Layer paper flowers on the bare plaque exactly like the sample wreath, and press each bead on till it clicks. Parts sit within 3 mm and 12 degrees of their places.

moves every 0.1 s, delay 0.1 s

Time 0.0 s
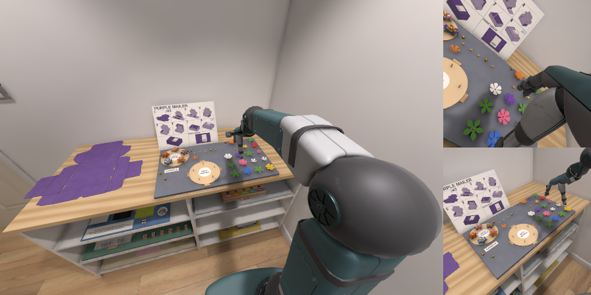C537 R520604389500600500488500599096t515488623i521606624m504606625e539536274

hold
B505500500
B518500500
B534500500
B546500500
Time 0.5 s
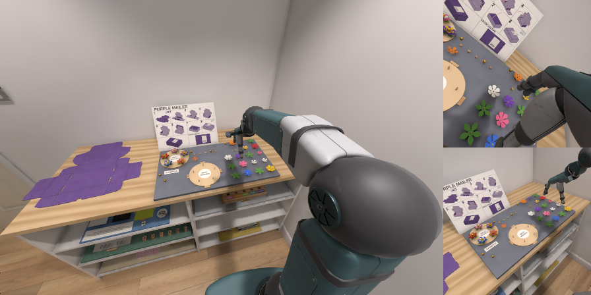C537 R520604389500600500488500599096t515488623i521606624m504606625e539536273

B549500500
B542500500
B529500500
B513500500
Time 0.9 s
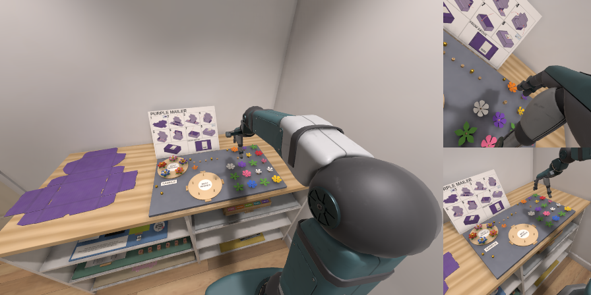C537 R520605388500600500488500599096t515488623i521606624m504606625e539536272

hold
hold
hold
hold
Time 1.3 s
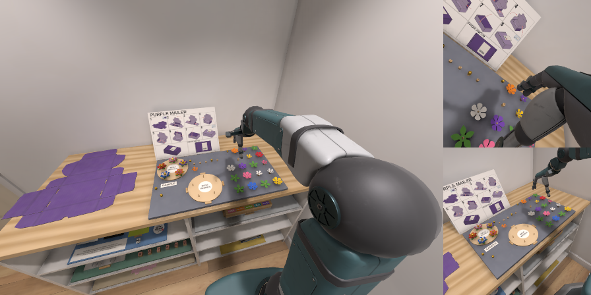C537 R520604389500600500488500599096t515488623i521606624m504606625e539536274

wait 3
Ri501500500
Ri502500500m501500500
Rm502500500
Rm502500500
hold
Ri501500500
hold
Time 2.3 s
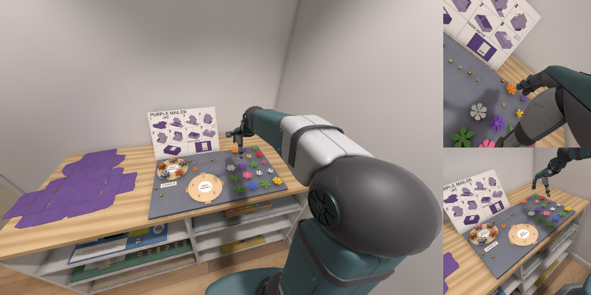C537 R520604389500600500488500599096t515488623i524605624m506606625e539536274

hold
R499508499t500511501i500485501m500488500
R498517498500499500500
R497527498t500514501i500487500m500488500
R496535497500499500500t500512500i500490500m500488500
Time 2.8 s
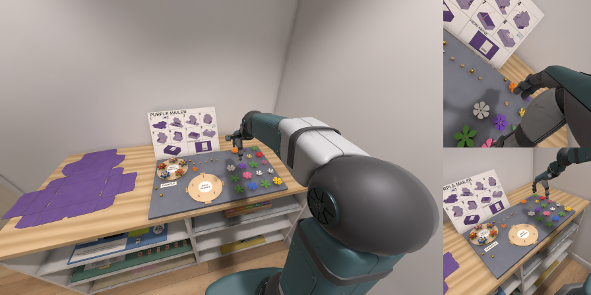C537 R520611388500600500487500599078t515499624i524591625m506595625e539536275

R496539497500499500500t500512500i500488500m500488500
R497537498500499500500t500512500m500488500
R498530498500499500500t500504500i500496500m500495500
R498521498t500504500i500498500m500495500
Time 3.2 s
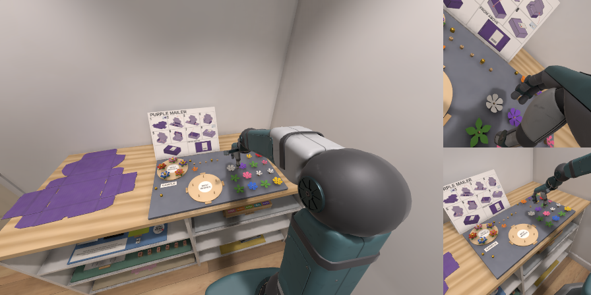C537 R518627387500600500486500599053t515512625i524579625m506582625e538537280

R499511499t500503500
Rm500497500
R500500500t500507499i500495499m500496499
Rt500501500i500499500m500499500
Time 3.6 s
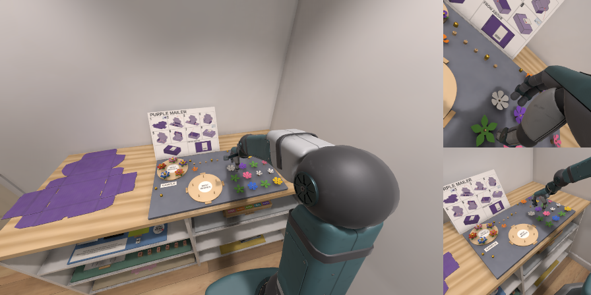C537 R518630387500600500485500599049t515515624i524579625m506579625e538537281

hold
hold
Ri500501500
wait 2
R499505499503499500500
R497512498506499501500
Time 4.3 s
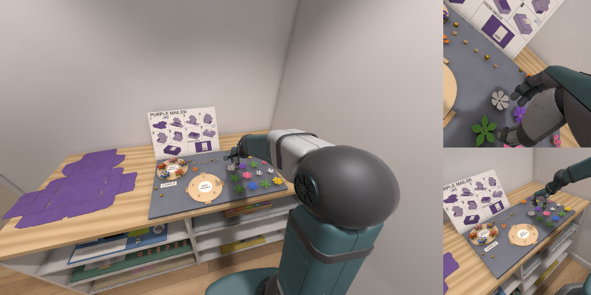C537 R518630387500600501485499599047t515515624i524578625m506578625e538537281

R494521496508499501500
R493526496508498501500
R494523496508498501500
R495517497507499502500
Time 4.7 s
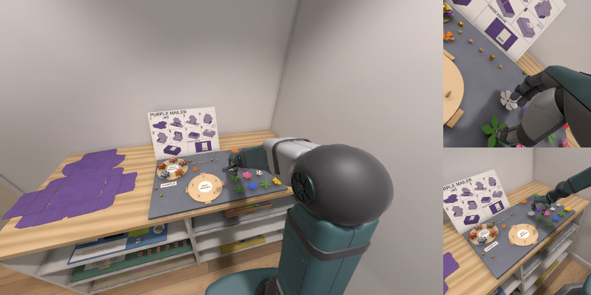C537 R516639386498599512483488598048t515515625i524578625m506578625e537537282

R497509498504500501500
hold
hold
R500500499500500500500
hold
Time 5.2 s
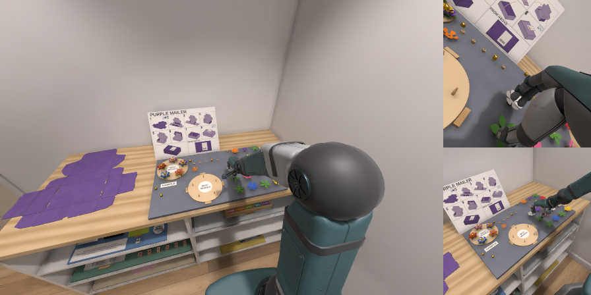C537 R514642385497599517482483597048t515515624i524578625m506578625e537538284

hold
hold
R500508501
R500516502
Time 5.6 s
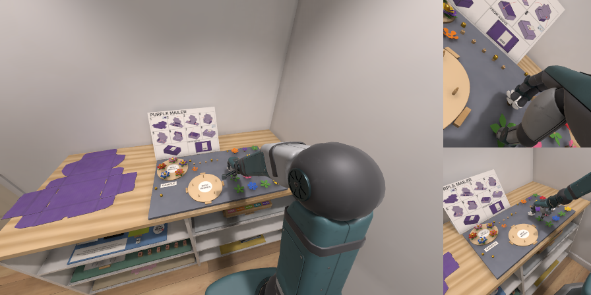C537 R514643385497598517482483597048t515515624i524578625m506578625e537537284

R500516502
R500511500
R502506499
R504502500500501500500
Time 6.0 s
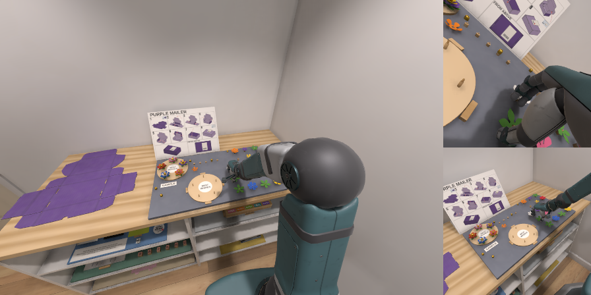C537 R514649386497599517482483597048t515515624i524578625m506578625e536539288

R506500500
R507500499500502500500
R508500500
R508501501499502500500
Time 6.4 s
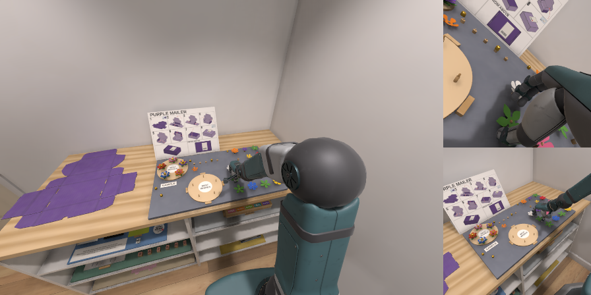C537 R517649385497599517485483597048t515515625i524578625m506578625e536539289

R504505501493501499500
R500508501487500498500
R499507500487500498500
R500504498491500499500
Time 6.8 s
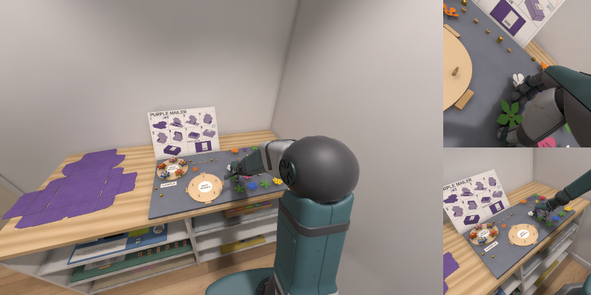C537 R518651385499600504485495599048t515515624i524578625m506578625e536540291

R500501498496500499500
hold
hold
Rt500506500i500494500m500494500
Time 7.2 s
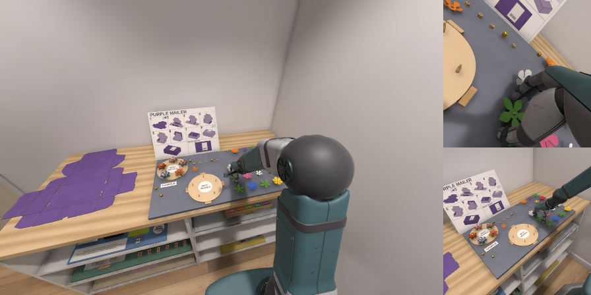C537 R518652385500600499485501599048t515515624i524578625m506578625e536540292

Rt500512500i500488500m500488500
Rt500512500
Rt500503499i500499499m500499499
Rt500499500i500497500m500497500
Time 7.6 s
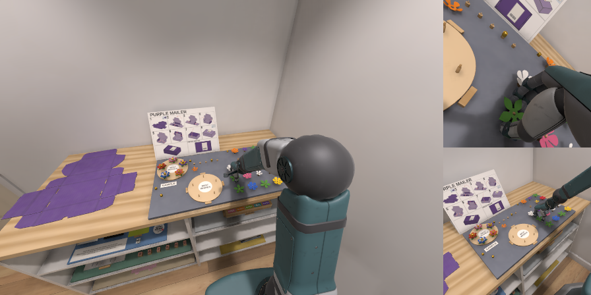C537 R518652385500600499485501599027t515525625i524568625m506567626e536540292

Rt500502500i500498500m500498500
Rt500503500
hold
Rt500504499i500498499m500498499
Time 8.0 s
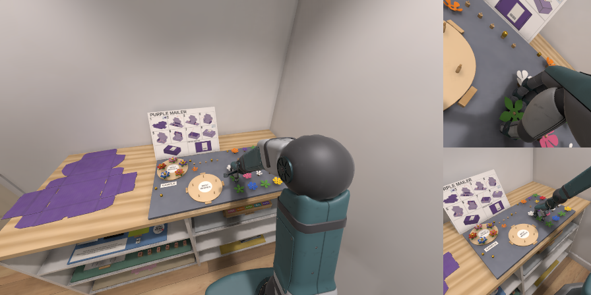C537 R518652385500600499485501599026t515525625i524566625m506566625e536540292

hold
hold
R500498500i500499500
R500496500
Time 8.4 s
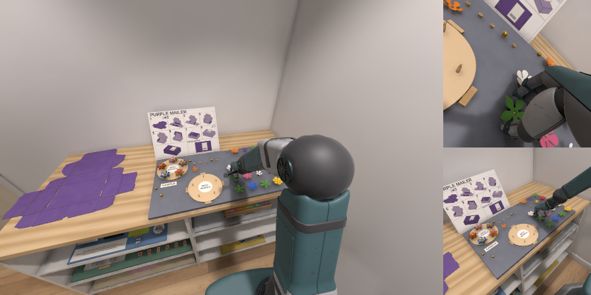C537 R518652384500600499485501599024t515526624i524565625m506565625e536540292

R500493501
R500490501
R499486499499500500500
R497484497499499500500
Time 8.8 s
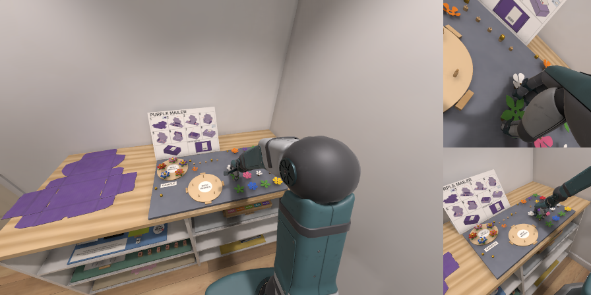C537 R518648385500600499485501599022t515527624i524565625m506565625e536539290

R488483492500496500500
R477484486500494500500
R467490480500492500500
R461496477500490500500
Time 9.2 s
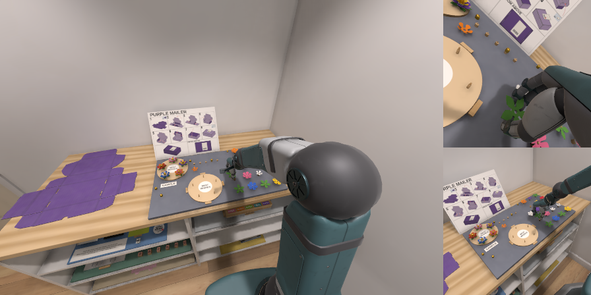C537 R511641380500600499479501598022t515527624i524565625m506565625e536538284

R459499476500489500500
R458500475500489500500
R457502474500489500500
R458504474499488500500
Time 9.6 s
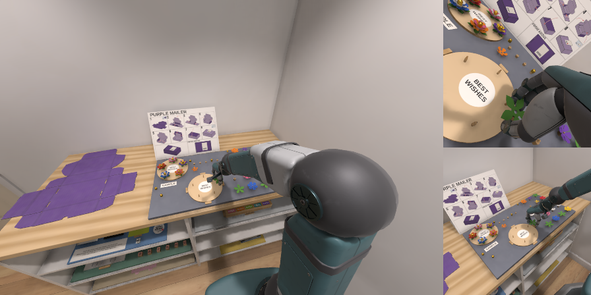C537 R492641368501600499461501592022t515527624i524565625m506565625e534537278

R458508475499488500500
R459511476500489501500
R467510481500492501500
R477508486500494501500
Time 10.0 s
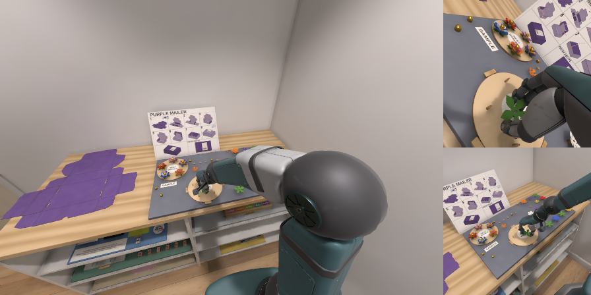C537 R478645360501600499448502585022t515527624i524565625m506565625e532537278

R487505492
hold
hold
R499500499
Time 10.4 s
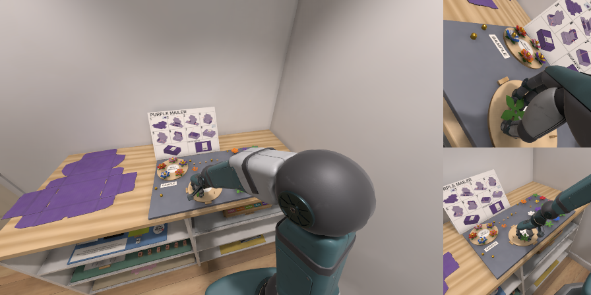C537 R474646357501600499445501583022t515527624i524565625m506565625e530537279

hold
hold
hold
R500503499
R500507498
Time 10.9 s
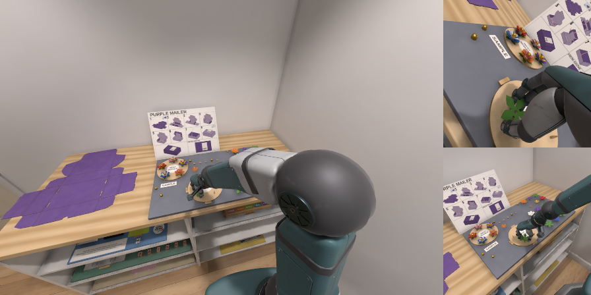C537 R474646357500600499445501583022t515527624i524565625m506565625e530537279

R500507498
R500505500
R500504502
R500503502
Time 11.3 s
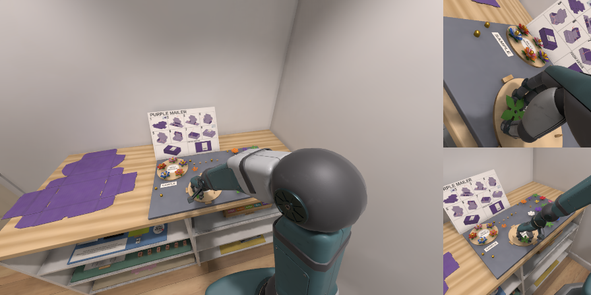C537 R474649357500600499445501583022t515527624i524565625m506565625e529537281

R500503501
R500503500
hold
hold
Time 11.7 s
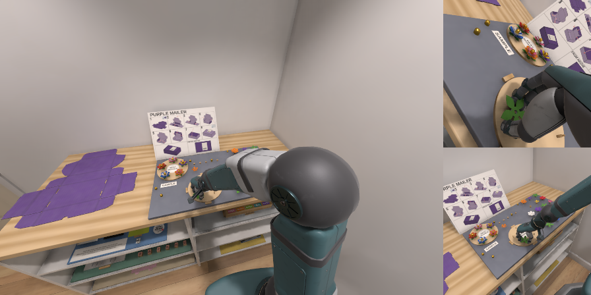C537 R474651357500600499445501583022t515527624i524565625m506565625e529538282

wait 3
Rt500501500
Rt500499500
Rt500498500i500502500m500502500
Rt500495500i500505500m500505500
Rt500489500i500512500m500512500
Rt500488500i500514500m500514500
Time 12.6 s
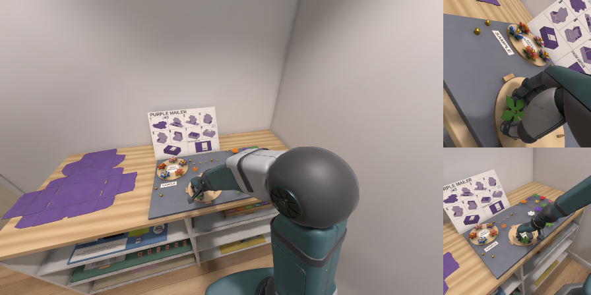C537 R474651357500600499445501583026t515525624i524567625m506567625e529538282

hold
hold
hold
Ri500501501m500501501
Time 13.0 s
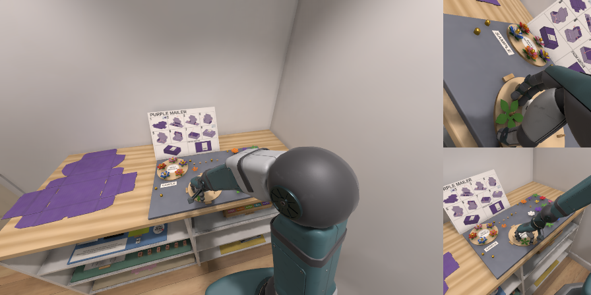C537 R474651357500600499445501583051t515514624i524580625m506580625e529538282

hold
hold
hold
R500495500
R501490500
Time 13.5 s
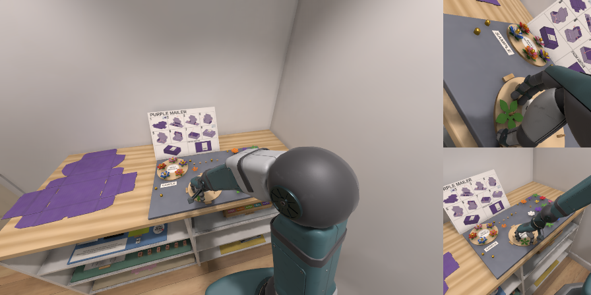C537 R474650357500600499445501583053t515513624i524581626m506581626e529538281

R502484500
R507480502500501500500
R523483505500506500500t500503500i500498499m500498499
R540488509500510500500i500497500m500497500
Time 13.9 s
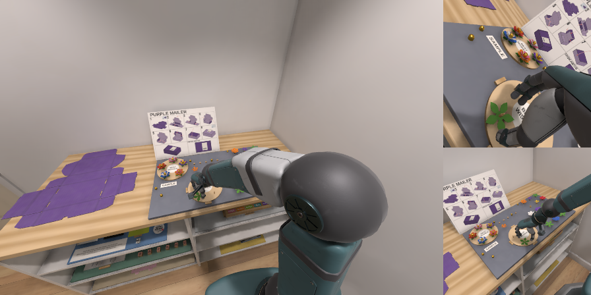C537 R476643358501600499446501584053t515513624i524581626m506581626e532537278

R549494511501512500500i500499500m500498500
R551498511501513500500t500500501m501500500
R552500512501514500500i500499500m500499500
R554501512501514500500m500499500
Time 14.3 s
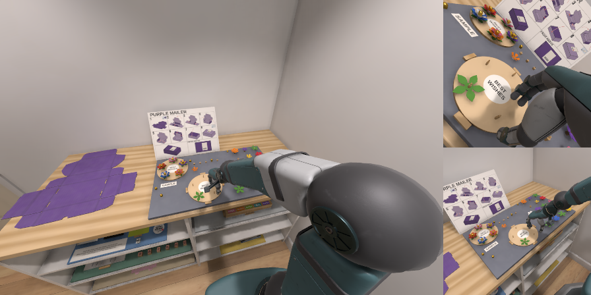C537 R496641362499600500463500593049t515515624i524579626m506579625e537536272

R554502513501514499500
R552503512501513499500
R542505509501511500500
R531505506501508500500
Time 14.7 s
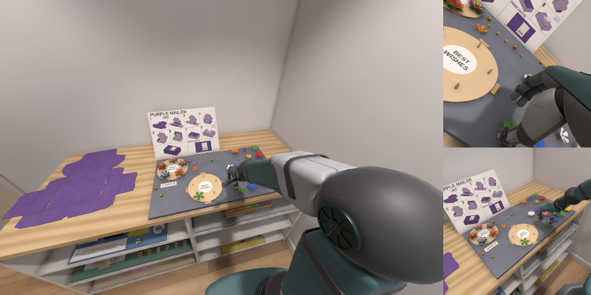C537 R516642367499600501482499598048t515515625i524578626m506578625e539535270

R518504504
R508502502500501499500
hold
hold
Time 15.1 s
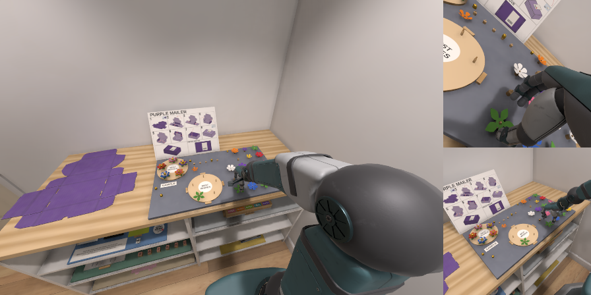C537 R523643368500600502487498599048t515515625i524578626m506578625e539535271

hold
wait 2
R500507499
R499514498
R499515499
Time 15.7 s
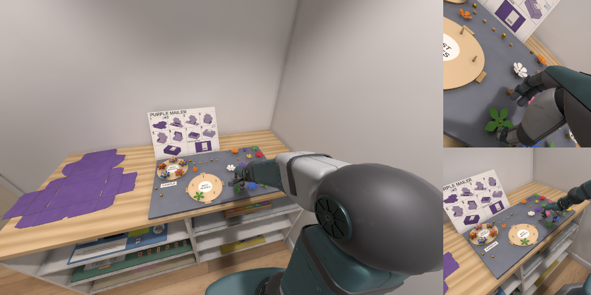C537 R523644368500600502487498599048t515515625i524578626m506578625e539536272

R500513500
R500511500501500500500
R500509499
R500506498498500500500
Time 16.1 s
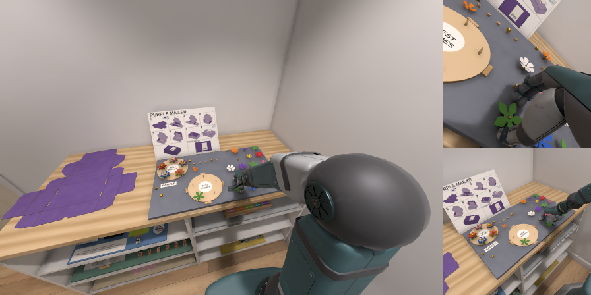C537 R523650368500600502487498599048t515515625i524578626m506578625e539536276

R500503497496500499500
R500501498497500500500
R500500499498500500500
hold
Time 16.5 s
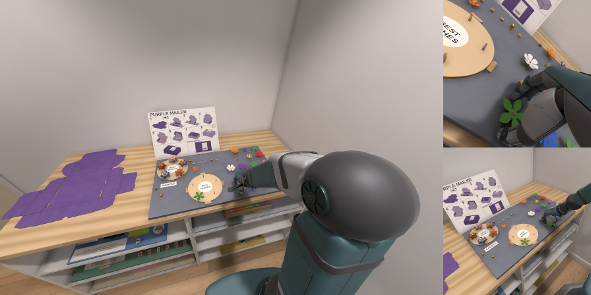C537 R523652366500600499487501599048t515515625i524578626m506578625e538536278

R501500500500500500500t500507500i500494500m500494500
R501500500t500513500i500487500m500488500
Rt500509500i500491500m500491500
Rt500504499i499498500m500498500
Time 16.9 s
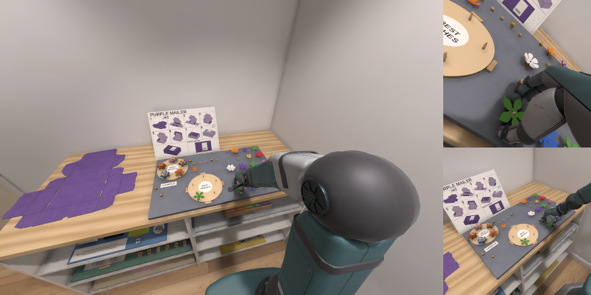C537 R523652366500600498487502599033t515523625i524570626m506570626e538536278

Rt500504500i500497500m500497500
Rt500504499i500497499m500498499
hold
Rt500504499i500497499m500498499
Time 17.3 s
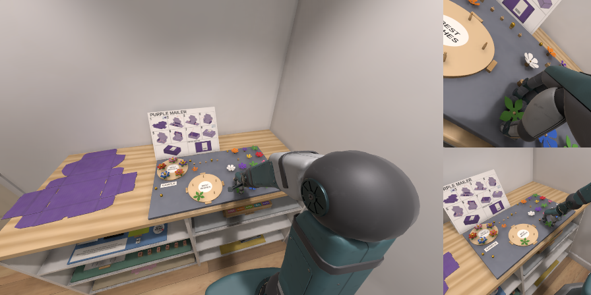C537 R523652366500600498487502599027t515526625i524567626m506567625e538536278

hold
hold
R500498501
R500496501
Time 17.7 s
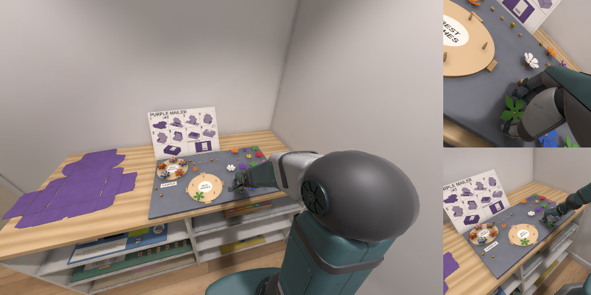C537 R523652366500600498487502599024t515527624i524565625m506566625e538536278

R500493500
R500490500
R499486500
R497484500500499500500
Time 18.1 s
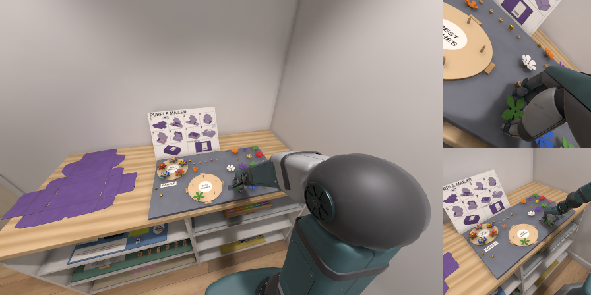C537 R523649366500600498487502599022t515528624i524565625m506566624e539536275

R486483498500496500500
R473484495500493500500
R463491493500490500500
R456498493500488500500
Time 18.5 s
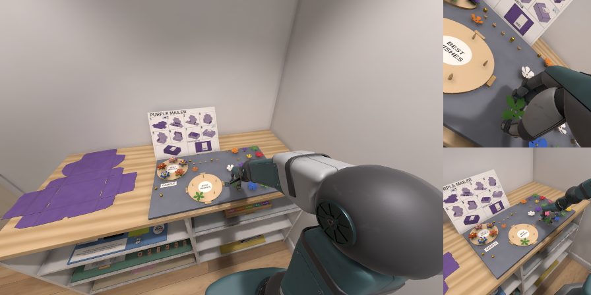C537 R517642366500600498481502598022t515528624i524565625m506566624e539535270

R454506493499488500500
R455511492500488500500
R463512493500491501500
R474509495500494501500
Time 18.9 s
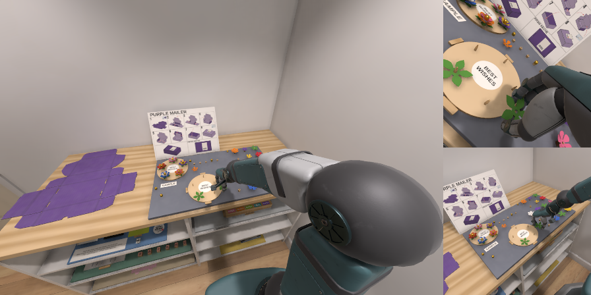C537 R499644363501600498464502593022t515528624i524565625m506566624e537536273

R486505497
R494502499
hold
hold
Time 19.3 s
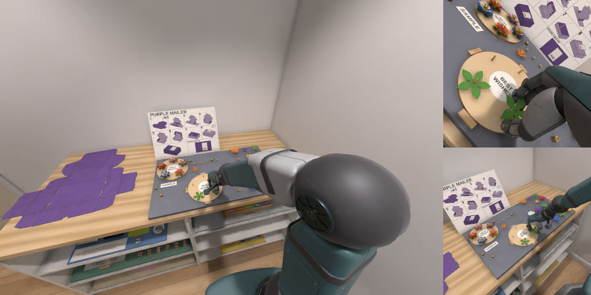C537 R492646362501600498459502591022t515528624i524565625m506566624e535536276

hold
hold
hold
R500504498
R500508496500499500500
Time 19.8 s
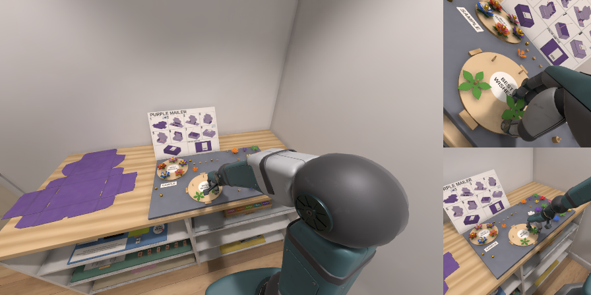C537 R492646361500600498459502591022t515528624i524565625m506566624e535536276

R500508498
R500505501
R500504502
R500503502
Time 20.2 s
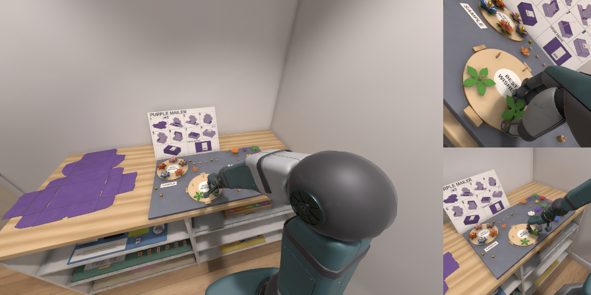C537 R492649361501600499458502591022t515528624i524565625m506566624e534536278

R500503501
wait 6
Rt500501500
Rt500501500
Rt500498500i500502500m500502500
Rt500495500i500505500m500505500
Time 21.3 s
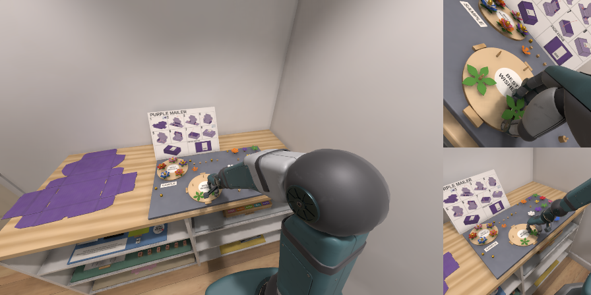C537 R492650361501600499458502591022t515528624i524565625m506566624e533537279

Rt500488500i500512500m500512500
Rt500486500i500514501m500513501
hold
hold
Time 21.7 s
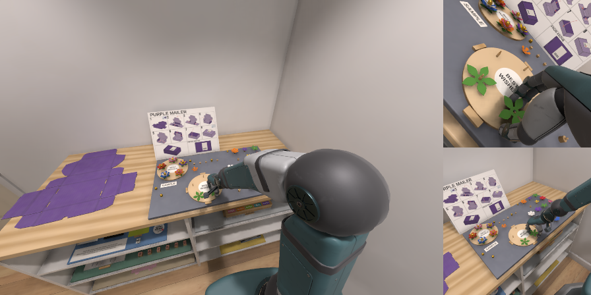C537 R492650361501600499458502591042t515519624i524575625m506576625e533537279

hold
hold
hold
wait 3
R500496500
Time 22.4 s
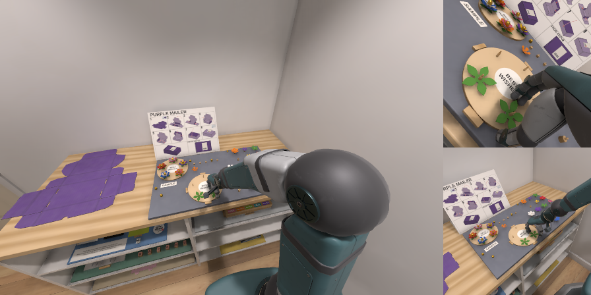C537 R492650361501600499458502591053t515513624i524580626m506580625e533537279

R501490500
R503484500500501500500
R508480502500502500500t500502500i500499500m500499500
R525483506501507501500t500504500i499498500m500498500
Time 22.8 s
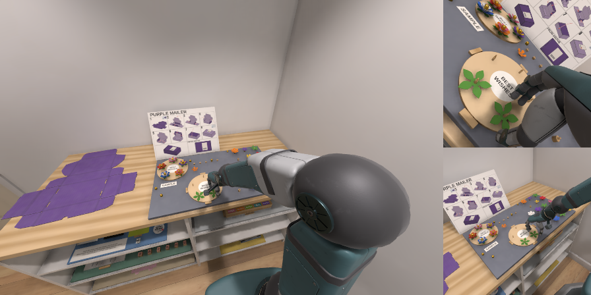C537 R493644362501600499460502591052t515513624i524580626m506580625e536536275

R543488509503512501500t500501500i500499500m500499500
R552494511504514501500t500503500i500498500m500498500
R554499512504514501500t500501500i500499500m500499500
R555501513505514500500
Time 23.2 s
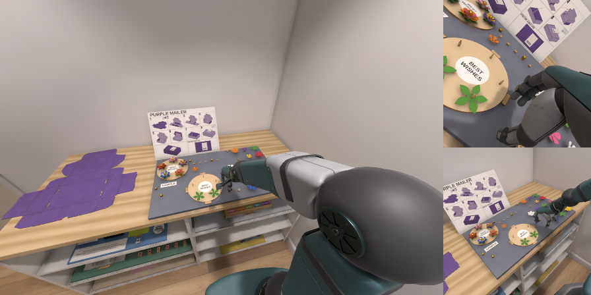C537 R510641365499600503475497597048t515515624i524579626m506579625e539535270

R556501512504515500500
R556500512504515500500
R556500512504514499500
R557501512505514499500
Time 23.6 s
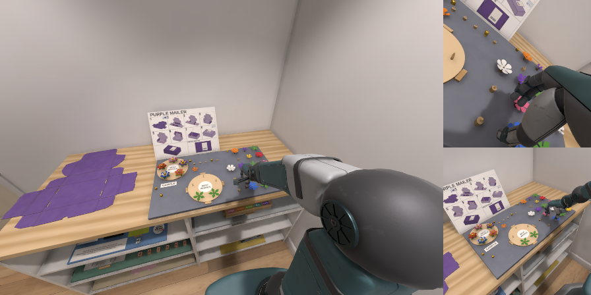C537 R532641371499600509497491600047t515516624i524578626m506578625e540535269

R555502512505514499500
R545503509504511499500
R532504505504507499500
R518503502
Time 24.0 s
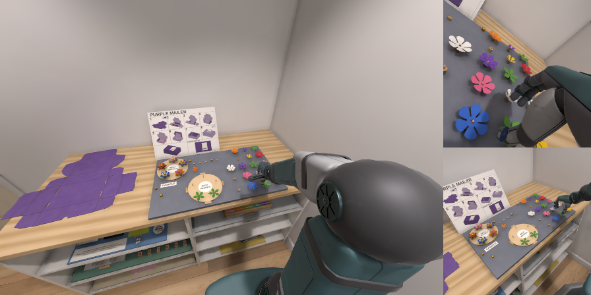C537 R551642375501599515514485598047t515516624i524578626m506578625e541536273

R508501501501501499500
hold
hold
hold
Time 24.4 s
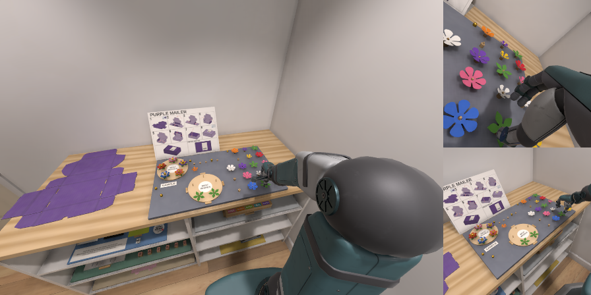C537 R555642376503598517516483597047t515516624i524578626m506578625e542536274

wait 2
R500509500
R499517500
R499516500
R500511500
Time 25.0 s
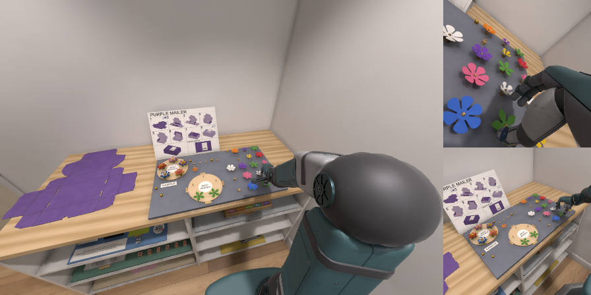C537 R555646376503599517516483597047t515516624i524578626m506578625e542536277

R502506500
R503502500500501500500
R503500499
R504500499500501500500
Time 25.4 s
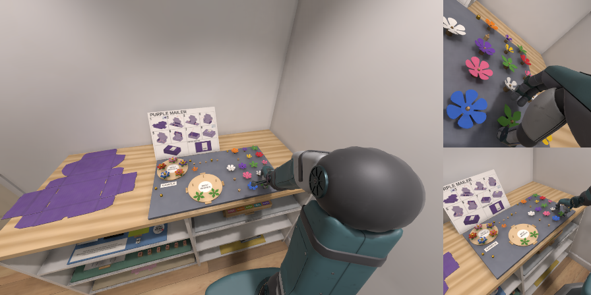C537 R555649376503599517516483597047t515516624i524578626m506578625e543537280

R505500499500501500500
R506501499499502500500
R503505500493501501500
R499509501486500502500
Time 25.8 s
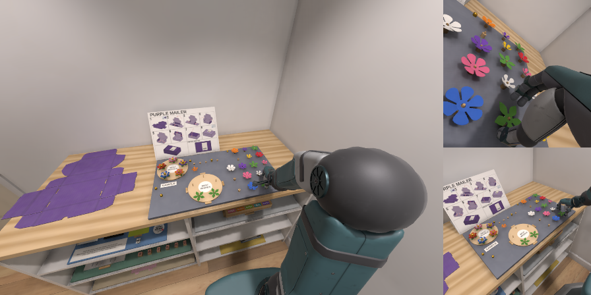C537 R557649376503599516518483597047t515516624i524578626m506578625e543537280

R498507501487500502500
R499503499491500502500
hold
R500500499
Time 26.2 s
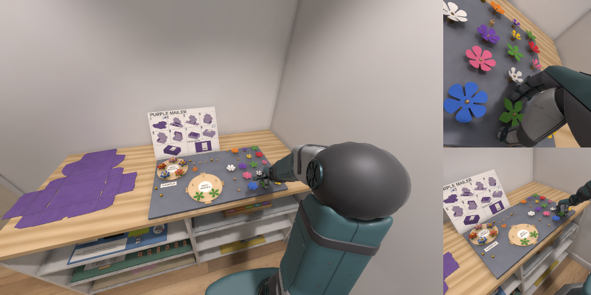C537 R557652375500600499518501598047t515516624i524578626m506578625e544538284

hold
Rt500511500i500487500m500488500
hold
Rt500511500i500493500m500489500
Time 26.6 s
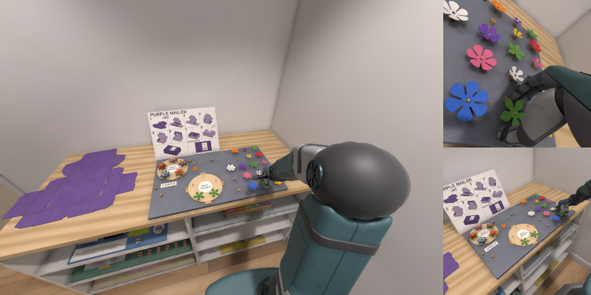C537 R557652375500600499518502598044t515517624i524576626m506576626e544538284

Rt500503500i500496500
Rt500499500m500499500
Rt500500499i500496499m500499499
Rt500503499i500495499m500498499
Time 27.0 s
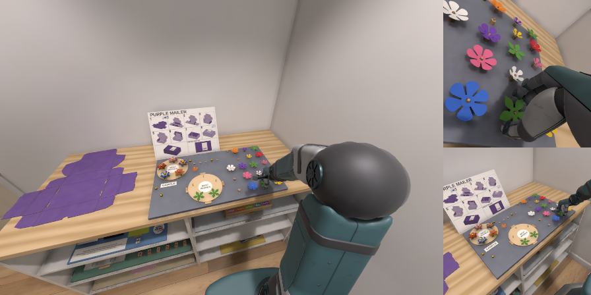C537 R557652375500600499518502598026t515525625i524566626m506566626e544538284

hold
hold
R500498500
R501496500
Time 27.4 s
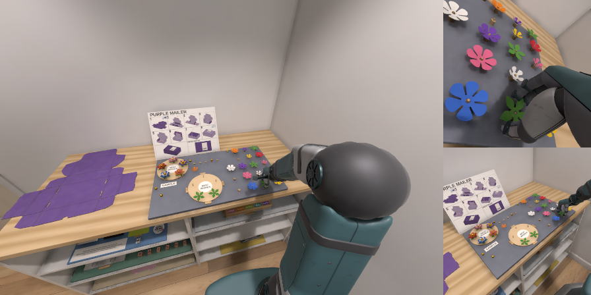C537 R557652375500600499518501598023t515526624i524562625m506565625e544538284

R501493500
R500490501
R499487500
R497484500500499500500
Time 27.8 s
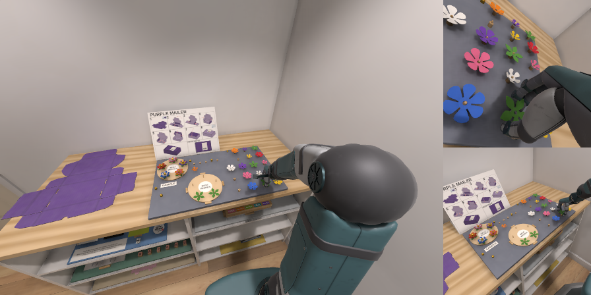C537 R557649375500600499518501598022t515526624i524562625m506565625e543537282

R485482501500496500500
R472484503500493500500
R461490504500490500500
R454497504499488500500
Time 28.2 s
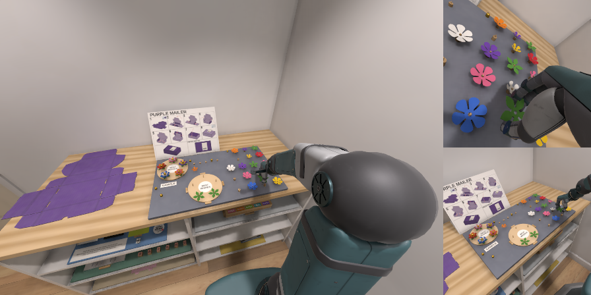C537 R551642375500600499513501599022t515526624i524562625m506565625e542536277

R451499504500488500500
R450500504500488501500
R449501504500488501500
R449501504500488501500
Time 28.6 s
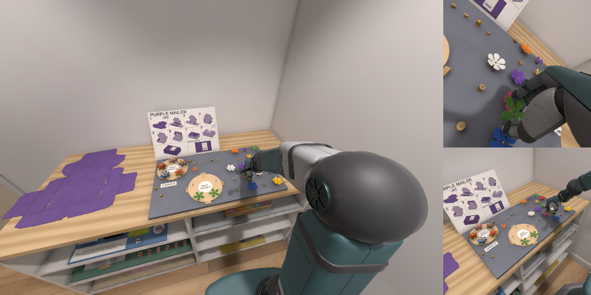C537 R531641377501600498495502600022t515526624i524562625m506565625e540536278

R449501504500488501500
R449504504500489501500
R450508504500489501500
R452511503500490501500
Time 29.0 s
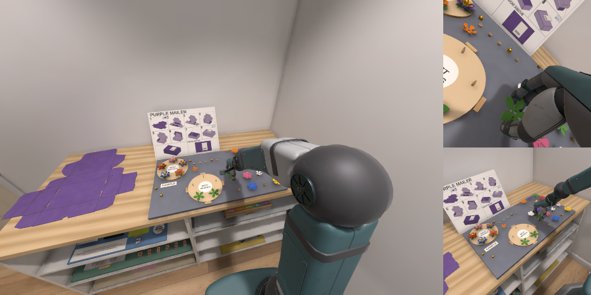C537 R510642379501600498478502597022t515526624i524562625m506565625e536537283

R461511502500492501500
R472508502500495501500
R485504500500497501500
hold
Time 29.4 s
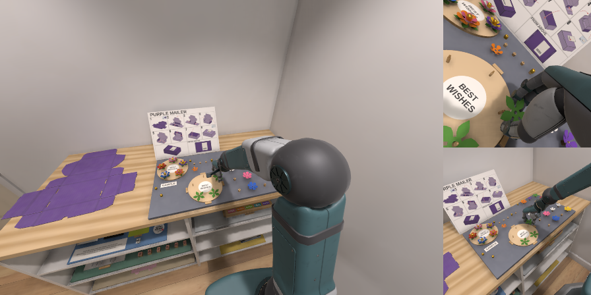C537 R495646380501600498466502594022t515526624i524562625m506565625e531539289

hold
hold
R500500500500500500500
R500500500
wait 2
R499504499
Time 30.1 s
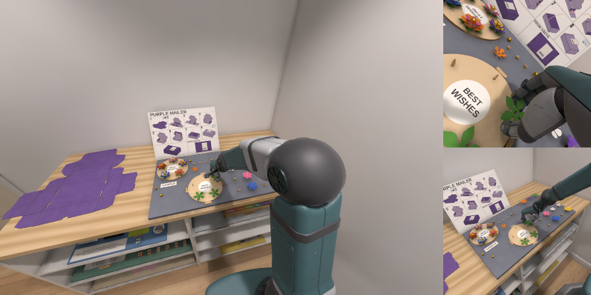C537 R493646380501600498465502594022t515526624i524562625m506565625e531540289

R499508498
R500507499
R500504501
R501504502
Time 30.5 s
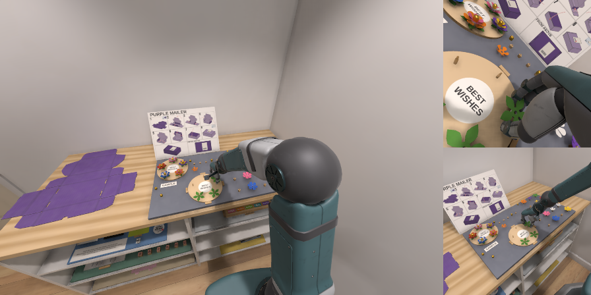C537 R493648380500600498465502594022t515526624i524562625m506565625e530540290

R501504502
R500503501
R500503500
hold
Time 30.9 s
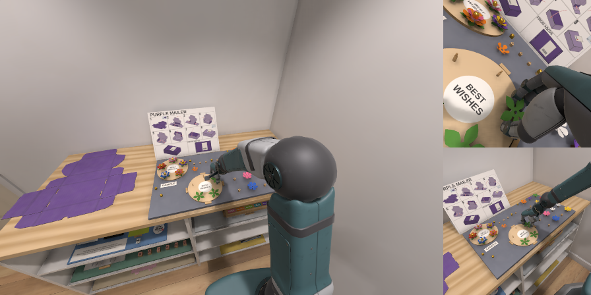C537 R493650380501600498465502594022t515526624i524562625m506565625e530541292

hold
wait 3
Rt500501500
Rt500499500i500499500
Rt500498500i500502500m500502500
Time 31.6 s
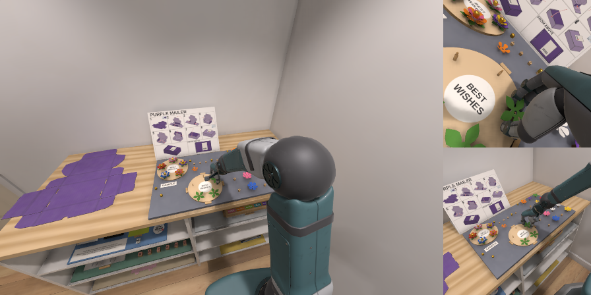C537 R493651380501600498465502594022t515526624i524562625m506565625e530541292

Rt500496500i500505500m500505500
Rt500489500i501515500m500512500
Rt500488500i500517500m500514500
Rt500491500
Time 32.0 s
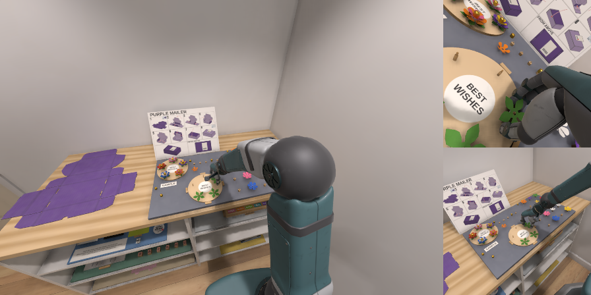C537 R493651380501600498465502594032t515522624i524568625m506570625e530541292

Ri499506500
hold
hold
hold
hold
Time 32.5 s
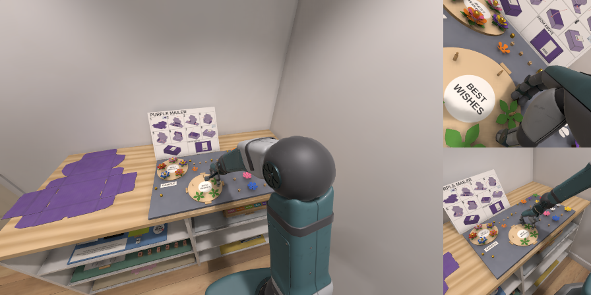C537 R493651380501600498465502594053t515513624i524581625m506580625e530541292

R500495500
R500490500
R502484501
R507481503500502500500t500501500
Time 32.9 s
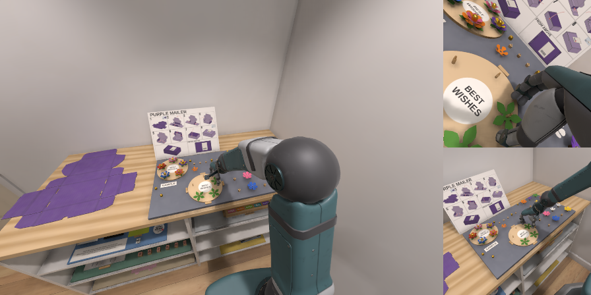C537 R493648380501600498465502594053t515512624i524581625m506580625e530540291

R522483512502506501500t500504500i500498500m500499500
R537488520503509501500t500503500i500497500m500498500
R545494524504511501500t500503500i500499500m500499500
R548498525504511501500t500500501m500501500
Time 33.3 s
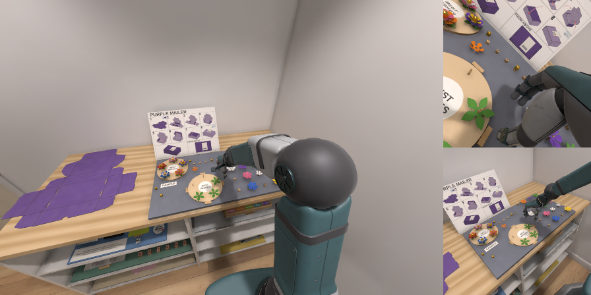C537 R504641386499600501475498597049t515515624i524579625m506579625e533539288

R549500526504511500500i500499500m500499500
R549501526505511500500i500499500
R549501525505511500500
R549500525504510500500t500501499
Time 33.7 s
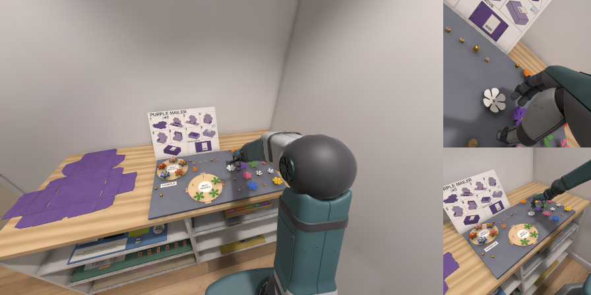C537 R524641398499600508491492599048t515515625i524578625m506578625e537540293

R549501525504510500500
R548501524505509499500
R539502519505507499500
R527504513504505499500
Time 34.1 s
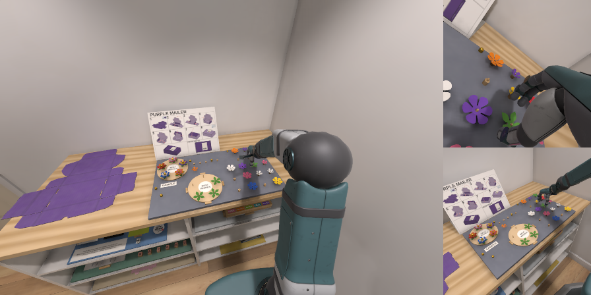C537 R544641408500599514505486599047t515516624i524578625m506578625e541543299

R514503506
R505501502502501500500
R502500500501500500500
hold
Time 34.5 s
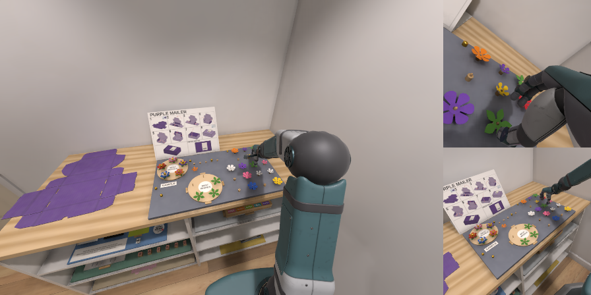C537 R549642411501598517509482598047t515516624i524578625m506578625e543544302

hold
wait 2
R500508500
R500516500500500500500
R500517500
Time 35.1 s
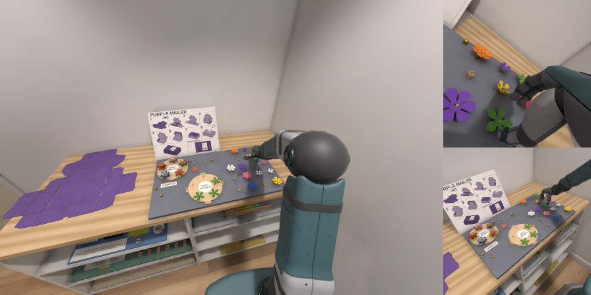C537 R549645411501598517508483598047t515516624i524578625m506578625e544544303

R500512500
hold
R499502501
R497500501500499500500
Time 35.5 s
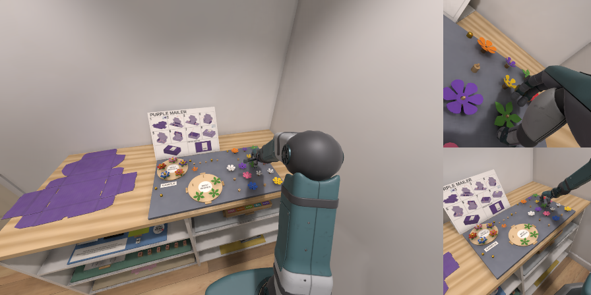C537 R549649411501599517508483598047t515516624i524578625m506578625e544546306

R496500501499499500500
R498504502493500501500
R501509502486500501500
R501508500487500501500
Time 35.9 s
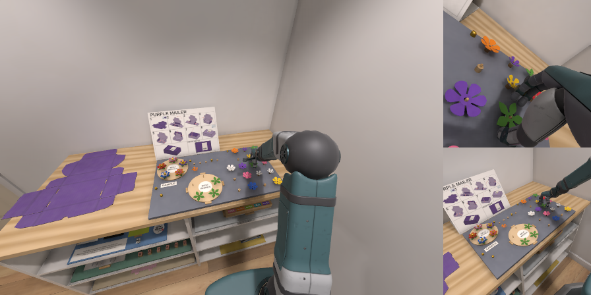C537 R548650412501599510508490599047t515516624i524578625m506578625e544547307

R500504498491500501500
hold
hold
hold
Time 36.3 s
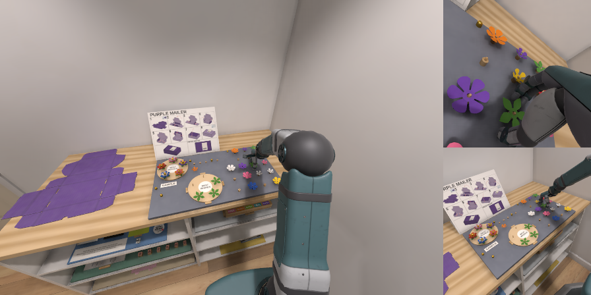C537 R548652411500600499508501600047t515516624i524578625m506578625e544549310

Rt500511500i500488500m500489500
hold
Rt500511500i500492500m500489500
Rt500502500m500499500
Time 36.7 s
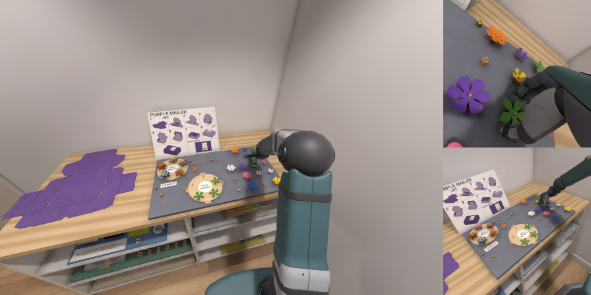C537 R548652411500600499508501600029t515524624i524568626m506569625e544549310

Rt500501500m500501500
Rt500502500i500498500m501500500
Rm500499500
hold
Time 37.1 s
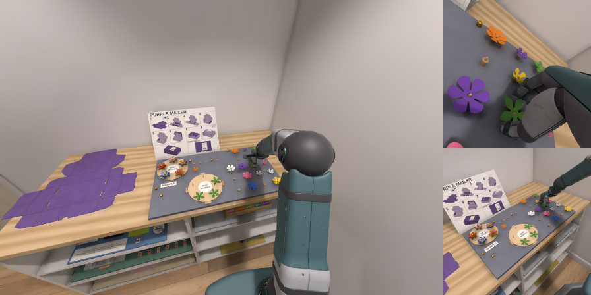C537 R548652411500600499508501600027t515526624i524567626m506568625e544549310

Rt500503499i500498499m500498499
Ri500498499
Rm500498500
R500499500
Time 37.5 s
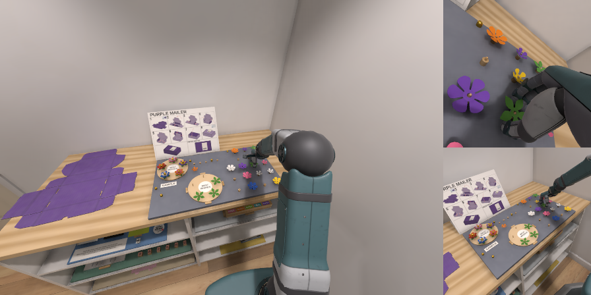C537 R548652411500600499508501600025t515526624i524565625m506567624e544549310

R500497500
R500494500
R501492500
R500489500
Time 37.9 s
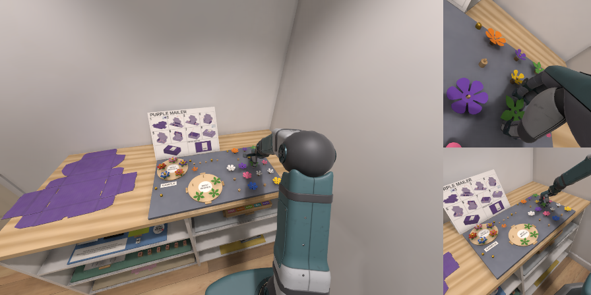C537 R548650411500600499508501600024t515527624i524565625m506566625e544548309

R499485500
R491482497499498500500
R479482493499496500500
R467486490500494500500
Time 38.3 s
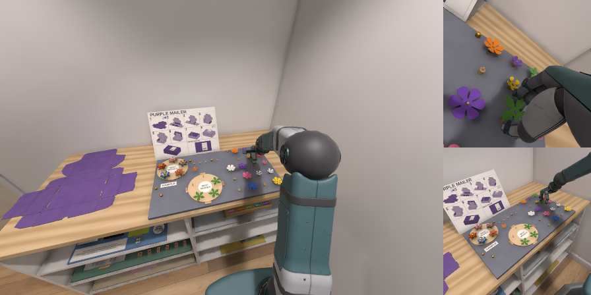C537 R545644410500600498506502600023t515527624i524565625m506566625e543546306

R459494487500492500500
R454499485500491500500
R452500485500490500500
R452499485500490500500
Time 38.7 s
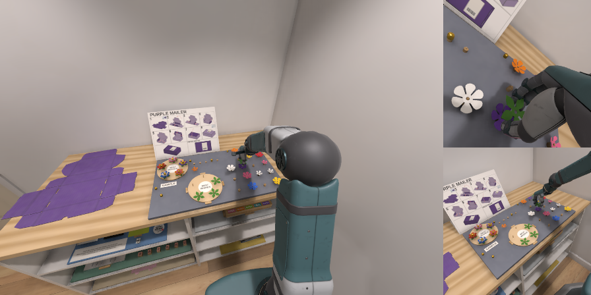C537 R525641403500600499491501600023t515527624i524565625m506566625e537543300

R452500485500490500500
R451500485500490501500
R450500485499490501500
R451501485499490500500
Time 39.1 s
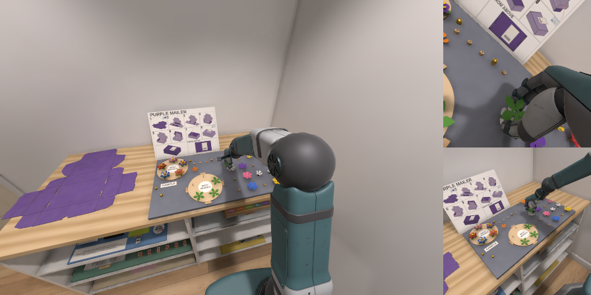C537 R508641397501600499478501598023t515527624i524565625m506566625e534542297

R452502485500490500500
R452505484500490501500
R452509484500490501500
R458511487500492501500
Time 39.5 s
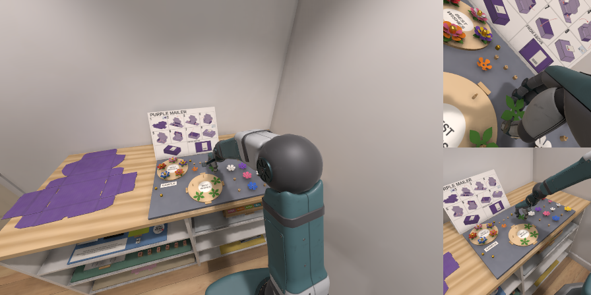C537 R488643391501600498464502593023t515527624i524565625m506566625e529542297

R469509490500494501500
R481506493500496500500
R491502497
R497500499
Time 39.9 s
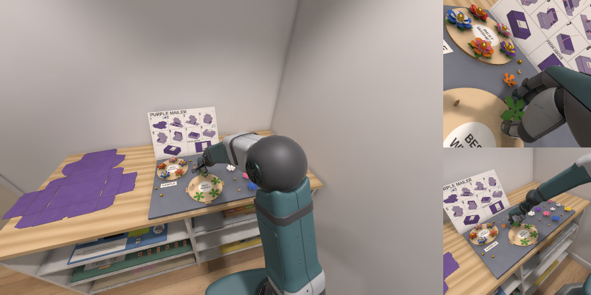C537 R476646387501600499456502590023t515527624i524565625m506566625e524544298

R499500499
hold
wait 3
R500504499500500500500
R499507498
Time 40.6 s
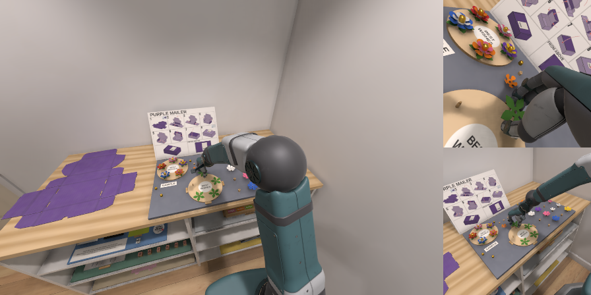C537 R476646387501600499456502590023t515527624i524565625m506566625e524544298

R499507499
R500505500
R501504501
R501504502
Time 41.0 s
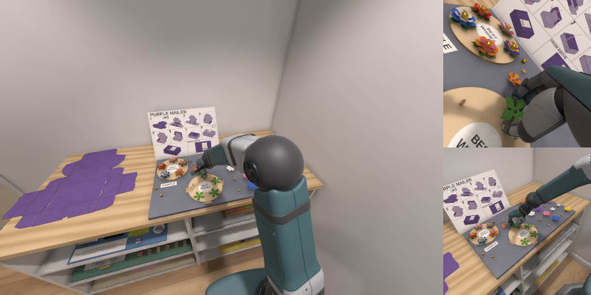C537 R476649387501600498456502590023t515527624i524565625m506566625e523545299

R500503501
R500502500
hold
hold
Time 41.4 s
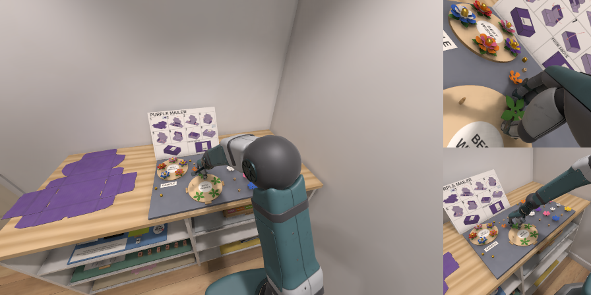C537 R476650387501600498456502590023t515527624i524565625m506566625e523545300

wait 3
Rt500501500
Rt501500500
Rt500498500i500502500m500502500
Rt500495500i500505500m500505500
Rt500488500i500512500m500512500
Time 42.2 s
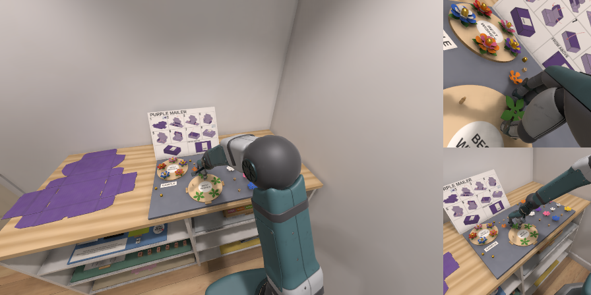C537 R476650387501600499456502590025t515526624i524566625m506567625e523545300

Rt500488500i500513500m500513500
hold
Ri500505500
hold
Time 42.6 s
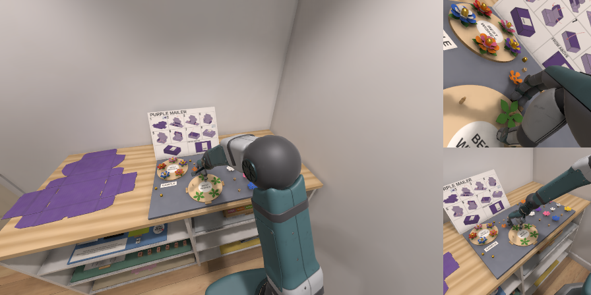C537 R476650387501600499456502590050t515514624i524579625m506580625e523545300

hold
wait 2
R500496500
R500490500
R502484501
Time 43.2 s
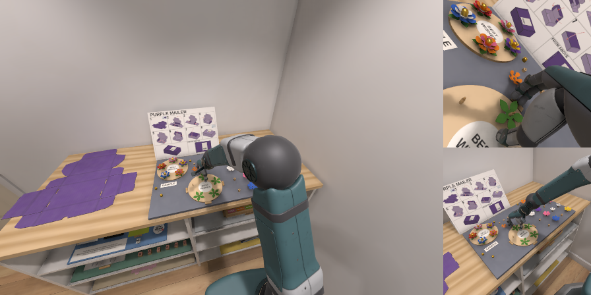C537 R476650387501600498456502590052t515513624i524580625m506581625e523545300

R506481504500502500500t500501500
R519483515501505501500t500504500i499499500m500499500
R533488525502508501500t500502500i500498500m500497500
R539495530502509501500t500503500m500499500
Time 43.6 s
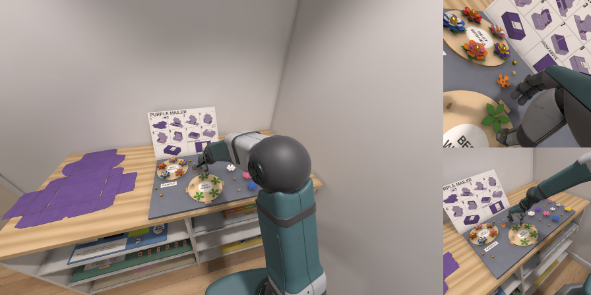C537 R480642390500600499459501591051t515514624i524580625m506581625e526543297

R541499532502510501500t500500501i500500501
R542500532502509500500i500499500m500499500
R543500532503509500500
R543500532503509501500i500499500
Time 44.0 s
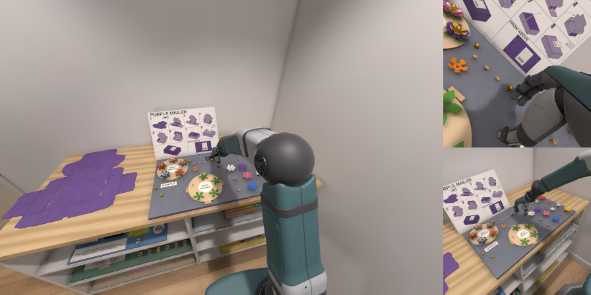C537 R496641404499600502473498596048t515516625i524579625m506579625e529545302

R542500532503509500500
R542500532503508500500
R543500531503508500500
R543500531503508500500
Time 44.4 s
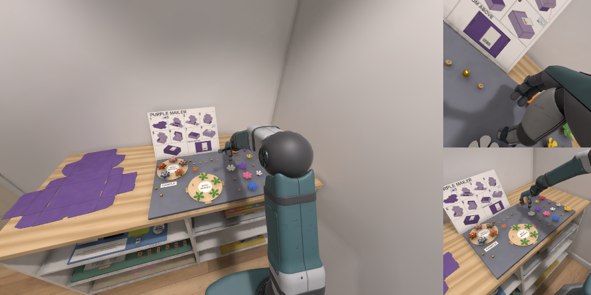C537 R514641418499600506486494599048t515516625i524578625m506578625e534549310

R542500532503508500500
R542500532503507500500
R542500531503507500500
R542500530503507500500
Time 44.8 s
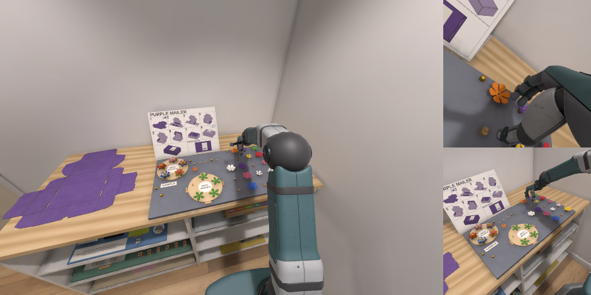C537 R531641432499600510497490599047t515516625i524578625m506578625e539554318

R542500531503506500500
R542501532503506499500
R539501530503505499500
R532502523504504499500
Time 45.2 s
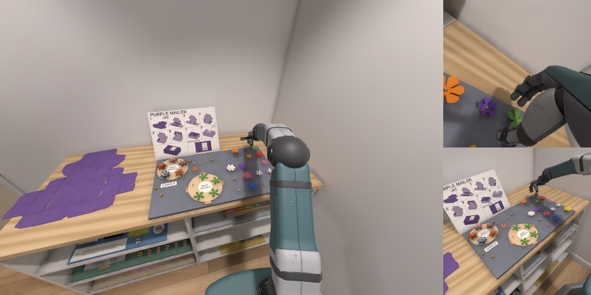C537 R549641446501599513507487599047t515516625i524578625m506578625e545563327

R522504515504503500500
R512502508502502500500
hold
R501500500
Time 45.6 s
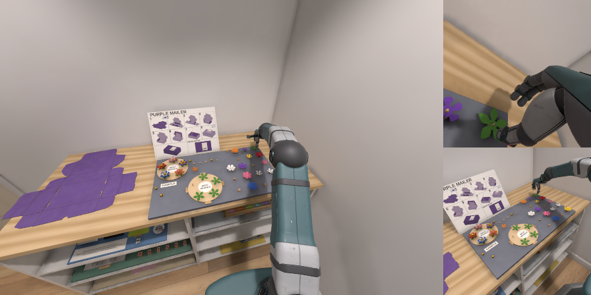C537 R559642453502599517512483598047t515516625i524578625m506578625e548569332

hold
hold
hold
hold
R499501497
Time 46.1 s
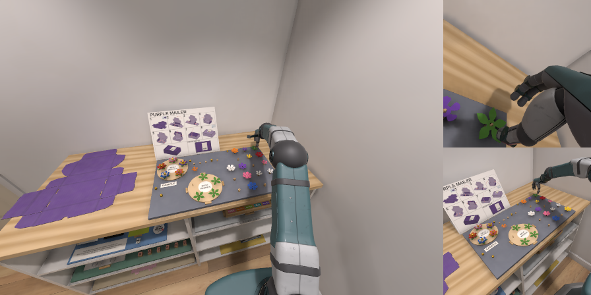C537 R559642453502599517512483598047t515516625i524578625m506578625e548569332

R498504495
R498508496
R499513498
R500514500
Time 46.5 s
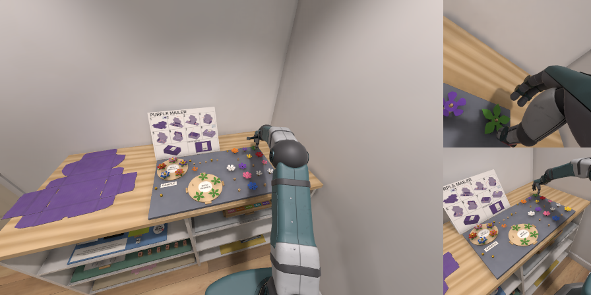C537 R559645452502599517512483598047t515516625i524578625m506578625e548568331

R500510500
R499506500
R497502501500499500500
R496500501
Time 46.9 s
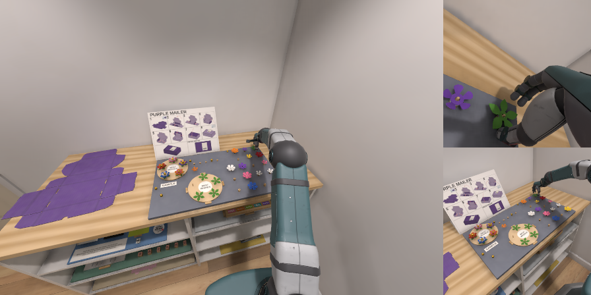C537 R558649452502599517512483598047t515516625i524578625m506578625e548570332

R496500500
R495500500
R494501500499499500500
R497505500493499501500
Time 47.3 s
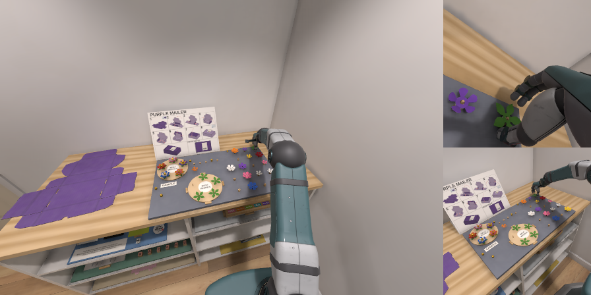C537 R556649452502599517511483598047t515516625i524578625m506578625e548570333

R501509500486500501500
R502508500487500501500
R500504499491500501500
hold
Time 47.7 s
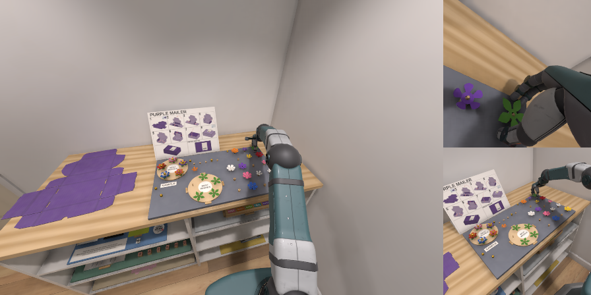C537 R556652451500600501510499599047t515516625i524578625m506578625e548576336

R500500499
hold
Rt500512500i500488500m500488500
hold
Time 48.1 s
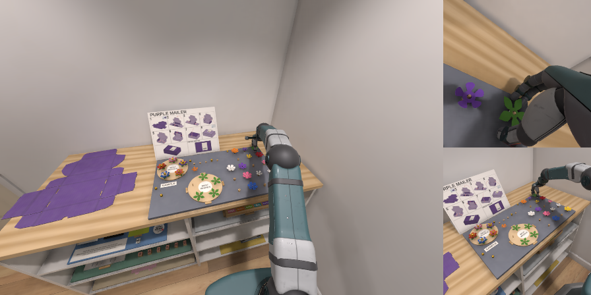C537 R556652451500600499510501599047t515516625i524578625m506578625e548577337

Rt500505500i500495500m500495500
Rt500504499i500498500m500498500
Rt500503499i500499500
Rt500504499i500497499m500498499
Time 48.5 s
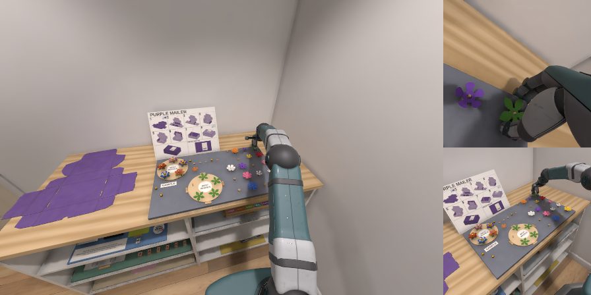C537 R556652451500600499510501599029t515525625i524569626m506569625e548577337

hold
hold
R500498500m500499500
R500495500
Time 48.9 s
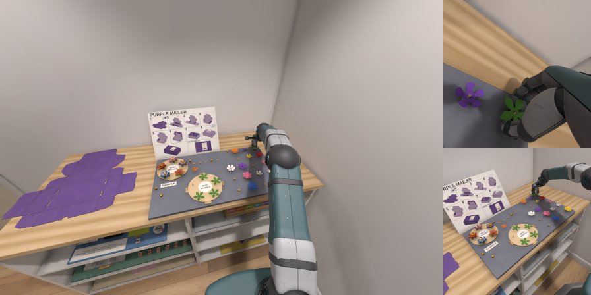C537 R556652451500600499510501599025t515526624i524567625m506567624e548577337

R500492501
R500490500
R499486499
R496482497
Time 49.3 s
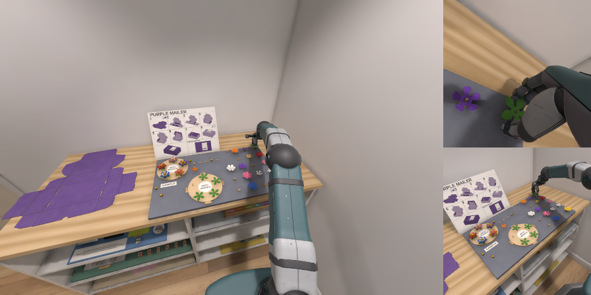C537 R556648451500600499510501599024t515527624i524566625m506567625e548576337

R486482488499498500500
R474485478499496500500
R465490471500495500500
R460496467500494500500
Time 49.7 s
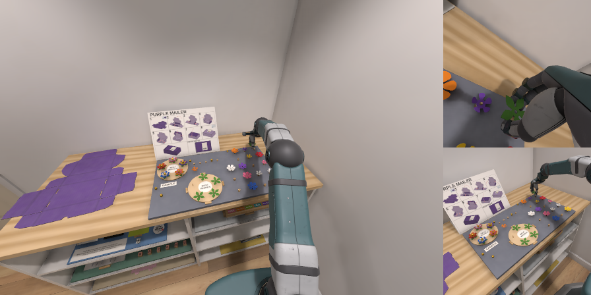C537 R548641444500600499507501600024t515528624i524566625m506567625e545568332

R458500465500493500500
R457500465499493500500
R457500465499493500500
R457500465499493500500
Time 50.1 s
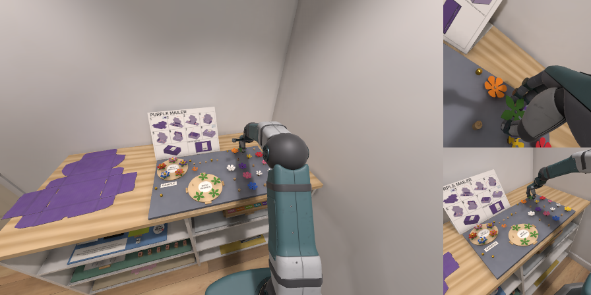C537 R528641427500600499495501600024t515528624i524566625m506567625e538554318

R457500465499492500500
R457500465500492500500
R457500465500491500500
R457499465499491500500
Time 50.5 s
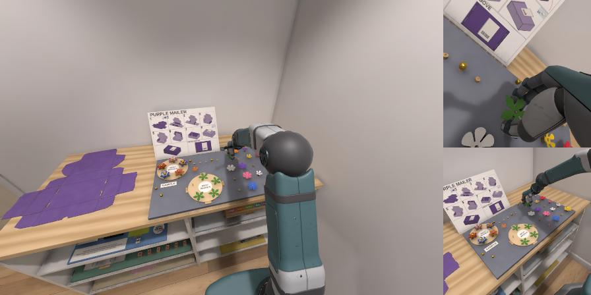C537 R513641414500600499484501599024t515528624i524566625m506567625e534549310

R456500466499491500500
R456500466499491500500
R456500465500490500500
R456500464500490500500
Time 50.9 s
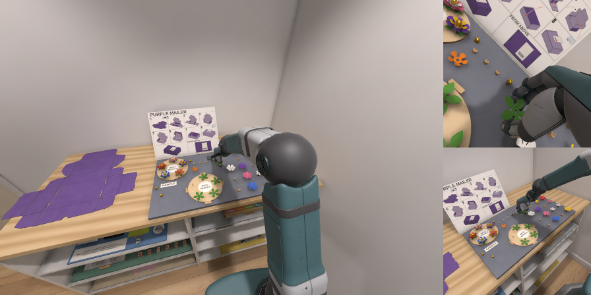C537 R494641399501600499470501595024t515528624i524566625m506567625e530544301

R456500464499490500500
R456502465499489500500
R456507465500489500500
R458511466500490501500
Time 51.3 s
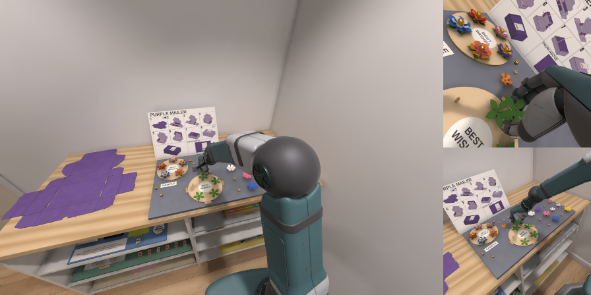C537 R476642384501600499455502589024t515528624i524566625m506567625e526542294

R467511473500492501500
R477509481499494500500
R487505490
hold
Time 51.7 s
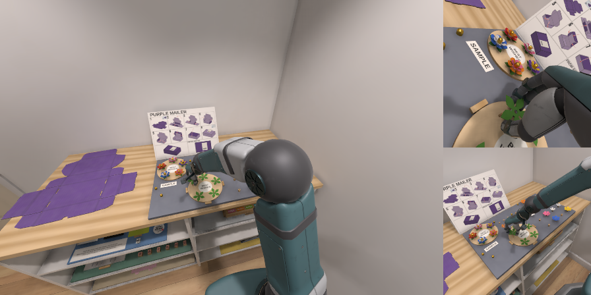C537 R464646373501600499445502584024t515528624i524566625m506567625e522542292

hold
R499499499
hold
hold
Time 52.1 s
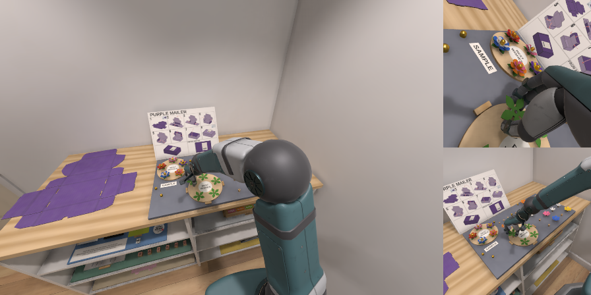C537 R464646373501600498445502584024t515528624i524566625m506567625e522542292

hold
R500504499
R500508497
R500508498
R500505500
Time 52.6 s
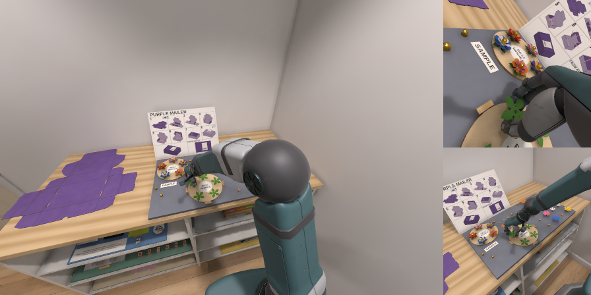C537 R464648372501600498445502584024t515528624i524566625m506567625e522542292

R500504502
R500503502
R500503501
R500502500
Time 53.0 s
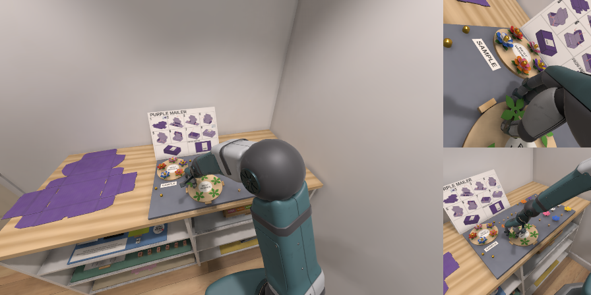C537 R464650373501600498445502584024t515528624i524566625m506567625e521543294

hold
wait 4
Rt501500500i500501500m500501500
Rt500494501i500506501m500506501
Rt500488501i500512501m500512501
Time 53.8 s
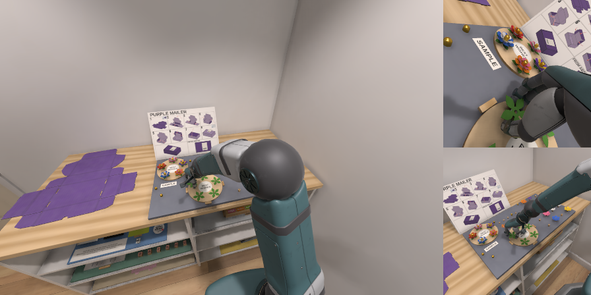C537 R464650373501600498445502584024t515528624i524567625m506567625e521543294

Rt500486500i500513500m500512500
hold
hold
Rt500498500
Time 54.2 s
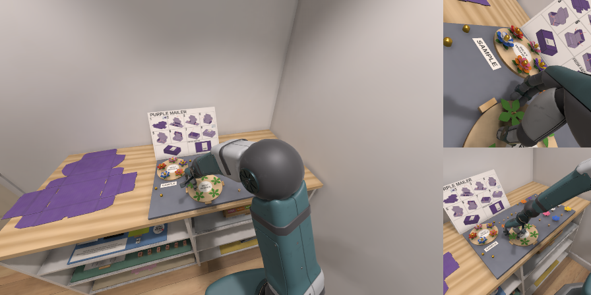C537 R464650373501600498445502584050t515515624i524580625m506579625e521543294

Rm500501500
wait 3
R500497500
R500492500
R501487499
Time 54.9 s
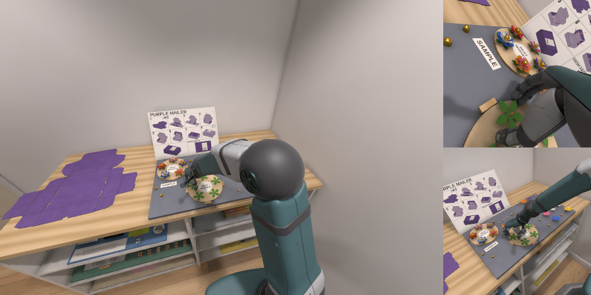C537 R464649373501600498445502584053t515513624i524581625m506581625e521543293

R501483499
R500481500
R500482500
R500489500
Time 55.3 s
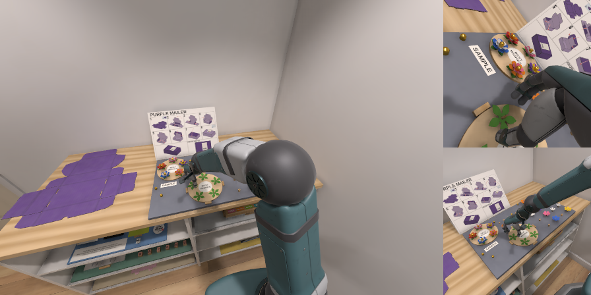C537 R464643373501600498445502584053t515513624i524581625m506581625e523541290

hold
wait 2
Rt500499500i499501501m500499500
Rt500494501i498507502m499490497
Rt500485501i495516501m499471480
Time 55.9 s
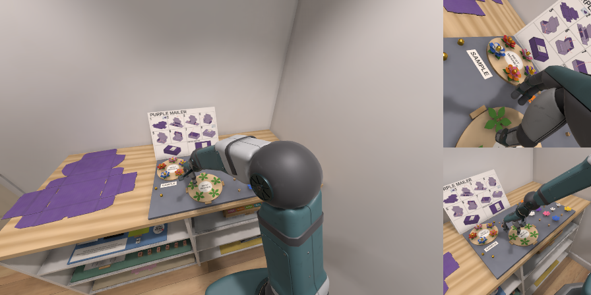C537 R464640373501600498445502584053t515513624i524581625m506581625e524541289

Rt500479499i495520499m499466461
Rt500481498i494517497m500475456
Ri497510497m500490471
Ri497503499m501497486
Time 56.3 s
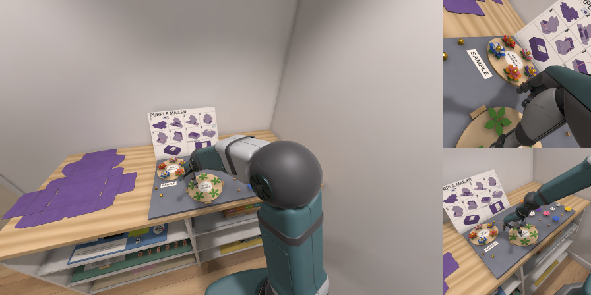C537 R464640373501600498445502584069t515490624i518604625m505545583e524541289

Rm501499495
hold
R502500502501500500500t500512501i499492501
R507500509502502501500t500517501i499489501
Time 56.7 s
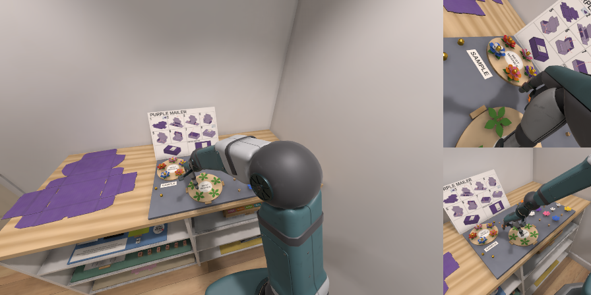C537 R464640373501600498445502584071t515488623i516605624m506543575e524541289

R514500517502504501500t500516501i500485501
R522500527502507501500t500513500i500488500
R529500535502509502500t500507500i500488500
R533501540503510502500t500507500i500490500
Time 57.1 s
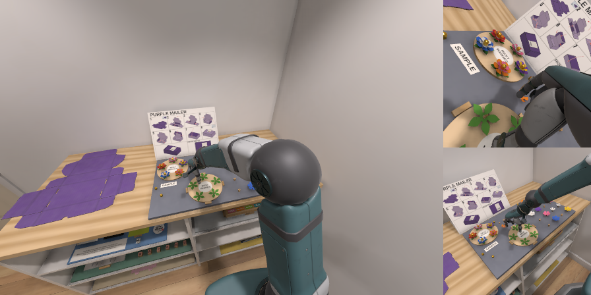C537 R469640380500600501450499587046t515506624i515589625m506543575e525541292

R534501542503509501500t500506500i500495500
R534500542503509501500i500496500
R535500542503509501500t500499500i500499500
R535500541503509501500t500501500i500496500m500500498
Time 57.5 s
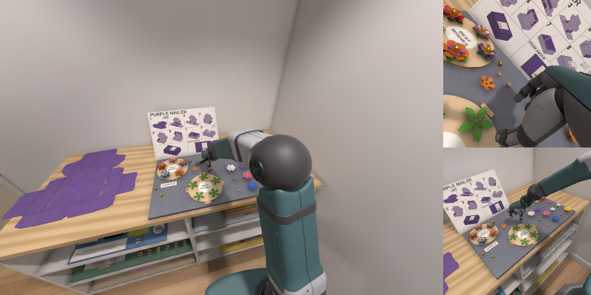C537 R483641397498600505463495593034t515513624i515580625m506543575e526544299

R535501541503508501500t500499500i500499500m500500499
R535501542504508500500t500503500i500497500m500500499
R535500542504507500500t500502500i500501500m500500501
R535500541503507500500
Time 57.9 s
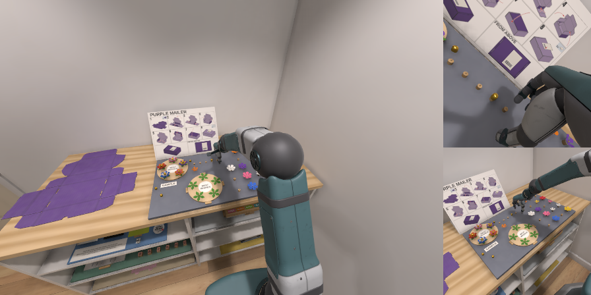C537 R497641416497600509475490596032t515513624i515578625m506543573e529549309

R535501541503507501500
R534501541504507501500
R532501538504506500500
R525503529503504500500
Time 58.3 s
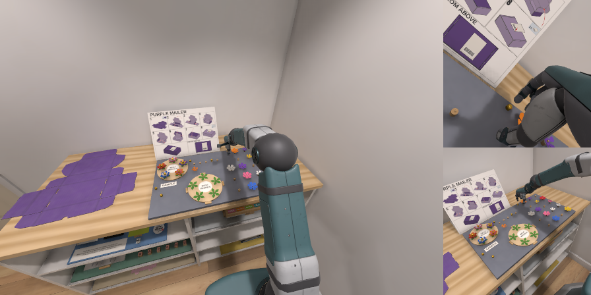C537 R513641436498599514487486598031t515515624i515579625m506543574e533558322

R517504519503503500500
R508502509
hold
hold
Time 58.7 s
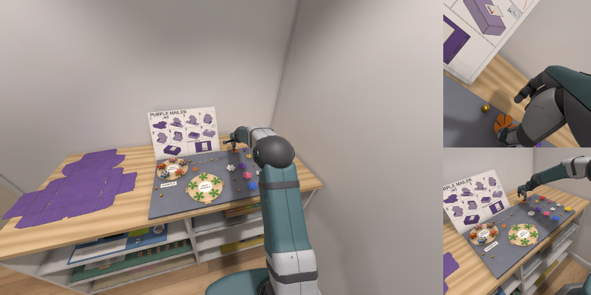C537 R519642443498599517490483598031t515515624i515579625m506543574e534561325

hold
hold
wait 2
R500507501
R500515501
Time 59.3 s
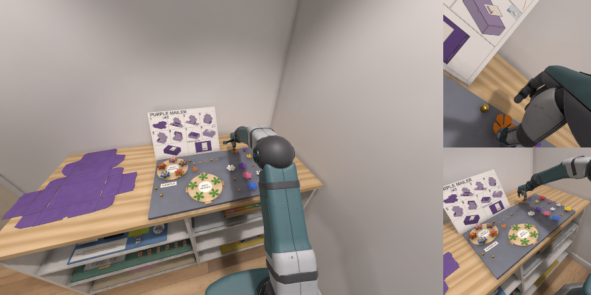C537 R519642443498598517490483598031t515515624i515579625m506543574e534561325

R500516501
R500511500
R502505501
R504502501500501500500
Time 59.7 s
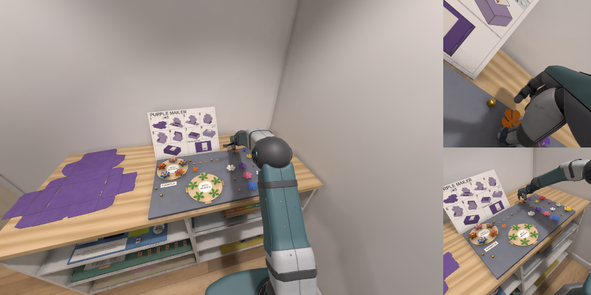C537 R519648443498598517490483598031t515515624i515579625m506543574e534563327

R505500500
R506500499500501500500
R507500499
R507500500499501500500
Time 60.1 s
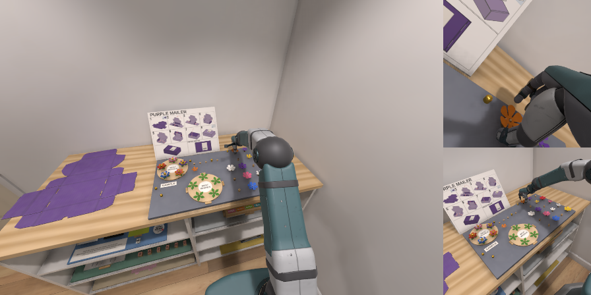C537 R521649443498598517492483598031t515515624i515579625m506543574e535563327

R503503500494501500500
R500506500490500499500
R499506500490500499500
R500504500492500499500
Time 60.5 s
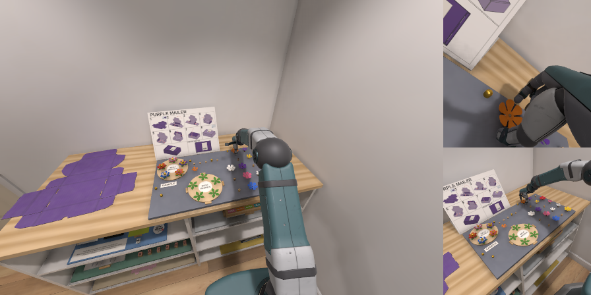C537 R522650443499600507492493599031t515515624i515579625m506543574e535565329

hold
hold
R500499500500500500500
Rt500505500i500495500
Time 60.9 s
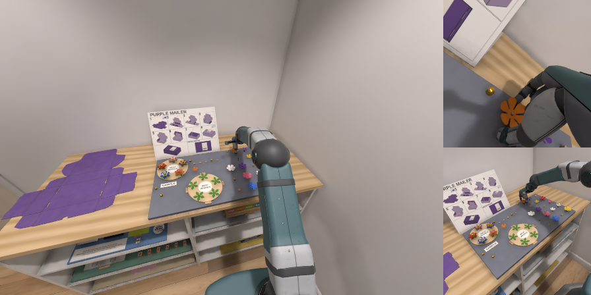C537 R523651443500600502492498600031t515515624i515579625m506543574e535567331

hold
Ri500495500
Rt500504500i500496500
Rt500501500i500499500m500500499
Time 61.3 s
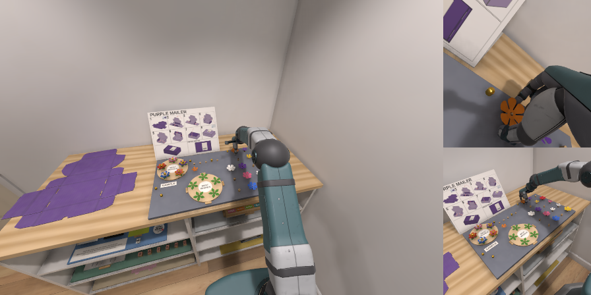C537 R522651443500600502492498600024t515519624i515574625m506543574e535567331

Rt500502500i500498500m500501500
R500500500t499500500m500500499
Rt500501500
Ri500498500m500500499
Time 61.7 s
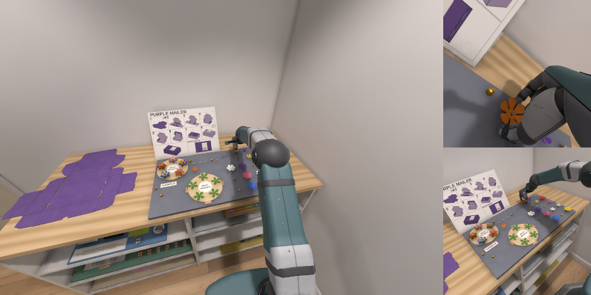C537 R522651443500600502492498600023t515520624i515572625m506544574e535567331

hold
Rm500500499
Rt500502500
hold
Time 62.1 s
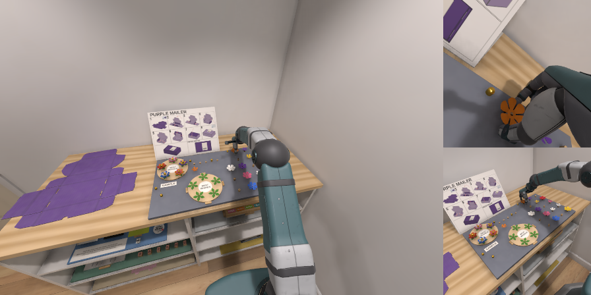C537 R522651443500600502492498600023t515520624i515571626m506544573e535567331

R500499500i500498500
R500497500
R500494500
R500492500
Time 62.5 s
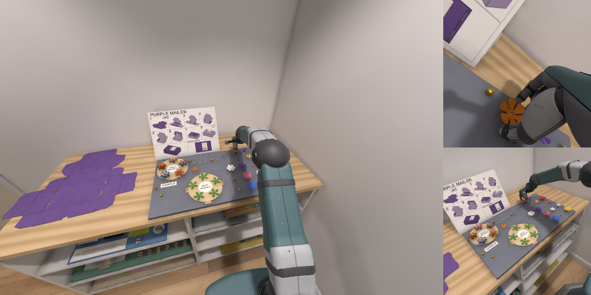C537 R522650443500600502492498600022t515520625i515571626m506543572e535567331

R500488499
R499484497
R495483488500499500500i500499500
R490486474499498500500
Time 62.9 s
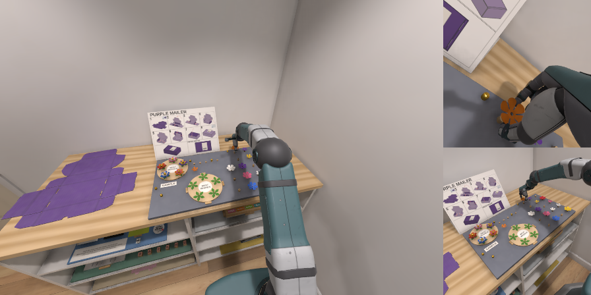C537 R522644441500600502492498600022t515521625i515571626m506543572e535565329

R485490461499497500500m500500501
R482496453500496500500
R481499450500496500500t500501500
R480500449499495500500
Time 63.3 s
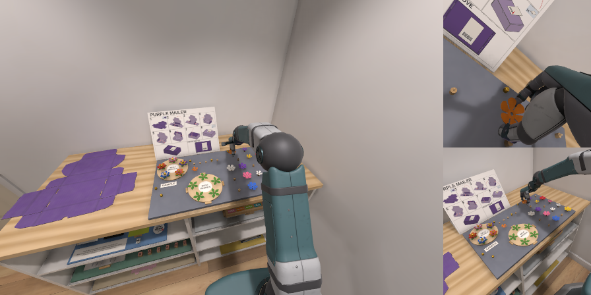C537 R516641424500600502487497599022t515521625i515571626m506543573e534554317

R480500449499495500500
R480500449499494500500
R479500450499494500500
R479500449499494500500
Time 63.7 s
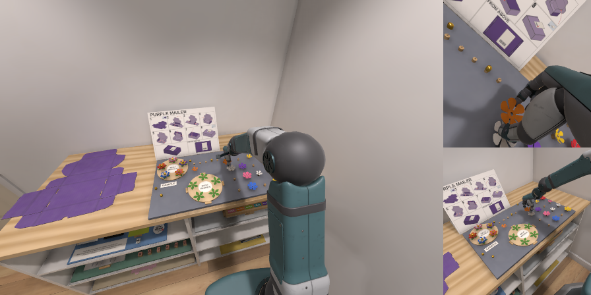C537 R507641402500600502479498598022t515521625i515571626m506543573e533544301

R479500449499493500500
R479500449499493500500
R479502450499492500500
R479506450499492500500
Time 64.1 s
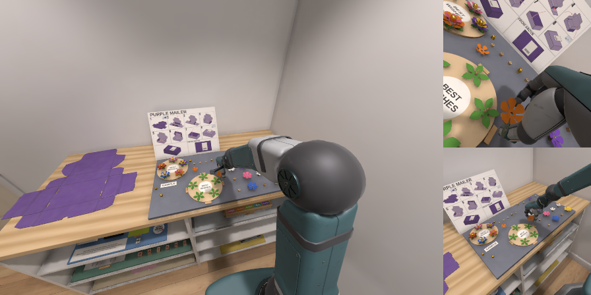C537 R499641380500600502469498595021t515521625i515571626m506543573e534538286

R481509456499492500500
R485509467499494500500
R490506480499496500500
R494503491
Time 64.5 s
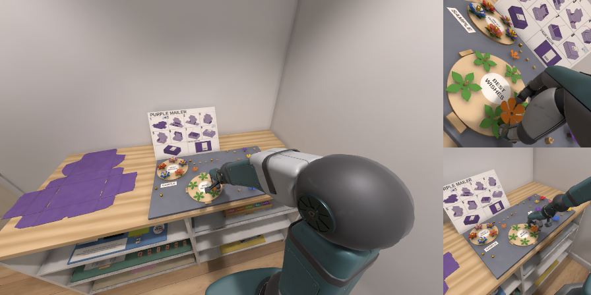C537 R493645363500600502459498591021t515521625i515571626m506543573e535536276

hold
hold
hold
hold
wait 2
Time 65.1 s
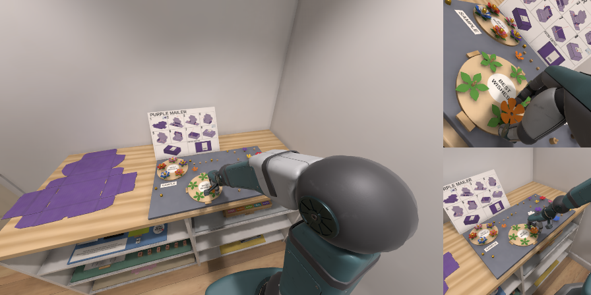C537 R492645362500600501459499591021t515521625i515571626m506543573e535536275

R500502499
R499505499
R499506499
R500505500
R501504501
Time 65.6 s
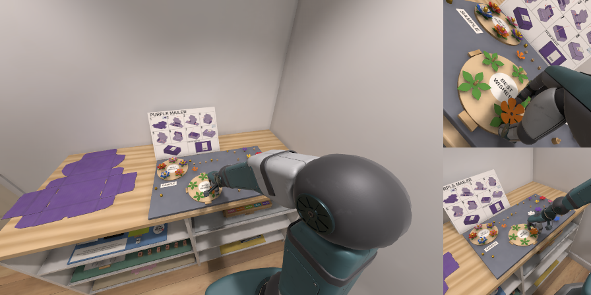C537 R492647362499600501459499591021t515521625i515571626m506543573e535536276

R501504502
R500504501
R500503500
hold
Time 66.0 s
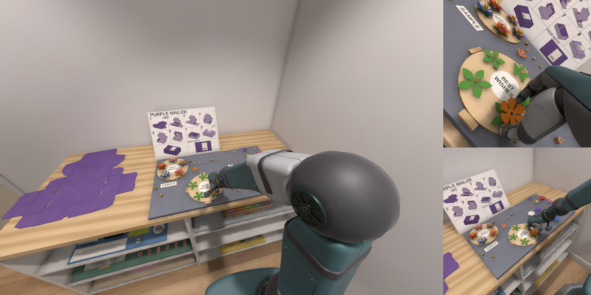C537 R492648362500600501459499591021t515521625i515571626m506543573e534536278

hold
R500500500
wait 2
Ri500499500
Rt500501500i500499500
Rt500498500i500502500
Rt500495500i500505500
Rt500491500i500510500
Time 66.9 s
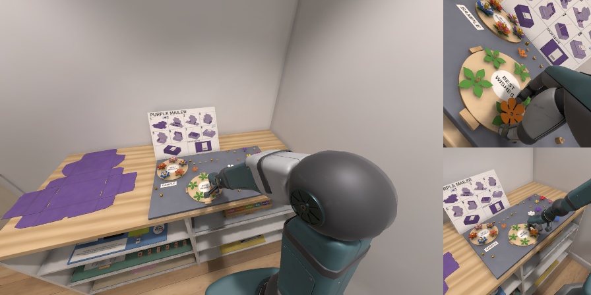C537 R492649362500600501459499591023t515520625i515572626m506543573e534536278

Rt500494500i500507500m500500501
Rt500497500
hold
Rt500501500
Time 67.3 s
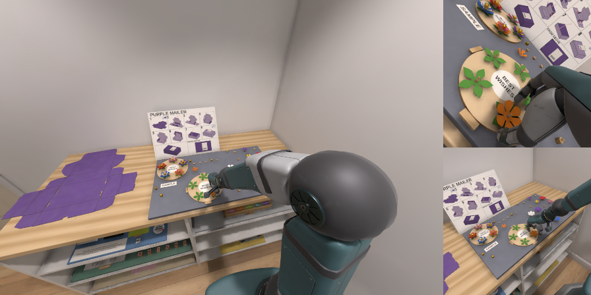C537 R492649362500600501459499591032t515514625i515579626m506543574e534536278

hold
Ri500499500
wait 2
R500496500
R501491500500501501500
R505487501500502501500
R512485502501503500500
R525486504502506500500
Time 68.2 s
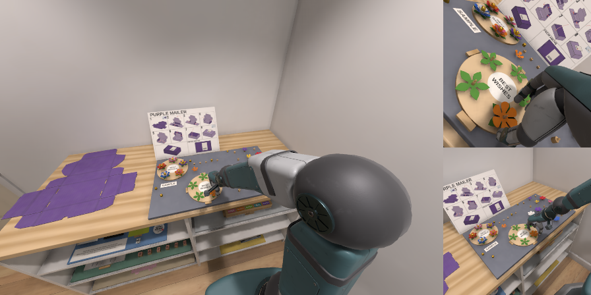C537 R493646362499600501460498592032t515514625i515579626m506543574e535536275

R538490506503510501500
R545495508504512501500
R547498509504512501500
R549500508504513500500
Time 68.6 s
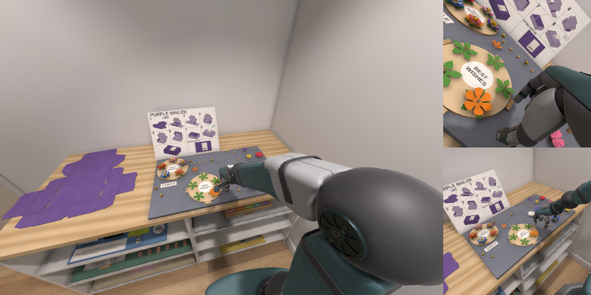C537 R506641365498600506472494596032t515514625i515579626m506543574e539535269

R549501508504513500500
R549501508504513500500
R548502508504512500500
R539503506504510499500
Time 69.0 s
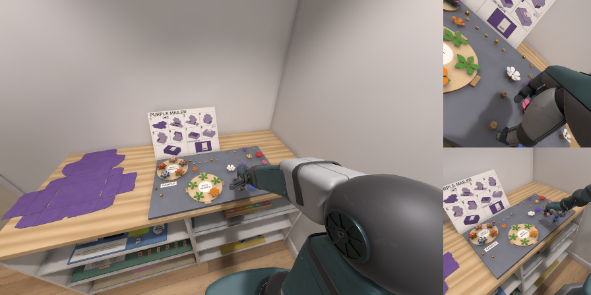C537 R526641368498599512491488599032t515514625i515579626m506543574e540535267

R528503504504507499500
R516502502
hold
hold
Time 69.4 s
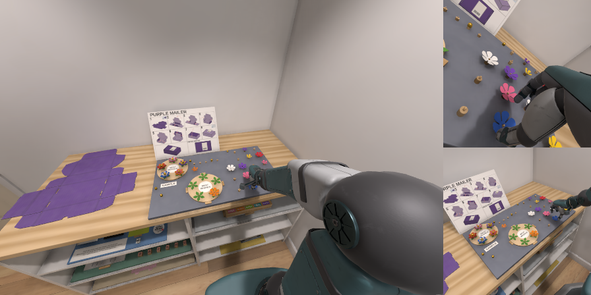C537 R538642370500599517502483599032t515514625i515579626m506543574e540535268

hold
hold
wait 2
R500508501
R500515502
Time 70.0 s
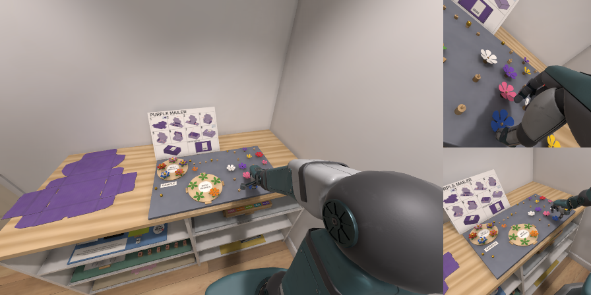C537 R538642370500599517501483599032t515514625i515579626m506543574e540535268

R500515502
R500511501
R501506500501501500500
R503502501
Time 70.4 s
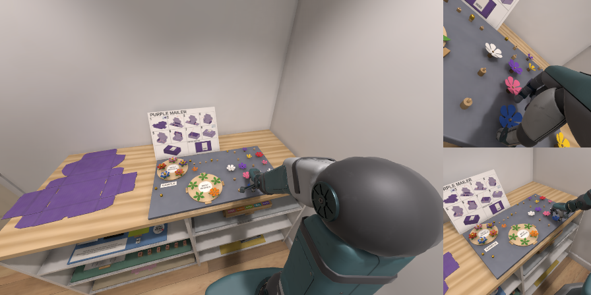C537 R538648371500598517502483598032t515514625i515579626m506543574e540536275

R505500501500501500500
R505500500499501500500
R503503499494501500500
R500506499489500501500
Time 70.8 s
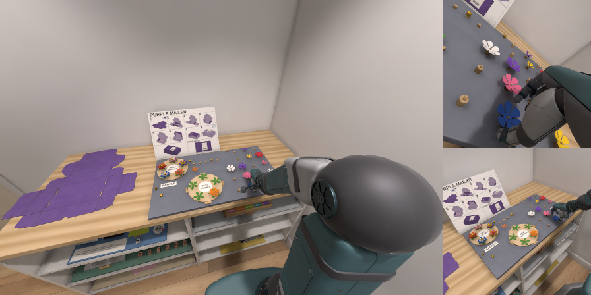C537 R540649371501599516503484599032t515514625i515579626m506543574e541536275

R499506501489500501500
R500503501492500500500
hold
R500500500
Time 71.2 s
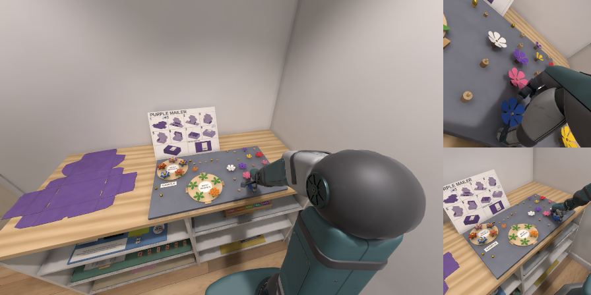C537 R540651370500600502503498600032t515514625i515579626m506543574e541536278

hold
Rt500505500i500494500
hold
Ri500494500
Rt500501499i500497499
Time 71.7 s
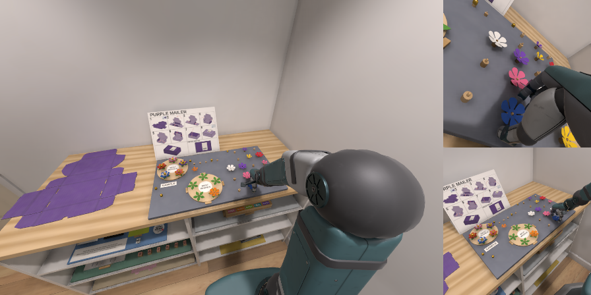C537 R540651371500600502503498600026t515518625i515574626m506543574e541536278

Rt500501499i500497499
Rt500503500i500499500
Rt500501500i500498500
Rm500500499
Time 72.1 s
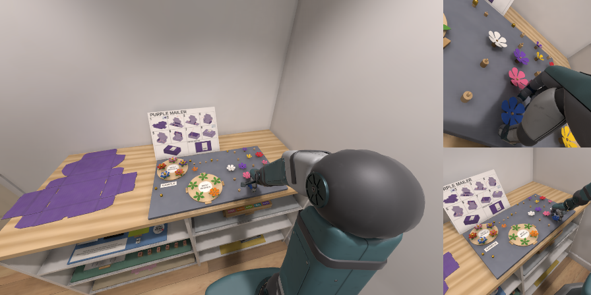C537 R540651371500600502503498600022t515520624i515572626m506543574e541536278

Ri500497500
Rt500501500
Rm500500499
R500499500t500502500
R500497500
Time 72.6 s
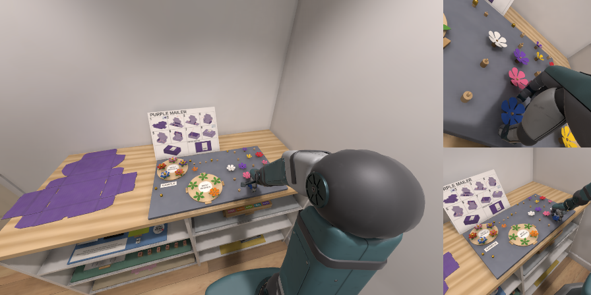C537 R540651371500600502503498600022t515520624i515570626m507543573e541536278

R500495500t500501500
R500492500
R499488500
R498485500
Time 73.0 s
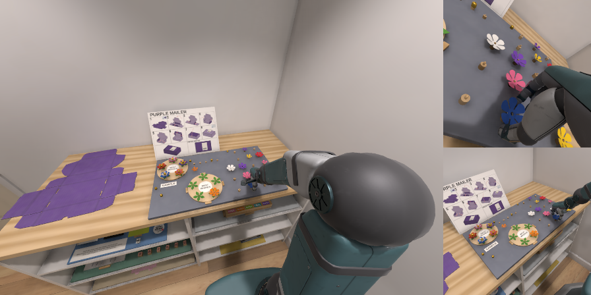C537 R540648371500600502503498600022t515520624i515570626m507543572e541536276

R490484498500497500500
R476486495500493500500
R463490493500490500500m500500501
R454496491499488500500
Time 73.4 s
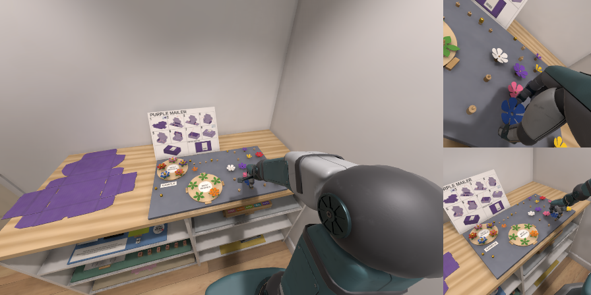C537 R533642369500600502496498600022t515520624i515570626m507543572e540535271

R450500490499487500500
R449500490500486500500
R448500490500486501500
R447500490500487501500
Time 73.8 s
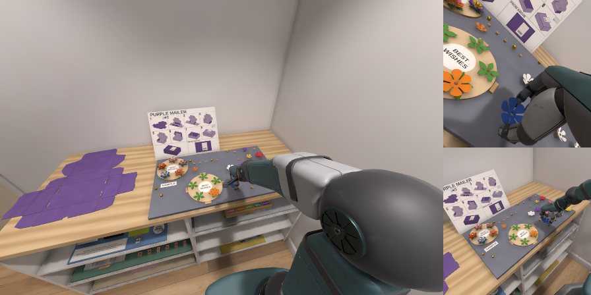C537 R513641365500600502476498597022t515520624i515570626m507543573e539535269

R447501490500487501500
R447501489500487501500
R447503489500487501500
R448507489500487500500
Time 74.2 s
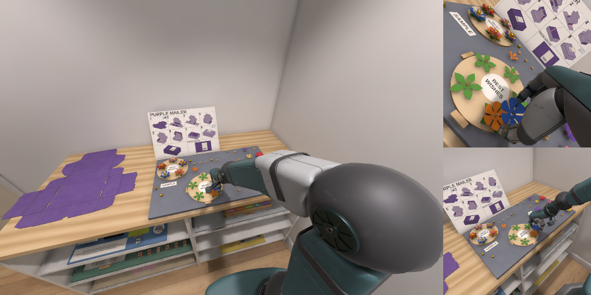C537 R492641361499600502458498591022t515520624i515570626m507543573e537536271

R454509490500489500500
R465508492500492501500
R478506494500496501500
R489503497
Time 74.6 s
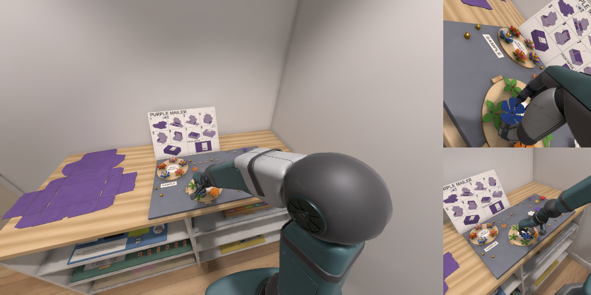C537 R475644358499600502445498584022t515520624i515570626m507543573e532537277

hold
hold
hold
hold
hold
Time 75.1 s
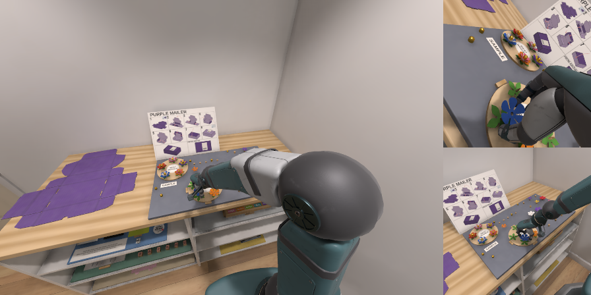C537 R474645358499600502445498583022t515520624i515570626m507543573e531537278

hold
R500503499500499500500
R500506498
R500506498
R500505500
R500504502
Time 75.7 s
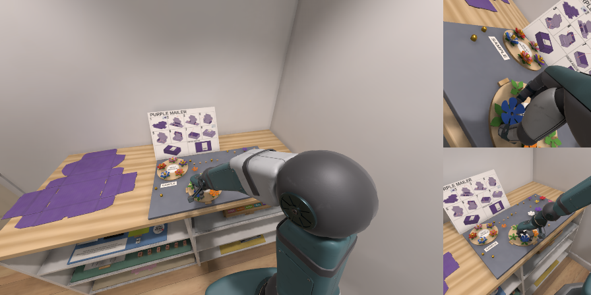C537 R474647357499600502444498583022t515520624i515570626m507543573e530537279

R500504502
R501504501
R501503500500500500500
hold
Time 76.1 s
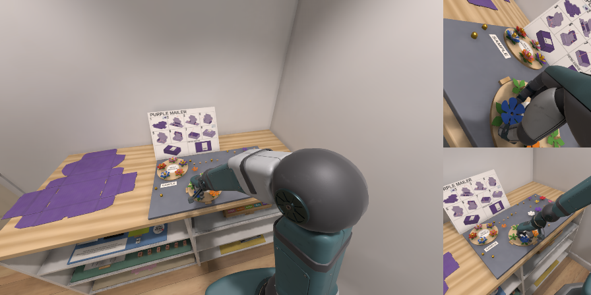C537 R474649358499600502444498583022t515520624i515570626m507543573e529537281

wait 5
Rt500499500i500499500
Rt500498500i500502500
Rt500495500i500505500
Rt500492500i500510500
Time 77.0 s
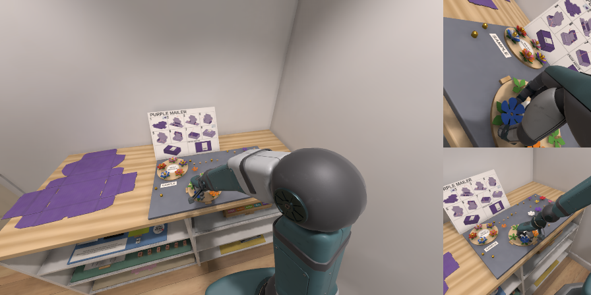C537 R474649358499600502444498583023t515519624i515571626m507543573e529537281

Rt500496500
Ri500505500m500500501
hold
hold
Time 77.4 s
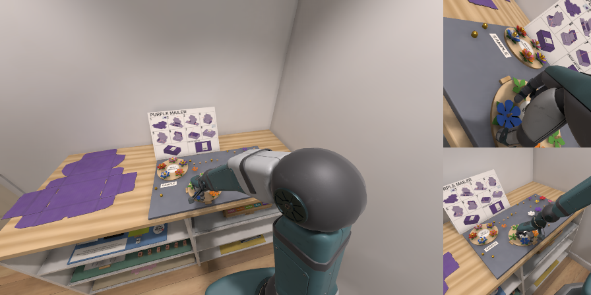C537 R474649358499600502444498583032t515514624i515580626m507543574e529537281

hold
R500496500
R501491500
R505486502500502500500
R511484505500503500500t500501500i500499500
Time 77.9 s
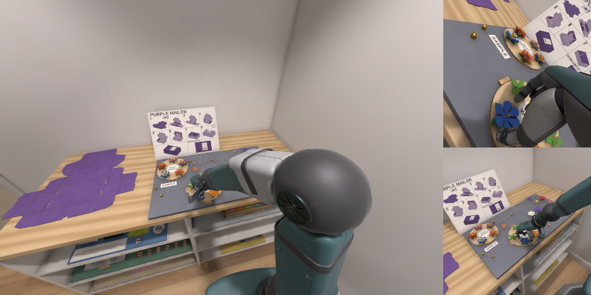C537 R474647357499600502444498583032t515514624i515580626m507543574e530537279

R525486512501507501500
R538491518502511501500
R544495521503512501500
R546499522503512501500
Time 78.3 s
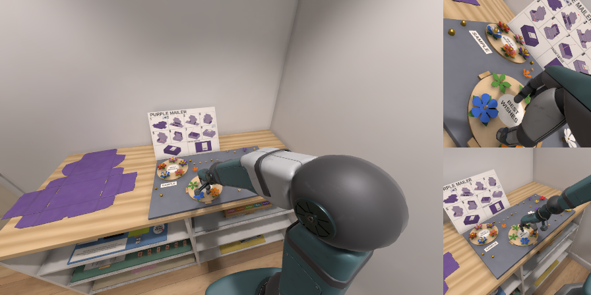C537 R483641362498600503453496588031t515515624i515579626m507543574e534536275

R547500522503513501500
R548500522503513500500
R548500522503512500500
R547501522503512500500
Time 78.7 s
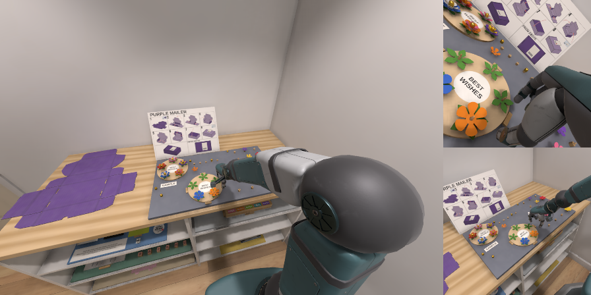C537 R502641371497600508471492595031t515515624i515579626m507543574e537536275

R548501523503512500500
R549500523503512500500
R548501522503511500500
R546501521504511500500
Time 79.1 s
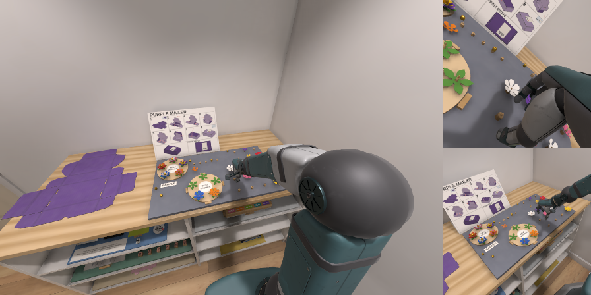C537 R521641381498599512488488599031t515515624i515579626m507543574e538536279

R538503516504508499500
R527504511503505499500
R515503506502503500500
hold
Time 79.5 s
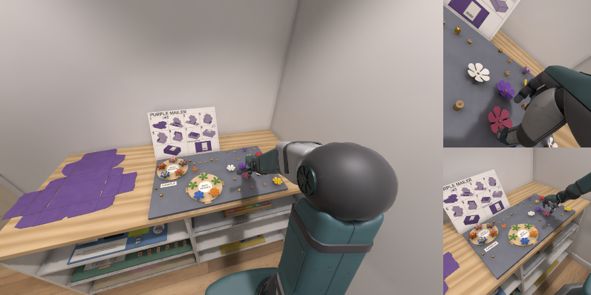C537 R536642388500599517500483599031t515515624i515579626m507543574e540538284

hold
hold
R501500500
hold
hold
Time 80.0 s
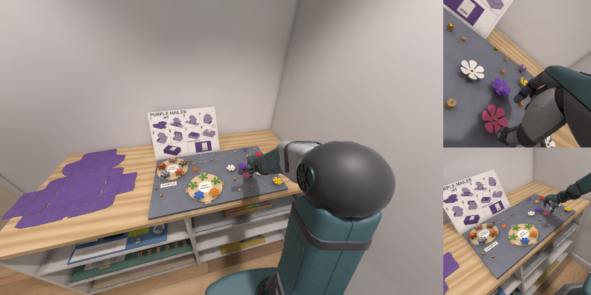C537 R538642389500598518502482598031t515515624i515579626m507543574e540538285

R500508500
R500515500
R500515500
R500511500500500500500
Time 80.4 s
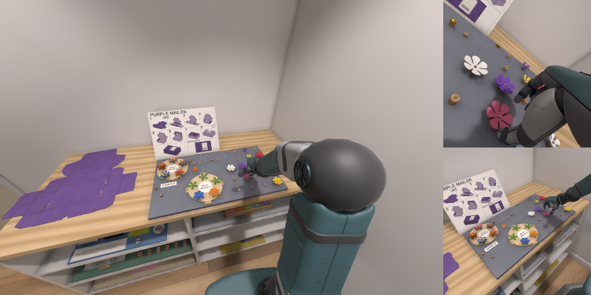C537 R538646389500598518501482598031t515515624i515579626m507543574e541538287

R499506500
R498502502500499500500
R496500501
R496500500500499500500
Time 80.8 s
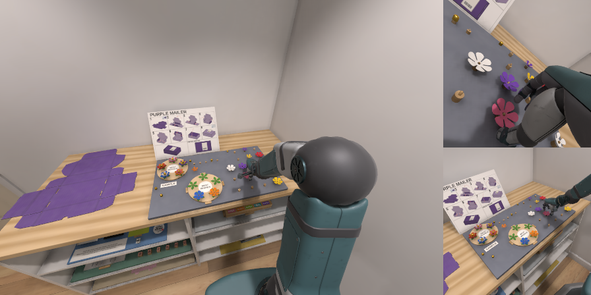C537 R537649389500598518501482598031t515515624i515579626m507543574e540539290

R495500499500499500500
R495500499499499500500
R497503500494499500500
R500505501490500500500
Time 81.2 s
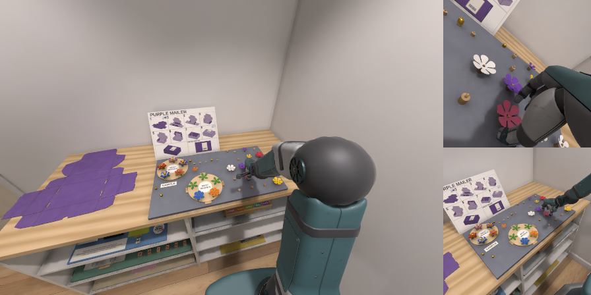C537 R535649389500599516499484599031t515515624i515579626m507543574e540539290

R501505501489500500500
R501504501492500500500
R500502501496500500500
R500500500
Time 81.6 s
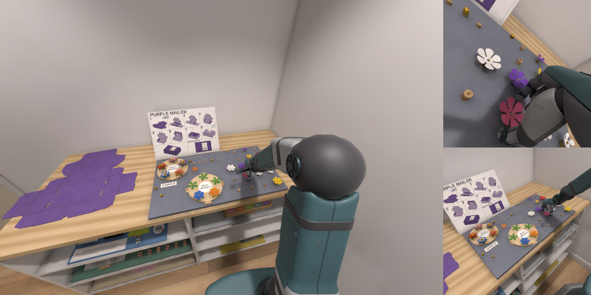C537 R536651389500600503499497600031t515515624i515579626m507543574e540540293

hold
Rt500505500i500494499
hold
hold
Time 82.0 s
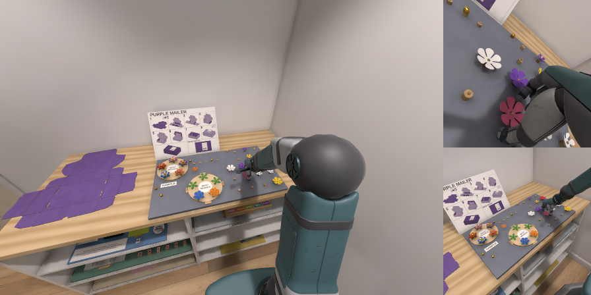C537 R536651389500600502499498600028t515517624i515576625m507543574e540540293

Rt500504500i500497500
Rt499500500i500500501m500500499
Rt500502500i500499500m499500500
Rt500501500
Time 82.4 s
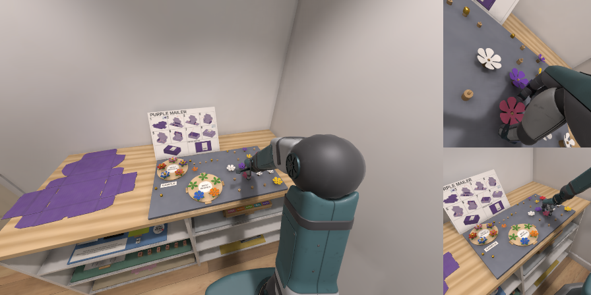C537 R536651389500600502499498600023t515520624i515573626m507543574e540540293

Rt501500500m500500501
Rt500501500i500499500m500501500
Rm500500499
R500498500
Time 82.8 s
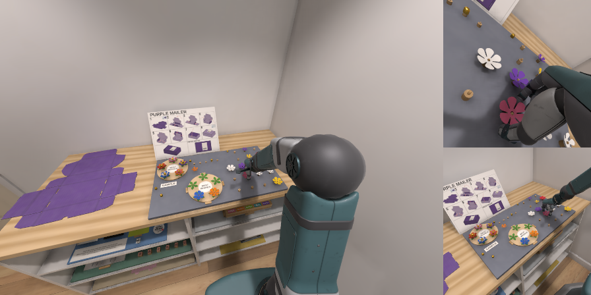C537 R536651389500600502499498600022t515521624i516572625m506544574e540540293

R500496500m500500499
R500493500
R500490500i500499500
R499486500
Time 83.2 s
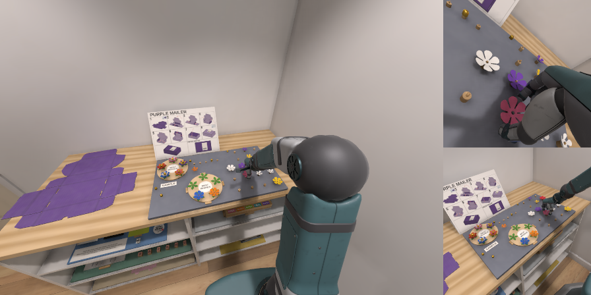C537 R536649389500600502499498600022t515521624i516572625m506544573e540540292

R495483500500499500500
R481485500500496500500
R466488500500492500500t500501500
R455494500500490500500
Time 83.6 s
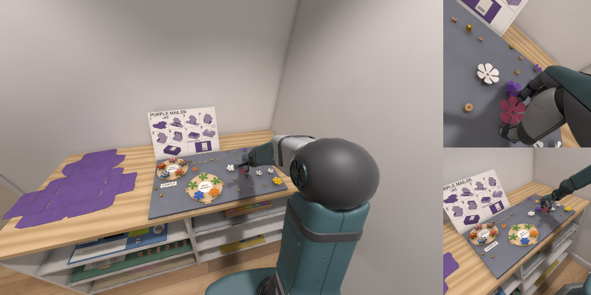C537 R530642389500600502495498600021t515521624i516571625m506544573e539538288

R449498500500489500500
R446500499500488500500m500500499
R445500499500488500500i500499500
R445500499500489500500
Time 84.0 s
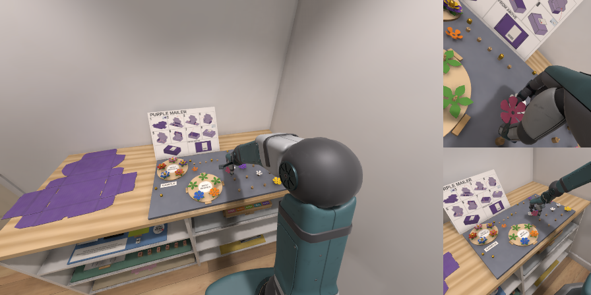C537 R509641388500600502478498597021t515521624i516571625m506544572e535539289

R445501499500489501500
R445504499500490501500
R448508498500490501500
R458509498500492500500
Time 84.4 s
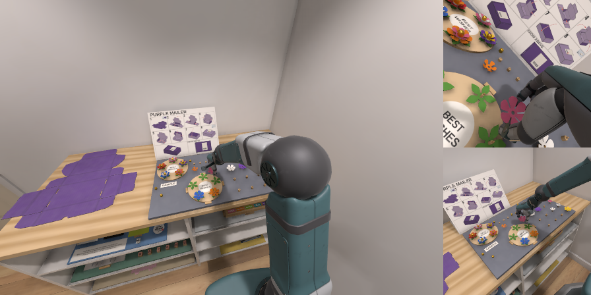C537 R486642388500600502462498593021t515521624i516571625m506544572e529541293

R471507498500495500500
R484504499500498501500
hold
hold
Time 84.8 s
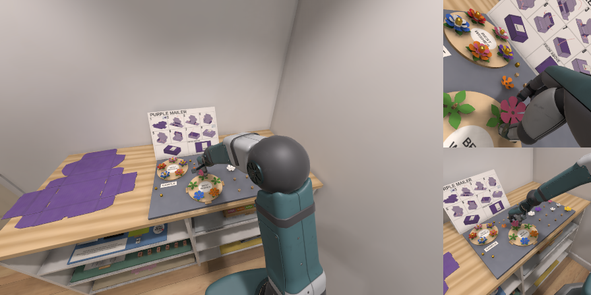C537 R476645388499600501456498590021t515521624i516571625m506544572e524543297

hold
hold
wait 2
R501504498499503502500
R501508497497506504500
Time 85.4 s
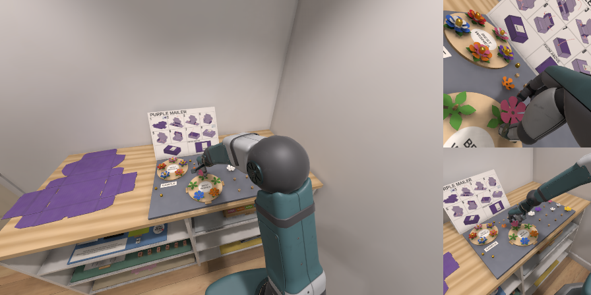C537 R476645388499600501457498590021t515521624i516571625m506544572e524543297

R501508498
R500506500499502501500
R500504502
R501503502
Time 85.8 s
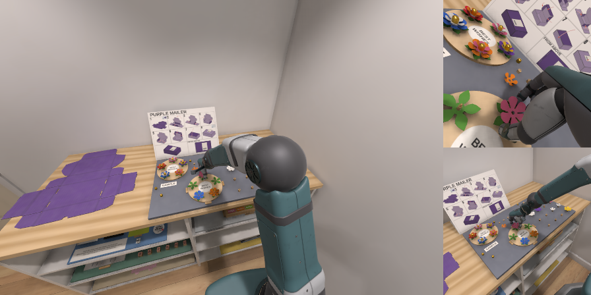C537 R476648387495600499462499593021t515521624i516571625m506544572e524544298

R501502501
R500502500
hold
hold
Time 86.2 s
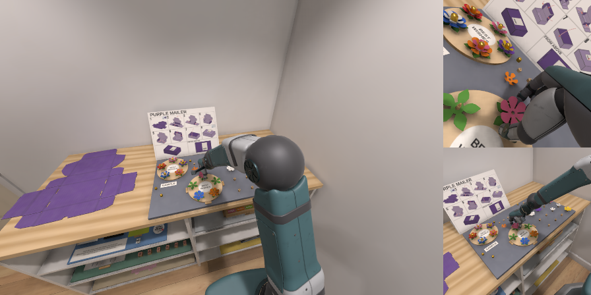C537 R476649388495600499462499593021t515521624i516571625m506544572e524544299

hold
hold
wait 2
Rt500497500i500503500m500500501
Rt500494500i500507500m500500502
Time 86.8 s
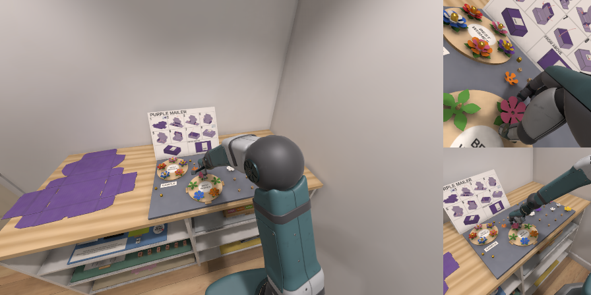C537 R476649388495600499462499593021t515521624i516571625m506544572e523544299

Rt500493500i500508500
hold
Rm500500501
hold
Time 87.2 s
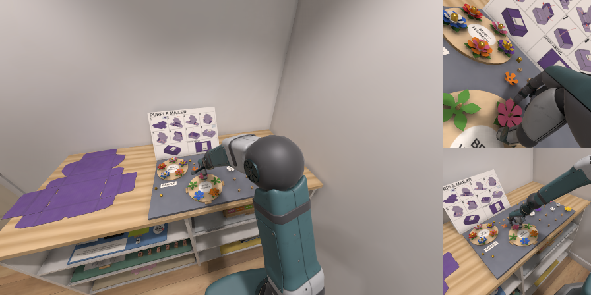C537 R476649388495600499462499593031t515515624i516579625m506543574e523544299

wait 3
R501496500
R502491500
R505485502500501500500
R511483504500502500500i499499500
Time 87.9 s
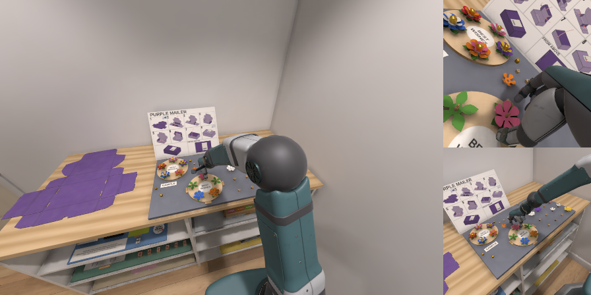C537 R477647388495600499462499593032t515514624i516579625m506543574e524544298

R526486508501505500500
R540491512503507500500
R547495515504509500500t500501500
R548498516504509500500
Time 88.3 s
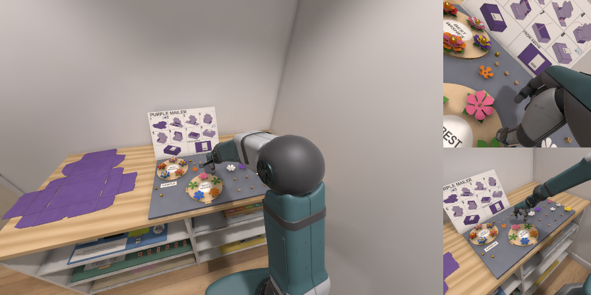C537 R489641392495600502470496595032t515514624i515579625m506543574e528542295

R549500516504509500500
R549500516504509500500
R549500516504509499500
R550501516504509499500
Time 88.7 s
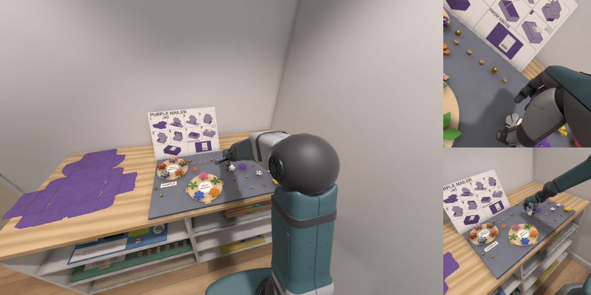C537 R509641399496600509484490598031t515515624i515578625m506543574e533541295

R550501515504509499500
R548501514504508499500
R539502512504506499500
R527503508503504499500
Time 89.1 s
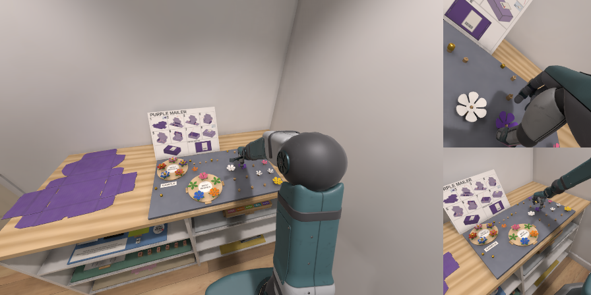C537 R529641405498599515496485599031t515515624i515578625m506543574e538542298

R515502504502502499500
hold
hold
hold
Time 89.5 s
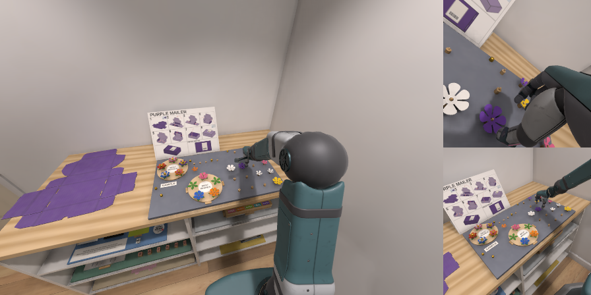C537 R534642407500598517499483598031t515515624i515578625m506543574e540543299

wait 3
R500508500
R500515500
R500515501
R500512500
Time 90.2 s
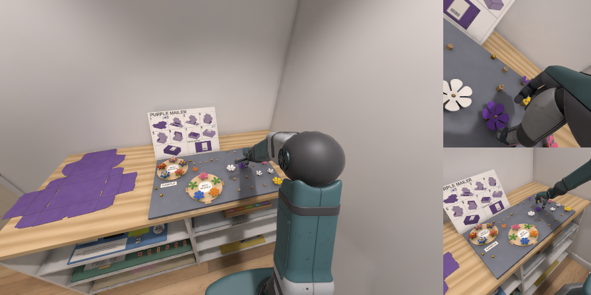C537 R534645407500598517499483598031t515515624i515578625m506543574e540543301

R498506500
R496502500500499500500
R495500500
R494500499500499500500
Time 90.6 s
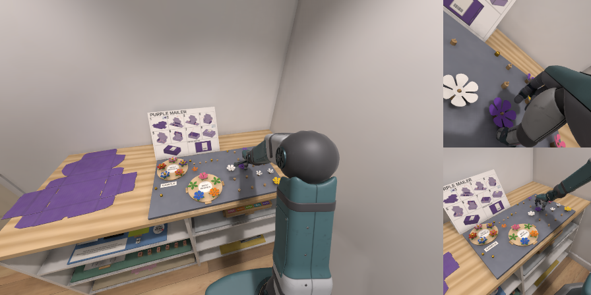C537 R533649407500598517498483598031t515515624i515578625m506543574e539544303

R493500499500499500500
R493500499499498500500
R497503500494499500500
R500506501489500500500
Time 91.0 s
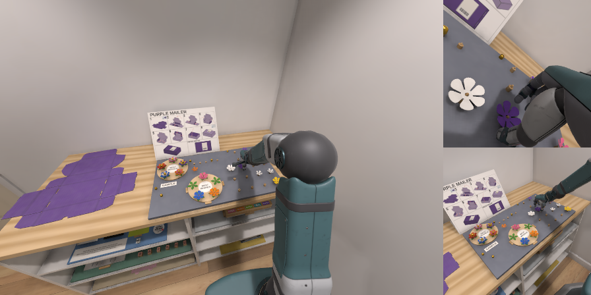C537 R531649407499599517496483598031t515515624i515578625m506543574e539544303

R501506501489500500500
R501503500493500500500
R500501499496500500500
R500500500
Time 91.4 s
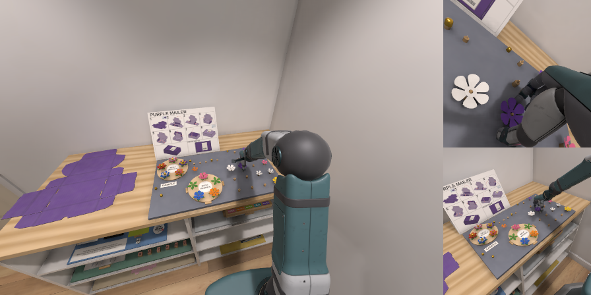C537 R531651407500600503496497600031t515515624i515578625m506543574e539546306

hold
Rt500505500i500495500
hold
Rt500505500i500495500
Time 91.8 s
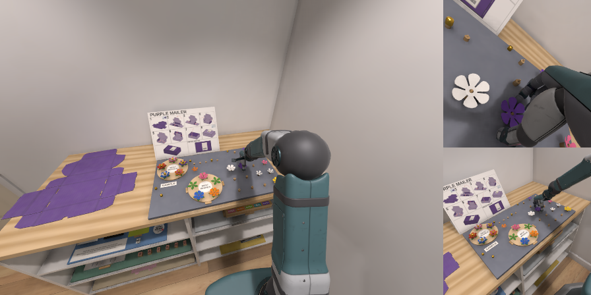C537 R531651406500600501496498600028t515517625i515576625m506543574e539546306

Rt500500499i500499500
Rt500501500i500499500m500500499
Rt500502500i500498500m500501500
Rt500501500i500499500m500500499
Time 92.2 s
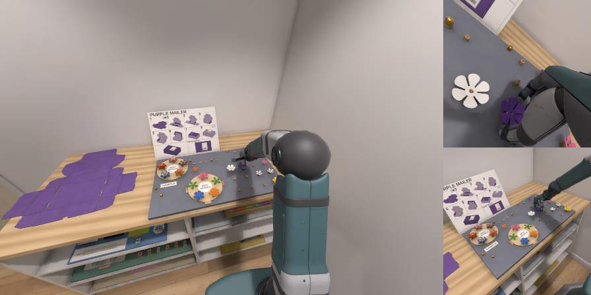C537 R531651406500600502496498600024t515519624i515574625m506543574e539546306

Ri500498500
Rt500501500
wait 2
R500498500m500500499
R500496500
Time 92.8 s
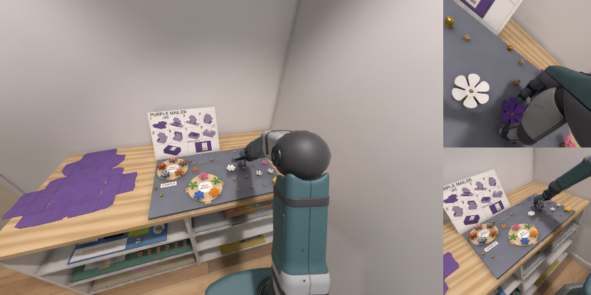C537 R531651406500600502496498600022t515521624i515573625m506543573e539546306

R500493500t500501500
R500490500
R499486500
R496484497500499500500i500498500
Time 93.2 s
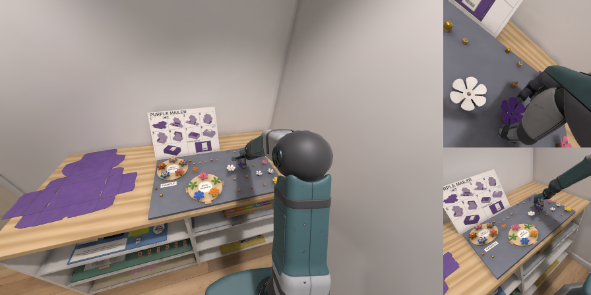C537 R531648406500600502496498600022t515521624i515572625m506543572e539545305

R486485490500497500500
R474488482500494500500t500502500
R465493477500492500500
R460498473500491500500
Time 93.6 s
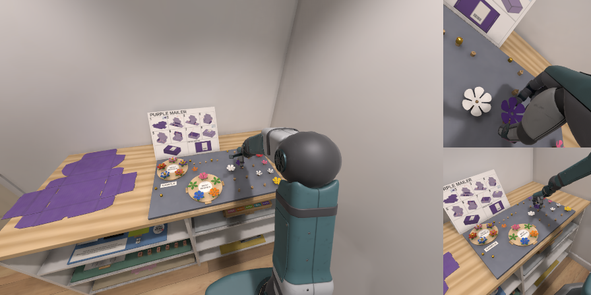C537 R525642402500600502492498600022t515521624i515572626m506543572e537542299

R458500472500491500500
R457501472499490500500
R457504472499490500500
R459508473500490501500i500499500
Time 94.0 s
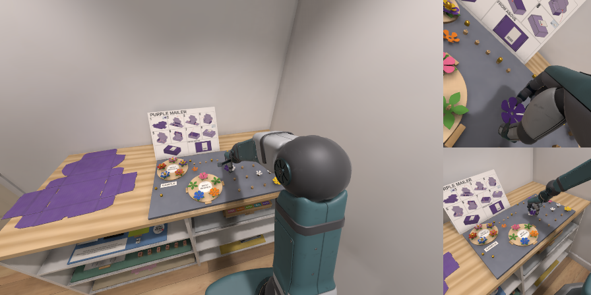C537 R508641391500600502478498597021t516522624i515572626m506543572e534540291

R467509478500492501500
R477507485500495500500t499500500m500500501
R487504493499497500500
hold
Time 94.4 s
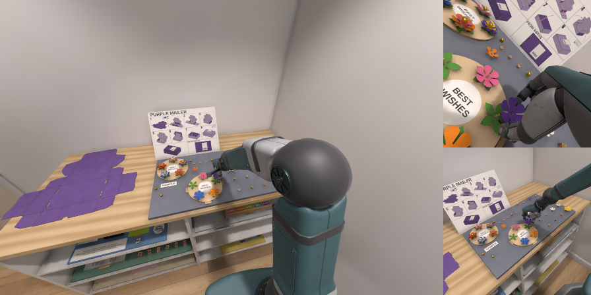C537 R495645381500600502466498594021t515522625i515572626m506543572e532539288

Rt500501500
hold
hold
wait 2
R500503498
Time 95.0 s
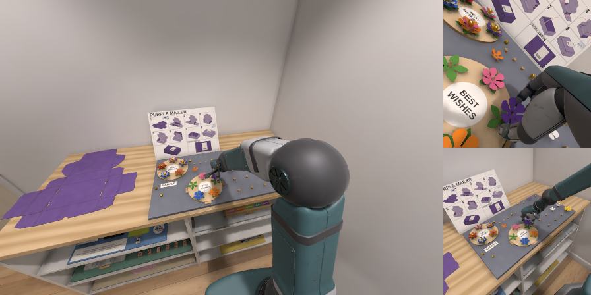C537 R493645381500600501465499594021t515521625i515572626m506543573e531539289

R499506497
R499507498
R500505500
R501504502
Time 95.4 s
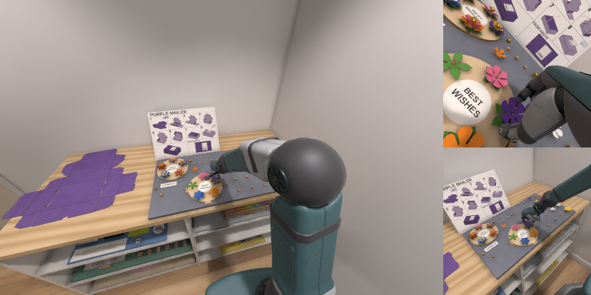C537 R493647380499600501465499594021t515521625i515572626m506543573e531539289

R501503502
R500503501
R500503500
hold
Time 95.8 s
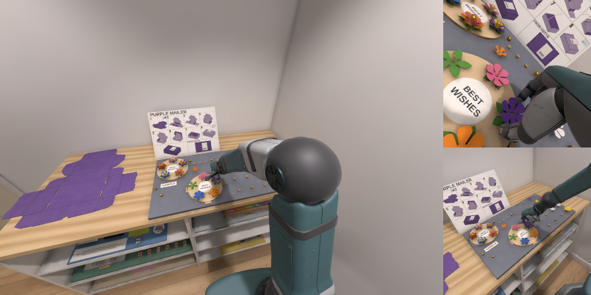C537 R493649381500600501465499594021t515521625i515572626m506543573e530540291

R500501500
hold
hold
hold
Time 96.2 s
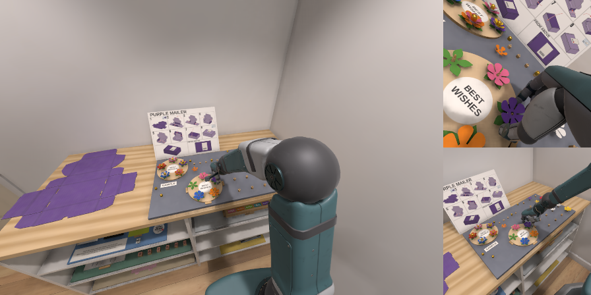C537 R493649381500600501465499594021t515521625i515572626m506543573e530540291

Ri500499500
Rt500499500i500499500
Rt500498500i500502500
Rt500495500i500505500
Rt500493500i500508500
Ri500506500m500500501
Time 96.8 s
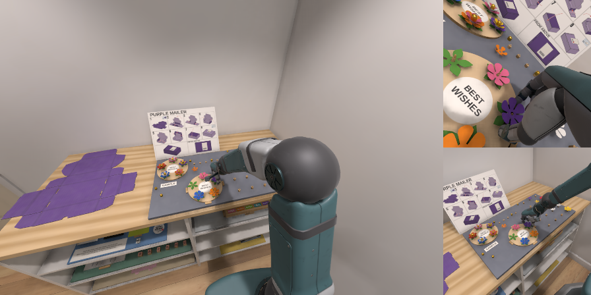C537 R493649381500600501465499594026t515519625i515575626m506543573e530540291

Rt500497500i500503500
hold
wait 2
R501496500
R502490501
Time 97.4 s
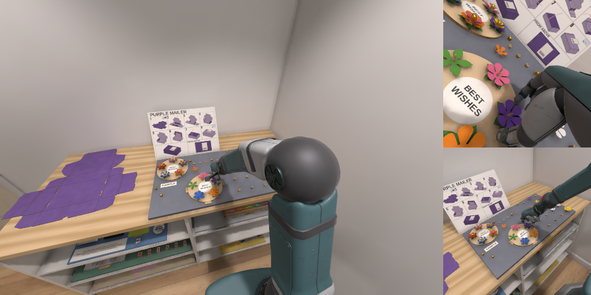C537 R493649381500600501465499594032t515514625i515580626m506543574e530540291

R505485503500501500500
R510483507500503500500i500499500
R522486517501506501500
R534491526502509501500
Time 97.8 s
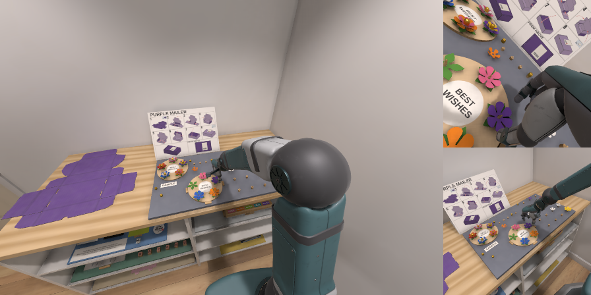C537 R496644382500600501467499594032t515514625i515580626m506543574e532539288

R541496530503510501500
R542499531503510501500
R543500531503510500500
R543500531503509500500
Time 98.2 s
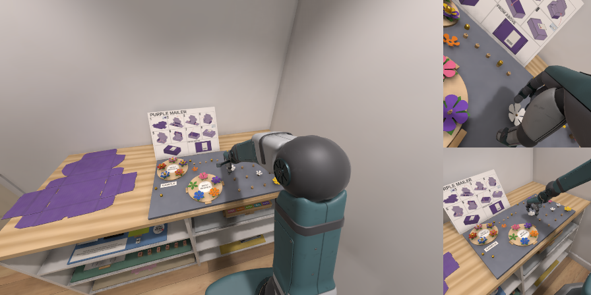C537 R511641394499600505481495598032t515514625i515579626m506543574e535540293

R543500531503509500500
R544500530503509500500
R544501530503508500500
R543500530503508500500
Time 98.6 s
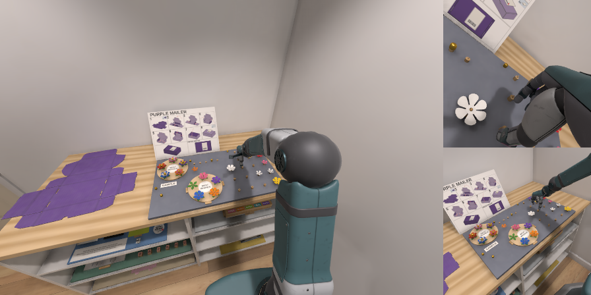C537 R529641408499600509495491599032t515514625i515579626m506543574e538543301

R543500531503508500500
R543500531503507499500
R542501530503507499500
R541501529503506499500
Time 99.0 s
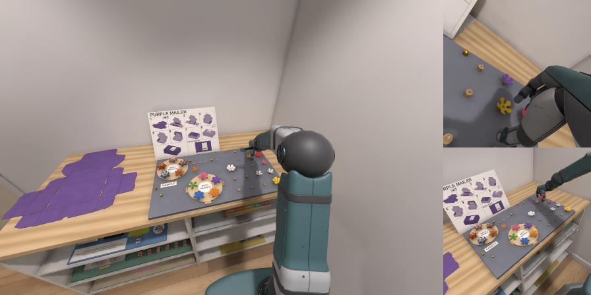C537 R546641421501599512507488599032t515514625i515579626m506543574e543548310

R533502523504505499500
R523503515503503499500
R512502507502502500500
hold
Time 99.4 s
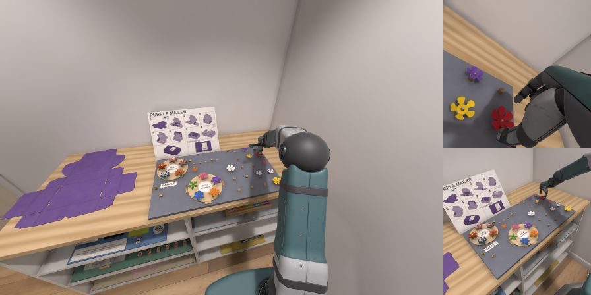C537 R560642432502599516514484598032t515514625i515579626m506543574e548554317

R501500500
hold
hold
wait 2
R500507501
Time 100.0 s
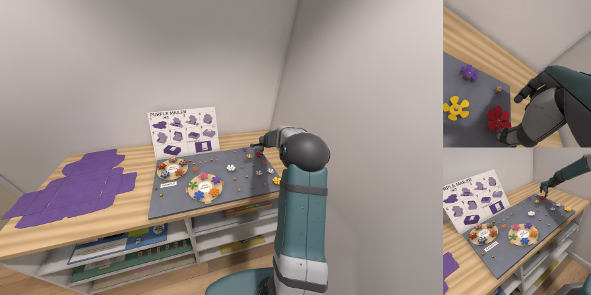C537 R561642432502598517515483597032t515514625i515579626m506543574e548554317

R500514502
R500515501
R500511500
R500506501
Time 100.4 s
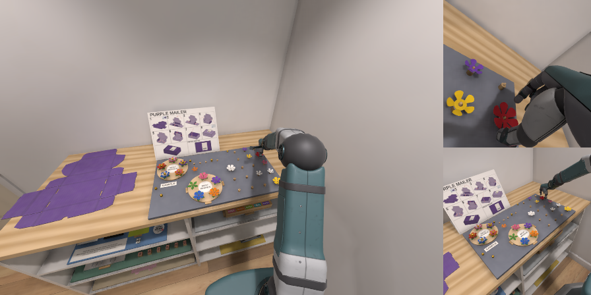C537 R561647433502599517515483597032t515514625i515579626m506543574e548556319

hold
R498500501
R497500501499499500500
R499503500495499500500
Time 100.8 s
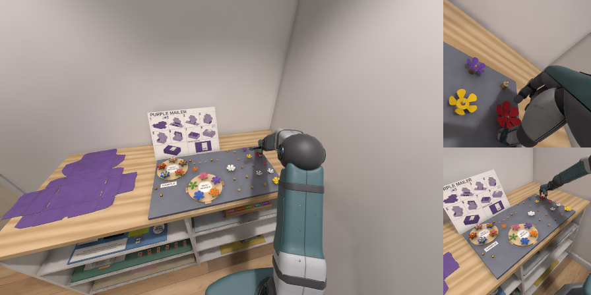C537 R561648433502599517515483597032t515514625i515579626m506543574e548557320

R501506499490500501500
R501506499489500502500
R500504501492500501500
R500501501496500501500
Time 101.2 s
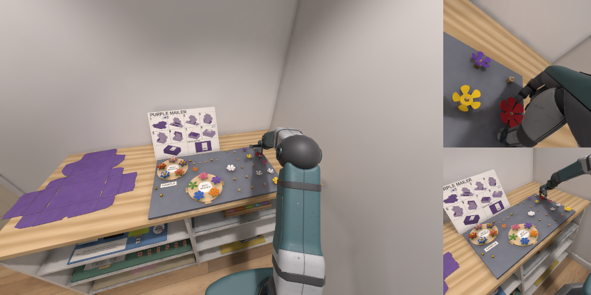C537 R561651433501600504514496599032t515514625i515579626m506543574e549559323

hold
hold
Rt500505500i500494500
hold
Rt500505500i500494500
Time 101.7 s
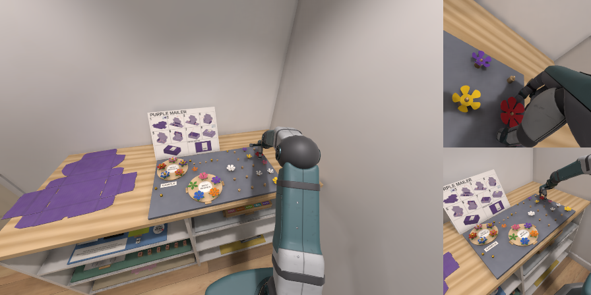C537 R561651433500600502514498599028t515516625i515576626m506543574e549560324

Rt500505500
Rt500501500i500497500
Rt500502500i500499500
Ri500497499
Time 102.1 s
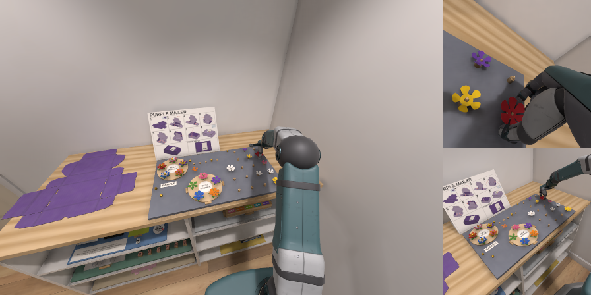C537 R561651433500600502514498599022t515520625i515572626m506543574e549560324

Ri500497499m500500499
hold
hold
R500498500
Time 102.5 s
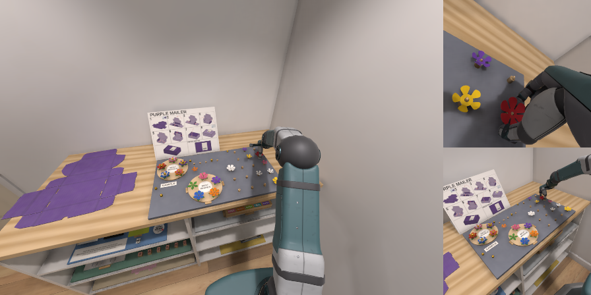C537 R561651433500600502514498599021t515520625i515570625m506543573e549560324

R500496500
R500493500
R500490500
R499486499
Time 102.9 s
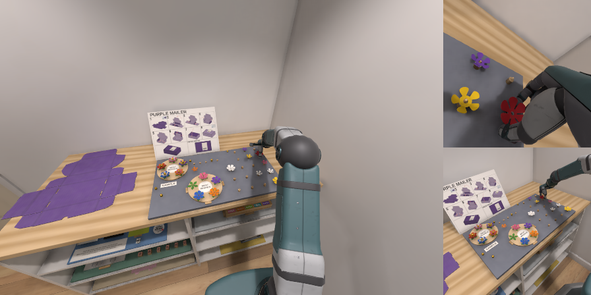C537 R561649433500600502514498599021t515520625i515570625m506543573e549560323

R496484497
R484485491500497500500
R472488483500495500500
R463492477500494500500
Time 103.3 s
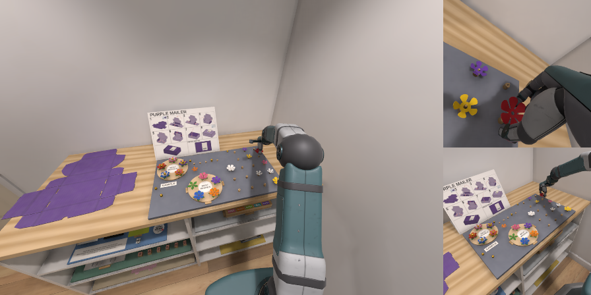C537 R558643431500600502513498599021t515520625i515570625m506543573e547556320

R458497475500493500500
R456500474500492500500
R455500474499492500500
R455500474499492500500
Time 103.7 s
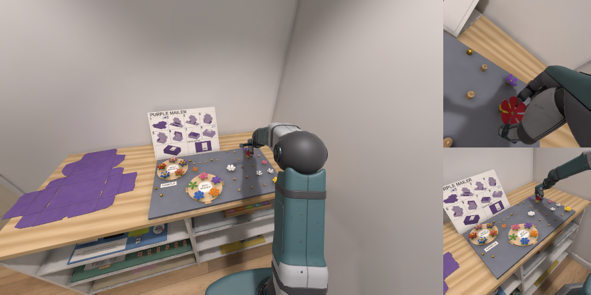C537 R539641419500600503501497600021t515521625i515570625m506543573e540548309

R455500474499492501500
R454500474500491501500
R454500473500491500500
R455500473499491500500
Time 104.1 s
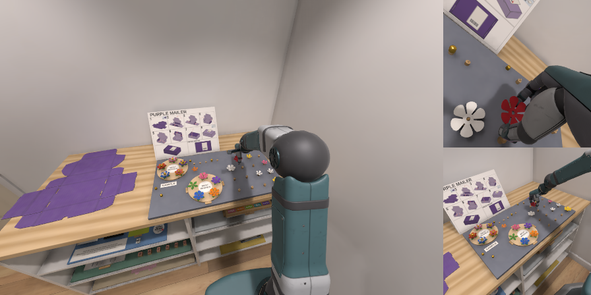C537 R522641409500600502490498599021t515521625i515570625m506543573e536545303

R455500473499490500500i500501500
R454500474500490500500
R454500474500490501500
R454500473499490501500
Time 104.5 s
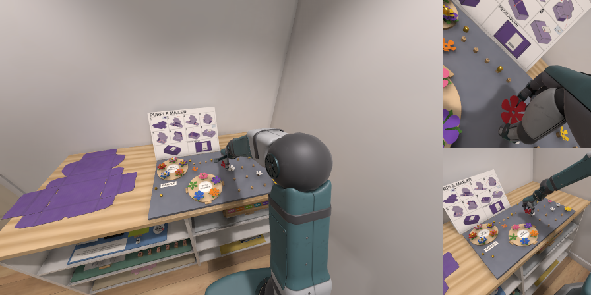C537 R503641397500600502475498597021t515521625i515570625m506543573e532542297

R454499473499490500500
R454500473500489500500
R454501473500489500500
R454504473500490501500
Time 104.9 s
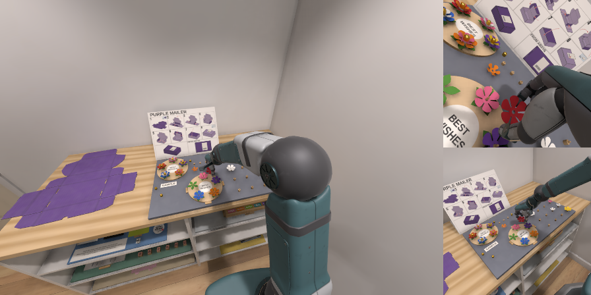C537 R484641386500600502460498592021t515521625i515571625m506543573e528541292

R456508474500490501500
R465509479500492500500
R476507485499494500500
R487504491
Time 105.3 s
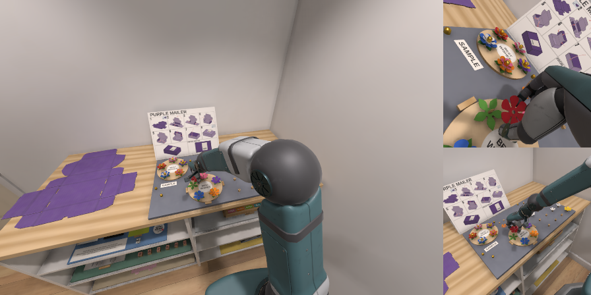C537 R467644376499600502447498585021t515521625i515571625m506543573e524541291

hold
R498500499
hold
hold
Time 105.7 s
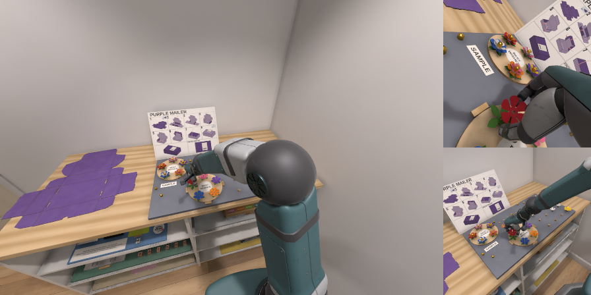C537 R464645373499600501445498584021t515521625i515571625m506543573e523541291

hold
hold
R501505499497502500500
R501509497494504500500
R501508498495503500500
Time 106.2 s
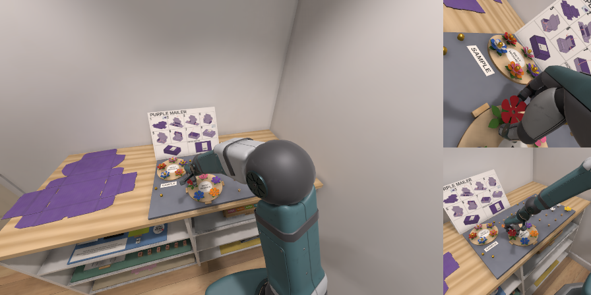C537 R464646373499600500446500584021t515521625i515571625m506543573e522542291

R500505500
R500504502
R500503502500500500500
R501502501
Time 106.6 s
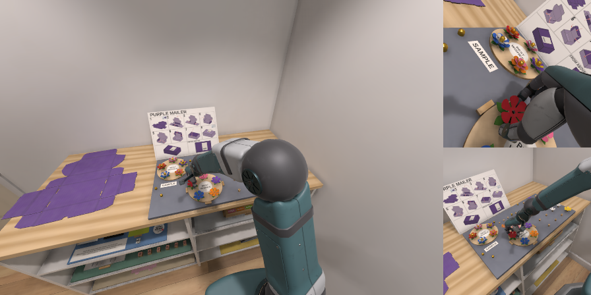C537 R464648373499600495449504586021t515521625i515571625m506543573e521543293

R501502500
hold
R500500500
hold
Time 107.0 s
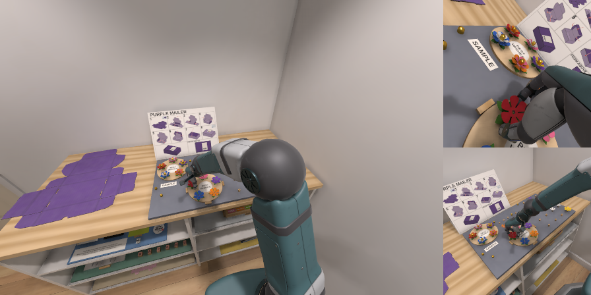C537 R464649373499600496449504586021t515521625i515571625m506543573e521543294

hold
hold
Rt500499499i500501500
Rt500497500i499504501m500500501
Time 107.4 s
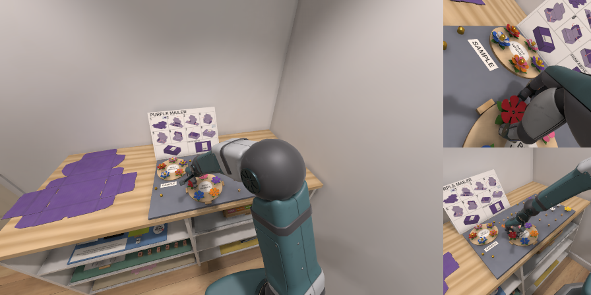C537 R464649373499600496449503586021t515521625i515571625m506543573e521543294

Rt500494500i499507501
Rt500494500i500508500
hold
hold
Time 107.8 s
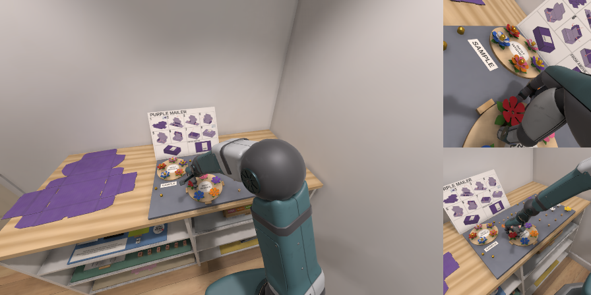C537 R464649373499600496449503586030t515516624i515578626m506543574e521543294

hold
hold
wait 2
R500497500
R500493500
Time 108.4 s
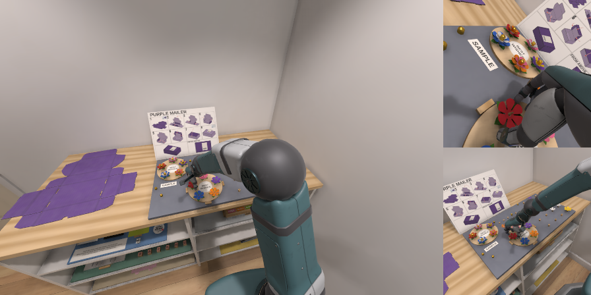C537 R464649373499600496449503586032t515515624i515580625m506543574e521543294

R500488500
R500485500
R500484500
R500484500
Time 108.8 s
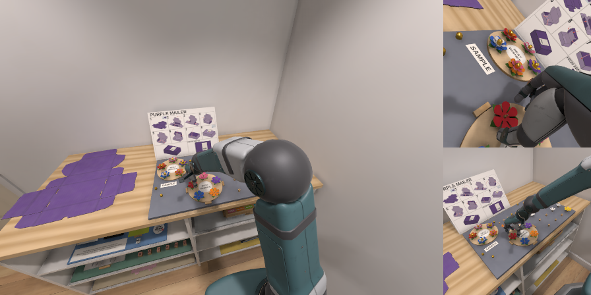C537 R464645373499600496449503586032t515515624i515580625m506543574e522542292

R500490500
hold
hold
hold
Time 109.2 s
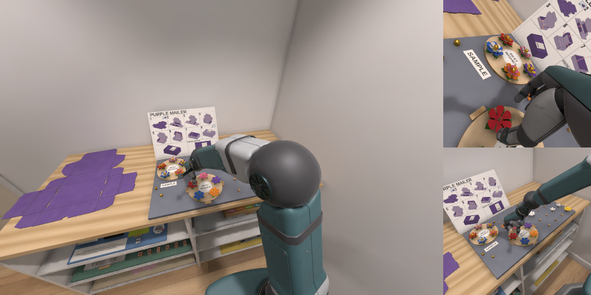C537 R464640373499600496449503586032t515515624i515580625m506543574e524541290

Rt501497501i500504501
Rt500489501i499512501
Rt500480500i500518500
Rt500477499i500521498
hold
Rt500491498
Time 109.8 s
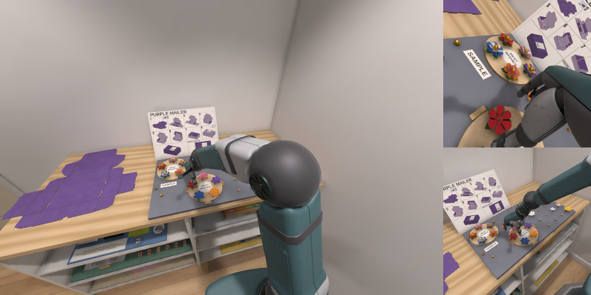C537 R464640373499600496449503586059t515497625i515598626m506543574e524541290

hold
hold
R500501508501499500500t500504501i500497501
R498502519502499499500t500515501i500483499
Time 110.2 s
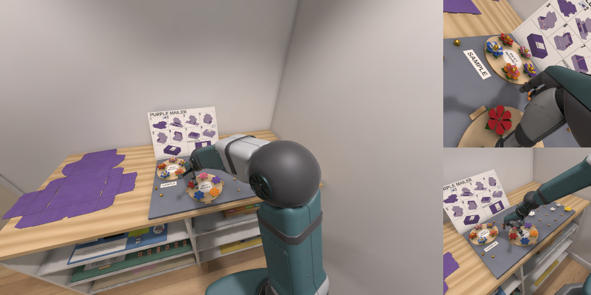C537 R464640373499600496449503586071t515488623i515605624m506543574e524541290

R497504532503499499500t500516500
R496506541503500499500t500513497i500487495
R495508546503500499500t500510491i501487483
R496510547503500499500t501512484i501489485
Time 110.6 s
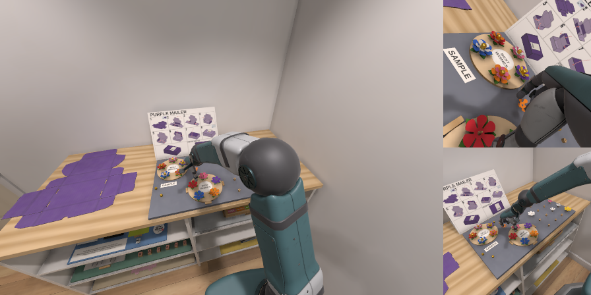C537 R463642386501600499448501585046t515504623i515588623m506543574e520545298

R497509538504499499500t501509486i501490489
R498507526504498499500t501510490i500498497
R500504513t500504496i500497499
hold
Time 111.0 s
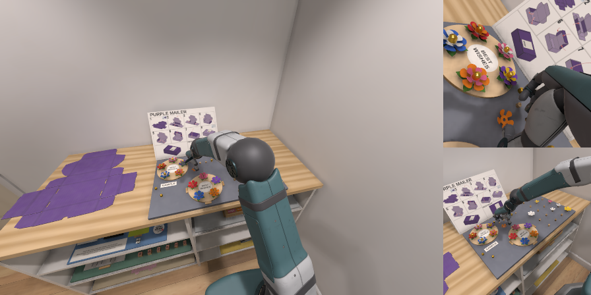C537 R461646402503600504447499585028t516516608i516575608m506543574e515552309

Ri500499499
Rm500500499
Ri500499500m500501500
hold
Rm500500499
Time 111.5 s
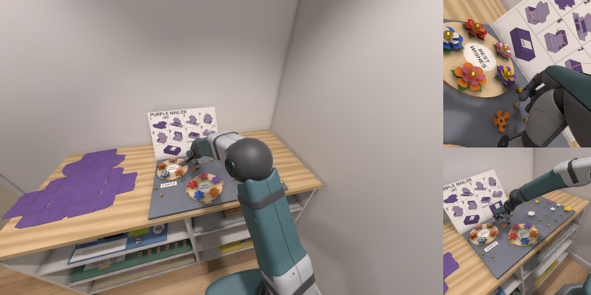C537 R461646403503600504446498584024t516519606i517573607m506544574e515553310

Rt500502500m500500501
Rt500501500m500499500
hold
R500501500m500500499
R500507500i500499500m500500498
R500514500m500501500
R500518500m500501500
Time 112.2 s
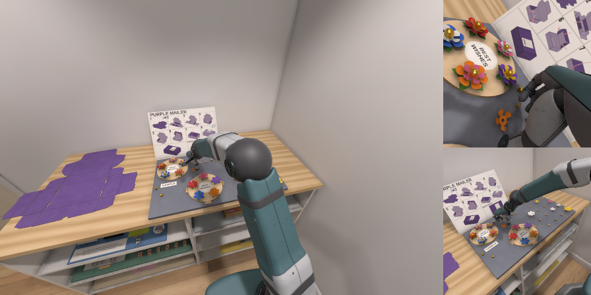C537 R461648403503600504446498584023t516520606i517572607m506543573e515553310

R500517500m500500499
R500513500t501501500i500501500m500500501
R500509500
R500505500t500501500m500500502
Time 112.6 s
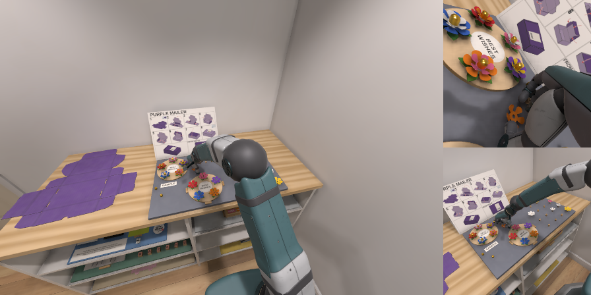C537 R461655403503600504446498584022t517521606i517572607m506544573e514556313

hold
hold
Rt500505500i500495500
Rt501505500
hold
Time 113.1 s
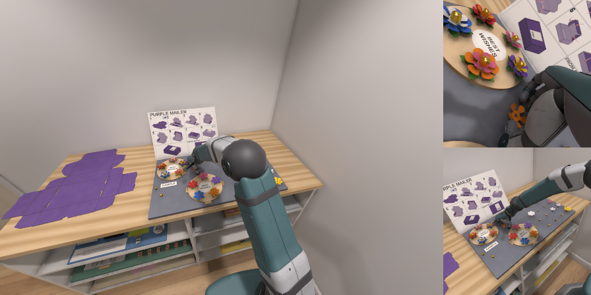C537 R461656403503600504446498584021t516522606i517572607m506544574e513556313

Ri501495500
Rt500501500
Rt500502500i501495500
Rt500503500i500495500
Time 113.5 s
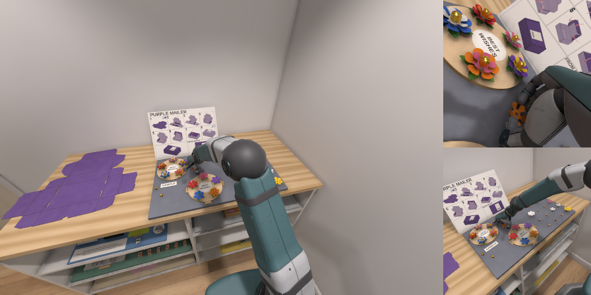C537 R461656403503600504446498584013t517526607i518566607m506544574e513556313

Rt500502500i500495500
Rt500500499i500500499m500500499
Ri500501499m500500498
hold
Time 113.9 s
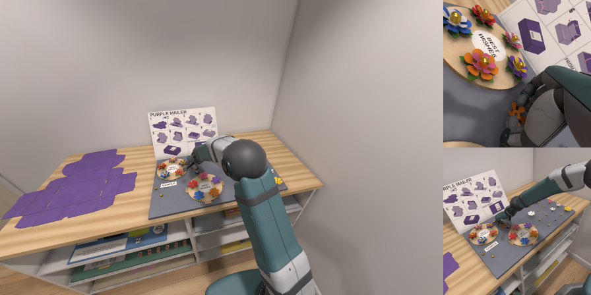C537 R461656403503600505446498584011t517527607i518563608m506544574e513556313

Rt500501500i500499500m500500498
hold
hold
hold
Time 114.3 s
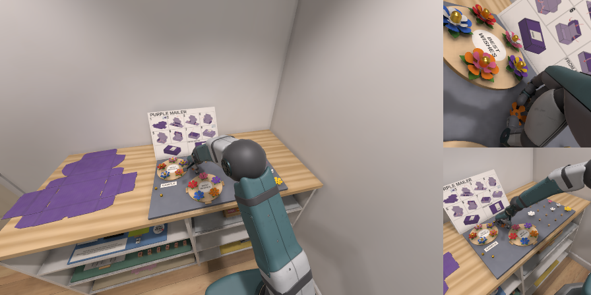C537 R461656403503600504446498584011t517528606i518563607m506544572e513556313

R500498500
R500496500
R500493500i500499500
R500490500
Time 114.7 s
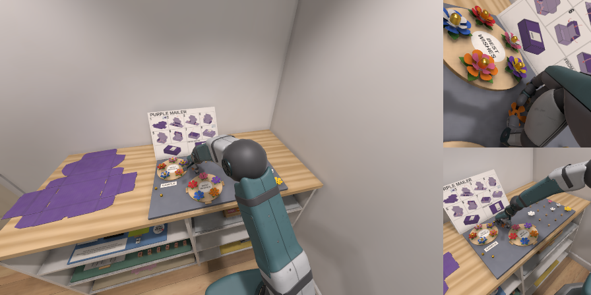C537 R461654403503600504446498584010t517528606i518563607m506544571e514555313

R501486500
R501484498
R501481488500499500500t500501500
R501479477500498500500
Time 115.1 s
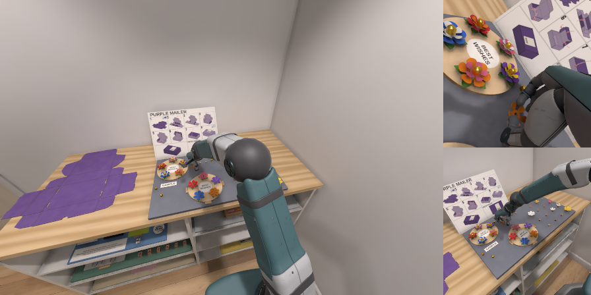C537 R461648402503600505446498584010t517528606i518563607m506544571e515554311

R502485466500497500500i500499500
R502495459500496499500
R502504456499496499500
R502507457499496500500
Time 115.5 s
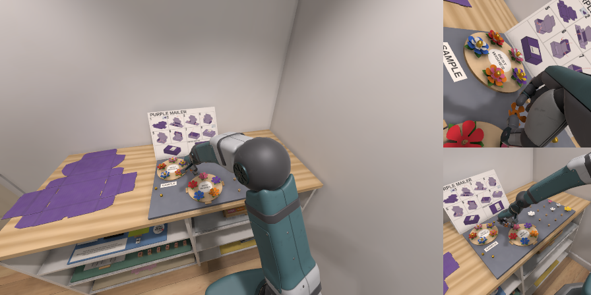C537 R462644387503600505442498581010t517528606i518563608m506544571e519546300

R501507465500497500500
R501506476500497500500
R500504488
R499502496
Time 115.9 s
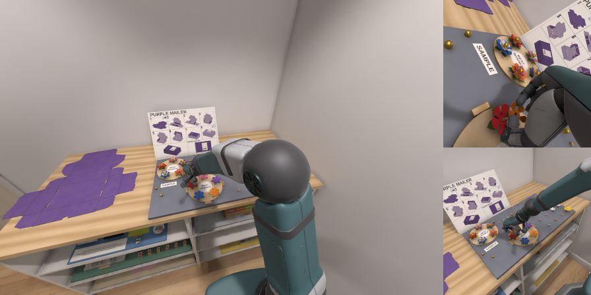C537 R463647373503600505438498579010t517528606i518563608m506544571e522542292

hold
hold
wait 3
R501502498
R501504497
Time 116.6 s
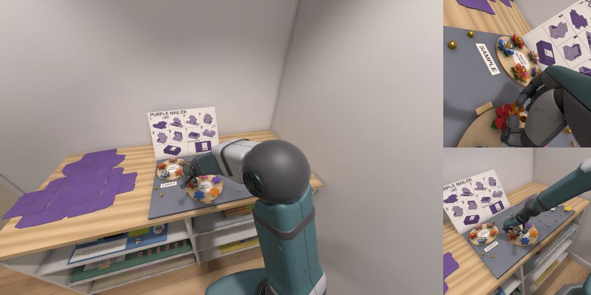C537 R463647373503600505438498579010t517528606i518563608m506544571e522542292

R500505499
R500505501
R500504502
R501503502
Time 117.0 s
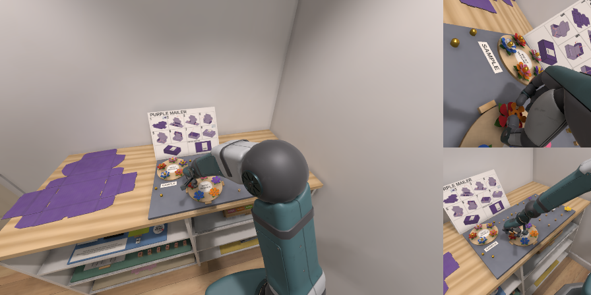C537 R463649373503600505438498579010t517528606i518563608m506544571e521542292

R501504501
R500504500
hold
hold
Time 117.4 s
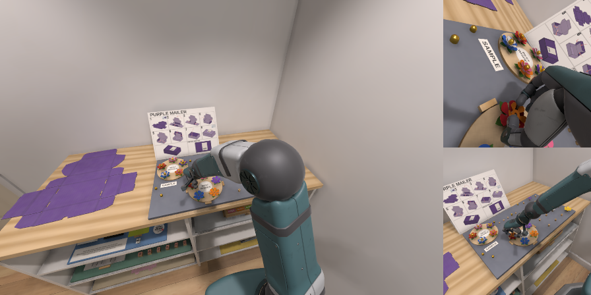C537 R463650373503600505438498579010t517528606i518563608m506544571e520543293

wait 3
R500501500
R500502500
R500502500
Rt500499500i500501500
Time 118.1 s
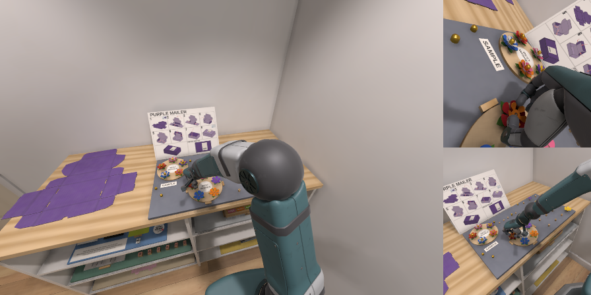C537 R463651373503600505438498579010t517528606i518563608m506544571e520543294

Rt500496501i500504500
Rt499494501i499506500
Rt499491501i499510500m500500501
Rt500496500i499507500m500500502
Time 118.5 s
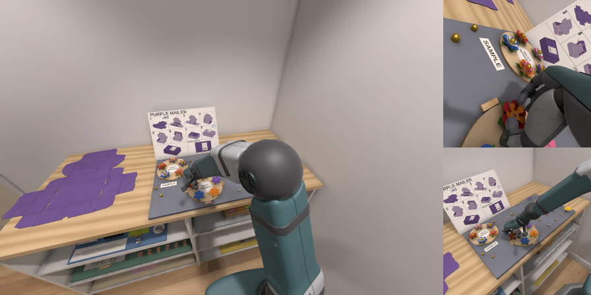C537 R463651373503600505438498579017t517524607i517567608m506544571e520543294

Rt500498499
Rt500501499i500501500m500500502
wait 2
R500495500
R501490500
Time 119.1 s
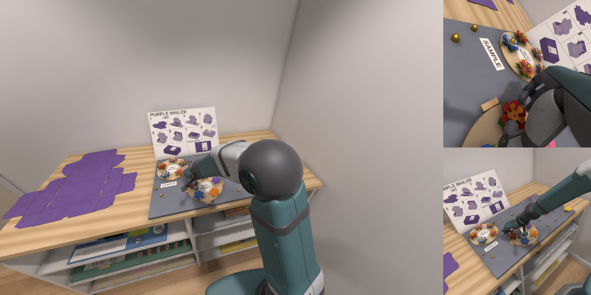C537 R463651373503600505438498579022t516521606i517573608m506544574e520543294

R505485501500501500500
R512483504499503500500
R527487511499507500500
R542492518500511501500
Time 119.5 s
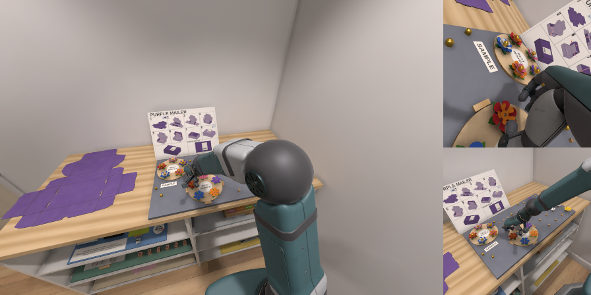C537 R465646374503600504440498580022t516521606i517573608m506544574e523541291

R550496520500512501500
R551498520500512500500
R552500521500513500500
R553501521499513500500
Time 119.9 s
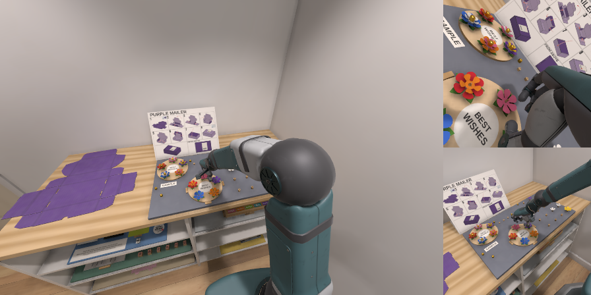C537 R484643382503600504454498589022t516521606i517573608m506544574e529540290

R553500521500513500500
R553500521500513500500
R553500521500513500500
R553500521500512500500
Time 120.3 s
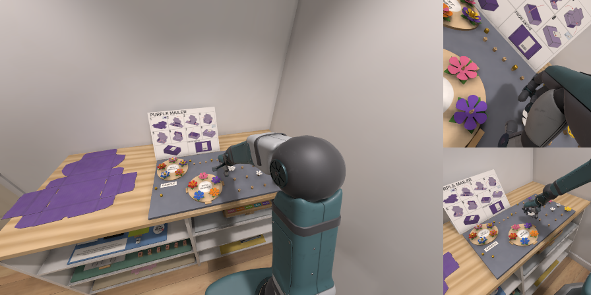C537 R508643391502600502475498597022t516521606i517573608m506544574e534540293

R553500521500512500500
R553500521500512500500
R553501520500512500500
R553500520501511500500
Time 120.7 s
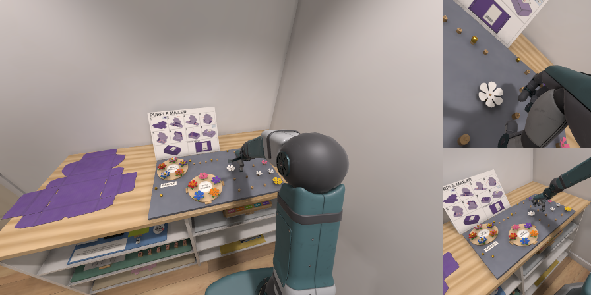C537 R527643399502600501491499600022t516521606i517573608m506544574e538542297

R553500520501511500500
R553500520500511500500
R552501520500510500500
R550502519501510500500
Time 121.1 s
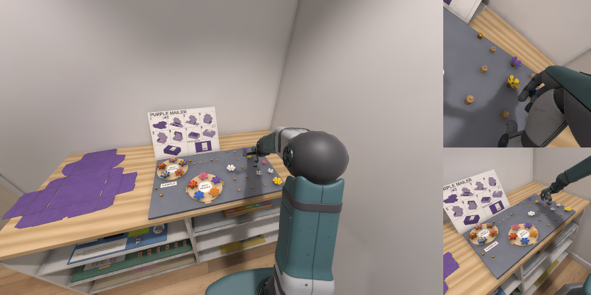C537 R549643408501600501508499600022t516521606i517573608m506544574e544545303

R540504514501508500500
R529505509500505500500
R516504505500503500500
hold
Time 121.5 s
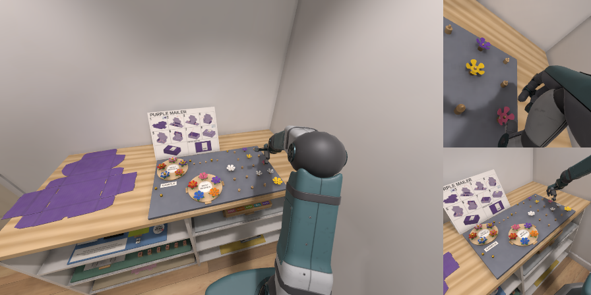C537 R566645415500600501519499598022t516521606i517573608m506544574e549549310

hold
R500499499
hold
hold
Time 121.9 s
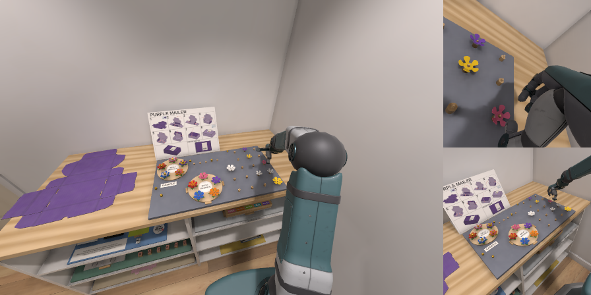C537 R567645415500600502520498598022t516521606i517573608m506544574e550549310

hold
R500506500
R500512500
R500515500
R500514500
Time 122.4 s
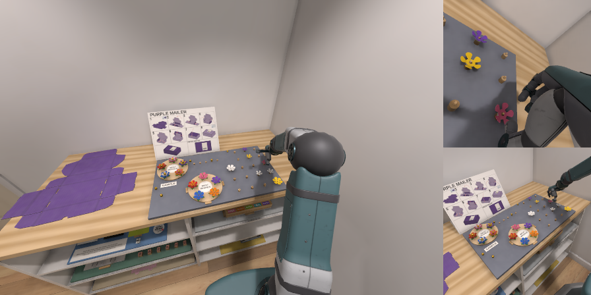C537 R567649415500600502520498598022t516521606i517573608m506544574e550550311

R500510500
R500507500
hold
hold
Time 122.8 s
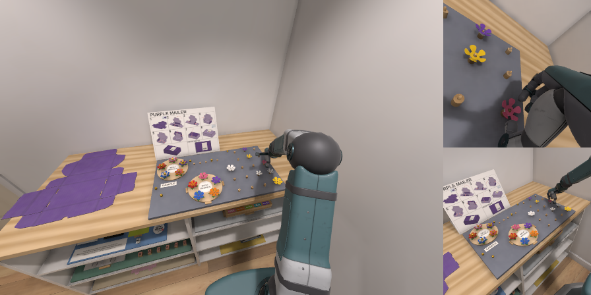C537 R567653415500600502520498598022t516521606i517573608m506544574e550551313

Rt501505500i501495500
hold
Ri501495500
Ri500495500
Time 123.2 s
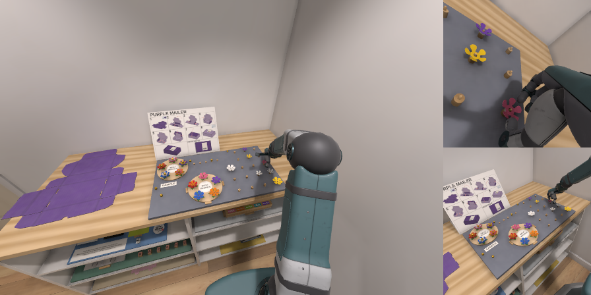C537 R567653415500600502520498598016t517525606i518569608m506544574e550551313

Rt500501500i500495500
Rt500501500i500495500
Rt500503500i500495500
Ri500499500
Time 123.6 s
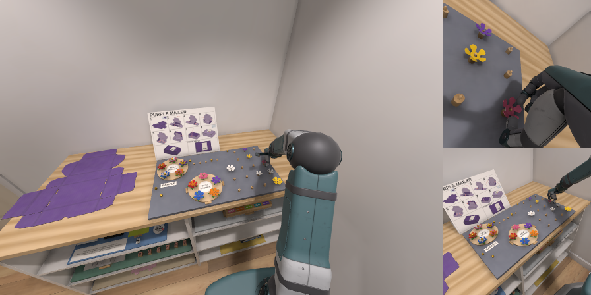C537 R567653415500600502520498598012t517526607i518563608m506544574e550551313

Rt500500499i500499499m500500499
Rm500500498
Rt500501499i500498499
Rm500500498
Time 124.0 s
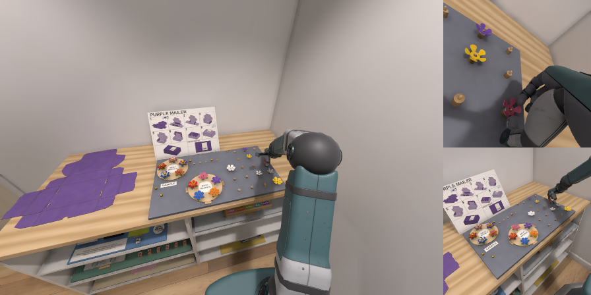C537 R567653415500600502520498598012t517527606i518563608m506544573e550551313

hold
hold
R500499500
R500497500
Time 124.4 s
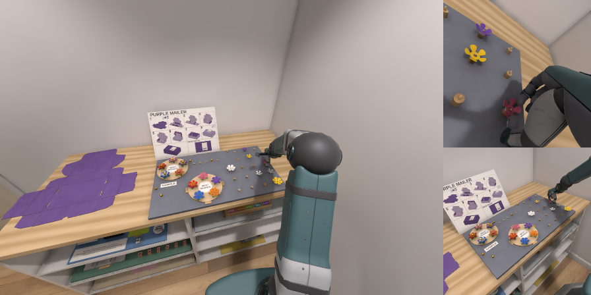C537 R567653415500600502520498598011t517528606i518563608m506544571e550551313

R500493501
R500490500
R499486499
R496483497
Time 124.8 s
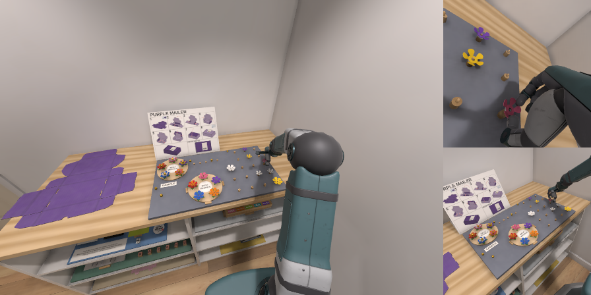C537 R567649415500600502520498598011t517528606i518563608m506544571e550551312

R485485490500498500500
R473489482500495500500
R464494475500494500500
R460498472500493500500
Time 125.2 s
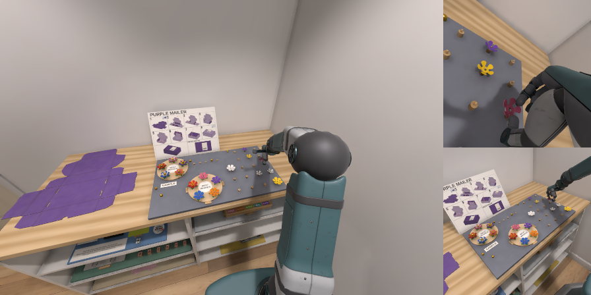C537 R559644409500600502516498599011t517528606i518563608m506544571e547546306

R459500472500492500500
R458500472499492500500
R457500472499492500500
R457500472500491500500
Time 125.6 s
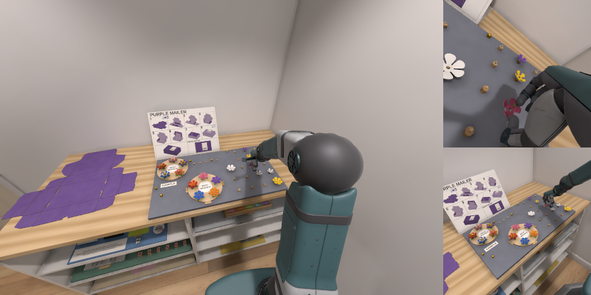C537 R542643397500600502504498600011t517528606i518563608m506544571e542541296

R457500472500491500500
R457499472499491501500
R457499471499490501500
R456500471499489500500
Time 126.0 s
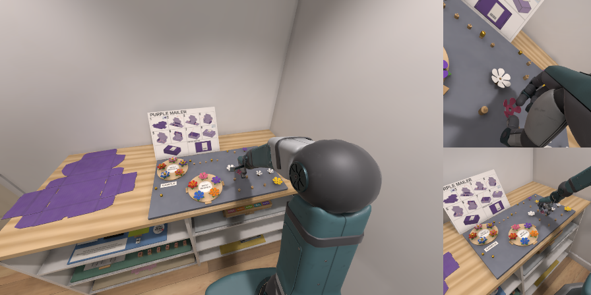C537 R524643384500600502490498599011t517528606i518563608m506544571e538538286

R456500471499489500500
R456501472500489501500
R456504472500488501500
R458507472499488500500
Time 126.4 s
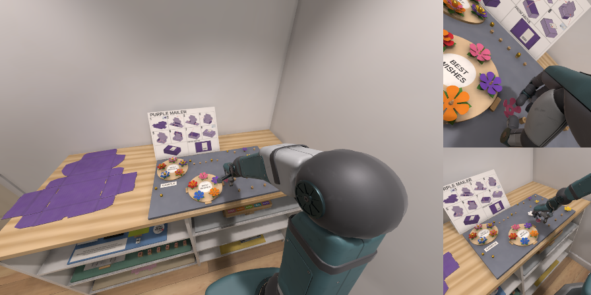C537 R507644372500600502473498596011t517528606i518563608m506544571e537536279

R466508478499491500500
R476507485500494501500
R486504492500497501500
hold
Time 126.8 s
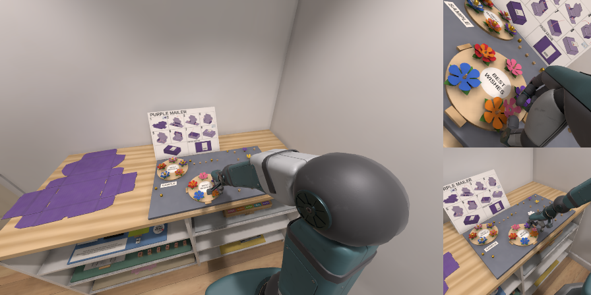C537 R495647364499600502462498592011t517528606i518563608m506544571e535536277

hold
hold
R499500500
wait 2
R499503498500499500500
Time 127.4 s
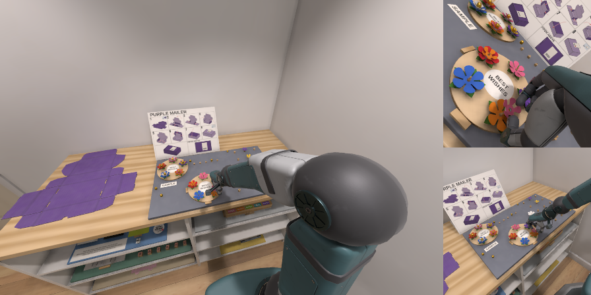C537 R494647363499600502461498592011t517528606i518563608m506544571e535536277

R499505497
R500505499
R501504501
R501504502
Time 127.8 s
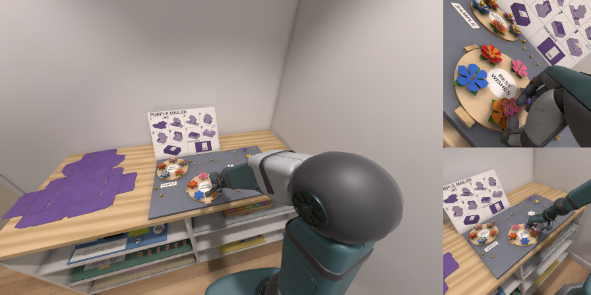C537 R494649363499600502461498592011t517528606i518563608m506544571e534536278

R500504502500500500500
R500504501
R500504500
hold
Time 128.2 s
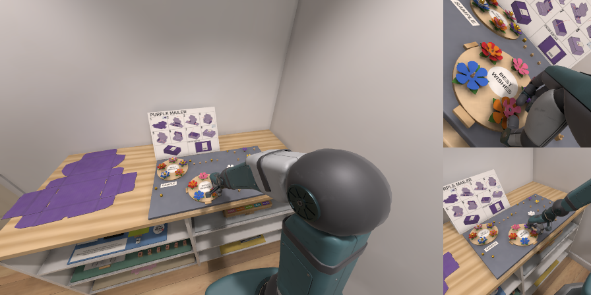C537 R494650363499600502461498592011t517528606i518563608m506544571e534537279

hold
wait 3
R500501500
R500502500t501500500
R500502500t501500500i500499500
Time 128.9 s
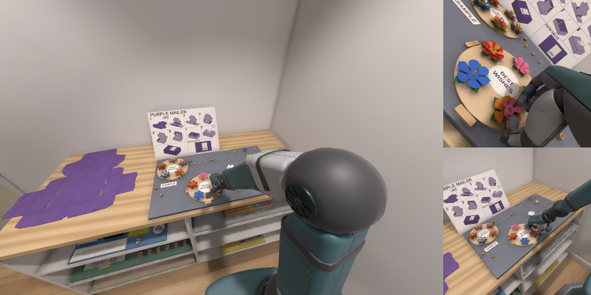C537 R494651363499600502461498592011t517528606i518563608m506544571e534537280

Rt500499500i500501500
Rt499496500i500504500
Rt499494501i499506500
Rt499493500i499510500m500500501
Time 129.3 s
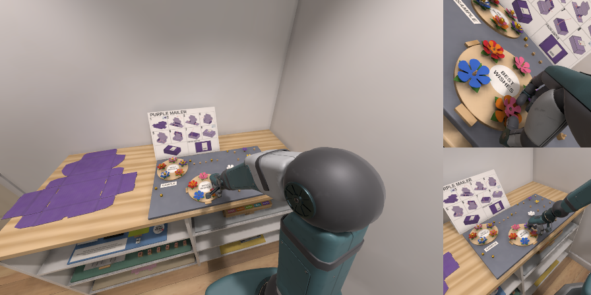C537 R494652363499600502461498592014t517525606i518565608m506544571e533537280

Rt500497500i499507500m500500502
hold
Rm500500502
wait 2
R501495500
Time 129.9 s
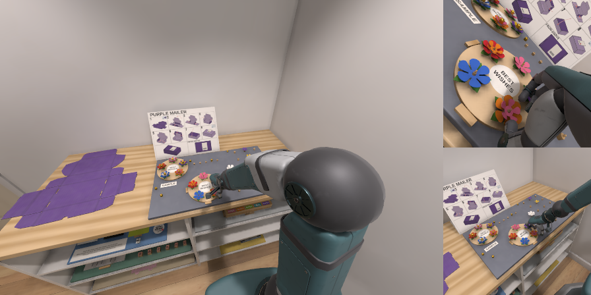C537 R494652363499600502461498592022t517521606i517573608m506544574e533537280

R501490500
R504485501500501500500
R510483504500503500500
R525486511500507500500
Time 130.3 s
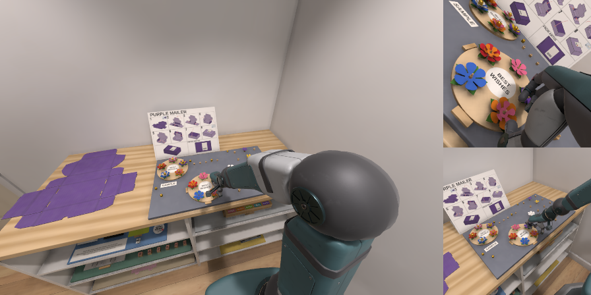C537 R494648363499600502461498592022t517521606i517573608m506544574e535536277

R539492517500510499500
R546496520500512499500
R549498521500512499500
R550500521500512499500
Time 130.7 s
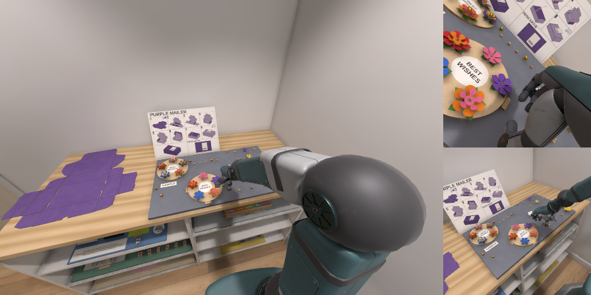C537 R508643370500600502474498597022t517521606i517573608m506544574e537536275

R551501521500512499500
R551501521500512499500
R551500521501511499500
R551500521501510499500
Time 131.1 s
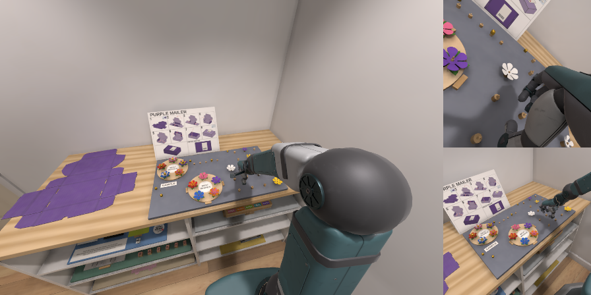C537 R529643379501600501492499600022t517521606i517573608m506544574e539537280

R551500521500510499500
R551501520500510499500
R551501520500509499500
R551501520500509498500
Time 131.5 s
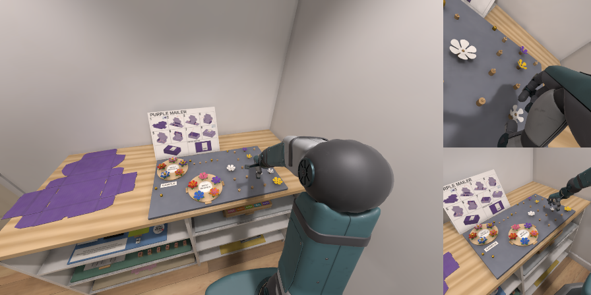C537 R549643387502600501507499600022t517521606i517573608m506544574e543538287

R549503520501508499500
R539505515501506499500
R528505510500504499500
R515503505
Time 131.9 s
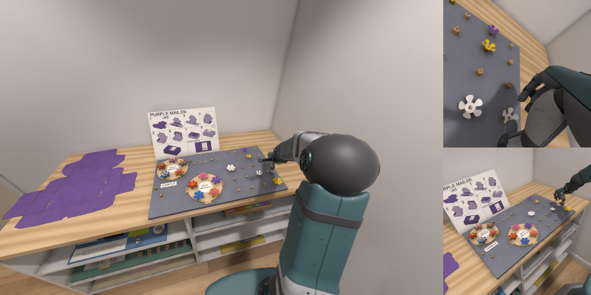C537 R568644396504600501519498598022t517521606i517573608m506544574e548542296

R506501501
hold
hold
hold
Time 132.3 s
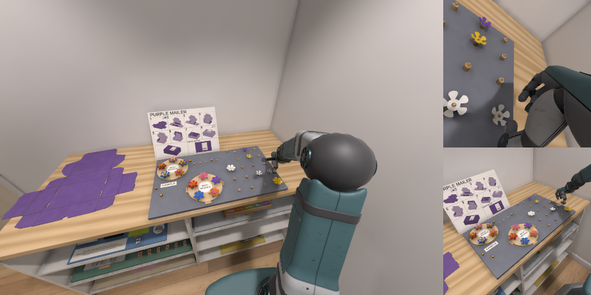C537 R572645397504600501520498598022t517521606i517573608m506544574e549542298

hold
hold
R500506500
R500512500
R500515500
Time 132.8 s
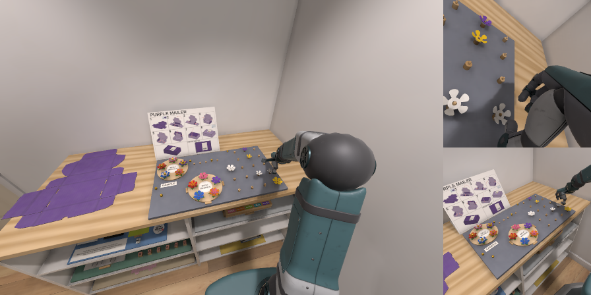C537 R572647397504600501520498598022t517521606i517573608m506544574e549543298

R500514500
R500511500
R500507500
hold
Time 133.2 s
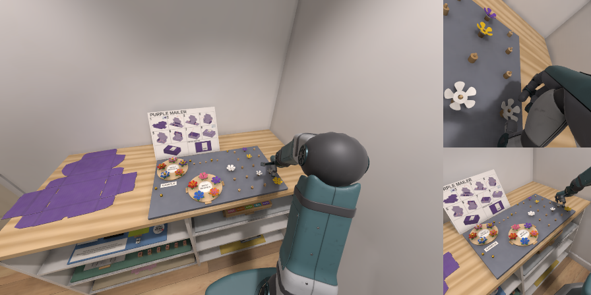C537 R572652397504600501520498598022t517521606i517573608m506544574e550544301

hold
Rt500505500i500495500
hold
Ri500495500
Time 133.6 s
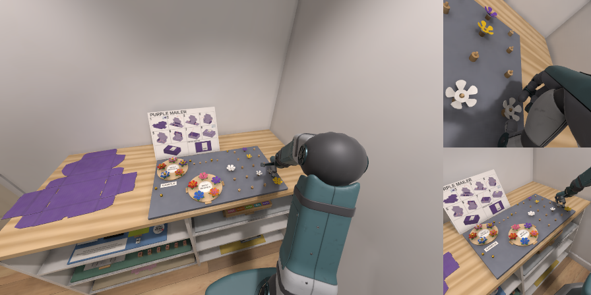C537 R572653397504600501520498598019t517523606i517571608m506544574e550544302

Ri501495500
Ri501495500
Rt501501500i501495500
Rt501503500i501495500
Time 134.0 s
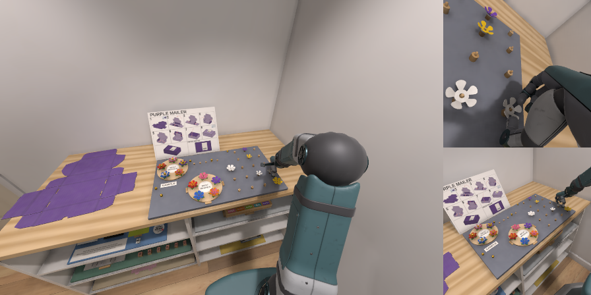C537 R572653397504600501520498598013t517526606i518565608m506544574e550544302

Rt501504500i500497500
Rt500500499i500499499m500500499
hold
Rt500499499m500500498
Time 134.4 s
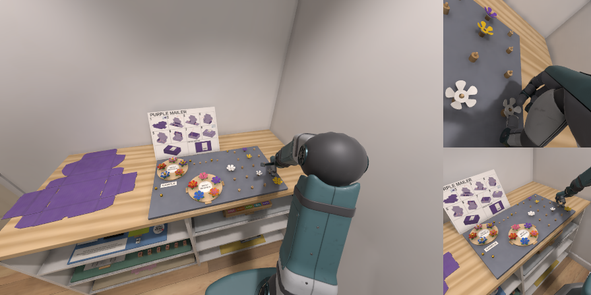C537 R572653397504600501520498598011t517527606i518563608m506544574e550544302

Rt500501500i500499500
Rm500500498
hold
hold
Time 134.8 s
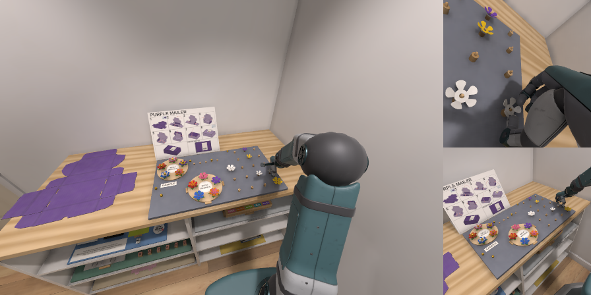C537 R572653397504600501520498598011t517527606i518563608m507544572e550544302

R501499501
R501496501
R500493500
R500490500
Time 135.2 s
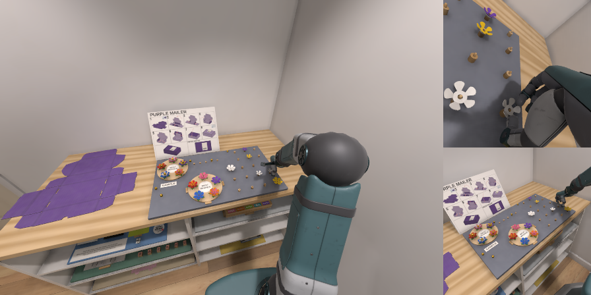C537 R572652397504600501520498598011t517527606i518563608m507544571e550544301

R498486500
R494483500500499500500
R481485498500496500500
R466489497500493500500
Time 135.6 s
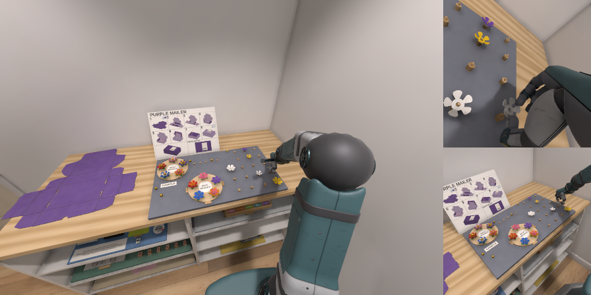C537 R570645397504600501519498598011t517527606i518563608m507544571e549543298

R455495496500491500500
R449498496500489500500
R447500497500489500500
R445500496500489501500
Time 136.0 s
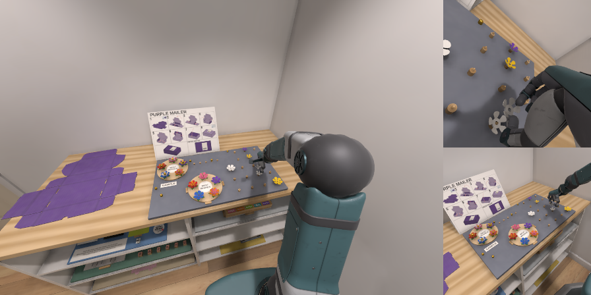C537 R551643395505600502504498600011t517527606i518563608m507544571e544541294

R445500496500489501500
R445500496500488500500
R445500496500488500500
R445500496500489501500
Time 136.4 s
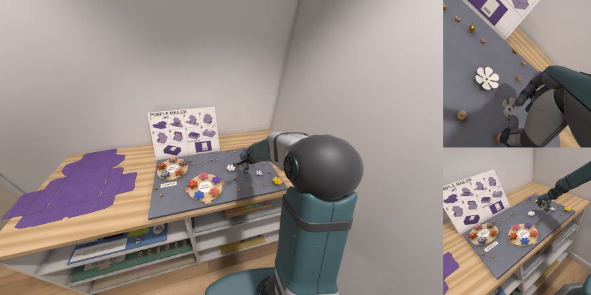C537 R525643393504600503485498599011t517527606i518563608m507544571e538540292

R444500496500489501500
R444500496500488500500
R445500495500488500500
R445501495500489501500
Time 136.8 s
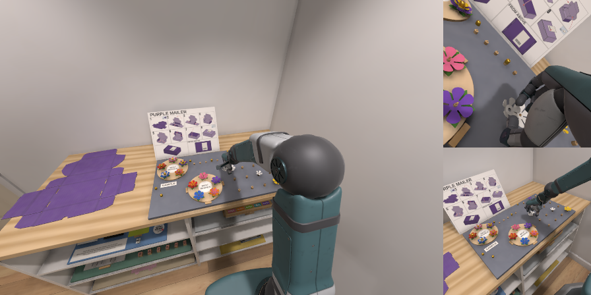C537 R505643392504600503470498595011t517527606i518563608m507544571e534541293

R446504495500490501500
R448507495499490500500
R458507496500492500500
R471507497500495501500
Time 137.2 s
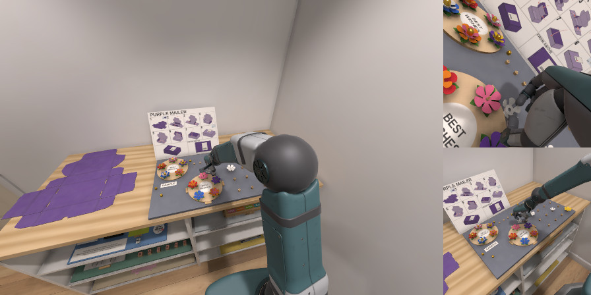C537 R484645390504600503455499590011t517527606i518563608m507544571e527543297

R484504498
hold
hold
hold
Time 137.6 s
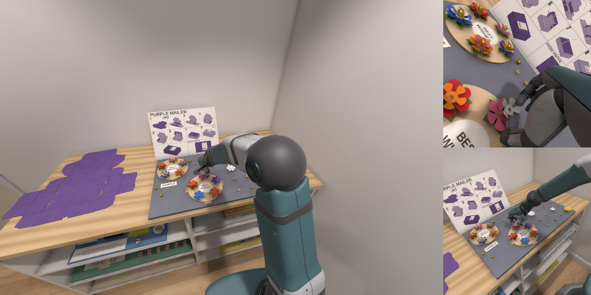C537 R478647389503600503453499588011t517527606i518563608m507544571e524544299

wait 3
R500503499500499500500
R500505498
R500505498
R500504500
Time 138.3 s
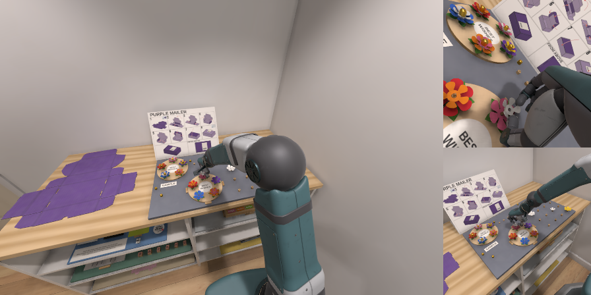C537 R478648389503600503452498588011t517527606i518563608m507544571e524544299

R501504502
R501504502
R500504501
R500504500
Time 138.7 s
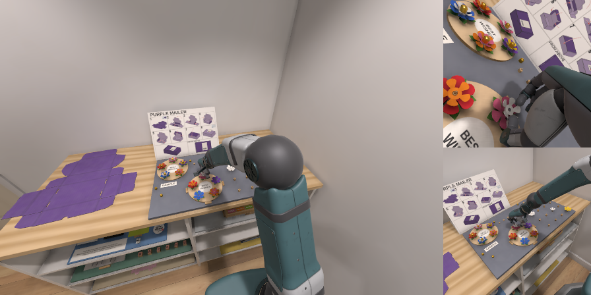C537 R478650389503600503453498588011t517527606i518563608m507544571e523545300

R500502500500500500500
hold
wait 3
R500501499
R500502500
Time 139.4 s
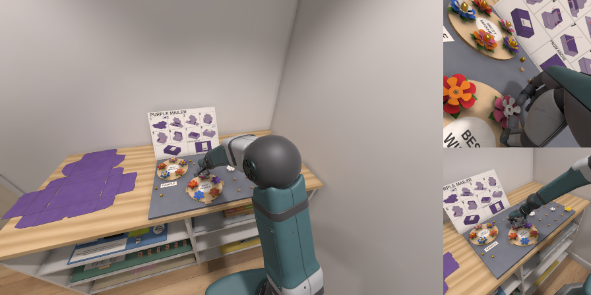C537 R478651389503600503453498588011t517527606i518563608m507544571e523545300

R500502500
Rt500499500i500501500
Rt500496500i500504500
Rt499494502i499506500
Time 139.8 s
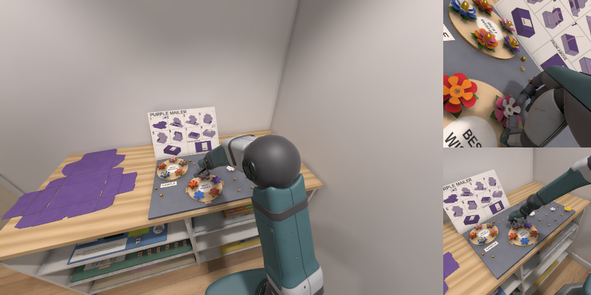C537 R478651389503600503453498588011t517527606i518563608m507544571e523545301

Rt499494500i499509500m500500501
Rt499497500m500500502
Rt500499499m500500503
hold
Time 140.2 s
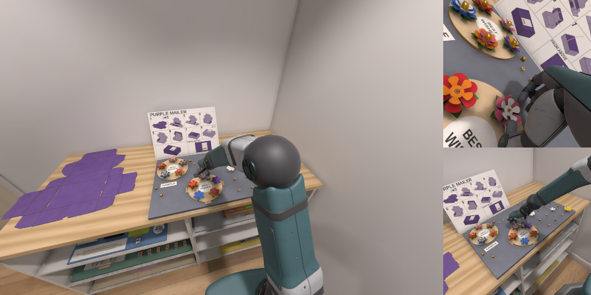C537 R478651389503600503453498588022t516521607i517571608m507544572e523545301

hold
R500495500
R501490500
R505485502500501500500
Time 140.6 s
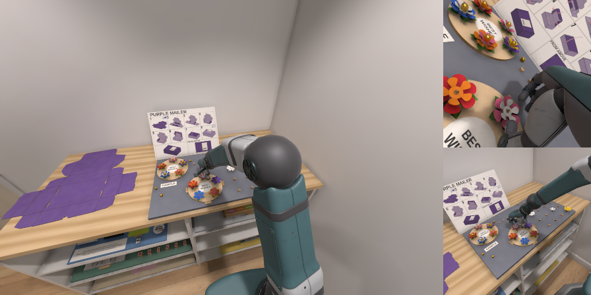C537 R478650389503600503453498588022t517521606i517573608m506544574e523545300

R511483507500503500500
R524487515500507501500
R538491523500510501500
R545496527500512501500
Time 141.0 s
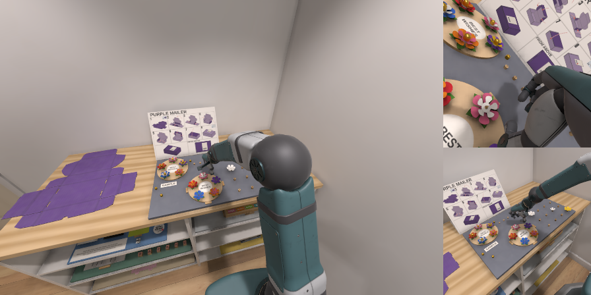C537 R485644394502600503459498591022t517521606i517573608m506544574e526544299

R546499528500512501500
R547500528500512501500
R548500528500512501500
R548500528500511501500
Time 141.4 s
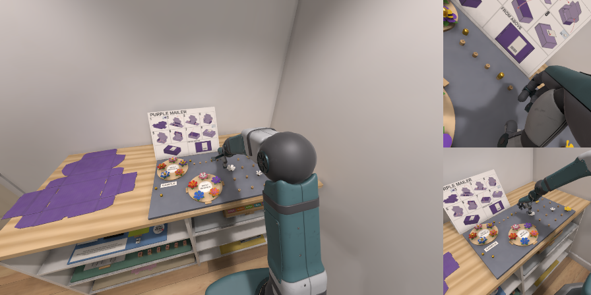C537 R507643407500600502479498598022t517521606i517573608m506544574e532546305

R547501528500511501500
R547500528500511501500
R548500528500510501500
R548501527500510501500
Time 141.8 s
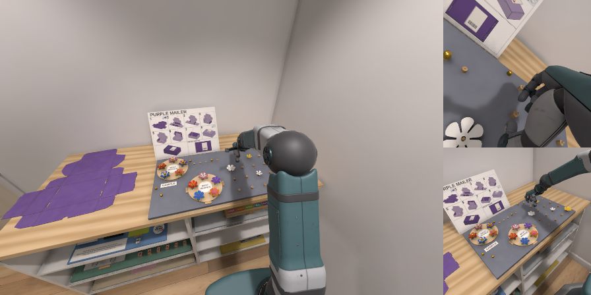C537 R526643420499600502495498600022t517521606i517573608m506544574e537550312

R546503526500510501500
R537504521501508501500
R526505514501506501500
R513503507
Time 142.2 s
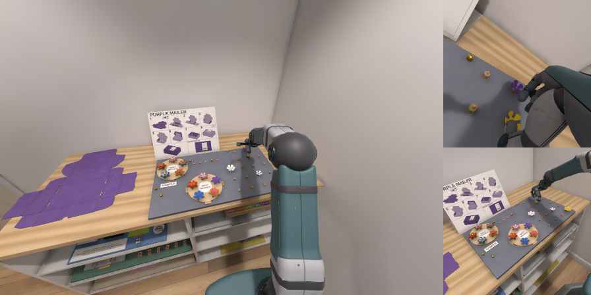C537 R542645429497600502507498600022t517521606i517573608m506544574e542555319

R505501502
hold
hold
hold
hold
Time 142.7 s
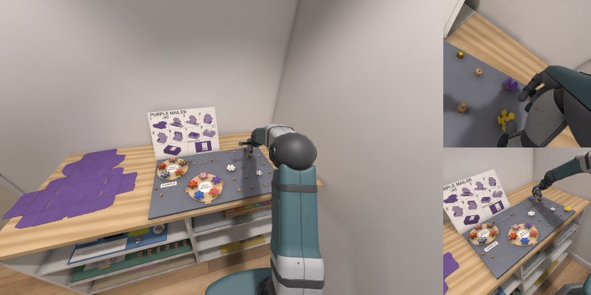C537 R543645429497600502508498600022t517521606i517573608m506544574e543555319

hold
R500506500
R500512500
R500515500
R500514499
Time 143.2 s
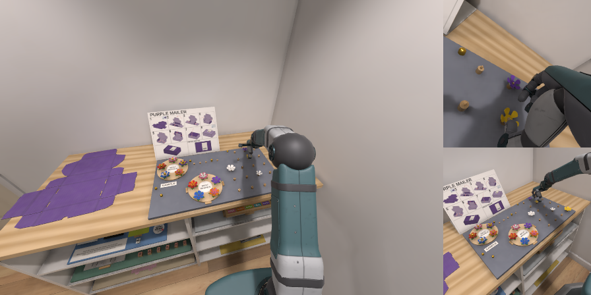C537 R543649429497600502508498600022t517521606i517573608m506544574e543556320

R500511499
R500507500
hold
R500501500
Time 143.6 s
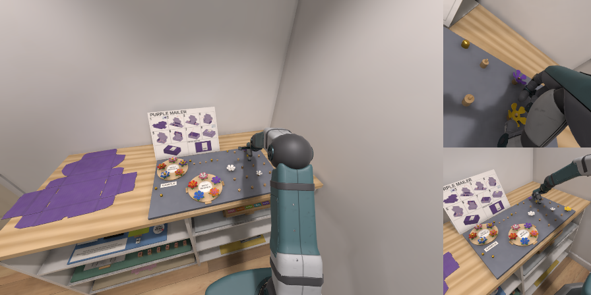C537 R543653429497600502508498600022t517521606i517573608m506544574e543558322

Rt500505500i500495500
hold
Ri500495500
Ri501495500
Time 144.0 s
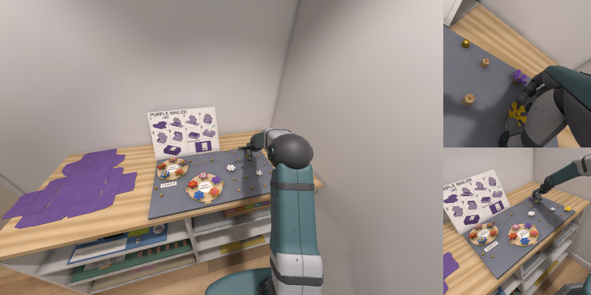C537 R543653429497600502508498600016t517525606i517569608m506544574e543558322

Rt501502500i501495500
Rt501500500i501495500
Rt500498500i500499500
Rt500499500i500500499m500500499
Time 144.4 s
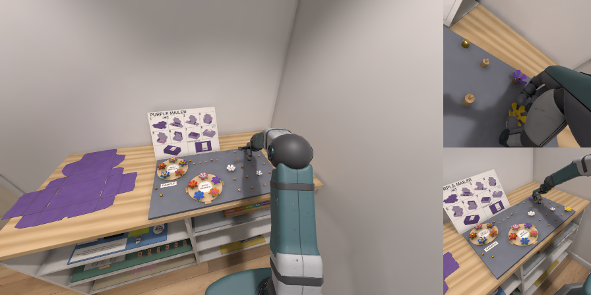C537 R543653429497600502508498600013t518526606i518564608m507544574e543558322

Rt500501500i500499499m500500498
hold
Rm500500498
hold
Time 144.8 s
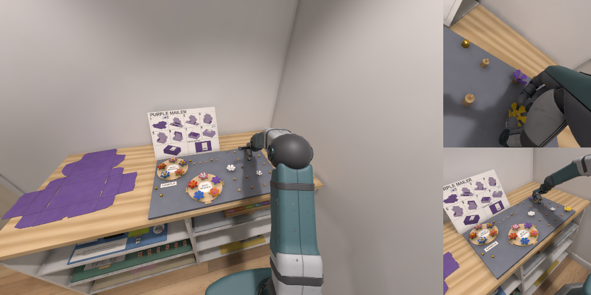C537 R543653429497600502508498600012t518526607i518563607m507544572e543558322

Ri500499500
hold
R500498500
R500496500t500501500
R500493500i500499500
R500490500
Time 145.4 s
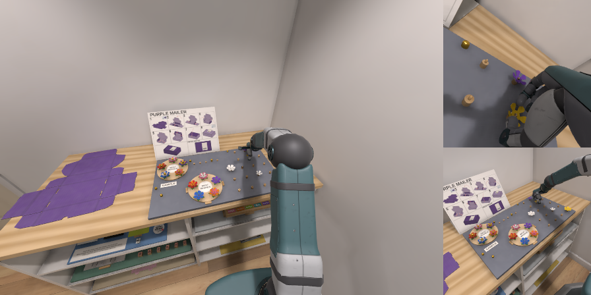C537 R543652429497600502508498600011t518527606i518562607m507544571e543557321

R499486499t500505500i500496501m500500503
R496484496t500501500
R486485487500498500500t500501499i500499499
R475488477500496500500m500500499
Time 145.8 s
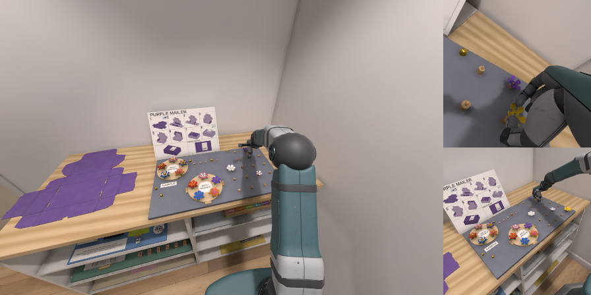C537 R541646428497600502507498600010t517527607i518561609m507543574e542554317

R468494469500494500500
R464498466499493500500m500500498
R462500465499493500500
R461500465500492500500
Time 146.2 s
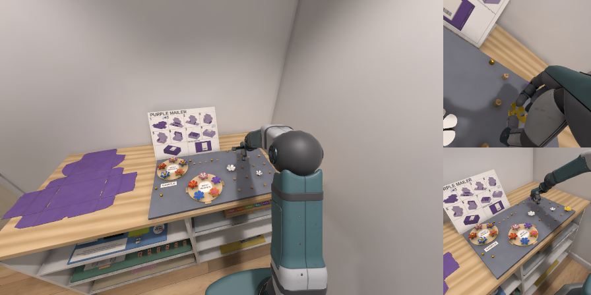C537 R528643414497600502498498600010t518528606i518562608m507543572e537547307

R461500465500492500500
R461500465499492500500
R461500464499491500500
R461501465499491500500
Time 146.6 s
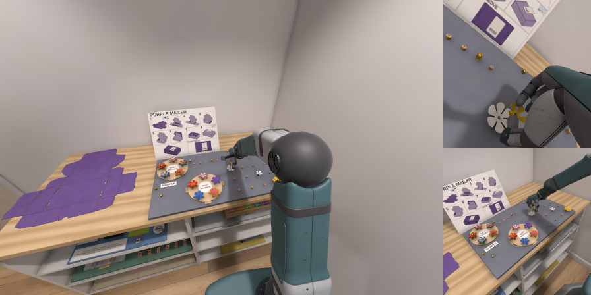C537 R514643401497600502487498599010t518528606i518562608m507543572e534543299

R461504465499490500500
R462507466500490500500
R469508473500492501500
R478507481499495501500
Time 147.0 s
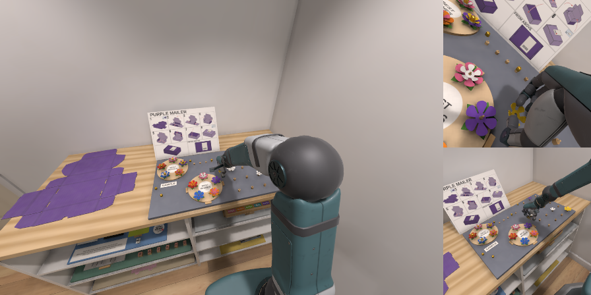C537 R498645386497600502473498596010t518528606i518562608m507543572e532540291

R488504490
hold
hold
hold
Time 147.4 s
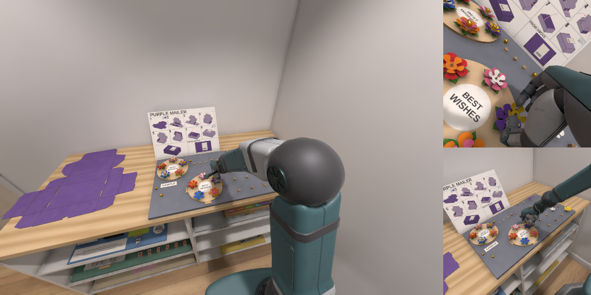C537 R492647381497600501469498595010t518528606i518562608m507543572e531540290

hold
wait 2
R500503499
R501505499
R501505500
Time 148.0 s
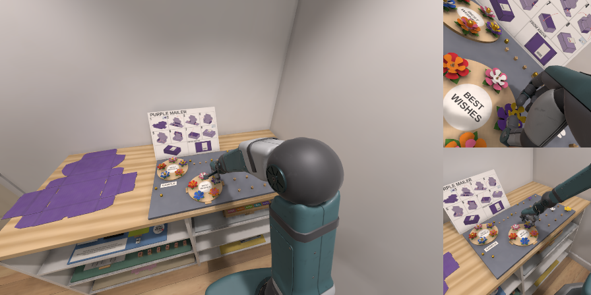C537 R492648380496600501469498595010t518528606i518562608m507543572e531540290

R501504501
R501504502
R501504502
R500504501
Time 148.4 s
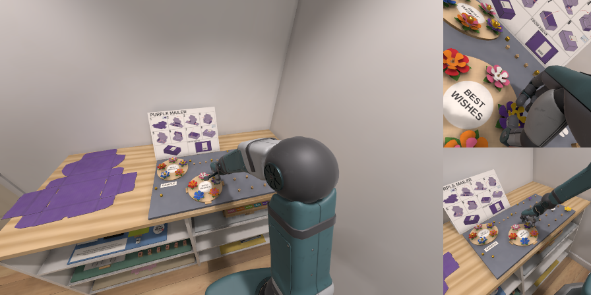C537 R492650381497600501469498595010t518528606i518562608m507543572e530540291

R500503500
R500502499
hold
hold
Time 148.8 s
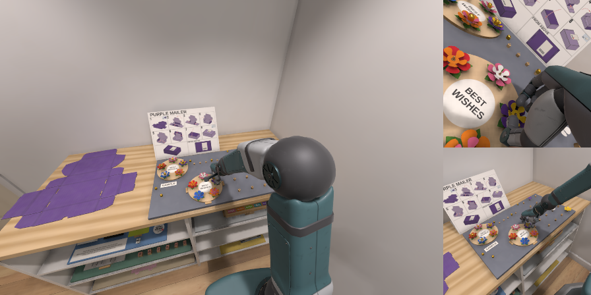C537 R492651381497600501469498595010t518528606i518562608m507543572e530541292

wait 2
R500501500
R500502500m500500499
Ri500499500m500500499
Rt500499500i500501500m500500501
Rt500496501i500503500m500500501
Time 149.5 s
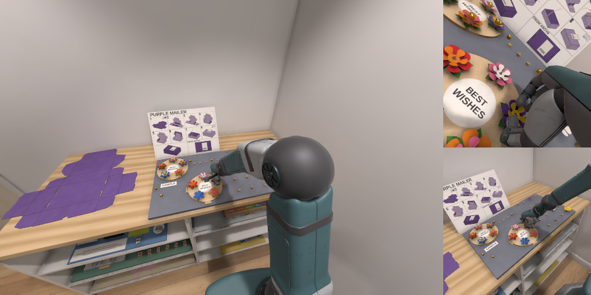C537 R492651381497600501469498595010t518528606i518562608m507544571e530541292

Rt499494501i499506500
Rt499494500i499510500m500500501
hold
Rm500500502
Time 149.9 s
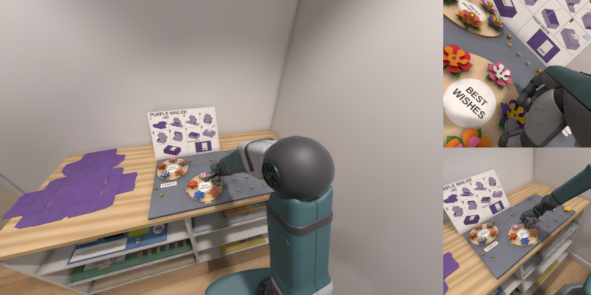C537 R492651381497600501469498595019t517522607i517568608m507543572e530541292

Ri500501500
hold
Rt500501500
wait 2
R500496500
R501491501
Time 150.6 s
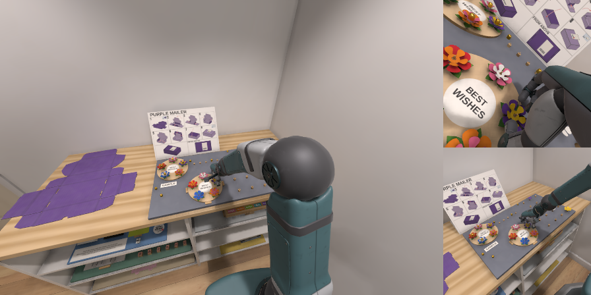C537 R492651381497600501469498595022t517521606i517572608m507543574e530541292

R504486501500501500500
R510483502500502500500
R526486505500506500500
R541491508500510500500
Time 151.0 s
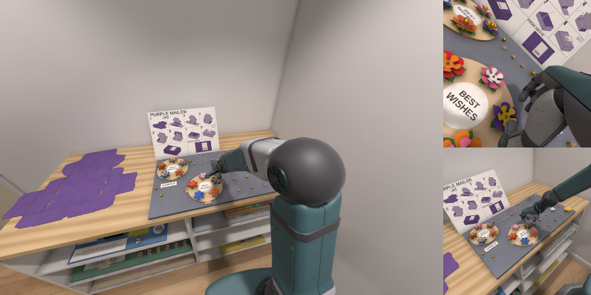C537 R494646381496600501470498595022t517521606i517572608m507543574e531539289

R548496510500511500500
R549499511500511500500
R550500511500511500500
R551500511500512500500
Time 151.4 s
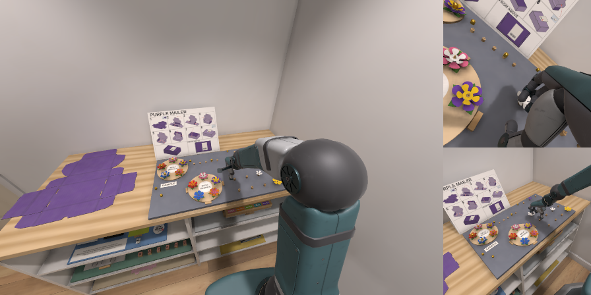C537 R513643385496600502486498599022t517521606i517572608m507543574e536538287

R552500511500512500500
R552500511500511499500
R552502510500511499500
R550503509500510500500
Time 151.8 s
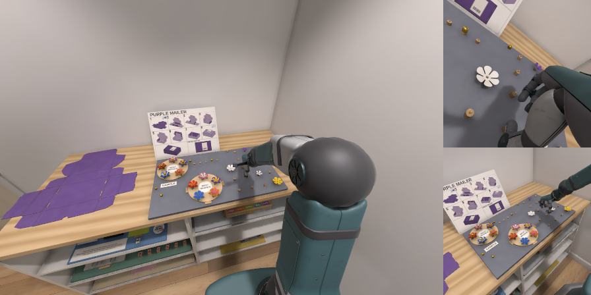C537 R534643390496600502503498600022t517521606i517572608m507543574e540539289

R540504508500508500500
R528505505500506500500
R516503503
hold
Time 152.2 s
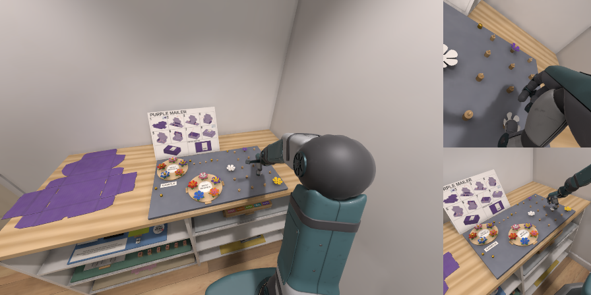C537 R550645393496600502516498599022t517521606i517572608m507543574e543540293

hold
hold
hold
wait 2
R500506500
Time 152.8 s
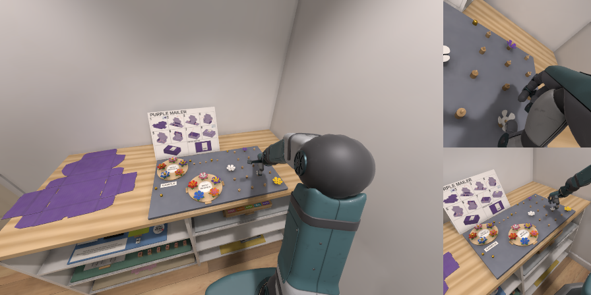C537 R551645394497600502517498599022t517521606i517572608m507543574e544540293

R500512500
R500514500
R501513499
R501511500
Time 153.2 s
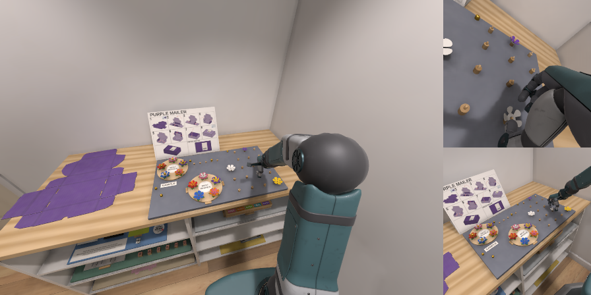C537 R551650393497600502517498599022t517521606i517572608m507543574e544541296

R500508500
hold
hold
hold
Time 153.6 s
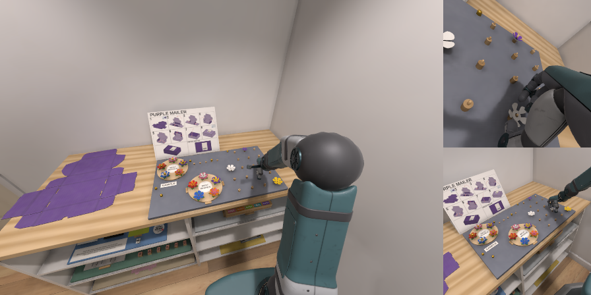C537 R551653393497600502517498599022t517521606i517572608m507543574e544542298

R500500500500500500500t500505500i500495500
hold
Ri501495500
Rt501502500i501495500
Rt500497500i501495500
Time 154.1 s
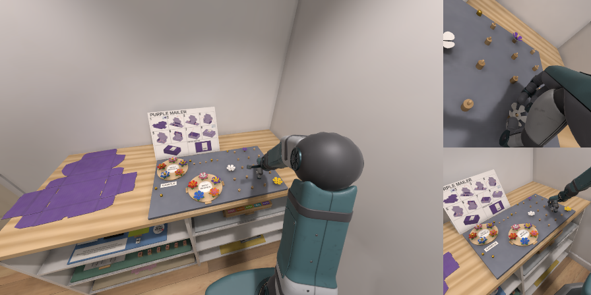C537 R551653393497600502517498599015t517526606i517567608m507543574e544542298

Ri500495500
Ri500495500
Ri500495500
Ri501495500
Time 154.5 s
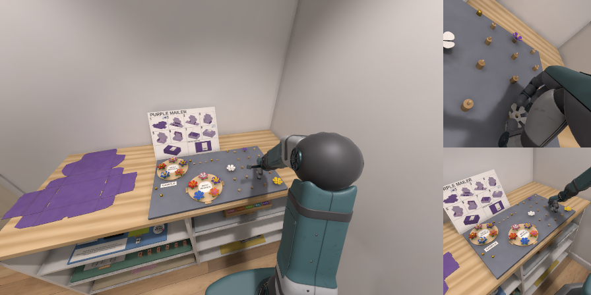C537 R551653393497600502517498599015t517523606i518562608m507543574e544542298

Rt500501500i500499499m500500499
Rm500500498
hold
Rt500501500i500499500
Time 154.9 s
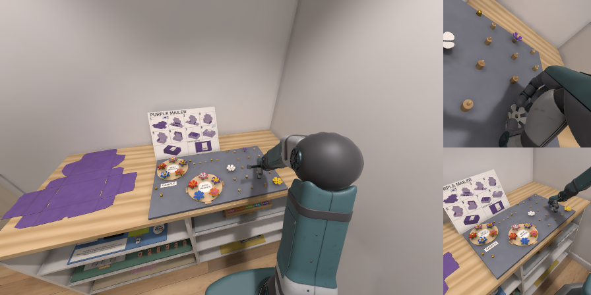C537 R551653393497600502517498599013t517524606i518561608m507544573e544542298

Rm500500499
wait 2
R500498500
R500496500
R500493500t500501500
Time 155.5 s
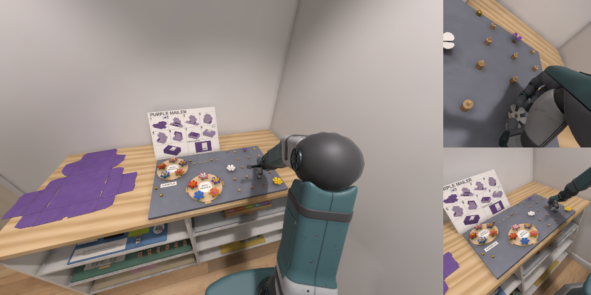C537 R551652393497600502517498599012t517524606i518560608m507544572e544542298

R500490500i500499500
R499486499
R495483498500499500500
R481485492500496500500t500501499i500498499
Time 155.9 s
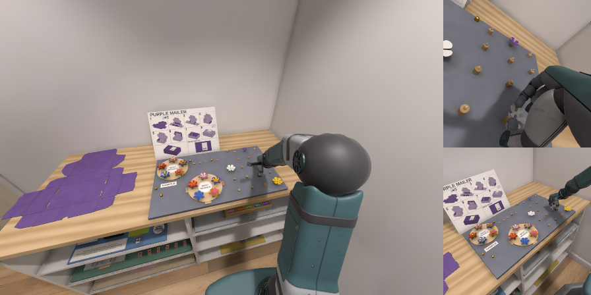C537 R551647393497600502516498599012t517525607i518560608m507543572e544541295

R466489485500493500500
R456494480500490500500
R451498478500489500500
R448500478500488500500
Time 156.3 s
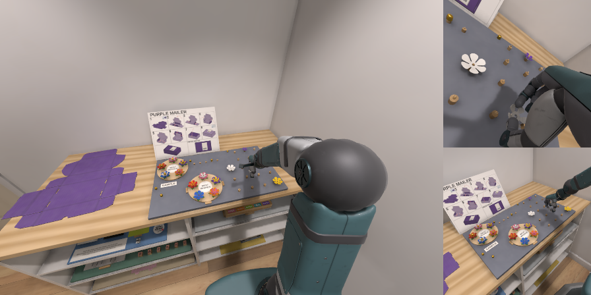C537 R536643386497600502505498600012t517525606i518560608m507543572e541538287

R448500478500487500500
R447500477500487500500
R446500477499487501500
R446500477499487501500
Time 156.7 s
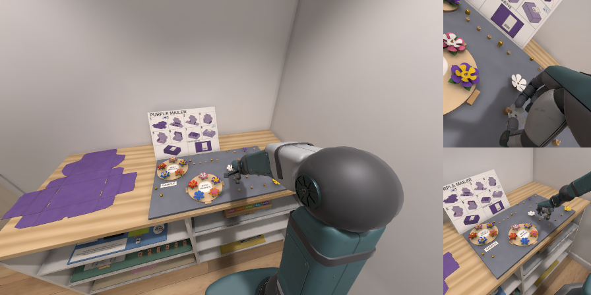C537 R515643377497600502485498599012t517525606i518560608m507543572e538537280

R446501477499486501500
R446500476500486500500
R446501476500486501500
R446504476500486501500
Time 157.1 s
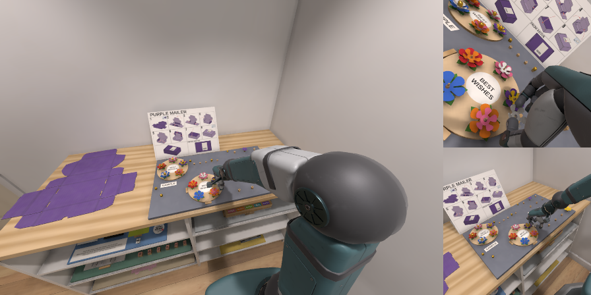C537 R491643366496600501463498593012t517525606i518560608m507543572e535536277

R448507477499486500500
R457508481499489500500
R470508486500493501500
R483504492
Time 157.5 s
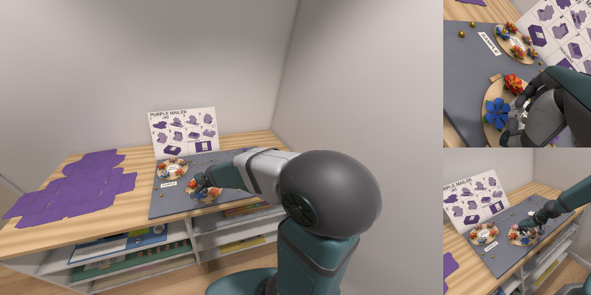C537 R475646359497600500450499586012t517525606i518560608m507543572e531537279

R493501496500499501500
hold
hold
hold
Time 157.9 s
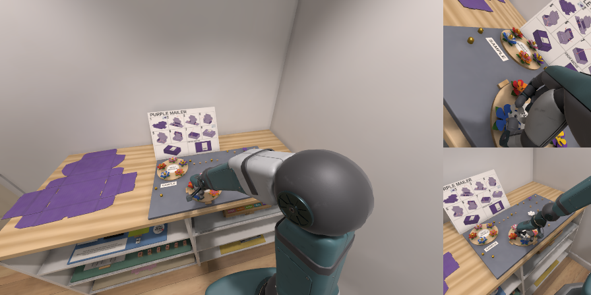C537 R472647357496600500448498585012t517525606i518560608m507543572e530537279

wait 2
R500503500
R499505501
R499505501
R500504501
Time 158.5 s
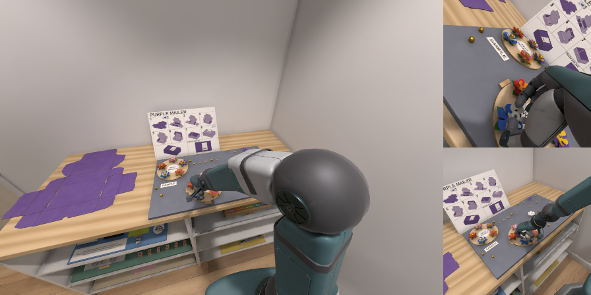C537 R472648357496600500448498585012t517525606i518560608m507543572e529537280

R501503501
R500503502
R500504501
R500504500
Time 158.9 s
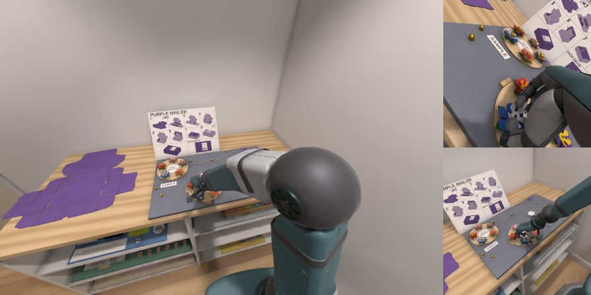C537 R472650358496600500448498585012t517525606i518560608m507543572e528538282

R500503500
hold
hold
hold
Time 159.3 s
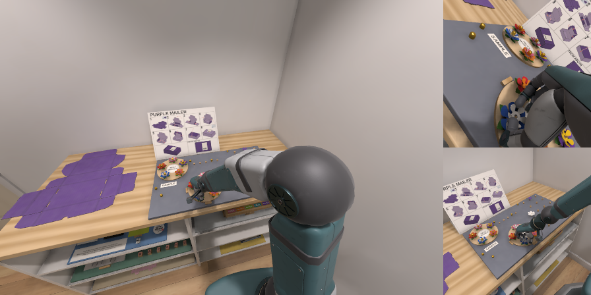C537 R472651358496600500448498585012t517525606i518560608m507543572e528538282

hold
R500501500
R500502500t500501500
Rt500501500i500499500
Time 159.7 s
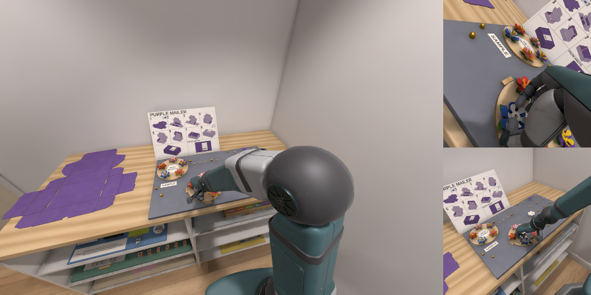C537 R472651358496600500448498585011t517525606i518560608m507543572e528538283

Rt500499500i500501500
Rt499496500i499503500
Rt499493502i499506500
Rt498492501i498513500m500500501
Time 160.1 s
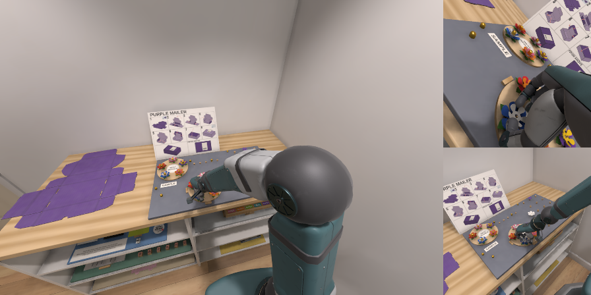C537 R472651358496600500448498585014t516523606i518561608m507543572e528538283

Rt500498500i499510500m500500502
Rt500502499
Rt501503499
hold
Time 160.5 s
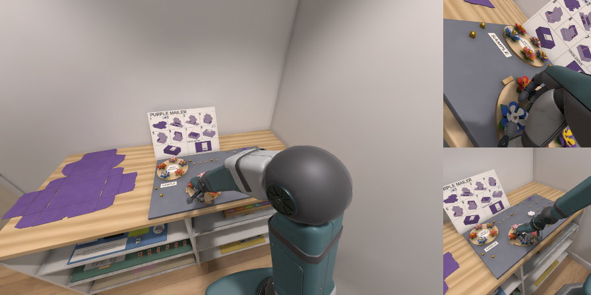C537 R472651358496600500448498585023t516520607i517572608m507543574e528538283

Rm499500501
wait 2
R501496500
R500491500
R497486500500499500500
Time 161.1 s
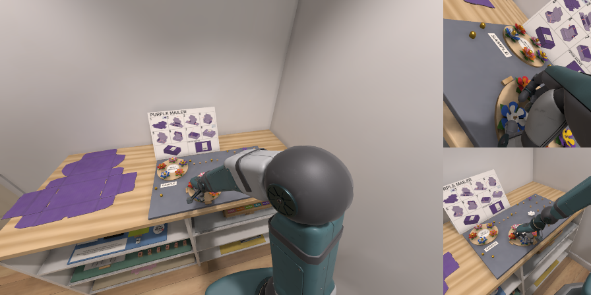C537 R472651358496600500448498585022t516521606i517572608m506543574e528538282

R492484501500498500500t501505500i501495499
R478486502500495499500
R463490502500492499500
R455495502500491499500i500498500
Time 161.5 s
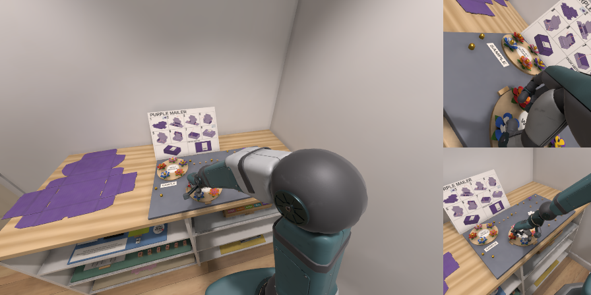C537 R467645358496600500445498583017t517524606i517569607m506543574e528538281

R454499501500491499500t500502500
R454500501500492500500t500498500m500500499
R453501501500492500500t500501500m501500500
R454503501500492500500t500499500i500499500m500500499
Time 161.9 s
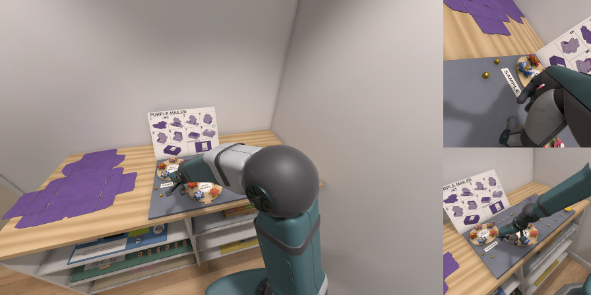C537 R446643360498600499433499574015t517526606i517567607m506543574e517542288

R456506501501493500500i499500500m500500501
R465507501501494500500t500501500i500500501
R476507500500496499500i500500501
R488503499500498500500i500499500
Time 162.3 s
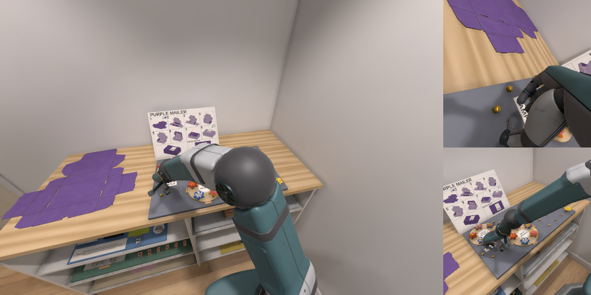C537 R430646360500600500427500568014t517526606i517567608m506543574e509546293

R496501499i500500499
hold
hold
hold
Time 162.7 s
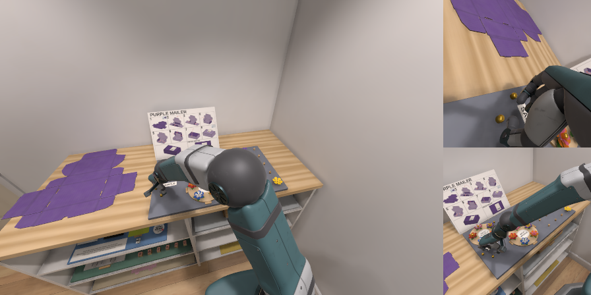C537 R427647360500600500425500567013t517527606i517567607m506543575e507548294

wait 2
R500507500
R500515500
R500518500
R500517500m500500499
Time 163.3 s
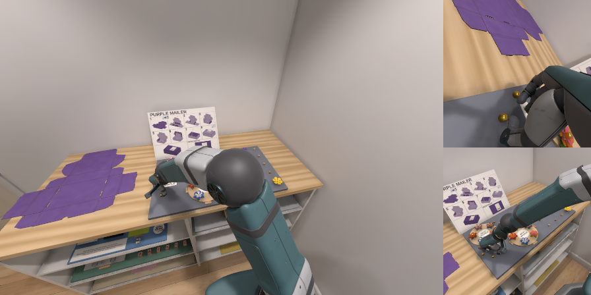C537 R427650360500600500426500567013t517527606i517567607m506543575e506548295

R500513500
R500509500
hold
R501501500
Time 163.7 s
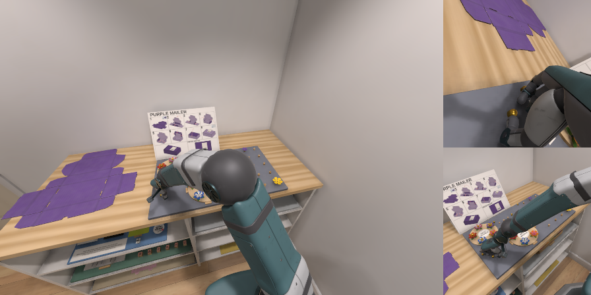C537 R427656360500600500426500567013t517527606i517567607m506543574e504550297

Rt500505500i500495500
hold
hold
Ri501495500
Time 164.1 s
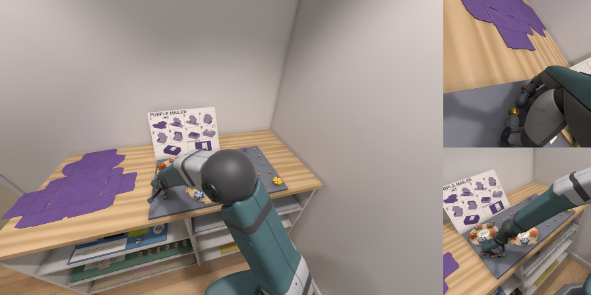C537 R427656360500600500426500567009t517530606i518564608m506543574e504550297

hold
Rt501501500i501495500
Rt500502500i500495500
Rt500503500i500495500
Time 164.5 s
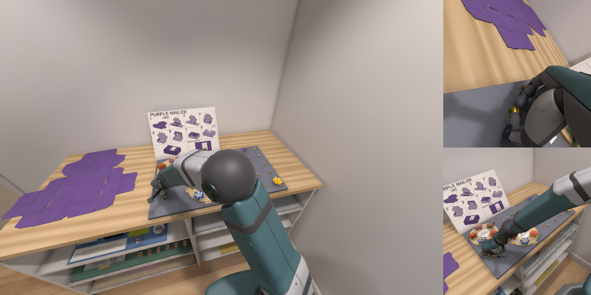C537 R427656360500600500426500567004t517532606i519560608m506543574e504550297

Rt500503500i500498500
Rt500500499i500499499
Rt501502498i501497498m500500498
Rt501504497i501495497m500500497
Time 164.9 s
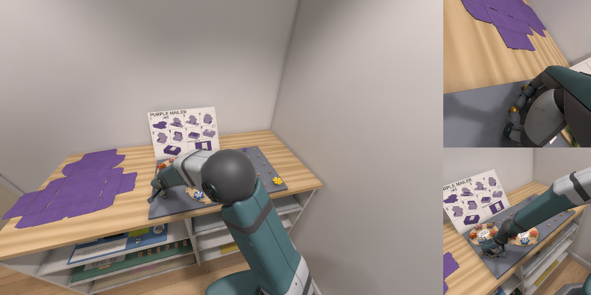C537 R427656360500600500426500567002t517534607i518557608m506543574e504550297

R500500500m500500497
R500498500t500505498i501494497m500500497
R500496500t500505498m500500497
R500496500m500500497
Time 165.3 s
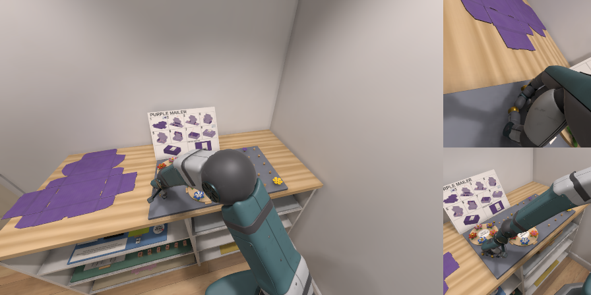C537 R427655360500600500426500567001t518534606i519557608m506543570e504550297

Rm500500497
hold
Rm500500497
hold
R500496500
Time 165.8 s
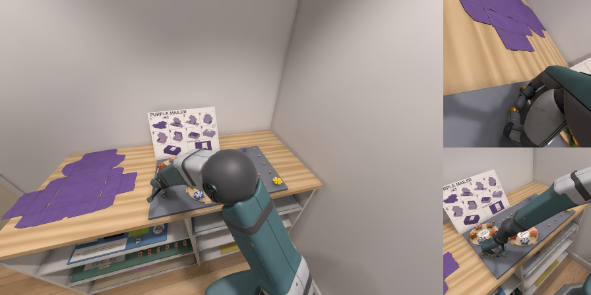C537 R427655360500600500426500567001t518534606i519557608m506543565e504550296

R500492500m500501498
R501486500
R504482500
R515479499500502500500
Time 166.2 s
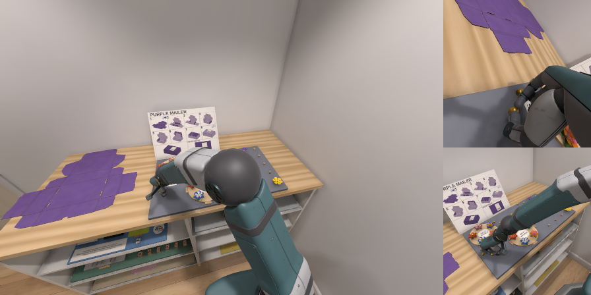C537 R428650360500600500426500567001t518534606i519557608m506544563e506549295

R529479499500504500500
R542486499500506500500
R550495498500507500500
R553500498500508499500
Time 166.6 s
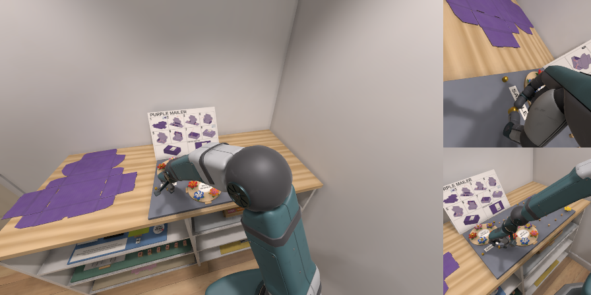C537 R441643359499600500430499572001t518534606i519557608m506544563e515543290

R554501498500508499500
R553505499500509499500
R551509499500509499500
R541510500500507499500
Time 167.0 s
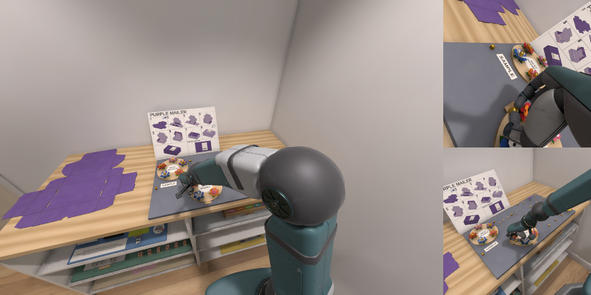C537 R466645358499600500441499581001t518534606i519557608m506544563e528538281

R529508501500505499500
R516505501500503499500
hold
hold
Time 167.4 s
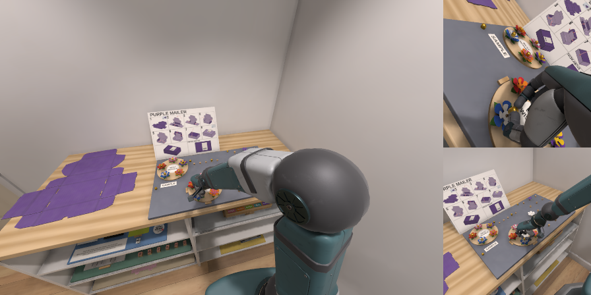C537 R474648358500600500445500584001t518534606i519557608m506544563e530537280

hold
hold
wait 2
R500502500
R500504499
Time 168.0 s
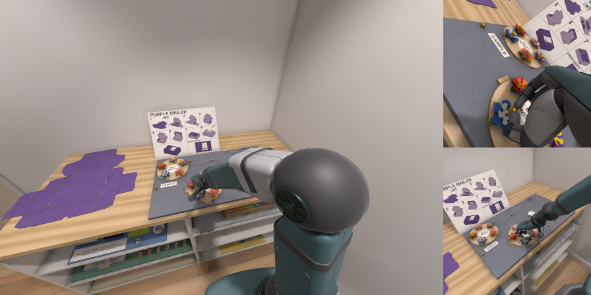C537 R474648358500600500445500583001t518534606i519557608m506544563e530537280

R500504499
R500503500
R500503501
R500503501
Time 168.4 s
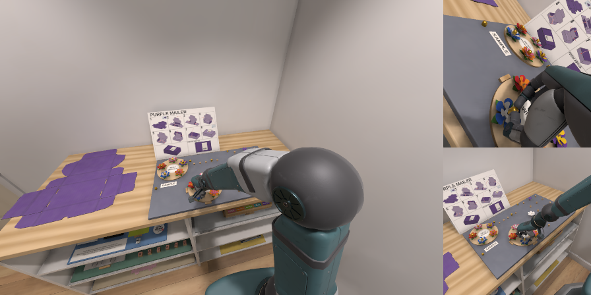C537 R474649358500600500445500583001t518534606i519557608m506544563e529538281

R500503501
R500503500
hold
hold
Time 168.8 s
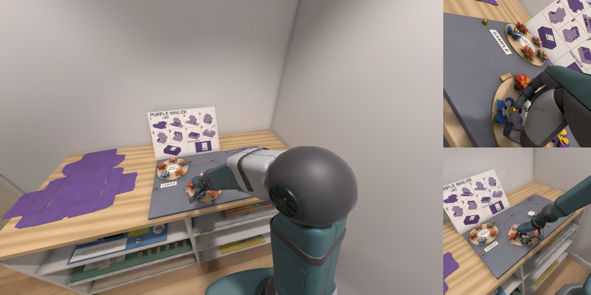C537 R474651358500600500445500583001t518534606i519557608m506544563e528538282

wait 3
R500502500t501508497i502491495
R500504499t501510496i502489494m500501500
R501504499i502488493
R501505499
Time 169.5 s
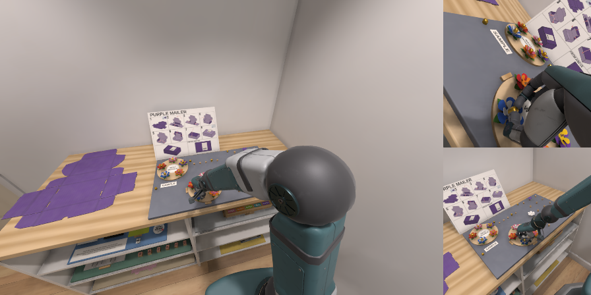C537 R474651358500600501445500583001t517534606i519557608m506545563e528538283

R501505499t501510495m500500499
R500505499
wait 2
R500502499
R500500500t501508497i500490494
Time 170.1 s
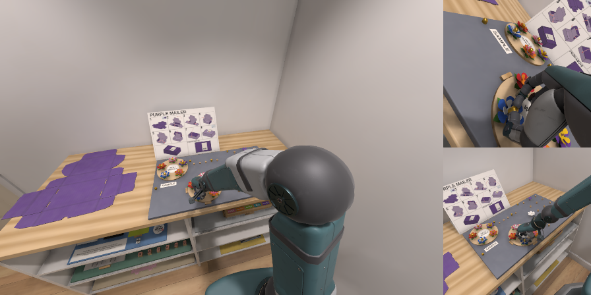C537 R474651358500600501445499584002t518534606i521557608m506545562e528538283

R500500500t500503499i499497498
R500500500500500500500t500499500i500501500
Rt500497501i500503500
R500500500
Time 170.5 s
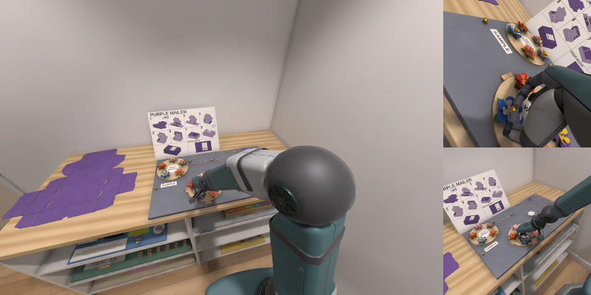C537 R474651358500600500445500584002t518534606i521557608m506545562e528538283

Rt500498500
Rt500499499
hold
hold
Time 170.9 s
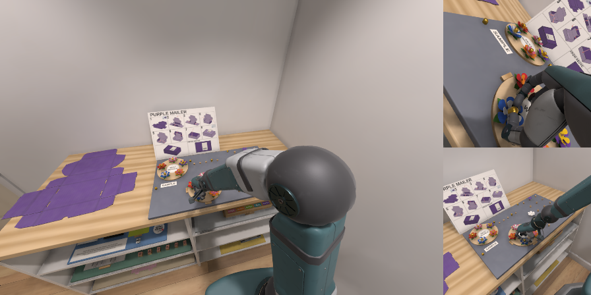C537 R474651358500600500445500584006t518531606i521559608m506545562e528538282

Rt500501500i500502500m500499502
Ri499502500m500499504
hold
R500498500i498500500m500499506
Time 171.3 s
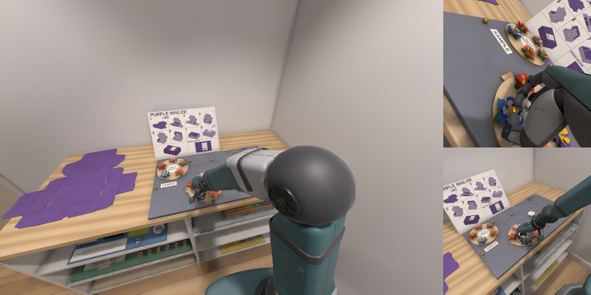C537 R474651358500600500445500584005t518532606i521561608m506544564e528538283

R500494500i498500500m500500506
R498489500t499500501m500500506
R495485501500499500500m500500504
R485484504500497500500t499494501i499506500m500500503
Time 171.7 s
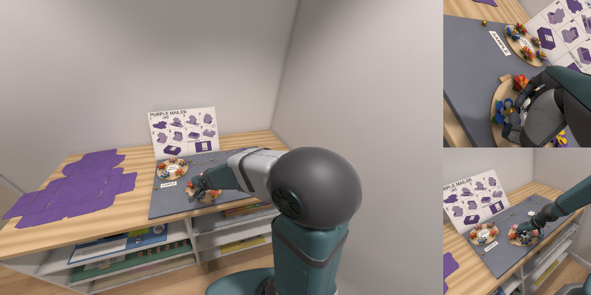C537 R474649358500600500445500584005t518532606i519561608m506544571e529538281

R469488507500495500500
R457493509500494500500
R453497509500493500500
R452499509500493500500
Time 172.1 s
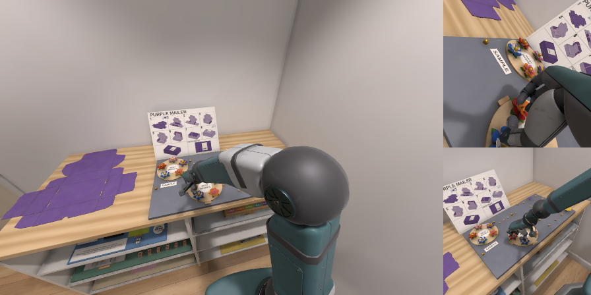C537 R462644361500600500440500580013t517527607i518567608m506544574e526539284

R452500509500494500500
R452500509500494501500
R452500509501495501500
R453502509500495501500
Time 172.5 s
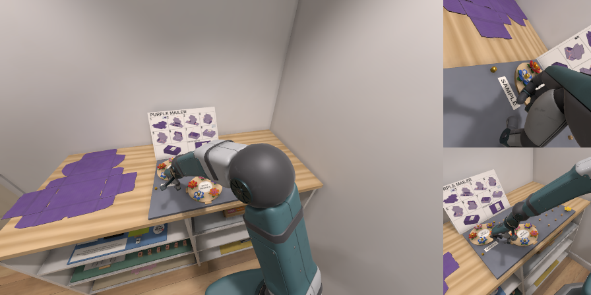C537 R442643365501600500432501573014t517527607i518567608m506544574e515544292

R453505509500495500500
R458507508501496501500
R469507506501497501500
R481505503
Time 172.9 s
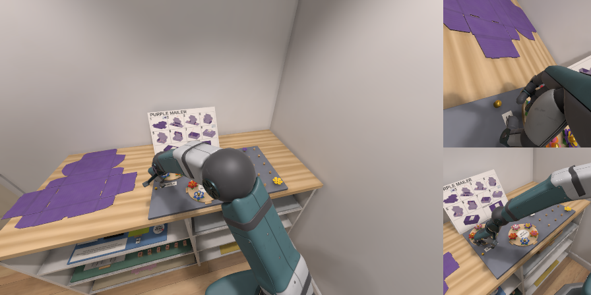C537 R422645370500600500427500568014t517527607i518567608m506544574e503552299

R491502501
hold
hold
R500500500500500500500
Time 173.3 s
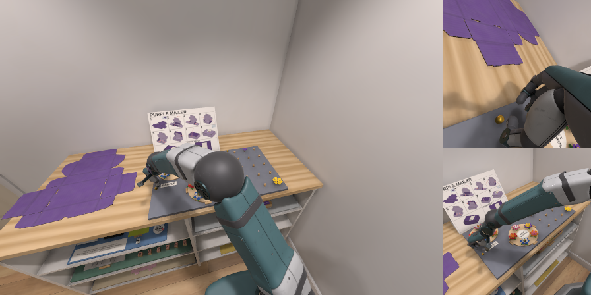C537 R417646371500600500426500567014t517527607i518567608m506544574e500555301

hold
hold
hold
R501507500
R501515500
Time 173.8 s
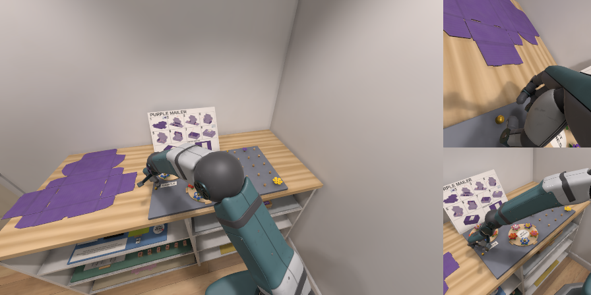C537 R417647371500600500426500567014t517527607i518567608m506544574e500555301

R500518500
R500517500
R501514499
R501509500
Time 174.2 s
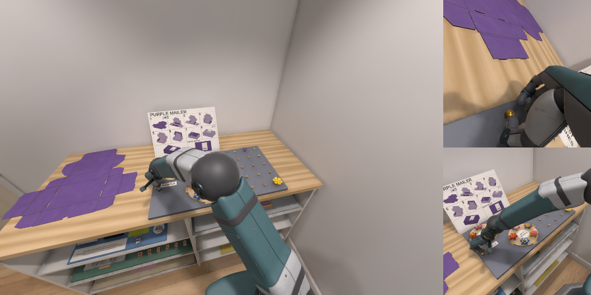C537 R417654370500600500426500567014t517527607i518567608m506544574e498557303

R500504500
hold
hold
Rt500505500i500495500
hold
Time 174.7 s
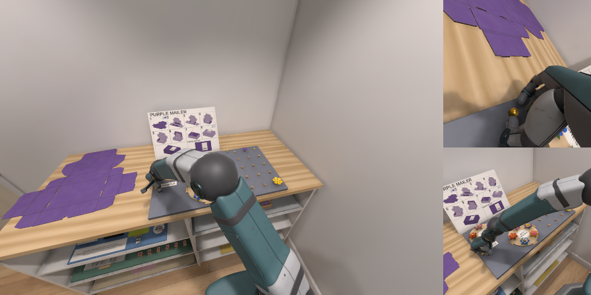C537 R417656370500600500426500567014t517527607i518567608m506544574e497558303

Ri500495500
Ri500494500
Rt501502500i501494500
Rt500498500i501494500
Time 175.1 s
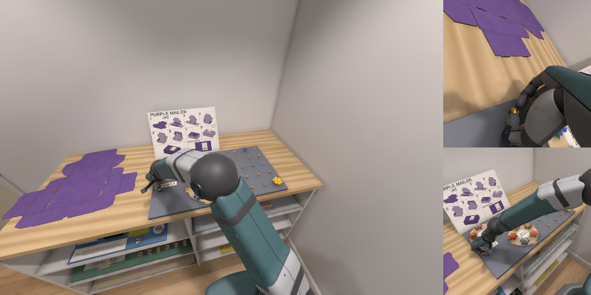C537 R417656370500600500426500567006t517531607i518561608m506544574e497558303

Rt500496499i501494499
Ri501494499
Rt500500499i500499499
Rt500504499i500499499m500500499
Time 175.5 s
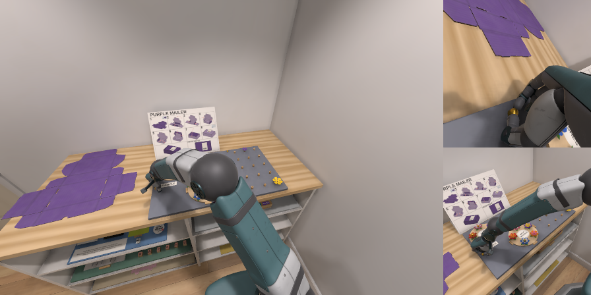C537 R417656370500600500426500567005t517529606i519554608m506544574e497558303

Rt500507499i500498498m500500497
Rt501506498i501496497
R500499500i501495497m500500497
R500497500t500504498i501493497m500500497
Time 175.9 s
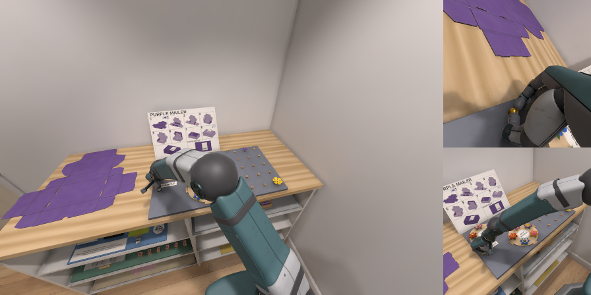C537 R417656370500600500426500567002t518533606i519555608m506544572e497558303

R500496500m500500497
Rm500500497
Rm500500497
hold
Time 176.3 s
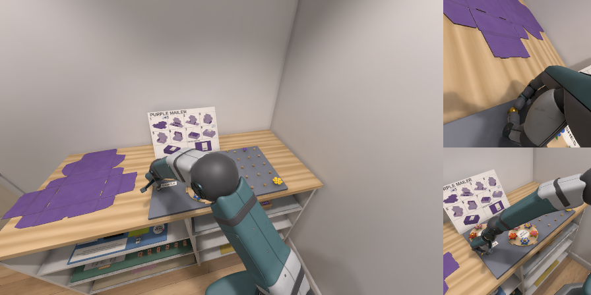C537 R417655370500600500426500567001t518533607i519555609m506544568e497558303

Rt500504497m500500497
R500497500
R500494500
R501489500m500501498
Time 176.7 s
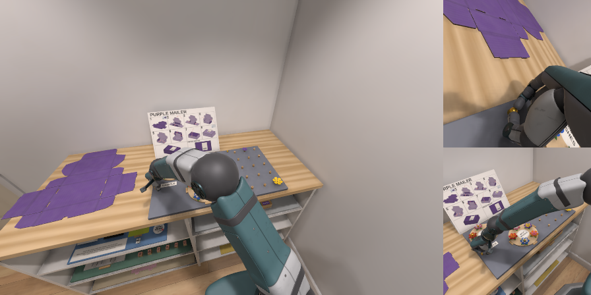C537 R417654370500600500426500567001t518533607i519555609m507544565e498557303

R501484500
R509480501500501500500
R522478502500503500500
R536482503500505500500
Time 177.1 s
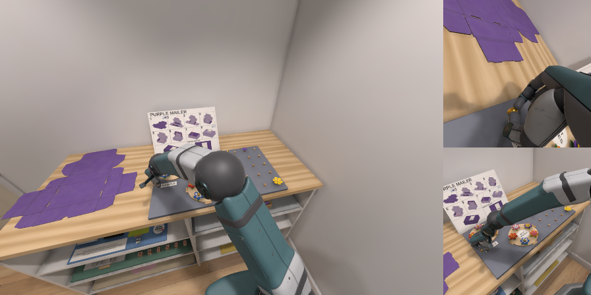C537 R420647371500600500427500568002t518533607i519555609m506545563e500555301

R547491504500506500500
R552498505500507500500
R553500505500508500500
R553503505499509500500
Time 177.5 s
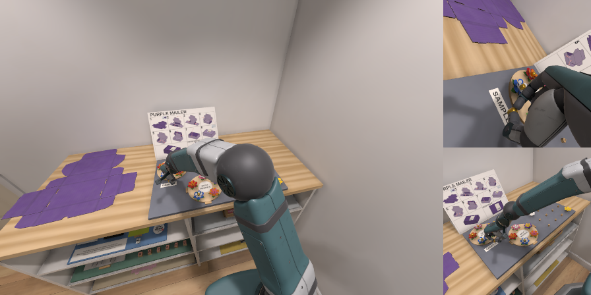C537 R440643372499600501434499575002t518533607i519555609m506545563e511547296

R553507505499509499500
R547509505500508499500
R535509504500506499500
R522507503
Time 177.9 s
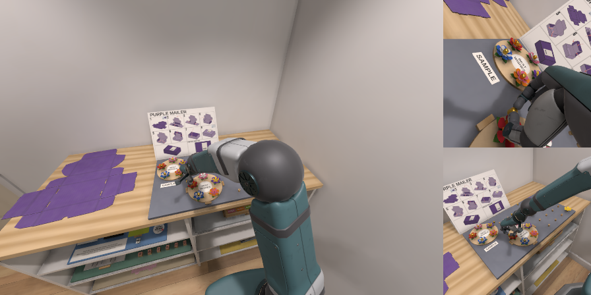C537 R460646374499600500444499583002t518533607i519555609m506545563e520543293

R510503503500501499500
hold
R501500501
hold
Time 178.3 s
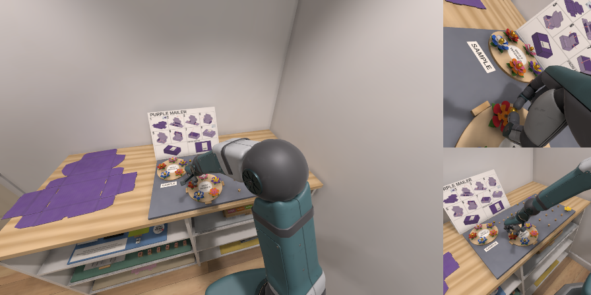C537 R464648374500600500445500584002t518533607i519555609m506545563e522542293

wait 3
R500502499t499504497
R500504499
R500504500
R500503500
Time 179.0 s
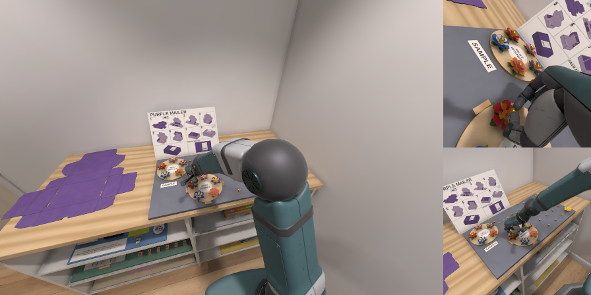C537 R464648374500600500445500584002t518533607i519555609m506545563e521543293

R500503501
R500503501
R500503501
R500503500
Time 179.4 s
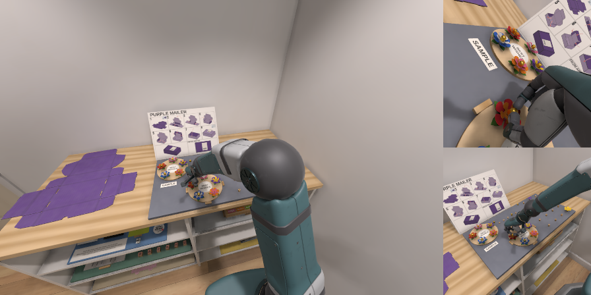C537 R464650375500600500445500584002t517533607i519555609m506545563e521543294

hold
hold
hold
hold
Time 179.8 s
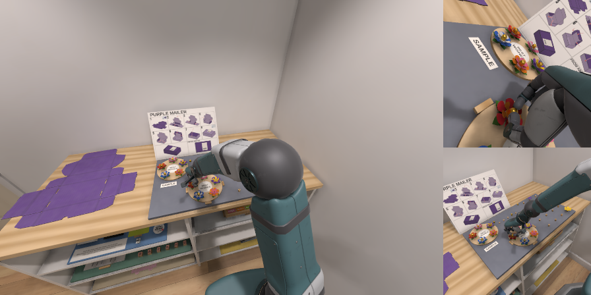C537 R464651375500600500445500584002t517533607i519555609m506545563e521543294

hold
R501502500t499507495i502489493
R501504499t500509495i503488492
R501505499
R500506499i499489493
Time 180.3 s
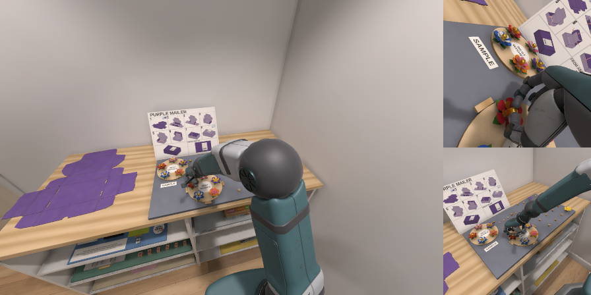C537 R464651374500600500445500584001t516534607i520555608m506545563e520543295

hold
hold
hold
R500502500
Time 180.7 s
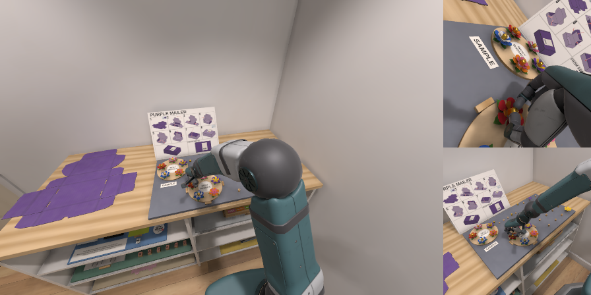C537 R464651375500600500445500584001t517534606i519556608m506545563e520543295

R500500500t501506497i502491495
Rt500502499i500497499
R500500500t500499500i500501500
Rt499497500i499503500
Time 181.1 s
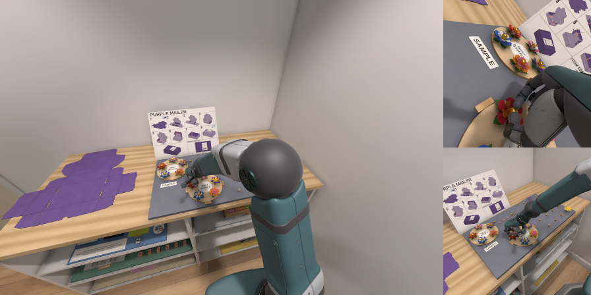C537 R464651374500600500445500584002t517534607i519555609m506545563e520543295

Rt499496501i499504500
hold
Rt500498500
hold
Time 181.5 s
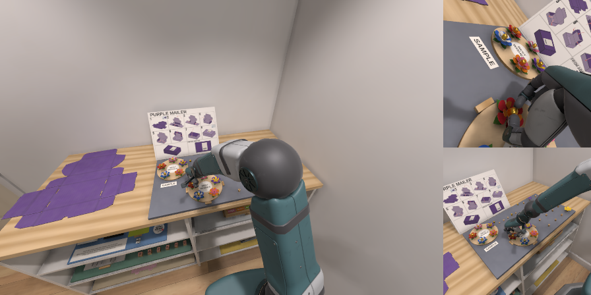C537 R464651374500600500445500584007t516530607i518559608m506545563e520543295

hold
Rt500500499
hold
hold
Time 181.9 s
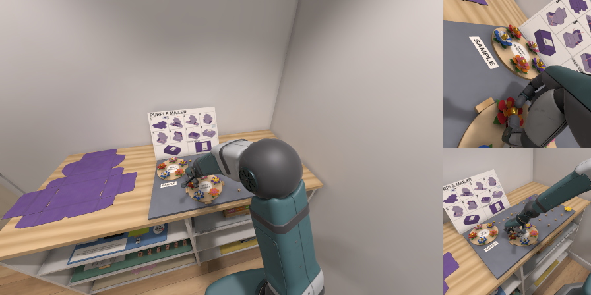C537 R464651374500600500445500584007t516530606i518559608m506545563e520543295

R500496500
R500491501t500500501
R499486504500501500500t501502501i500502500m500499504
R498483511t500497500i499508499m500500506
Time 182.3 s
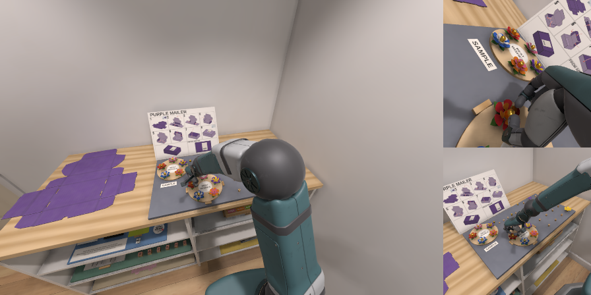C537 R464649375500600500445500584007t516530606i518560608m506545563e521543294

R494486526500502500500t501497500m500500506
R491491540500503500500m500500506
R489497546500503500500m500499505
R489499547501503500500m500499504
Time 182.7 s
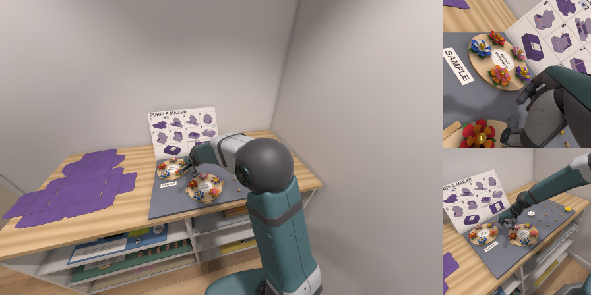C537 R461643387500600499448501586013t517527607i517567608m506544571e519545298

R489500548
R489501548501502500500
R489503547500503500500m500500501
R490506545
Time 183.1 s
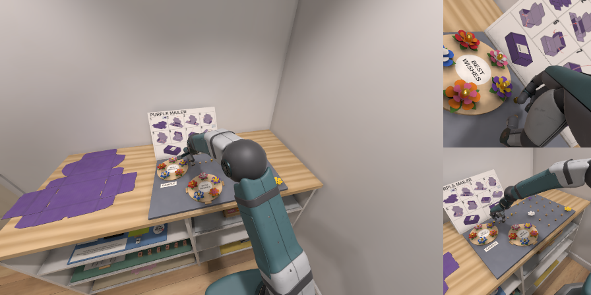C537 R456644408501600499451501587013t517527607i517567608m506543574e513555312

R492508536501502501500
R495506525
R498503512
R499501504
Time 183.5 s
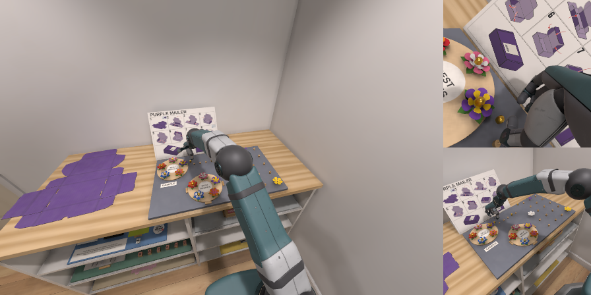C537 R452646422500600499453501588013t517527607i517568608m506543574e509567323

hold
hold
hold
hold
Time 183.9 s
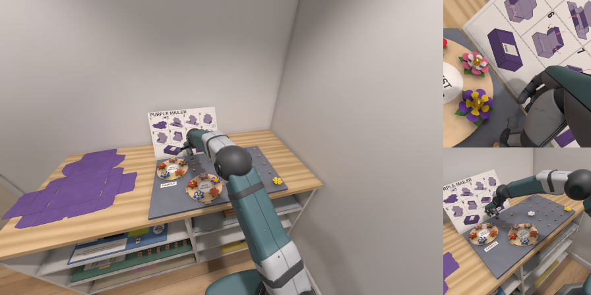C537 R452646422500600500453500588013t517527607i517568608m506543574e509568324

hold
R501496498
R503493495
R506492488
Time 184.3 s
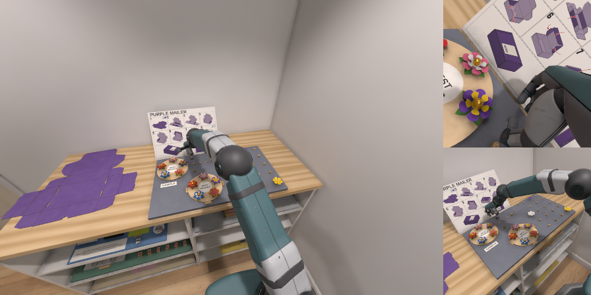C537 R453645422500600500453500588013t517527607i517568608m506543574e509568323

R509494480
R514499467500499500500
R518504458
R516507463
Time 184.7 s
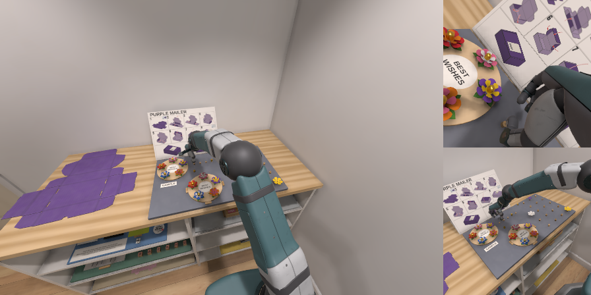C537 R457644411500600501453499588013t517527607i517568608m506543574e512559317

R511507475
R505505488
hold
R500500499
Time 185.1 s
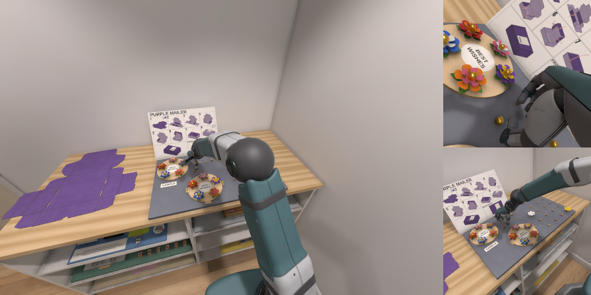C537 R461646401499600501453499588013t517527607i517568608m506543574e516552309

hold
hold
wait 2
R500508500
R501515499
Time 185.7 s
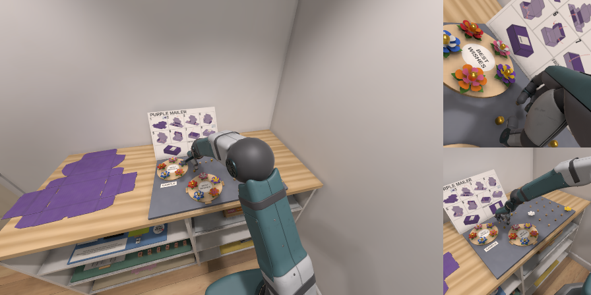C537 R461647401500600500453500588013t517527607i517568608m506543574e516552309

R501518499
R501517499
R501514499
R501509500
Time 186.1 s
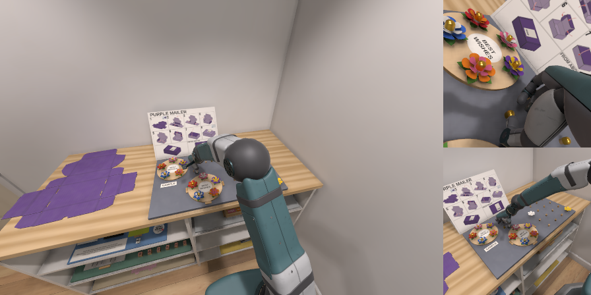C537 R462654401500600500453500588013t517527607i517568608m506543574e515554311

R501504500
R500501500
hold
Rt500505500i500495500
R500500500
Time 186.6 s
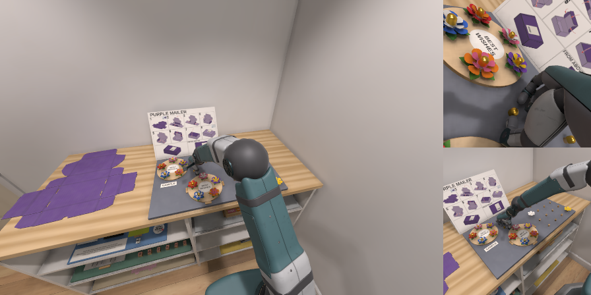C537 R462656401500600500453500588013t517527607i517567608m506543574e514555312

hold
Ri500495500
Rt500501500i500495500
Rt500497500i501495500
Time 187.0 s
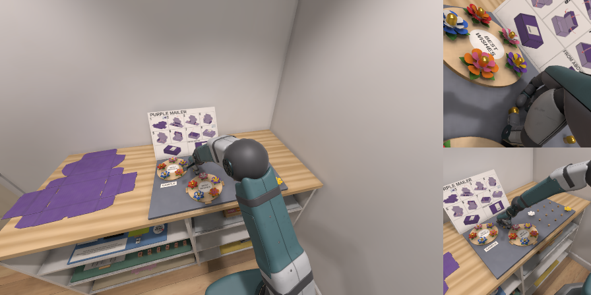C537 R462656401500600500453500588005t517532607i518561608m507543574e514555312

Rt500496500i501495500
Ri501495500
Ri500495500
Ri500495500
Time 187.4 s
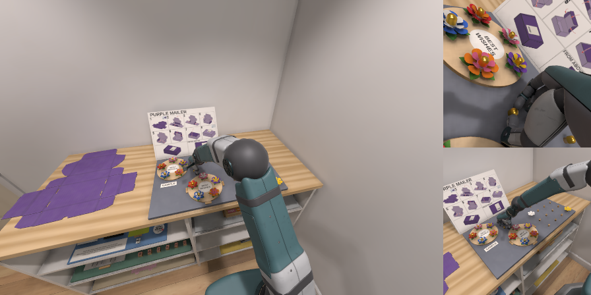C537 R462656401500600500453500588006t517529607i519555608m507543574e514555312

Rt500503499i500499499
Rt501506498i501497498m500500498
Rt501508498i501496497m500500497
Rt501505498
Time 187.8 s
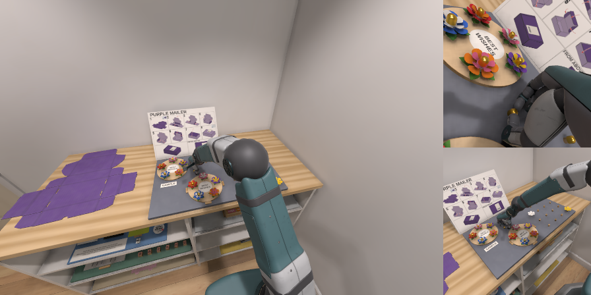C537 R462656401500600500453500588002t518531606i519554608m507543573e514555312

R500499500m500500497
R500497500m500500497
R500496500i501494496m500500497
hold
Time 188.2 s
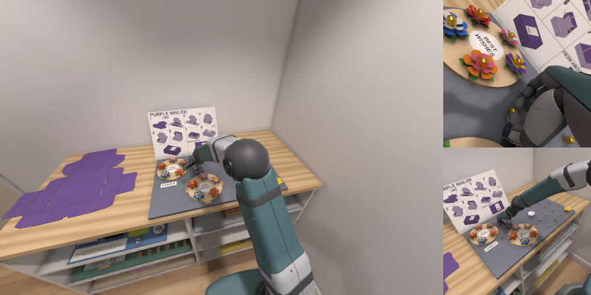C537 R462655401500600500453500588001t518533607i519555609m507543570e514555312

Rt499502498m500500497
hold
hold
R500496500m500500497
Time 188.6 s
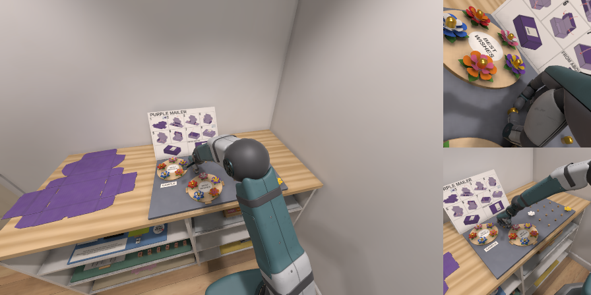C537 R462655401500600500453500588001t518533607i519555608m507543566e514555312

R500492500
R501487500
R502483499m500501498
R508479494
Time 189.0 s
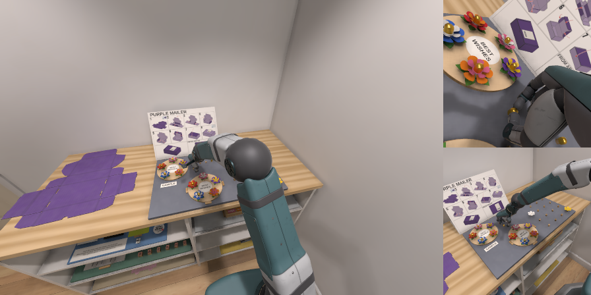C537 R462650401500600500453500588001t518533607i519555608m507543564e515553311

R515479487500501500500
R524489480500502500500
R530503476499503500500
R526509479499503500500
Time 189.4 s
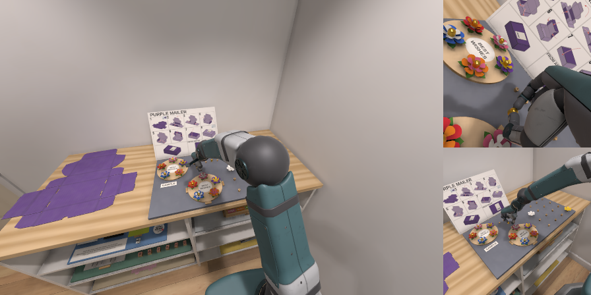C537 R470645394500600501455499589002t517533607i519555608m507544563e520547304

R518509486500502500500
R509505493
hold
hold
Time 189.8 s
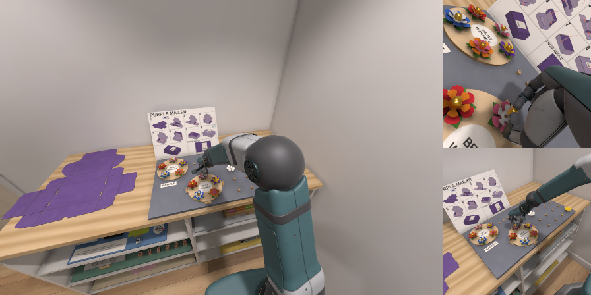C537 R476647389500600501457499590002t517533607i519555608m507544563e524544299

hold
hold
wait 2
R500503500
R500505499
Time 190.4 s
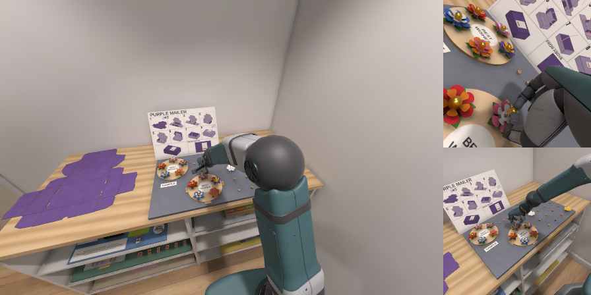C537 R476648389500600500457500590002t517533607i519555608m507544563e524544299

R500505500
R501503500
R501502501
R500502501
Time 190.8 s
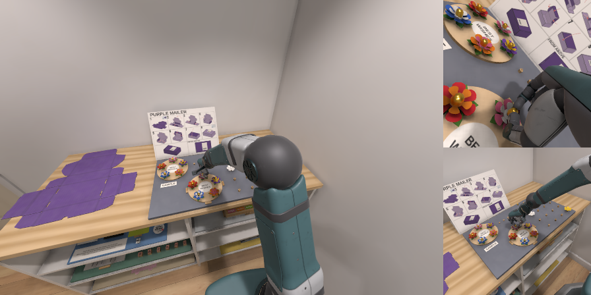C537 R477650389500600500457500590002t517533607i519555608m507544563e523545300

R500503500
R500503500
R500502500
hold
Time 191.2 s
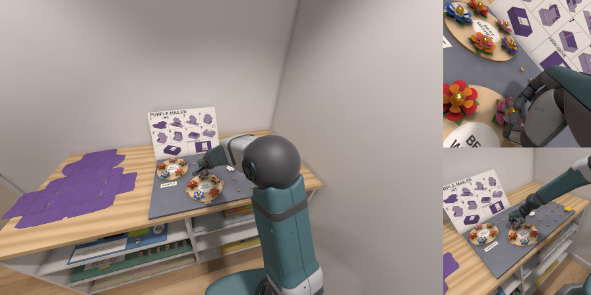C537 R476651389500600500457500590002t517533607i519555608m507544563e523545301

hold
hold
hold
R500502500t500506496i502491494
R500503500t500507495i502489493
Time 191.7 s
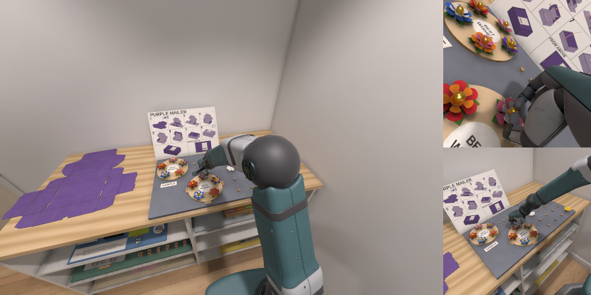C537 R476651389500600500457500590002t517533607i519555608m507544563e523545301

R501505499t500508495
R501506499m500501500
Ri499490494
hold
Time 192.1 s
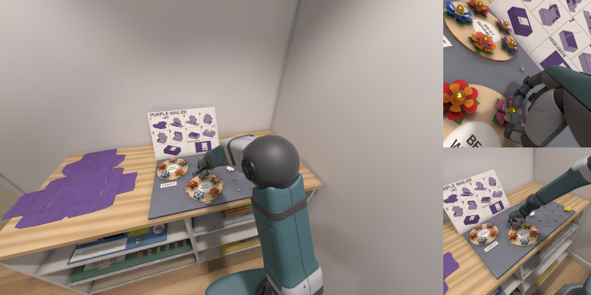C537 R476651389500600501457499590001t516534606i522555608m507545562e523545301

hold
R501505499
R501506499t503507495i499488492
R501507499t503508495
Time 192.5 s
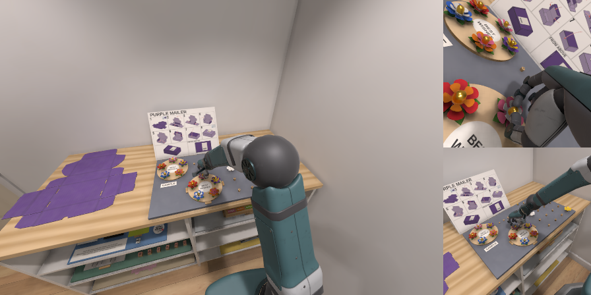C537 R476651389500600501457499590001t516534606i522555608m507545563e523545301

R501508499
Ri500487492
hold
hold
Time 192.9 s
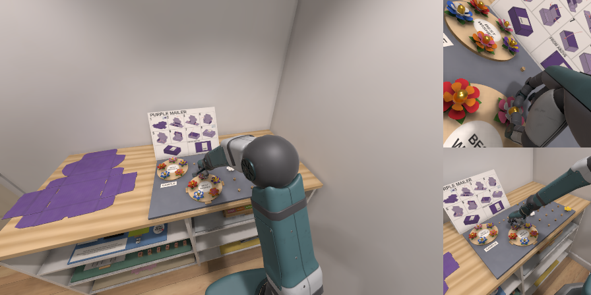C537 R476652389499600501457499590001t516534606i521556608m507545563e522546301

R501503500
R501500501t503506498i500489494
R500499501t501502499i500496498
Rt500499500i500501500
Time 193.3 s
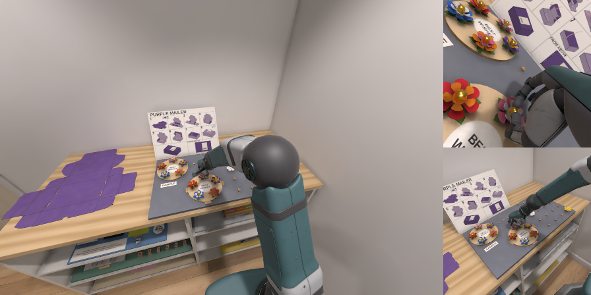C537 R476651389500600500457500590001t516534606i521555608m507545563e523545301

Rt499497499i500503499
Rt500497499i500503500
Rt500498500
hold
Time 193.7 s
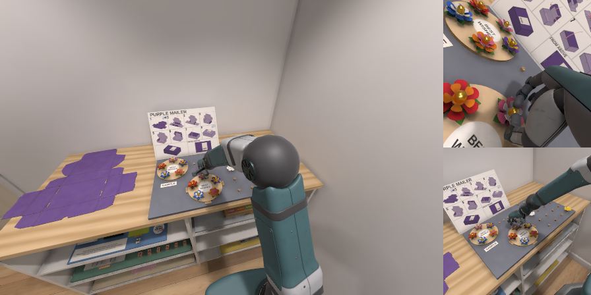C537 R476651389500600500457500590005t515532606i521557607m507545563e523545301

hold
R501497500i500502501
R501492501
R501486503t501502500i500503500m500499503
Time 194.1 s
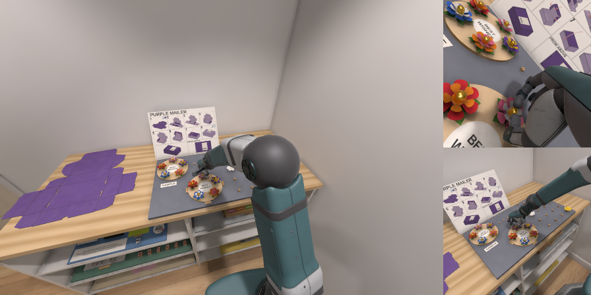C537 R476651389500600500457500590006t515531606i521559608m507545563e523545301

R502483507500501500500t501496500i498508499m500498507
R506486521500503500500m500498507
R510491535500505500500t501495501i498505500m500499507
R512496542500505500500t501498500i498502500m500500505
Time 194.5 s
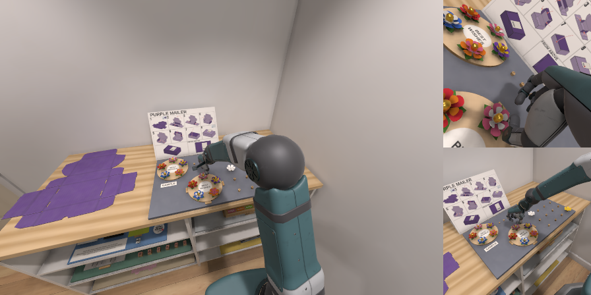C537 R478644395500600500460500592012t516528606i519566607m507543569e524546303

R513499543500505500500
R513503543500505500500m499500502
R513506541500504500500
R511507532501503500500m500500501
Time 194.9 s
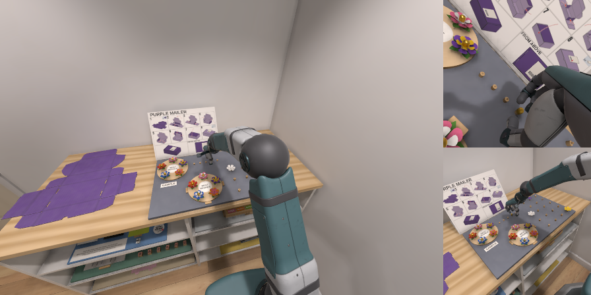C537 R483644412500600500466500594013t517527606i517567608m507543573e523552312

R508506522501502500500
R504503512
R502502504
hold
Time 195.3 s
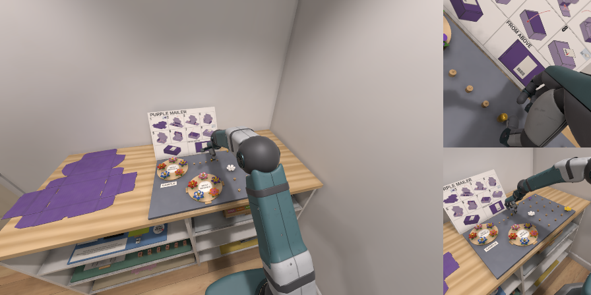C537 R486647422500600500469500595013t517527606i517567608m506543574e523558319

hold
hold
hold
hold
R500505500
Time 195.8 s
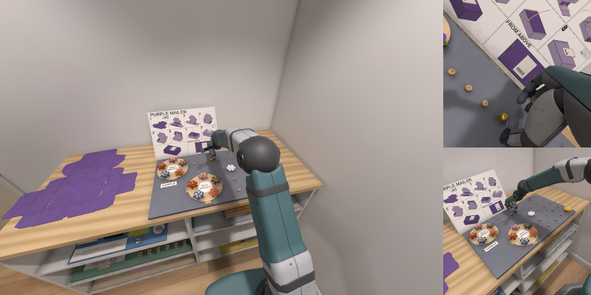C537 R486647422500600500469500595013t517527606i517567608m506543574e523557319

R500511500
R500515500
R500514500
R500510500
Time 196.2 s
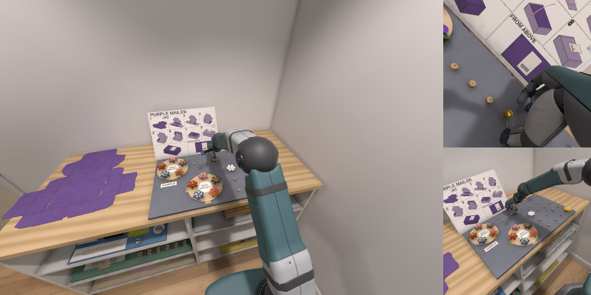C537 R486651422500600500469500595013t517527606i517567608m506543574e522559320

R500507500
hold
R500501500
Rt500505500i500495500
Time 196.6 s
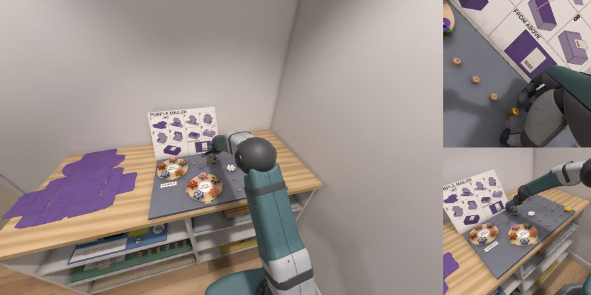C537 R486654422500600500469500595013t517527606i517567608m506543574e522560321

hold
hold
Ri500495500
Ri500495500
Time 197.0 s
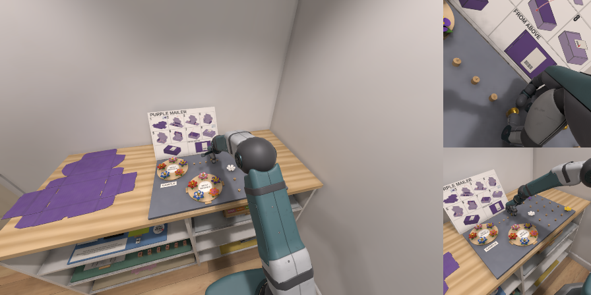C537 R486654422500600500469500595006t517531606i518563608m507543574e522560321

Rt500501500
Rt501503500i501495500
Rt500499500i500495500
Rt500498500i500495500
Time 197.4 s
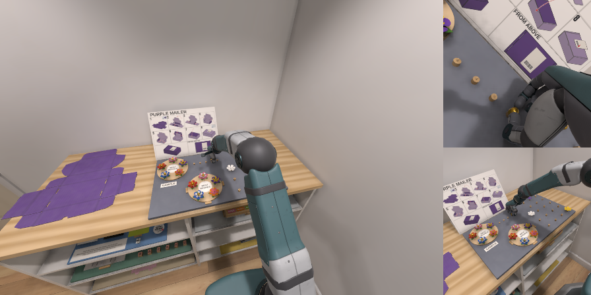C537 R486654422500600500469500595002t518533606i518557608m507543574e522560321

Rt500500499i500499499
Rt501504499i501499498m500500499
Rt501506498i501498498m500500497
hold
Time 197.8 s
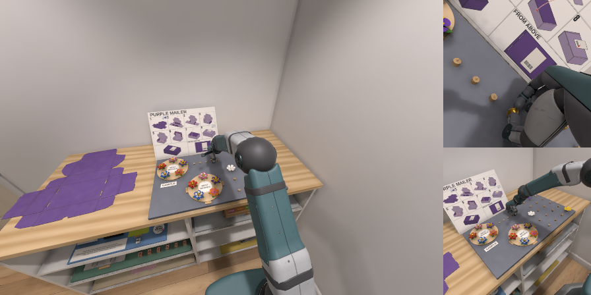C537 R486654422500600500469500595002t518533606i519556608m507543574e522560321

R500498500m500500497
R500496500i500496498m500500497
R500496500t500504498i500495497m500500497
Rt500505498i501493497m500500497
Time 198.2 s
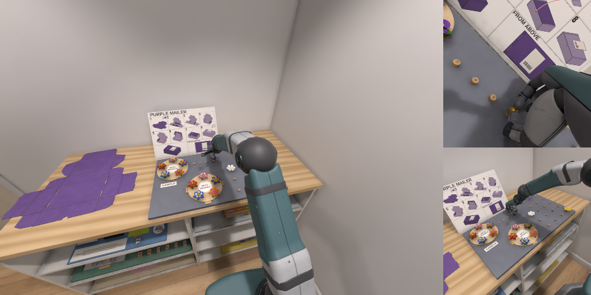C537 R486653422500600500469500595001t518534606i519557608m507543570e522559321

hold
Rm500500497
R500499500
R500496500
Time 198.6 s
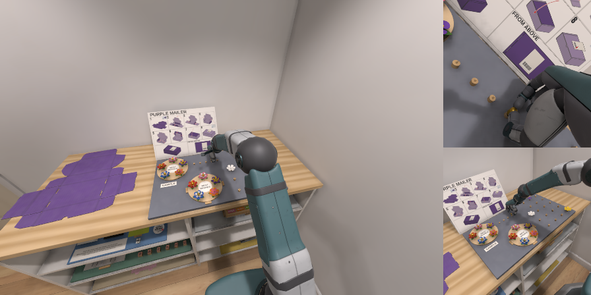C537 R486653422500600500469500595001t518534606i519556609m507543566e522559321

R500492500i501493496m500501498
R500488499
R501485497
R503483486m500501498
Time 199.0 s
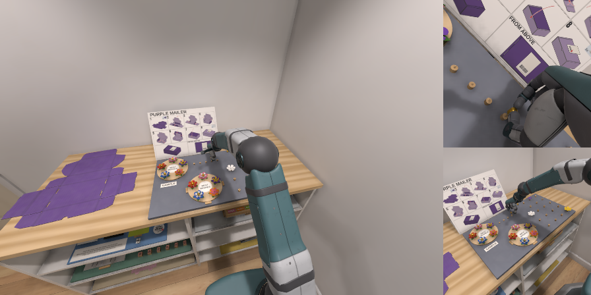C537 R486649422500600500469500595001t518534606i518556609m507544564e522558320

R505484474
R507490463
R508497458500499500500
R509501455
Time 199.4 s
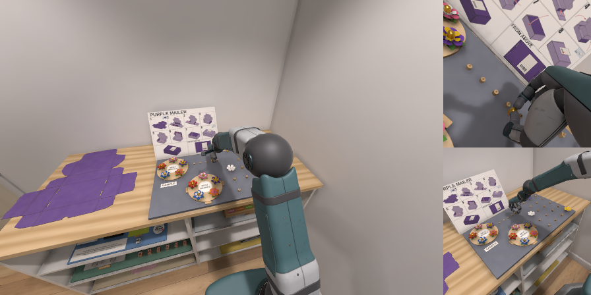C537 R489643407500600501468499595002t518534606i518556609m507545562e526548307

R509502455499499500500
R508505456499499500500
R508509458
R506509467499499499500
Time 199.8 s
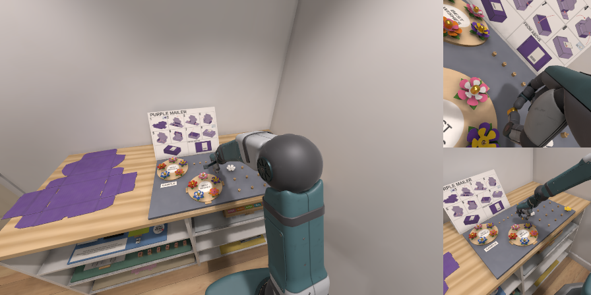C537 R492645390499600501467499594002t518534606i518556609m507545562e529542297

R504507478499499499500
R502504488
hold
R499500500500500500500
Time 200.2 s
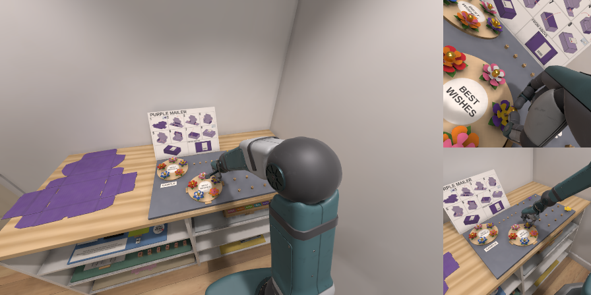C537 R494647381500600500466500594002t518534606i518556609m507545562e531540291

hold
hold
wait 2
R501502500
R501504500
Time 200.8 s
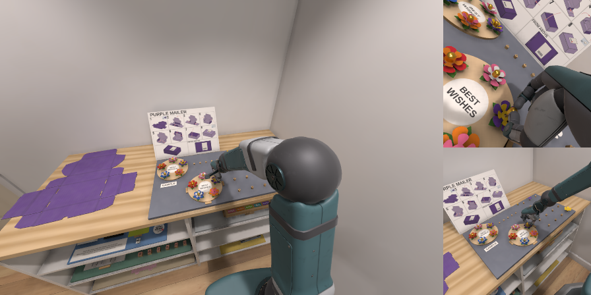C537 R494648381500600500466500594002t518534606i518556609m507545562e531540291

R500505500
R500504500
R500503500
R500502500
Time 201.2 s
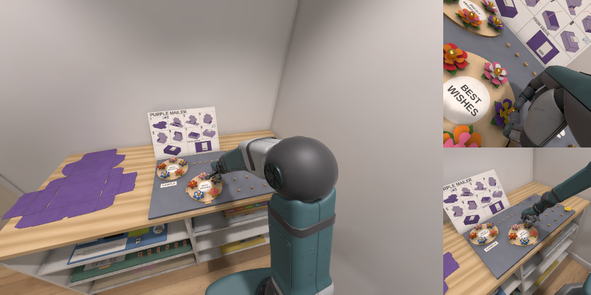C537 R494649381500600500466500594002t518534606i518556609m507545562e530540292

R500503500
R500503500
hold
hold
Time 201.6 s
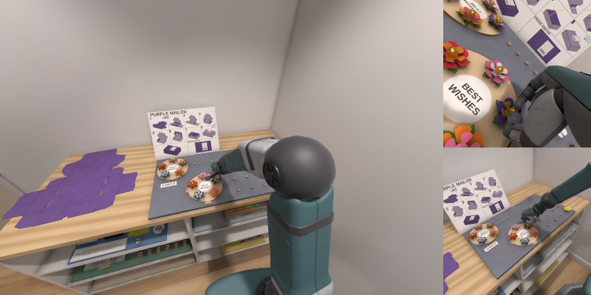C537 R494650382500600500466500594002t518534606i518556609m507545562e530541293

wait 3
R500503500t500508496i502490493m500500501
R501504500t500512494i503487491
R501506500
R500507499
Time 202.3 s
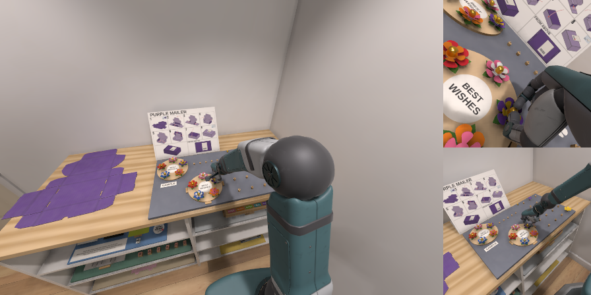C537 R494651382500600500466499594002t518534606i518556608m507545563e530541293

R500509499
R501510499
Rt501513494i503487493m500500499
hold
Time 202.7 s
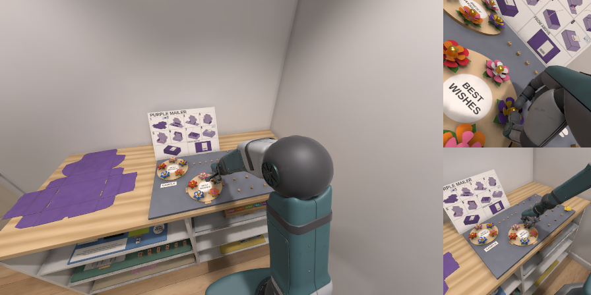C537 R494651382499600501466499594002t518534606i519556607m507545563e530541294

hold
R501510499t501516492i503484491
R501511499t502517491
R501512499i504483490
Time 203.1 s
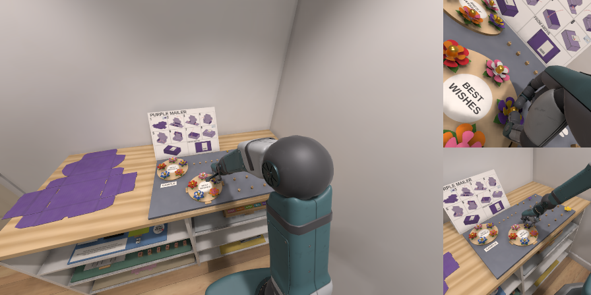C537 R494651382499600501466499594002t518534606i519557607m507545562e530541294

R501513499i503483490
hold
hold
hold
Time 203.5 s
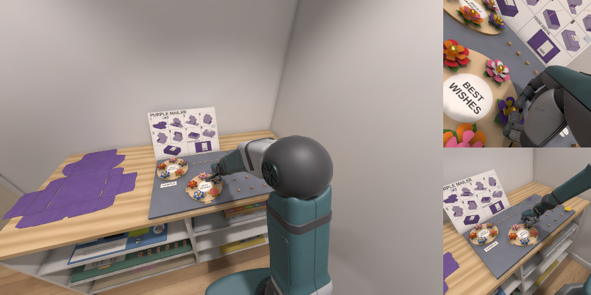C537 R493651382499600501466498594002t518534605i519557607m507545562e529541294

R500506500
R500501501t501513494i502487493
R500500501t501504498i501495498
Rt500499499i500501499
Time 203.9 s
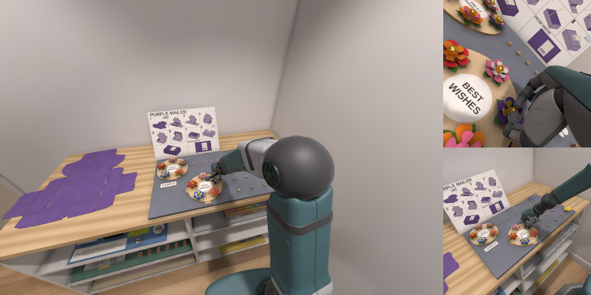C537 R494651382500600500466500594002t518534606i520556608m507545562e530541293

Rt499498499i499503499
hold
Rt500499500
hold
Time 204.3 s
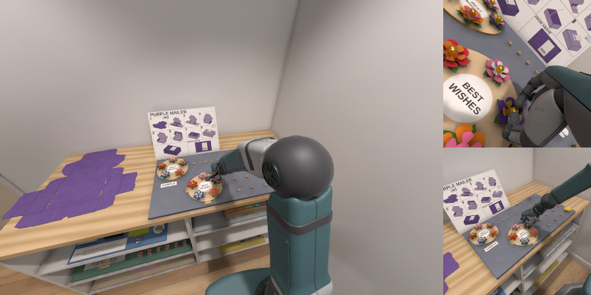C537 R494651382500600500466500594005t518532605i519559607m507545562e530541293

hold
R500495500
R501490501
R502485505t500501500i499502500m500499504
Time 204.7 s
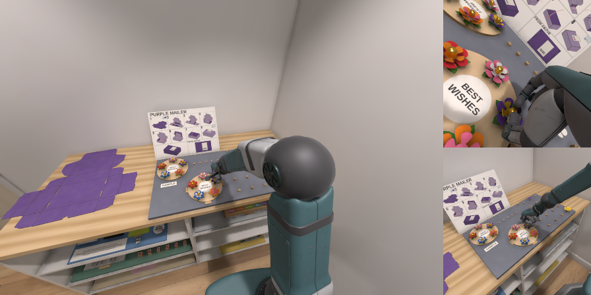C537 R494650382500600500466500594005t518532606i519559607m507545562e530541292

R504483513500502500500t499495500i498508500m500499506
R508487529500504500500t499495501
R512493544500505500500m500500506
R514498552500506500500m500500506
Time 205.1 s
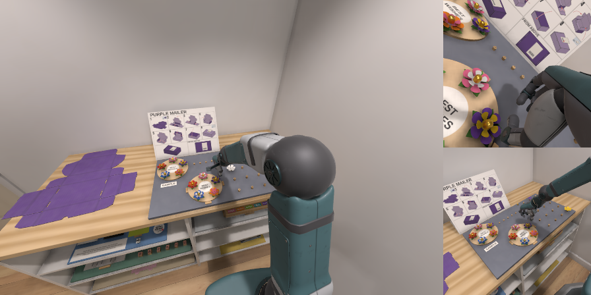C537 R496644391500600500470500595012t517528606i517566607m507544568e531541293

R515499552500506500500
R516500552500505500500
R516500553501505500500m500500501
R515500553501504500500
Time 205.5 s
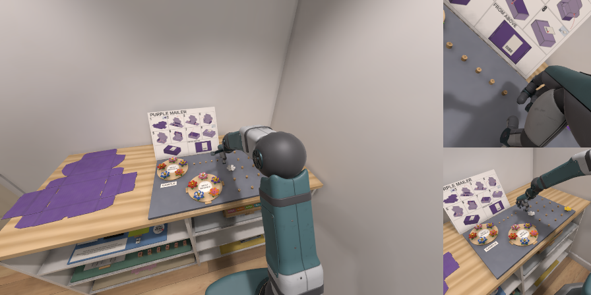C537 R502643413500600499478501598013t517527607i517567607m507544573e530548308

R516501553501504500500
R516504552501504500500
R515506550501504500500
R511507539
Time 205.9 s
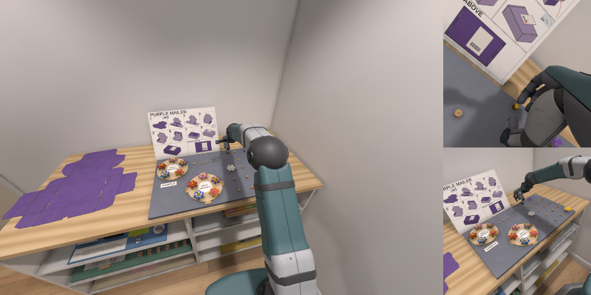C537 R508644436500600499484501599013t517527607i517567607m507544574e530561324

R508507527501502500500
R504504514
hold
hold
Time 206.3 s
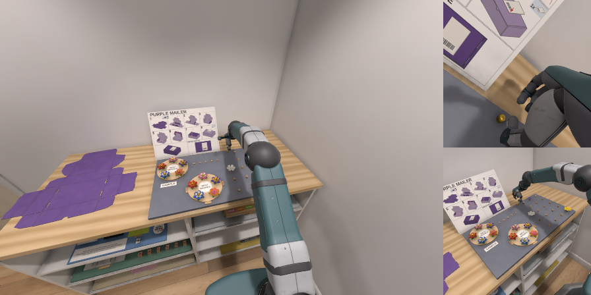C537 R511647446500600499486501599013t517527607i517567607m507544574e531571333

R501499500
hold
hold
hold
R500508500
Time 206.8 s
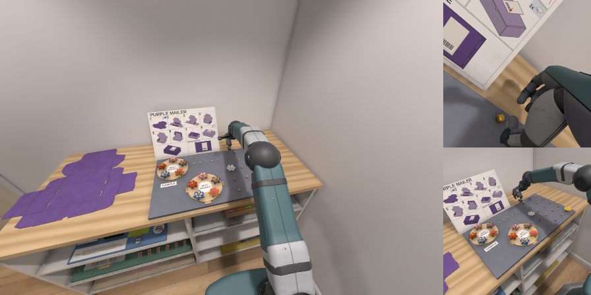C537 R511646446500600500486500599013t517527607i517567607m507544574e531571333

R500515500
R500518500
R500518500
R500514500
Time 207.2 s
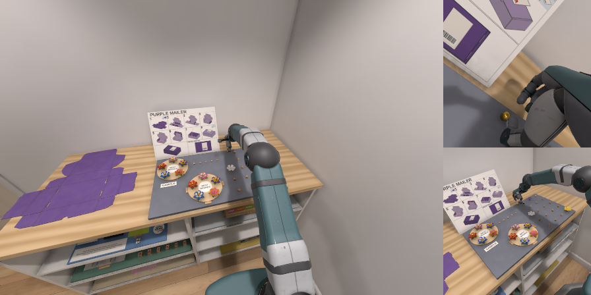C537 R511651446500600500486500599013t517527607i517567607m507544574e531573334

R500509500
hold
R500501500
Rt501505500i501496501
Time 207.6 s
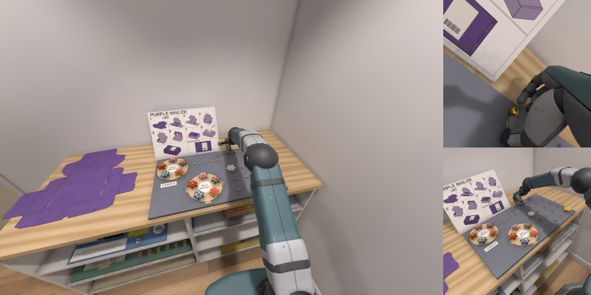C537 R511656446500600500486500599013t517527607i517567607m507544574e530574335

hold
Ri500495500
Rt500502500i500495500
Ri500495500
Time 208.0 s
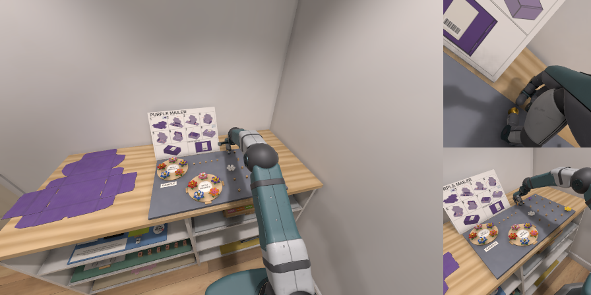C537 R511656446500600500486500599007t518531607i518563608m507544574e530574335

Rt500501500i501495500
Rt500502500i501495500
Rt500503500i501495500
Rt500501500i500499500
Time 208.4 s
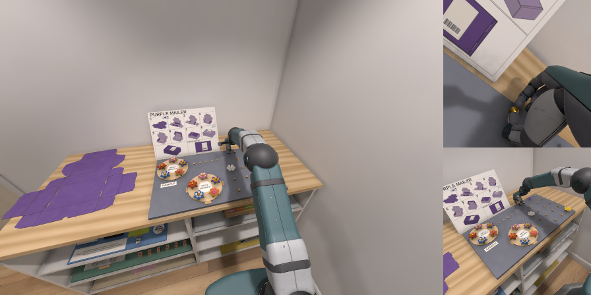C537 R511656446500600500486500599003t518533607i519558608m507544574e530574335

Rt500501498i500498498
R500501500t500503497i500496497m500500497
Rt501504497
Rt500502499i500497499m500500497
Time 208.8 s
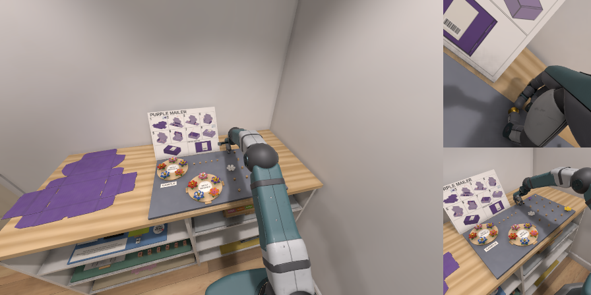C537 R511656446500600500486500599002t518533606i519556608m507544573e530574335

R500498500t501503499i501496498m500500497
R500496500t500503498m500500497
R500496500t500506498i501494497m500500497
hold
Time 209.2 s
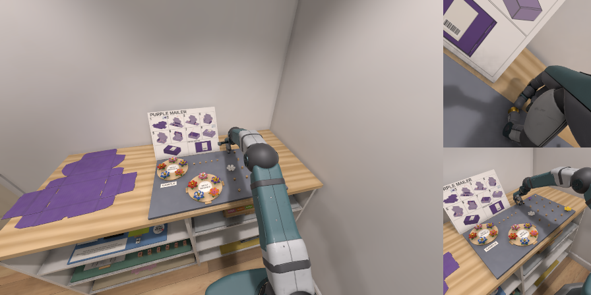C537 R511655446500600500486500599001t518534606i519557608m507544569e530574335

Ri501493497m500500497
hold
R500499500
R500496500t501506497m500500497
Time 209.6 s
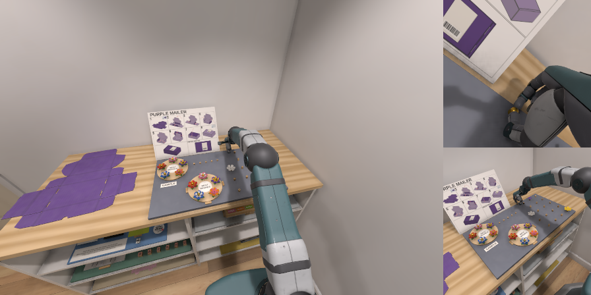C537 R511655446500600500486500599001t517534607i518556608m507544566e530574335

R500492500
R500487499
R500483497
R497480487500499500500
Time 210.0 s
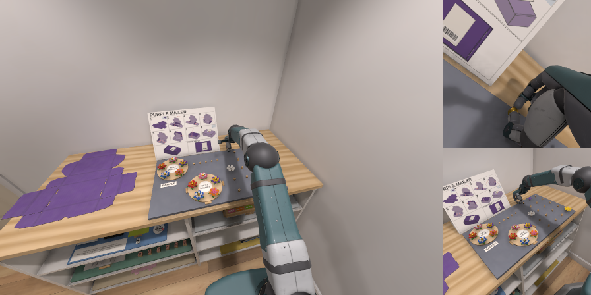C537 R511650446500600500486500599001t518534607i518556608m507544563e531572333

R494479475
R492485464500498500500
R490494456500497500500
R489499453500496500500
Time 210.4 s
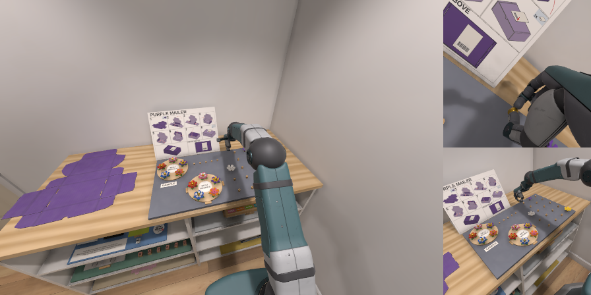C537 R509644436500600500485499599001t518534607i518556608m507544563e530562326

R489500452499496500500
R488500453499496500500
R488500453499496500500
R488500452499496500500
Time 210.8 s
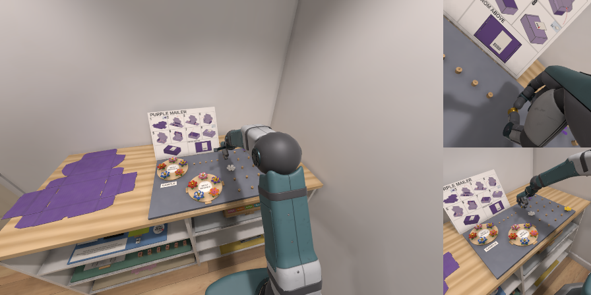C537 R505643416500600501479499598001t518534607i518556608m507544563e530550311

R488500452499496500500
R488500453499496500500
R488500453499495500500
R488501453499495500500
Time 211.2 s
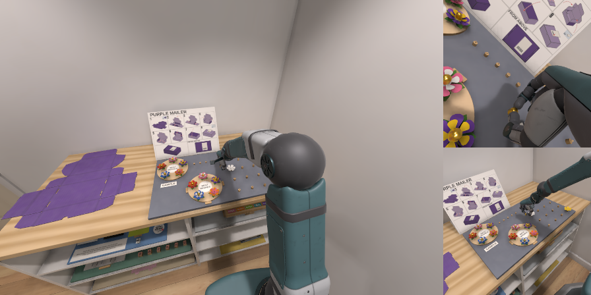C537 R500643395500600501473499596001t518534607i518556608m507544563e531542297

R488502452499494500500
R487505452499494500500
R488508455499494500500
R490509465499495500500
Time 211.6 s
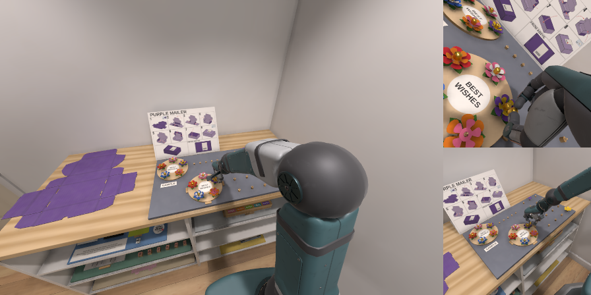C537 R495644374500600501465499594001t518534607i518556608m507544563e533538283

R493508476499496500500
R495505487
hold
R499499500500500500500
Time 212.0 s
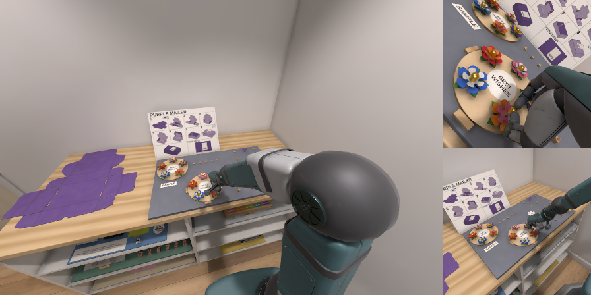C537 R493648363500600500459500591001t518534607i518556608m507544563e534536278

hold
hold
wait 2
R500503500
R500505499
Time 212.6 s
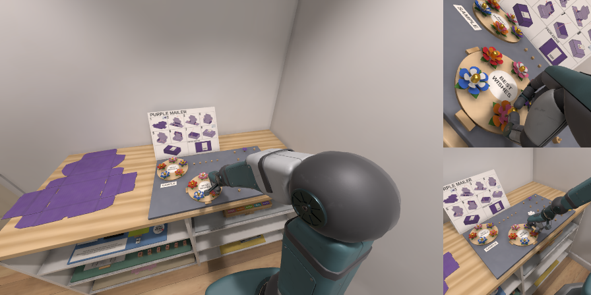C537 R492647363500600500459500591001t518534607i518556608m507544563e534536278

R500504499
R500503500
R500503501
R500503501
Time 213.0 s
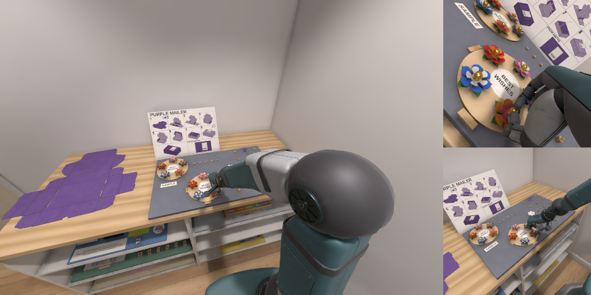C537 R492649363500600500459500591001t518534607i518556608m507544563e534537279

R500503500
R500503500
R500502500
hold
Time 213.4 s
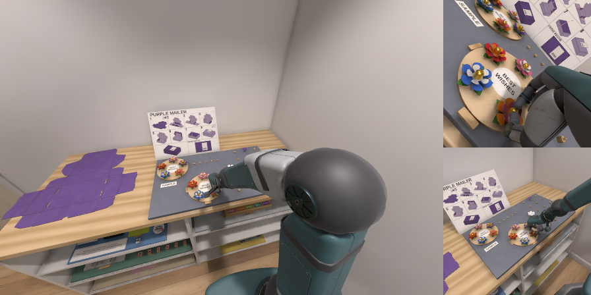C537 R492651363500600500459500591001t518534607i518556608m507544563e533537280

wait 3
R500502500t501510495i502490494m500501501
R500503500t502516491i503485490
R500505499t502517490i504484489
R501507499t502518490i504483489
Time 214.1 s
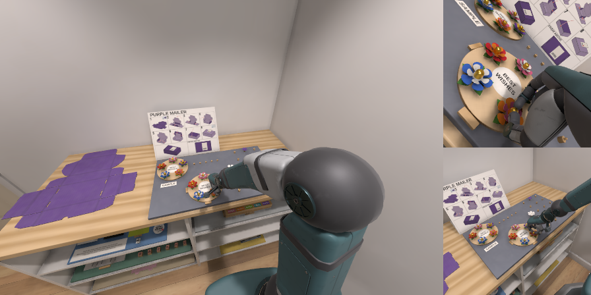C537 R492651363500600500459500591002t518534607i519556608m507545564e533537280

R501509499m500500499
R501510499
R501512499
R501513499
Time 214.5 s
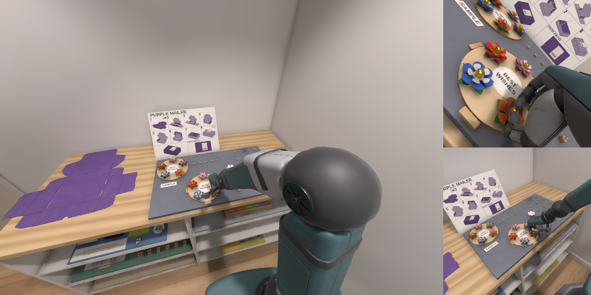C537 R492651363499600501459499591002t517534606i519556608m507545563e533537281

hold
hold
hold
R500506500
R500501500t502514494i503487493
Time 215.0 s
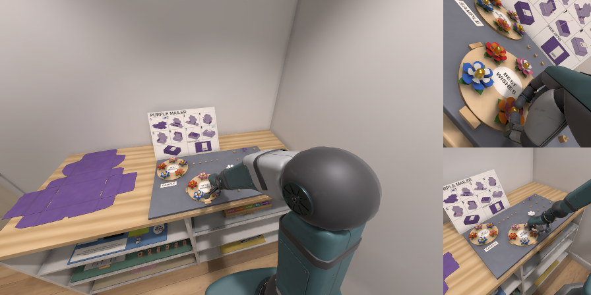C537 R492651363499600501460499591002t517534606i519557608m507545563e533537281

R500500500t501505498i501495498
Rt500499499i500501499
Rt500497499i500503499
hold
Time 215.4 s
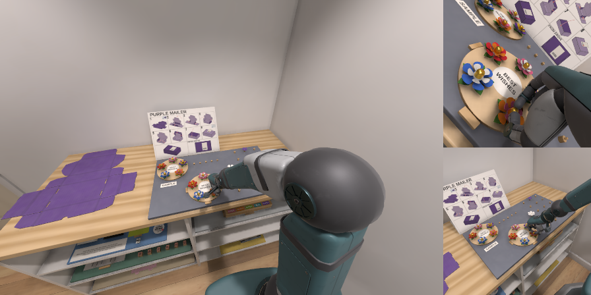C537 R492651363500600500459500591002t517534607i519556608m507545563e533537280

Ri500502500
hold
hold
R500496501
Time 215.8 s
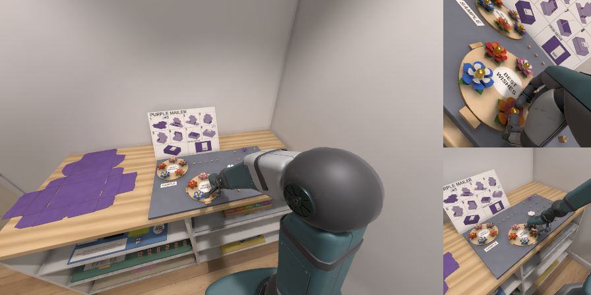C537 R492651363500600500459500591006t517531606i519559607m507545563e533537280

R500490501i499500501
R501484500t500502500i499502500m500499504
R502478500t500496500i499508500m500498507
R505467503500502500500t499485503i498520501m499499509
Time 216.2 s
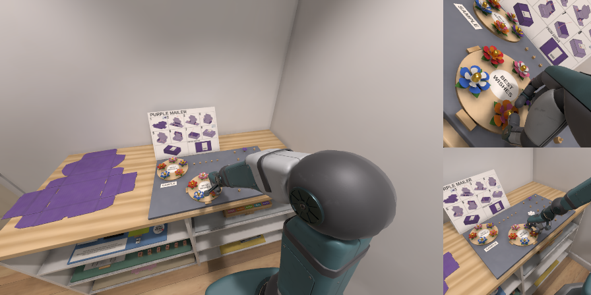C537 R492647363500600500459500591006t517531606i518559608m507545563e534536277

R511458505500503500500t498482504i497519503
R519457508500505500500t498487503m500501504
R524461511500507500500t499494501m500500503
R522471511500506500500m500500502
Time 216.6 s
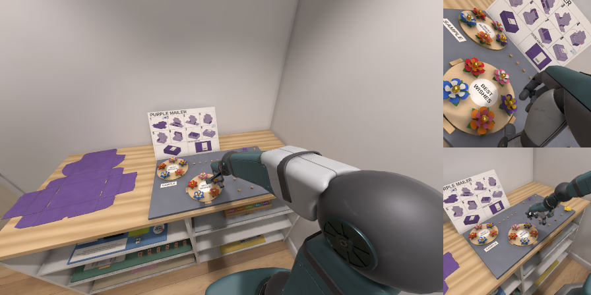C537 R497631365500600501464499593031t516515609i515579610m506544572e539535268

R517481508500505500500
R510491505
R505498502
hold
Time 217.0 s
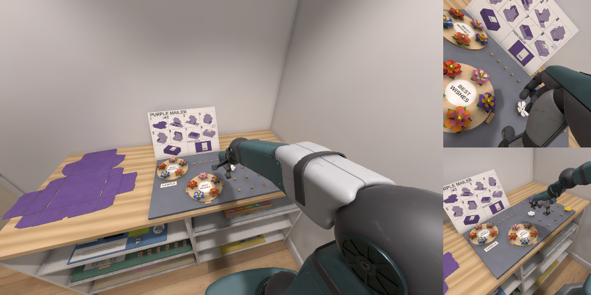C537 R504622368499600501471499596033t515514609i515580610m506543574e540535264

hold
hold
hold
hold
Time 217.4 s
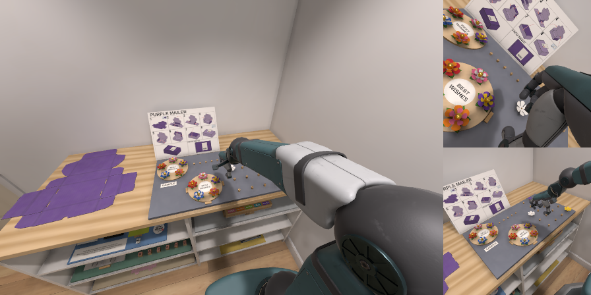C537 R504622368500600501471499596033t515514609i515580610m506543574e540535264

hold
hold
hold
hold
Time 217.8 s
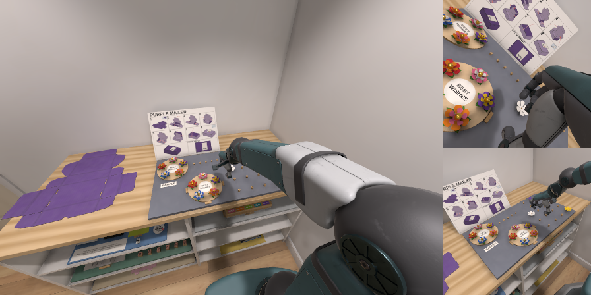C537 R504622368500600501471499596033t515514609i515580610m506543574e540535264

done
